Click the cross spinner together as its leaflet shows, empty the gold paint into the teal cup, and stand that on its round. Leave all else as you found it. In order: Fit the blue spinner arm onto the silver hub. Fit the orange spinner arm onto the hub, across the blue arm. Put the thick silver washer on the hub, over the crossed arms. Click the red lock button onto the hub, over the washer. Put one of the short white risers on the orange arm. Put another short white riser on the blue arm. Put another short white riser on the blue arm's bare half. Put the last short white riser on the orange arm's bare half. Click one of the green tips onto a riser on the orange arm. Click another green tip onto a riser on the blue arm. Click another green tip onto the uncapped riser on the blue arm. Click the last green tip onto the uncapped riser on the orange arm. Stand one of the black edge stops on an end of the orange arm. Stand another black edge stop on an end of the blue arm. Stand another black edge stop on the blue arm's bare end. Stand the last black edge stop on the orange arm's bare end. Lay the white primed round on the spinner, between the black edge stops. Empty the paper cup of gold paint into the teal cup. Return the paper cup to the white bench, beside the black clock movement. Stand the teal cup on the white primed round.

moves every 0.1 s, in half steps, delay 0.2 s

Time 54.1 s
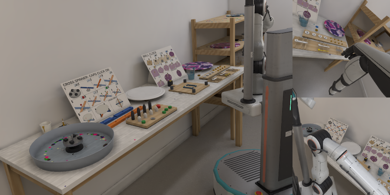C519 R692633820500600499464501593136t521485675i530648677m506649678r482650673l460647646e662535705

hold
E510502
E534508
E568516
E598524
E616528
E617528
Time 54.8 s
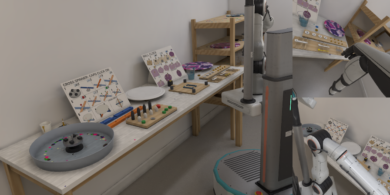C519 R692633820500600499464501593136t521485675i530648677m506649678r482650673l460647646e662535705

E600524
E567516
hold
hold
hold
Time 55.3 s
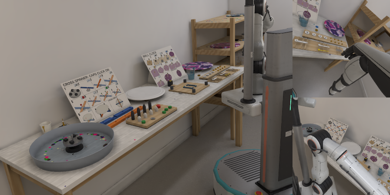C519 R692633820500600499464501593136t521485675i530648677m506649678r482650673l460647646e662535705

hold
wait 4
Ri501500500m501500500r500482502l500495503
Ri503500500m502500500r500445491l503462509
Ri503500500m503500500r502416453l509422491
Rr504434430l510420448
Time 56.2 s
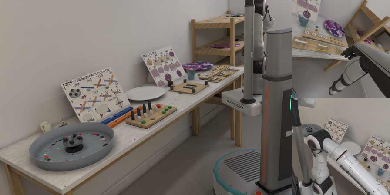C519 R692633820500600499464501593136t521485675i530648677m506649678r482644674l460646647e662535705

Rr502472443l505456436
Rr501496475l500493459
R500500500l499504486
Rt500501500i501497501m500499500r500501493l501501493
R500496500t500506502i501491501m500493500
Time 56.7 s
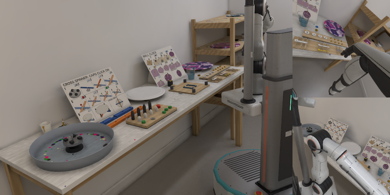C519 R692633820500600499464501593136t521484675i533648677m509649678r485556600l469554591e662535705

R500494498t500511501i500486501m500488500
R500494498t500515501i500489500m500488500
Rt500511500i500490500m500488500
Rt500510500i500490500m500488500
Rt500511500i500489500m500488500
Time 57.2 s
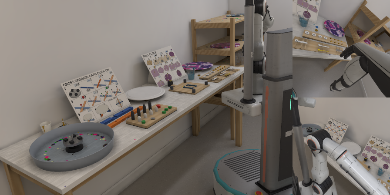C519 R692632820500600499464501593114t522499677i534633678m509636678r485557594l470555585e662535705

Rt500511500i500490500m500488500
Rt500510500i500489500m500488500
Rt500509500i500489500m500488500 B499502501
Rt500509500i500488500m500488500 B498507503
Rt500509500i500488500m500488500 B497513505
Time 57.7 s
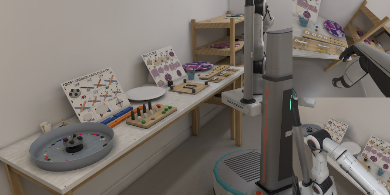C519 R692632820500600499464501593078t521515677i534614678m509615678r485557594l470555585e662535705

Rt500510500i500488500m500488500 B496519507
Rt500510500i500494500m500495500 B494524510
Rt500511500i500496500m500496500 B492530513
Rt500505499i500495499m500496499 B491535514
Rt500500499i500499500m500499500 B490540516
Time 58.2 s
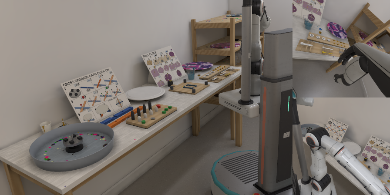C519 R680632815500600499461501592047t521531677i534598678m509599678r485557594l470555585e652535698

Rt500501500i500500499m500499500 B488544518
Rt501511498i499496499m500496499r500501498l500500498 B487548520
Rt500502500i500501500m501500500r501500500l501500500 B486553522
Rr500500501l500500501 B485557524
Rt499496501m500502501 B484560525
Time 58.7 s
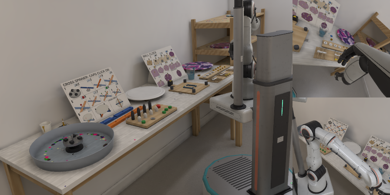C519 R652632800500600499455501589032t522540675i533593677m509594677r486557593l470555583e631535681

B483563526
B482565527
Rl501500500 B481568528
B481569529
B481571530
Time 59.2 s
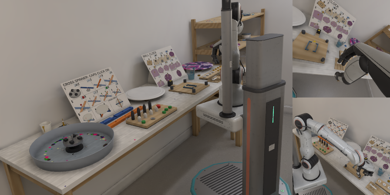C519 R618632779500600499447501585039t521536676i534597678m509596678r486557594l469555585e609535661

B481571529
B481570529
B480571530
B481570529
B482568528
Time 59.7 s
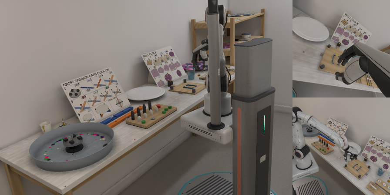C519 R573632746500600499437501578039t521536676i534597678m509596678r486557594l470555585e577535624

B482566528
B482565527
B483563526
B484560525
B485555523
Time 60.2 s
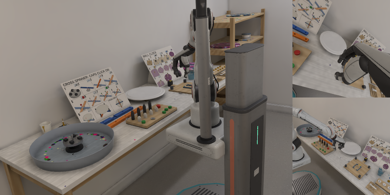C519 R539632712500600499429501571039t521536676i534597678m509596678r486557594l470555585e555535592

B486552521
B488547519
B489543518
B490538516
B491533514
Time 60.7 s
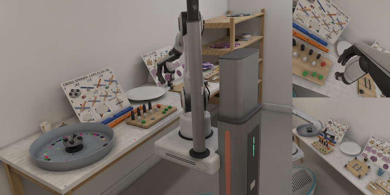C519 R516632685500600499424501565039t521536676i534597678m509596678r486557594l470555585e543535570

B493528512
B494523509
B496517507
B497511505
hold
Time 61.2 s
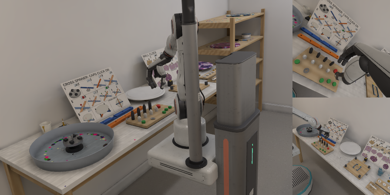C519 R501632666500600499421501561039t521536676i534597678m509596678r486557594l470555585e534535552

hold
hold
hold
hold
R500498500500508500500
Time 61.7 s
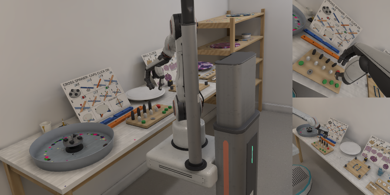C519 R500632664500600499420501561039t521536676i534597678m509596678r486557594l470555585e534535551

R500498500500516500500
R501498498500522500500
R499500497502528501500
R499500497502534501500
R501498498500536500500
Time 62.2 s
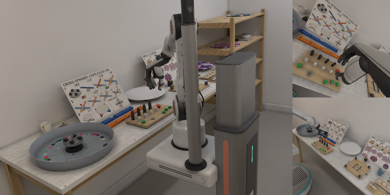C519 R500632664500600499429501571039t521536676i534597678m509596678r486557594l470555585e534535546

R500496500501536498500
R498498499501536498500
R496498498500534500500
R498498499502536501500
R499498497501536498500
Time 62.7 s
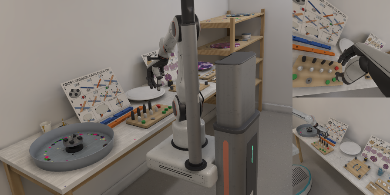C519 R500632664500600498457501590039t521536676i534597678m509596678r486557594l470555585e536536540

R497498497501536498500
R494498498501536498500
R494498498500536500500
R494500500500536500500
R492500499499536497500
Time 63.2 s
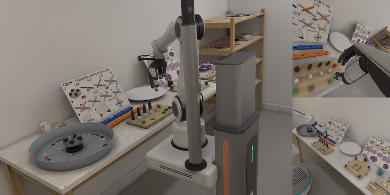C519 R499632664499600499491501600039t521536676i534597678m509596678r486557594l470555585e539536538

R491502496499536497500
R491500496501536498500
R487502495498536499500
R484504496498536499500
R481504494498536499500
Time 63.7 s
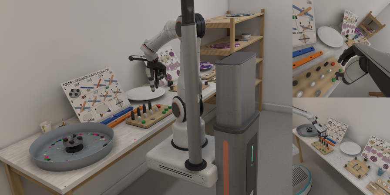C519 R497631663499600500522500598039t521536676i534597678m509596678r486557594l470555585e540536541

R477506493498536499500
R471508492498536499500
R464512487498536499500
R457514484498536499500
R450516484498536499500
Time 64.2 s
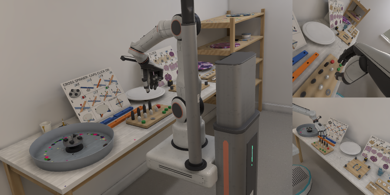C519 R490633661499600501557500582039t521536676i534597678m509596678r486557594l470555585e534535553

R440520482496536500500
R433522479496536500500
R429522479497534501500
R427522478497534501500
R425520477497536501500
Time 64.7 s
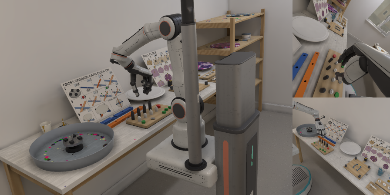C519 R475637657500600501581499558039t521536676i534597678m509596678r486557594l470555585e519537567

R425520477497536501500
R428518476495536502500
R433516479495536502500
R437514480497536503500
R440512482497536503500
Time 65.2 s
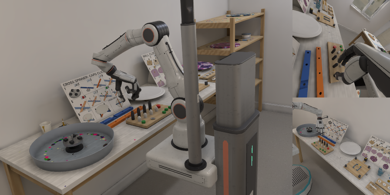C519 R457642651501600501595499530039t521536676i534597678m509596678r486557594l470555585e504543576

R440510482497536503500
R444510483498536504500
R446510484498534504500
R448510485497534503500
R450512486497536503500
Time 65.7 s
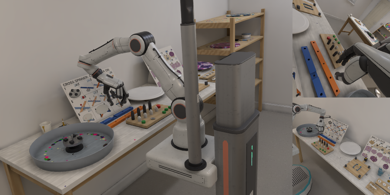C519 R440645647501600501600499495039t521536676i534597678m509596678r486557594l470555585e488554585

R452512486497536503500
R450514486498536504500
R452516486498536504500
R457520489498532504500
R464522492498526504500
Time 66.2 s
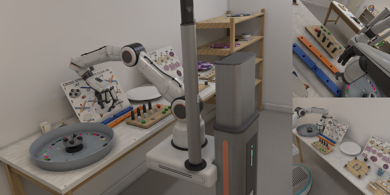C519 R424649642501600501591499459039t521536676i534597678m509596678r486557594l470555585e475571594

R474526494498520504500
R486524496498512504500
R494514498
R498504499498500504500
hold
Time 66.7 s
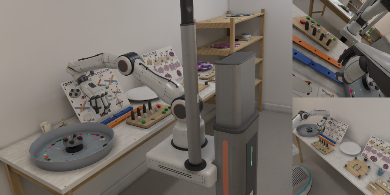C519 R417655640502600501581499442039t521536676i534597678m509596678r486557594l470555585e471578597

R502498501
R500500500
R492514499
R482530497
R482536497
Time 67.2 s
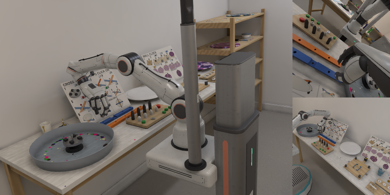C519 R417656640500600500581500442039t521536676i534597678m509596678r486557594l470555585e471578597

R488532497
R496526500
R500522500
R502518501
R501518498
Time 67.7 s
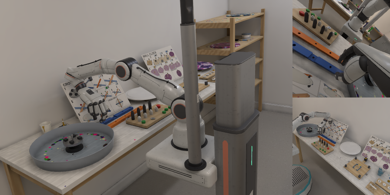C519 R413665640501600500581499442039t521536676i534597678m509596678r486557594l470555585e468585598

R503520499
R503520499
R502518501
R502514501t500502500i500498500m500497500
R502508501t500504500i500496500m500495500
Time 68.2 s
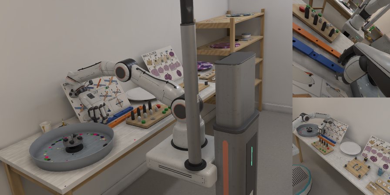C519 R413671640500600500581500442039t521536676i534597678m509596678r486557594l470555585e467586598

Rt500504500i500496500m500494500
Rt500504500i500496500m500494500
Rt500504500i500496500m500494500
Rt500499500i500495500m500499499
Ri500495500m500500499
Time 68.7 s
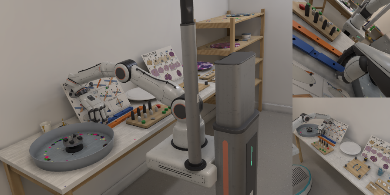C519 R413673640500600500581500442030t521540676i534592678m509590678r486557594l470555585e467587599

Rt500501500i500501500m500498499
Rt501514497i499496499m500493498r500500498l500500498
Rt502526493i498490497m499488496r500500496l501500496
R503498499t503533489i498485495m499484494r500500496
Rm499484493r500500496l501501496 E498500
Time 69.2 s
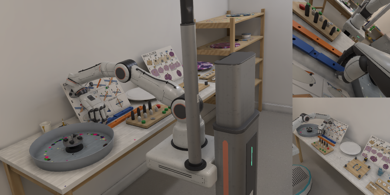C519 R413673640500600500581500442025t521542676i533588678m509588678r486557592l470556583e467587599

Rt503532489i498485495m499483493r500500496l501501496 E485501
Rr500501496 E459502
Rr500501496l500501497 E425503
E394504
Rr500501496l500501497 E370505
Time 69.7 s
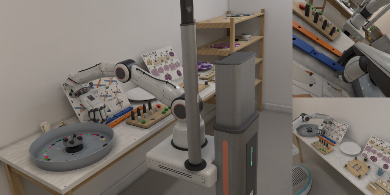C519 R413673640500600500581500442024t521542676i534587678m509587678r486557586l470557577e467587599

E356506
Rr500501497l500501497 E353506
E361506
Rr499502498l500501499 E382505
E412504
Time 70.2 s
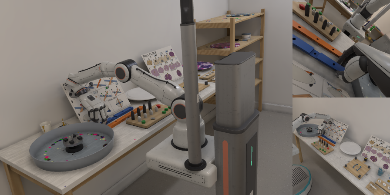C519 R413673640500600500581500442024t521542676i534587678m509587678r486559581l469559573e467587599

E448502
hold
hold
hold
hold
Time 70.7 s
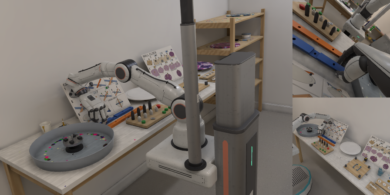C519 R413673640500600500581500442024t521542676i534587678m509587678r486560580l469559572e467587599

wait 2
R503484500
R503470500
R501464499
R503466500
R503462497
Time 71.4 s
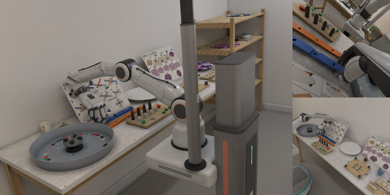C519 R413670640500600500581500442024t521542676i533588678m508587678r486560580l469559572e467585598

R504456493500498500500
R507448479501492499500
R512440459501484499500
R516438432501474499500
R521444420503468497500
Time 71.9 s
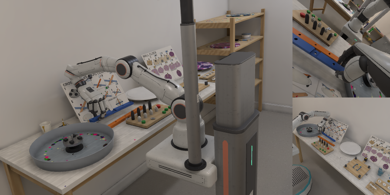C519 R413657637499600500584500445024t523542676i533588678m508586678r486560580l469559572e470577594

R521450412501466496500
R521458409501466496500
R518466406501464496500t500530490i499491497m500481491r500501499
R518468403501464496500
R514470402500464497500
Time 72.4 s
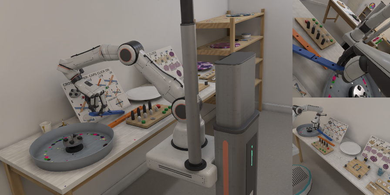C519 R418644616499600502596501473020t523544676i533583677m508588679r486560580l469559572e479557576

R511472402501464499500
R507474401501464499500
R502474400501466499500
R497478402501466499500t499529490i498493498
R495480407501466499500
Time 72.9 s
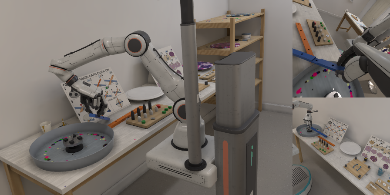C519 R420637592499600504600501504019t523545676i533582676m509588679r486561579l469559572e487549563

R491486417501464499500
R490492429500464500500t497528490i499493497m498480490
R490500444500464500500
R492504456499466501500
R494510469499464501500
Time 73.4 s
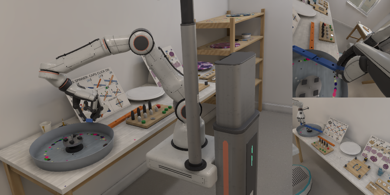C519 R417633567498600506592500540019t524545676i533583677m508588679r486561579l469559572e491546550

R495514479499464501500
R496522487499466501500
R496530493500466503500t496526491i499496499m501478490
R499540499500470503500
R500546500500474503500
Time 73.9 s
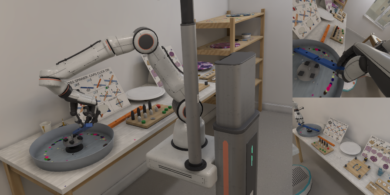C519 R415637560496600505575500566016t524546676i532578675m507589679r486561579l469559572e494544547

R501544501501482501500t504515495i500494499m499495499
R501534501t504515494m499495499
R503518503t501489505i502506503m500504505r500496514l501496512
R503504503499500501500t500492505i501503503m501502504
Rt499494504i501501502m501500503l501498509
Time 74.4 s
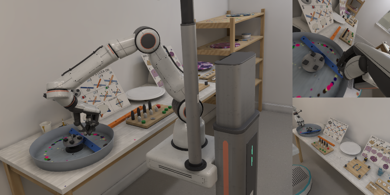C519 R414649560494600505561499579000t522563672i533576675m508574674r486560580l469559573e495544546

Rt500502501i500497500m500496500
R501500501501502499500t500495500i500504500m500507500
R500502503503504497500t500489500i500511500m500514500
R497508509504508493500t500484500i500516500m500518500
R496514518507512487500t500486500i500514500m500515500
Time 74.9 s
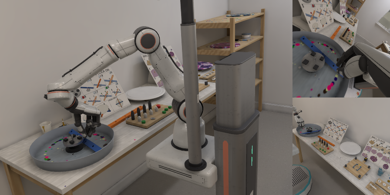C519 R414649560494600506562499579006t521553676i534580678m509579678r486557593l470555585e494544546

R493520524508516483500t500491500
R491524527508518483500
R492524528508518483500
R493520524508516483500
R495516517507514487500
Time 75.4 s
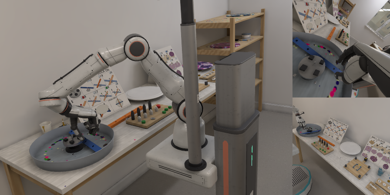C519 R413654566509599512571485569040t521536676i534597678m509598678r486557593l470555585e479554546

R497510511505510491500
R500504506503506494500
hold
hold
hold
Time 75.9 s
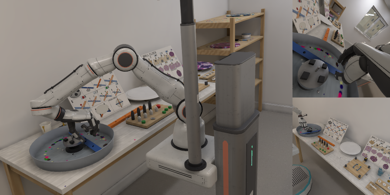C519 R412657569520597515575475561040t521536676i534597678m509598678r486557593l470555585e472560546

hold
R503496500
R504496501
R504496501
hold
hold
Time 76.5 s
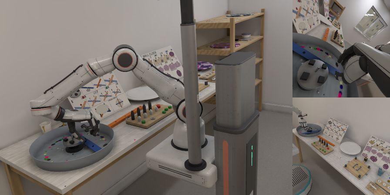C519 R412657569520597515575475561040t521536676i534597678m509598678r486557593l470555585e472560546

R506514503m500499500
R509532505
R511540505
R510536507501500501500
R509528505
R507524504
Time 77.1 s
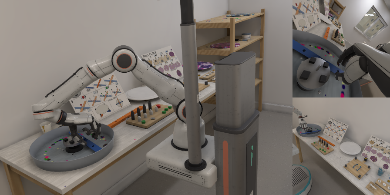C519 R414664570520597515575475561040t521536676i534597678m509597678r486557593l470555585e470562546

R507520504
R507516504t500503500i500498500m500498500
R506510503t500505500i500496500m500495500
Ri500496500
Rt500504500i500496500m500495500
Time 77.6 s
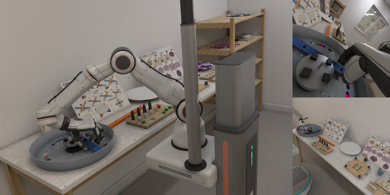C519 R415670571520597516575475561037t521537676i534596678m509595678r486557593l470555585e469563546

Rt500504500i500496500m500495500
Rt500499500i500496500m500495500
Ri500499500m500501500
Rt501512497i499496499m499495498r500501499l500500499
Rt502525493i498491497m499490496r500500496l501500496
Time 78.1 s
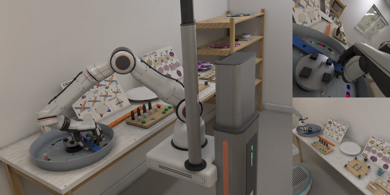C519 R415670571520597516575475561029t521539677i534590678m509590678r486557593l470555585e469563547

Rt503533489i498486495m499485493r500500496l501501496
Ri498486495r500500496l501501496
R503498500t502523493i499489497m500488496
Rt501508498i499497499m500496499r500500501l500499501
Rt500493502i500502501m500502501r500500502
Rt500491502i500504501m500504501r500500502
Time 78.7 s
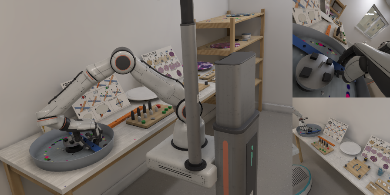C519 R415669571519597516575475561015t522550674i533587677m509587677r486557588l470556579e470562546

R503506500500500497500t500490502i500504501m500504501l500500501
R501506499510500487500i500503500m500503500
R499508499517500480500t500496500
R499506499512500484500
Rt500501501i501497500m500497500r500500504l501500503
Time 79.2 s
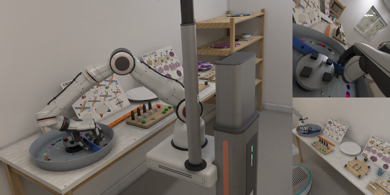C519 R415670571525595520573468560030t521541676i533592678m509592678r486557590l469555582e465568545

Ri501495500m500495500
R506506500501498499500t500501501i500495500m500495500
Rt500497501i500495500m500495500
R504504501501500499500i500495500m500499500
R506504503500502500500i500495500m500501500
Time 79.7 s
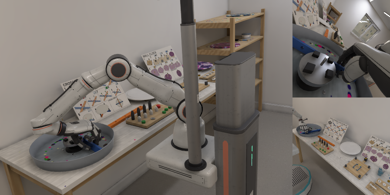C519 R414670571529593523572463559023t521544676i534588678m509588678r486557594l470555585e464569544

Ri500495500
Ri500494500
Rt500504499i499497499m500497499r500500499
Rt502516496i498494497m499491497r500501496l500501497
Rt503527491i497489495m499487494r500500496l501500496
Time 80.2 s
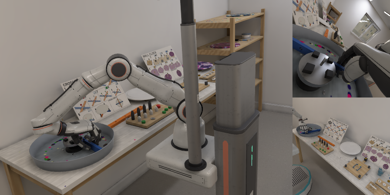C519 R415670571528593523572464559019t521544676i534581679m509588678r486557594l470555585e464569544

Rt503528490i497486494m499488494r500500496l501501496
Ri497485494m500488495r500500496l501501496
Rr500500496
R506496503r500501496l500501497
R509494505t503527490r500501496l500501497
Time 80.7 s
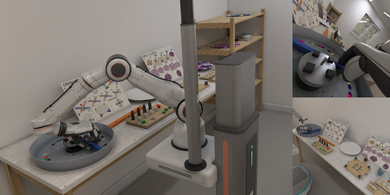C519 R415671571529593523572463559011t521549675i533580677m509582676r486557588l470557579e464569544

R510492507
R509488505m499491496r499501496l500501497
R507480504
R506474503
R506470503r500502498l500501498
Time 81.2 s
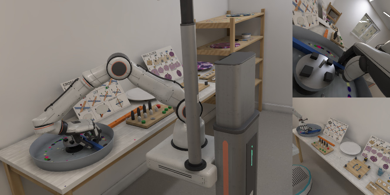C519 R416669573529593523572463559010t521549675i533580677m509581676r486558582l470558574e466567545

R506470503
R507462504
R509454505
R509446505
R511444508
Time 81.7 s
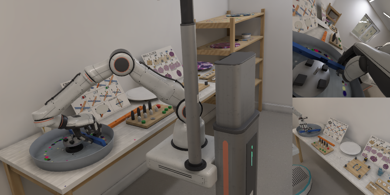C519 R417660573529593523572463559010t520549675i533580677m509581676r486560579l469560572e470562546

R526446519496502504500
R547450534493502510500
R567460551488502516500
R583468563483504520500
R590478570482506522500
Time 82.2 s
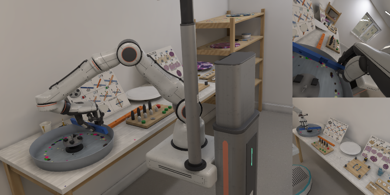C519 R423648578525595519573468560010t520549675i533580677m509581676r486560579l469560572e479554549

R592484569482506522500
R592488569483504523500
R592490569483504523500
R590492570485504522500
R591494573486504520500
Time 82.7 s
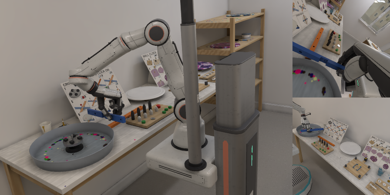C519 R445643595505600502580495560010t520549675i533580677m509581676r486560579l469560572e512538557

R591496573488504519500
R589496572488504519500
R588498570488504519500
R588500570489504517500
R583502569490504516500
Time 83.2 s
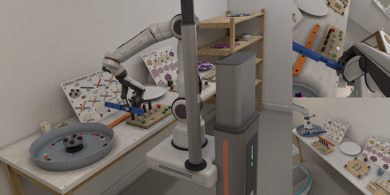C519 R467642613484598485580522556010t520549675i533580677m509581676r486560579l469560572e538535551

R581502566492504514500
R582502568492504514500
R583504569492504514500
R583504572490504516500
R585506573490504516500
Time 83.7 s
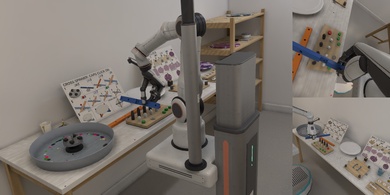C519 R491643632465590473575544549010t521549675i533580677m509581676r486560579l469560572e538535545

R586506572490504516500
R589508572489504517500
R589508575489504517500
R588510573489504517500
R588510570489504520500
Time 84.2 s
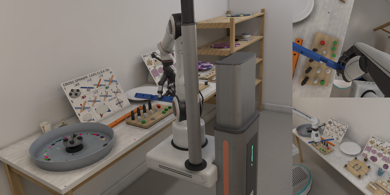C519 R513644651448578464567563539009t521550675i533580678m509580676r486560579l469560572e534535563

R588512568488504521500
R588512568488504521500
R585514568489504523500
R582518565489504523500
R582524562489504523500
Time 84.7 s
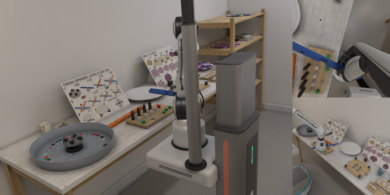C519 R534646668434562457555578529009t521550675i533580678m509580676r486560579l469560572e541542587

R576532559489504520500
R570540554489504520500
R559548546492504520500
R546558536493504516500
R533562523495504511500
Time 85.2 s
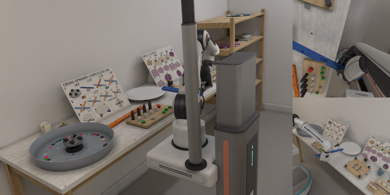C519 R556654686422540453537591517009t521550675i533581678m509580676r486560579l469560572e561567617

R516552512
R504534504
R497514500
hold
hold
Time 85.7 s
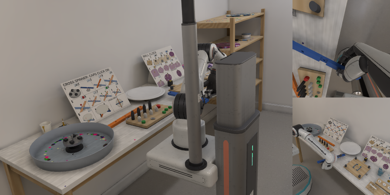C519 R562667691418533453531594513009t521550675i533581678m509580676r486560579l469560572e566579623

hold
hold
R499500499501500501500
R497500497
R496498496
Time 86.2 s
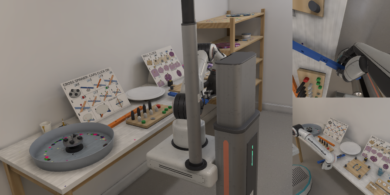C519 R562667691418533453531594513009t521550675i533581678m509580676r486560579l469560572e566579623

hold
R499498499
hold
R499500499
R500504497497502506500
R501510496496506513500
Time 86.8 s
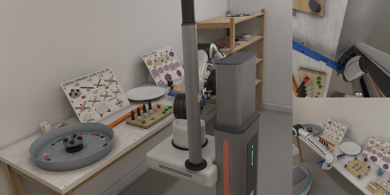C519 R562667691418533454531594513009t521550675i533581678m509580676r486560579l469560572e566579623

R503514494496508513500
R501512493496506513500
R501512493496506513500
R503512494495508514500
R501512496495508514500
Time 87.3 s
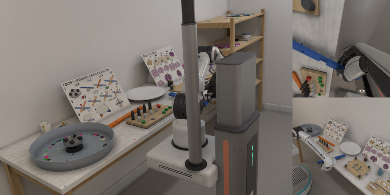C519 R562669690413524456523597509009t521550675i533581678m509580676r486560579l469560572e569583624

R500512494496506513500
R500512494497504509500
R501512496499502504500
R499510499
R499508499
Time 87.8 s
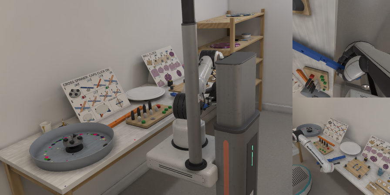C519 R562673689409512461512599503009t521550675i533581678m509580676r486560579l469560572e574590626

R499508499
R499508499
R499508499
R499508499
R500508500
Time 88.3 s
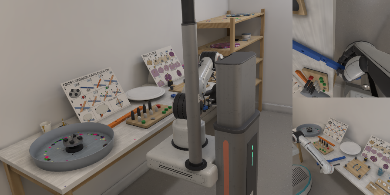C519 R562676689409511461511599503009t521550675i533581678m509580676r486560579l469560572e574592626

R499498499
hold
hold
hold
hold
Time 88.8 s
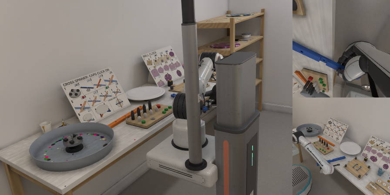C519 R562676689409511461511599503009t520550675i533580678m509581676r486560579l469560572e574592626

hold
Rt504523492i498486495m499493497r499501500
Rt502511497i500494498m499497499r500501500
Rt500499500i499500500m501500500r500499500
Ri499501500m500501500r500499500
Rt500499500i499501500m500502500
Rt500499500i500502500m500502500
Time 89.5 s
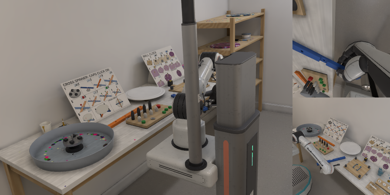C519 R562676689409512461511599503013t521548675i533582678m509582676r486560579l469560572e574592626

R499496499504500493500t500497500i500504500m500504500
R499494499508500486500t500489501i501512500m500511501r500499506l501498505
R499490499511498477500t501484501i501516500m500515501r500499505l500498504
R497490500514498471500t501489501m500512501r500498509l501497507
R496488499516498469500t501496500l500499505
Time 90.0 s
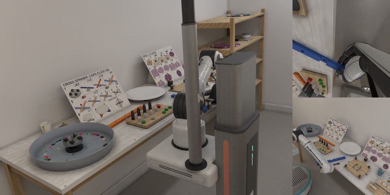C519 R562676689410519461518598507030t520540676i533591678m509591677r486559583l469558575e571584624

R494488497516496469500r500499506l500500504
R494488497518496467500m500501500l501500502
R494488497518498467500r500500503l501500502
R494488497515498467500l501500502
R494490497515498467500l500500502
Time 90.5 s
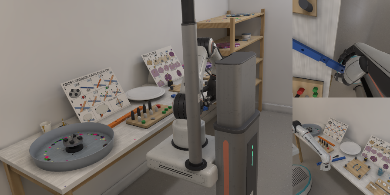C519 R562676689419546463542589520046t521532676i533600678m509600678r486557592l469556581e563569617

R493492496515496467500l500499502
R493490496516496466500
R493490496518498467500
R491490495516498469500
R491492495516496469500
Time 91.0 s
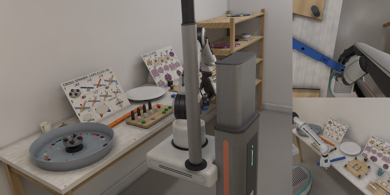C519 R562675689441575472567566535047t522533676i533600678m509601678r486557594l469555584e550552604

R493494496515496467500
R491494495515498467500
R490494496516498469500
R489494495516496469500
R490496493515496470500
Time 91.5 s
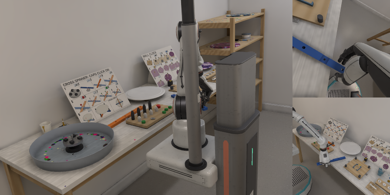C519 R561674689466593483581538545047t522533676i533600678m509601678r486557594l469555584e541545594

R491496495514498469500
R491496495515498470500
R493498496514498474500
R496500496510498481500
R497500497504500490500
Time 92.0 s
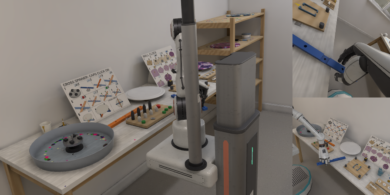C519 R561673689491600496586510550047t522533676i533600678m509601678r486557594l469555584e536542589

hold
R501500499
hold
hold
hold
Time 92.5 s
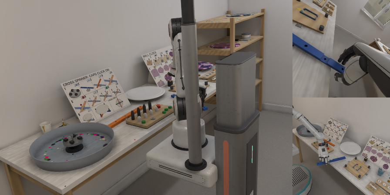C519 R561673689500600500586500551047t522533676i533600678m509601678r486557594l469555584e534542588

hold
R501500499
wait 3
R499500499t500504500i500495500m500496500
R499502499
Rt500504500i500495500m500496500
Rt500503500i500495500m500496500
Rt500503500i500495500m500496500
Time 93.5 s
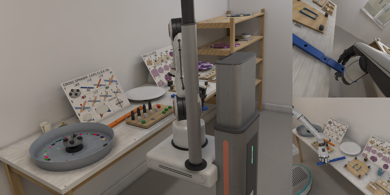C519 R561674689500600500586500551040t522536676i533596678m509597678r486557594l469555584e534542589

Rt499503500i500495500m500496500
Rt499503500i500495500m500496500
R501500499500502500500t500503500i500495500m500496500
Rt500499500i500500499m500496500
R499500499500500500500i500501499m500495500
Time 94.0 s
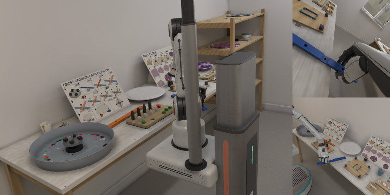C519 R561674689500600500586500551029t521540676i534589678m509590678r486557594l469555584e534542589

R499498499500498500500t500501500i500498500m500501500
Rt501514497i499492499m500497498r500500498l501500498
Rt502526493i498487497m499491496r500500496l501501496
Rt503533489i497483494m499486494r500500496
Rt503531490r500500496l501501496
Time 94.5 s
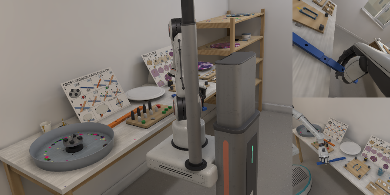C519 R561674689500600500586500551026t521541676i534588678m509588677r486557592l470555583e534542589

R500486497i498482494m499485494r500500496l501501497
R500472497t504531490r500501496l501501497
R499462499m499486494r500501496l500501497
R499462499
R499460499r499501496l500501497
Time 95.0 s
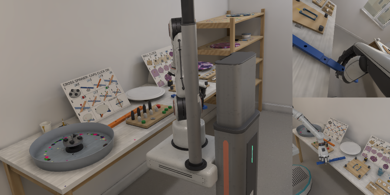C519 R561671689500600500586500551024t521542676i534587678m509587677r486557586l470557577e534541586

R493456496
R477450483500498500500r499501497l500501497
R460444472500496500500
R443444459500496500500r500502499
R427448449500494500500
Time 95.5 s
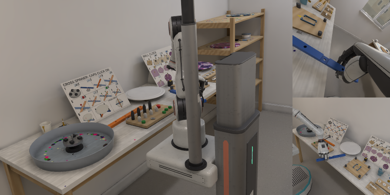C519 R559660687500600500586500552024t521542676i534587678m509587677r486558581l469559573e534538579

R420458442500492500500
R418466441499494501500r499502499
R417470439499494504500
R418474441497492503500
R417478439497492503500
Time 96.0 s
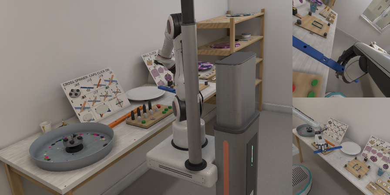C519 R540647674502600502583498556024t521542676i534587678m509587677r486560580l469559572e532535561

R413480438497494503500
R415484438497494503500
R417486437497492503500
R417488437497492503500
R417490437497494503500
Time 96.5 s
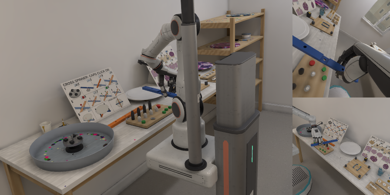C519 R515641656502600502579497561024t521542676i534587678m509587677r485561579l469559572e538535547

R415492435497494503500
R415492435497494503500
R418494435497494503500
R418498435496494504500t505532489i496482494m500487495
R418500435496494504500
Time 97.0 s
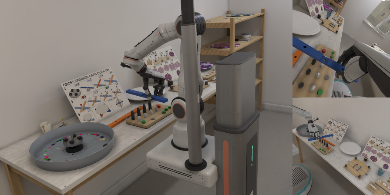C519 R494638640502600503576496565024t521542676i534587678m509587677r485561579l469559572e541535547

R417500434497494503500
R418500432497492503500
R418502432497492503500
R418502432497494503500
R419504434497494503500
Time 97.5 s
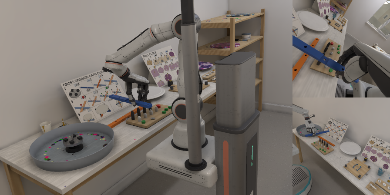C519 R469638620501600504572497570024t521542676i533587678m510587677r485561579l469559572e535535553

R419504431497494503500
R421506432497494503500
R419506431497492503500
R421506432497492503500
R419506431499492504500
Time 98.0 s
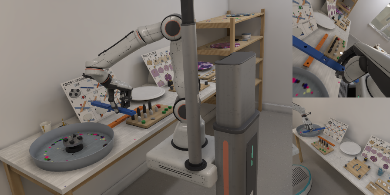C519 R450639603501600504568496573024t521542676i533587678m510587677r485561579l469559572e524535555

R421508432500494503500
R421510432499492501500
R421512432497492503500
R424514432497492503500
R425518434499492504500
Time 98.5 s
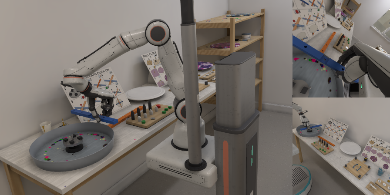C519 R426641583501600505563496578024t521542676i533587678m510587677r485561579l469559572e503540552

R431524442499492504500
R444528452500494503500
R464528468
R480526483
R493514496497498503500
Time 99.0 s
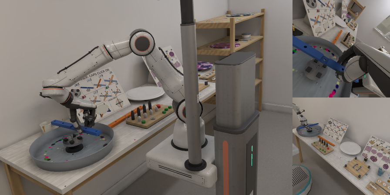C519 R409647568501600505559495581024t521542676i533587678m510587677r485561579l469559572e489547548

R500504500
hold
R503498500500500503500
hold
hold
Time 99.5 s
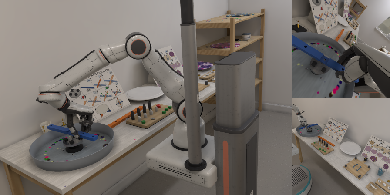C519 R406651565500600504558497582024t521542676i533587678m510587677r485561579l469559572e487549547

hold
hold
R503496503
hold
R503498503
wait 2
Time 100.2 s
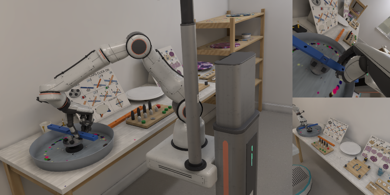C519 R406651566499600504558497582024t521542676i533587678m510587677r485561579l469559572e487548547

hold
R503500500501500501500
R503502500501502504500t506531490i497481493m498488496
R503506500502504507500
R503508500
R503508500
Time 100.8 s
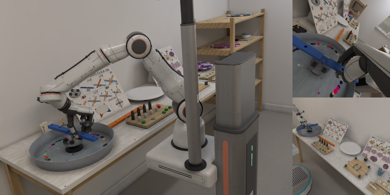C519 R406652566497600505559498581024t522542676i533587678m508587677r485561579l469559572e487548547

R503508500
R503508500
R503508500
R503508500
R501508501
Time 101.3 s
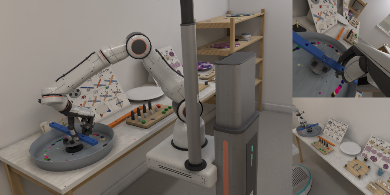C519 R406654566496600505559498581024t522542676i533587678m508586678r485561579l469559572e487549546

R501510501t504532490
R503494500
R503488500
hold
hold
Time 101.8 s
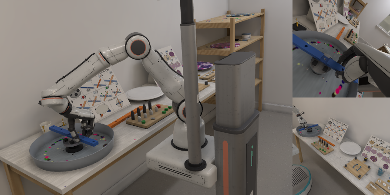C519 R406655566496600505559498581024t521541677i533587678m508586678r485561579l469559572e486549546

hold
hold
R501496501
R500494503499496499500
R500496503
R501502501499498499500
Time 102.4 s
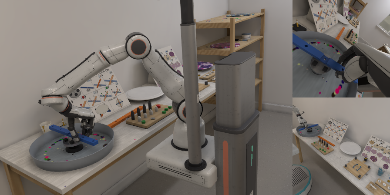C519 R406655566497600505559498581024t521541677i533587678m508586678r485561579l469559572e486549546

R503508500
R503510500
R503508500t503532489
R501508501
R501508501
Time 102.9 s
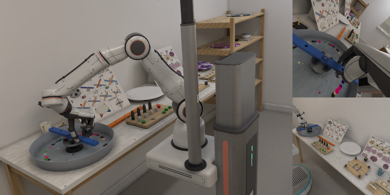C519 R406657566498600504557498582024t521541677i533587678m508586678r485561579l469559572e485549547

R503508500
R503508500
R503508500
R501506501
R501502501
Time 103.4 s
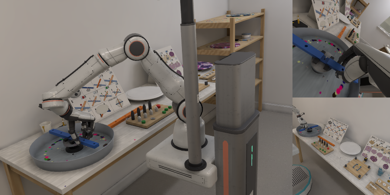C519 R406660566498600504558498582024t521542677i533587678m508586678r485561579l469559572e485550546

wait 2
Rt502518495i499489496m500494497
Rt500502500i500499500m500499500
Rt500499500i500501500m500501500
Rt500499500i499501500m500501500
R503500500t500499500i500502500m500502500
R503498500t500498500i500502500m500503500
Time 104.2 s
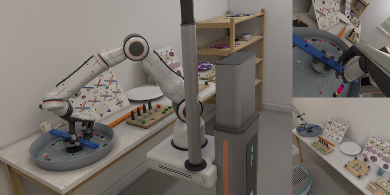C519 R406660566498600504557498582028t521539677i533589679m508588678r485561579l469559572e484550546

R503482500t500493500i500509500m500509500r500499502l500499502
R503464503t500499500i500503500m500503500r500500505l501496504
R504454510500506500500t500498500i500504500m501504500r500498505l500499506
R509456520500512500500t500501500r501495506l501499504
R512468537500522500500r500497506l501499507
R517482549499530499500t500501500r500498505
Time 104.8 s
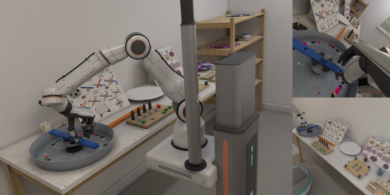C519 R406653567498600504560498580039t521535677i533596679m509595678r486559585l469557577e487548548

R518494559499534499500l501499504
R522500563499536499500r500500503l501500502
R525504566500536500500
R525504566500536500500r500501502
R528504569499536499500
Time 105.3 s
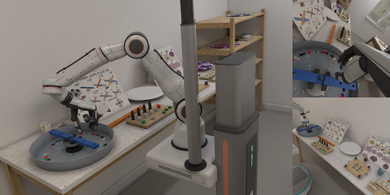C519 R411650582499600503581499559039t521536677i533597679m509597678r486556592l470555584e485550555

R530504576499536499500
R533502579500534500500
R537500580500536500500
R540498580500536500500
R537496577500534500500
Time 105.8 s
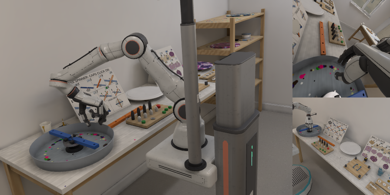C519 R417651599500600502595499532039t521536677i533597679m509597678r486557593l470555584e483551563

R535496576500536500500
R532496567500536500500
R531496563500536500500
R525496558500534500500
R522498555500536500500
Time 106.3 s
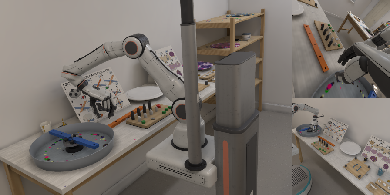C519 R427651621501600501600499494039t521536677i533597679m509597678r486557593l470555584e483555578

R524502553500536500500
R521506551501534501500
R518508548500534503500
R518514542499532501500
R516518538500528500500
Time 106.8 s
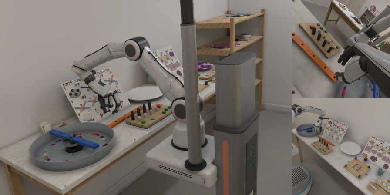C519 R433652636501600500592500461039t521536677i533597679m509597678r486557593l470555584e483560589

R510526524501518501500
R504526513501510501500
R503516503
hold
hold
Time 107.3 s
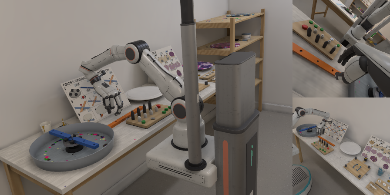C519 R435658643501600500583499444039t521536677i533597679m509597678r486557593l470555584e482565595

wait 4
R501498499
hold
hold
R503514500
R504528501
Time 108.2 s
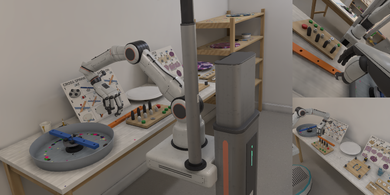C519 R435658643500600500583500444039t521536677i533597679m509597678r486557593l470555584e482564595

R504538504
R504540504
R504538501
R503532500
R503526500
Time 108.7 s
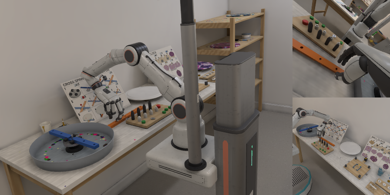C519 R436667644501600500583499444039t521536677i533597679m509597678r486557593l470555584e481567596

R503520500t500504500i500495500m500497500
R501510499t500506500i500493500m500495500
Rt500506500i500493500m500495500
Rt500506500i500493499m500495500
Rt500500499i500498499m500495500
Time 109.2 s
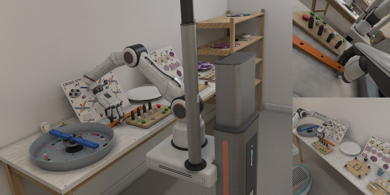C519 R436673644501600500583500444030t521541677i533591679m509593678r486557593l470555584e480569597

Rt500500499m500498500
Rt501514496i499492498m500496498r500501499l500500499
Rt502527493i498487497m499491496r500500496l500500496
Rt503535488i498482494m499486493r500500496l501500496
Rr500500496l501501496
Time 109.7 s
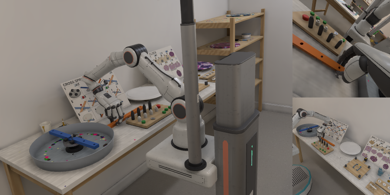C519 R436673644500600500583500444025t521542676i534589678m509589678r486557593l470555584e480569597

Rr500500496l501501496
R503496500t504533489r500501496
R503484500r500501496l500501497
R501472499r500501496l500501497
R500466500
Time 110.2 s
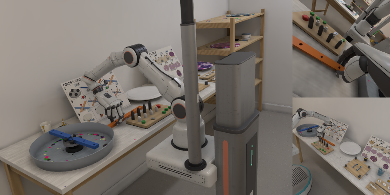C519 R436672644500600500583500444024t521543677i534588678m509589677r486558585l470557577e480568597

R501464499r499501497l500501497
R504464499500498500500
R504460496500496500500r499502498l500501498
R510454487500488500500
R518452478501476499500
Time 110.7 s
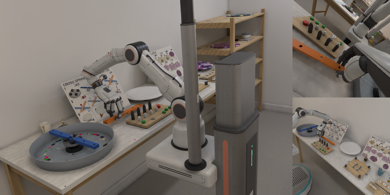C519 R436662643500600500584500446024t521543677i534588678m509589677r486559581l469559573e482565595

R523454470501470499500r500502499
R526460467501466499500
R526466467501466499500
R523468467500464497500
R522470466501464496500
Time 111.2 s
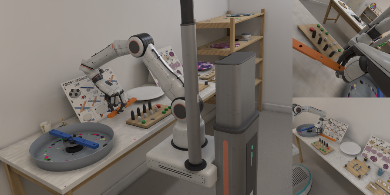C519 R441652637499600500595501468024t521543677i534588678m509589677r486561580l469559572e488555587

R523474464503464497500
R523476464501464499500
R523476464500466497500
R521476464500466497500
R519476466501466499500
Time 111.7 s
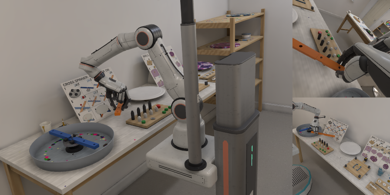C519 R447645628499600501600501502024t521543677i534588678m509589677r486561579l469559572e498545574

R518478464501464499500
R516478463501464499500
R513478463501466499500
R511478463500466500500
R505480463500466500500t505533488i496482494m499487495
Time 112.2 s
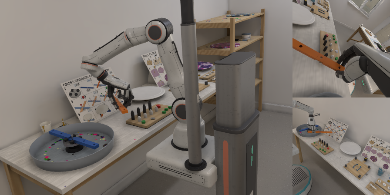C519 R452638617500600501593500538024t521543677i534588678m509589677r486561579l469559572e513538562

R501480462501466501500
R495482462501466501500
R489484465500466500500
R481488468500466500500
R477490472501466501500
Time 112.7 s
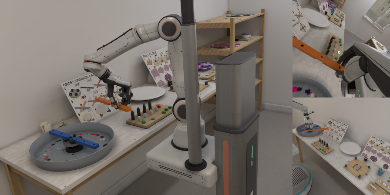C519 R451634607499600501575500566024t521544676i533589679m509589677r486561579l469559572e525535556

R474492475501464501500
R473496479499466501500
R469498484499466501500
R467498485500464503500
R469498486500464503500
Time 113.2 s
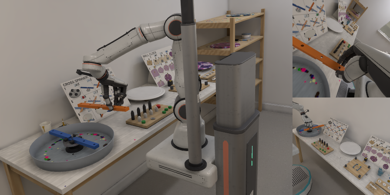C519 R443633601499600501549500587024t522544676i533589679m509589677r486561579l469559572e529535554

R469500489500466503500
R469502492500466503500
R467502494500464503500
R469502495501464504500
R469502495501466504500
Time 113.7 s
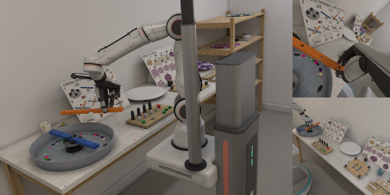C519 R433634598499600500517500598024t522544676i533589679m509589677r486561579l469559572e531535554

R470504496500466503500
R469504498499464504500
R469504498499464504500
R470504499500466503500
R470506499500466503500
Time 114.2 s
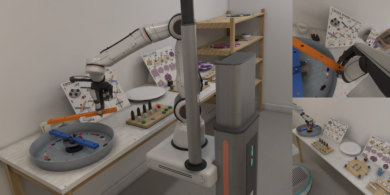C519 R424635596498600499484500599024t522544676i533589679m509589677r486561579l469559572e533535554

R470506499500464506500
R470508499500464506500
R470508502500466503500
R470512502500466503500t503533488i498481493
R469512501499466504500
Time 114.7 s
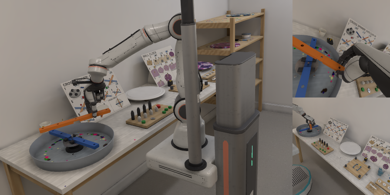C519 R416638595499600499451501587024t522544676i533589679m509589677r486561579l469559572e532535554

R472516501499466504500
R470518502499466504500
R475522503499468504500
R477526503499474504500
R486528503500484503500
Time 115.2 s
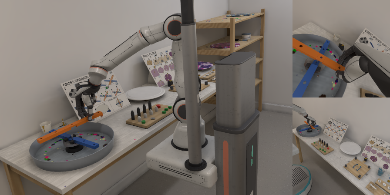C519 R407644595499600497426501567024t521544676i534588678m509589677r486561579l469559572e527535555

R492526503500490503500
R499514501
R501504501
hold
R501498501499500501500
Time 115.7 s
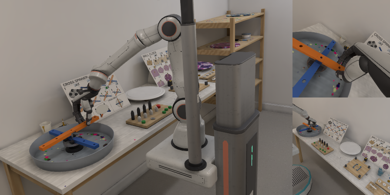C519 R404649595498600497420500560024t521544676i534588678m509589677r486561579l469559572e523535556

hold
hold
R503498500
R503502500499500501500
R501506501496502501500
R500508500494502503500
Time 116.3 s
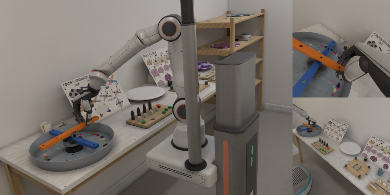C519 R404649595498600497420500560024t521544676i534588678m509589677r486561579l469559572e523535557

R500508500497502503500
R503508500499502501500
R503508500
R501508501499500501500
R501508501
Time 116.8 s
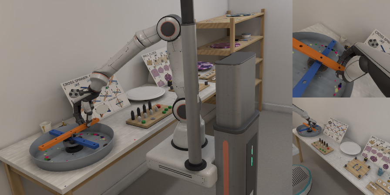C519 R404652595496600494421501561024t521544676i534588678m509589677r486561579l469559572e522536557

R503508500
R503508500
R501508499
R501508501t505533488i497481493
R501508501
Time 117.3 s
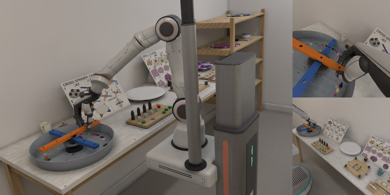C519 R404655595496600494421500561024t521544676i534588678m509589677r486561579l469559572e520536558

R503508500
R501508499
R501508499
R501508501
R503508500
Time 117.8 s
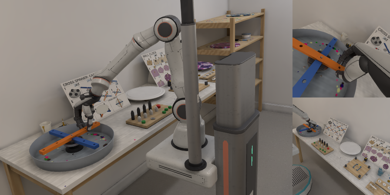C519 R404658595496600494421501561024t521544676i534588678m509589677r486561579l469559572e519536558

R503508500
R501508499
R501494501
hold
hold
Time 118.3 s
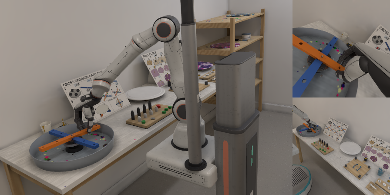C519 R404660595496600494421500561024t521544676i534588678m509589678r486561579l469559572e518536558

R501500499
hold
hold
R500496500499500499500
R499494501499500496500
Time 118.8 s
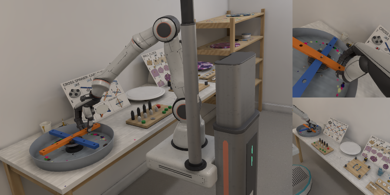C519 R404659595496600494421500561024t521544676i534588678m509589677r486561579l469559572e518536558

R499496501499500496500
R500502500499500496500
R500506500
R500506500
R503504500
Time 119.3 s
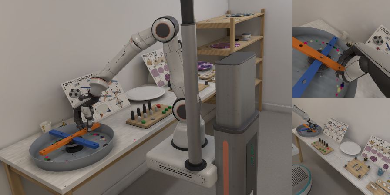C519 R404659595500600493421504561024t521544676i534588678m509589677r486561579l469559572e517537559

R503502500
R503498500
hold
hold
R500498500
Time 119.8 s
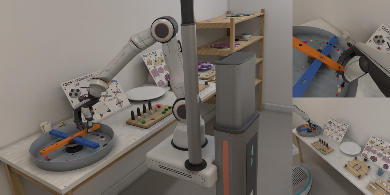C519 R404660595500600493421504561024t521544676i534588678m509589677r486561579l469559572e516537559

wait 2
Rt505525492i498485495m500490496
R503500500500498500500t501509498i499495499m500497499
R503500500500500500500t500499500i500501500m500501500
Rt500499500i500501500
Rt500499500i500502500m500502500
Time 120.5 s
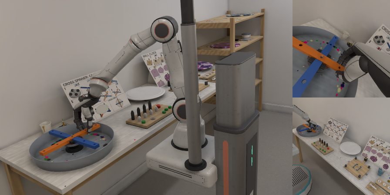C519 R404660596500600493420504560025t521542677i534589678m509589677r486561579l469559572e516537559

R501496499t500499500i500502500m500502500
R501486499t500495500i500506500m500506500r500499502l500499502
R501474501t501492500i500508500m500508500r500500505
R501472501t501494500r500499506l500499506
R503476500r500495506l501499504
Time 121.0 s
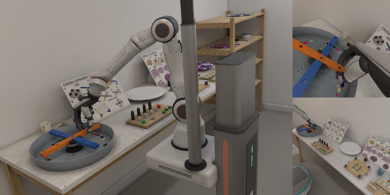C519 R404658595500600493421504561036t520538677i534594678m509595678r486560581l469558573e516537559

Rr500496506l501498507
Rr500499507
Rl501499505
Rt500501500
Rr500500501
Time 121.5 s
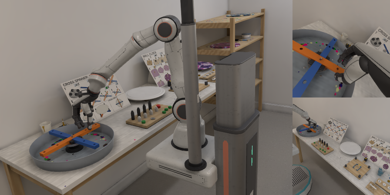C519 R404654595500600493421504561045t521533677i534599678m509600678r486557593l469555583e519536558

Rl500500501
R501498501
R503498503
R503498503
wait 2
Rt500498500i500503500m500499500
Rt500488502i498515503m499488495
Rt500472502i496532502m498467467
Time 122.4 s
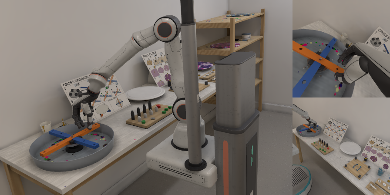C519 R404654596500600493421504561044t521534677i534599678m509600678r486557594l469555585e519536558

Rt500462500i493539499m499467446
Rt501470498i493530495m502483447
Rt500479496i492516496m501498469
Rm500499485
Rm500498493
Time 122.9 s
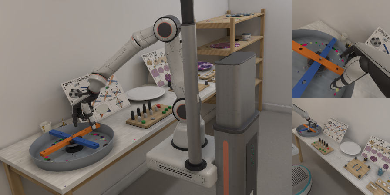C519 R404654596500600493421504561088t521494678i527643678m508563622r486557594l469555585e519536558

hold
hold
R509486503500506500500t500505502i500495502
R516474507500512500500t500511502i500489502
R524474509501520501500t500512501i500489501
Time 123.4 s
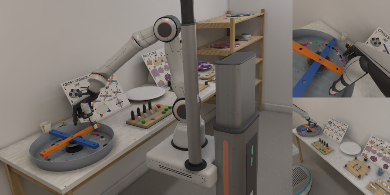C519 R404654596500600493421504561100t521484675i522649676m508562606r486557594l469555585e519536558

R533484512500528500500t500511500i500492499
R538494515500532500500i500494498
R541500518501534499500i500492499
R541502518501536499500t500503498i500488500
R541504518501536499500t500509500i500486501
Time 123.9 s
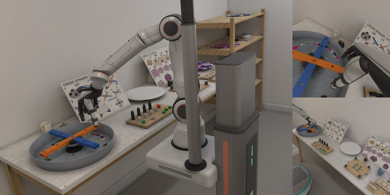C519 R412650599497600494438503578074t521501677i522631678m508562606r486557594l469555585e526535556

R543506519503536497500t500512500i500486497
R544508520501536496500t500512500i500488491
R544510520500536497500t500511500i501489482
R544510520501536499500t500509496i502489483
R547508520501536499500t500510489i502491489
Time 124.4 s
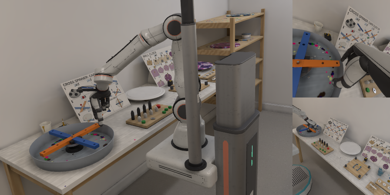C519 R423651604496600496468503595048t521515677i522607671m508562606r486557594l469555585e528535555

R550510520500536497500t501510482i500497497
R550510520500536497500i500497499
R550508523501536496500t501508490i500498500
R553508523501536496500t501504495
R553508523500536497500
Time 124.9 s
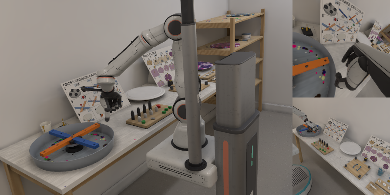C519 R435653610495600498501503600027t523531658i524597656m509561606r486557594l469555585e529535555

R553508523500536497500t500501499
R553506523500536497500t500503500
R551506524500536497500i500498500m500500499
R550506523500536497500i500499500
R549506522501536496500
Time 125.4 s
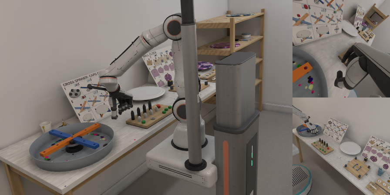C519 R449655616495600499535502594022t523536654i524596656m509561606r486557594l469555585e528535555

R547504520501536496500i500501500m500501501
R546502522500536497500
R544502520497536497500
R541504518499536496500
R540504519500536497500
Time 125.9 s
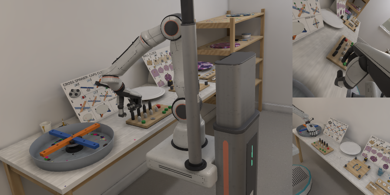C519 R461656622496600501561502579021t523537654i524596657m509562605r486557594l469555585e526535557

R539502518500536497500
R539502518500536497500
R537504516500536497500
R537504516500536497500
R536504518499534499500
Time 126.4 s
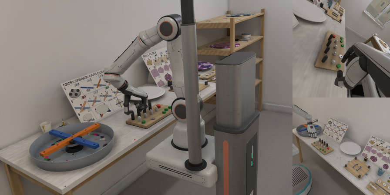C519 R472657627498600501586501551021t523537654i524597657m509562606r486557594l469555585e522536561

R534504516499534499500
R533506515500536497500
R533506515501536499500
R534510516500536500500
R533512515499534499500
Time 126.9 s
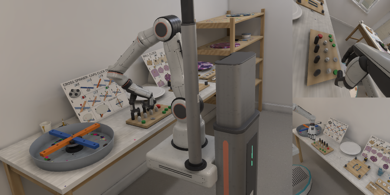C519 R482658631499600501598500519021t523537654i524597657m509562606r486557594l469555585e518537566

R529514514499530499500
R524518512499526499500
R519522510500518500500
R513524504500512500500
R506514500
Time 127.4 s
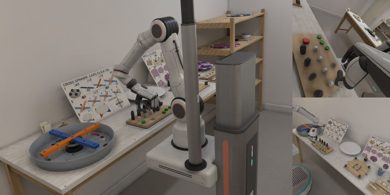C519 R489662635500600500600500490021t523537654i524597657m509562606r486557594l469555585e515539573

hold
hold
hold
R503500500
R503502503
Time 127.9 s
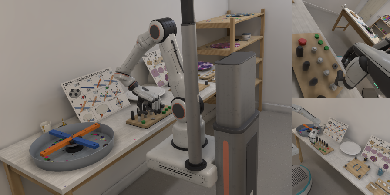C519 R490665635500600500599500487021t523537654i524597657m509562606r486557594l469555585e514539574

R506506506
R506508506
R506508506
R506506506
R506506506
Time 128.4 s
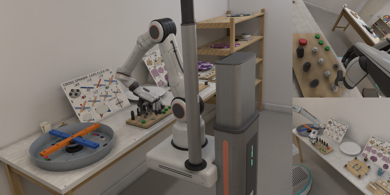C519 R491667637500600500599500487021t523537654i524597657m509562606r486557594l469555585e514540575

R504508504
R504510504
R503510503
R501510501
R501510499
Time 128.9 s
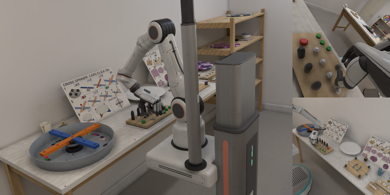C519 R492669638500600500599500487021t523537654i524597657m509562606r486557594l469555585e513541577

R501510499
R501510499
R500508500
R500508500
R501506499
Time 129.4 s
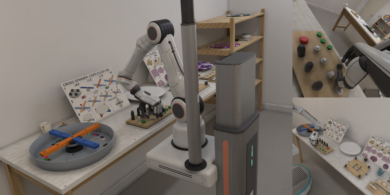C519 R492672638500600500599500487021t523537654i524597657m509562606r486557594l469555585e512541578

R501506499
R501506499
R501498499
R500498500
hold
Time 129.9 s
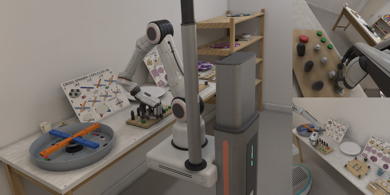C519 R492673638500600500599500487021t523537654i524596656m509562606r486557594l469555585e511542579

Ri500499500
hold
hold
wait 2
Rt501501500i500498500
Rt501505500i500495500
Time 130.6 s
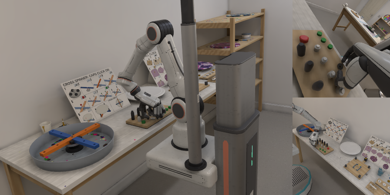C519 R492673638500600500599500487021t523537654i524596656m509562606r486557594l469555585e511542579

hold
Ri500495500
R501500501500502500500i501495500
Rt500501500i501495500
R501500499500500500500t500502500i501495500
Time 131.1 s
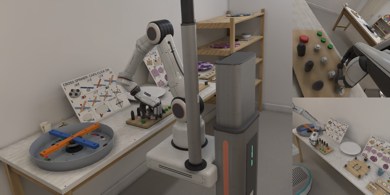C519 R492673638500600500599500486013t525542654i525591657m509562606r486557594l469555585e511542579

Rt500503500i500495500
Rt500504500i500495500
Rt500499500i500499500
Rt500502498i500497498m500500497r500500498l501500498
R500498500m500499495r500500496l501501496
R500492500t500504499i500496499r500500496
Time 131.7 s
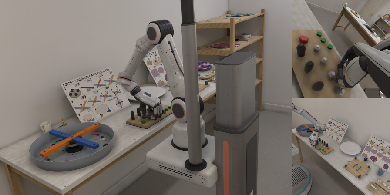C519 R492673638500600500599500486009t524544655i525586657m509562605r486557594l469555585e511542579

R501482499m500500495r500500496l501501496
R501474499i501496499m500500495r500500496l501501497
R499468499500498500500t501505499m500500496r500501496l500501497
R484466490500494500500m500500496r500501496l500501497
R467462479500490500500
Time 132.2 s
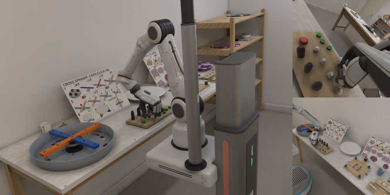C519 R492670638500600500599500486008t524544655i525585657m509562598r486557588l470557579e512541577

R446466464501482499500m500501497r499501497l500501497
R427472455500476500500
R416480446500474500500m500501498r500502498
R413484447500472500500
R411488445499472501500
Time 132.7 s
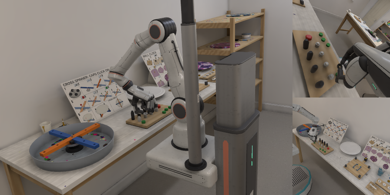C519 R478661630500600501600500502008t524544655i526585657m509563592r486559582l469559574e512539570

R411490445497472503500
R414490445499472501500
R413490444499472501500
R413490447497474503500
R413490447497474503500
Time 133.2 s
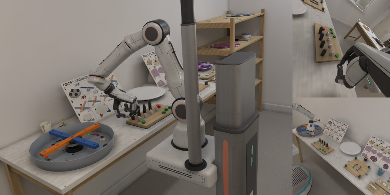C519 R456658616501600501597499526008t524544655i526585657m509563591r486560582l469559574e506540566

R413488447497474503500
R413488444499474501500
R411486445500474503500
R413486447499474504500
R413484447497474503500
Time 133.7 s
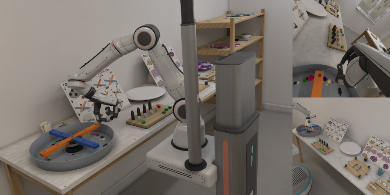C519 R430654600502600501586498550008t524544655i526585657m509563591r486560582l469559574e493545560

R414486448499474501500
R413488447500474503500
R413488447499474504500
R420496451497476503500
R431506459499480501500
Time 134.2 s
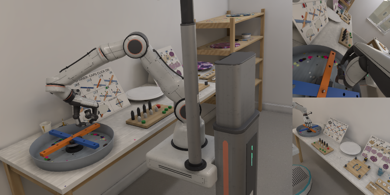C519 R406651585501600501572498570008t524544655i526585657m509563591r486560582l469559574e481552554

R450516471500486503500
R473524485499492504500
R489518495499496504500
hold
R501500501
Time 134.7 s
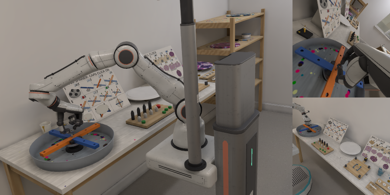C519 R391655577501600500562499579008t524544655i526585657m509563591r486560582l469559574e473559551

hold
hold
R506500500
R508504500
R507506501
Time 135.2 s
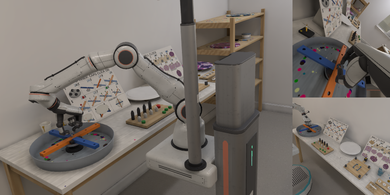C519 R391655577500600500562500579008t524544655i526585657m509563591r486560582l469559574e473559551

R504506501
R504508501
R503508500
R503508500
R503498500
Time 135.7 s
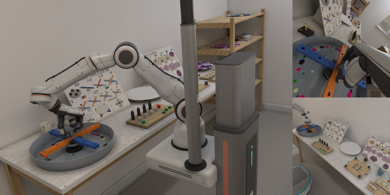C519 R392657577500600500562500579008t524544655i526585657m509563591r486560582l469559574e473558551

hold
hold
hold
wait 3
R503502500
R503508500
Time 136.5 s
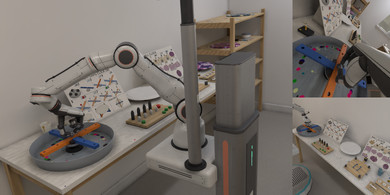C519 R392657577500600500562500579008t524545655i525586657m509563591r486560582l469559574e474558551

R501510501
R503496500
R504490501
hold
hold
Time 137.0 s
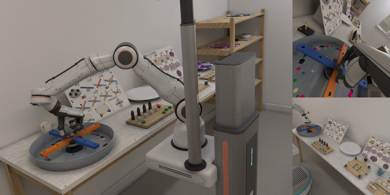C519 R392658576500600500562500579008t524544655i526585657m509563591r486560582l469559574e473558551

hold
hold
R503490503
R503482503
R503480500
R503484500
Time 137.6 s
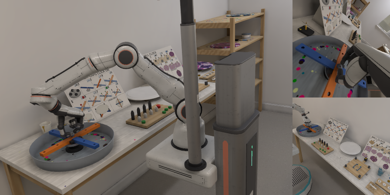C519 R392657577500600500561500579008t524544655i526585657m509563591r486560582l469559574e474558551

R503490500
hold
hold
hold
R501502499
R500506500
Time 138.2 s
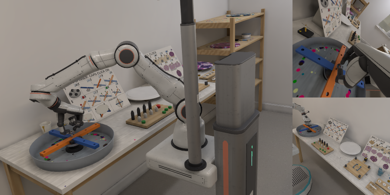C519 R392654577500600500562500579008t524544655i526585657m509563591r486560582l469559574e474558551

R500508500
R500508500
R501508499
R503510500
R504510501
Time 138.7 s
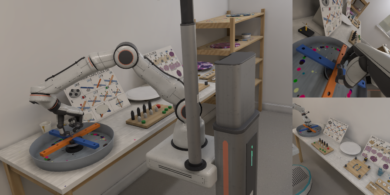C519 R392657576500600500562500579008t524544655i526585657m509563591r486560582l469559574e473558551

R503510500
R503508500
R503508500
R501508501
R501508501
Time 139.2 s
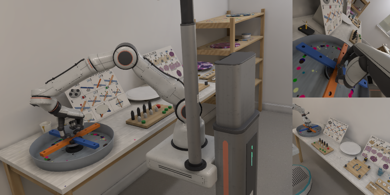C519 R392660576500600500561500579008t524544655i526585657m509563591r486560582l469559574e473559551

R503504500
R503498500
hold
hold
hold
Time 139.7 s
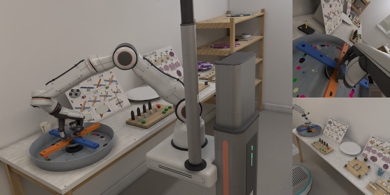C519 R392661576500600500562500579008t524544655i526585657m509563591r486560582l469559574e472560551

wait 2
Rt501503499i500497499
Rt500501500i500499500
Rt500499500i500501500
Rt500498500i500502500
Rt500497500i500503500
Rt500495500i499506500m500499503r500499503l500499502
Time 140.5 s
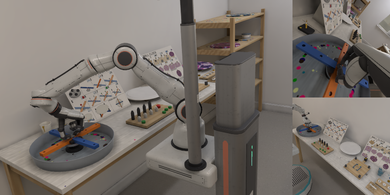C519 R392661576500600500562500579009t524544655i525585657m509563591r486560582l469559574e472559551

Rt500495500i499508500m500499508l501497504
Rt500498500m500500509r500496505l501497505
Rm500500508r500497505l501497504
Rm500500506r500498504l501498504
R501492501t500500499r500500503l500500503
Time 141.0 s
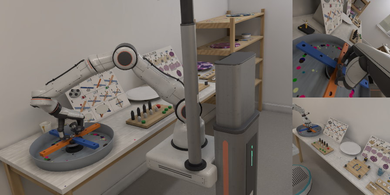C519 R392661576500600500562500579019t524538655i524595657m509562600r486556587l470555579e472560551

R501482501r500500503l500500502
R503470500l500501502
R504462499r500501502
R503462500l500501502
R503468500r499501502
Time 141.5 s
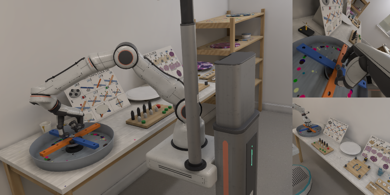C519 R392656576500600500562500579019t524539654i524595657m509562605r486556592l470555583e473559551

R503478500
hold
R501496501
hold
hold
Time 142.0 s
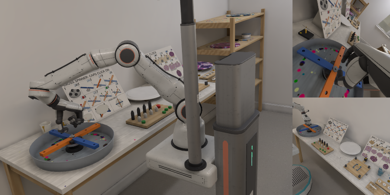C519 R392651576500600500561500579019t524539654i524595657m509562605r486557594l469555585e475557551

Rt500500501i500500501m500500501
Rt500496506i499508510m499500510
Rt500479519i501526520m498509536
Rt500462521i507543518m498544562
Rt500456511i508538507m500577556
Rt497470501i507518500m501566528
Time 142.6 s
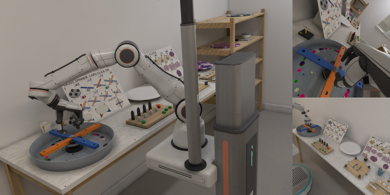C519 R392651576500600500562500579064t524515674i526626678m506575649r486557594l469555585e475557551

Ri504508498m503540505
Rt498495499m502516500
hold
hold
Rm500501500
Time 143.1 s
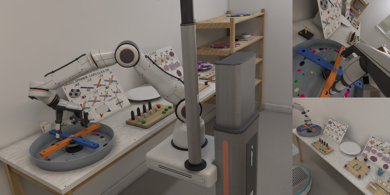C519 R392651576500600500562500579136t521484675i534648677m509649678r486557594l469555585e475557551

R506494503t500503501i500492501m500496500
R514482511t500509501i500487501m500490500
R526472522500504500500t500511501i500486500m500488500
R543474539500508500500t500511500i500488500m500488500
R559486554500510500500t500511500i500487500m500488500
R568494562500512500500t500512500i500487500m500488500
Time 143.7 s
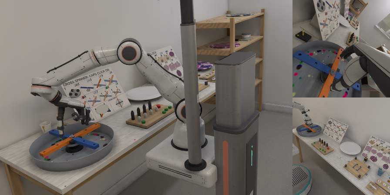C519 R397647581500600500564500577115t521497677i534631678m509635678r486557594l469555585e479553553

R569498561501512499500t500512500i500488500m500488500
R568500562501512499500t500512500i500488500m500488500
R568502562501514499500t500511500i500488500m500488500
R571504562501516499500t500510500i500488500m500488500
R569504561501516499500t500510500i500488500m500488500
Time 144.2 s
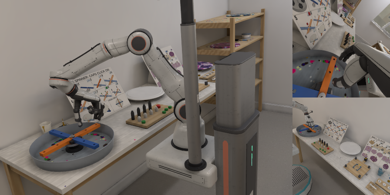C519 R415647598499600500572500569075t521516677i534609678m509615678r486557594l469555585e491546559

R569502564500516497500t500510500i500490500m500488500
R571500565500516497500t500510500i500495500m500488500
R571498562503518497500t500510500i500497500m500495500
R569498561503520497500t500500499
R571498562501520499500t500503499i500497499m500497499r500501498l501500498
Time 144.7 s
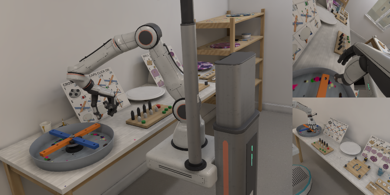C519 R431647613500600499581501559045t521530677i534596678m509597678r486557594l469555585e499543563

R569496564501520499500t500503500i500499500m500498500r501500500l501500500
R569496564503520497500i500501500r500500501
R568496562503522497500t500503500l500500501
R568496562501522499500i500499500m500498500r499500500
R568494562501522499500t500499500i500501500m500499500
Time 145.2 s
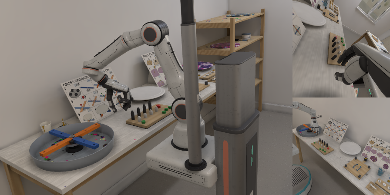C519 R451647632500600500591500540038t522536676i534595678m509595678r486557594l470555585e506540568

R568496562501522496500t500501500i500501500
R568496562501522496500t500505500i500499500m500498499r500501497l501500498
R568498565501522499500t500506499i500497500r501500496l501501496
R566498564501520499500t500500501i500500501m500502500r501500500l501500500
R566500564501520499500t500497501r500500503l500500502
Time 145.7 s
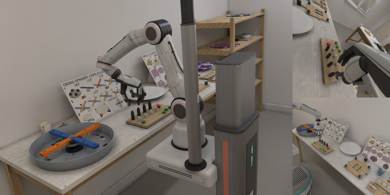C519 R470646649501600500598499521032t522540676i534594678m509593677r486557591l470556583e509541575

R568502565503522497500i500501500m500502501
R566504564503522497500l500500501
R566508564501520499500
R563512564501520499500
R561520561501520499500
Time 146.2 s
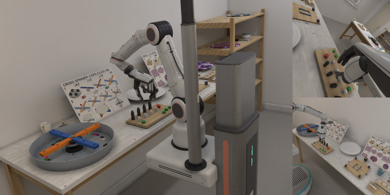C519 R488647667501600499600499501036t522538677i534595678m509595678r486557594l470556585e511544585

R552530550501516499500
R542536540503512497500
R525534524503508497500
R510526510
R503512500
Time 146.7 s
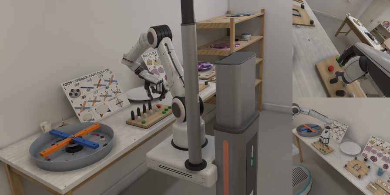C519 R500656680503600499599497487036t522538677i534595678m509595678r486557594l470556585e510550597

hold
R500498497501500501500
hold
hold
hold
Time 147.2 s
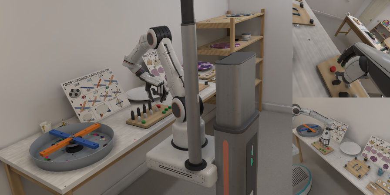C519 R500657680502600500599498486036t522538677i534595678m509595678r486557594l470556585e510550597

hold
hold
R500498497
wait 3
R503508508
R505520515
R504530513
R503534508
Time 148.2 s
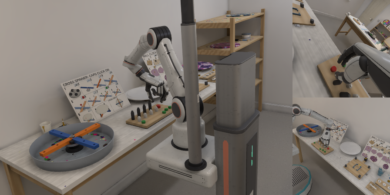C519 R500659681502600500599498486036t522538677i534595678m509595678r486557594l470556585e510550598

R503530503
R501522499t500504500i500497500m500496500
R501510499t500506500i500495500m500494500
R501502499500498500500t500506500i500495500m500494500
R501498499500500500500t500505500i500495500m500494500
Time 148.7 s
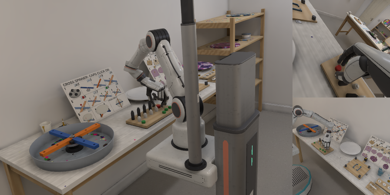C519 R501667683502600500599498486029t522541677i534592678m509592678r486557594l470556585e508554602

Rt500505500i500495500m500494500
Rt500502500i500494500m500494500
Rt500505498i499498499m500498498r500500499
Rt501513496i499496498m499495497r500500496l500500497
Rt502521493i498493497m499493496l501500496
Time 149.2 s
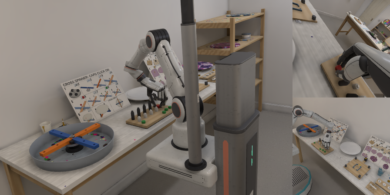C519 R501667683502600499599497486021t522544677i534586679m509585679r486557594l470556585e508554602

Rt501520494i499491497m499491496r500500496l501501496
Ri499490497r500500496l501501496
R501496499t501522493i498488496m500489496r500500496
R501488499t502525492i497487496m500488495r500501496l501501497
R501478499t502525491i497486495m500488495r500501496l500501497
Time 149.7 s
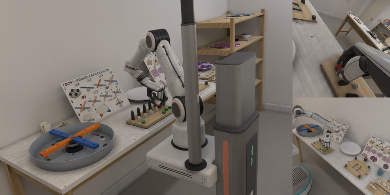C519 R501667683502600499599497486017t522548676i534587678m508585677r486557587l470557578e508554602

R500470497t502525491r500501496l500501497
R499466496t502512496i499494499r500501496l500501497
R496456493500498500500t501506498
R490442487500494500500t501507498i500496499r499502498
R473436471500490500500t501508497i500495498r499502499l500501499
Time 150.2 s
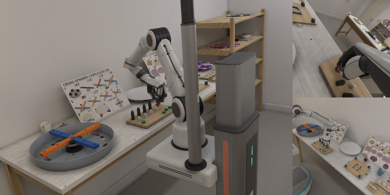C519 R500658682502600500599498487000t522564671i532578676m509578675r486559581l469558574e510551599

R455438454500484500500t502509496m500494497r499502499
R442454439501478499500i499494498
R434470431500474500500m499493497
R428486428499474499500
R428494428499474499500r500501499
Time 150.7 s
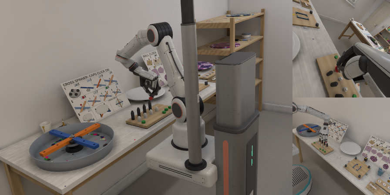C519 R488645670502600501600498504000t523565671i533578676m509578676r485561580l469560573e511544585

R426500426499474501500
R429502426497474503500
R429504426499474501500
R428502428499474501500
R429502429499474501500
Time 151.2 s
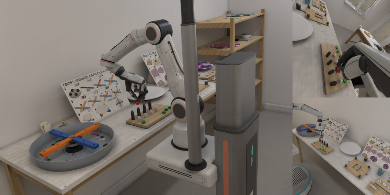C519 R467645650503600502596497529000t522565671i533578676m508577676r486561579l469560573e509541574

R428502428497474503500
R428500428497474503500
R428500431499476501500
R426500429499474501500t502512496i498492497m500491496
R428498428499474501500
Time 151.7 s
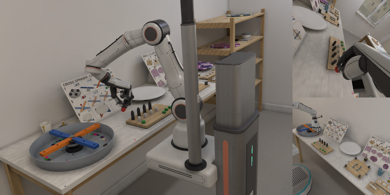C519 R450645632503600502587497549000t522565671i533578676m508577676r486561579l469560573e507540568

R428496428497476503500
R428496431497476503500t502513495i499491497m499490495
R426496429497476503500
R428494431499476501500
R428494431499476501500i498491497
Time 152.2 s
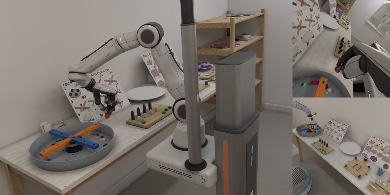C519 R427645611502600503572496570000t522565672i533577676m508577677r486561579l469560573e499542561

R426492429497476503500
R428492431497476503500m500490495
R428492434499476501500
R428494434499476501500t502514495i498490497
R428496434497478503500
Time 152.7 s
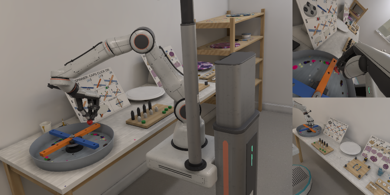C519 R407643592502600503554496584000t522565672i533577677m509577677r486561579l469560573e490546555

R438504440497480503500m499489494
R450512451499484501500t502515494i498489496m499488494
R465520470499488504500
R483522486499494504500
R496514496i498489496
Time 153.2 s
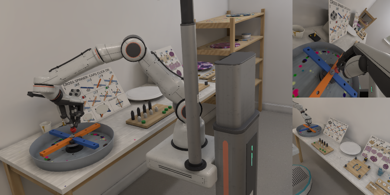C519 R392645577503600503540496591000t522565673i533577677m508576677r486561579l469560573e482552550

Rt502516493
hold
hold
Rm500488494
hold
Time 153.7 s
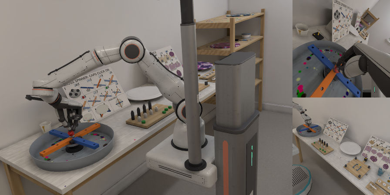C519 R390648576501600502539497592000t522565673i533576677m508576678r486561579l469560573e480553549

R503498503
hold
R504498501
hold
hold
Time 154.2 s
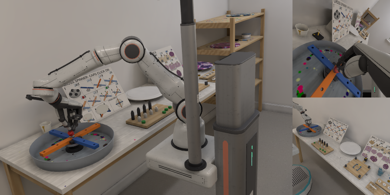C519 R390648577501600502539497592000t523565673i533576677m509576678r486561579l469560573e480553550

hold
R506500503
R509504505
R509504505
R501498499
hold
Rt502517493
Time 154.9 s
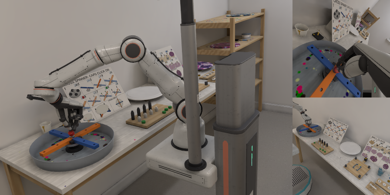C519 R391648577500600502539498592000t523565673i533576677m509576678r486561579l469560573e481552550

hold
hold
hold
R504498504
R507498507
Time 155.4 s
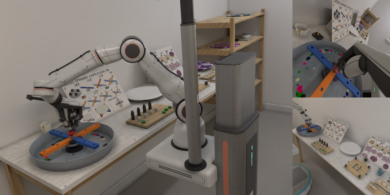C519 R391648577501600502539498592000t523565673i534576677m509576678r486561579l469560573e481553550

R510500507i497488495
R510504507m498488493
R501498499
Rm499488493
hold
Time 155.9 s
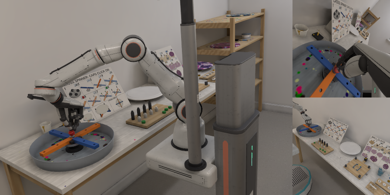C519 R391648577500600502539498592000t522565673i533576677m508576678r486561579l469560573e481552550

hold
hold
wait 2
R503500503
hold
hold
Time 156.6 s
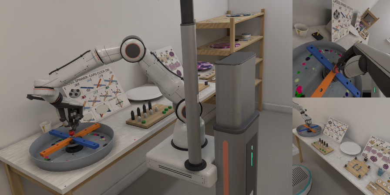C519 R391648577501600502539498592000t522565673i533576677m509576678r486561579l469560573e481552550

hold
R506504503
R507506504
R503498500
hold
hold
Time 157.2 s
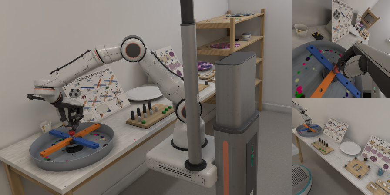C519 R391648577500600502539498592000t522565673i533576677m509576678r486561579l469560573e481552550

hold
hold
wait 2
R501504501
R503508503
R503498500
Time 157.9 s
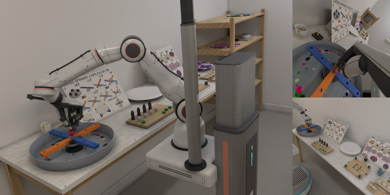C519 R391648577501600502539498592000t522565673i533576677m509576678r486561579l469560573e481552550

R503498500
hold
hold
hold
hold
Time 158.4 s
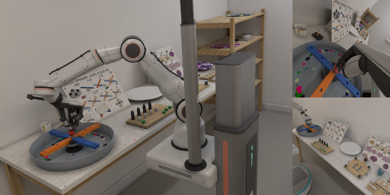C519 R391648577501600502539498592000t522565673i533576677m509576678r486561579l469560573e481552550

R503496503
R503494503
hold
R503496500
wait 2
R503500500
R503504500
R503508500
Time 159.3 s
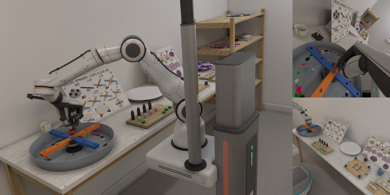C519 R391647577501600502539497592000t522565673i533576677m509576678r486561579l469560573e481552550

R503498500
hold
hold
hold
hold
hold
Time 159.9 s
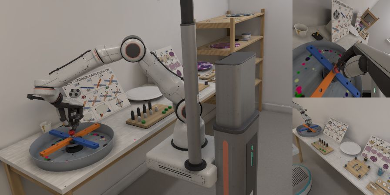C519 R391648577501600502539498592000t522565673i533576677m509576678r486561579l469560573e481552550

hold
R501500501
R501504501
R503508500
R503498500
hold
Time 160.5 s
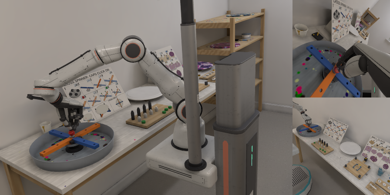C519 R391648577501600502539498592000t522565673i533576677m509576678r486561579l469560573e481552550

hold
hold
hold
hold
R503492500
R503488500
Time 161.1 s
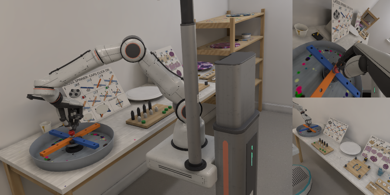C519 R391648577501600502539498592000t522565673i533576677m509576678r486561579l469560573e481552550

R501488501
hold
hold
hold
R503500500
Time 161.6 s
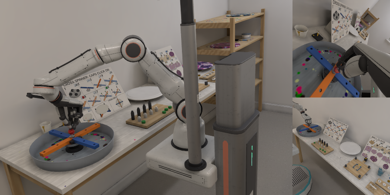C519 R391646577501600502539498592000t522565673i533576677m509576678r486561579l469560573e481552550

R501504499
R501508499
R501508499
R503508500
R503498500
hold
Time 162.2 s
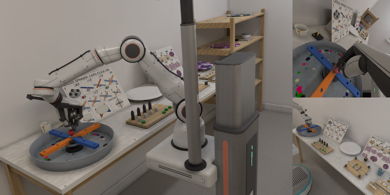C519 R391648577501600502539497592000t522565673i533576677m509576678r486561579l469560573e481552550

hold
hold
hold
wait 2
R501500501
R501504501
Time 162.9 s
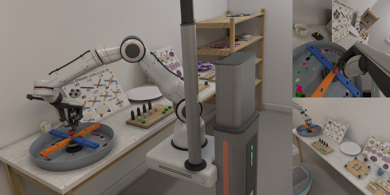C519 R391648577501600502539498592000t522565673i533576677m509576678r486561579l469560573e481552550

R503506500
R503498500
hold
hold
hold
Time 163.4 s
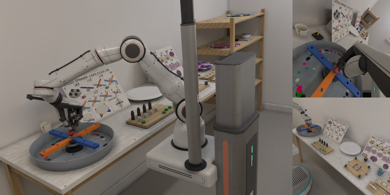C519 R391648577501600502539498592000t522565673i533576677m509576678r486561579l469560573e481552550

hold
hold
R504488501
R504478501
R501480501
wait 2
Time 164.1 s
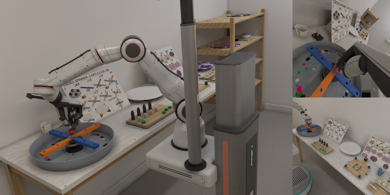C519 R391645577501600502539498592000t522565673i533576677m509576678r486561579l469560573e482552550

hold
R504498501494500503500
R504498504492500506500
R507498507486500509500
R507498510482500510500
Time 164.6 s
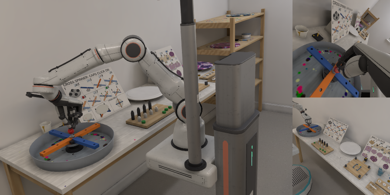C519 R391645577500600500539500592000t522566673i533576677m509576678r486561579l469560573e483551551

R509498511480500512500
R507498510480500512500
R507500510480500512500
R507500510480500512500
R509500508480500512500
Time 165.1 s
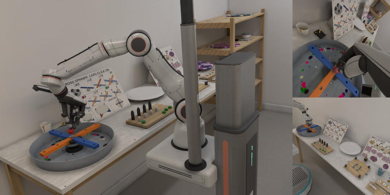C519 R391646578490598483538519590000t522566673i533576677m509576678r486561579l469560573e490546555

R509500508480500512500
R507500510480500512500
R507502510482500510500
R506500508485500507500
R506500506489500506500
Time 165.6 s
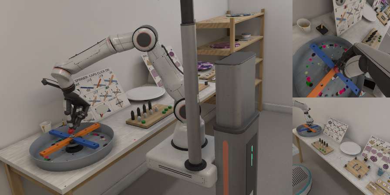C519 R392646580480592465535540585000t522566673i533576677m509576678r486561579l469560573e497543559

hold
R504498501499500501500
hold
hold
R501500501
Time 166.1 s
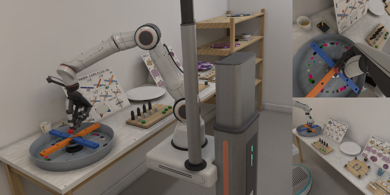C519 R392647580477588459533547582000t522566673i533576677m509576678r486561579l469560573e498543560

R504504501
R504506501
R503506500
R503506500
R503506500
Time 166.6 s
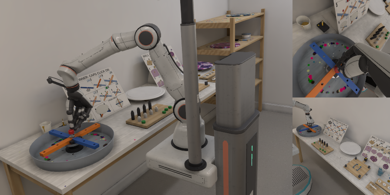C519 R392648580477588459533547582000t522566673i533576677m509576678r486561579l469560573e498543560

R504504501
R504504501
R503504500
R501506501
R501506501
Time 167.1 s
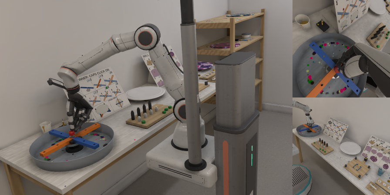C519 R392650580477588459533547582000t522566673i533576677m509576678r486561579l469560573e497543560

R503504500
R503502500
hold
hold
hold
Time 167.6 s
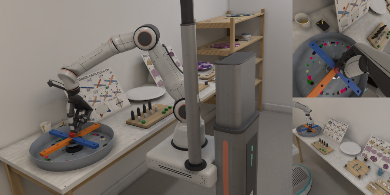C519 R392651580477588459533547582000t522566673i533576677m509576678r486561579l469560573e497543560

R503504500
R503506500
R503508500
R503508500
R503508500
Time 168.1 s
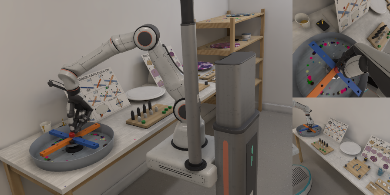C519 R392652580477588459533547582000t522566673i533576677m509576678r486561579l469560573e497543560

R503510500
R503510500500500500500
hold
hold
R503496500
R503494500t502516494i498489496
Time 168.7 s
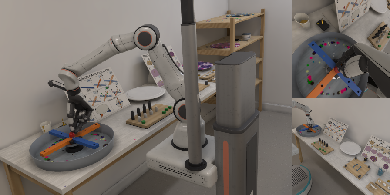C519 R392652580477588458533547582000t522566673i533576677m509576678r486561579l469560573e497543560

R503494500t501506498i499496498m499495496r500499502l501499502
Rt500486502i501510501m500510500r500499506l501498504
Rt499472504i500513500m500512500r500495510l501497510
R506492503t500475504m500514500r500497510
R507478507t500485501i500510500m500518500
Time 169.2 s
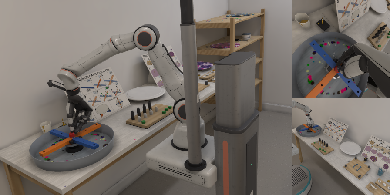C519 R392652580477588459533547582009t522552675i534585678m509580677r486558586l469557578e497543560

R510462510t500501500i500501500m500512501r500500503l500500502
R514454511501504499500t500502500i500500501m500501501r500500502l500499502
R527458518503508497500m500496500
R549470536506514497500m500496500
R567482551508520494500l501500500
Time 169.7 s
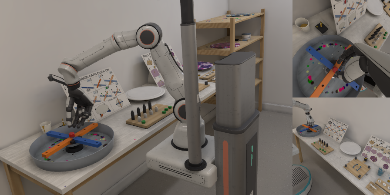C519 R394644582476589460535546581029t522542677i534591678m509594678r486557593l469555584e499542560

R579492559510524493500
R582500562508524491500
R582506562510524490500
R583508563510524490500
R579508562510524490500
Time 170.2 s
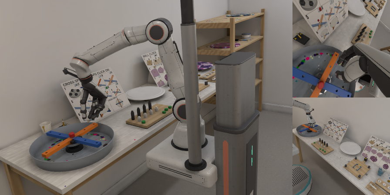C519 R415642599474593473555537575028t522542677i534591678m509591678r486557594l470555585e512538560

R580510563508524489500
R580510563508522489500
R579510562508522489500
R580510563507524487500
R582510565507524487500
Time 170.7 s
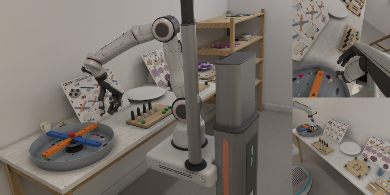C519 R436644616477596485572527563028t522542677i534591678m509591678r486557594l470555585e518536561

R580510563507524487500
R580508563507522487500
R579508562507522487500
R582508565505524489500
R581508566504522487500
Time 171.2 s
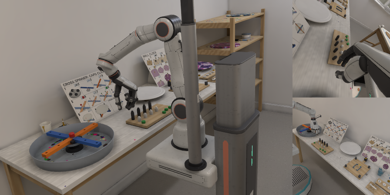C519 R456646632484598493585518549028t522542677i534591678m509591678r486557594l470555585e520536563

R579506565504522487500
R579506565505522486500
R581508566505522486500
R578510566504522487500
R575514564503522489500
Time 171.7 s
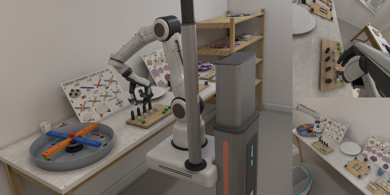C519 R478648650493600498595507530028t522542677i534591678m509591678r486557594l470555585e519537568

R568520557503520489500
R557528547501516490500
R536530532501510493500
R519526515
R507516504503502497500
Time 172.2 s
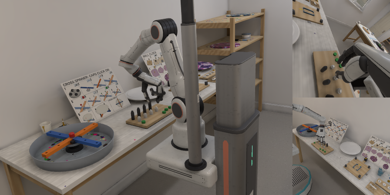C519 R496653665501600499599499513028t522542677i534591678m509591678r486557594l470555585e515541580

hold
hold
hold
hold
hold
hold
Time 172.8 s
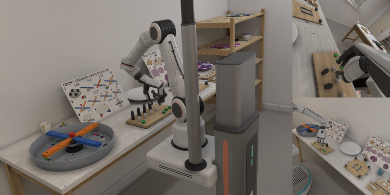C519 R497656667503600500599497512028t522542677i534591678m509591678r486557594l470555585e514542583

R500500497
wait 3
R502512507
R504524513
R504534510
R501534504
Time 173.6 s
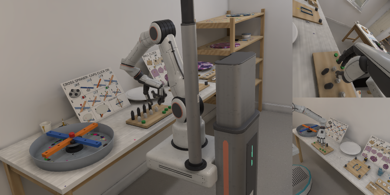C519 R497659667503600500599497512028t522542677i534591678m509591678r486557594l470555585e513543585

R501532501
R501524499t500503500i500496500m500498500
R501512499t500505500i500493500m500495500
R501502499500498500500t500505500i500493499
Rt500505500i500493499m500495500
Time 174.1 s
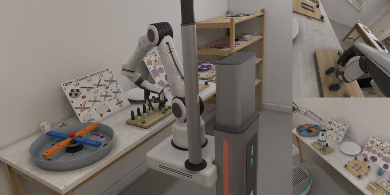C519 R498667668503600500599497512024t522543677i534588679m509589678r486557594l470555585e511545588

R501498499501502501500t500504500i500494500m500495500
R501498499501502501500t500499500i499500500m500495500
R501500499500500500500m500495500
Rt500503499i499497499m501500500
Rt500510498i500494499m500500499r500501499l500500498
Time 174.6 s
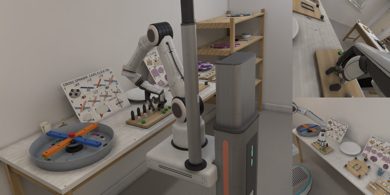C519 R498667669503600500599497512015t521546677i534582678m509581678r486557594l470555585e511545588

Rt501513497i499492498m500498498r500500496l501500496
Rt501513497m500496498r500500496
R501496499t502511497m500495498r500500496l501501496
R501486499r500500496l501501496
R501476499r500501496
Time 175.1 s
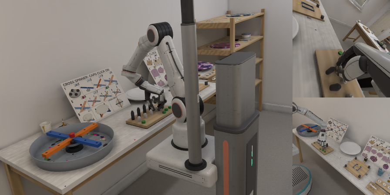C519 R498667669503600500599497512011t520549677i534581678m509582678r486557590l470555581e511545588

R500470497r500501496l500501497
R499466496r500501496l500501497
R488456489500498500500
R477446475500494500500t503512497i499492498r499501497l500501497
R458448454500490500500m499495498
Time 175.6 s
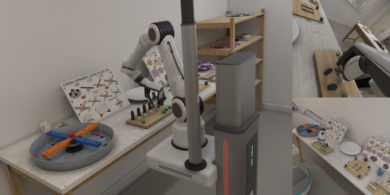C519 R498661668503600500599497512011t521549677i534581678m509581678r486558584l470557576e513543585

R442456439500488500500t503514496i498491497m499494497r499502498l500501498
R432468429499484499500t503515495l500501499
R428478425499482499500r500502499
R426484426499480501500i498490497r500502499
R425488425499480501500
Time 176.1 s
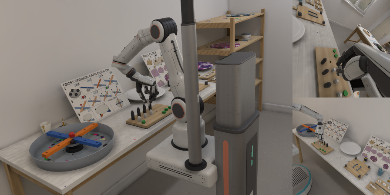C519 R485648656503600501597497522010t521549677i534581679m508580677r486559580l469559572e515539574

R425490422499478501500
R426492424496476501500
R426492426496474501500
R424492427499472501500
R425492428499472501500
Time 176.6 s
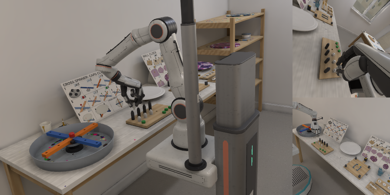C519 R465645635503600502591496541010t521550676i535581679m508580677r486561580l469559572e514538566

R425490428497470503500
R424490427497468503500
R424492427497466503500
R424492427497466503500
R425492428499466501500
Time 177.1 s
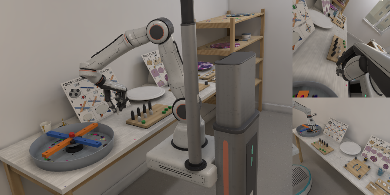C519 R441642613503600503574496567010t521550676i535581679m508580677r486561580l469559572e510538559

R422492428499464501500
R424492432497464503500
R421492432497462503500
R422492434499464501500
R419494431499464501500
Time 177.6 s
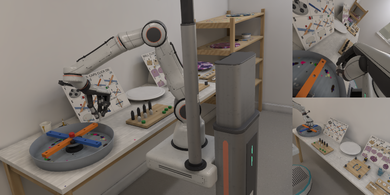C519 R420640594502600503549496587010t521550676i535581679m508580677r486561580l469559572e503540555

R419494431497464503500i497489496m500496499
R421494432497464503500
R419496434497464503500
R418500435497466503500
R420504437499466504500
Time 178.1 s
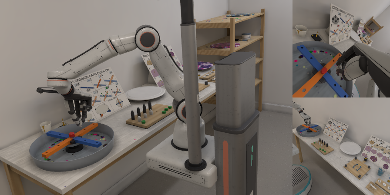C519 R398639575502600504517496598010t521549676i534581679m508580677r486561580l469559572e494544549

R430512443500470503500
R440520453500476503500
R460526470499484504500
R478526485497490503500
R493516496
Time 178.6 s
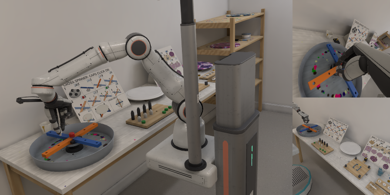C519 R379642560501600504491496600010t521549676i534581679m508580677r486561580l469559572e484551544

hold
Rt503512497i498490496m500497498
Rt503510498i498491497m500498499
R503500500500500503500
hold
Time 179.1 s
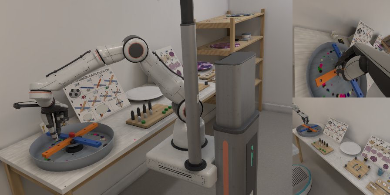C519 R377646559501600503488497599010t521549676i534581679m508580677r486561580l469559572e483551543

R503500500
R504502499
R506506497
R506508497
R506508497
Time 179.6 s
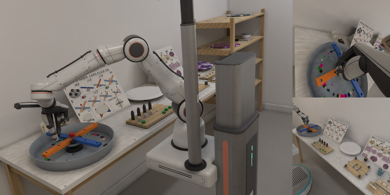C519 R377647558499600503488497599011t521549677i535581679m508581677r486561580l469559572e484551543

R507508496
R507508498
R506508500
R503508500
R501508499
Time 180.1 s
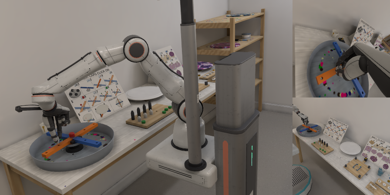C519 R378649557499600503488497599011t521549677i535581679m508581677r486561580l469559572e484551543

R503508500
R503508500
R503508500
R503498500t504512496i497490496m500497499
Rt504513496
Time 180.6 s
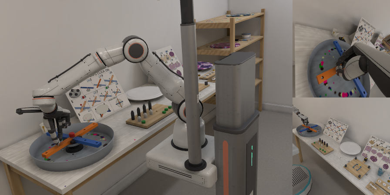C519 R378652557499600503488497599010t521549677i535581679m508581677r486561580l469559572e483551543

hold
hold
hold
hold
R503490503t503510497i498491497m500498499
R503482503
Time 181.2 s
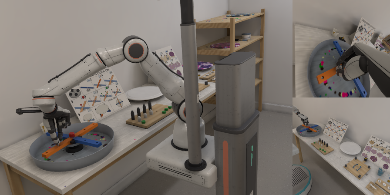C519 R378651557499600503488497599010t521549677i534581678m508580677r486561580l469559572e483551543

R503478500
R503480500
R503480500
R501482501
hold
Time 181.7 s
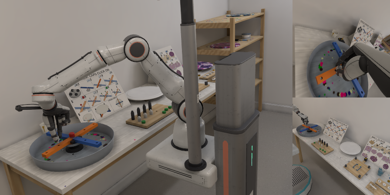C519 R378647557499600503488497599011t521549677i534581678m508580677r486561580l469559572e484551543

hold
hold
R503498500
hold
R504496501
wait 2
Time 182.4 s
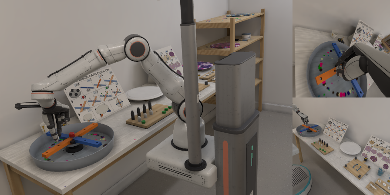C519 R378646557499600503488497599011t521549677i534581678m508580677r486561580l469559572e485550543

hold
R503500500
R503504500
R503508500
R503510500
R503508500
R503508500
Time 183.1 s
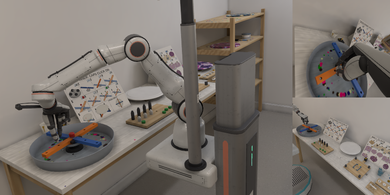C519 R379647557500600503488497599011t521549677i534581678m508580677r486561580l469559572e484550543

R503508500
R504508501
R503506500
R501506501
R501508501
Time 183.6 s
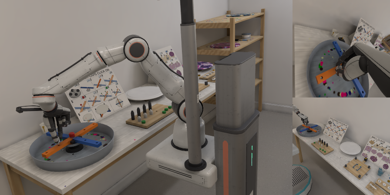C519 R379650557500600503488497599011t521549677i534581678m508580677r486561580l469559572e484551543

R504510501
R503508500
R503508500
R503508500
R503508500
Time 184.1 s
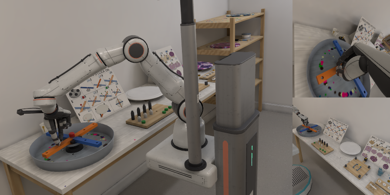C519 R379653557499600503488497599011t521549677i534581678m508580677r486561580l469559572e483551543

R501506501
hold
hold
hold
Rt501505499i499495499m500499500
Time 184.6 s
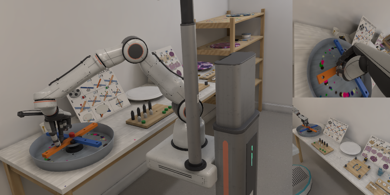C519 R379655557499600503488497599011t521549677i534581678m508580677r486561580l469559572e482552543

Rt501500500i500499500m500499500
Rt500499500i500501500m500501500
Rt500499500i500502500m500502500
Rt500498500i500502500m500503500
R503496500t500497500i500503500m500503500
R503480500t500494500i499509499m500508500r500497504l501498504
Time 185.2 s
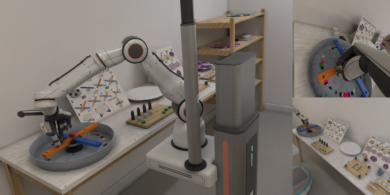C519 R379655557499600503488497599014t521547677i534583679m508581677r486561580l469559572e483552543

R504464501t500497500i499507499r500496505l500498504
R513456510500502500500r500498508l501497508
R527458524499508499500r500499505
R548468543499514499500i500499500r500500503l500500504
R566480558500518500500r500500503l500500503
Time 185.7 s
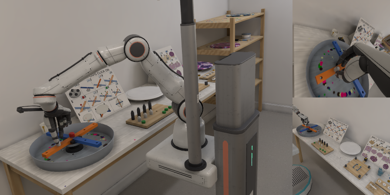C519 R380649558499600503489497599027t521542677i533591678m508590677r486557586l469557578e485550543

R576490565500522500500r500500503
R581496569501524499500r500500503l501500502
R581502569501522499500r500500503l501500502
R579504568501522499500
R581506569500522497500
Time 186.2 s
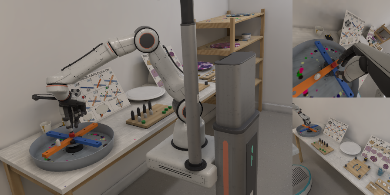C519 R399644575500600502508498600027t521542677i533590678m508590677r486557592l470556584e499542550

R579506568500522497500
R582506571501524499500
R581506569501522499500
R578506569503522497500
R579506571503522497500
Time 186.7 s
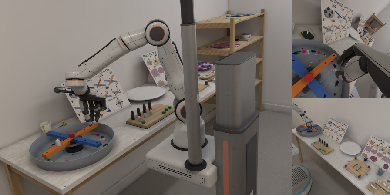C519 R418646592500600502526498596027t521542677i533590678m508590677r486557594l470556585e509538554

R581506569501520499500
R579504568501520499500
R581504569503522497500
R579504571503522497500
R579504571501520499500
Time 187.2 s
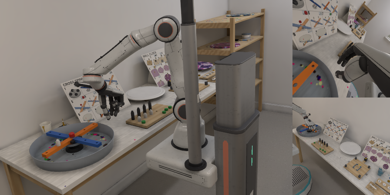C519 R439647610500600501545499590027t521542677i533590678m508590677r486557594l470556585e519536557

R581502569501520499500
R579502568503520497500
R578502569503522497500
R578502569503520497500
R579504571503520497500
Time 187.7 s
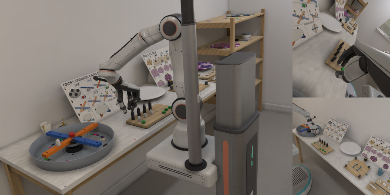C519 R461649629501600501561499579027t521542677i533590678m508590677r486557594l470556585e526535558

R581506569503520497500
R578510569503520497500
R569516561503518497500
R556522551504514499500
R537526533504510499500
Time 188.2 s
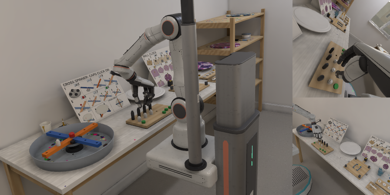C519 R484651649501600500576499565027t521542677i533590678m508590677r486557594l470556585e526535561

R520526517501506499500
R507516507
hold
R500498500
hold
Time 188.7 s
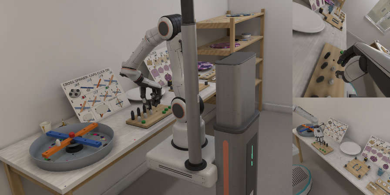C519 R491656655501600500580499560027t521542677i533590678m508590677r486557594l470556585e524536565

hold
hold
R500500500
R499502499
hold
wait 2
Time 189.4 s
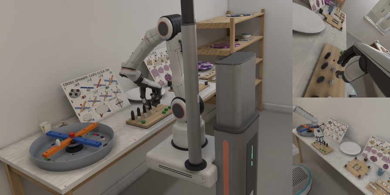C519 R491657656502600501580498560027t521542677i533590678m508590677r486557594l470556585e523536566

R497512506
R493524513
R495534511
R497536506
R500532500
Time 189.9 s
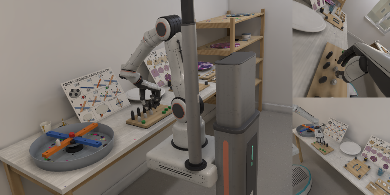C519 R490661657502600501580498560027t521542677i533590678m508590677r486557594l470556585e520537569

R500524500t500504500i500498500m501498500
R501512499t500506500i500496500m501496500
Rt500506500i500495500
Rt500505500i500495500m500496500
R500498500t500505500i500495500m500496500
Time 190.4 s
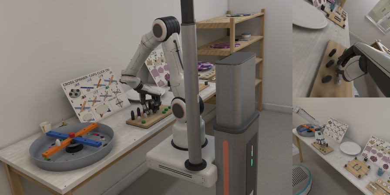C519 R489667658502600501580498560018t521548677i533587678m509587677r486557594l470556585e518538572

Rt500500499i501500500m500496501
Ri500501499m500496500
Rt501506498i499497499m499499499
Rt501512498i499494499m499498498r500500497l500500497
Rt501514497i499493499m500497498r500500496l501500496
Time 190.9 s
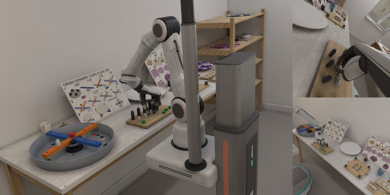C519 R489667658502600501580498560014t521548676i534585678m509582678r486557594l470556585e518538572

Rt501512497i499493498r500500496l501501496
R501498499i499492498r500500496l501501496
R501488499r500500496l501501496
R501478499m499496498r500501496
R500470500t502512496r500501496l500501497
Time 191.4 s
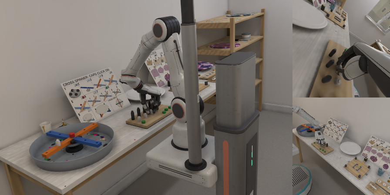C519 R489666657502600501580498560011t520551677i535584679m509583677r486557587l470557578e518538571

R499466496i498492497r500501496l500501497
R488458489500498500500r499501496l500501497
R475450476500494500500t503512497l500501497
R455448460500490500500t503513497i498491497m500496499r499502498
R438454446500486500500t503514496i497490497m500495498l500501499
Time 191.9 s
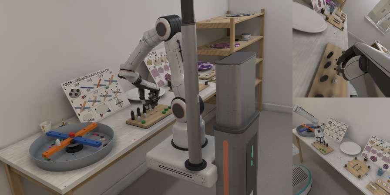C519 R487656655502600501579498562010t520552676i535584678m508582677r486558581l469559573e522536566

R427464438500484500500r500502499
R422474436497482500500
R418478438497482500500
R415484441497482500500
R414488445499480501500
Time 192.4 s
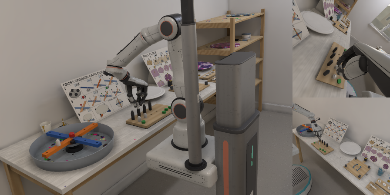C519 R467646639502600503569496573010t520552676i534584679m508582677r486561580l469560572e524536560

R413490447497480503500
R411492448496480501500
R409494451497478503500
R409496451497478503500
R410496452499480501500
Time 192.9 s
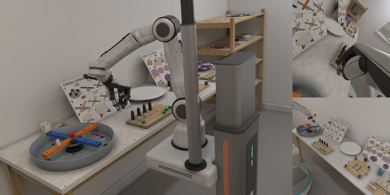C519 R445644626503600503556496583010t520552677i534584679m508582677r486561580l469560572e518536560

R409496454499480501500t504514496i498489496m500496499
R407496455497480503500
R407496455497480503500
R407496455497480503500
R406494454500482503500
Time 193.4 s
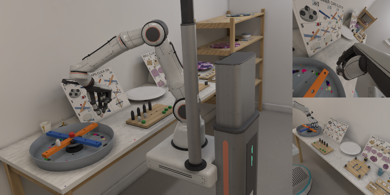C519 R417643612502600502538497593010t520552677i534584678m508582677r486561580l469560572e503541559

R406492454500484503500
R406492454499484504500
R407492455499484504500
R411494454499486501500
R411498454499486501500
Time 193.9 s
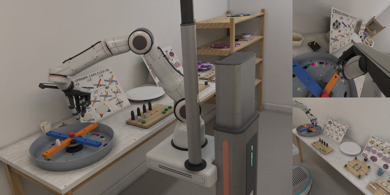C519 R392641599502600503523497597010t520552677i534584678m508582677r486561580l469560572e487548557

R421508458500488503500
R434516465499490504500
R456522477
R477524489
R494516497500498503500t503514496i498488496
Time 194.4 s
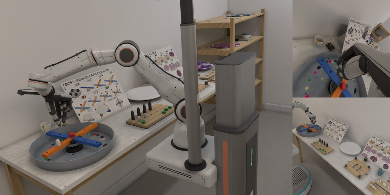C519 R372644589502600502514497599010t520552677i534584678m508582677r486561580l469560572e473559553

R500504500
hold
hold
hold
hold
hold
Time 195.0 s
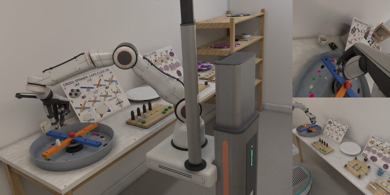C519 R371646588501600502513497599010t520552677i534584678m508582677r486561580l469560572e472559553

R504498501
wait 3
R503500500
R503504500
R503506497
R503506497
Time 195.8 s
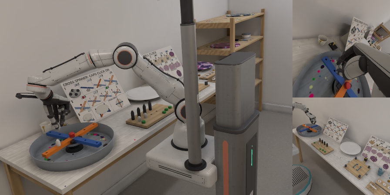C519 R371647588501600502514497599010t520552677i534584678m508582677r486561580l469560572e472559553

R501508499
R503508500
R503508500
R503506500
R503508500
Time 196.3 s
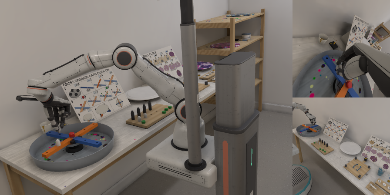C519 R371649588501600503513497599010t520552677i534584678m508582677r486561580l469560572e472560553

R503508500
R503508500
R503508500
R503508500
R503508500
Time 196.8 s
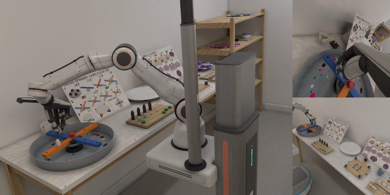C519 R371652588501600503514497599010t520552677i534584678m508582677r486561580l469560572e471560553

R503508500
R503508500
R503506500
Rt504513496i497488496m501497499
hold
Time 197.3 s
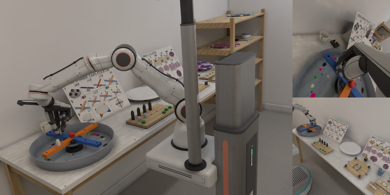C519 R371655588501600503513497599010t520552677i534584678m508582677r486561580l469560572e471561553

hold
Rt503510497i498491497m500498499
Rt501504499i499497499m500499500
Rt500499500i500501500m500501500
R503498500500502500500t500499500i500501500m500502500
Rt500499500i500502500m500502500
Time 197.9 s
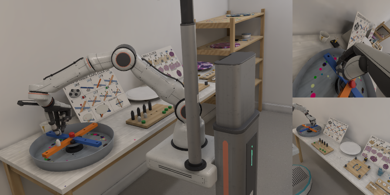C519 R371655588501600503513497599011t521550677i534584678m509582678r486561580l469560572e471561553

R501496501t500498500i500502500m500503500
R501482501499498501500t500494500i500505500m500506500r500499502l500499502
R506466503t501493499i499506499m500507500r500498506l500500504
R516454507500502500500t501495500i499503500r500499505l501497507
R531456514500506500500r500498509l501499504
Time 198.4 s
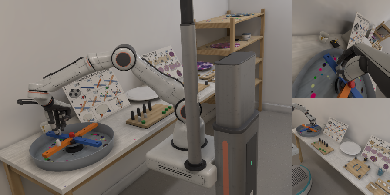C519 R371651588500600502513498599025t521544677i534591678m509589677r486559583l469559575e472560553

R554466527500512500500i500499500l501497505
R579480539500518500500r500499506l501498504
R590492548500520500500l501498504
R593498548501520499500r500500502l500500503
R596504548500520497500
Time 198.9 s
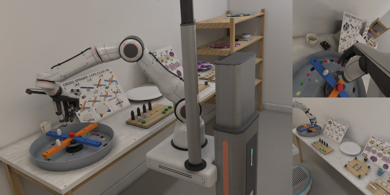C519 R384644594500600502524498597028t521542677i534591678m509591677r486557593l470555582e480553555

R596506548500520497500
R594506549500520497500
R593506548501520499500l501500500
R594506546501520499500
R596506548500520497500
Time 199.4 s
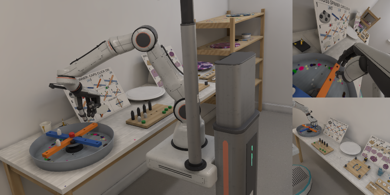C519 R409646607500600502541499591028t521542677i534591678m509591677r486557594l469555585e495544559

R596506548500520497500
R594506549501520496500
R594506549503518497500
R597506549501518499500
R597504549501520499500
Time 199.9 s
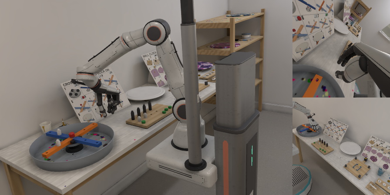C519 R437648621501600502558498582028t521542677i534591678m509591677r486557594l470555585e510538561

R594502549500520497500
R593502548500518497500
R593504548503518497500
R594506549503518497500
R591510546503518497500
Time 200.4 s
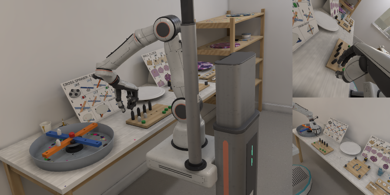C519 R462649634501600501571499571028t521542677i534591678m509591677r486557594l470555585e521536561

R583516541503516497500
R564522534501514499500
R544526523
R523528511503504497500
R509518505503502497500
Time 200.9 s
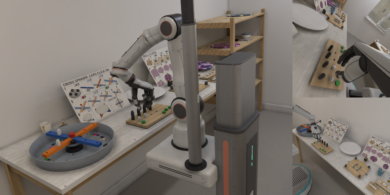C519 R481654644501600500579499561028t521542677i534591678m509591677r486557594l470555585e524536562

hold
hold
hold
hold
hold
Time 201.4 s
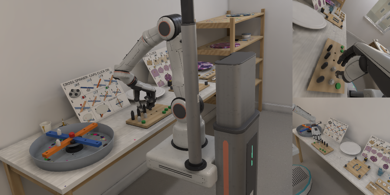C519 R482656645502600502580497560028t521542677i534591678m509591677r486557594l470555585e523536563

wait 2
R494512506
R490524513
R490534513
R496536507
R500534500
R501524499t500504500i500497500m500498501
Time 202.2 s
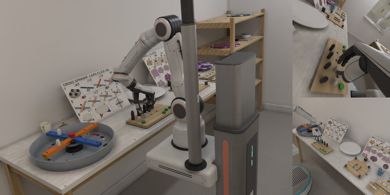C519 R480662647502600501580497560028t521542677i534591678m509591677r486557594l470555585e518537568

R501514499t500506500i500495500m500496501
Rt500506500i500495500m500495500
R500498500t500506500i500495500m500494500
R500498500500502500500t500505500i500495500m500494500
Rt500501500i500494500m500494500
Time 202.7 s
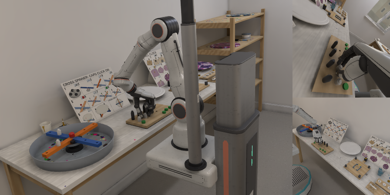C519 R481667647502600502580497560017t521548677i534586678m509587678r486557594l470555585e516538569

R503498500500500500500t500505498i500498499m500498498
Rt501511496i499497498m499497497r500501497l500501497
Rt502517495i498495498m499495497r500500496l501500496
Ri498493497m499493497r500500496l501501496
Rr500500496l501501496
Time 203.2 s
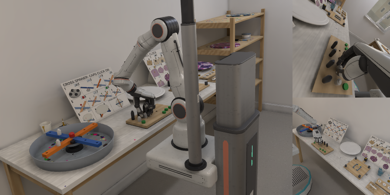C519 R481667647502600502580497560012t521550677i534583678m509584678r486557593l470556584e516538569

R500498500r500500496
R500488500t501514496r500501496l500501497
R501478499r499501496l500501497
R501472499
R500468497500498500500r500501496l500501497
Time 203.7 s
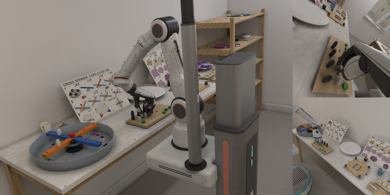C519 R480665647502600502580497560011t522552676i533584678m508583678r486558585l470557577e517537568

R494458492500496500500
R485450480500492500500t500514495r500501497l500501497
R472452460500486500500r499502498
R456458441500480500500
R445470428500474500500
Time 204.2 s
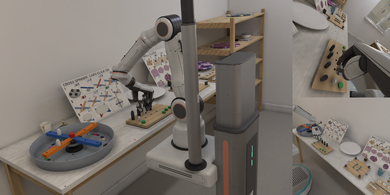C519 R478654644502600502577497564011t521552676i533583678m508584678r486559580l469559573e524536561

R441482423497472500500
R439488422497472500500
R438492423497474500500
R436494422496474501500
R436494425496476501500
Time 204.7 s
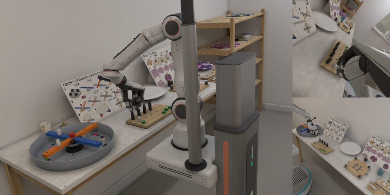C519 R462648624502600504559496580011t521552676i533583677m508584678r486560580l469559572e528535556

R435492423497476503500
R432492424497476503500
R433492425496478501500
R435492426497480500500
R432490426496480501500
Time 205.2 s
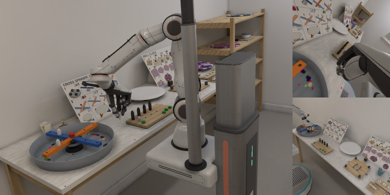C519 R446646606501600504542496591010t521552676i534583677m508583678r486560580l469559572e527535555

R433488425496482501500
R435488426496484501500
R435488426497484503500
R434488428497486503500
R436492428499488501500
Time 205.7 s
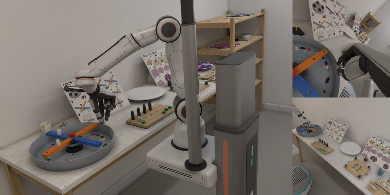C519 R428643585501600503526496597010t521552676i534583677m508583678r486560580l469559572e518536553

R444502435497490500500
R454512447497492500500
R470520468497494503500
R486524483
R497516494
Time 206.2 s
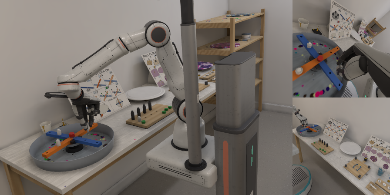C519 R411643566501600504515496599010t521552676i534583677m508583678r486560580l469559572e504540548

hold
hold
hold
Rt501513496i499492498r500501499
hold
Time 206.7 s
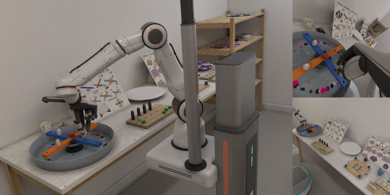C519 R410646565500600503515497599010t521552676i534583677m508583678r486560580l469559572e503540547

R501502501
R500508500
R500510500
R500508500
R500508500
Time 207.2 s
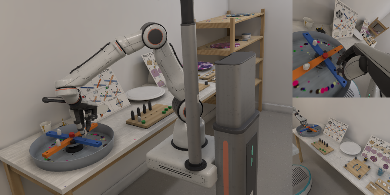C519 R410647565500600503515497599010t521552676i534583678m508583678r486561579l469559572e502541547

R500510500
R503510500
R503508500
R501508501
R501508501
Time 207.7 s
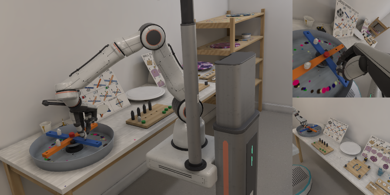C519 R409650565500600503515497599010t521552676i534583678m508583678r486561579l469559572e501541547

R501508501
R501508501
R501508501
R503508500
R503510500
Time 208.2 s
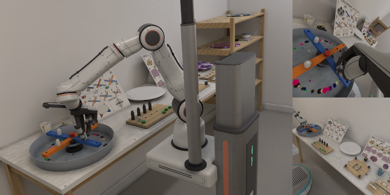C519 R409653565500600503515497599010t521552676i534583678m508583678r486561579l469559572e500542547

R503510500
hold
R501498501
hold
hold
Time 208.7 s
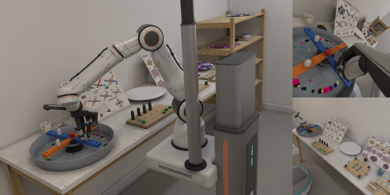C519 R409655564500600503515497599010t521552676i534583678m508583677r486561579l469559572e499542547

Ri498492497
hold
hold
Rt501510497i498494498m500495498
R503500500500498500500t500503499i499498499m500498499
R503500500500500500500t500499500i500501500m500501500
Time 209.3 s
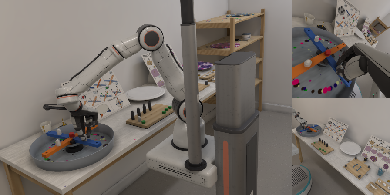C519 R409655565500600503515497599010t521552676i534583678m508583677r486561579l469559572e499542547

Rt500499500
Rt500499500i500502500m500502500
R501496501t500498500i500502500m500503500
R501482501t500493500i500506500m500506500r500499502l500499502
R504464504t501493500i500506500m500506500
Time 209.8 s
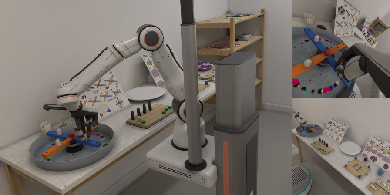C519 R409655564500600503515497599016t520549676i534586678m508586678r486561579l469559572e499542547

R513452512500504500500i500503500m501503500r500497508l500499506
R523454525500508500500r500498506l502496506
R543470547500516500500l501498507
R562484568500524500500r500500503l501499506
R571498576499526499500l500501504
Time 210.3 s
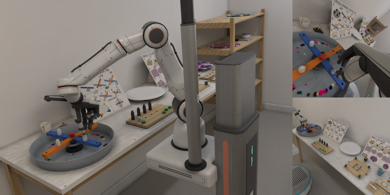C519 R414645570500600503521497598027t521542676i534590678m509591677r486558587l470555580e506539549

R572506578500526497500r500500503l501500503
R575510581501526499500r500500503
R575510578501526499500r500500503
R575510578501528499500r500500503
R575510581501526499500
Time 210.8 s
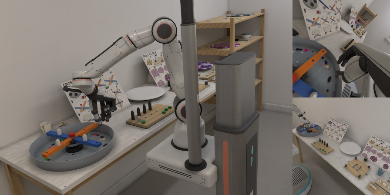C519 R432646589500600501541499591027t521542676i534590678m509591677r486558591l470556585e515537553

R574510579503524497500
R575508581503526497500
R574506579503526497500
R574504579504524499500
R575506581504524499500
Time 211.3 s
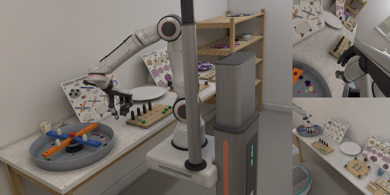C519 R453648612501600500564499577027t521542676i534590678m509591677r486558594l470556585e523535557

R572510578503524497500
R564516569503522497500
R553524557503518497500
R536530537503512497500
R517530519
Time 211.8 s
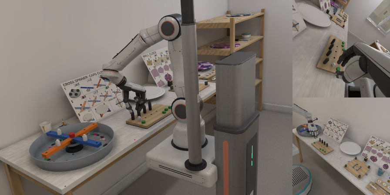C519 R470651630501600500577499563027t521542676i534590678m509591677r486558594l470556585e524535559

R504520507503502500500
R501506501
hold
hold
R496512507
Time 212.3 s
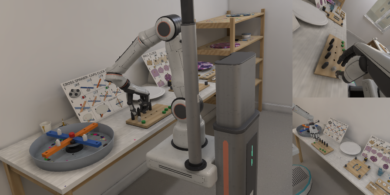C519 R473656634502600501580498560027t521542676i534590678m509591677r486558594l470556585e521536562

R493526513
R495536511
R497536506
R499532501
R500524500t500502500i500498500m500498500
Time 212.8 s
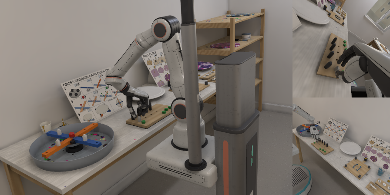C519 R472663636502600501580498560027t521542676i534590678m509591677r486558594l470556585e516537565

R501514499t500504500i500496500m500496500
R501504499500498500500m500496500
R501498499500500500500t500503500i500496500m500496500
Rt500503500i500496500m500496500
R501498501t500503500i500496500m500496500
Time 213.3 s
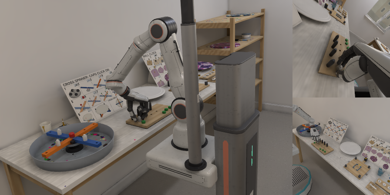C519 R472667636502600501580498561020t521546676i534586678m509587678r486558594l470556585e514538567

Rt500503500i499500500m500496500
Rt500499500i499500500m499500500
Rt500505499i499497499m500498499r500500499l500500499
Rt501510497i499494498m500496498r500500496l500500496
Rt501512496i499494498l501500496
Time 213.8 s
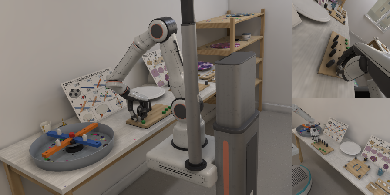C519 R472667636502600501580498560015t521548676i533584678m509584678r486558594l470556585e514538567

R500498500t501511497i499494499m500495498r500500496l501501496
R501488499t500508498r500500496l501501496
R501476499r500500496
R501470499r500501496l500501497
R497468497500498500500i499495498r500501496l500501497
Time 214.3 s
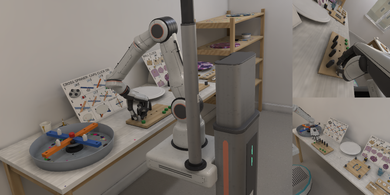C519 R472664636502600501580498560012t521549676i533583678m509583677r486557586l470557578e515538566

R484464488500496500500
R467460474500494500500m499496498r499501496l500501497
R445462459500490500500t501509497
R430466449500486500500t501511497i499494498m500495498r499502498l500501498
R421476444499484499500t501512496r500502499l500501499
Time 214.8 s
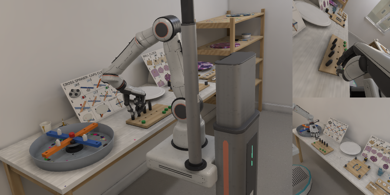C519 R466656632502600502578497563012t521549676i533583678m509582677r486559581l469558574e518537563

R417482442497482500500t501513496i499493498m500494498r500502499
R414484445499482501500
R413482449499482501500
R410482452497480503500
R411482456497480503500
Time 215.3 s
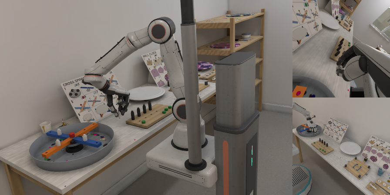C519 R442649616503600503566496575011t521550676i534582678m509582678r486561580l469560572e510538560

R409478457497480503500
R409476457499480501500
R410478455499478501500
R413480455499478501500
R423490459497480503500
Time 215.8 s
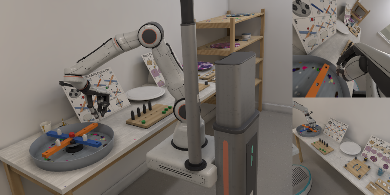C519 R417643604502600503550496586011t521550676i534582678m509582678r486561580l469560572e499542558

R434504465497484503500
R459518477500490503500
R481524490500494503500
R496516499
hold
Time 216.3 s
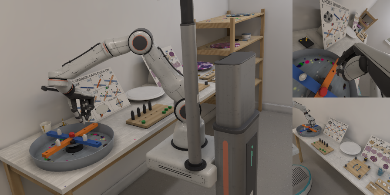C519 R402645596502600503539496592011t521550676i534582678m509582678r486561580l469560572e490547556

R503498500
hold
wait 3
R504498501
hold
hold
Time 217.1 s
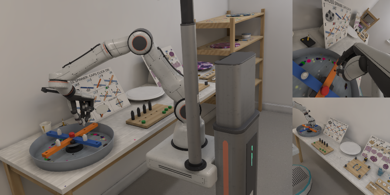C519 R401646596501600502539497592011t521550676i534582678m509582678r486561580l469560572e490546556

hold
R503500500t500512497
R503504500
R501508499
R500508500
R501508501
R503508500
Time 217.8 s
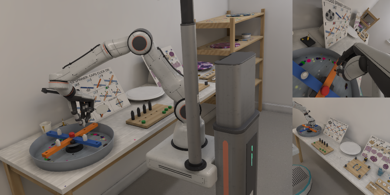C519 R401648595501600502539497592011t521550676i534582678m509583678r486561580l469560572e489547556

R503508500
R503508500
R503508500
R503508500
R503508500
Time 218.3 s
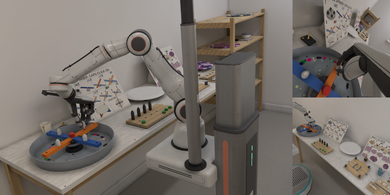C519 R401650595501600502539497592011t521550676i534582678m509583678r486561580l469560572e488547556

R503508500
R501508501
R501508501
R503508500
R503508500
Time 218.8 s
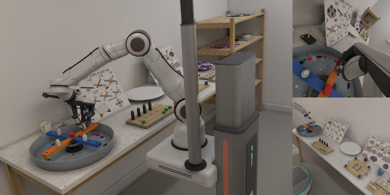C519 R401653596501600502539497592011t521550676i534582678m509583678r486561580l469560572e487548556

R503506500
hold
hold
Rt500506498i499497499m500497498
Rt499500500i500499500m500499500
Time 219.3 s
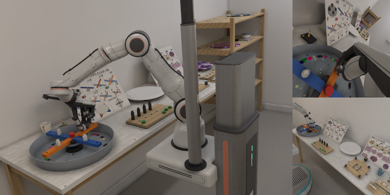C519 R401655595501600502539497592011t521550676i534582678m509583678r486561580l469560572e487548556

Rt500499500i500501500m500501500
Rt500498500i500502500m500502500
Rt500498500i500502500m500502500
R503498500t500497500i500503500m500503500
R503486500t500495500i500506500m500506500r500499502l501497503
R503472500t501496500r500497509l500498504
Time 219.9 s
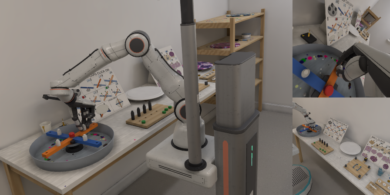C519 R401655595501600502539497592018t521547676i534586678m509586678r486561580l469560572e487548556

R503462500r500499507l501498508
R501460501r500499504l501499505
R501466501r500500503
R501474501l500500502
Rr500500503l500500502
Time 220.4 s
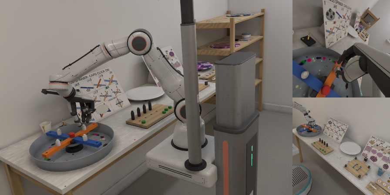C519 R401647595501600502539498592027t521543676i534591678m509591678r486558588l469556580e489547556

R503494500r500500503l500500502
Rr500500503l501500502
Rr500499502l501500502
hold
Rt500493502i500508502m499495497
Rt500476504i497527504m498479480
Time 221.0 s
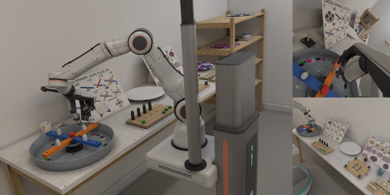C519 R401645595501600502539497592027t521543676i534591678m509591678r486558593l470556584e490546556

Rt500460502i495540502m499471455
Rt500457498i492540497m501483445r500500501
Rt500467495i492529494m502493459l500499501
Ri493515495
Rt500493498m500499491
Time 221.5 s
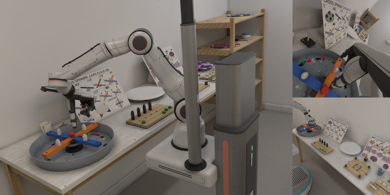C519 R401645595501600502539497592084t521496678i527639680m508562621r486557594l470556584e490546556

Rm500501494
hold
Ri500503499
R506496503t500502501i500497501
R514486508500504500500t500508502i500491501
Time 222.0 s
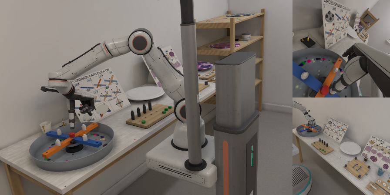C519 R401645595501600502539497592098t521484675i521645677m509562606r486557594l469555585e490546556

R527474518499508501500t500512501i500488500
R547480529499514501500t500513501i500490500
R564492540500518500500i500490500
R570502545500520500500t500503498i500488500
R573508548500522500500t500503498i500490499
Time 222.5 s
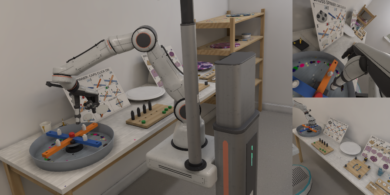C519 R409641600501600502546498589075t521500679i522631678m509562606r486557594l469555585e494544557

R574512547500522497500t500509500i500490500
R573514545500522497500t500512500i500488492
R573514545501522499500t500511500i500488487
R573514548501522499500t500510500i502489481
R573514548500524500500t500509497i502490487
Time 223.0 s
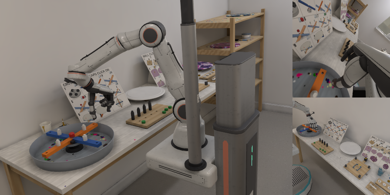C519 R428644613501600501563499578053t521511677i522609673m509562606r486557594l469555585e503541560

R573514545500524500500t500510490i502490493
R572514544501522499500t501511482i500497499
R572514547500522497500t501510482i500497500
R572512547500524497500t502510489
R572510547501524499500t499501501i500498499
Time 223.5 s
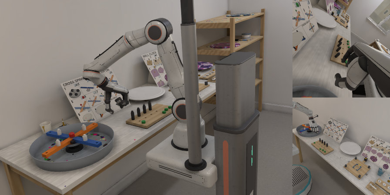C519 R449649626500600500579500561027t523531659i524596657m509562606r486557594l469555585e510538564

R573510545501524499500t499500503i501495499m500500498r500500498l501501498
R573510545501524499500t500500498i500499500m500501500r499500500l501500500
R572510547501524499500t502502496
R570508545501522499500t501502497m500500501r500500501l500500501
R572508547501522499500t501505499
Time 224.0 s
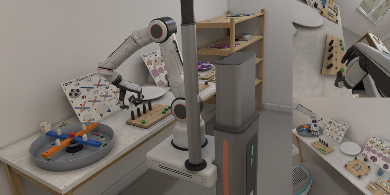C519 R467652638500600500590500544022t523534656i524593656m509562605r486557593l470555584e514538567

R572506547501524499500t500504499i500497499m500500499r500500499l500500499
R573506548501524499500t500503500i500501500m499500500r500499500l501500500
R572506547501522499500i500501500m500500501r500499500
R572506547501522499500m500500501r500500501
R569506547501522499500r500501500
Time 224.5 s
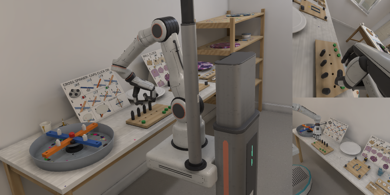C519 R488654652499600499598501521017t524539655i524594656m509562605r486556594l470555585e517538573

R570506548501522499500
R572508547501522499500
R572510547503522497500
R570512545503522497500
R564518543501520499500
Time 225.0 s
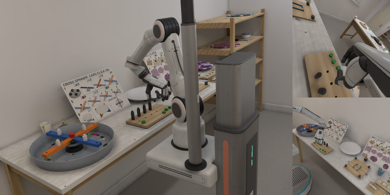C519 R507657665499600500600501500017t524540655i524594656m509562606r486557594l470555585e518541581

R557526538501518499500
R539530526501512499500
R520526514501506499500
R509514503
R501504499
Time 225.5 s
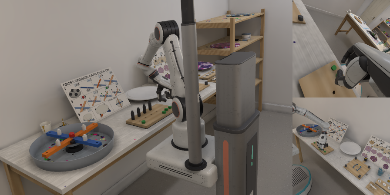C519 R520664673499600499599501486017t524540655i524594656m509562606r486557594l470555585e519544591

hold
hold
R500498500
hold
R501502501
R500506503
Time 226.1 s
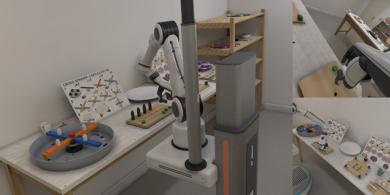C519 R520664673500600500599500486017t524540655i524594656m509562606r486557594l470555585e519545591

R499508504
R497508506
R499508504
R500508503
R500510503
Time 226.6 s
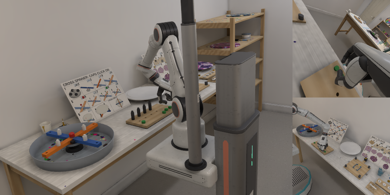C519 R520666675500600500599500486017t524540655i524594656m509562606r486557594l470555585e518546593

R500510503
R501510501
R500508500
R501510499
R501510499
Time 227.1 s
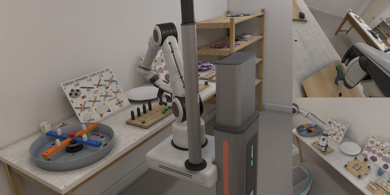C519 R520670676500600500599500486017t524540655i524594656m509562606r486557594l470555585e517547595

R501510499
R499508499
R499506499
R501506499
R501506499
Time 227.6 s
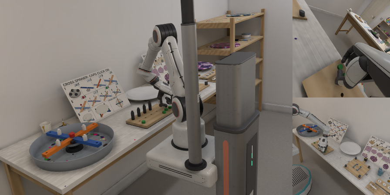C519 R519672676500600500599500486017t524540655i524594656m509562606r486557594l470555585e517548596

R501504499
R500504500
R501506499
R501498499
hold
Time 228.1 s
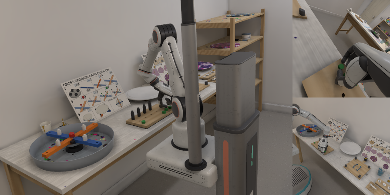C519 R520674676500600500599500486017t524540655i524594656m509562606r486557594l470555585e517548597

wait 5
R499500499
Rt500501500i500499500
Rt500505500i500495500
hold
Ri500495500
Rt500502500i500495500
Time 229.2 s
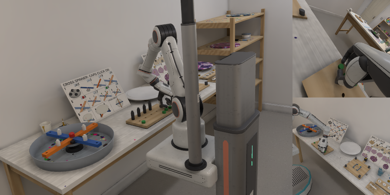C519 R520674676500600500599500486013t524543655i524592656m509562606r486557594l470555585e517548597

hold
Rt500502500i500495500
Rt500498500i500499500
Rt500500499i500498499m500500499r500500499l500500499
Rt501503498i501496498m500500496r500500496l500500497
Rt501505498i501495498m500499495r500500496l501500496
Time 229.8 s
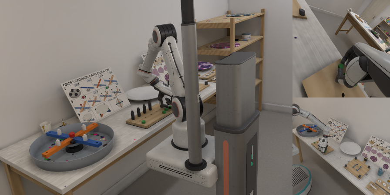C519 R520674676500600500599500486009t524544655i525587657m509562606r486557594l470555585e517548597

Rt501506498i501495498m500500495r500500496l501501496
R501490499t501511496i502490496m500500495r500500496l501501496
R501478499t502517493i503484492m500500496r500500496l500501497
R500470497m500500496r500501496l500501497
R497468494500498500500t502518492i503483491m500500496r500501496l500501497
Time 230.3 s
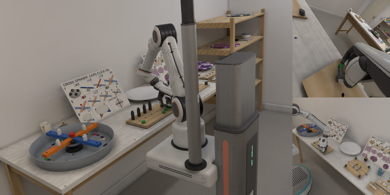C519 R520672676500600500599500486005t525547654i526585656m509561597r486557587l470557578e517548596

R484468485500490500500m500500496r500501496l500501497
R471466472500480500500m500501496r499501496l500501497
R460470461500472500500m500501497r499501497l500501497
R450474454500466500500
R445480450500464500500m500502498r500502499l500501499
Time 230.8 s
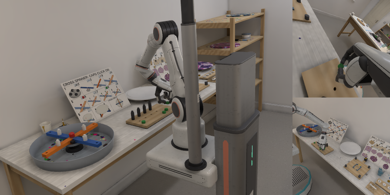C519 R515664672500600500600500497005t524547654i526585656m509562591r486558581l469558574e518544590

R445484450500464500500
R442486450500464500500
R441486449499464501500
R440488447499464501500
R441490446499464501500
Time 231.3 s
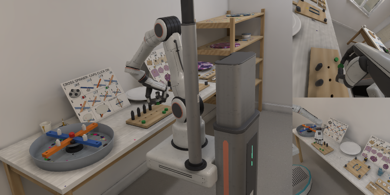C519 R500659659500600501595499531006t524547654i526585656m509564589r486560580l469560572e520538574

R440490447499464501500
R438490446499464501500
R435490443499464501500
R435490443499464501500
R434490442497464503500
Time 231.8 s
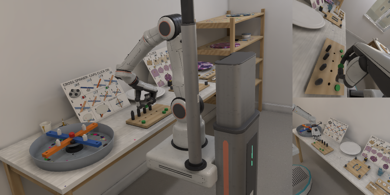C519 R481656642501600501577499564006t524547654i526585656m509564589r486560580l469560572e525536561

R431492439497464503500
R428492439497464503500
R425492439497462503500
R425490436497464503500
R424490435497464503500
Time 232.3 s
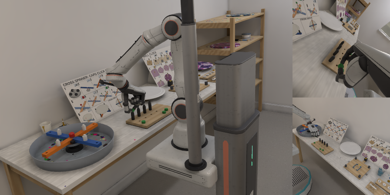C519 R462654626501600501550499586006t524547654i526585656m509564589r486560580l469560572e528535556

R421490435496462501500
R421490435496464501500
R421488435497464503500
R422488436497462503500
R421488438497462503500
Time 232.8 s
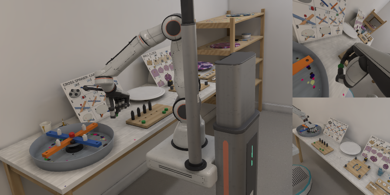C519 R440652608501600501518499598006t524547654i526585656m509564589r486560580l469560572e526535555

R424490438497464503500
R422490436497464503500
R425488439499464501500
R427488443499462501500
R427488443497462503500
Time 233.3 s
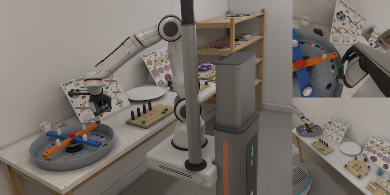C519 R421650592501600501487499599006t524547654i526585656m509564589r486560580l469560572e522536554

R428490445497464503500
R428488445497464503500
R431490445497464503500
R432490446497464503500
R431492448497462503500
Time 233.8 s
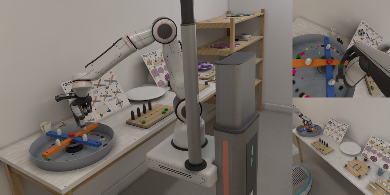C519 R401647576501600501454500589006t524547654i526585656m509564589r486560580l469560572e515537553

R433496449497462503500t503518492r499501499
R440502453499466504500
R445508459499470504500
R461514471497478503500
R476520485497488503500
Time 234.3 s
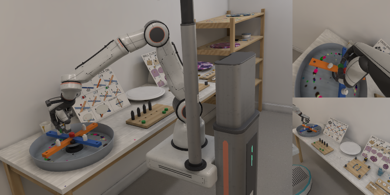C519 R383648561501600501425500566006t525547654i526585656m509564589r485561579l469560572e504540551

R490514496497494503500
R497504500
hold
hold
hold
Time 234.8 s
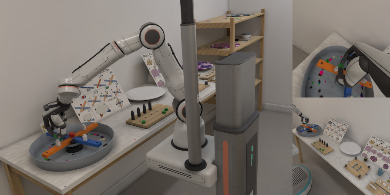C519 R379651558501600500421501561006t525547654i526585656m509564589r485561579l469560572e501541551

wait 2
R501502501
R501506501
R503510503
R503508503
R503508500
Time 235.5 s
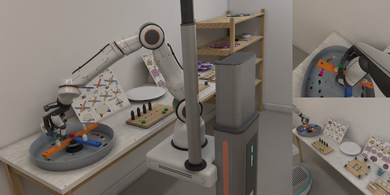C519 R379652558500600499421501561006t525547654i526585656m509564589r485561579l469560572e501541551

R503508500
R503508500
R501506501
R501506501
R503506500
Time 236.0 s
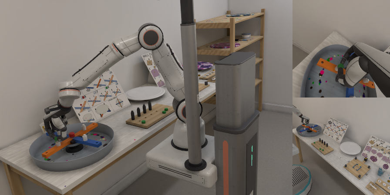C519 R379655559500600499421501561006t525547654i526585656m509564589r485561579l469560572e500541551

R503502500
hold
hold
hold
R501502501
R501508501
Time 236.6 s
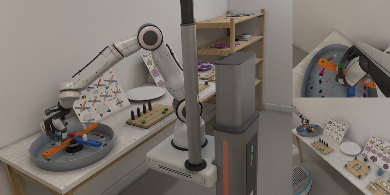C519 R379656558500600499421501561006t525547654i526585656m509564589r485561579l469560572e499542551

R503512500
R503516500
hold
R504514501
R506516500
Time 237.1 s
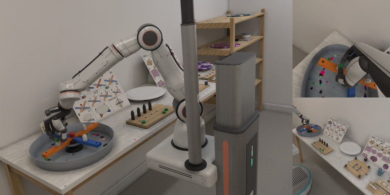C519 R379657559500600500421500561006t525547653i526585655m509564589r485561579l469560572e499542550

hold
hold
hold
R503496500500500500500
R503494500t501514495i501486494
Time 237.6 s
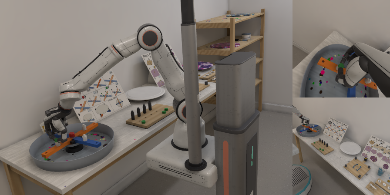C519 R379657559499600500421500561006t525547653i526585655m509564589r485561579l469560572e499542550

R503496500501500499500t500505498i500495498
Rt500499500i501500500
Rt500499499i501501499
Rt500498499i500502499
Rt500498500i500502500
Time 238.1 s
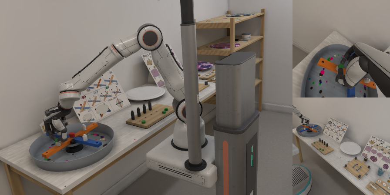C519 R379656558500600500421500561008t524546654i526586656m509564589r485561579l469560572e499542550

Rt500496501i500503500
Rt500497500
Rt500499500i499503500m500498507r500499502l500500503
Ri499502501m500499508r500497509l501497507
R503494500t500499501i499502501m500500508r501498506l501495506
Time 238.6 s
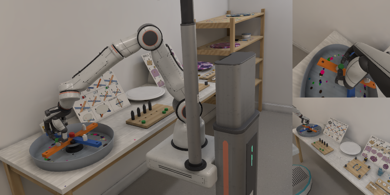C519 R379656559500600500421500561014t524542654i526590655m509563591r485560580l468560573e499542550

R503480500m500500508r500499503l501498506
R504466501500502500500t500498500i499502500m500499507r500500503l500501504
R514458511500506500500m500499505l501501504
R527460521500514500500t500499500r500500503l501499503
R546472533499524499500m500500502r500500503l501499501
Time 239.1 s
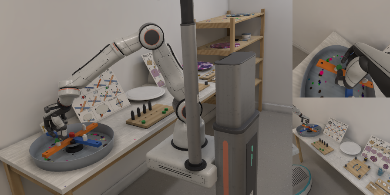C519 R380650559500600500422500563016t524540654i524593656m509562604r486558589l469557582e502541551

R559486543499530499500r500500503l501499501
R567494551500534500500r500500503
R570500551500534500500r500499502
R572504552501536499500
R572506555501536496500
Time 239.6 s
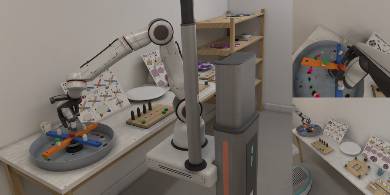C519 R393646569499600499440500580017t524539654i524594656m509562605r486558593l470555584e511538552

R573506557500536497500
R573508557501536499500
R576510557501536499500
R578510558501538496500
R578508561501538496500
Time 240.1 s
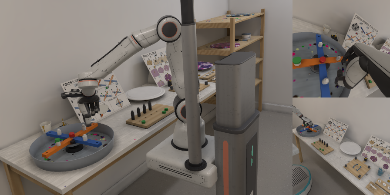C519 R414648585499600499473500596017t524539654i524594656m509562605r486557594l470555584e521536554

R576508562500536497500
R579510562501536499500
R579510562503536497500
R582508565503536497500
R583508566500536497500
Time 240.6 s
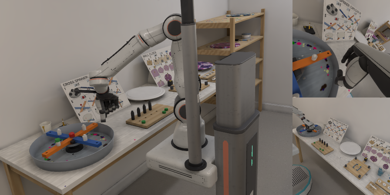C519 R433650600499600499503501600017t524539654i524594656m509562605r486557594l470555584e527535554

R583508566500538497500
R580506563503538497500
R579506562503536497500
R580508563503536497500
R578506564503536497500
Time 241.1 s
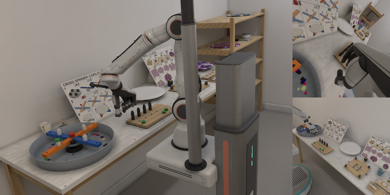C519 R457653618499600498539502592017t524539654i524594656m509562605r486557594l470555584e532535554

R579506565503538497500
R576506562503538497500
R575506561503536497500
R572506558501536496500
R572504558500536497500
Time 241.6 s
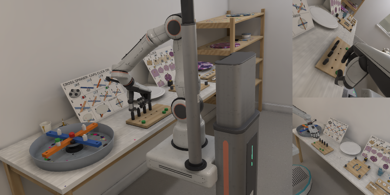C519 R477654635499600499568502574017t524539654i524594656m509562605r486557594l470555584e530535556

R570506557501536499500
R568506554503536497500
R568508554503538497500
R566508555503536497500
R566510552501536496500
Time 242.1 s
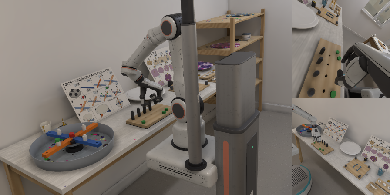C519 R496656650498600498589502546017t524539654i524594656m509562605r486557594l470555584e526536564

R565514551501536496500
R559520548501532499500
R550524540501528499500
R534526528503520497500
R519526515503510497500
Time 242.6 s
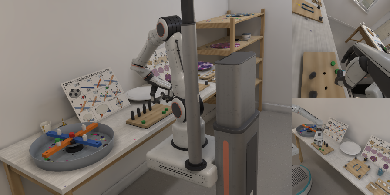C519 R510660662499600498598502519017t524539654i524594656m509562605r486557594l470555584e522538574

R509516505501504499500
hold
hold
hold
R500500500
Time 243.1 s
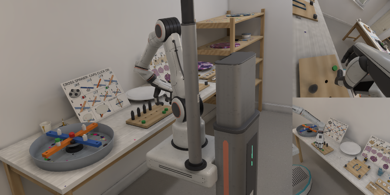C519 R514664665499600499599501512017t524539654i524594656m509562605r486557594l470555584e520540581

hold
R499506504
R496520510
R495532511
R496536507
R500532503
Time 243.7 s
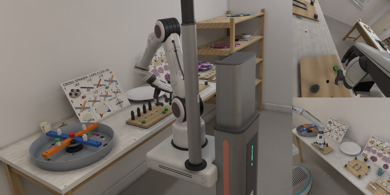C519 R513667667500600499599500512017t524539654i524594656m509562605r486557594l470555584e518542584

R501524499
R501512499t500505500i500495500
R501504499
Ri500495500
Rt500502500i500495500
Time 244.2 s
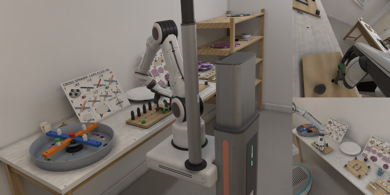C519 R513674668500600499599500512015t524541654i524593656m509562605r486557594l470555584e517543587

R499500499
Rt500502500i501495500
Rt500499500i500499500
Rt500501499i500498499m500500498r500500499l500501499
Rt501504498i501496498m500499495r500500496l501501497
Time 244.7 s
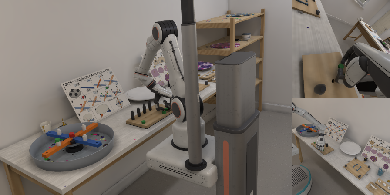C519 R513674668500600499599500512008t524545655i525586657m509562605r486557594l470555584e517543587

Rt501505498i501495498r500500496l501501496
Rm500500495r500500496l501501496
Rt500505498i500495498m500500495r500500496l501501496
Rm500500496r500501496
Rt500505499i501495498m500500496r500501496l500501497
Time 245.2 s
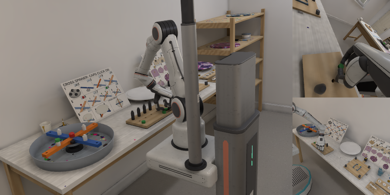C519 R513674668500600499599500512006t525546654i525585656m509561599r486557588l470557580e517543587

Rm500500496r500501496l500501497
R500500497m500500496r500501496l500501497
Rm500501496r499501497l500501497
hold
Rm500502498r499502498l500501498
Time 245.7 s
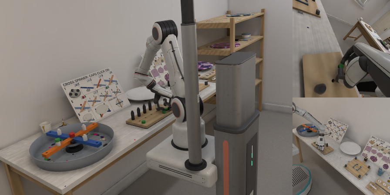C519 R513674667500600499599500512006t524546654i525585656m509561592r486558582l470558574e517543587

hold
R500498500t501507497i501493497m500501500r500502499l501500500
R500488500t502513495i502487495m500500502r500501501l501499501
R501478499t502518492i503483492m500500501
R500470497t502518492i503483491r500501500
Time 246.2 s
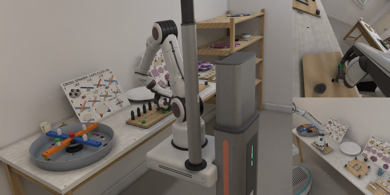C519 R513673668500600499599500512006t524546654i525584656m509564590r486560580l469559573e517543587

R496468496t502519492i503482491m500500499r500501499l500500499
R481462488500496500500
R464460474500490500500
R443460459500486500500
R425468451500484500500
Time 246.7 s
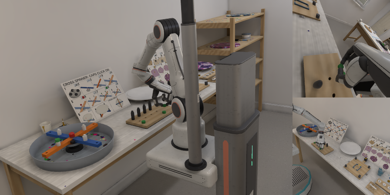C519 R509664665499600500599501516006t524547654i525584656m509564590r486561580l469559572e519540580

R416474446500482500500
R416480446497480500500
R416484446497478500500
R413486447497478503500
R410488447497478503500
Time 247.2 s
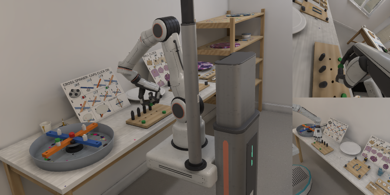C519 R487657651501600500594499533006t524547654i525584656m509564590r486561580l469559572e517538571

R408488448497478503500
R410488449499478501500
R411488451499476501500
R409488451497476503500
R409488454497478503500
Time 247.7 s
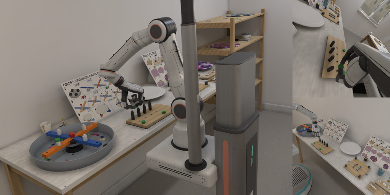C519 R465654638501600500587499550006t524547654i525584656m509564590r486561580l469559572e513538568

R406488454497476503500
R409488454497476503500
R407488452497476503500
R410488455497478503500
R410488455500478503500
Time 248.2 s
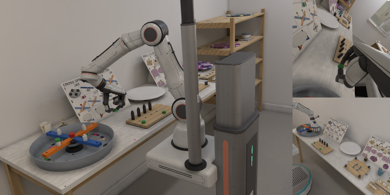C519 R439651625501600499574499568006t524547654i525584656m509564590r486561580l469559572e505540565

R406488454500478503500
R409490454497480503500
R409490454497482503500
R410490452500484503500
R411490451500484503500
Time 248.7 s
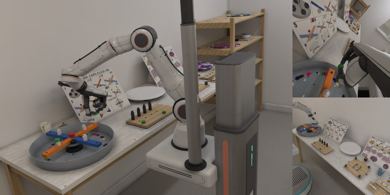C519 R414648612502600499559500581006t524547654i525584656m509564590r486561580l469559572e494545563

R410492449497484503500
R410492449497484503500
R411496451500486503500
R416500452500486503500
R424508455497488503500
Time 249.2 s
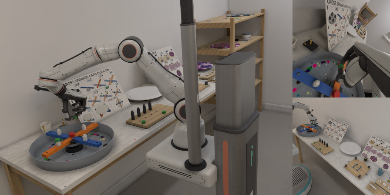C519 R389646598502600499547500588006t524547654i525584656m509564590r486561580l469559572e479554559

R436516460497490503500
R459522477
R476522488500496503500
R491514497
hold
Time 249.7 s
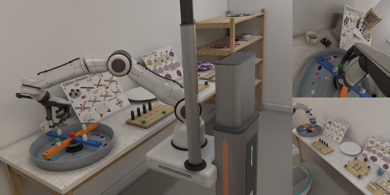C519 R372650588502600499539500592006t524547654i525584656m509564590r486561580l469559572e465568554

hold
hold
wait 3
R503496503
hold
hold
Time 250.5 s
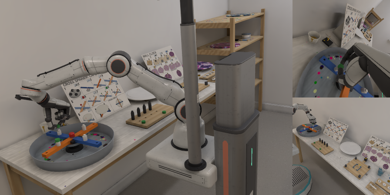C519 R371651588501600499539500592006t524547654i525584656m509564590r486561580l469559572e465568555

hold
R503500500
R503506500t504519492m500501499r499500499l500501500
R503510500
R503510500
R503508500
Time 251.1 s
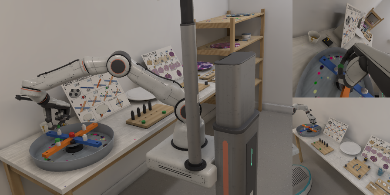C519 R371652588501600499539500592006t525547654i525584656m509564589r485561579l468560572e465568555

R504508501
R504508501
R503498500
hold
hold
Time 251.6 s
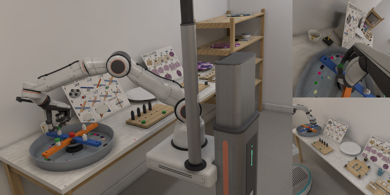C519 R371654588501600499539500592006t526547654i525584656m509564589r485561579l468560572e464568555

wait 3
R503498500
R504492501
R504484501
R503480500
R503482500
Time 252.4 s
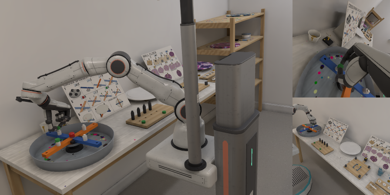C519 R372653588501600499539500592006t526547654i525584656m509564589r485561579l468560572e465568555

Rt501519491i504482490
hold
hold
R503500500
R501504499
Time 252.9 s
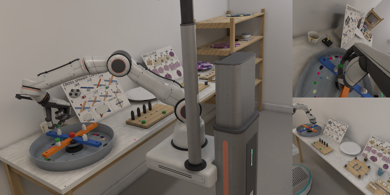C519 R372651588501600499539500592006t525547654i527584657m509564589r485561579l468560572e465567555

R503508497
R503508500
R503508500
R503508500
R503508500
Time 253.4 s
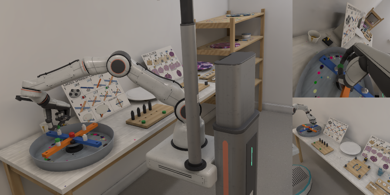C519 R372653588501600499539500592006t525547654i527584657m509564589r485561579l468560572e465568555

R503508500
R503508500
R503496500
hold
hold
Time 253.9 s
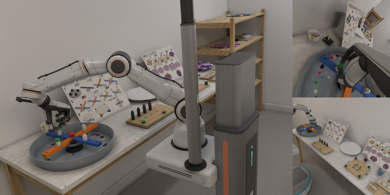C519 R371654588501600499539500592006t525547654i527584656m509564589r485561579l468560572e464568554

hold
hold
hold
R504500501t504519491
R504502501
R503504500
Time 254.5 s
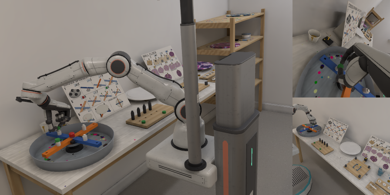C519 R371654588501600499539500592006t524547654i527584656m509564589r485561579l468560572e465568555

R503506500
R503498500
hold
hold
hold
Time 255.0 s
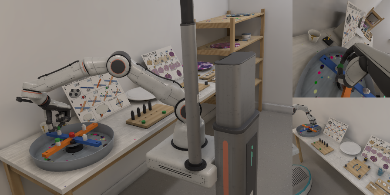C519 R372654588501600499539500592006t526547654i527584656m509564589r485561579l468560572e465568555

hold
hold
R503490500
R503482500
R503478500
R503482500
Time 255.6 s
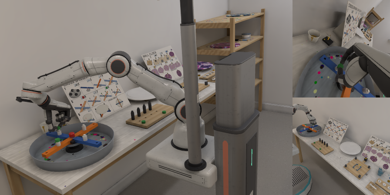C519 R372653588501600499539500592006t526547654i527584656m509564589r485561579l468560572e465568555

R503488500
hold
hold
hold
R501500501
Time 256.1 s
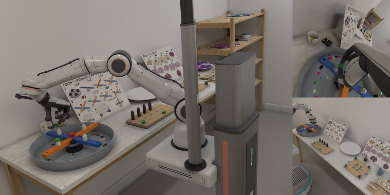C519 R372650588501600499539500592006t526547654i527584656m509564589r485561579l468560572e465567554

R504504501
R504508501
R504508501
R504508501
R503508500
R503508500
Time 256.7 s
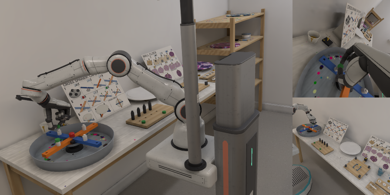C519 R372652588501600499539500592006t526547654i527584656m509564589r485561579l468560572e465567555

R503508500
R503508500
R503508500
R503506500
hold
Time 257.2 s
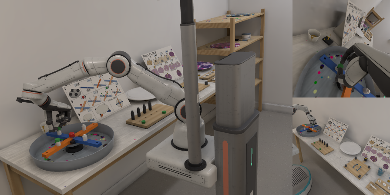C519 R372655588501600499539500592006t526547654i527584656m509564589r485561579l468560572e464568555

hold
hold
Rt501519491
R503504500
R503510500
R503512500
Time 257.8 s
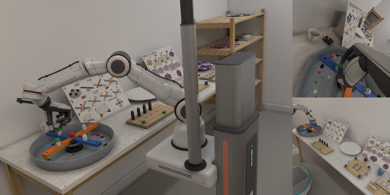C519 R372656588501600499539500592006t526547654i527584656m509564589r485561579l468560572e464568555

R503514500
hold
R504514501
R504516501
hold
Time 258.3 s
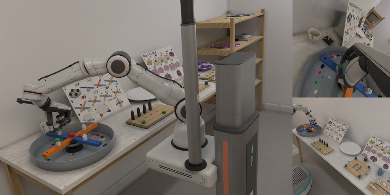C519 R372656588500600499539500592006t524547654i527584656m509564589r485561579l468560572e464568554

hold
hold
R503496500500500500500
R503494500499500499500t502514495i501486494
R503496500t501505498i500495498
R504496501t500499500i500500499
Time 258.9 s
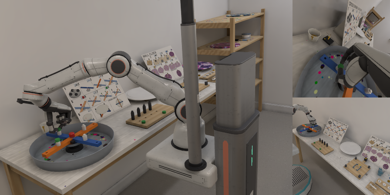C519 R372656588500600500539500592006t524547654i527584656m509564589r485561579l468560572e464568554

Rt500499499i500501499
Rt500498499i500502499
Rt500498500i500502500
Rt500495501i500505500m500499503r500499502l500499502
Rt500496501i499505501m500499508r500500505l502496504
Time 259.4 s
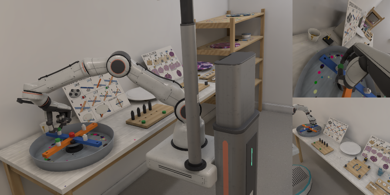C519 R372656588501600499539501592010t524544654i527586656m509564589r485561579l468560572e465568555

Rt500499500i498504500m500499508r500499506l501498504
Ri498502500m500500509r501495506l501498507
R503494500t500501500m500499507r501496506l501499506
R503480500m500499506r500499507l501500503
R504464501t500498500i499501500l501500502
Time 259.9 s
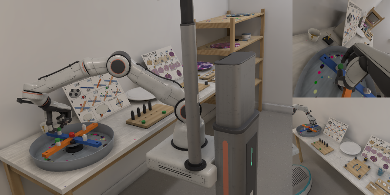C519 R372656588501600499539501592016t524541654i525592656m509563599r486558586l469556578e465568555

R519456507500504500500m499500502l500500503
R536460518500510500500r500500501
R561472529500518500500m500500501l501500502
R583486538500524500500
R596496545500528500500
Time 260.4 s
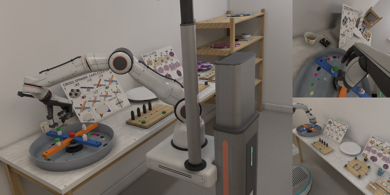C519 R377647591500600499544501590017t524539654i524594656m509562605r486557593l469556584e470561556

R597502549500528497500
R599506548500528497500
R596508545500528497500
R598510545500528497500
R597510546500528497500
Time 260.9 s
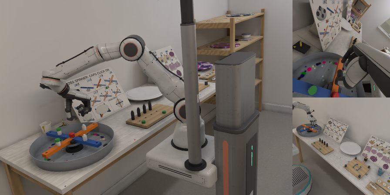C519 R399647602499600499563501578018t524539654i524594656m509562605r486557594l470556585e482552560

R599510548500528497500
R599510548500528497500
R600512546500528497500
R600510546501526496500
R597510546501526496500
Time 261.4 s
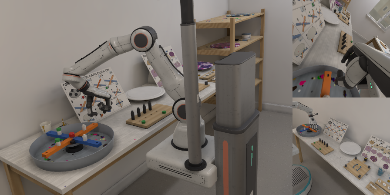C519 R428650615499600499582502557018t524539654i524594656m509562605r486557594l470556585e497544565

R597510546500526497500
R599510548500526497500
R597508546501526499500
R597508546501526499500
R597506546501526496500
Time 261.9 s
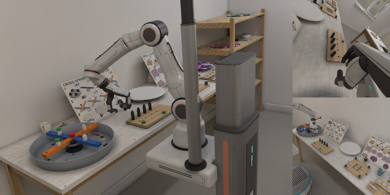C519 R454653628499600499593502535018t524539654i524594656m509562605r486557594l470556585e508540568

R599508548501526496500
R597508546500524497500
R596506545501524499500
R597508546503526497500
R596510548501526496500
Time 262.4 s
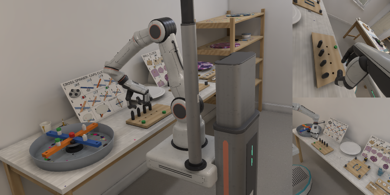C519 R480655640498600498599502512018t524539654i524594656m509562605r486557594l470556585e516538571

R594516546501524496500
R583520541501520499500
R571526533501518499500
R547528523501512496500
R524528512501506496500
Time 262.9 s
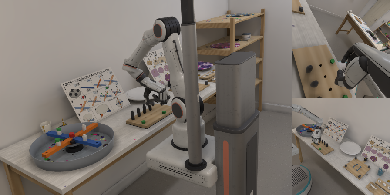C519 R502658651498600499600502492018t524539654i524594656m509562605r486557594l470556585e519539576

R509516505
R503506500
hold
hold
hold
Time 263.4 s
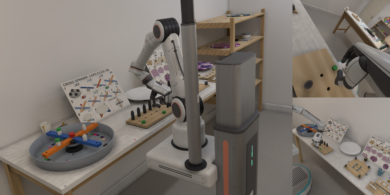C519 R509664655500600499599500486018t524539654i524594656m509562605r486557594l470556585e518540581

hold
hold
R500500497
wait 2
R500498500
R501500501
R502512507
R503526514
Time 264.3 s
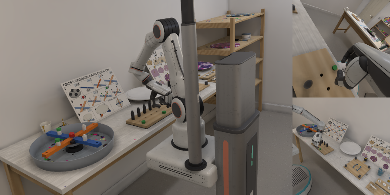C519 R509664654500600499599500486018t524539654i524594656m509562605r486557594l470556585e518540581

R503534511
R501534504
R500526500
R500518500t500503500i500498500
Rt500506500i500496500
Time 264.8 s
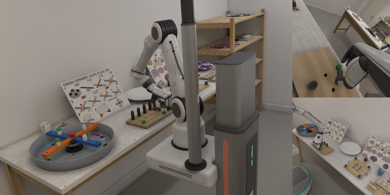C519 R509672657500600499599500486018t524539654i524594656m509562605r486557594l470556585e515543586

Ri500495500
R501498499i500495500
Ri500495500
R501500499500502500500t500501500i500495500
Rt500502500i500495500
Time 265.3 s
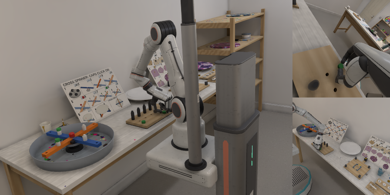C519 R509674657500600499599500486009t524545654i525588656m509562605r486557594l470556585e515543587

Rt500499500i500499500
Rt501502499i501498499m500500498r500500498l500500498
Rt501504498i501496497m500499495r500500496l500500496
Rt501505498i501495497r500500496l501500496
Rt501506498i501494498m500500495r500500496l501501496
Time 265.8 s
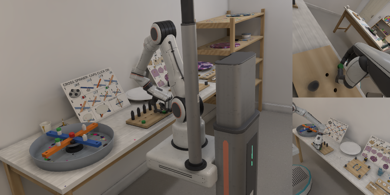C519 R509674657500600499599500486008t524545654i526586657m509562604r486557592l470556583e515544587

Rm500500495r500500496l501501496
R500496500t501508498i501493498m500500496r500501496
R501486499t501513495i502488494m500500496r500501496l500501497
R501476499t502518492i503483491m500500496r500501496l500501497
R500470497501498501500t502516493i503485492m500501496r500501496l500501497
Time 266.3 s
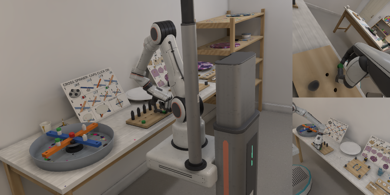C519 R509673657500600499599500486005t525546654i526584656m509561595r486557585l470557577e515543587

R494468494500496500500t502512496i502488495m500501496r499501497l500501497
R480464478500492500500t501508498i500492497m500501497r499501497
R461466463500486500500t502510496i501490496m500502498r499502498l500501498
R444472443500480500500i501491496m500502498
R429478432500474500500i502490495m500501499r500502499
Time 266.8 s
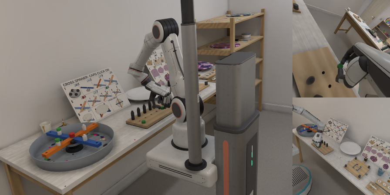C519 R505664653500600500600500492006t524547654i525584656m509563589r486559580l469559572e518540579

R425486428500472500500t501512495i502488494
R424490427497470500500t502514494i503486493
R422490425497470500500t502516493i503485492l500500501
R425490425497470503500t502518492i503483491
R422490425497470503500t502519492
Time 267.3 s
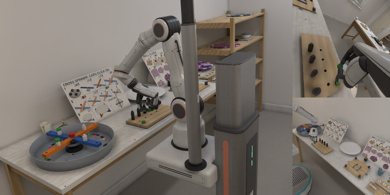C519 R485660633501600500598499519006t524547654i526584656m509564588r486561579l469559572e518537567

R422490425497468503500l501500500
R422488425497468503500t503518492
R422486425497468503500
R421484427497470503500
R424484429497470500500
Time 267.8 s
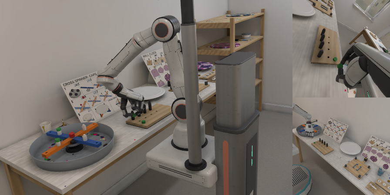C519 R463656613501600501588499547005t524547654i525584656m509564588r486561579l469560572e517537560

R422482428496468501500
R422482428497470503500
R424480429497470503500
R422480428497470503500
R424480429497470503500
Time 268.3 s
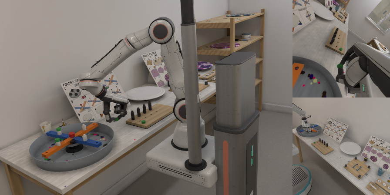C519 R442652593501600501572499570005t524547654i525584656m509564588r486561579l469560572e511538556

R422480431497472500500
R421482429497472500500
R422486431497472503500
R431496436497474503500
R440504445497476503500
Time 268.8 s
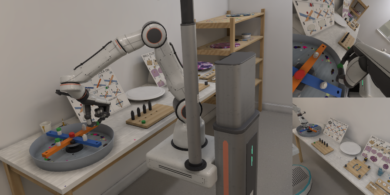C519 R423647576502600500553499585005t524547654i525584656m509564588r486561579l469560572e504540552

R460516464497484503500
R477522481499492504500
R491514495
R499504499499498501500
R501498501t504517493i503484492
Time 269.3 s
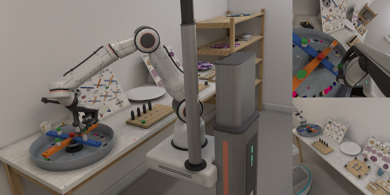C519 R411651565501600500540499592005t524547654i525584656m509564588r486561579l469560572e495544547

R501498501499500501500t503512495i502488495r499501499l500500499
Rt502508497i501492497m500500499
R501502501t502508497
R503508500m500500501l501500500
R503510500m500500501l501500501
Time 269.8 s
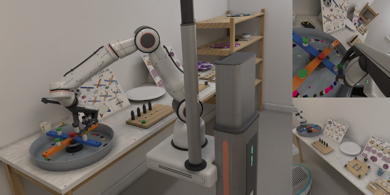C519 R411651565501600499540500592006t525547654i525584657m509564588r485561578l468560571e496544547

R501510499
R501508501
R501508501
R501508501
R503508500
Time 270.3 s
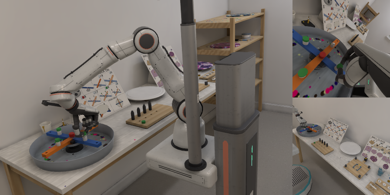C519 R411654565501600499540500592006t525547655i525584657m509564589r485561579l468560572e494544547

R503506500
hold
hold
hold
R501504501
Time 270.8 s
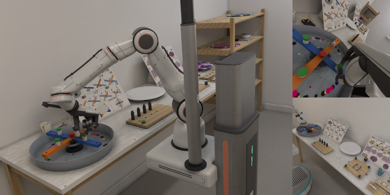C519 R411655565501600499540500592006t525547654i525584657m509564589r485561579l468560572e494544547

R501508501
R501510501t500510496i502489495r500500501
R503510500t501512495i503488494
R504510501t502514494i503486493
R504512501t502516494i503485492
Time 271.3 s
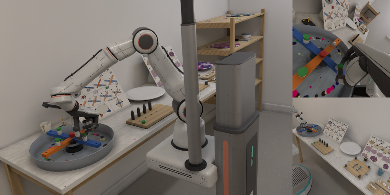C519 R411656565500600499540500592006t524547653i526584656m509564589r485561579l468560572e494545547

Rt502518493i502483491
R501510501
R501510501
hold
hold
hold
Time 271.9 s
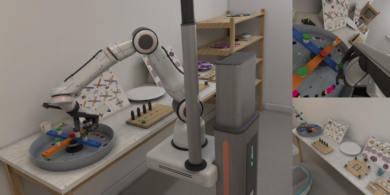C519 R411657565500600500540500592005t524547653i526583655m509564589r485561580l468560572e493545547

R504512501
R504514501
R503514500
R501514501
hold
R504514501
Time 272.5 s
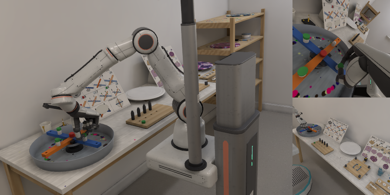C519 R411657565500600500540500592005t524547653i526583655m509564589r485561580l468560572e493545547

R504514501
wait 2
R501494501
R503490500t502513496i502487495
Rt501505498i501495498
Rt500500499i500500499
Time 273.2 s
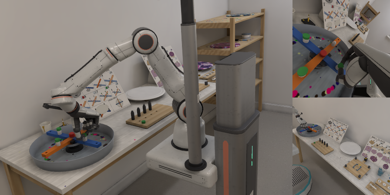C519 R411656565500600499540500592005t523547653i526583655m509564589r485561580l468560572e494545547

Rt500499499i500501499
Rt500499499i500501499
Rt500498500i500501499
Rt500497499i500503499
Rt500497500
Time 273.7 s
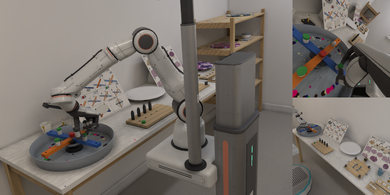C519 R411656565501600499540500592009t523545653i525586655m509564589r485561580l468560572e494545547

Ri499504501m500499503r500499502l500499502
Rt501500501m500498509r501497505l501497504
R501494501t501500501i499503501m500497511r501495506l501497508
R501480501i500502501m500499510r500498508l501499504
R504464501t500498501i499503501m500500507l501500502
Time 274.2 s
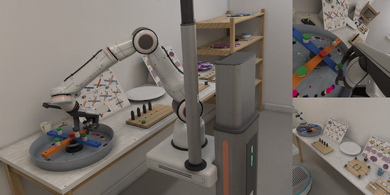C519 R411656565501600499540500592013t524542653i525591655m509562595r486559583l469557576e494544547

R513456510500506500500r500501505l501500502
R524460521500514500500i500501500m500501502r500500503
R539476535500524500500r500500503l500500502
R552494547500532500500m500500501l500500502
R559506554501536499500l500500502
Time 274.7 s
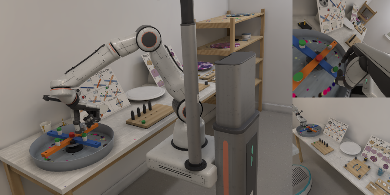C519 R414648567500600499544500590017t524540655i524594656m509562604r486557592l469556581e498542548

R562512557500536497500r500500501l501500502
R566516561500538497500
R569518564501538499500l501499501
R572516564501536499500
R576516565501536499500
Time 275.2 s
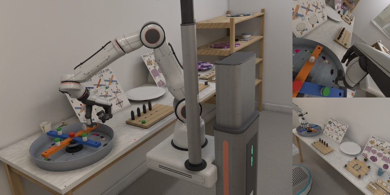C519 R431650583500600499573501568017t524540655i524594656m509562605r486557594l470556584e504540555

R578514569501536499500
R578514569500536497500
R576510568500538497500
R575508566501538499500
R573508565501536499500
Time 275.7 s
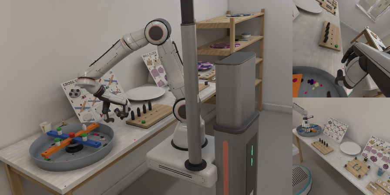C519 R451654601500600498592501539017t524540655i524594656m509562605r486557594l470555584e510538561

R569508561501536499500
R566508558503538497500
R562510554503536497500
R558516550501532499500
R549524541500526497500
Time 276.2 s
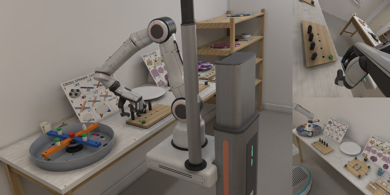C519 R470656617499600499600501505017t524540655i524594656m509562605r486557594l470555584e513538566

R532530525500518497500
R516530512501510499500
R506516506
hold
hold
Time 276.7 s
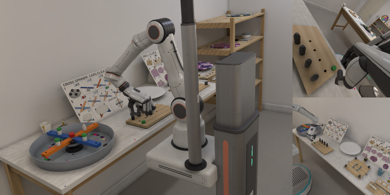C519 R479663625500600498599500486017t524540655i524594656m509562605r486557594l470555584e511540572

R501500499
R501502499
R500514506
R499528513
R500536511
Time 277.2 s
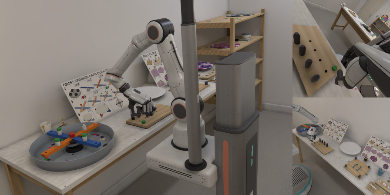C519 R479665626500600499599500487017t524540655i524594656m509562605r486557594l470555584e510540573

R500536506
R501530501
R500520500t500503500i500498500
Rt500505500i500495500
R501502499
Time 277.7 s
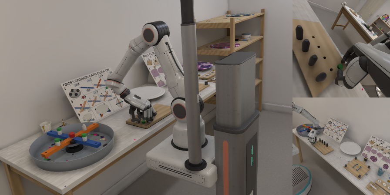C519 R478674627500600499599500486016t524540655i524593656m509562605r486557594l470555584e506543577

Ri500496501
R500500500t500501500i500496501
R500500500500502500500t500502500i500496501
Rt501503500i501495500
R500502500t501503500i501495500
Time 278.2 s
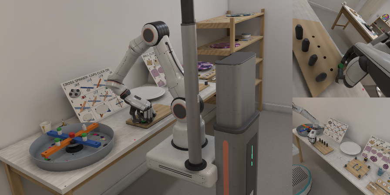C519 R479673627500600499599500486009t524545655i525589657m509562605r486557594l470555584e506543577

Rt500500499i500499499
Rt500502498i500497498m500500498r500500497l500500498
Rt501504498i501495498m500499495r500500496l501500496
R500500500500498500500t501505498r500500496l501501496
Ri501495498m500500495r500500496l501501496
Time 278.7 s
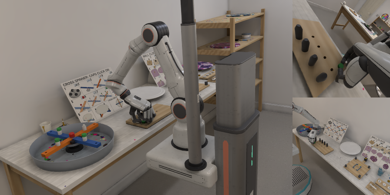C519 R479674627500600499599499485006t524546654i525586656m509561603r486557591l470555582e505543577

Rt500504499i500496499m500500497
Rt500501500i500499500m500500501r500500501l500499501
Rt500499500i500501500m500500503r500500503
Rt500498500i500502500
Rt500498500i500502500l500500501
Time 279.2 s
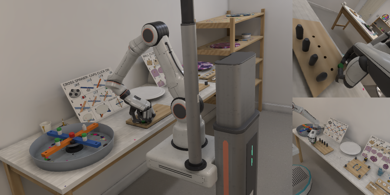C519 R478674627501600499599499486007t524545654i525586656m509561600r486557590l470555580e505543577

Rt500497500i500503500
Rt500495500i499506500m500500501
Rt500496500i499507501m500500503r500500502l501500502
Ri499506501
Ri499505501m499501503r499500502l500500502
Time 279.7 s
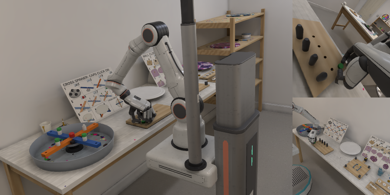C519 R478674627501600499599499486015t524540654i525592655m509561602r486557591l470555582e505543577

R503498500l500500502
R503484500i499503501
R501466499i499501501
R501454499i500498500
R500450497i501497500
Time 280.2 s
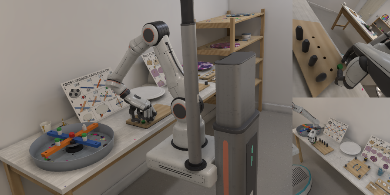C519 R479670627500600499599499486019t524539654i524597657m508562605r486557594l470555584e507542575

R500456492
R498472484501500501500i500498500
R500500489
R500520494
R501518499499500499500
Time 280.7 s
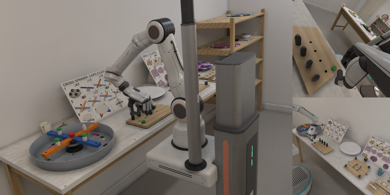C519 R478662625499600500599501486017t524540654i524594657m508562605r486557594l470555584e512539571

hold
hold
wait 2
R501504504
R502508507
R502508507
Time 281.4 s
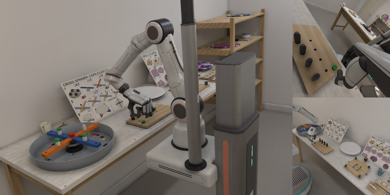C519 R478664625500600500599500486017t524540654i524594657m508562605r486557594l470555584e511540572

R502506507
R502508507
R503508506
R503508506
R501508504
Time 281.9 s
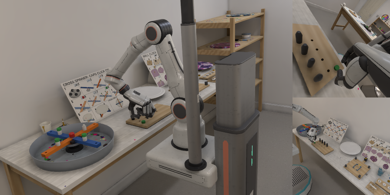C519 R478667627500600499599500486017t524540654i524594657m508562605r486557594l470555584e509541574

R500510503
R501510501
R501510501
R501510499
R501510499
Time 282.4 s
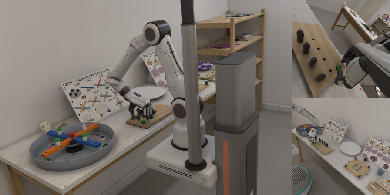C519 R478670628500600500599500486017t524540654i524594657m508562605r486557594l470555584e507542576

R501510499
R501508501
R501506501
R501506499
R501506499
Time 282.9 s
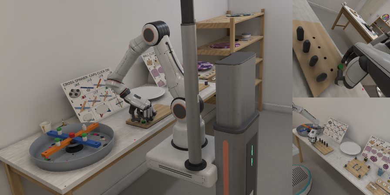C519 R478672628500600500599500487017t524540654i524594657m508562605r486557594l470555584e506542576

R501506499
R501498499
R500498500
hold
hold
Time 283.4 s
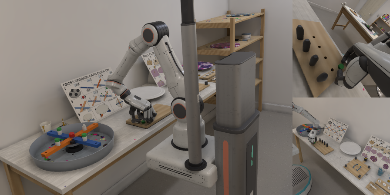C519 R479673628500600500599500486017t524540654i524594656m508562605r486557594l470555584e506543577

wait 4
Rt500502501i500497500
Rt500504501i501495500
Rt500504500i501495500
Rt500503500i501495500
Rt500502500i500495500
Rt500502500i500495500
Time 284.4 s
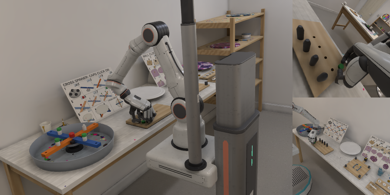C519 R478673628500600500599500486012t524543655i525590657m508562605r486557594l470555584e506543577

Rt500503500i500495500
Rt500499499i500499499
Rt500502498i500497498m500500498r500501498l500500499
Rt501504497i501495497m500500495r500500496l501501496
Rt501505498r500500496
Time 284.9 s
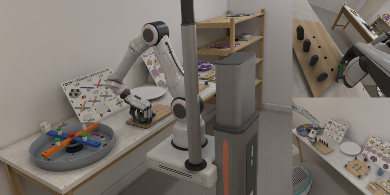C519 R478673628500600500599500486009t524544655i525586657m509562605r486557593l470555584e506543577

Rt500506498i501494497m500500495r500500496l501501496
R501488499t501512496i502489495m500500496r500500496l501501497
R501476499t502517493i503484492m500500496r500501496l501501497
R501470499m500500496r500501496l500501497
R496468499500502500500t502518493i503482492m500500496r500501496l500501497
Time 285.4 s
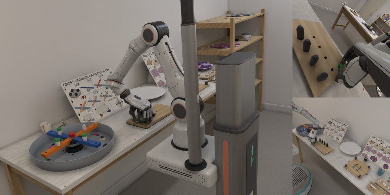C519 R478672628500600500599500487006t525546654i526585656m509562597r486557587l470557578e507542576

R479462491501506499500m500500496r500501496l500501497
R459460482503510500500m500501496r500501497l500501497
R436468472503514500500t502518492r500502498
R414474465503518500500m500502498r499502498
R404482461503520500500
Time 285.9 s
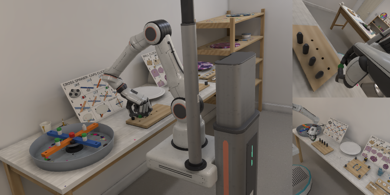C519 R472662625500600501598500481005t525547654i525584656m509563590r486559581l469559573e506541573

R404486458503522503500
R403486457501520501500
R406482457500518503500
R406480457499518504500
R409478459499518504500
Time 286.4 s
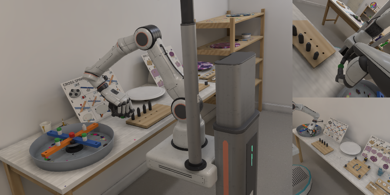C519 R446657615502600505593500463006t525547654i525584656m509564589r485560580l469559573e493548575

R409474459499516504500
R409472459496516504500
R407470461496516504500
R410472464496516504500
R417480465494516503500
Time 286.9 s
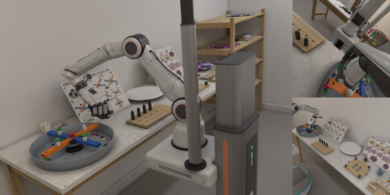C519 R423651604501600504587501450006t525547654i525584656m509564589r485560580l469559573e481555576

R430494472494512503500
R453512483496508504500
R477522492
R493516499499502504500
R500504500
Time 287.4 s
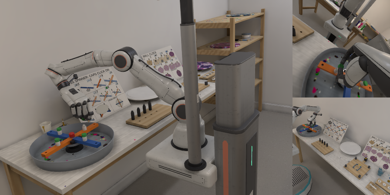C519 R402649595501600500579499439006t525547654i525584656m509564589r485560580l469559573e468569577

hold
hold
hold
hold
R504498501
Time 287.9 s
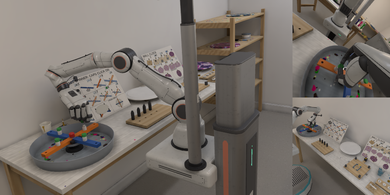C519 R401650595500600499579500439006t525547654i525584656m509564589r485560580l469559573e468569577

hold
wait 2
R503500500
R504504499
R506506497
R506506497
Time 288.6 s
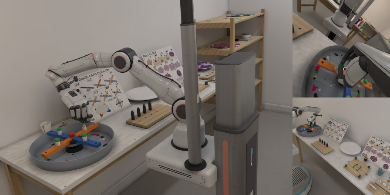C519 R401651595500600499579500439006t525547654i525584656m509564589r485560580l469559573e468569577

R504506499
R503506500
R503506500
R503508500i504482490r500501499
R503508500
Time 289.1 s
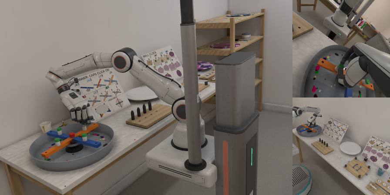C519 R402653595500600499579500439006t525547654i525584656m509564589r485560580l469559573e468569577

R503508500
R503498500
hold
hold
hold
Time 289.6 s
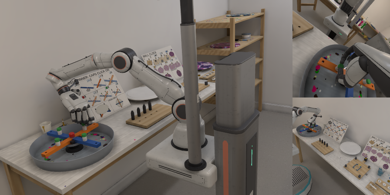C519 R402654595500600499579500439006t524547654i529584656m509564589r486561580l469559572e468569577

hold
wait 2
R503500500
R503504500
R503506500
R503504500
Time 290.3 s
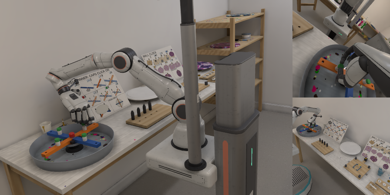C519 R402654595500600499579500439006t524547654i529584656m509564589r486561580l469559572e468569577

hold
R501500501t504518493
hold
hold
hold
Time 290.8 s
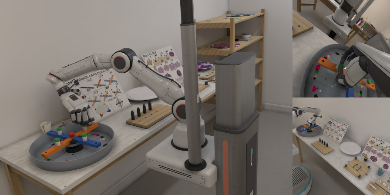C519 R402656595500600499579500439006t525547654i529584656m509564589r486561580l469559572e468569577

R503500500t501518492
R503504500
R503508500
R503510500
R503512500
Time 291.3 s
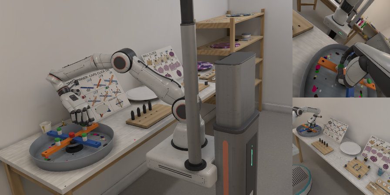C519 R402656595500600499579500439006t524547654i529584656m509564589r486561580l469559572e468569577

hold
R503512500
hold
hold
hold
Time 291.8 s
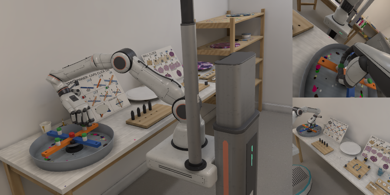C519 R402657595500600500579500439006t524547653i529584656m509564589r486561580l469559572e468569577

hold
R503494500
R503490500t502513495i500486493
R503492500t501504498i500495498
Rt500500499i501500500
Rt500499499i501501500
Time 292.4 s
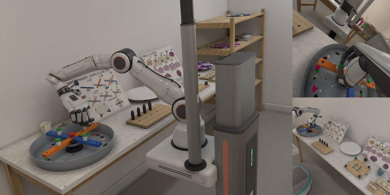C519 R402656595500600499579500439006t524547654i527584656m509564589r486561580l469559572e468569577

Rt500499499i500502499
Rt500498500i500502499
Rt500496501i499506500m500499502r500499502l500499502
Rt501496501i498506500m500499508r500496505l500499504
Ri497504501m500499508r500497509l501498504
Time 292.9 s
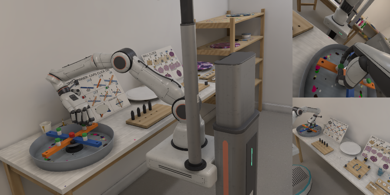C519 R402655595500600499579500439011t524543653i528587656m509564589r486561580l469559573e468569577

Rt500500501m500500509r500499506l501498507
R503496503i498500500m500499508r500500503l501498506
R503486503t500501500m500499506r500500503l501499506
R503476500m500499504r500500503l501500503
R503474497r500500503l501500502
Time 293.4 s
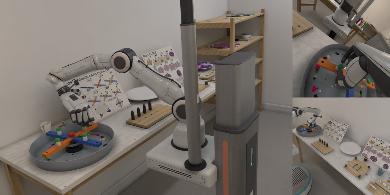C519 R402655595500600499579500439015t524541655i525592656m509562603r486557589l469556582e468569577

R503480500r500500503
R501488501
hold
hold
hold
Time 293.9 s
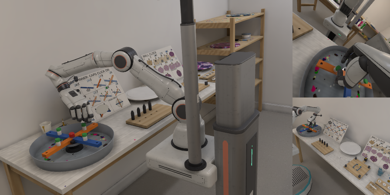C519 R402650595500600499579500439015t524541654i524593656m509561605r486557593l470555584e469568577

Ri500500501
Rt500496506i499506508m500500506
Rt500481517i500523519m499503527
Rt500461521i504540519m497531558
Rt499456514i508542510m500577561
Rt498467503i508527501m502572537
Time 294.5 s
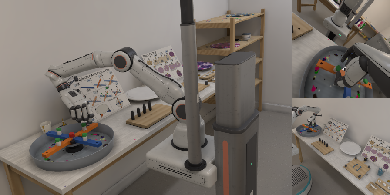C519 R402650595500600499579500439038t524527668i524612673m508562627r486557593l470555584e469568577

Rt498485498i506510498m503540509
Rt499494498i503504499m501520500
Rt499497499
hold
hold
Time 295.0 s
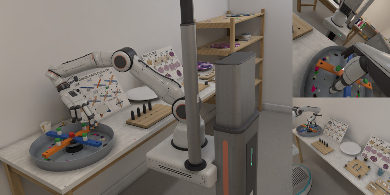C519 R402650595500600499579500439136t522485675i534649677m509648678r486557593l470555584e469568577

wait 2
R509484503500498500500t500510501i500492501m500494499
R513470507500496500500t500515501i500486501m500489499
R519468512500494500500t500514501i500487500m500488500
R524478518500492500500t500512500i500489500m500487501
R529486522500490500500t500513500i500488500m500487500
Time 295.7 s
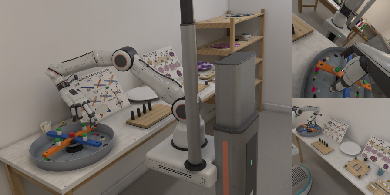C519 R403646596500600499580500441120t522497677i534637678m509640677r486557593l470555584e470566577

R532490525501488499500t500513500i500488500m500488500
R534494525500486497500t500512500i500488500m500488500
R534494525500486497500t500510500i500488500m500488500
R534496525501488499500t500509500i500488500m500488500
R534498525501488499500t500509500i500488500m500488500
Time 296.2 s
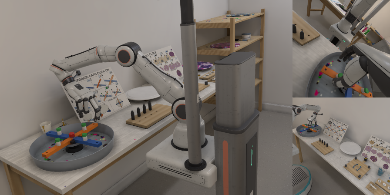C519 R411644602500600499587500450081t522516677i534617678m509620678r486557593l470555584e475561577

R536500526500488497500t500509500i500488500m500488500
R536500526500488497500t500509500i500488500m500488500
R534500525501488499500t500509500i500488500m500488500
R533500523501488499500t500510500i500495500m500489500
R534500525501488499500t500510500i500496500m500495500
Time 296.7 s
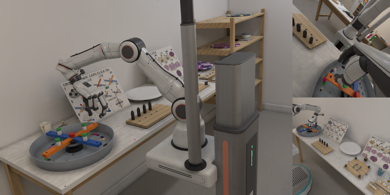C519 R420644609500600499592499460046t522531677i534597678m509599678r486557593l470555584e480557577

R534500525501488499500t500502499i500497499m500498499
R534498525500488500500t501511497i499492498m500493498r500500497l500500498
R534500525499488499500t500501500i500499500m500499500r500500501l500500501
R534500525500488497500t500510498i499497499m500496499r500500499l500500499
R533500526501488499500t499496501i500503501m500503501r500500502l500500501
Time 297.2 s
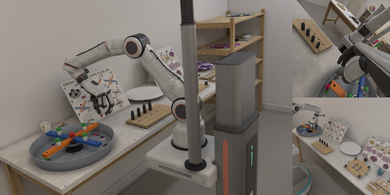C519 R428644616500600499596500471022t522544675i533587677m509588677r486557592l470555583e486553577

R534498525501488499500t499497501r500500501
R534498525501488499500i501503501
R533498523501490499500
R533496523501490499500
R534496525501488499500
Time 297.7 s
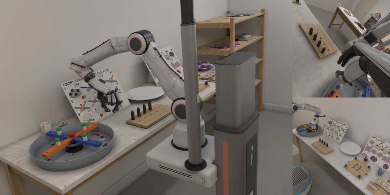C519 R436644622501600499598499482027t521542676i533590678m509590678r486557594l469555585e490550577

R534496525501488499500
R534498525501488499500
R533496523501490499500
R533496523501490499500
R534496525501488499500
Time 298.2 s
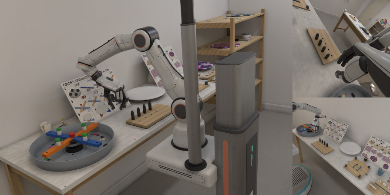C519 R446644630502600500600498494027t521542676i534591678m509591678r486557594l469555585e496546576

R534498525500488500500
R534500525500490500500
R533500523501490499500
R533504523501490499500
R530510521501490499500
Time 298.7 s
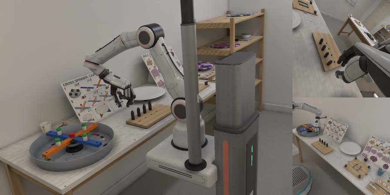C519 R454643636501600500600499503027t521542676i534591678m509591678r486557594l469555585e501544576

R526516519501490499500
R519522512
R510522507501498499500
R506516503
hold
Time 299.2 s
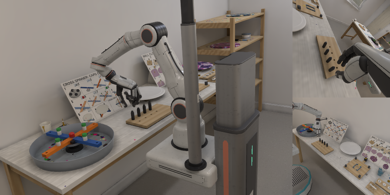C519 R461648642502600500599498512027t521542676i534591678m509591678r486557594l469555585e503543576

hold
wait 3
R503498497
hold
R501498499
hold
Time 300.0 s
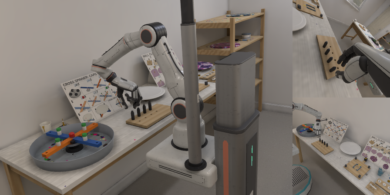C519 R461649642503600500599497512027t521542676i534591678m509591678r486557594l469555585e503543576

hold
R503514508
R503530517
R505540515
R504540507
R503536500
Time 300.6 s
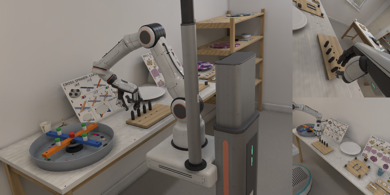C519 R462655644503600500599497512027t521542676i534591678m509591678r486557594l469555585e501545579

R501530499t500503500i500498500m500498500
R501516499t500505500i500495500m500495500
R501502499500498503500t500505500
Rt500504500i500495500m500495500
R503498500500502500500t500504500i500495500m500495500
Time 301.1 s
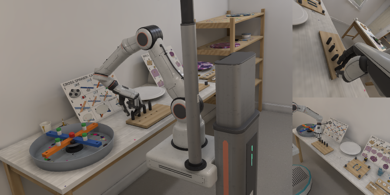C519 R462662644503600500599497513019t521547676i534586678m509586678r486557594l469555585e499546580

Rt500504500i500495500m500495500
R500500500500500500500t500499500i500495500m500499500
Rt500503499i499498499m500499499r500500499
Rt501510497i499497498m500496498r500501496l501501497
Rt501512497r500500496l501501496
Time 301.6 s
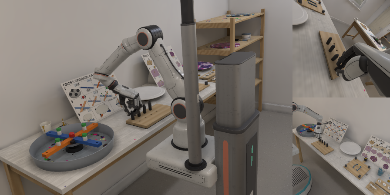C519 R462662644503600500599497512013t521548677i534581678m509582678r486557594l469555585e499546580

Rt501510497r500500496l501501496
R503496500i499495499m500495498r500500496l501501496
R503486500r500500496
R501476499r500501496l500501497
R500470497r500501496l500501497
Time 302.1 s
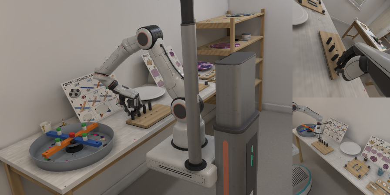C519 R462661644503600500599497512011t522550676i534582678m509582678r486557587l470557578e499546580

R497468494500498500500
R488462480500492500500r499501496l500501497
R474458464500488500500
R458462443500484500500t501510498i499494498m499494498r500502498l500501497
R445466430500478500500t501511497i498494498r500502498
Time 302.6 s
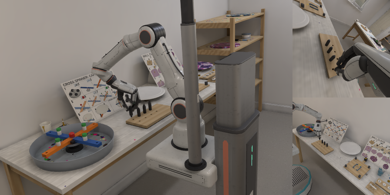C519 R458651640502600500598498517010t522551676i534582678m509582678r486559581l469559574e502544576

R438472421500476500500t501513496i498493497m500493497l500500499
R436476419500476500500r499501499
R436480422499474499500
R433480422497474500500
R433482422499476501500
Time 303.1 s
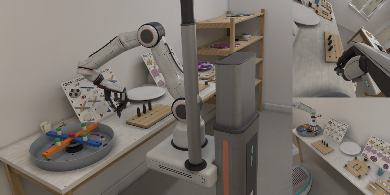C519 R442644620503600502592496539009t522551676i534582678m509582678r485561579l469559572e501542566

R435482423499476501500
R433482422499476501500
R433482422497476503500
R433484425497478503500
R432482426499478501500
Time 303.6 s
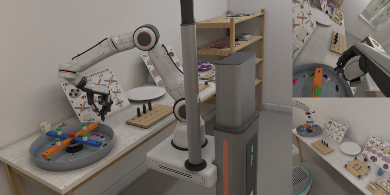C519 R423639598503600502581496559009t522551676i534582678m509582678r485561579l468559572e495544559

R432484426499478501500
R431484425497478503500
R432486426497478503500
R429486426499478501500
R429488426499480501500
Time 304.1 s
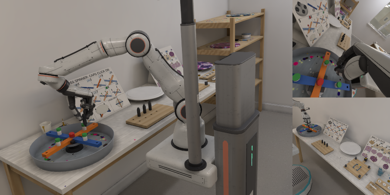C519 R403635578503600502567497574009t522551676i534582678m509582678r485561579l468559572e485550552

R429490426497480503500
R429492426499478504500
R429496426500480503500
R429500426499480501500
R431508428497480503500
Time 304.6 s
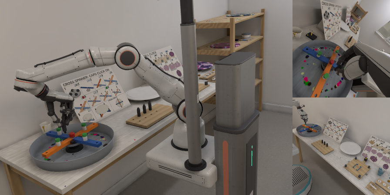C519 R384633557502600503552496585009t522551676i534582678m509582678r485561579l468559572e471561542

R439518439499484504500
R451528453500486503500
R468532470
R484530485497496503500
R494516497
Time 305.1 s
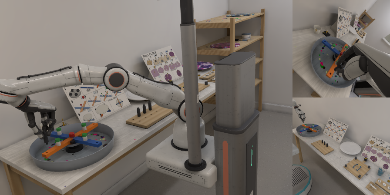C519 R369639541503600503540496592009t522551676i534582678m509582678r485561579l468559572e460579534

hold
hold
hold
Rt500512496i499494498
hold
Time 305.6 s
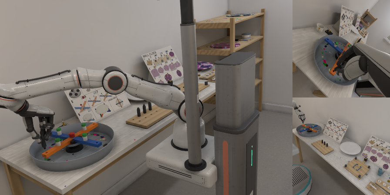C519 R368641541501600502539498592009t522551676i534582678m509582678r485561579l468559572e459579534

R503498503
R504498504
hold
hold
hold
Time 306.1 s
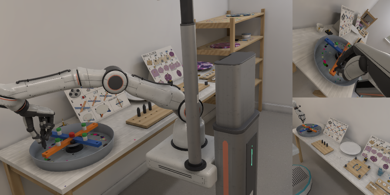C519 R368641541501600502539498592009t522551676i534582678m509582678r485561579l468559572e460579534

hold
R506502500
R506506500
R506508500
R506510500
R506510500
R506508500
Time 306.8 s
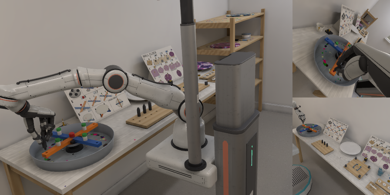C519 R369643541501600502539498592009t522551676i534582678m509582678r485561579l468559572e460578534

R506508500
R503508500
R503504500
R504502501
R504502501
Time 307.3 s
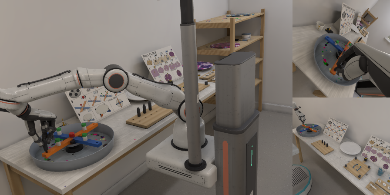C519 R369646541501600502539498592009t522551676i534582678m509582678r485561579l468559572e460578534

R503502500
R503504500
R503504500
R504504501
R504504501
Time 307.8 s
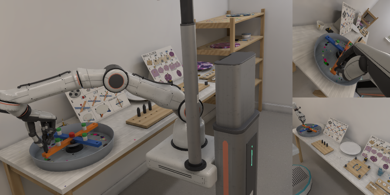C519 R369648541501600502539498592009t522551676i534582678m509582678r485561579l468559572e460578534

R501504501
R501504501
R503504500
R503502500
hold
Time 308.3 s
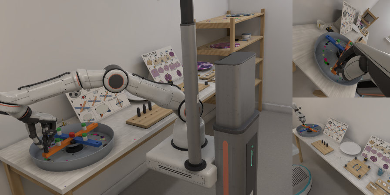C519 R369649541501600502539498592009t522551676i534582678m509582678r485561579l468559572e460578534

R504500501
hold
R503500500
hold
hold
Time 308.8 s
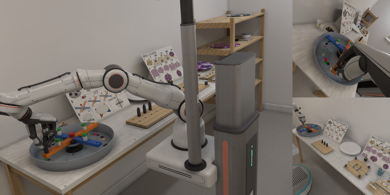C519 R369650541501600502539498592009t522551676i534582678m509582678r485561579l468559572e460578534

R503498500
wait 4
Rt499512496m499492496
Rt500507498i499497499m499496498
R504498501501498501500t500501500i500499500m500499500
Rt500499500i500501500m501501500
R503498500500500500500t500499500i500502500m501502500
R501498501500502500500t500498500i500502500m500503500
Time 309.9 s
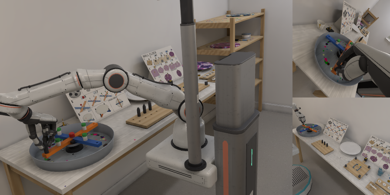C519 R369650541501600503538497592012t521549676i534582678m509582678r485561579l468559572e461577534

Rt500498500i500503500m500503500
R503490500t500494500i500507500m500507500r500498503l500499502
R503474500t500495500i500506500r500497509l501497508
R504460501r500499507l501498505
R504454501r500499504l502497505
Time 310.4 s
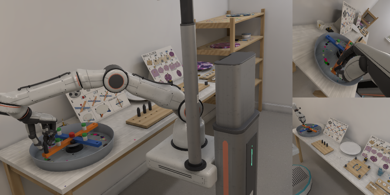C519 R369649541501600503539497592023t521545676i534589678m509589678r486559581l468558574e460578534

R507452504r500500503l501498504
R512454511500502500500
R526462525500506500500r500500503l501500503
R546474547500512500500r500500503
R564486567500518500500i499500500r500500503l501501502
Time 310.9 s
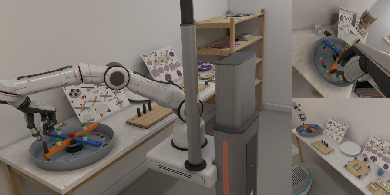C519 R370637543501600502540498592027t521543676i534591678m509591678r486558590l469555582e462575535

R574498576499520499500
R575506578500520497500r500499502
R577508579501522499500
R577510579501522499500
R577512579500522497500
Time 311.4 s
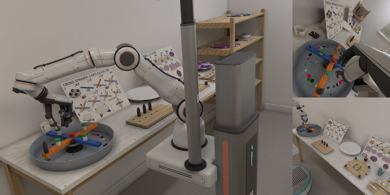C519 R389636563500600502556499583027t521543676i533591678m509591678r486557594l470555584e477556546

R575512581501522496500
R575510581503522497500
R574508579501522499500
R574508579501522499500
R574508579500524497500
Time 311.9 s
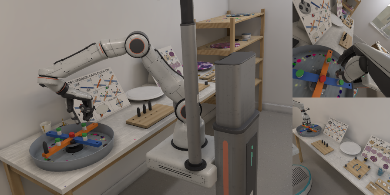C519 R409639585501600501572499570027t521543676i533591678m509591678r486557594l470555584e489547555

R574506579500524497500
R575504581503522497500
R575504581503522497500
R574504579501522499500
R572502581501522499500
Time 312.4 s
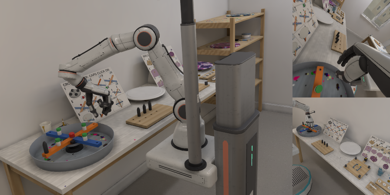C519 R429641606501600501585498553027t521543676i533591678m509591678r486557594l470555584e498543562

R572500581501522499500
R574500582503522497500
R574502582503522497500
R572502581501522499500
R574504582501522499500
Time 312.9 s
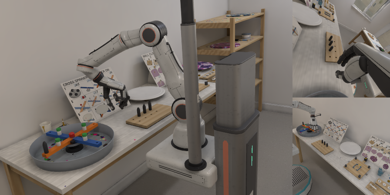C519 R448642628501600500594498534027t521543676i533591678m509591678r486557594l470555584e505541568

R572504581503520497500
R567510578503518497500
R559518568501516499500
R546524553501514499500
R530526535
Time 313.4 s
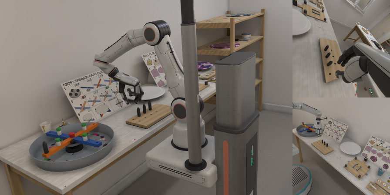C519 R467645648502600500599498517027t521543676i533591678m509591678r486557594l470555584e507542576

R513522515501504499500
R504510504
hold
hold
hold
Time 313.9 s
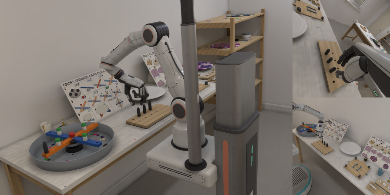C519 R471649653502600500599498512027t521543676i533591678m509591678r486557594l470555584e506543579

hold
hold
R500498497
hold
hold
hold
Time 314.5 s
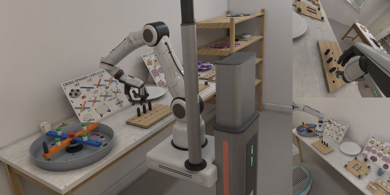C519 R470649653502600500599498512027t521543676i533591678m509591678r486557594l470555584e506543579

R500514508
R499530516
R500542514
R501542504
R501538499
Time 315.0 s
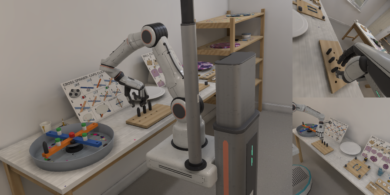C519 R470655655503600500599497512027t521543676i533591678m509591678r486557594l470555584e503545582

R501528499t500502500i500498500m500497500
R501514499501498501500t500504500i500495500m500495500
Rm500495500
R501498499500500500500t500503500i500495500m500495500
R503498500500502500500t500503500i500495500m500495500
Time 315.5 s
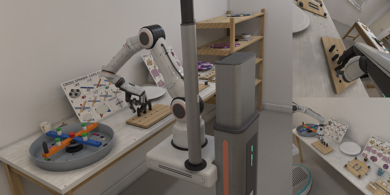C519 R470662655502600500599498513019t521546676i533586678m509587678r486557594l470555584e502546584

Rt500503500i500495500m500495500
R501498499t500499500i500495500m500499500
Rt499500500i500499500m500499500
Rt500506499i500498499m499497499r500500498l500500499
Rt501512497i499497498m499495498r500500496l500500496
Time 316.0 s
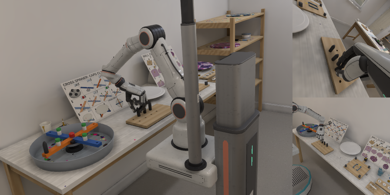C519 R470662655502600500599498512014t521546677i534581678m509582678r486557594l470555584e502547584

Ri499496498m500495497r500500496l501500496
Rt501510497i499495498m500493497r500500496l501501496
R501488499i499495499r500500496l501501496
R501476499r500501496
R501468499500498500500r500501496l500501497
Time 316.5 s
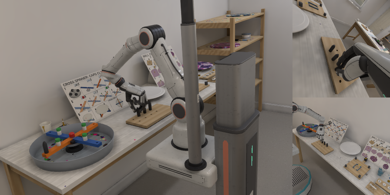C519 R470661655502600500599498512010t522549676i534581678m509582678r486557588l470556579e502546584

R496466496r500501496l500501497
R479462488500490500500
R459462480500482500500t500511497i499495498r500501497l500501497
R437464467500474500500t501513496i499494498m500493497r500501497
R420470459500468500500t501514496i499493498m499492497r499502498l500501498
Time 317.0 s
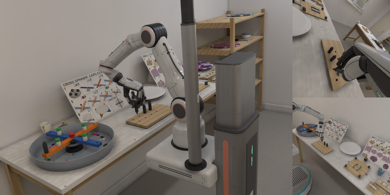C519 R467653654502600500598498518010t522549676i533580678m509582678r486558583l470558575e503545581

R413476455500466500500l500501499
R411482454500466500500r499502499
R411486454501464501500r500502499
R411486454500464503500
R409486454499462501500
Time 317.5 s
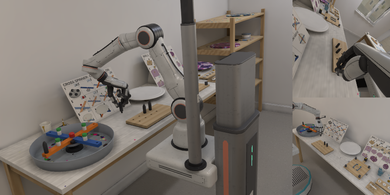C519 R442646641503600502587496549009t522550676i534580678m508581678r486560580l469559572e498545573

R411486454500464503500t500512497i499495498m500493497
R411486454500466503500t500514496i498494498
R410484452500464503500
R411486454500464503500m500492496
R411486454499464504500
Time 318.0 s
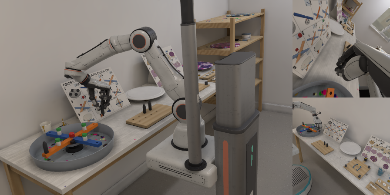C519 R416642628503600502565496576010t521550676i533580678m508581678r486561580l469559572e491547568

R411486454499464504500
R409484454500462503500
R409484454500464503500
R409484454499464504500
R411486454499464504500
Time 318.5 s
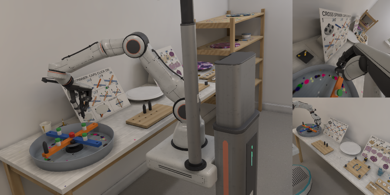C519 R391639615502600503536496593010t522550676i533580678m509581678r486561580l469559572e482552563

R413486455500464503500
R407488455500462503500
R411494456499464504500
R420502462499468504500
R433512469499472504500
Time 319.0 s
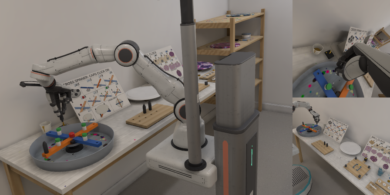C519 R368636604502600503506497600010t522550676i533580678m509581678r486561580l469559572e474558559

R457520481499482504500
R479522491499490504500
R493514499
hold
hold
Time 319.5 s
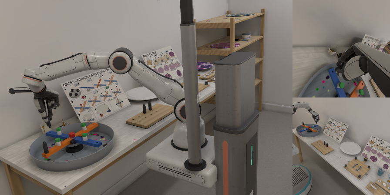C519 R355641597501600503488497599010t522550676i533580678m509581678r486561580l469559572e467565557

hold
hold
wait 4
R503500500
R503504500
R503506500
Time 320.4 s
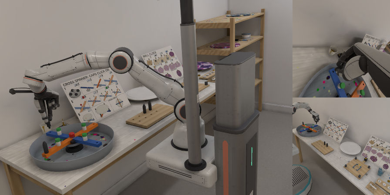C519 R355641597499600502488498599010t522550676i533580678m509581678r486561580l469559572e467565557

R501508499t499513496
R501508499
R501508499
R501508499
R501508499
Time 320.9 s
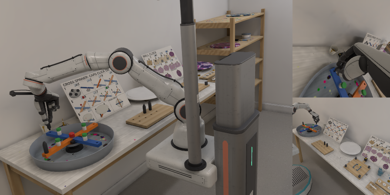C519 R355644597500600502488498599010t521550676i533580678m509581678r486561580l469559572e467565557

R503506500
R504504501
R503504500
R503502500
R503502500
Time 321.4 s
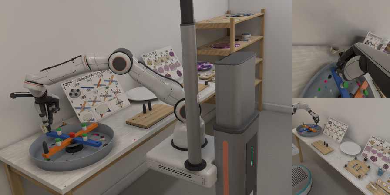C519 R354647597499600502488498599010t521550676i533580678m509581678r486561580l469559572e467566557

hold
R503502500
R503504500
R503504500
R501504501
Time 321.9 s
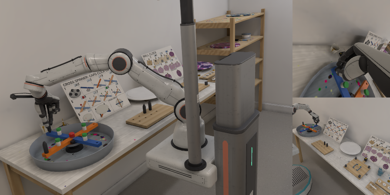C519 R354648597500600502488498599010t521550676i533580678m509581678r486561580l469559572e466566557

R501504501
R504504501
R504502501
R503500500
R503500500
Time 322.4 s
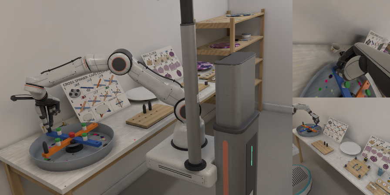C519 R355650597499600502488498599010t521550676i533580678m509581678r486561580l469559572e466566557

R503502500
hold
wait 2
Rt500507498i499497499m500496498
Rt499500500i500499500m500499500
Rt500499500i500501500m500501500
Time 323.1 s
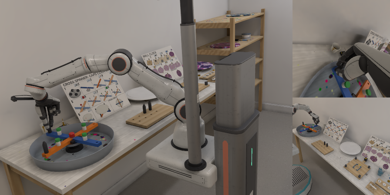C519 R355650597499600502488498599010t521550676i533580678m509582678r486561580l469559572e466566557

Rt500498500i500502500m500502500
Rt500498500i500503500m500502500
R503496500t500498500i500503500m500503500
R503480500t500494500i500509500m500507500r500497504l501498504
R503462500t500496500i500507500r500495505
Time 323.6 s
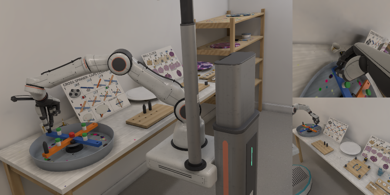C519 R355650597500600502488498599016t521546677i533584678m509585679r486561580l469559572e466566557

R503452500r500498508l501497508
R504452501r500499505l500499505
R511452505500504500500m500500499r500499504l500499503
R523454511500508500500r500500503l501500502
R547464523500518500500r500500503l501500502
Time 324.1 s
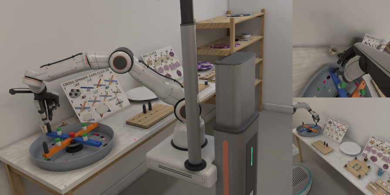C519 R355639597499600502489497599027t521542677i533590678m509591678r486556589l469556580e468564557

R571478535500528500500r500500503l501500502
R584492542499534499500r500500503l500500503
R590498545500536497500
R594504546500538497500r500501501
R596506548500538497500
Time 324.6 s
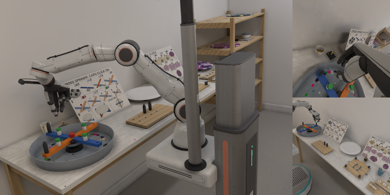C519 R373634606499600502514498599027t521542677i533590678m509591678r486557593l470556584e477556560

R597508549500538497500
R596508550500538497500
R596508550500538497500
R597508552500538497500
R597508552500538497500
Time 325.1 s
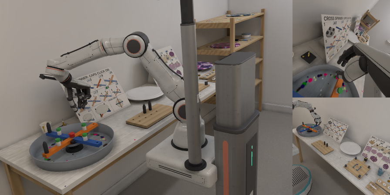C519 R396636618499600502544498590027t521542677i533590678m509591678r486557594l469556585e485550563

R597508552500538497500
R594506552500538497500
R596506553500538497500
R593504553500538497500
R593506551500538497500
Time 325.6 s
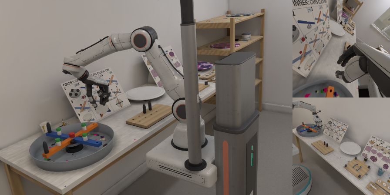C519 R424638633500600502575499566027t521542677i533590678m509591678r486557594l469556585e495545569

R589506549500536497500
R591506549500538497500
R589506549500538497500
R586506546500538497500
R582506545500538497500
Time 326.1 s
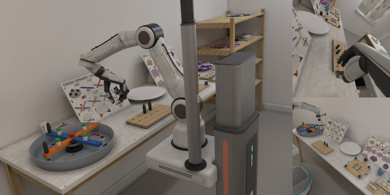C519 R445639645501600501592499540027t521542677i533591678m509591678r486557594l469556585e500544574

R582508545500538497500
R582512545500536497500
R580516544500536497500
R570520537501534499500
R559526531501528499500
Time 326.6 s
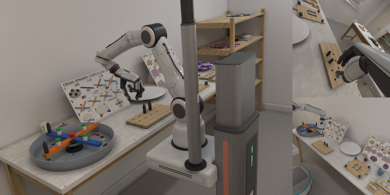C519 R469643659502600500600498502027t521542677i533591678m509591678r486557594l469556585e504545583

R541530520501518499500
R523528511500510500500
R509516503
R504504501501502499500
hold
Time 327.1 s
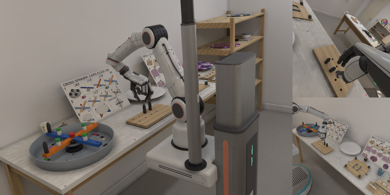C519 R478649664502600499599498487027t521542677i533591678m509591678r486557594l469556585e505547589

hold
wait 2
R500498497
R499498496
hold
hold
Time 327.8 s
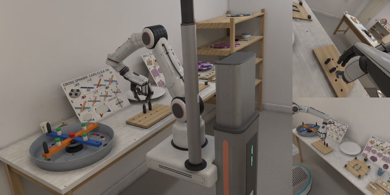C519 R478649664503600500599498486027t521542677i533591678m509591678r486557594l469556585e504548589

hold
R504514507
R505530515
R504540513
R503540506
R503536500
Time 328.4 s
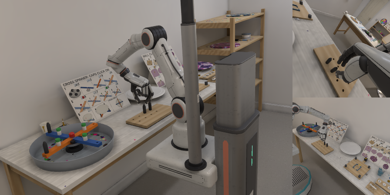C519 R479654666503600500599497486027t521542677i533591678m509591678r486557594l469556585e503550592

R501530499t501503500i500496500m500498500
R501516499500498500500t501505500i500494500m500496500
R501502499i500494499m500496500
Rt500504500i500494499m500496500
R501498499501502501500t500504500i500495500m500496500
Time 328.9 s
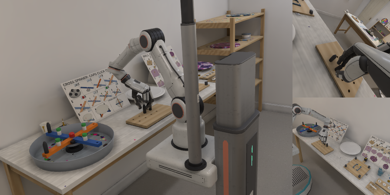C519 R479662666503600500599497487019t521546677i533586678m509588678r486557594l469556585e501551594

Rt500504500m500496500
R501498499500500500500t500500499i500501500m501500500
Rt500505498i499498499m500498499r500500499l501500499
Rt501511497i499495498m500496498r500500496l501500496
Rt501514496i499493498m499493497r500500496
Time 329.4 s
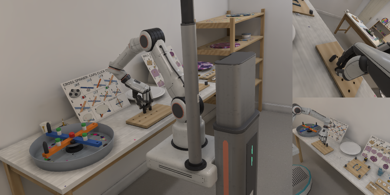C519 R479662666503600500599497486013t522549676i534582678m509585678r486557594l470556585e501551594

Rr500500496l501501496
R501496499m500493497r500500496l501501496
R501488499r500500496
R501478499r500501496l500501497
R501470499r499501496l500501497
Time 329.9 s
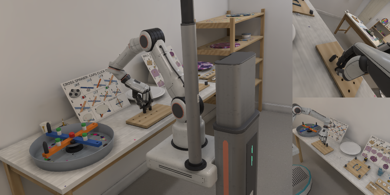C519 R479661666503600500599497486010t522551676i534581678m509584678r486557587l470557578e502551593

R500468494
R493466479500494500500r499501497l500501497
R484464462500488500500
R473464438500482500500i499493498r500502498l500501498
R465472421499478499500
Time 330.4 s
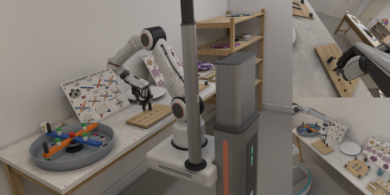C519 R478654665502600500599498488010t522551676i534581678m509584678r486558582l470558574e503549590

R459478413499476499500m499493497r500502499
R457484412500476500500
R459486410500476500500
R459488407497474500500
R457488409497474500500
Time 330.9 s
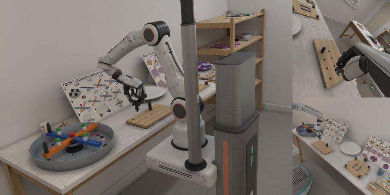C519 R468647644503600501600497509009t522551676i534580678m508584677r486560580l469559572e507542575

R457490409497476500500
R459490410497476500500
R459488410497476500500
R457488409497476503500
R457488409497476503500
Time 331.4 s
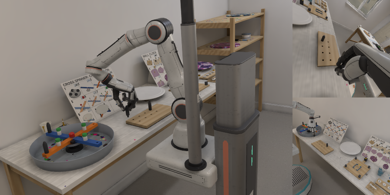C519 R455644617503600502594496535009t522551676i534580678m508584677r486560580l469559572e511538562

R457488409497476500500
R457486409497478500500
R459486410497478500500
R459484410496476501500
R457484412497476503500
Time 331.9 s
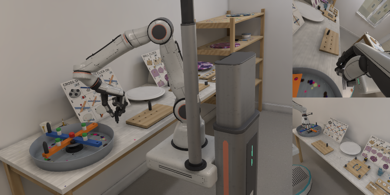C519 R444641595503600503585496553009t522551676i534580678m508584677r486560580l469559572e511538557

R457484412499478501500
R457488412497478500500
R459492413497478500500
R462500422496480501500
R469510437496482501500
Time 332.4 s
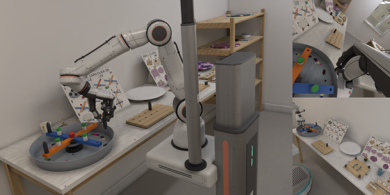C519 R433637570503600503572496570009t522551676i534580678m508584677r486560580l469559572e508539551

R478518459497488503500
R490522479499494501500
R496516493
hold
hold
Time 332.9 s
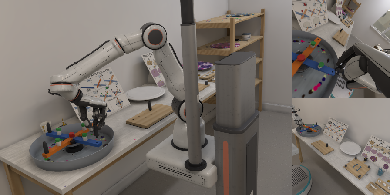C519 R425641555502600503561496579009t522551676i534580678m508584677r486560580l469559572e502541546

R501498501499500501500
R501498501
hold
R503502503
R501508504
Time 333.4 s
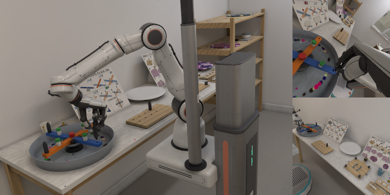C519 R425641555502600502561497579009t522551676i534580678m508584677r486560580l469559572e502541546

R501510504i498493497r499501499
R501510504
R501508504
R500508503
R501510501
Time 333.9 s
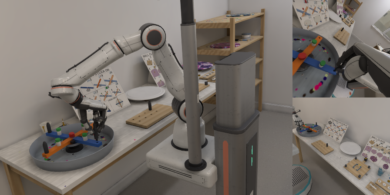C519 R425644556502600503561497579009t521551676i534579677m508584677r485561580l469560572e501541546

R501510501
R501506501
R503502500
R503502500
R501502501
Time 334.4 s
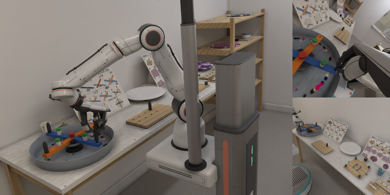C519 R425647556502600502561497579009t521551676i534579677m508584677r485561580l469560572e500542546

R501504501
R501504501
R501506501
R503506500
R503506500
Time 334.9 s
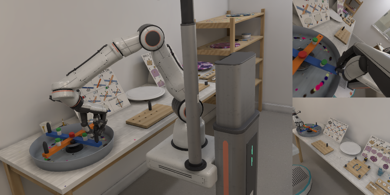C519 R425648556501600502561497579009t521551676i534579677m508584677r485561580l469560572e500542546

R503504500
R501504501
R501504501
hold
R503502500
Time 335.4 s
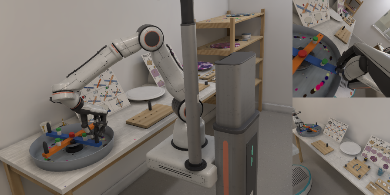C519 R425650556502600502561497579009t521551676i534579677m508584677r485561580l469560572e499542546

Rt502511497m500493497
R501498501
hold
hold
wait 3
Rt502510497i498494498
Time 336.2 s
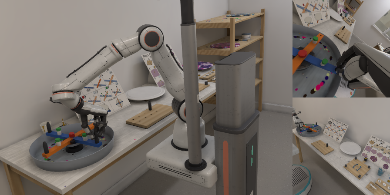C519 R425650556502600502561497579009t522551676i534579677m508584677r485561580l469560572e499542546

Rt501505499i499497499m500497499
Rt500499500i501500500m500501500
Ri500501500
Rt500499500i500502500m500502500
R503498500t500498500i500503500m500502500
R503482500t500496500i500504500m500504500
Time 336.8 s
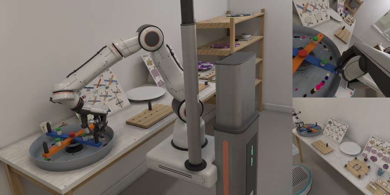C519 R425650556502600502561497579012t521549676i534581678m508585677r485561580l469560572e499542546

R501466501t500494500i500508500m500506500r501497504l501497504
R501456501m500503500r500497509l500498504
R503456503r500500507l501498508
R506454506500502500500r500499504l501499505
R510456515500506500500r500500503
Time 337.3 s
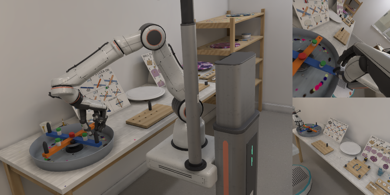C519 R425641556501600502561497579026t521543676i534590678m508591677r486558587l469557578e502541546

R522464541500514500500r500500503l500500502
R534476569501522499500r500500503l500500502
R544490584500528500500r500500503l500500502
R550500592500532500500l501500502
R550504595501532499500r500499502
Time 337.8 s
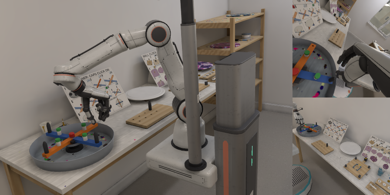C519 R430633567501600502571498571026t521543676i534590678m508590677r486558591l469556582e507539550

R549508594501530499500l501499501
R549510594501530499500
R551510594501532499500
R551512594503530497500
R550512592503528497500
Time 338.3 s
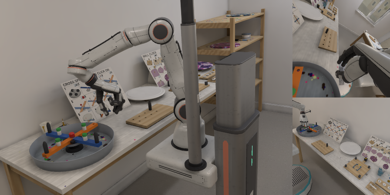C519 R445635594501600500590499544026t521543676i534590678m508590677r486557594l470555584e513537557

R548512594501530499500
R550510592501530499500
R551510594501530499500
R548508591503528500500
R549508594504528499500
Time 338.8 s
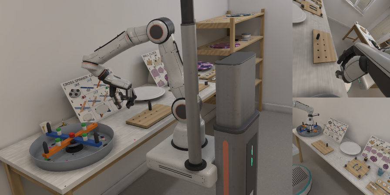C519 R458639619502600499598498518026t521543676i534590678m508590677r486557594l470555584e511538565

R550508592503528497500
R550508592501528499500
R550506592503526500500
R550504592503526500500
R550506592503528500500
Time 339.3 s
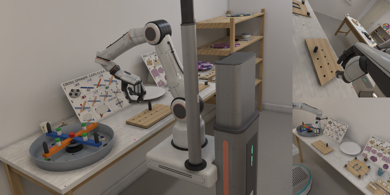C519 R471641645502600499600498491026t521543676i534590678m508590677r486557594l470555584e508542577

R549510594503528500500
R546514588501526499500
R543518577501522499500
R535524562503518500500
R523528542503512500500
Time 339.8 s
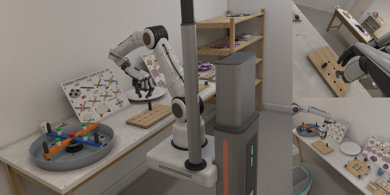C519 R483644669502600498594497467026t521543676i534590678m508590677r486557594l470555584e505550595

R510526521503506500500
R503514506
hold
R501498499
hold
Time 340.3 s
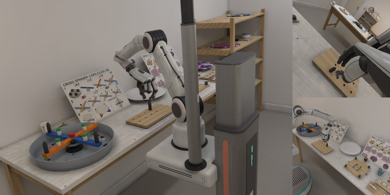C519 R486650675502600498592497461026t521543676i534590678m508590677r486557594l470555584e505554601

R501502499
R503514506
R507528513
R506538511
R504540504
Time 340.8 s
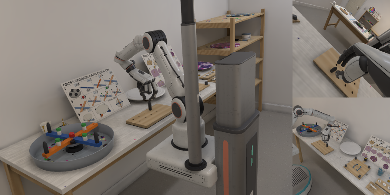C519 R487653677502600499592497461026t521543676i534590678m508590677r486557594l470555584e504556602

R501536499
R500528497t500502500i500498500m500498500
R501514499t500504500i500496500m500496500
R501502499
Rt500503500i500496500m500496500
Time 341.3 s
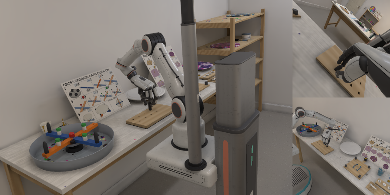C519 R487662677502600499592497461022t521545676i534588678m508588677r486557594l470555584e503558605

Rt500503500i500496500m500496500
R501498499i500496500m500496500
Rt500503500i500496500m501496500
Rt500499500i500496500m500501500
Ri500495500
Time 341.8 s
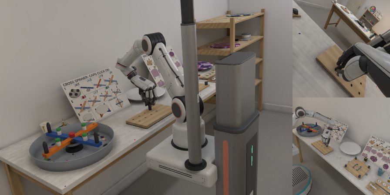C519 R487662677502600499592497461013t522548676i534582678m509583678r486557594l470555584e503558605

Rt500505499i499499499m500497499r500500499
Rt501511497i499498498m500494498r500500496l501501497
R501496499t501508498i499500499m500496499l501501496
R501488499t501507498i499498499m500496499r500500496l501501496
R501478499t500508498i499496499m500495498r500500496l501501496
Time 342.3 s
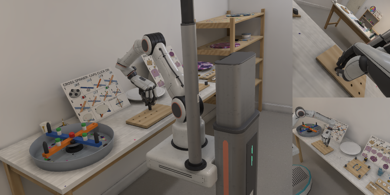C519 R487662677502600499592497461011t522549676i534581677m509583678r486557591l470556582e503558605

R500470497t500509498r500500496
R497468494r500501496l500501497
R487466485500496500500r500501496l500500497
R471466472500490500500r500501496l500501497
R451470456501484499500
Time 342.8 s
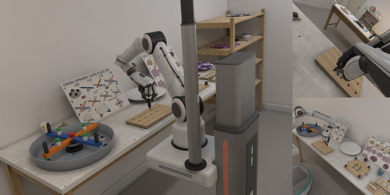C519 R487655677502600499592498461011t522550676i534581678m509583678r486557585l470557576e504556603

R435478443500482500500t500510497i499495499m499494498r499501497l500501498
R427484435500480500500t501512496i499495498m499493497r499502498l500501498
R427488432500478500500t501513496i499494498
R427488432499478499500m500492497r500502499l500501499
R425486434499476501500r500502499
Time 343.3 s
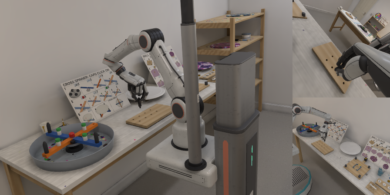C519 R469649661503600500598498479010t522551676i534581678m508583678r486559580l469559573e499551591

R425488436499476501500
R427486435499478501500
R427484435499478501500
R427480435499478501500
R425478436499478501500t500510497i499496499m500493497
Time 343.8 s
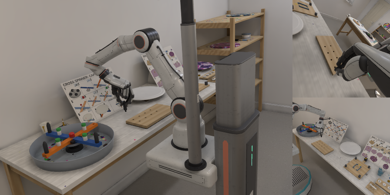C519 R450646645503600501600497499009t522551676i534580678m509582678r486561579l469560572e495550583

R424478438499478501500t500511496i499495498m500492496
R427478438499478501500t500512496
R427478438499478501500
R425478436499478501500
R428482439499480501500
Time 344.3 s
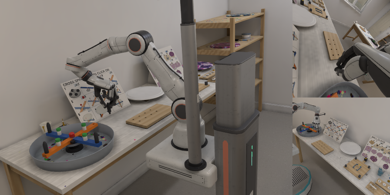C519 R427640626503600501597497522010t522550676i534580677m509582678r486561579l469560572e486551574

R437494447499482501500
R448506456500484503500
R465516470500490503500
R484520488499494501500
R496514499
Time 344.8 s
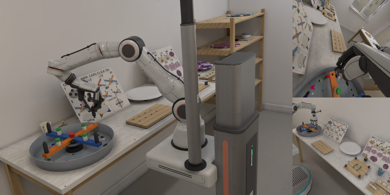C519 R411639613503600502593496537010t522550676i534580677m509582678r486561579l469560572e478556568

hold
Rt500510497i499497499m499493497
R504498501500500503500t499508498i499498499m499494497
hold
hold
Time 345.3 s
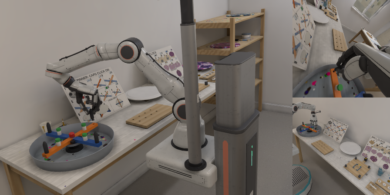C519 R410641613503600501592497538010t522550676i534580677m508582678r486561579l469560572e478556568

R503498500i499498500
hold
hold
R504498501
hold
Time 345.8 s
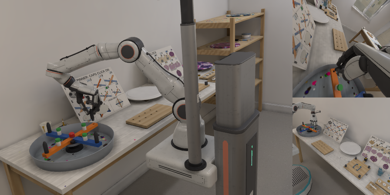C519 R410642612502600501593498538010t522550676i533581678m508582678r486561579l469560572e478556568

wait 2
R503500500
R503504500
R503508500
R504510499
R504510499
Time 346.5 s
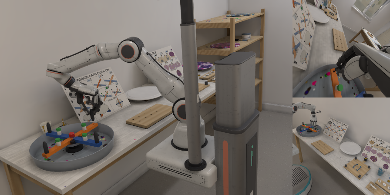C519 R410642613502600501593498538010t522550676i533581678m508582678r486561579l469560572e478556568

R504510499
R504510499
R503508500
R503506500
R503504500
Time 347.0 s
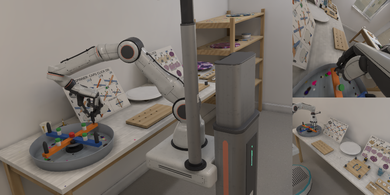C519 R410645612502600501593498538010t522550676i533581678m508582678r486561579l469560572e478556568

R503504500
hold
R503498500t499509497i500497498
Rt499510497m500493497
hold
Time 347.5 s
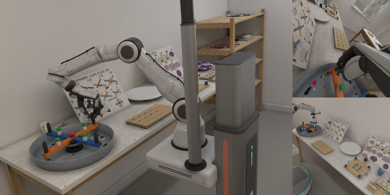C519 R410647612502600501592498538010t522550676i533581678m508582677r486561579l469560572e477557568

hold
Ri499497500
hold
hold
R503490500
R503478500t499509497i500498499m500494497
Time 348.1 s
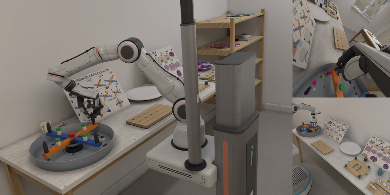C519 R410647612502600501593498538010t521550676i534580678m508582677r486561579l469560572e477557568

R501472501t498508498
R501474501
R503484500t499508498
hold
hold
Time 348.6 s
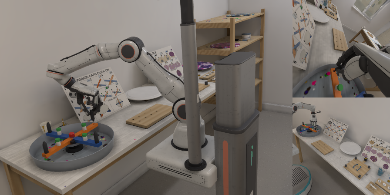C519 R410642612502600501593498538010t521550676i534580677m509582677r486561579l469560572e478556568

hold
R501502501t500509497
R501506501t500510497m500493497
R501508499
R501508499
R501508499
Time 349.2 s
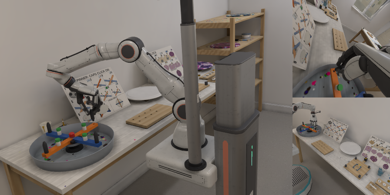C519 R410643612502600501593498538010t521550676i534580677m509582677r486561579l469560572e478556568

R503510500
R503510500
R501508501
R503504500
R503504500
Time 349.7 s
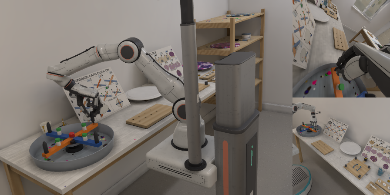C519 R410646612502600501593498538010t521550676i534580677m509582677r486561579l469560572e477557568

hold
R501502501
R503502500
R503504500
R503504500
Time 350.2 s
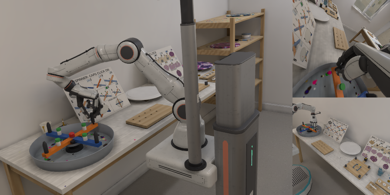C519 R410647612502600501593498538010t521550676i534580677m509582677r486561579l469560572e477557568

R503506500
R503506500
R503506500
hold
R501502501
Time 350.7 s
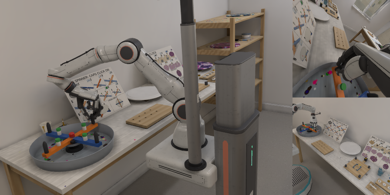C519 R410649612502600501593498538010t521550676i534580677m509582677r486561579l469560572e477557568

hold
R503502500
hold
hold
hold
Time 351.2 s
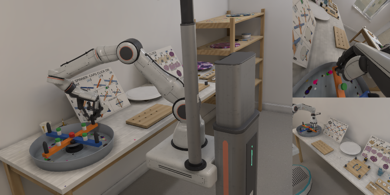C519 R410650612502600501593498538010t521550676i534580677m509582677r486561579l469560572e476558569

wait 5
Rt501507498m500494498
Rt500502500i500499500m500498500
Rt500499500i500501500m500501500
R501498501500502500500t500499500i500502500
Rt500498500i500502500m500502500
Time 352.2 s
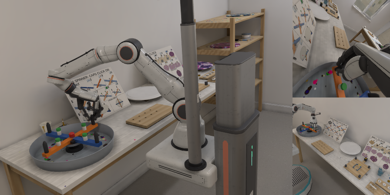C519 R410650612502600501593498538012t521549676i534581678m509583678r486561579l469560572e476558569

R504496501500500500500t500498500i500503500m500503500
R504484501t500494500i500507500m500506500r500499502l500499502
R503470500t500496500i500507500r500496505l501498505
R503460500t500497500r500497509l502496506
R503458500r500499506l500499505
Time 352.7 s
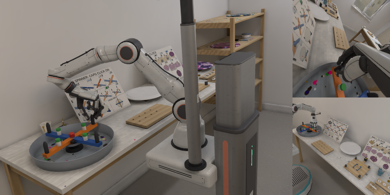C519 R410647612502600501593498537024t521543676i534588677m509590678r486559582l469558574e477557569

R503464500r500500503l500500505
R503472500i499501500r500500503l500501504
R503484500
Rr500500503l501500502
Rr500500503l501499501
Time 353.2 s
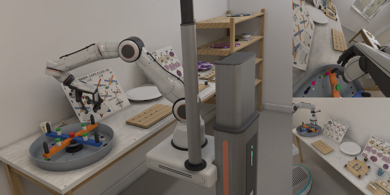C519 R410639612502600501593498537026t521543676i534590678m509590678r486557590l469557582e478556568

Rr500500503
Rt500499500l500499501
Rt500493502i501508503m500504501r500499502
Rt500476504i500527505m500519503r499498519l501497507
Rt500460502i498539502m499538503r497515555l501500536
Rt501457498i496544496m497543501r494558573l496533564
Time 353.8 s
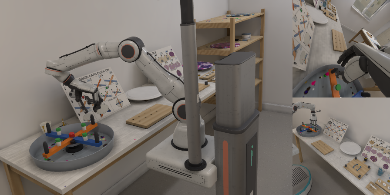C519 R410639612502600501593497537036t521538678i534597680m509593679r486556596l469555585e478556568

Rt500467495i497529495m497529499r497592551l489583553
Ri498514496m498520496l486585518
Rt500493498r502533499l495551493
Rr501509498l501516493
Rt500502501i500494501m500497500r500500499l503480507
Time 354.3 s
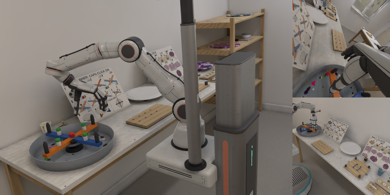C519 R410639612502600501593497537136t521485676i530648677m506646679r482645674l458638650e478556568

R503496500t500508501i500488501m500491500r500493499l501494504
R503494500t500512501i500485501m500487500r500489500l500499501
R503494500t500513501i500488500m500488500r500488500l500501500
Ri500488500m500487500r500488500l501491503
Ri500489500m500488500r500488500l501490504
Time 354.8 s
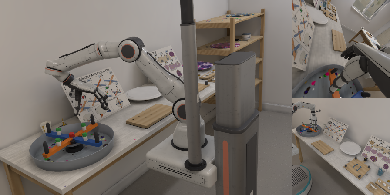C519 R410638612502600501593497537124t521491676i530635678m506639678r483641673l460637651e478556568

Rt500503498i500488500m500488500r500488500l500491502
Rt500508499i500488500m500488500r500488500l500489501
Rt500510500i500488500m500488500r500488500l500489500 B500499500
Rt500512500i500488500m500488500r500488500l500490499 B502493500
Rt500512500i500495500m500488500r500488500l500490500 B506483500
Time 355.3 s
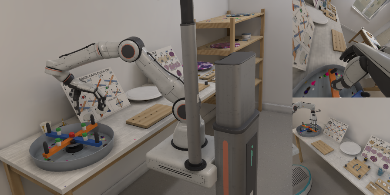C519 R410638612502600501593497537087t522507677i530613678m506616678r483619673l461619656e478556568

Rt500511500i500495500m500495500r500495500l500496500 B511471500
Rt500511500m500496500r500495500l500496500 B515460499
R503498503t500511500 B517451499
Rt500503500i500497500m500497500l500498500 B519445500
Rt500501500i500499500m500499500 B521442500
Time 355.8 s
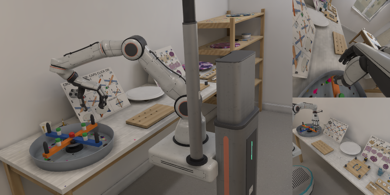C519 R415638627503600501593497537057t522525677i530603678m506603678r483605673l461607655e484556586

Rt500501500 B522440499
Rt500508499i500498499m500499500 B522439499
Rt500503500i500501500m500501500 B520442500
B519447500
B516456499
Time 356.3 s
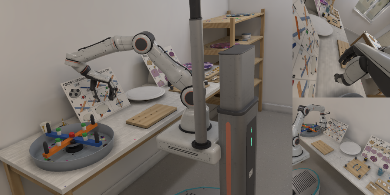C519 R425638659502600501593497537047t522532676i530600678m506601678r483603673l461606655e495556618

B513465499
B509475500
B504486500
hold
hold
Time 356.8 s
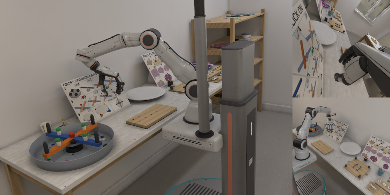C519 R432638680502600500593498537050t521531677i530602678m506602678r483603673l461606655e500556635

hold
hold
hold
hold
R507500504499506504500
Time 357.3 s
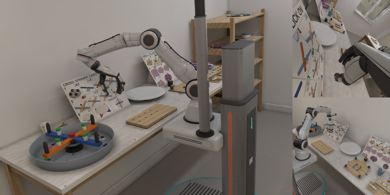C519 R432638680502600501593497537050t521531677i530602678m506602678r483603673l461606655e500556635

R517502511497512509500
R539506529496518513500
R559510545495522514500
R575510558496524516500
R582512562496526516500
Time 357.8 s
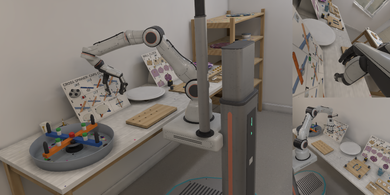C519 R439640685494600499597506525050t521531677i530602678m506602678r483603673l461606655e507551638

R586510563498526517500
R589510563498526517500
R588508562499526516500
R588506562500528517500
R586504560502528518500
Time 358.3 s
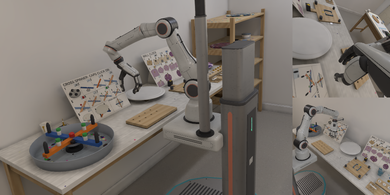C519 R461644702477597500597523500050t521531677i530602678m506602678r483603673l461606655e525543641

R589504560503530517500
R588506559503530517500
R588506559506530517500
R588504559506528517500
R585506556507528515500
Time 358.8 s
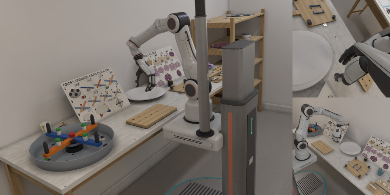C519 R483645720460591511588541475050t522531677i530602678m506602678r483603673l461606655e540538640

R583510557507528515500
R582514556509528514500
R573522551509524511500
R558530538507518510500
R537532525506514506500
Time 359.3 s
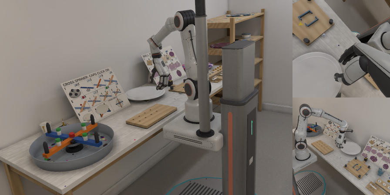C519 R504649736451583528571556458050t522531677i530602678m506602678r483603673l461606655e547537640

R517528511
R504516501501502499500
R501506499
hold
hold
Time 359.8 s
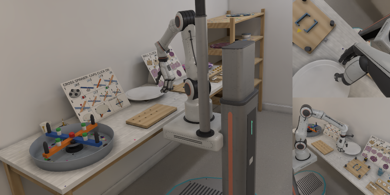C519 R510655740451581533567559455050t522531677i530602678m506602678r483603673l461606655e548538642

hold
hold
R499498499
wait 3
R504516501
R509534503
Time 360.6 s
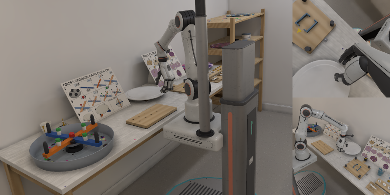C519 R509655740451581533567559455050t522531677i530602678m506602678r483603673l461606655e548538642

R509542503
R507540501
R504534498
R501528499
R501514499
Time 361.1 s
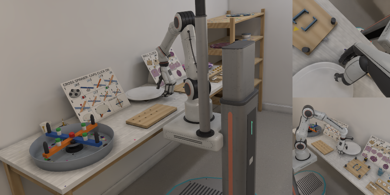C519 R511665740451581533567559455050t522531677i530602678m506602678r483603673l461606655e546539647

hold
R500498497
hold
hold
R501502499
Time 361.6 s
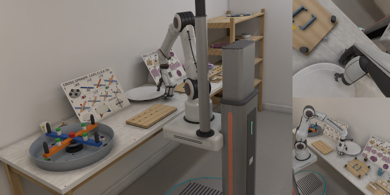C519 R511667740451581533567559455050t522531677i530602678m506602678r483603673l461606655e546540648

R500506500
R500508500
R501506499
R501506499
R501508499
R500498500
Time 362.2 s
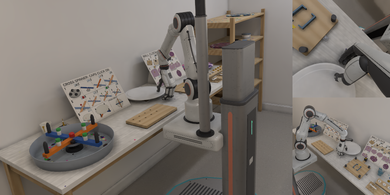C519 R511669740451581533567559455049t522531677i530602678m506601677r483603673l461606655e546540649

hold
Rm500502501
hold
hold
hold
R493498504
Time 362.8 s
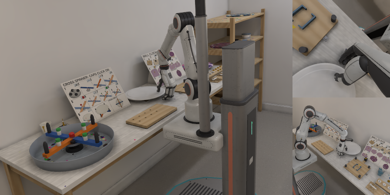C519 R511669740451581533567559455050t522531677i530602678m506602678r483603673l461606655e546540649

R485498507
R479498513
R476498516
R475498518
R475496515
R482488510
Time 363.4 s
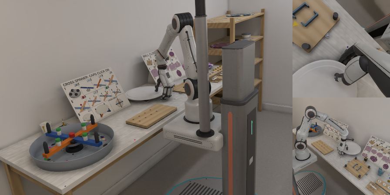C519 R507668743451581533567559455050t522531677i530602678m506602678r483603673l461606655e544541651

R490478504
R497470503i500498500r499499500
R500468500r499498500
R503470497i500497500
R503474497i500497499
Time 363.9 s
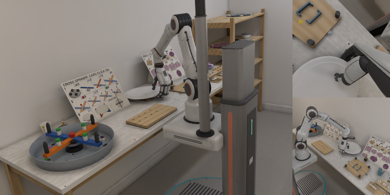C519 R502664746451581533567559455051t522531677i530604678m506603678r482604673l461606655e543541652

R501484499
Rr501499499
R501498499
hold
R501494499
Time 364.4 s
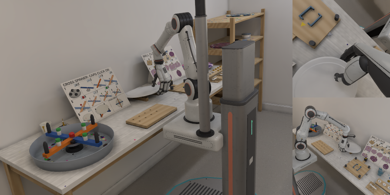C519 R503660746451581533567559455050t522531677i530602678m506603678r482602672l461606655e544541650

R497482503
R493466504i501499500
R489456506
R489456506
R487454507i500499500r500500501
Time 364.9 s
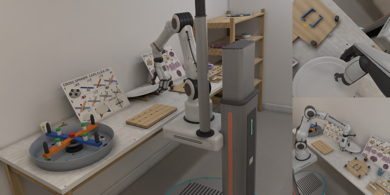C519 R501654747451581533567559455050t522531677i531602678m506603678r483603672l461606655e544540649

R486452509
R482446510i499499500
R479442513i499498500
R478438515m500499500
R476440516r499498499
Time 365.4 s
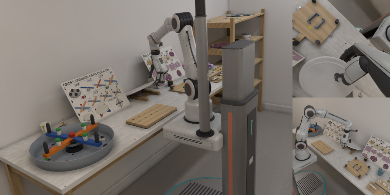C519 R497641750451581533567559455050t522531677i530602678m506603678r482604673l461606655e543540648

R474442516m500499499
R469442518r500498499
R467444521
R467448523
R462452525
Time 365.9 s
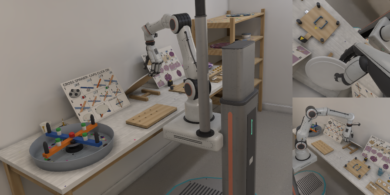C519 R490627754452581533567558455050t522531677i530602678m506603678r482603673l461606655e541541651

R458456526m499499500
R455468529r500498500
R451480534
R448500534m500499500r500499500
R447514535501500501500t500503500m501500500l500497500
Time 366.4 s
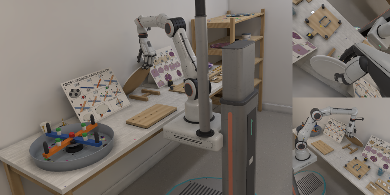C519 R477615763452582532568558454050t522531677i530602678m505602678r482602673l461606655e533549662

R448524534499500499500t500505500i500499500r500501500l500495500
R453526532498500496500t500505500l500495500
R462524525498500496500t500505500l500495500
R472518518497500494500t500504500i500499500l500495500
R485508510t500504500l500495500
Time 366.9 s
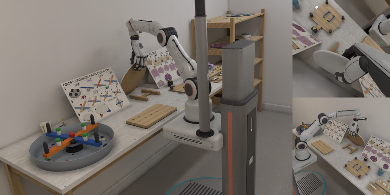C519 R464621771455584530570554453044t522537677i530602678m506603678r482602673l461600655e521563676

Rt499504500l501500500
Rt499504500l500501500
Rt500504500
R501498499t500504500
Rt500504500
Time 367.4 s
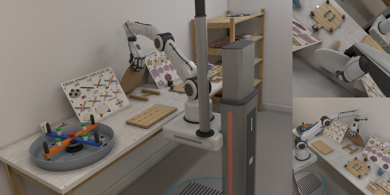C519 R463623773456585529570553452038t521543677i530602678m506603678r482602673l461598655e519568679

Rt500504500
Rt500503500
Rt500503500
Rt500503500
Rt500503500
Rt500503500
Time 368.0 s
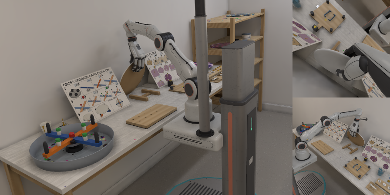C519 R463623773456585530570553452032t522549677i530602678m506603678r482602673l461598655e519568679

Rt500503500
Rt500503500
Rt500503500
Rt499503500
Rt499503500
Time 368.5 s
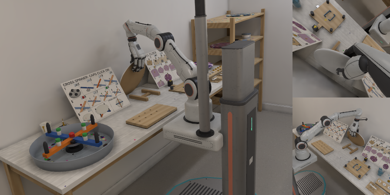C519 R463623773456585530570553452027t522554677i530602678m506603678r482602673l461598655e519568679

Rt500503500
Ri500498500l500501500
Rt501507497i500493499m500498500r500499500
Rt502517492i500487497m500494498r500498500
Rt503526488i499482496m500492498r500496499l500499500
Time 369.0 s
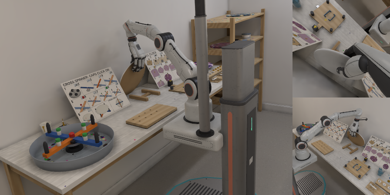C519 R463623773456585530570553452022t522559677i530602679m506603678r482602673l461599655e519568679

Ri499486496m500494498r500496499
Rt502518492
Ri500485496m500495499
hold
hold
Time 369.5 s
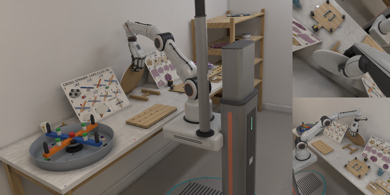C519 R463623773456585529571553452008t522568673i530597677m506598677r482599672l461598655e519568679

Rm500494498
hold
hold
R503494497
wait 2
R506482494
R510470493
R511462491
R511460491
R510460493t503519491l500499500
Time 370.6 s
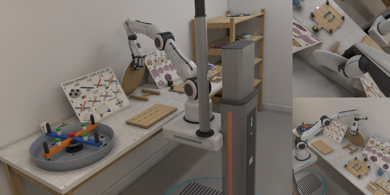C519 R464619772456585530570553452009t522567673i530596677m506598677r482599672l461598655e519567678

R512458490
R521456484502496504500
R532446478506492508500
R546444469507490513500
R553450462509490514500
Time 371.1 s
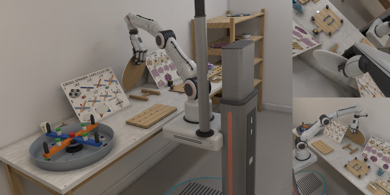C519 R468607769453583530570556456009t522567673i530596677m506598677r482599672l461597655e524560674

R557456455507488515500
R560458449509484517500
R558462445509482520500
R554468441509482520500
R548474441508482521500
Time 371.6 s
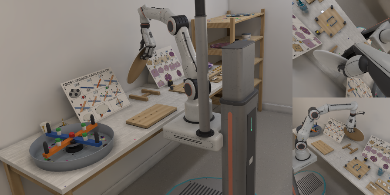C519 R482596757436571529565570470009t522567673i530596677m506598677r482598672l461597655e542541650

R540480441506482520500
R531488441506482520500
R523492439506482522500
R514498439505482524500
R507502438503482523500
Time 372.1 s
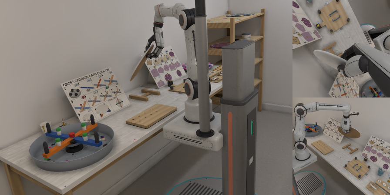C519 R490592743420556523554583485009t522567673i530596677m506598677r482598672l461597655e552536632

R500508436503482523500t503521490
R494510439503482523500
R489514439502482524500
R483520437501482523500
R479526435499482524500
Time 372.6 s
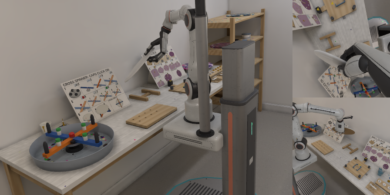C519 R488594724406534509534594497010t522566674i530596677m506598676r482598672l461597655e557535613

R476530436499480524500
R472534437498480526500
R466540434498480526500
R463546437498482526500
R463552440495482526500
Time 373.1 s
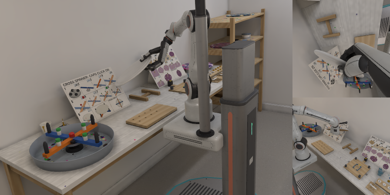C519 R480602706401513492513599502010t522566674i530596677m506598676r482598672l461597655e559536606

R468548450495482523500
R475540462495484520500
R484526476495488517500
R491514489496492513500
R496504496497494509500
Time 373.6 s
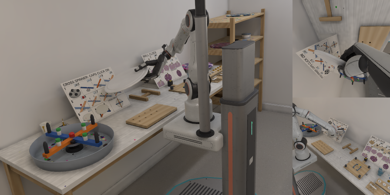C519 R473612693403495478495600500010t522566674i530596677m506598676r482598672l461597655e558535611

hold
R501498499497500503500t504522489r500499501
hold
R500496500497500506500
Rm501495499r500497500
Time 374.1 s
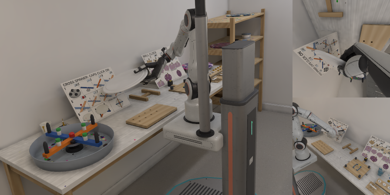C519 R472613692404491475491600498010t523566674i530597677m506598676r482598673l461597655e557535616

hold
B499502500
R501498499 B498507500
B495515500
B492523500
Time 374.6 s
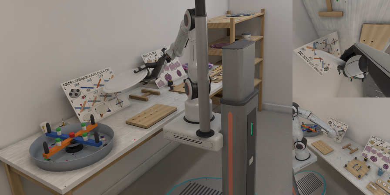C519 R472613691404489475490599497010t523566674i530597677m506598676r482597673l461597655e556535615

B489530500
B487537499
B484545499
Rr500497499 B482550500
B481554500
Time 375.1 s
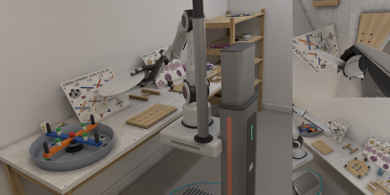C519 R467613676404489475490599497010t523566674i530597677m506598676r482597673l461597655e552535603

B480559499
B478562499
B477564499
B477566499
B477567500
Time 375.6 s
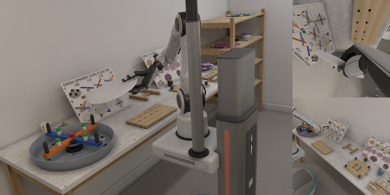C519 R455613641404490475490599498010t523566674i530597677m506598676r482597673l461597655e540535565

B477566500
B478564499
B478563499
B479559500
B481554500
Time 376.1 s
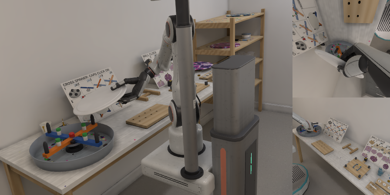C519 R443613605404490476490599498010t523566674i530597677m506598676r482597673l461597655e527535529

B483549499
B485544499
B487538500
B489531500
Rt503523489m500496500r501497499 B492523500
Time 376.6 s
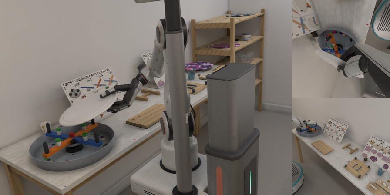C519 R434613580403490476490599498010t523566674i530597677m506598676r482597673l461597655e518535503

B494515500
B497507500
hold
hold
hold
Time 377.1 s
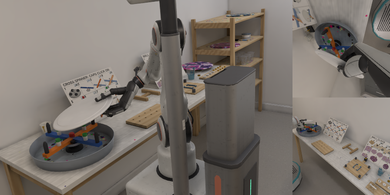C519 R432613572403490476490599498010t523566674i530597677m506598677r483597672l461597655e516535496

hold
R486500506
R469502515
R453506524
R444510530
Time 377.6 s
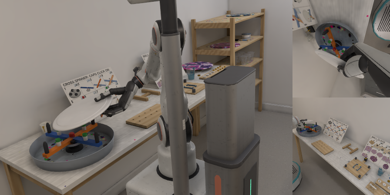C519 R429614574404489476490599498010t523566674i530597677m506598677r483597672l461597655e516535499

R436510536
R433508536
R441516527
R458524518499500501500
R478528509
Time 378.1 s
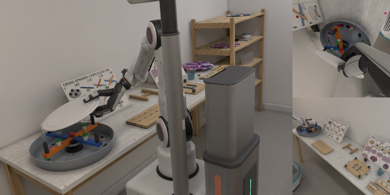C519 R413617582404489475490599498010t523566674i530597677m506598677r483597672l461597655e511535511

R494522503
R501510499499502504500
R501502499
hold
R501496499
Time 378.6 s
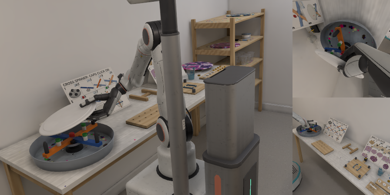C519 R409623584404489475489599497010t523566674i530597677m506598677r483597672l461597655e508537518

R501498499
R500508500497498503500
R497520500496496502500
R497522500
R499518499
R501516499
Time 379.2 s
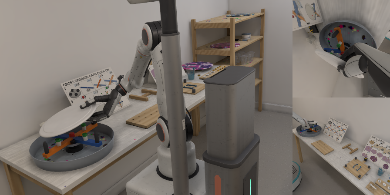C519 R408627584404490473490599496010t523566674i530597677m506598677r483597672l461597655e506538522

R501516499
R501516499
R501516499t502524488i499486497r500498500l500501500
R501514499
R503514497
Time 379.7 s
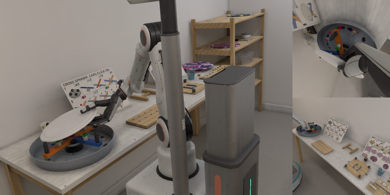C519 R408632584404490473490599496010t523566674i530597677m506598677r483597672l461597655e505539524

R504512498499500501500
R506512500500500500500r500497499l500499500
R504510501500500500500
R504510498500500500500
R504510498501500499500
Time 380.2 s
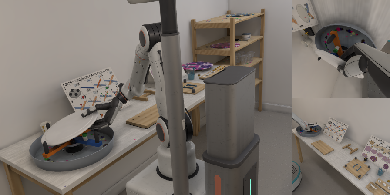C519 R409637584404491473491600496010t523567674i530597677m506598677r482597672l461598655e504540527

R504512498500500497500
R503512500500500497500
R503512500
R503510500501500499500t503521490i499484496m500494498
R504510498500500497500
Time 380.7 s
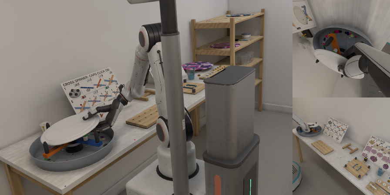C519 R409641585404494473494600497008t523568673i530598678m506599677r482597672l461597655e503540529

R503510497500500497500
R501512499500500497500
R501512499500500497500
R503510500500500497500t502518491
R501506499500500497500
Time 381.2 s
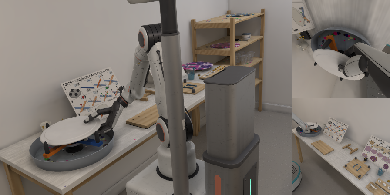C519 R410644584404496473497600498007t523570672i530598678m506599677r482598673l461597655e503541529

hold
R501498499
hold
hold
hold
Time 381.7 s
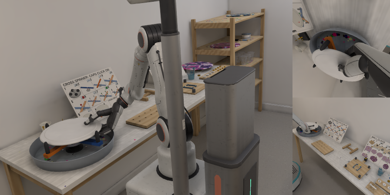C519 R410646584404498473498600499007t523570672i530598678m506599677r482598673l461598655e502541530

R503498500
R503500500
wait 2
Rt501513494i500487497m500495498
R500500500t500504498i500496499m500498499r500499500
Rt500499500i500501500m500501500r500501500l500501500
R501500499t500499500i500502500m500502500r500502500l500502500
Rt500499500i500502500m500502500r500502500l500503500
R501498499501500499500t500499500i500502500m500503500r500503500l500503500
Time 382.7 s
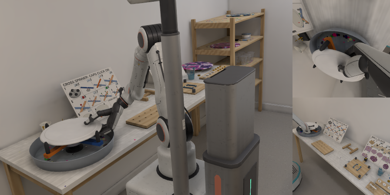C519 R410647585404498473498600499010t522568673i530599678m506599677r482599673l461598655e502541530

R506500500504500493500t500491501i500505500m500506500r500505500l500505500
R510500501505500486500t499475502i500505500
R520498505506500479500t499474503i500502500m500502500r500501500l500501500
R529498508509500473500t499482502i500499500m500499500r500498500l500498500
R540496510510500469500t500492501i500497500m500497500r500497500l500497500
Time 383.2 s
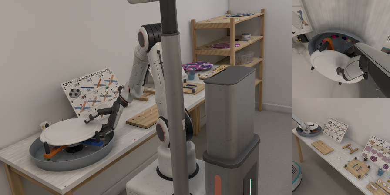C519 R412648585404509473508600502039t521545675i530605678m506606677r482605673l461604655e504539526

R544492511510500466500t500496501i500496500m500496501r500496500
R546490513509500467500i500496500m500496501r500496500
R544490511508500471500i500496500m500496500r500497500
R546488513506500476500i500497500m500496500
R544484511505500480500r500499500
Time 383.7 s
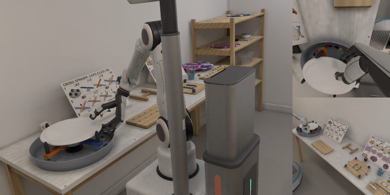C519 R423648588410536475534593510043t521536677i530600678m506601678r482599673l461601655e507537518

R533470509504500487500
R524456506501498493500
R519448504501498496500
R514448502
R510452501500500497500
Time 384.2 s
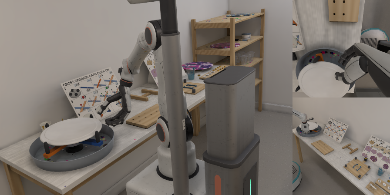C519 R433639591416549477547587513040t521536677i530597678m506598678r482598673l461601655e511535510

R509462503
R506478500
hold
hold
hold
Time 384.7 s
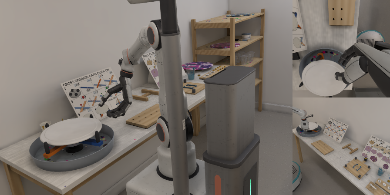C519 R435632592417550477548587513040t521536677i530597678m506598678r482598673l461601655e512535507

hold
Rt500494501i500508502m500503500r500499499
Rt500479503i502524504m500516502r501482490l502493498
Rt500462501i503535502m501530503r502464466l506470484
Rt501460498i503539497m503538501r503463438l509457459
Rt501471496m503531498r502481443l506468441
Rt500486497i501512497m502520497r501499464l502488452
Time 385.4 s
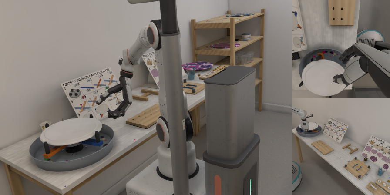C519 R435632592417550477548587513085t521513680i532623682m506616681r484575657l464587650e512535507

Rr501501490
Ri500501500r500500497
R500496500t500504501i500495501m500498500r500500497l501501497
R494482503501498499500t500509501i500490501m500492500
R482464508506496497500t500514501i500490500m500489500l500500499
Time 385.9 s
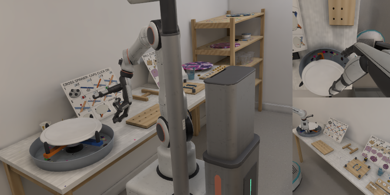C519 R435632592417550477548587513136t521485675i534648677m509649678r486556597l470555586e512535507

R460456517511494491500t500513500i500493499m500489500
R437458526515490487500t500511500i500492499m500489500
R419470534519486485500t500512500i500490500m500488500
R409480538524484484500t500513500i500489500m500488500
R406492538525484485500t500510500i500489500m500488500
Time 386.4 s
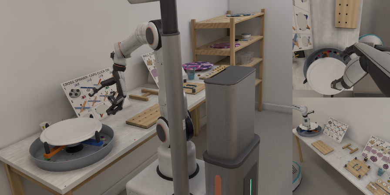C519 R427624595421557476553582522109t522503677i533632678m509634678r486557594l469555584e510535510

R408500534526486486500t500503500i500496500m500495500
R409508533528486488500t500502500i500496500m500495500
R412514530529486489500t500502500i500498500m500498500r500501499
R413522528529486489500t500513499i500493500m500493499r500501496l501501497
R413528528529484489500t500501500i500499500m500499500r500500499l501500500
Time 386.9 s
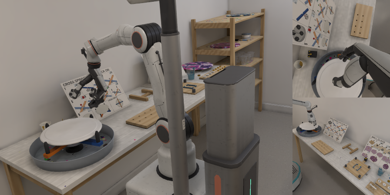C519 R403623606435574480559565548083t522515677i533619678m509619678r486557594l469555584e496539522

R413534528529484489500r500500501
R415536527529486492500i500502500m500502500
R415540527530486495500l500500501
R416542528530486495500t500499500
R417544530528486493500
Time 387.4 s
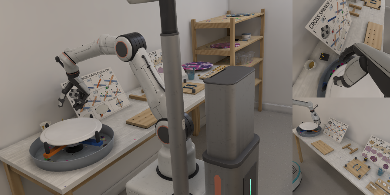C519 R377633615448585493556540573077t522518677i533616678m509616678r486557594l470555584e475550530

R418544532527488495500
R418546532528488496500
R423544532530486498500
R437536526528486499500
R457526520525488499500
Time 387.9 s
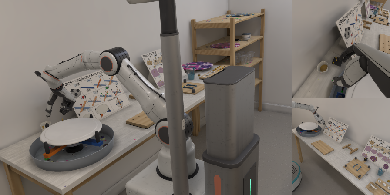C519 R355645624454588508547516587078t521517677i533616678m509616678r486557594l470555585e458565535

R478514509520492499500
R493506504513494501500
hold
hold
R503498500501500501500
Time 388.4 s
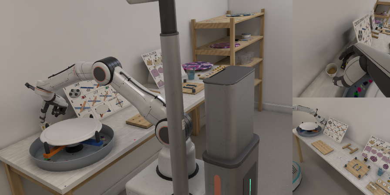C519 R346651628455587518539501592078t521517677i533616678m509616678r486557594l470555585e454569535

hold
hold
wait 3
R504498501
hold
hold
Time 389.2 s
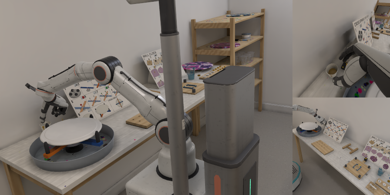C519 R346651628454587519538500592078t521517677i533616678m509616678r486557594l470555585e454569534

hold
R490512505
R479526511
R476536513
R478536512
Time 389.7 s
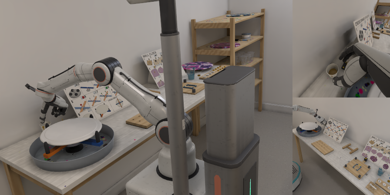C519 R344654630454587519538500592078t521517677i533616678m509616678r486557594l470555585e452572536

R479538511
R479536508
R483532506
R487524505
R494512503
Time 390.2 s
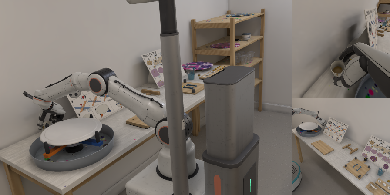C519 R338663632454587519538500592078t521517677i533616678m509616678r486557594l470555585e447581538

hold
hold
R503498500t500503500i500497500m500497500
Rt500505500i500495500m500495500
Rm500495500
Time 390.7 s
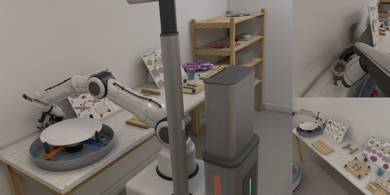C519 R337666633454587519538500592077t522518677i533616678m509616678r486557594l470555585e445585539

Rt500504500i500495500m500495500
Rt500504500i500495500m500495500
Rt500504500i500495500m500495500
Rt500504500i500494500m500495500
Rt500504500i500494500m500495500
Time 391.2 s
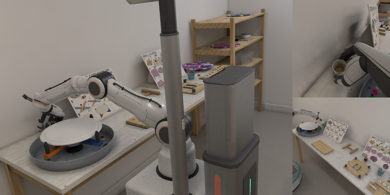C519 R337666633454587519538500592061t522525677i533607678m509607678r486557594l470555585e445585539

Rt499504500i500494500m500495500
Rt499504500i500494500m500495500
Rt500499500i500499500m500495500
Rm500495500
Rt500504499i500496499m500500499
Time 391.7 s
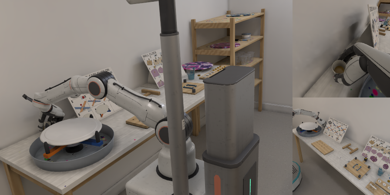C519 R337666633454587519538500592052t521527677i534601679m509599678r486557594l470555585e445585539

Rt500509499i500494499m500500499r500500497l500501498
Rt500510499r500500496l501501496
Rt501508499m500498500r500500496
Rr500500496l501501496
Rr500500496l501501497
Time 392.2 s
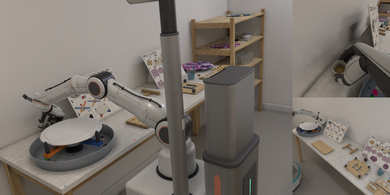C519 R337666633454587519538500592049t521529677i534600678m509599677r486557590l470556581e445585539

Rr500501496l500501497
R503496500r500501496l500501497
R503484500
R503470500r499501497l500501497
R503462500
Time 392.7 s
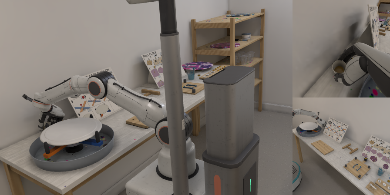C519 R337666633454587519538500592047t521530676i534599678m509598678r486558584l470558576e445585539

R504462498500502500500r500502498
R513460498499508499500
R523458496497512497500
R538462497494520497500
R552470497493530496500
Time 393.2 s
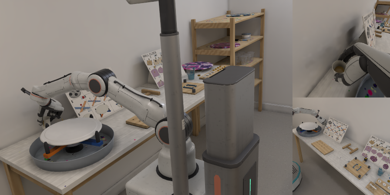C519 R338656633455587521542500591047t521530676i534599678m509598678r486560582l469559574e446582538

R562476495493536496500
R563480494494536495500i499494499m500497499
R566482496491536495500
R568486498491536495500
R572488499490536496500
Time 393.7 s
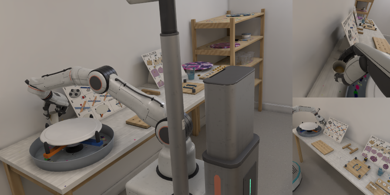C519 R353649632464589527566503575046t521530676i534598678m509597677r486560581l469559574e448579537

R572488499490536496500
R575486499490538496500
R578486499490538496500
R582484503490536499500
R586482504490536499500
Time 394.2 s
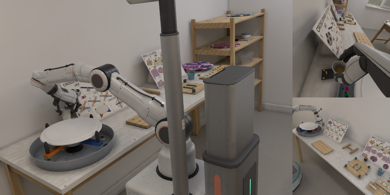C519 R374645631477593530589507545046t521530676i534598678m509597677r486560581l469559574e450577539

R591480506490536499500
R591480506490536499500
R594478508490536499500
R591478508492534500500
R592480510492534500500
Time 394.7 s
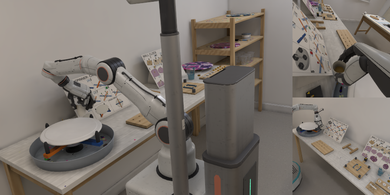C519 R395640633485595529598511517046t521530676i534598678m509597677r486560581l469559574e456572542

R592480510490534502500
R594480511490534502500
R592480510492534503500
R592482510492536503500
R592482510492536503500
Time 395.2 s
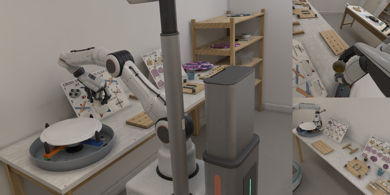C519 R420635635490596526598514485046t521530676i534598678m509597677r486560581l469559574e466566546

R588484509492536503500
R585486509493536504500
R578490507493536504500
R572490508495536506500
R562490507495536506500
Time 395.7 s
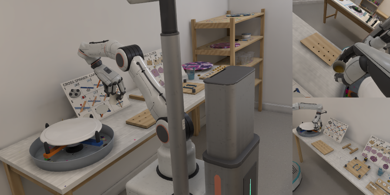C519 R443631638493597522587517453046t521530676i534598678m509597677r486560581l469559574e476562551

R557490504495536506500
R547494503496536507500
R538494503496536507500
R528494502497532506500
R518498501497526506500
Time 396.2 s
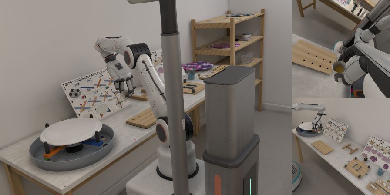C519 R458628640494598520562520424046t521530676i534598678m509597677r486560581l469559574e486562557

R510498498499520504500
R504498498500514503500
hold
R501498499499502501500
hold
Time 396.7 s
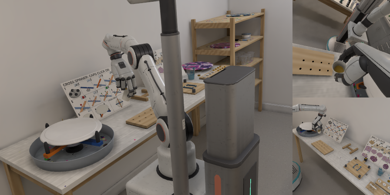C519 R461628640494598521547521414046t521530676i534598678m509597677r486560581l469559574e488563559

hold
hold
hold
R500498494
hold
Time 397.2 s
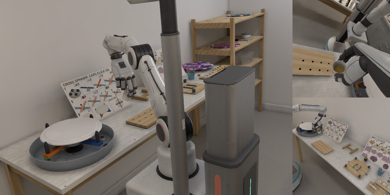C519 R461628640494598520547520414046t521530676i534598678m509597677r486560581l469559574e488563559

R498498496
hold
hold
hold
hold
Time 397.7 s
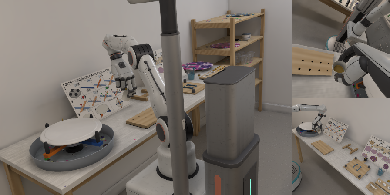C519 R460628640494598520547520414046t521530676i534598678m509597677r486560581l469559574e488563559

Rt501506499m500499500 B500499500
B501495500
B502489500
B503484500
B504479500
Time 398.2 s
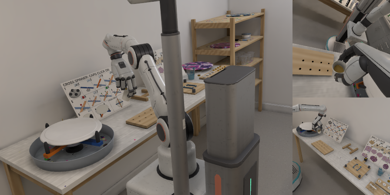C519 R461628641494598520547521414046t521531676i534598678m509597677r486560581l469559574e488563560

B505474500
R503498500 B506469500
B507464499
B508459499
B508456500
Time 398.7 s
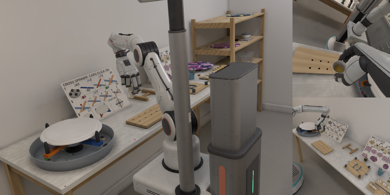C519 R469628655494598520547521414046t521531676i534598678m509597677r486560581l469559574e496563575

B509452500
B510447500
B511443500
B511441499
B512437499
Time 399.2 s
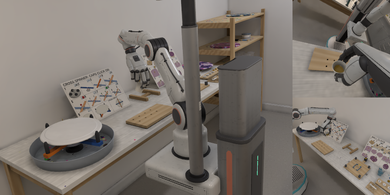C519 R480628677494598520547521414046t521531676i534598678m509597677r486560581l469559574e506563594

B513435500
B513433500
B513431499
B513429499
B514427500
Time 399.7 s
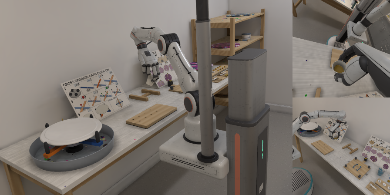C519 R497628709494598520547520414046t521531676i534598678m509597677r486560581l469559574e522563625

B514427500
B514426499
B514426499
B514428499
B514428500
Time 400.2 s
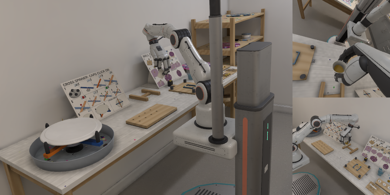C519 R518628748494598520546520414046t521531676i534598678m509597677r486560581l469559574e545563667

B514429500
B513431499
B513433499
B512435500
B512437500
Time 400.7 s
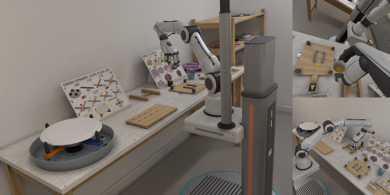C519 R535628780494598520546520414046t521531676i534598678m509597677r486560581l469559574e560563696

B511440499
B511444499
B510448500
R500498497503500500500 B510451500
B509455500
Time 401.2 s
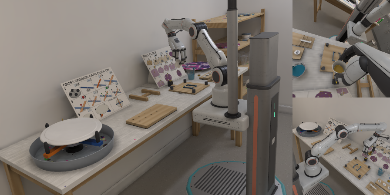C519 R552628812494598520546520414046t521531676i534598678m509597677r486560581l469559574e579563731

B508460500
B506463500
B506468499
B505474499
B504479500
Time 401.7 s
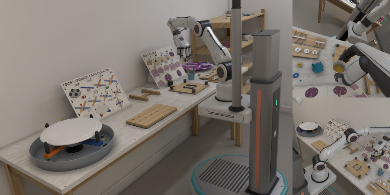C519 R563628831494598521546521414046t521531676i534598678m509597677r486560581l469559574e589562750

B503484500
B502489500
B501494500
hold
hold
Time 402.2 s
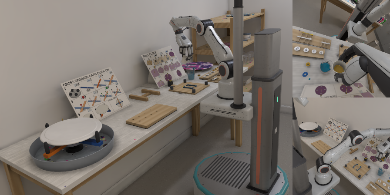C519 R566628838494598521546521414046t521531676i534598678m509597677r486560581l469559574e593562757

hold
hold
hold
hold
hold
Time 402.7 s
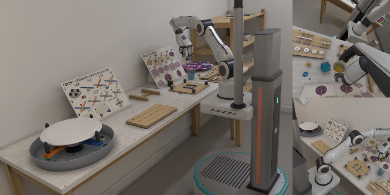C519 R566628838494598521546521414046t521531676i534598678m509597677r486560581l469559574e593562757

hold
hold
hold
hold
hold
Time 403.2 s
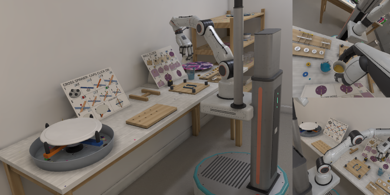C519 R566628838494598521546521414046t521531676i534598678m509597677r486560581l469559574e593562757

hold
hold
hold
hold
hold
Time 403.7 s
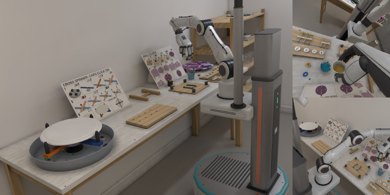C519 R566628838494598521546521414046t521531676i534598678m509597677r486560581l469559574e593562757

hold
hold
hold
hold
hold
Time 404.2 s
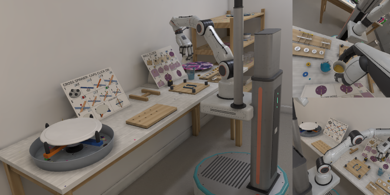C519 R566628838494598521546521414046t521531676i534598678m509597677r486560581l469559574e593562757

hold
hold
hold
hold
hold
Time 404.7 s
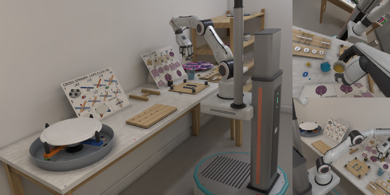C519 R566628838494598521546521414046t521531676i534598678m509597677r486560581l469559574e593562757

hold
hold
hold
hold
hold
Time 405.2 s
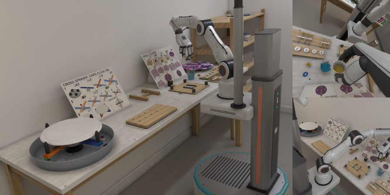C519 R566628838494598521546521414046t521531676i534598678m509597677r486560581l469559574e593562757

hold
hold
hold
hold
hold
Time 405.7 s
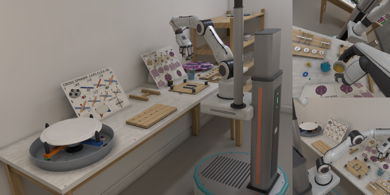C519 R566628838494598521546521414046t521531676i534598678m509597677r486560581l469559574e593562757

hold
hold
hold
hold
hold
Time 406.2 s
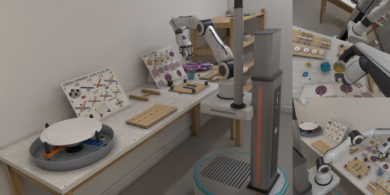C519 R566628838494598521546521414046t521531676i534598678m509597677r486560581l469559574e593562757

hold
hold
hold
hold
hold
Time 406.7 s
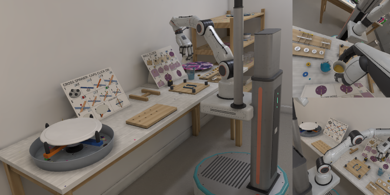C519 R566628838494598521546521414046t521531676i534598678m509597677r486560581l469559574e593562757

hold
R496510499
R492524500
R489534500500498500500
R489534503
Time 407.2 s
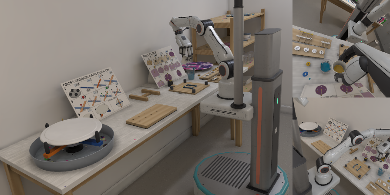C519 R565631839494598521546521414046t521531676i534598678m509597677r486560581l469559574e592563757

R490528502501498501500
R492520500
R497508497
hold
R501498499
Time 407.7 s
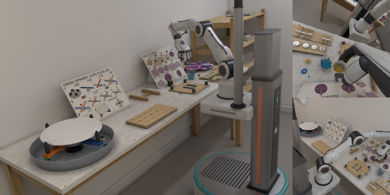C519 R563638839494598521547521414046t521531676i534598678m509597677r486560581l469559574e591565758

hold
hold
hold
hold
hold
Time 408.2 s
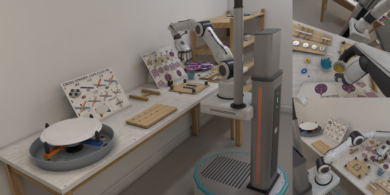C519 R563638839493598521547522415046t521531676i534598678m509597677r486560581l469559574e591565758

hold
hold
hold
hold
hold
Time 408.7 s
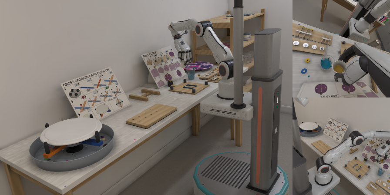C519 R563638839493598521547522415046t521531676i534598678m509597677r486560581l469559574e591565758

R510498501499498507500
R517500505498498514500
R524502509497498521500
R527504509495498526500
R526506507496498529500
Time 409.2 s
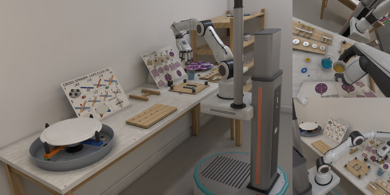C519 R565639841484597519546524415046t521531676i534598678m509597677r486560581l469559574e595563758

R521506503496500531500
R516506501496500534500
R514504499496500534500
R511504500496500534500
R513502501496500534500
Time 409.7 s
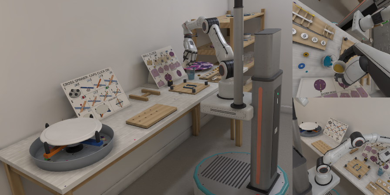C519 R569641842459590515539532414046t521531676i534598678m509597677r486560581l469559574e603561759

R514500499497498533500
R514500499497498533500
R513502498496500534500
R513502498496500534500
R514502499497500533500
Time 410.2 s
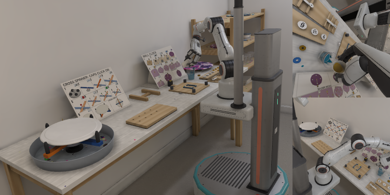C519 R570641842433573512528539412046t521531676i534598678m509597677r486560581l469559574e611560760

R514502499496500531500
R513502498496500531500
R513502498496500534500
R513502498496500534500
R514502499496500534500
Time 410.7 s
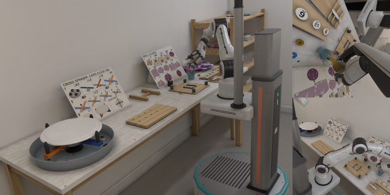C519 R573640842412547509513542410046t521531676i534598678m509597677r486560581l469559574e621564764

R511504500497500533500
R511504500496500531500
R511504497496498531500
R510504498497498533500
R508504500497500530500
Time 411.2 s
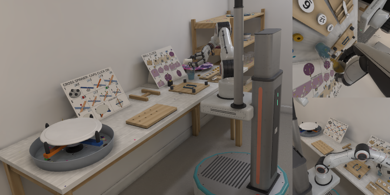C519 R575640843403521508501541409046t521531676i534598678m509597677r486560581l469559574e626570769

R508504500497500527500
R507502498498500520500
R504502498498500514500
hold
hold
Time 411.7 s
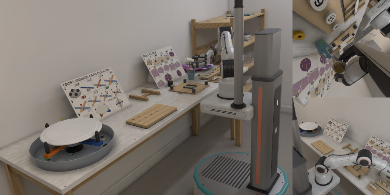C519 R577640843400497507492537407046t521531676i534598678m509597677r486560581l469559574e631580775

hold
hold
hold
hold
hold
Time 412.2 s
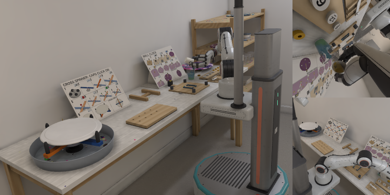C519 R577640843400496507492537407046t521531676i534598678m509597677r486560581l469559574e631580775

hold
hold
hold
hold
hold
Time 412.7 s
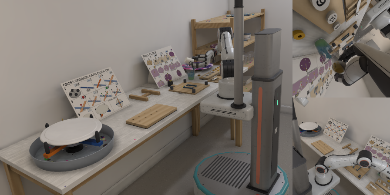C519 R577640843400496507492537407046t521531676i534598678m509597677r486560581l469559574e631580775

hold
hold
hold
hold
hold
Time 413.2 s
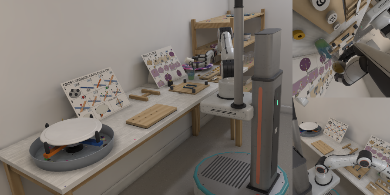C519 R577640843400496507492537407046t521531676i534598678m509597677r486560581l469559574e631580775

hold
hold
hold
hold
hold
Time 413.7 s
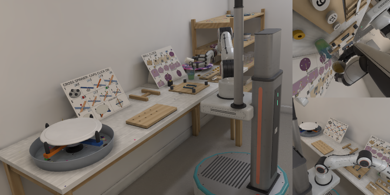C519 R577640843400496507492537407046t521531676i534598678m509597677r486560581l469559574e631580775

hold
hold
hold
hold
hold
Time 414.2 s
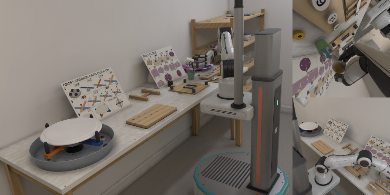C519 R577640843400496507492537407046t521531676i534598678m509597677r486560581l469559574e631580775

hold
hold
hold
hold
hold
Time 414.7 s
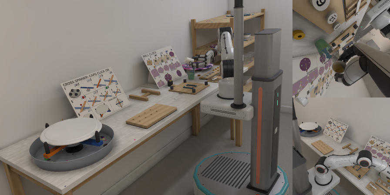C519 R577640843400496507492537407046t521531676i534598678m509597677r486560581l469559574e631580775

hold
hold
hold
hold
hold
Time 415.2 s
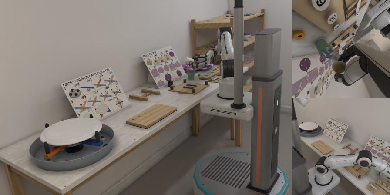C519 R577640843400496507492537407046t521531676i534598678m509597677r486560581l469559574e631580775

hold
hold
hold
hold
hold
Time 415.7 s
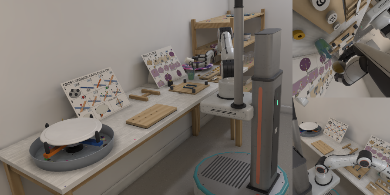C519 R577640843400496507492537407046t521531676i534598678m509597677r486560581l469559574e631580775

hold
hold
hold
hold
hold
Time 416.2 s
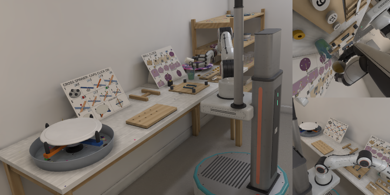C519 R577640843400496507492537407046t521531676i534598678m509597677r486560581l469559574e631580775

hold
hold
hold
hold
hold
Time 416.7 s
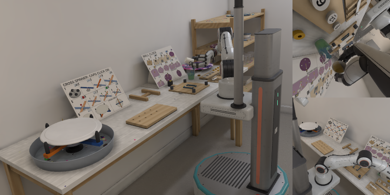C519 R577640843400496507492537407046t521531676i534598678m509597677r486560581l469559574e631580775

hold
hold
hold
hold
hold
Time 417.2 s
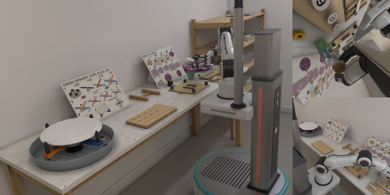C519 R577640843400496507492537407046t521531676i534598678m509597677r486560581l469559574e631580775

hold
hold
hold
hold
hold
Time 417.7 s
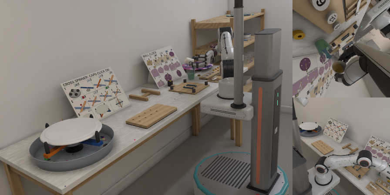C519 R577640843400496507492537407046t521531676i534598678m509597677r486560581l469559574e631580775

hold
hold
hold
hold
hold
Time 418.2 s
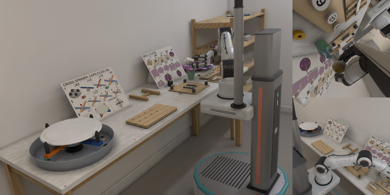C519 R577640843400496507492537407046t521531676i534598678m509597677r486560581l469559574e631580775

R498496496501500493500
R496494496502500486500
R493492496503500479500
R493492496504500471500
R491490498506500467500
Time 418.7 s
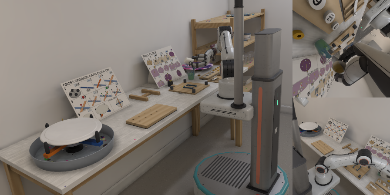C519 R576640843400505507495539408046t521531676i534598678m509597677r486560581l469559574e629577773

R490490496506500464500
R489490498504500463500
R489490498504500463500
R487492496506500464500
R486492495506502464500
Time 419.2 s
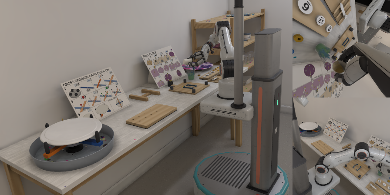C519 R574640843406533508507542410046t521531676i534598678m509597677r486560581l469559574e625569768

R486492495506502464500
R486492495504500466500
R486494495504500466500
R486494495504500463500
R486492495506500464500
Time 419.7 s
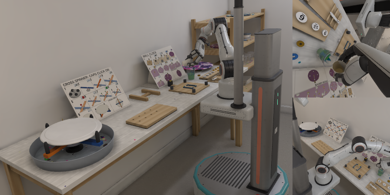C519 R572640842422562510521541411046t521531676i534598678m509597677r486560581l469559574e617562762

R486494495504500466500
R487494496504500466500
R486492498504500466500
R490472496503500476500
R496452496502500489500
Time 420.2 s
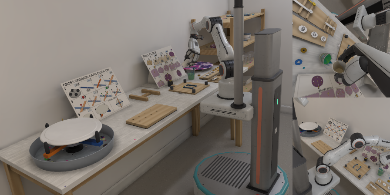C519 R569640842446583513534536413046t521531676i534598678m509597677r486560581l469559574e609560759

R500450497
R500464497
R499482499
R500494497
hold
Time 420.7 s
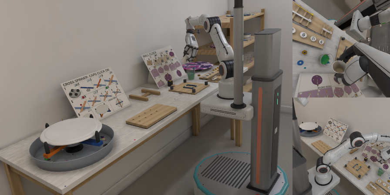C519 R569631842453587515537534414046t521531676i534598678m509597677r486560581l469559574e606559758

hold
hold
hold
B500504500
B500511500
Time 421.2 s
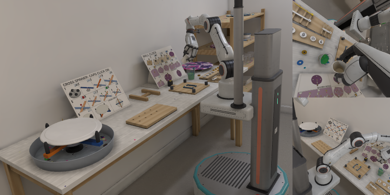C519 R569631842453587514537534414046t521531676i534598678m509597677r486560581l469559574e606559758

B500519500
B500526500
B501533501
B501540501
B500545501
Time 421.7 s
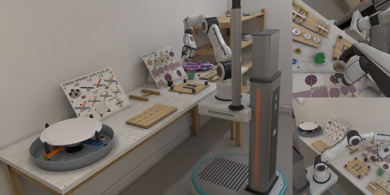C519 R561630833453587514537534414046t521531676i534598678m509597677r486560581l469559574e598559749

B500551501
B500556501
B501561501
B501565501
B501567501
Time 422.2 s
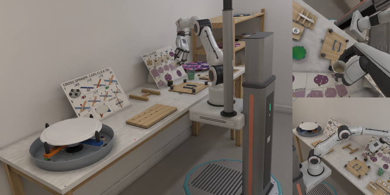C519 R545631814453587514538534414046t521531676i534598678m509597677r486560581l469559574e585559732

B500569501
B500572501
B501572501
B501572501
B501571501
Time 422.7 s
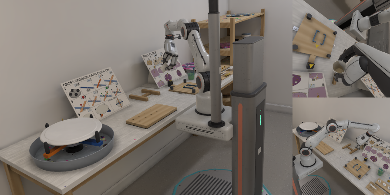C519 R521631784453587514538534414046t521531676i534598678m509597677r486560581l469559574e561559703

B500569501
B500566501
B501564501
B501559501
B500554501
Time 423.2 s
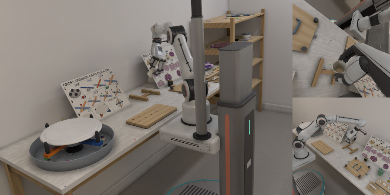C519 R494630752453587514538534414046t521531676i534598678m509597677r486560581l469559574e532559668

B500550501
B501544501
B501537501
B500530500
B500522500
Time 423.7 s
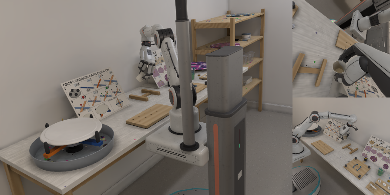C519 R479630733453587514539534414046t521531676i534598678m509597677r486560581l469559574e518559651

B500515500
B500508500
hold
hold
hold
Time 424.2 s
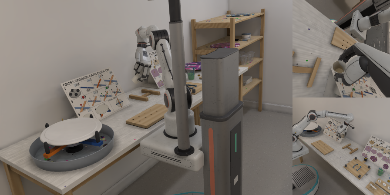C519 R473630726453587514539534414046t521531676i534598678m509597677r486560581l469559574e511559642

hold
hold
hold
hold
hold
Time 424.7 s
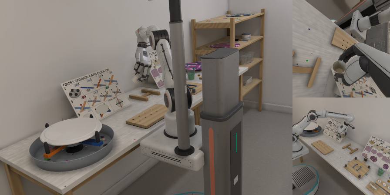C519 R473631726453587514539534414046t521531676i534598678m509597677r486560581l469559574e511559642

hold
R500496497500494497500
R498496493501486493500
R494494480503478491500
R489490468504474490500
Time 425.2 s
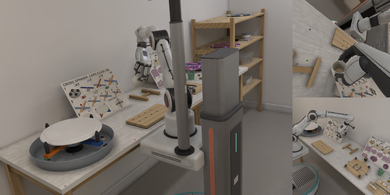C519 R473630726454588511544534417046t521531676i534598678m509597677r486560581l469559574e510560643

R482486450505470486500
R474484434505466483500
R465482423507466484500
R458482416505468486500
R451484409507466487500
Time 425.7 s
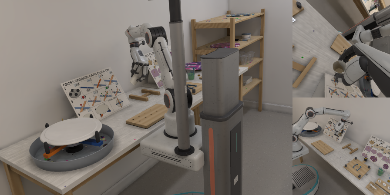C519 R468627711462593504569531435046t521531676i534598678m509597677r486560581l469559574e506552631

R447486408508466486500
R439488407508468486500
R435490411508468488500
R431492413508468491500
R430494417508470491500
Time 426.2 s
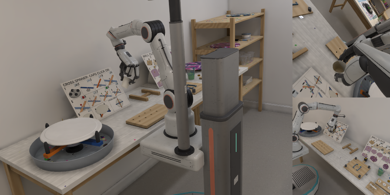C519 R453624687473596502589526463046t521531676i534598678m509597677r486560581l469559574e503543612

R427496420508470491500
R423498421510468493500
R422500426511468494500
R420502430511468494500
R417504430511468497500
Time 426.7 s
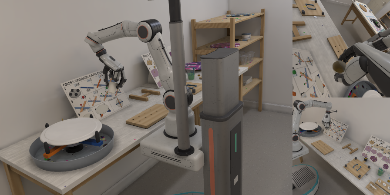C519 R432624666480598506598520493046t521531676i534598678m509597677r486560581l469559574e498542602

R415506433513468498500
R415508439513468498500
R411510440513466498500
R412512447513468501500
R412514453514468502500
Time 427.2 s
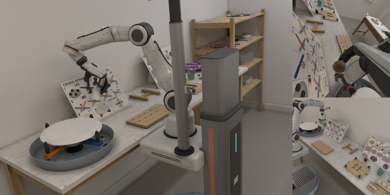C519 R408626648482598512596514526046t521531676i534598678m509597677r486560581l469559574e487545596

R410518459514466502500
R408520463513466504500
R409520469514466505500
R410522476516466507500
R409526483514466508500
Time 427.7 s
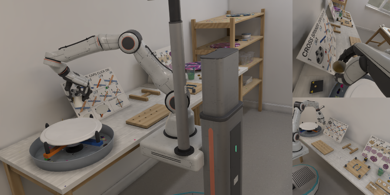C519 R383632637478596519583509556046t521531676i534598678m509597677r486560581l469559574e474552590

R409528488512466508500
R409530491513466510500
R409534494513464510500
R408540498514464511500
R410544505513468512500
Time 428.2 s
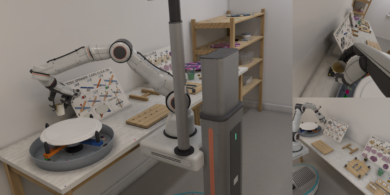C519 R357640633467592521560503580046t521531676i534598678m509597677r486560581l469559574e463561586

R424546508509472511500
R439546509507476510500
R462540508506484508500
R480530506502492507500
R494514506500496506500
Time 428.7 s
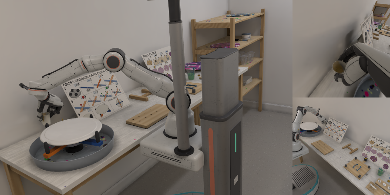C519 R337653634457588520540499592046t521531676i534598678m509597677r486560581l469559574e455570585

hold
hold
hold
R503498503
hold
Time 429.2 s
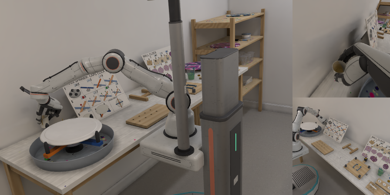C519 R335655634454587520538499592046t521531676i534598678m509597677r486560581l469559574e455570586

R503498503
R504498504
hold
hold
hold
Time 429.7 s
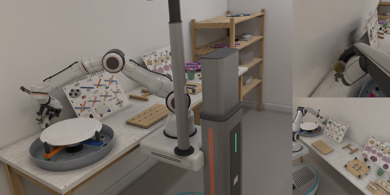C519 R336655635454587520538499592046t521531676i534598678m509597677r486560581l469559574e455570586

hold
hold
hold
hold
Rt500506500m500498499
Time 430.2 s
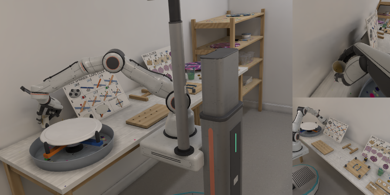C519 R336655635454587520538499592046t521531676i534598678m509597677r486560581l469559574e455570586

hold
hold
hold
hold
hold
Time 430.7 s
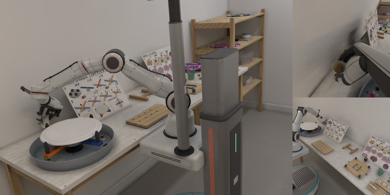C519 R336655635454587520538499592046t521530677i533598678m509597677r486560581l469559574e455570586

hold
hold
hold
hold
hold
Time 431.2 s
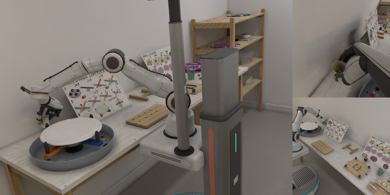C519 R336655635454587520538499592045t521530677i533598678m509597677r486560581l469559574e455570586

hold
hold
hold
R503500500
R503504500
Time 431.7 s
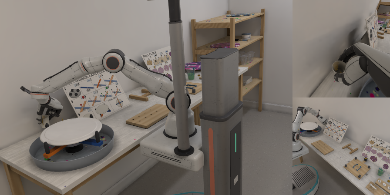C519 R336655635454587520538499592045t521530677i533598678m509597677r486560581l469559574e455570586

R503508500
R503508500
R503508500
R503508500
R504508501
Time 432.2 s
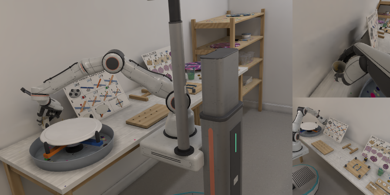C519 R336658635454587520538499592045t521530677i533598678m509597677r486560581l469559574e455571586

R506508500
R504508498
R503508500
R503508500
R503508500
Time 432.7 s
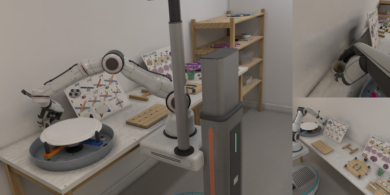C519 R336660635454587520538499592045t521530677i533598678m509597677r486560581l469559574e454571586

R503508500
R503508500
R503508500
R503506500
R503506500t502506499m500499500
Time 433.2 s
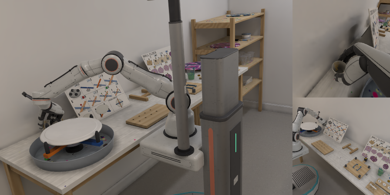C519 R336663635454587520538499592045t521530677i533598678m509597677r486560581l469559574e454572586

R503506500
R503506500
R503506500
R503506500
R503498500
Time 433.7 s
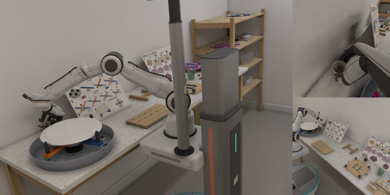C519 R336666635454587520539499592045t522531677i534598678m509597677r486560581l469559574e453573586

hold
hold
hold
hold
hold
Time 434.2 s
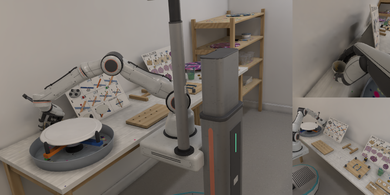C519 R336666635454587520538499592045t522531677i534598678m509597677r486560581l469559574e453573586

hold
Rt499506499
hold
hold
hold
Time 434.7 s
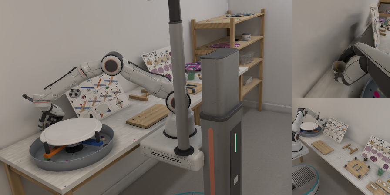C519 R336666635454587520538500592045t521531677i534598678m509597677r486560581l469559574e453573586

hold
hold
hold
hold
hold
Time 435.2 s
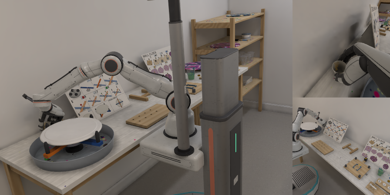C519 R336666635454587520539500592045t521531677i534598678m509597677r486560581l469559574e453573586

hold
hold
hold
hold
hold
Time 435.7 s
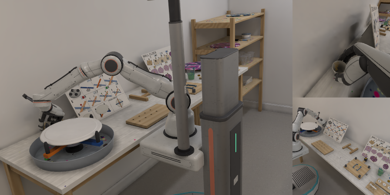C519 R336666635454587520539500592045t521531677i534598678m509597677r486560581l469559574e453573586

hold
hold
hold
Rt500503500i500498500m500499500
Rt500501500i500499500m500499500
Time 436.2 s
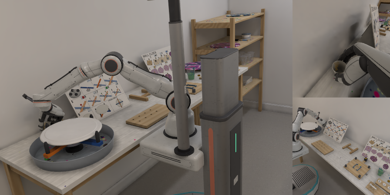C519 R336666635454587520539500592045t521531677i534598678m509597677r486560581l469559574e453573586

Rt500499500i500501500m500501500
Rt500498500i500502500m500502500
Rt500498500i500502500m500503500
Rt500497500i500503500m500503500
Rt500493500i500509500m500510500r500498503l500499502
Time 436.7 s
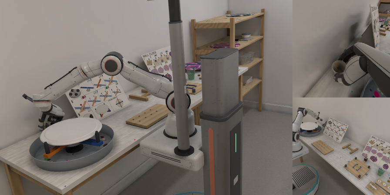C519 R336666635454587520538499592050t521528677i534600679m509599678r486560581l469559574e453573586

R503492500t500488499i500514499m500514500r500496505l500500505
R511478497i500512499m500513500r500498509l501498507
R521462492t500502500i500499500m500501500l500499504
R527450489t500501500i500501500m500501500r500501505l500500502
R527446489t500494500i500507500m500507500r500500503l500500502
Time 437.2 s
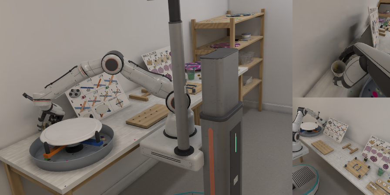C519 R338662634454587520538499592075t521518676i534614678m509614678r486557590l469557581e455570585

R521438492t500489500i500512500m500512500
R518430495l500499502
R518416501500500497500l501499501
R523400502l501499501
R536398506498500496500l501499501
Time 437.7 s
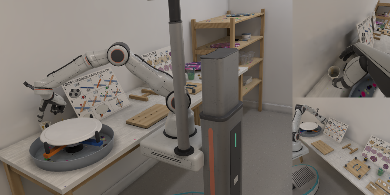C519 R343644632454587520538499592093t521510676i534624678m509624678r486557593l469556583e464560585

R548404510
R565416515497502494500l500500501
R583428518497502492500
R593450522497500492500
R601464530497500492500
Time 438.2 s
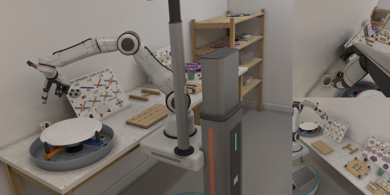C519 R358620635458589518538499592094t521509676i534624678m509624678r486557593l470556584e479548585

R606480537495502490500
R604492541495502490500
R602502547497502489500
R600506551497502489500
R599512555497502489500
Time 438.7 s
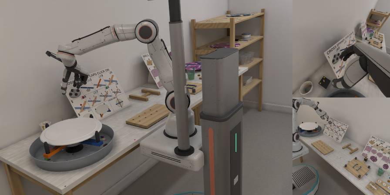C519 R385615644465592515538500592094t521509676i534624678m509624678r486557593l470556585e501539587

R596512561497500489500
R591512567497500489500
R585512573495502490500
R583514576497502492500
R580512578498502490500
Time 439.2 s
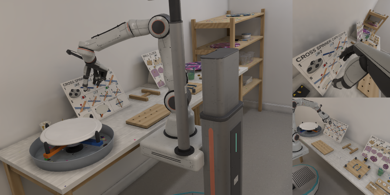C519 R410619661472596510538501593094t521509676i534624678m509624678r486557593l470556585e515535587

R577512581500502492500
R574512584500502492500
R573512586500502492500
R570512586500502492500
R569512587500502492500
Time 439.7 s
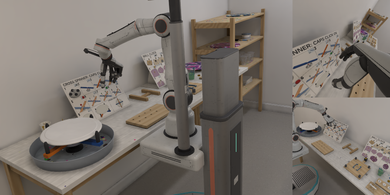C519 R431623683479598507538501592094t521509676i534624678m509624678r486557593l470556585e519535588

R567510589500502494500
R567510589500502494500
R567510589501502493500
R567512589501502493500
R569512590501500493500
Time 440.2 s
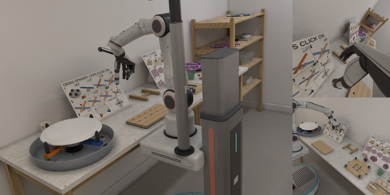C519 R448626704484599505538502592094t521509676i534624678m509624678r486557593l470556585e517536593

R570512589
R570510586501502496500
R572510584501502493500
R572512584
R573512583501502496500
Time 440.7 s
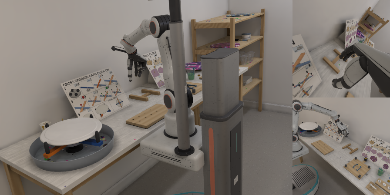C519 R467630728489599503538502592094t521509676i534624678m509624678r486557593l470556585e514538604

R576510580501502496500
R577512579501500496500
R578512577501500496500
R581512577
R583510576504502496500
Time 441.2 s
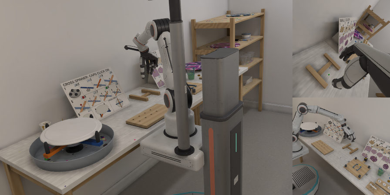C519 R490634752493600500538502592094t521509676i534624678m509624678r486557593l470556585e515545622

R583510573503502494500
R583512573
R585512573501500496500
R582512567
R578510563503502497500
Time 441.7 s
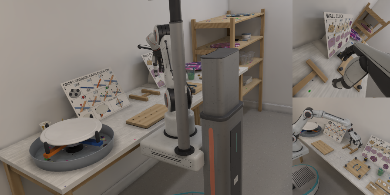C519 R510637770496600500539502592094t521509676i534624678m509624678r486557593l470556585e518552635

R571508553501502496500
R553506540
R533504526501500496500
R516500512
hold
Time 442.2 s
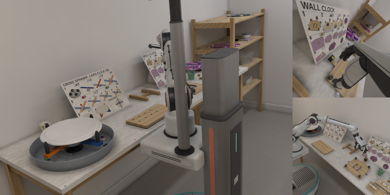C519 R529640785499600498539502592094t521509676i534624678m509624678r486557593l470556585e525565650

hold
hold
hold
hold
hold
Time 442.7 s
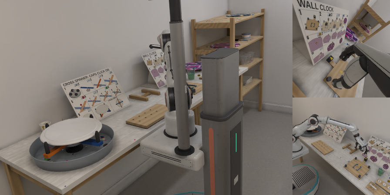C519 R530640786500600499539501592094t521509676i534624678m509624678r486557593l470556585e525566650

R497496494
hold
hold
hold
B500499500
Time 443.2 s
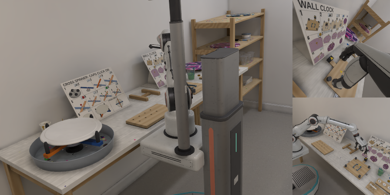C519 R529640785500600499539501592094t521509676i534624678m509624678r486557593l470556585e524565650

B500492500
B500481500
R503500500 B500469500
R503502500500500500500 B501458500
B501450500
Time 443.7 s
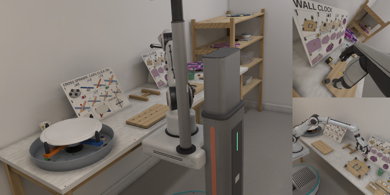C519 R534640791500600499539500592094t521509676i534624678m509624678r486557593l470556585e529565656

B501443500
B501438500
R501496499 B501435500
B501435499
B500437499
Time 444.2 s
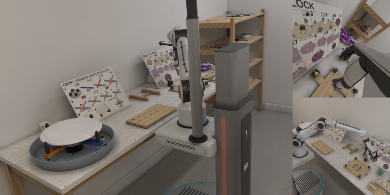C519 R553640816500600499539501592094t521509676i534624678m509624678r486557593l470556585e548565681

B500441500
B501448500
B501456500
B501467500
B500479500
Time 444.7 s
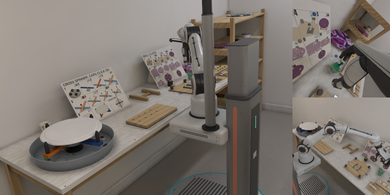C519 R572640840500600499539501592094t521509676i534624678m509624678r486557593l470556585e566565705

B500490500
hold
hold
hold
hold
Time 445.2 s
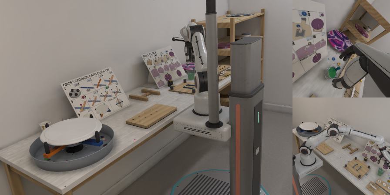C519 R575640845500600499539501592094t521509676i534624678m509624678r486557593l470556585e570565709

R503516497
R503536497
R503548497
R504548498
R503546497
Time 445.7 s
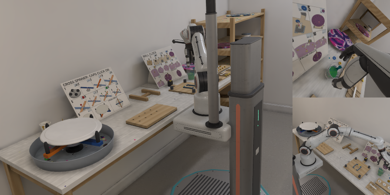C519 R575647845500600499539501592094t521509676i534624678m509624678r486557593l470556585e570566710

R500544497
R500538497
R500530497
R500514497
R500502497
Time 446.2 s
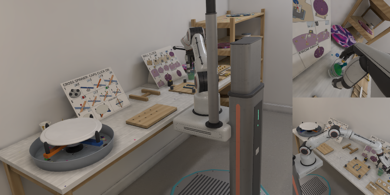C519 R575659845500600499539501592094t521509676i534624678m509624678r486557593l470556585e570568712

hold
Rt500504500i500497500m500497500
Rt500506500i500495500m500495500
Ri500495500m500495500
Rt500505500i500495500m500495500
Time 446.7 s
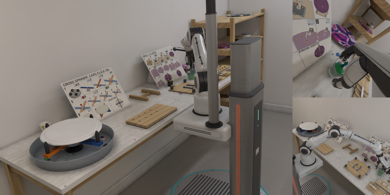C519 R575659845500600499539501592087t521512676i534621678m509621678r486557593l470556585e570568712

Rt500505500i500495500m500495500
Ri500495500m500495500
Rt500504500i500495500m500495500
Rt500504500i500495500m500495500
Rt500504500i500495500m500495500
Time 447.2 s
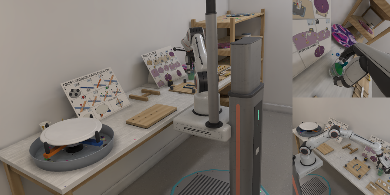C519 R575659845500600499539501592073t521519676i534613678m509613678r486557593l470556585e570568712

Rt500504500i500495500m500495500
Rt500499500i500495500m500495500
Ri500495500m500500501
Rt500504500i500499500m500499500
Rt500510499m500498499r499501497l501501497
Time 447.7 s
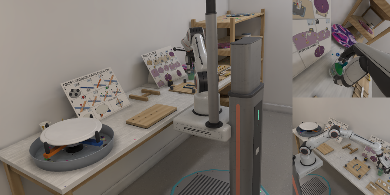C519 R575659845500600499539501592065t521520676i534605678m509607678r486557593l470556585e570568712

Ri499499499r500500496l501501496
Rt501509499i499496499m500496499r500500496
Ri499495499m500495499r500500496l501501496
Ri500495500r500500496
Rr500501496l500501497
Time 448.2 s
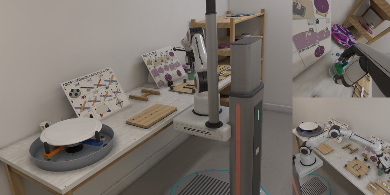C519 R575659845500600499539501592062t521524676i533606678m509607678r486557589l470557581e570568712

R500494497r500501496l500500497
R500480497r499501496l500501497
R500466497500498500500
R497456494r499501497l500501497
R494456486500498500500
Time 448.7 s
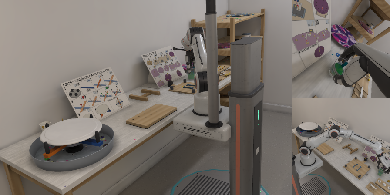C519 R575656845500600499538501592060t522524676i534605678m509606678r486558582l469559575e570567711

R482458469500494500500r500502498
R469462451500490500500
R454468432500488500500
R447472419500486500500
R441476411499484501500
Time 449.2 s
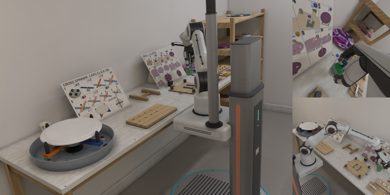C519 R569646835500600500532500595060t522524676i534605678m509606678r486560580l469559573e568557701

R438480408499482501500
R438484406497482500500
R436486404497482500500
R435486406496482502500
R435486406496482502500
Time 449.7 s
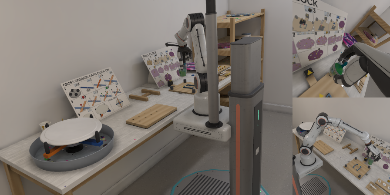C519 R552641811501600501516499599060t522524676i534605678m509606678r486560580l469559572e566543679

R438488406496480502500
R438490406496480502500
R437490407497482503500
R434490407499482501500
R434490404497482500500
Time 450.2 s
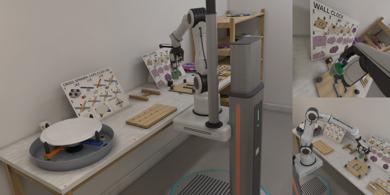C519 R535638785500600501499499600060t522524676i534605678m509606678r486560580l469559572e567536659

R435490406496482502500
R435490406496480502500
R435490406496480502500
R435490406496482502500
R435492408496482502500
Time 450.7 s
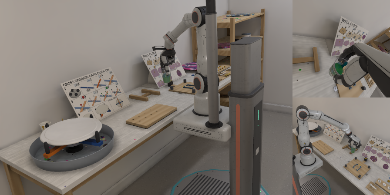C519 R517636760501600501481499598060t522524676i534605678m509606678r486560580l469559572e572535641

R434492407496482502500
R435490408496480502500
R435490408496480502500
R437490407496482502500
R434490404496482502500
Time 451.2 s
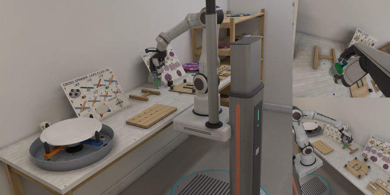C519 R500634735501600501465499594060t522524676i534605678m509606678r486560580l469559572e581536632

R434490407496480502500
R432490409496480502500
R434490407496482502500
R434490407496482502500
R435490408496480502500
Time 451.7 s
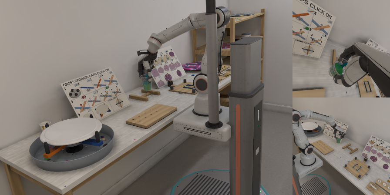C519 R484631712501600502451499587060t522524676i534605678m509606678r486560580l469559572e587537631

R435490408496480502500
R434490407496482502500t499507500m500497500r500501499
R434490407496482502500
R434488407496480502500
R435488408496480502500
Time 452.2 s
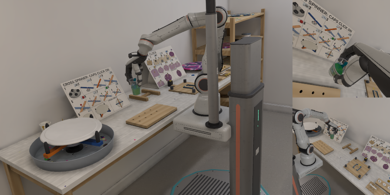C519 R465629684501600501435499576060t521525677i534605678m509606678r486561579l469559572e587536639

R434488407496480502500
R435488408497482500500
R434488407497482500500
R435488408496482502500t501507499
R435486406496480502500
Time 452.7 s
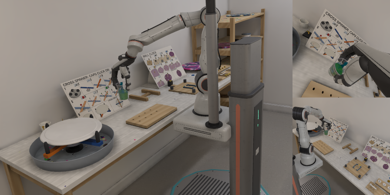C519 R447626660501600501423500564060t520525677i534605678m509606678r486561579l469559572e576535642

R435486406497480503500
R434486407497482503500
R435486408497482503500
R435486408497482503500
R437488410497482500500
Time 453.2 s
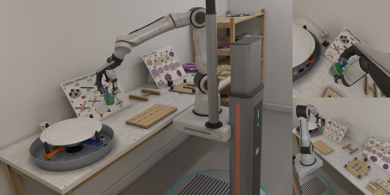C519 R430623634501600501413500550060t521525677i534605678m509606678r486561579l469559572e560535640

R437488410497482500500
R435488408497480503500
R434488407497480503500
R435490408497482503500
R435490408497482503500
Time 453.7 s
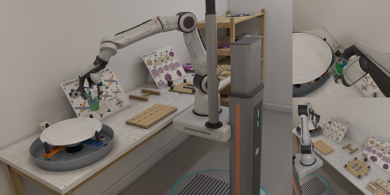C519 R412621609502600501406501534060t521525677i534605678m509606678r486561579l469559572e542540633

R437492407497482503500t502506499
R438496411497484503500
R445502421497484503500
R454508432497486503500
R465512450497490503500
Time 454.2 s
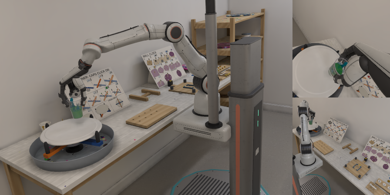C519 R397620587502600501402502520060t522525676i534605678m509606678r486561579l469559572e527548625

R478516471497494503500
R490510488
hold
hold
hold
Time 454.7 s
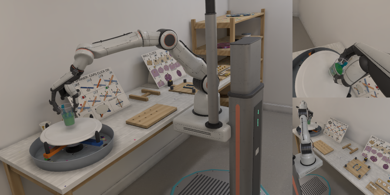C519 R390624577501600500401501513060t522525676i534605678m509606678r486561579l469559572e518556619

hold
Rt499507499
R503498503
hold
hold
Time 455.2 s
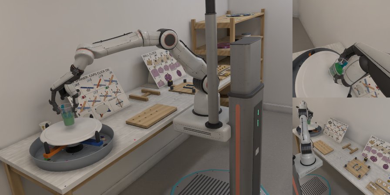C519 R390624577501600500401501513060t522525676i534605678m509606678r486561579l469559572e519556620

hold
R504500501
R504504501
R504506498
R504508498
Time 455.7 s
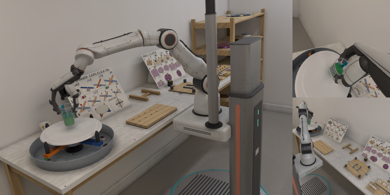C519 R390624578501600500401501513060t521525676i534605678m509606678r486561579l469559572e519555620

R503508500
R503508500
R503506500
R503506500
R503506500
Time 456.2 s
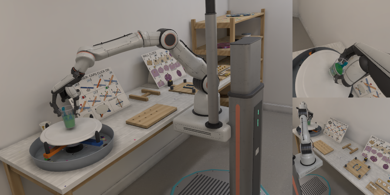C519 R390627577501600500401501513060t521525676i534605678m509606678r486561579l469559572e519555620

R503508500
R501506501
R501504501
R503504503
R504506501
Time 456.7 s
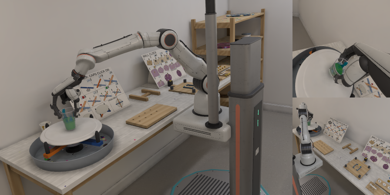C519 R390630577501600500401501513060t521525676i534605678m509606678r486561579l469559572e519556619

R503506500
R501496501
hold
hold
hold
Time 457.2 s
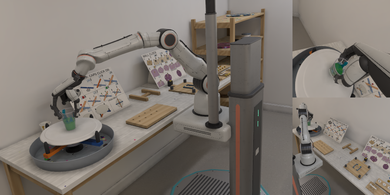C519 R390630577501600500401501513060t521525676i534605678m509606678r486561579l469559572e519556619

Rt501506500
hold
R503498500t501504500i500498500m500499500
Rt500501500i500499500m500499500
Rt500499500i500501500m500501500
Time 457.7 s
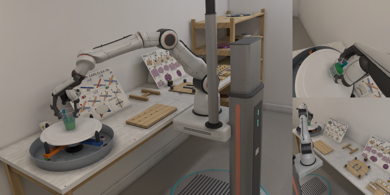C519 R390630577501600500401501513060t521525677i534605678m509606678r486561579l469559572e519556619

Rt500498500i500502500m500502500
Rt500498500i500502500m500503500
Rt500497500i500503500m500503500
Rt500493500i500509500m500508500r500498503l500499502
Rt500488500i500513500m500512500r500497509l501497508
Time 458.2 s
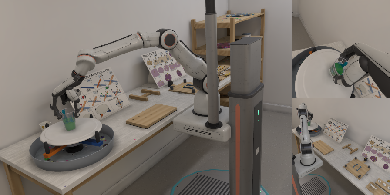C519 R390630577501600500401501513065t521522677i534608678m509609679r486561579l469559572e519556619

R503488503t500489500i499513500m500512500r500499507l500499506
R503472503r500499504l500499503
R503454500t500498500r500500503l500500502
R503448500l501500502
R504444501r500500503l501500502
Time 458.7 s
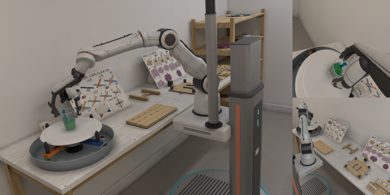C519 R390626577500600500401500514094t521509677i533624678m509624679r486558587l469557579e519555620

R506442503r500500503l501500502
R519440507r500500503l500500502
R544444514r500500503l500500502
R570448522r500499502l500499502
R586456526
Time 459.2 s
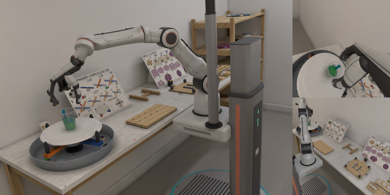C519 R395610579500600500401501514094t521509677i533624678m509624679r486558593l469557583e524552621

R591464526l501499501
R594462526501500499500
R588462523
R578466522
R563476518
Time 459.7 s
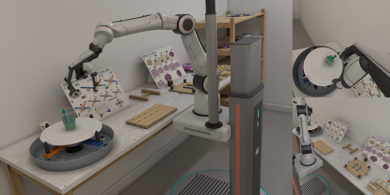C519 R418599585499600499401499514094t521509677i533624678m509624679r486557594l470555585e547539631

R546484513
R530490509
R514494505
hold
hold
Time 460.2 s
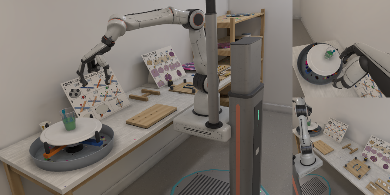C519 R429595588500600500401500513094t521509677i533624678m509624679r486557594l470555585e556536635

hold
hold
hold
hold
hold
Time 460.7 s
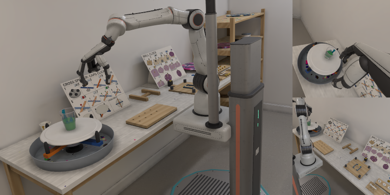C519 R429595588500600500401500513094t521509677i533624678m509624679r486557594l470555585e556536635

hold
hold
hold
hold
hold
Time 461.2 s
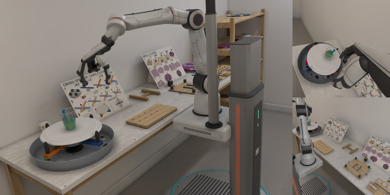C519 R429595588500600500401500513094t521509677i533624678m509624679r486557594l470555585e556536635

hold
hold
hold
hold
hold
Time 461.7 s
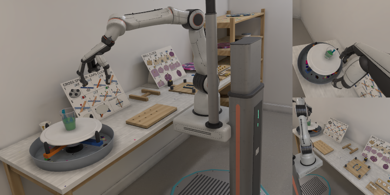C519 R429595588500600500401500513094t521509677i533624678m509624679r486557594l470555585e556536635

done
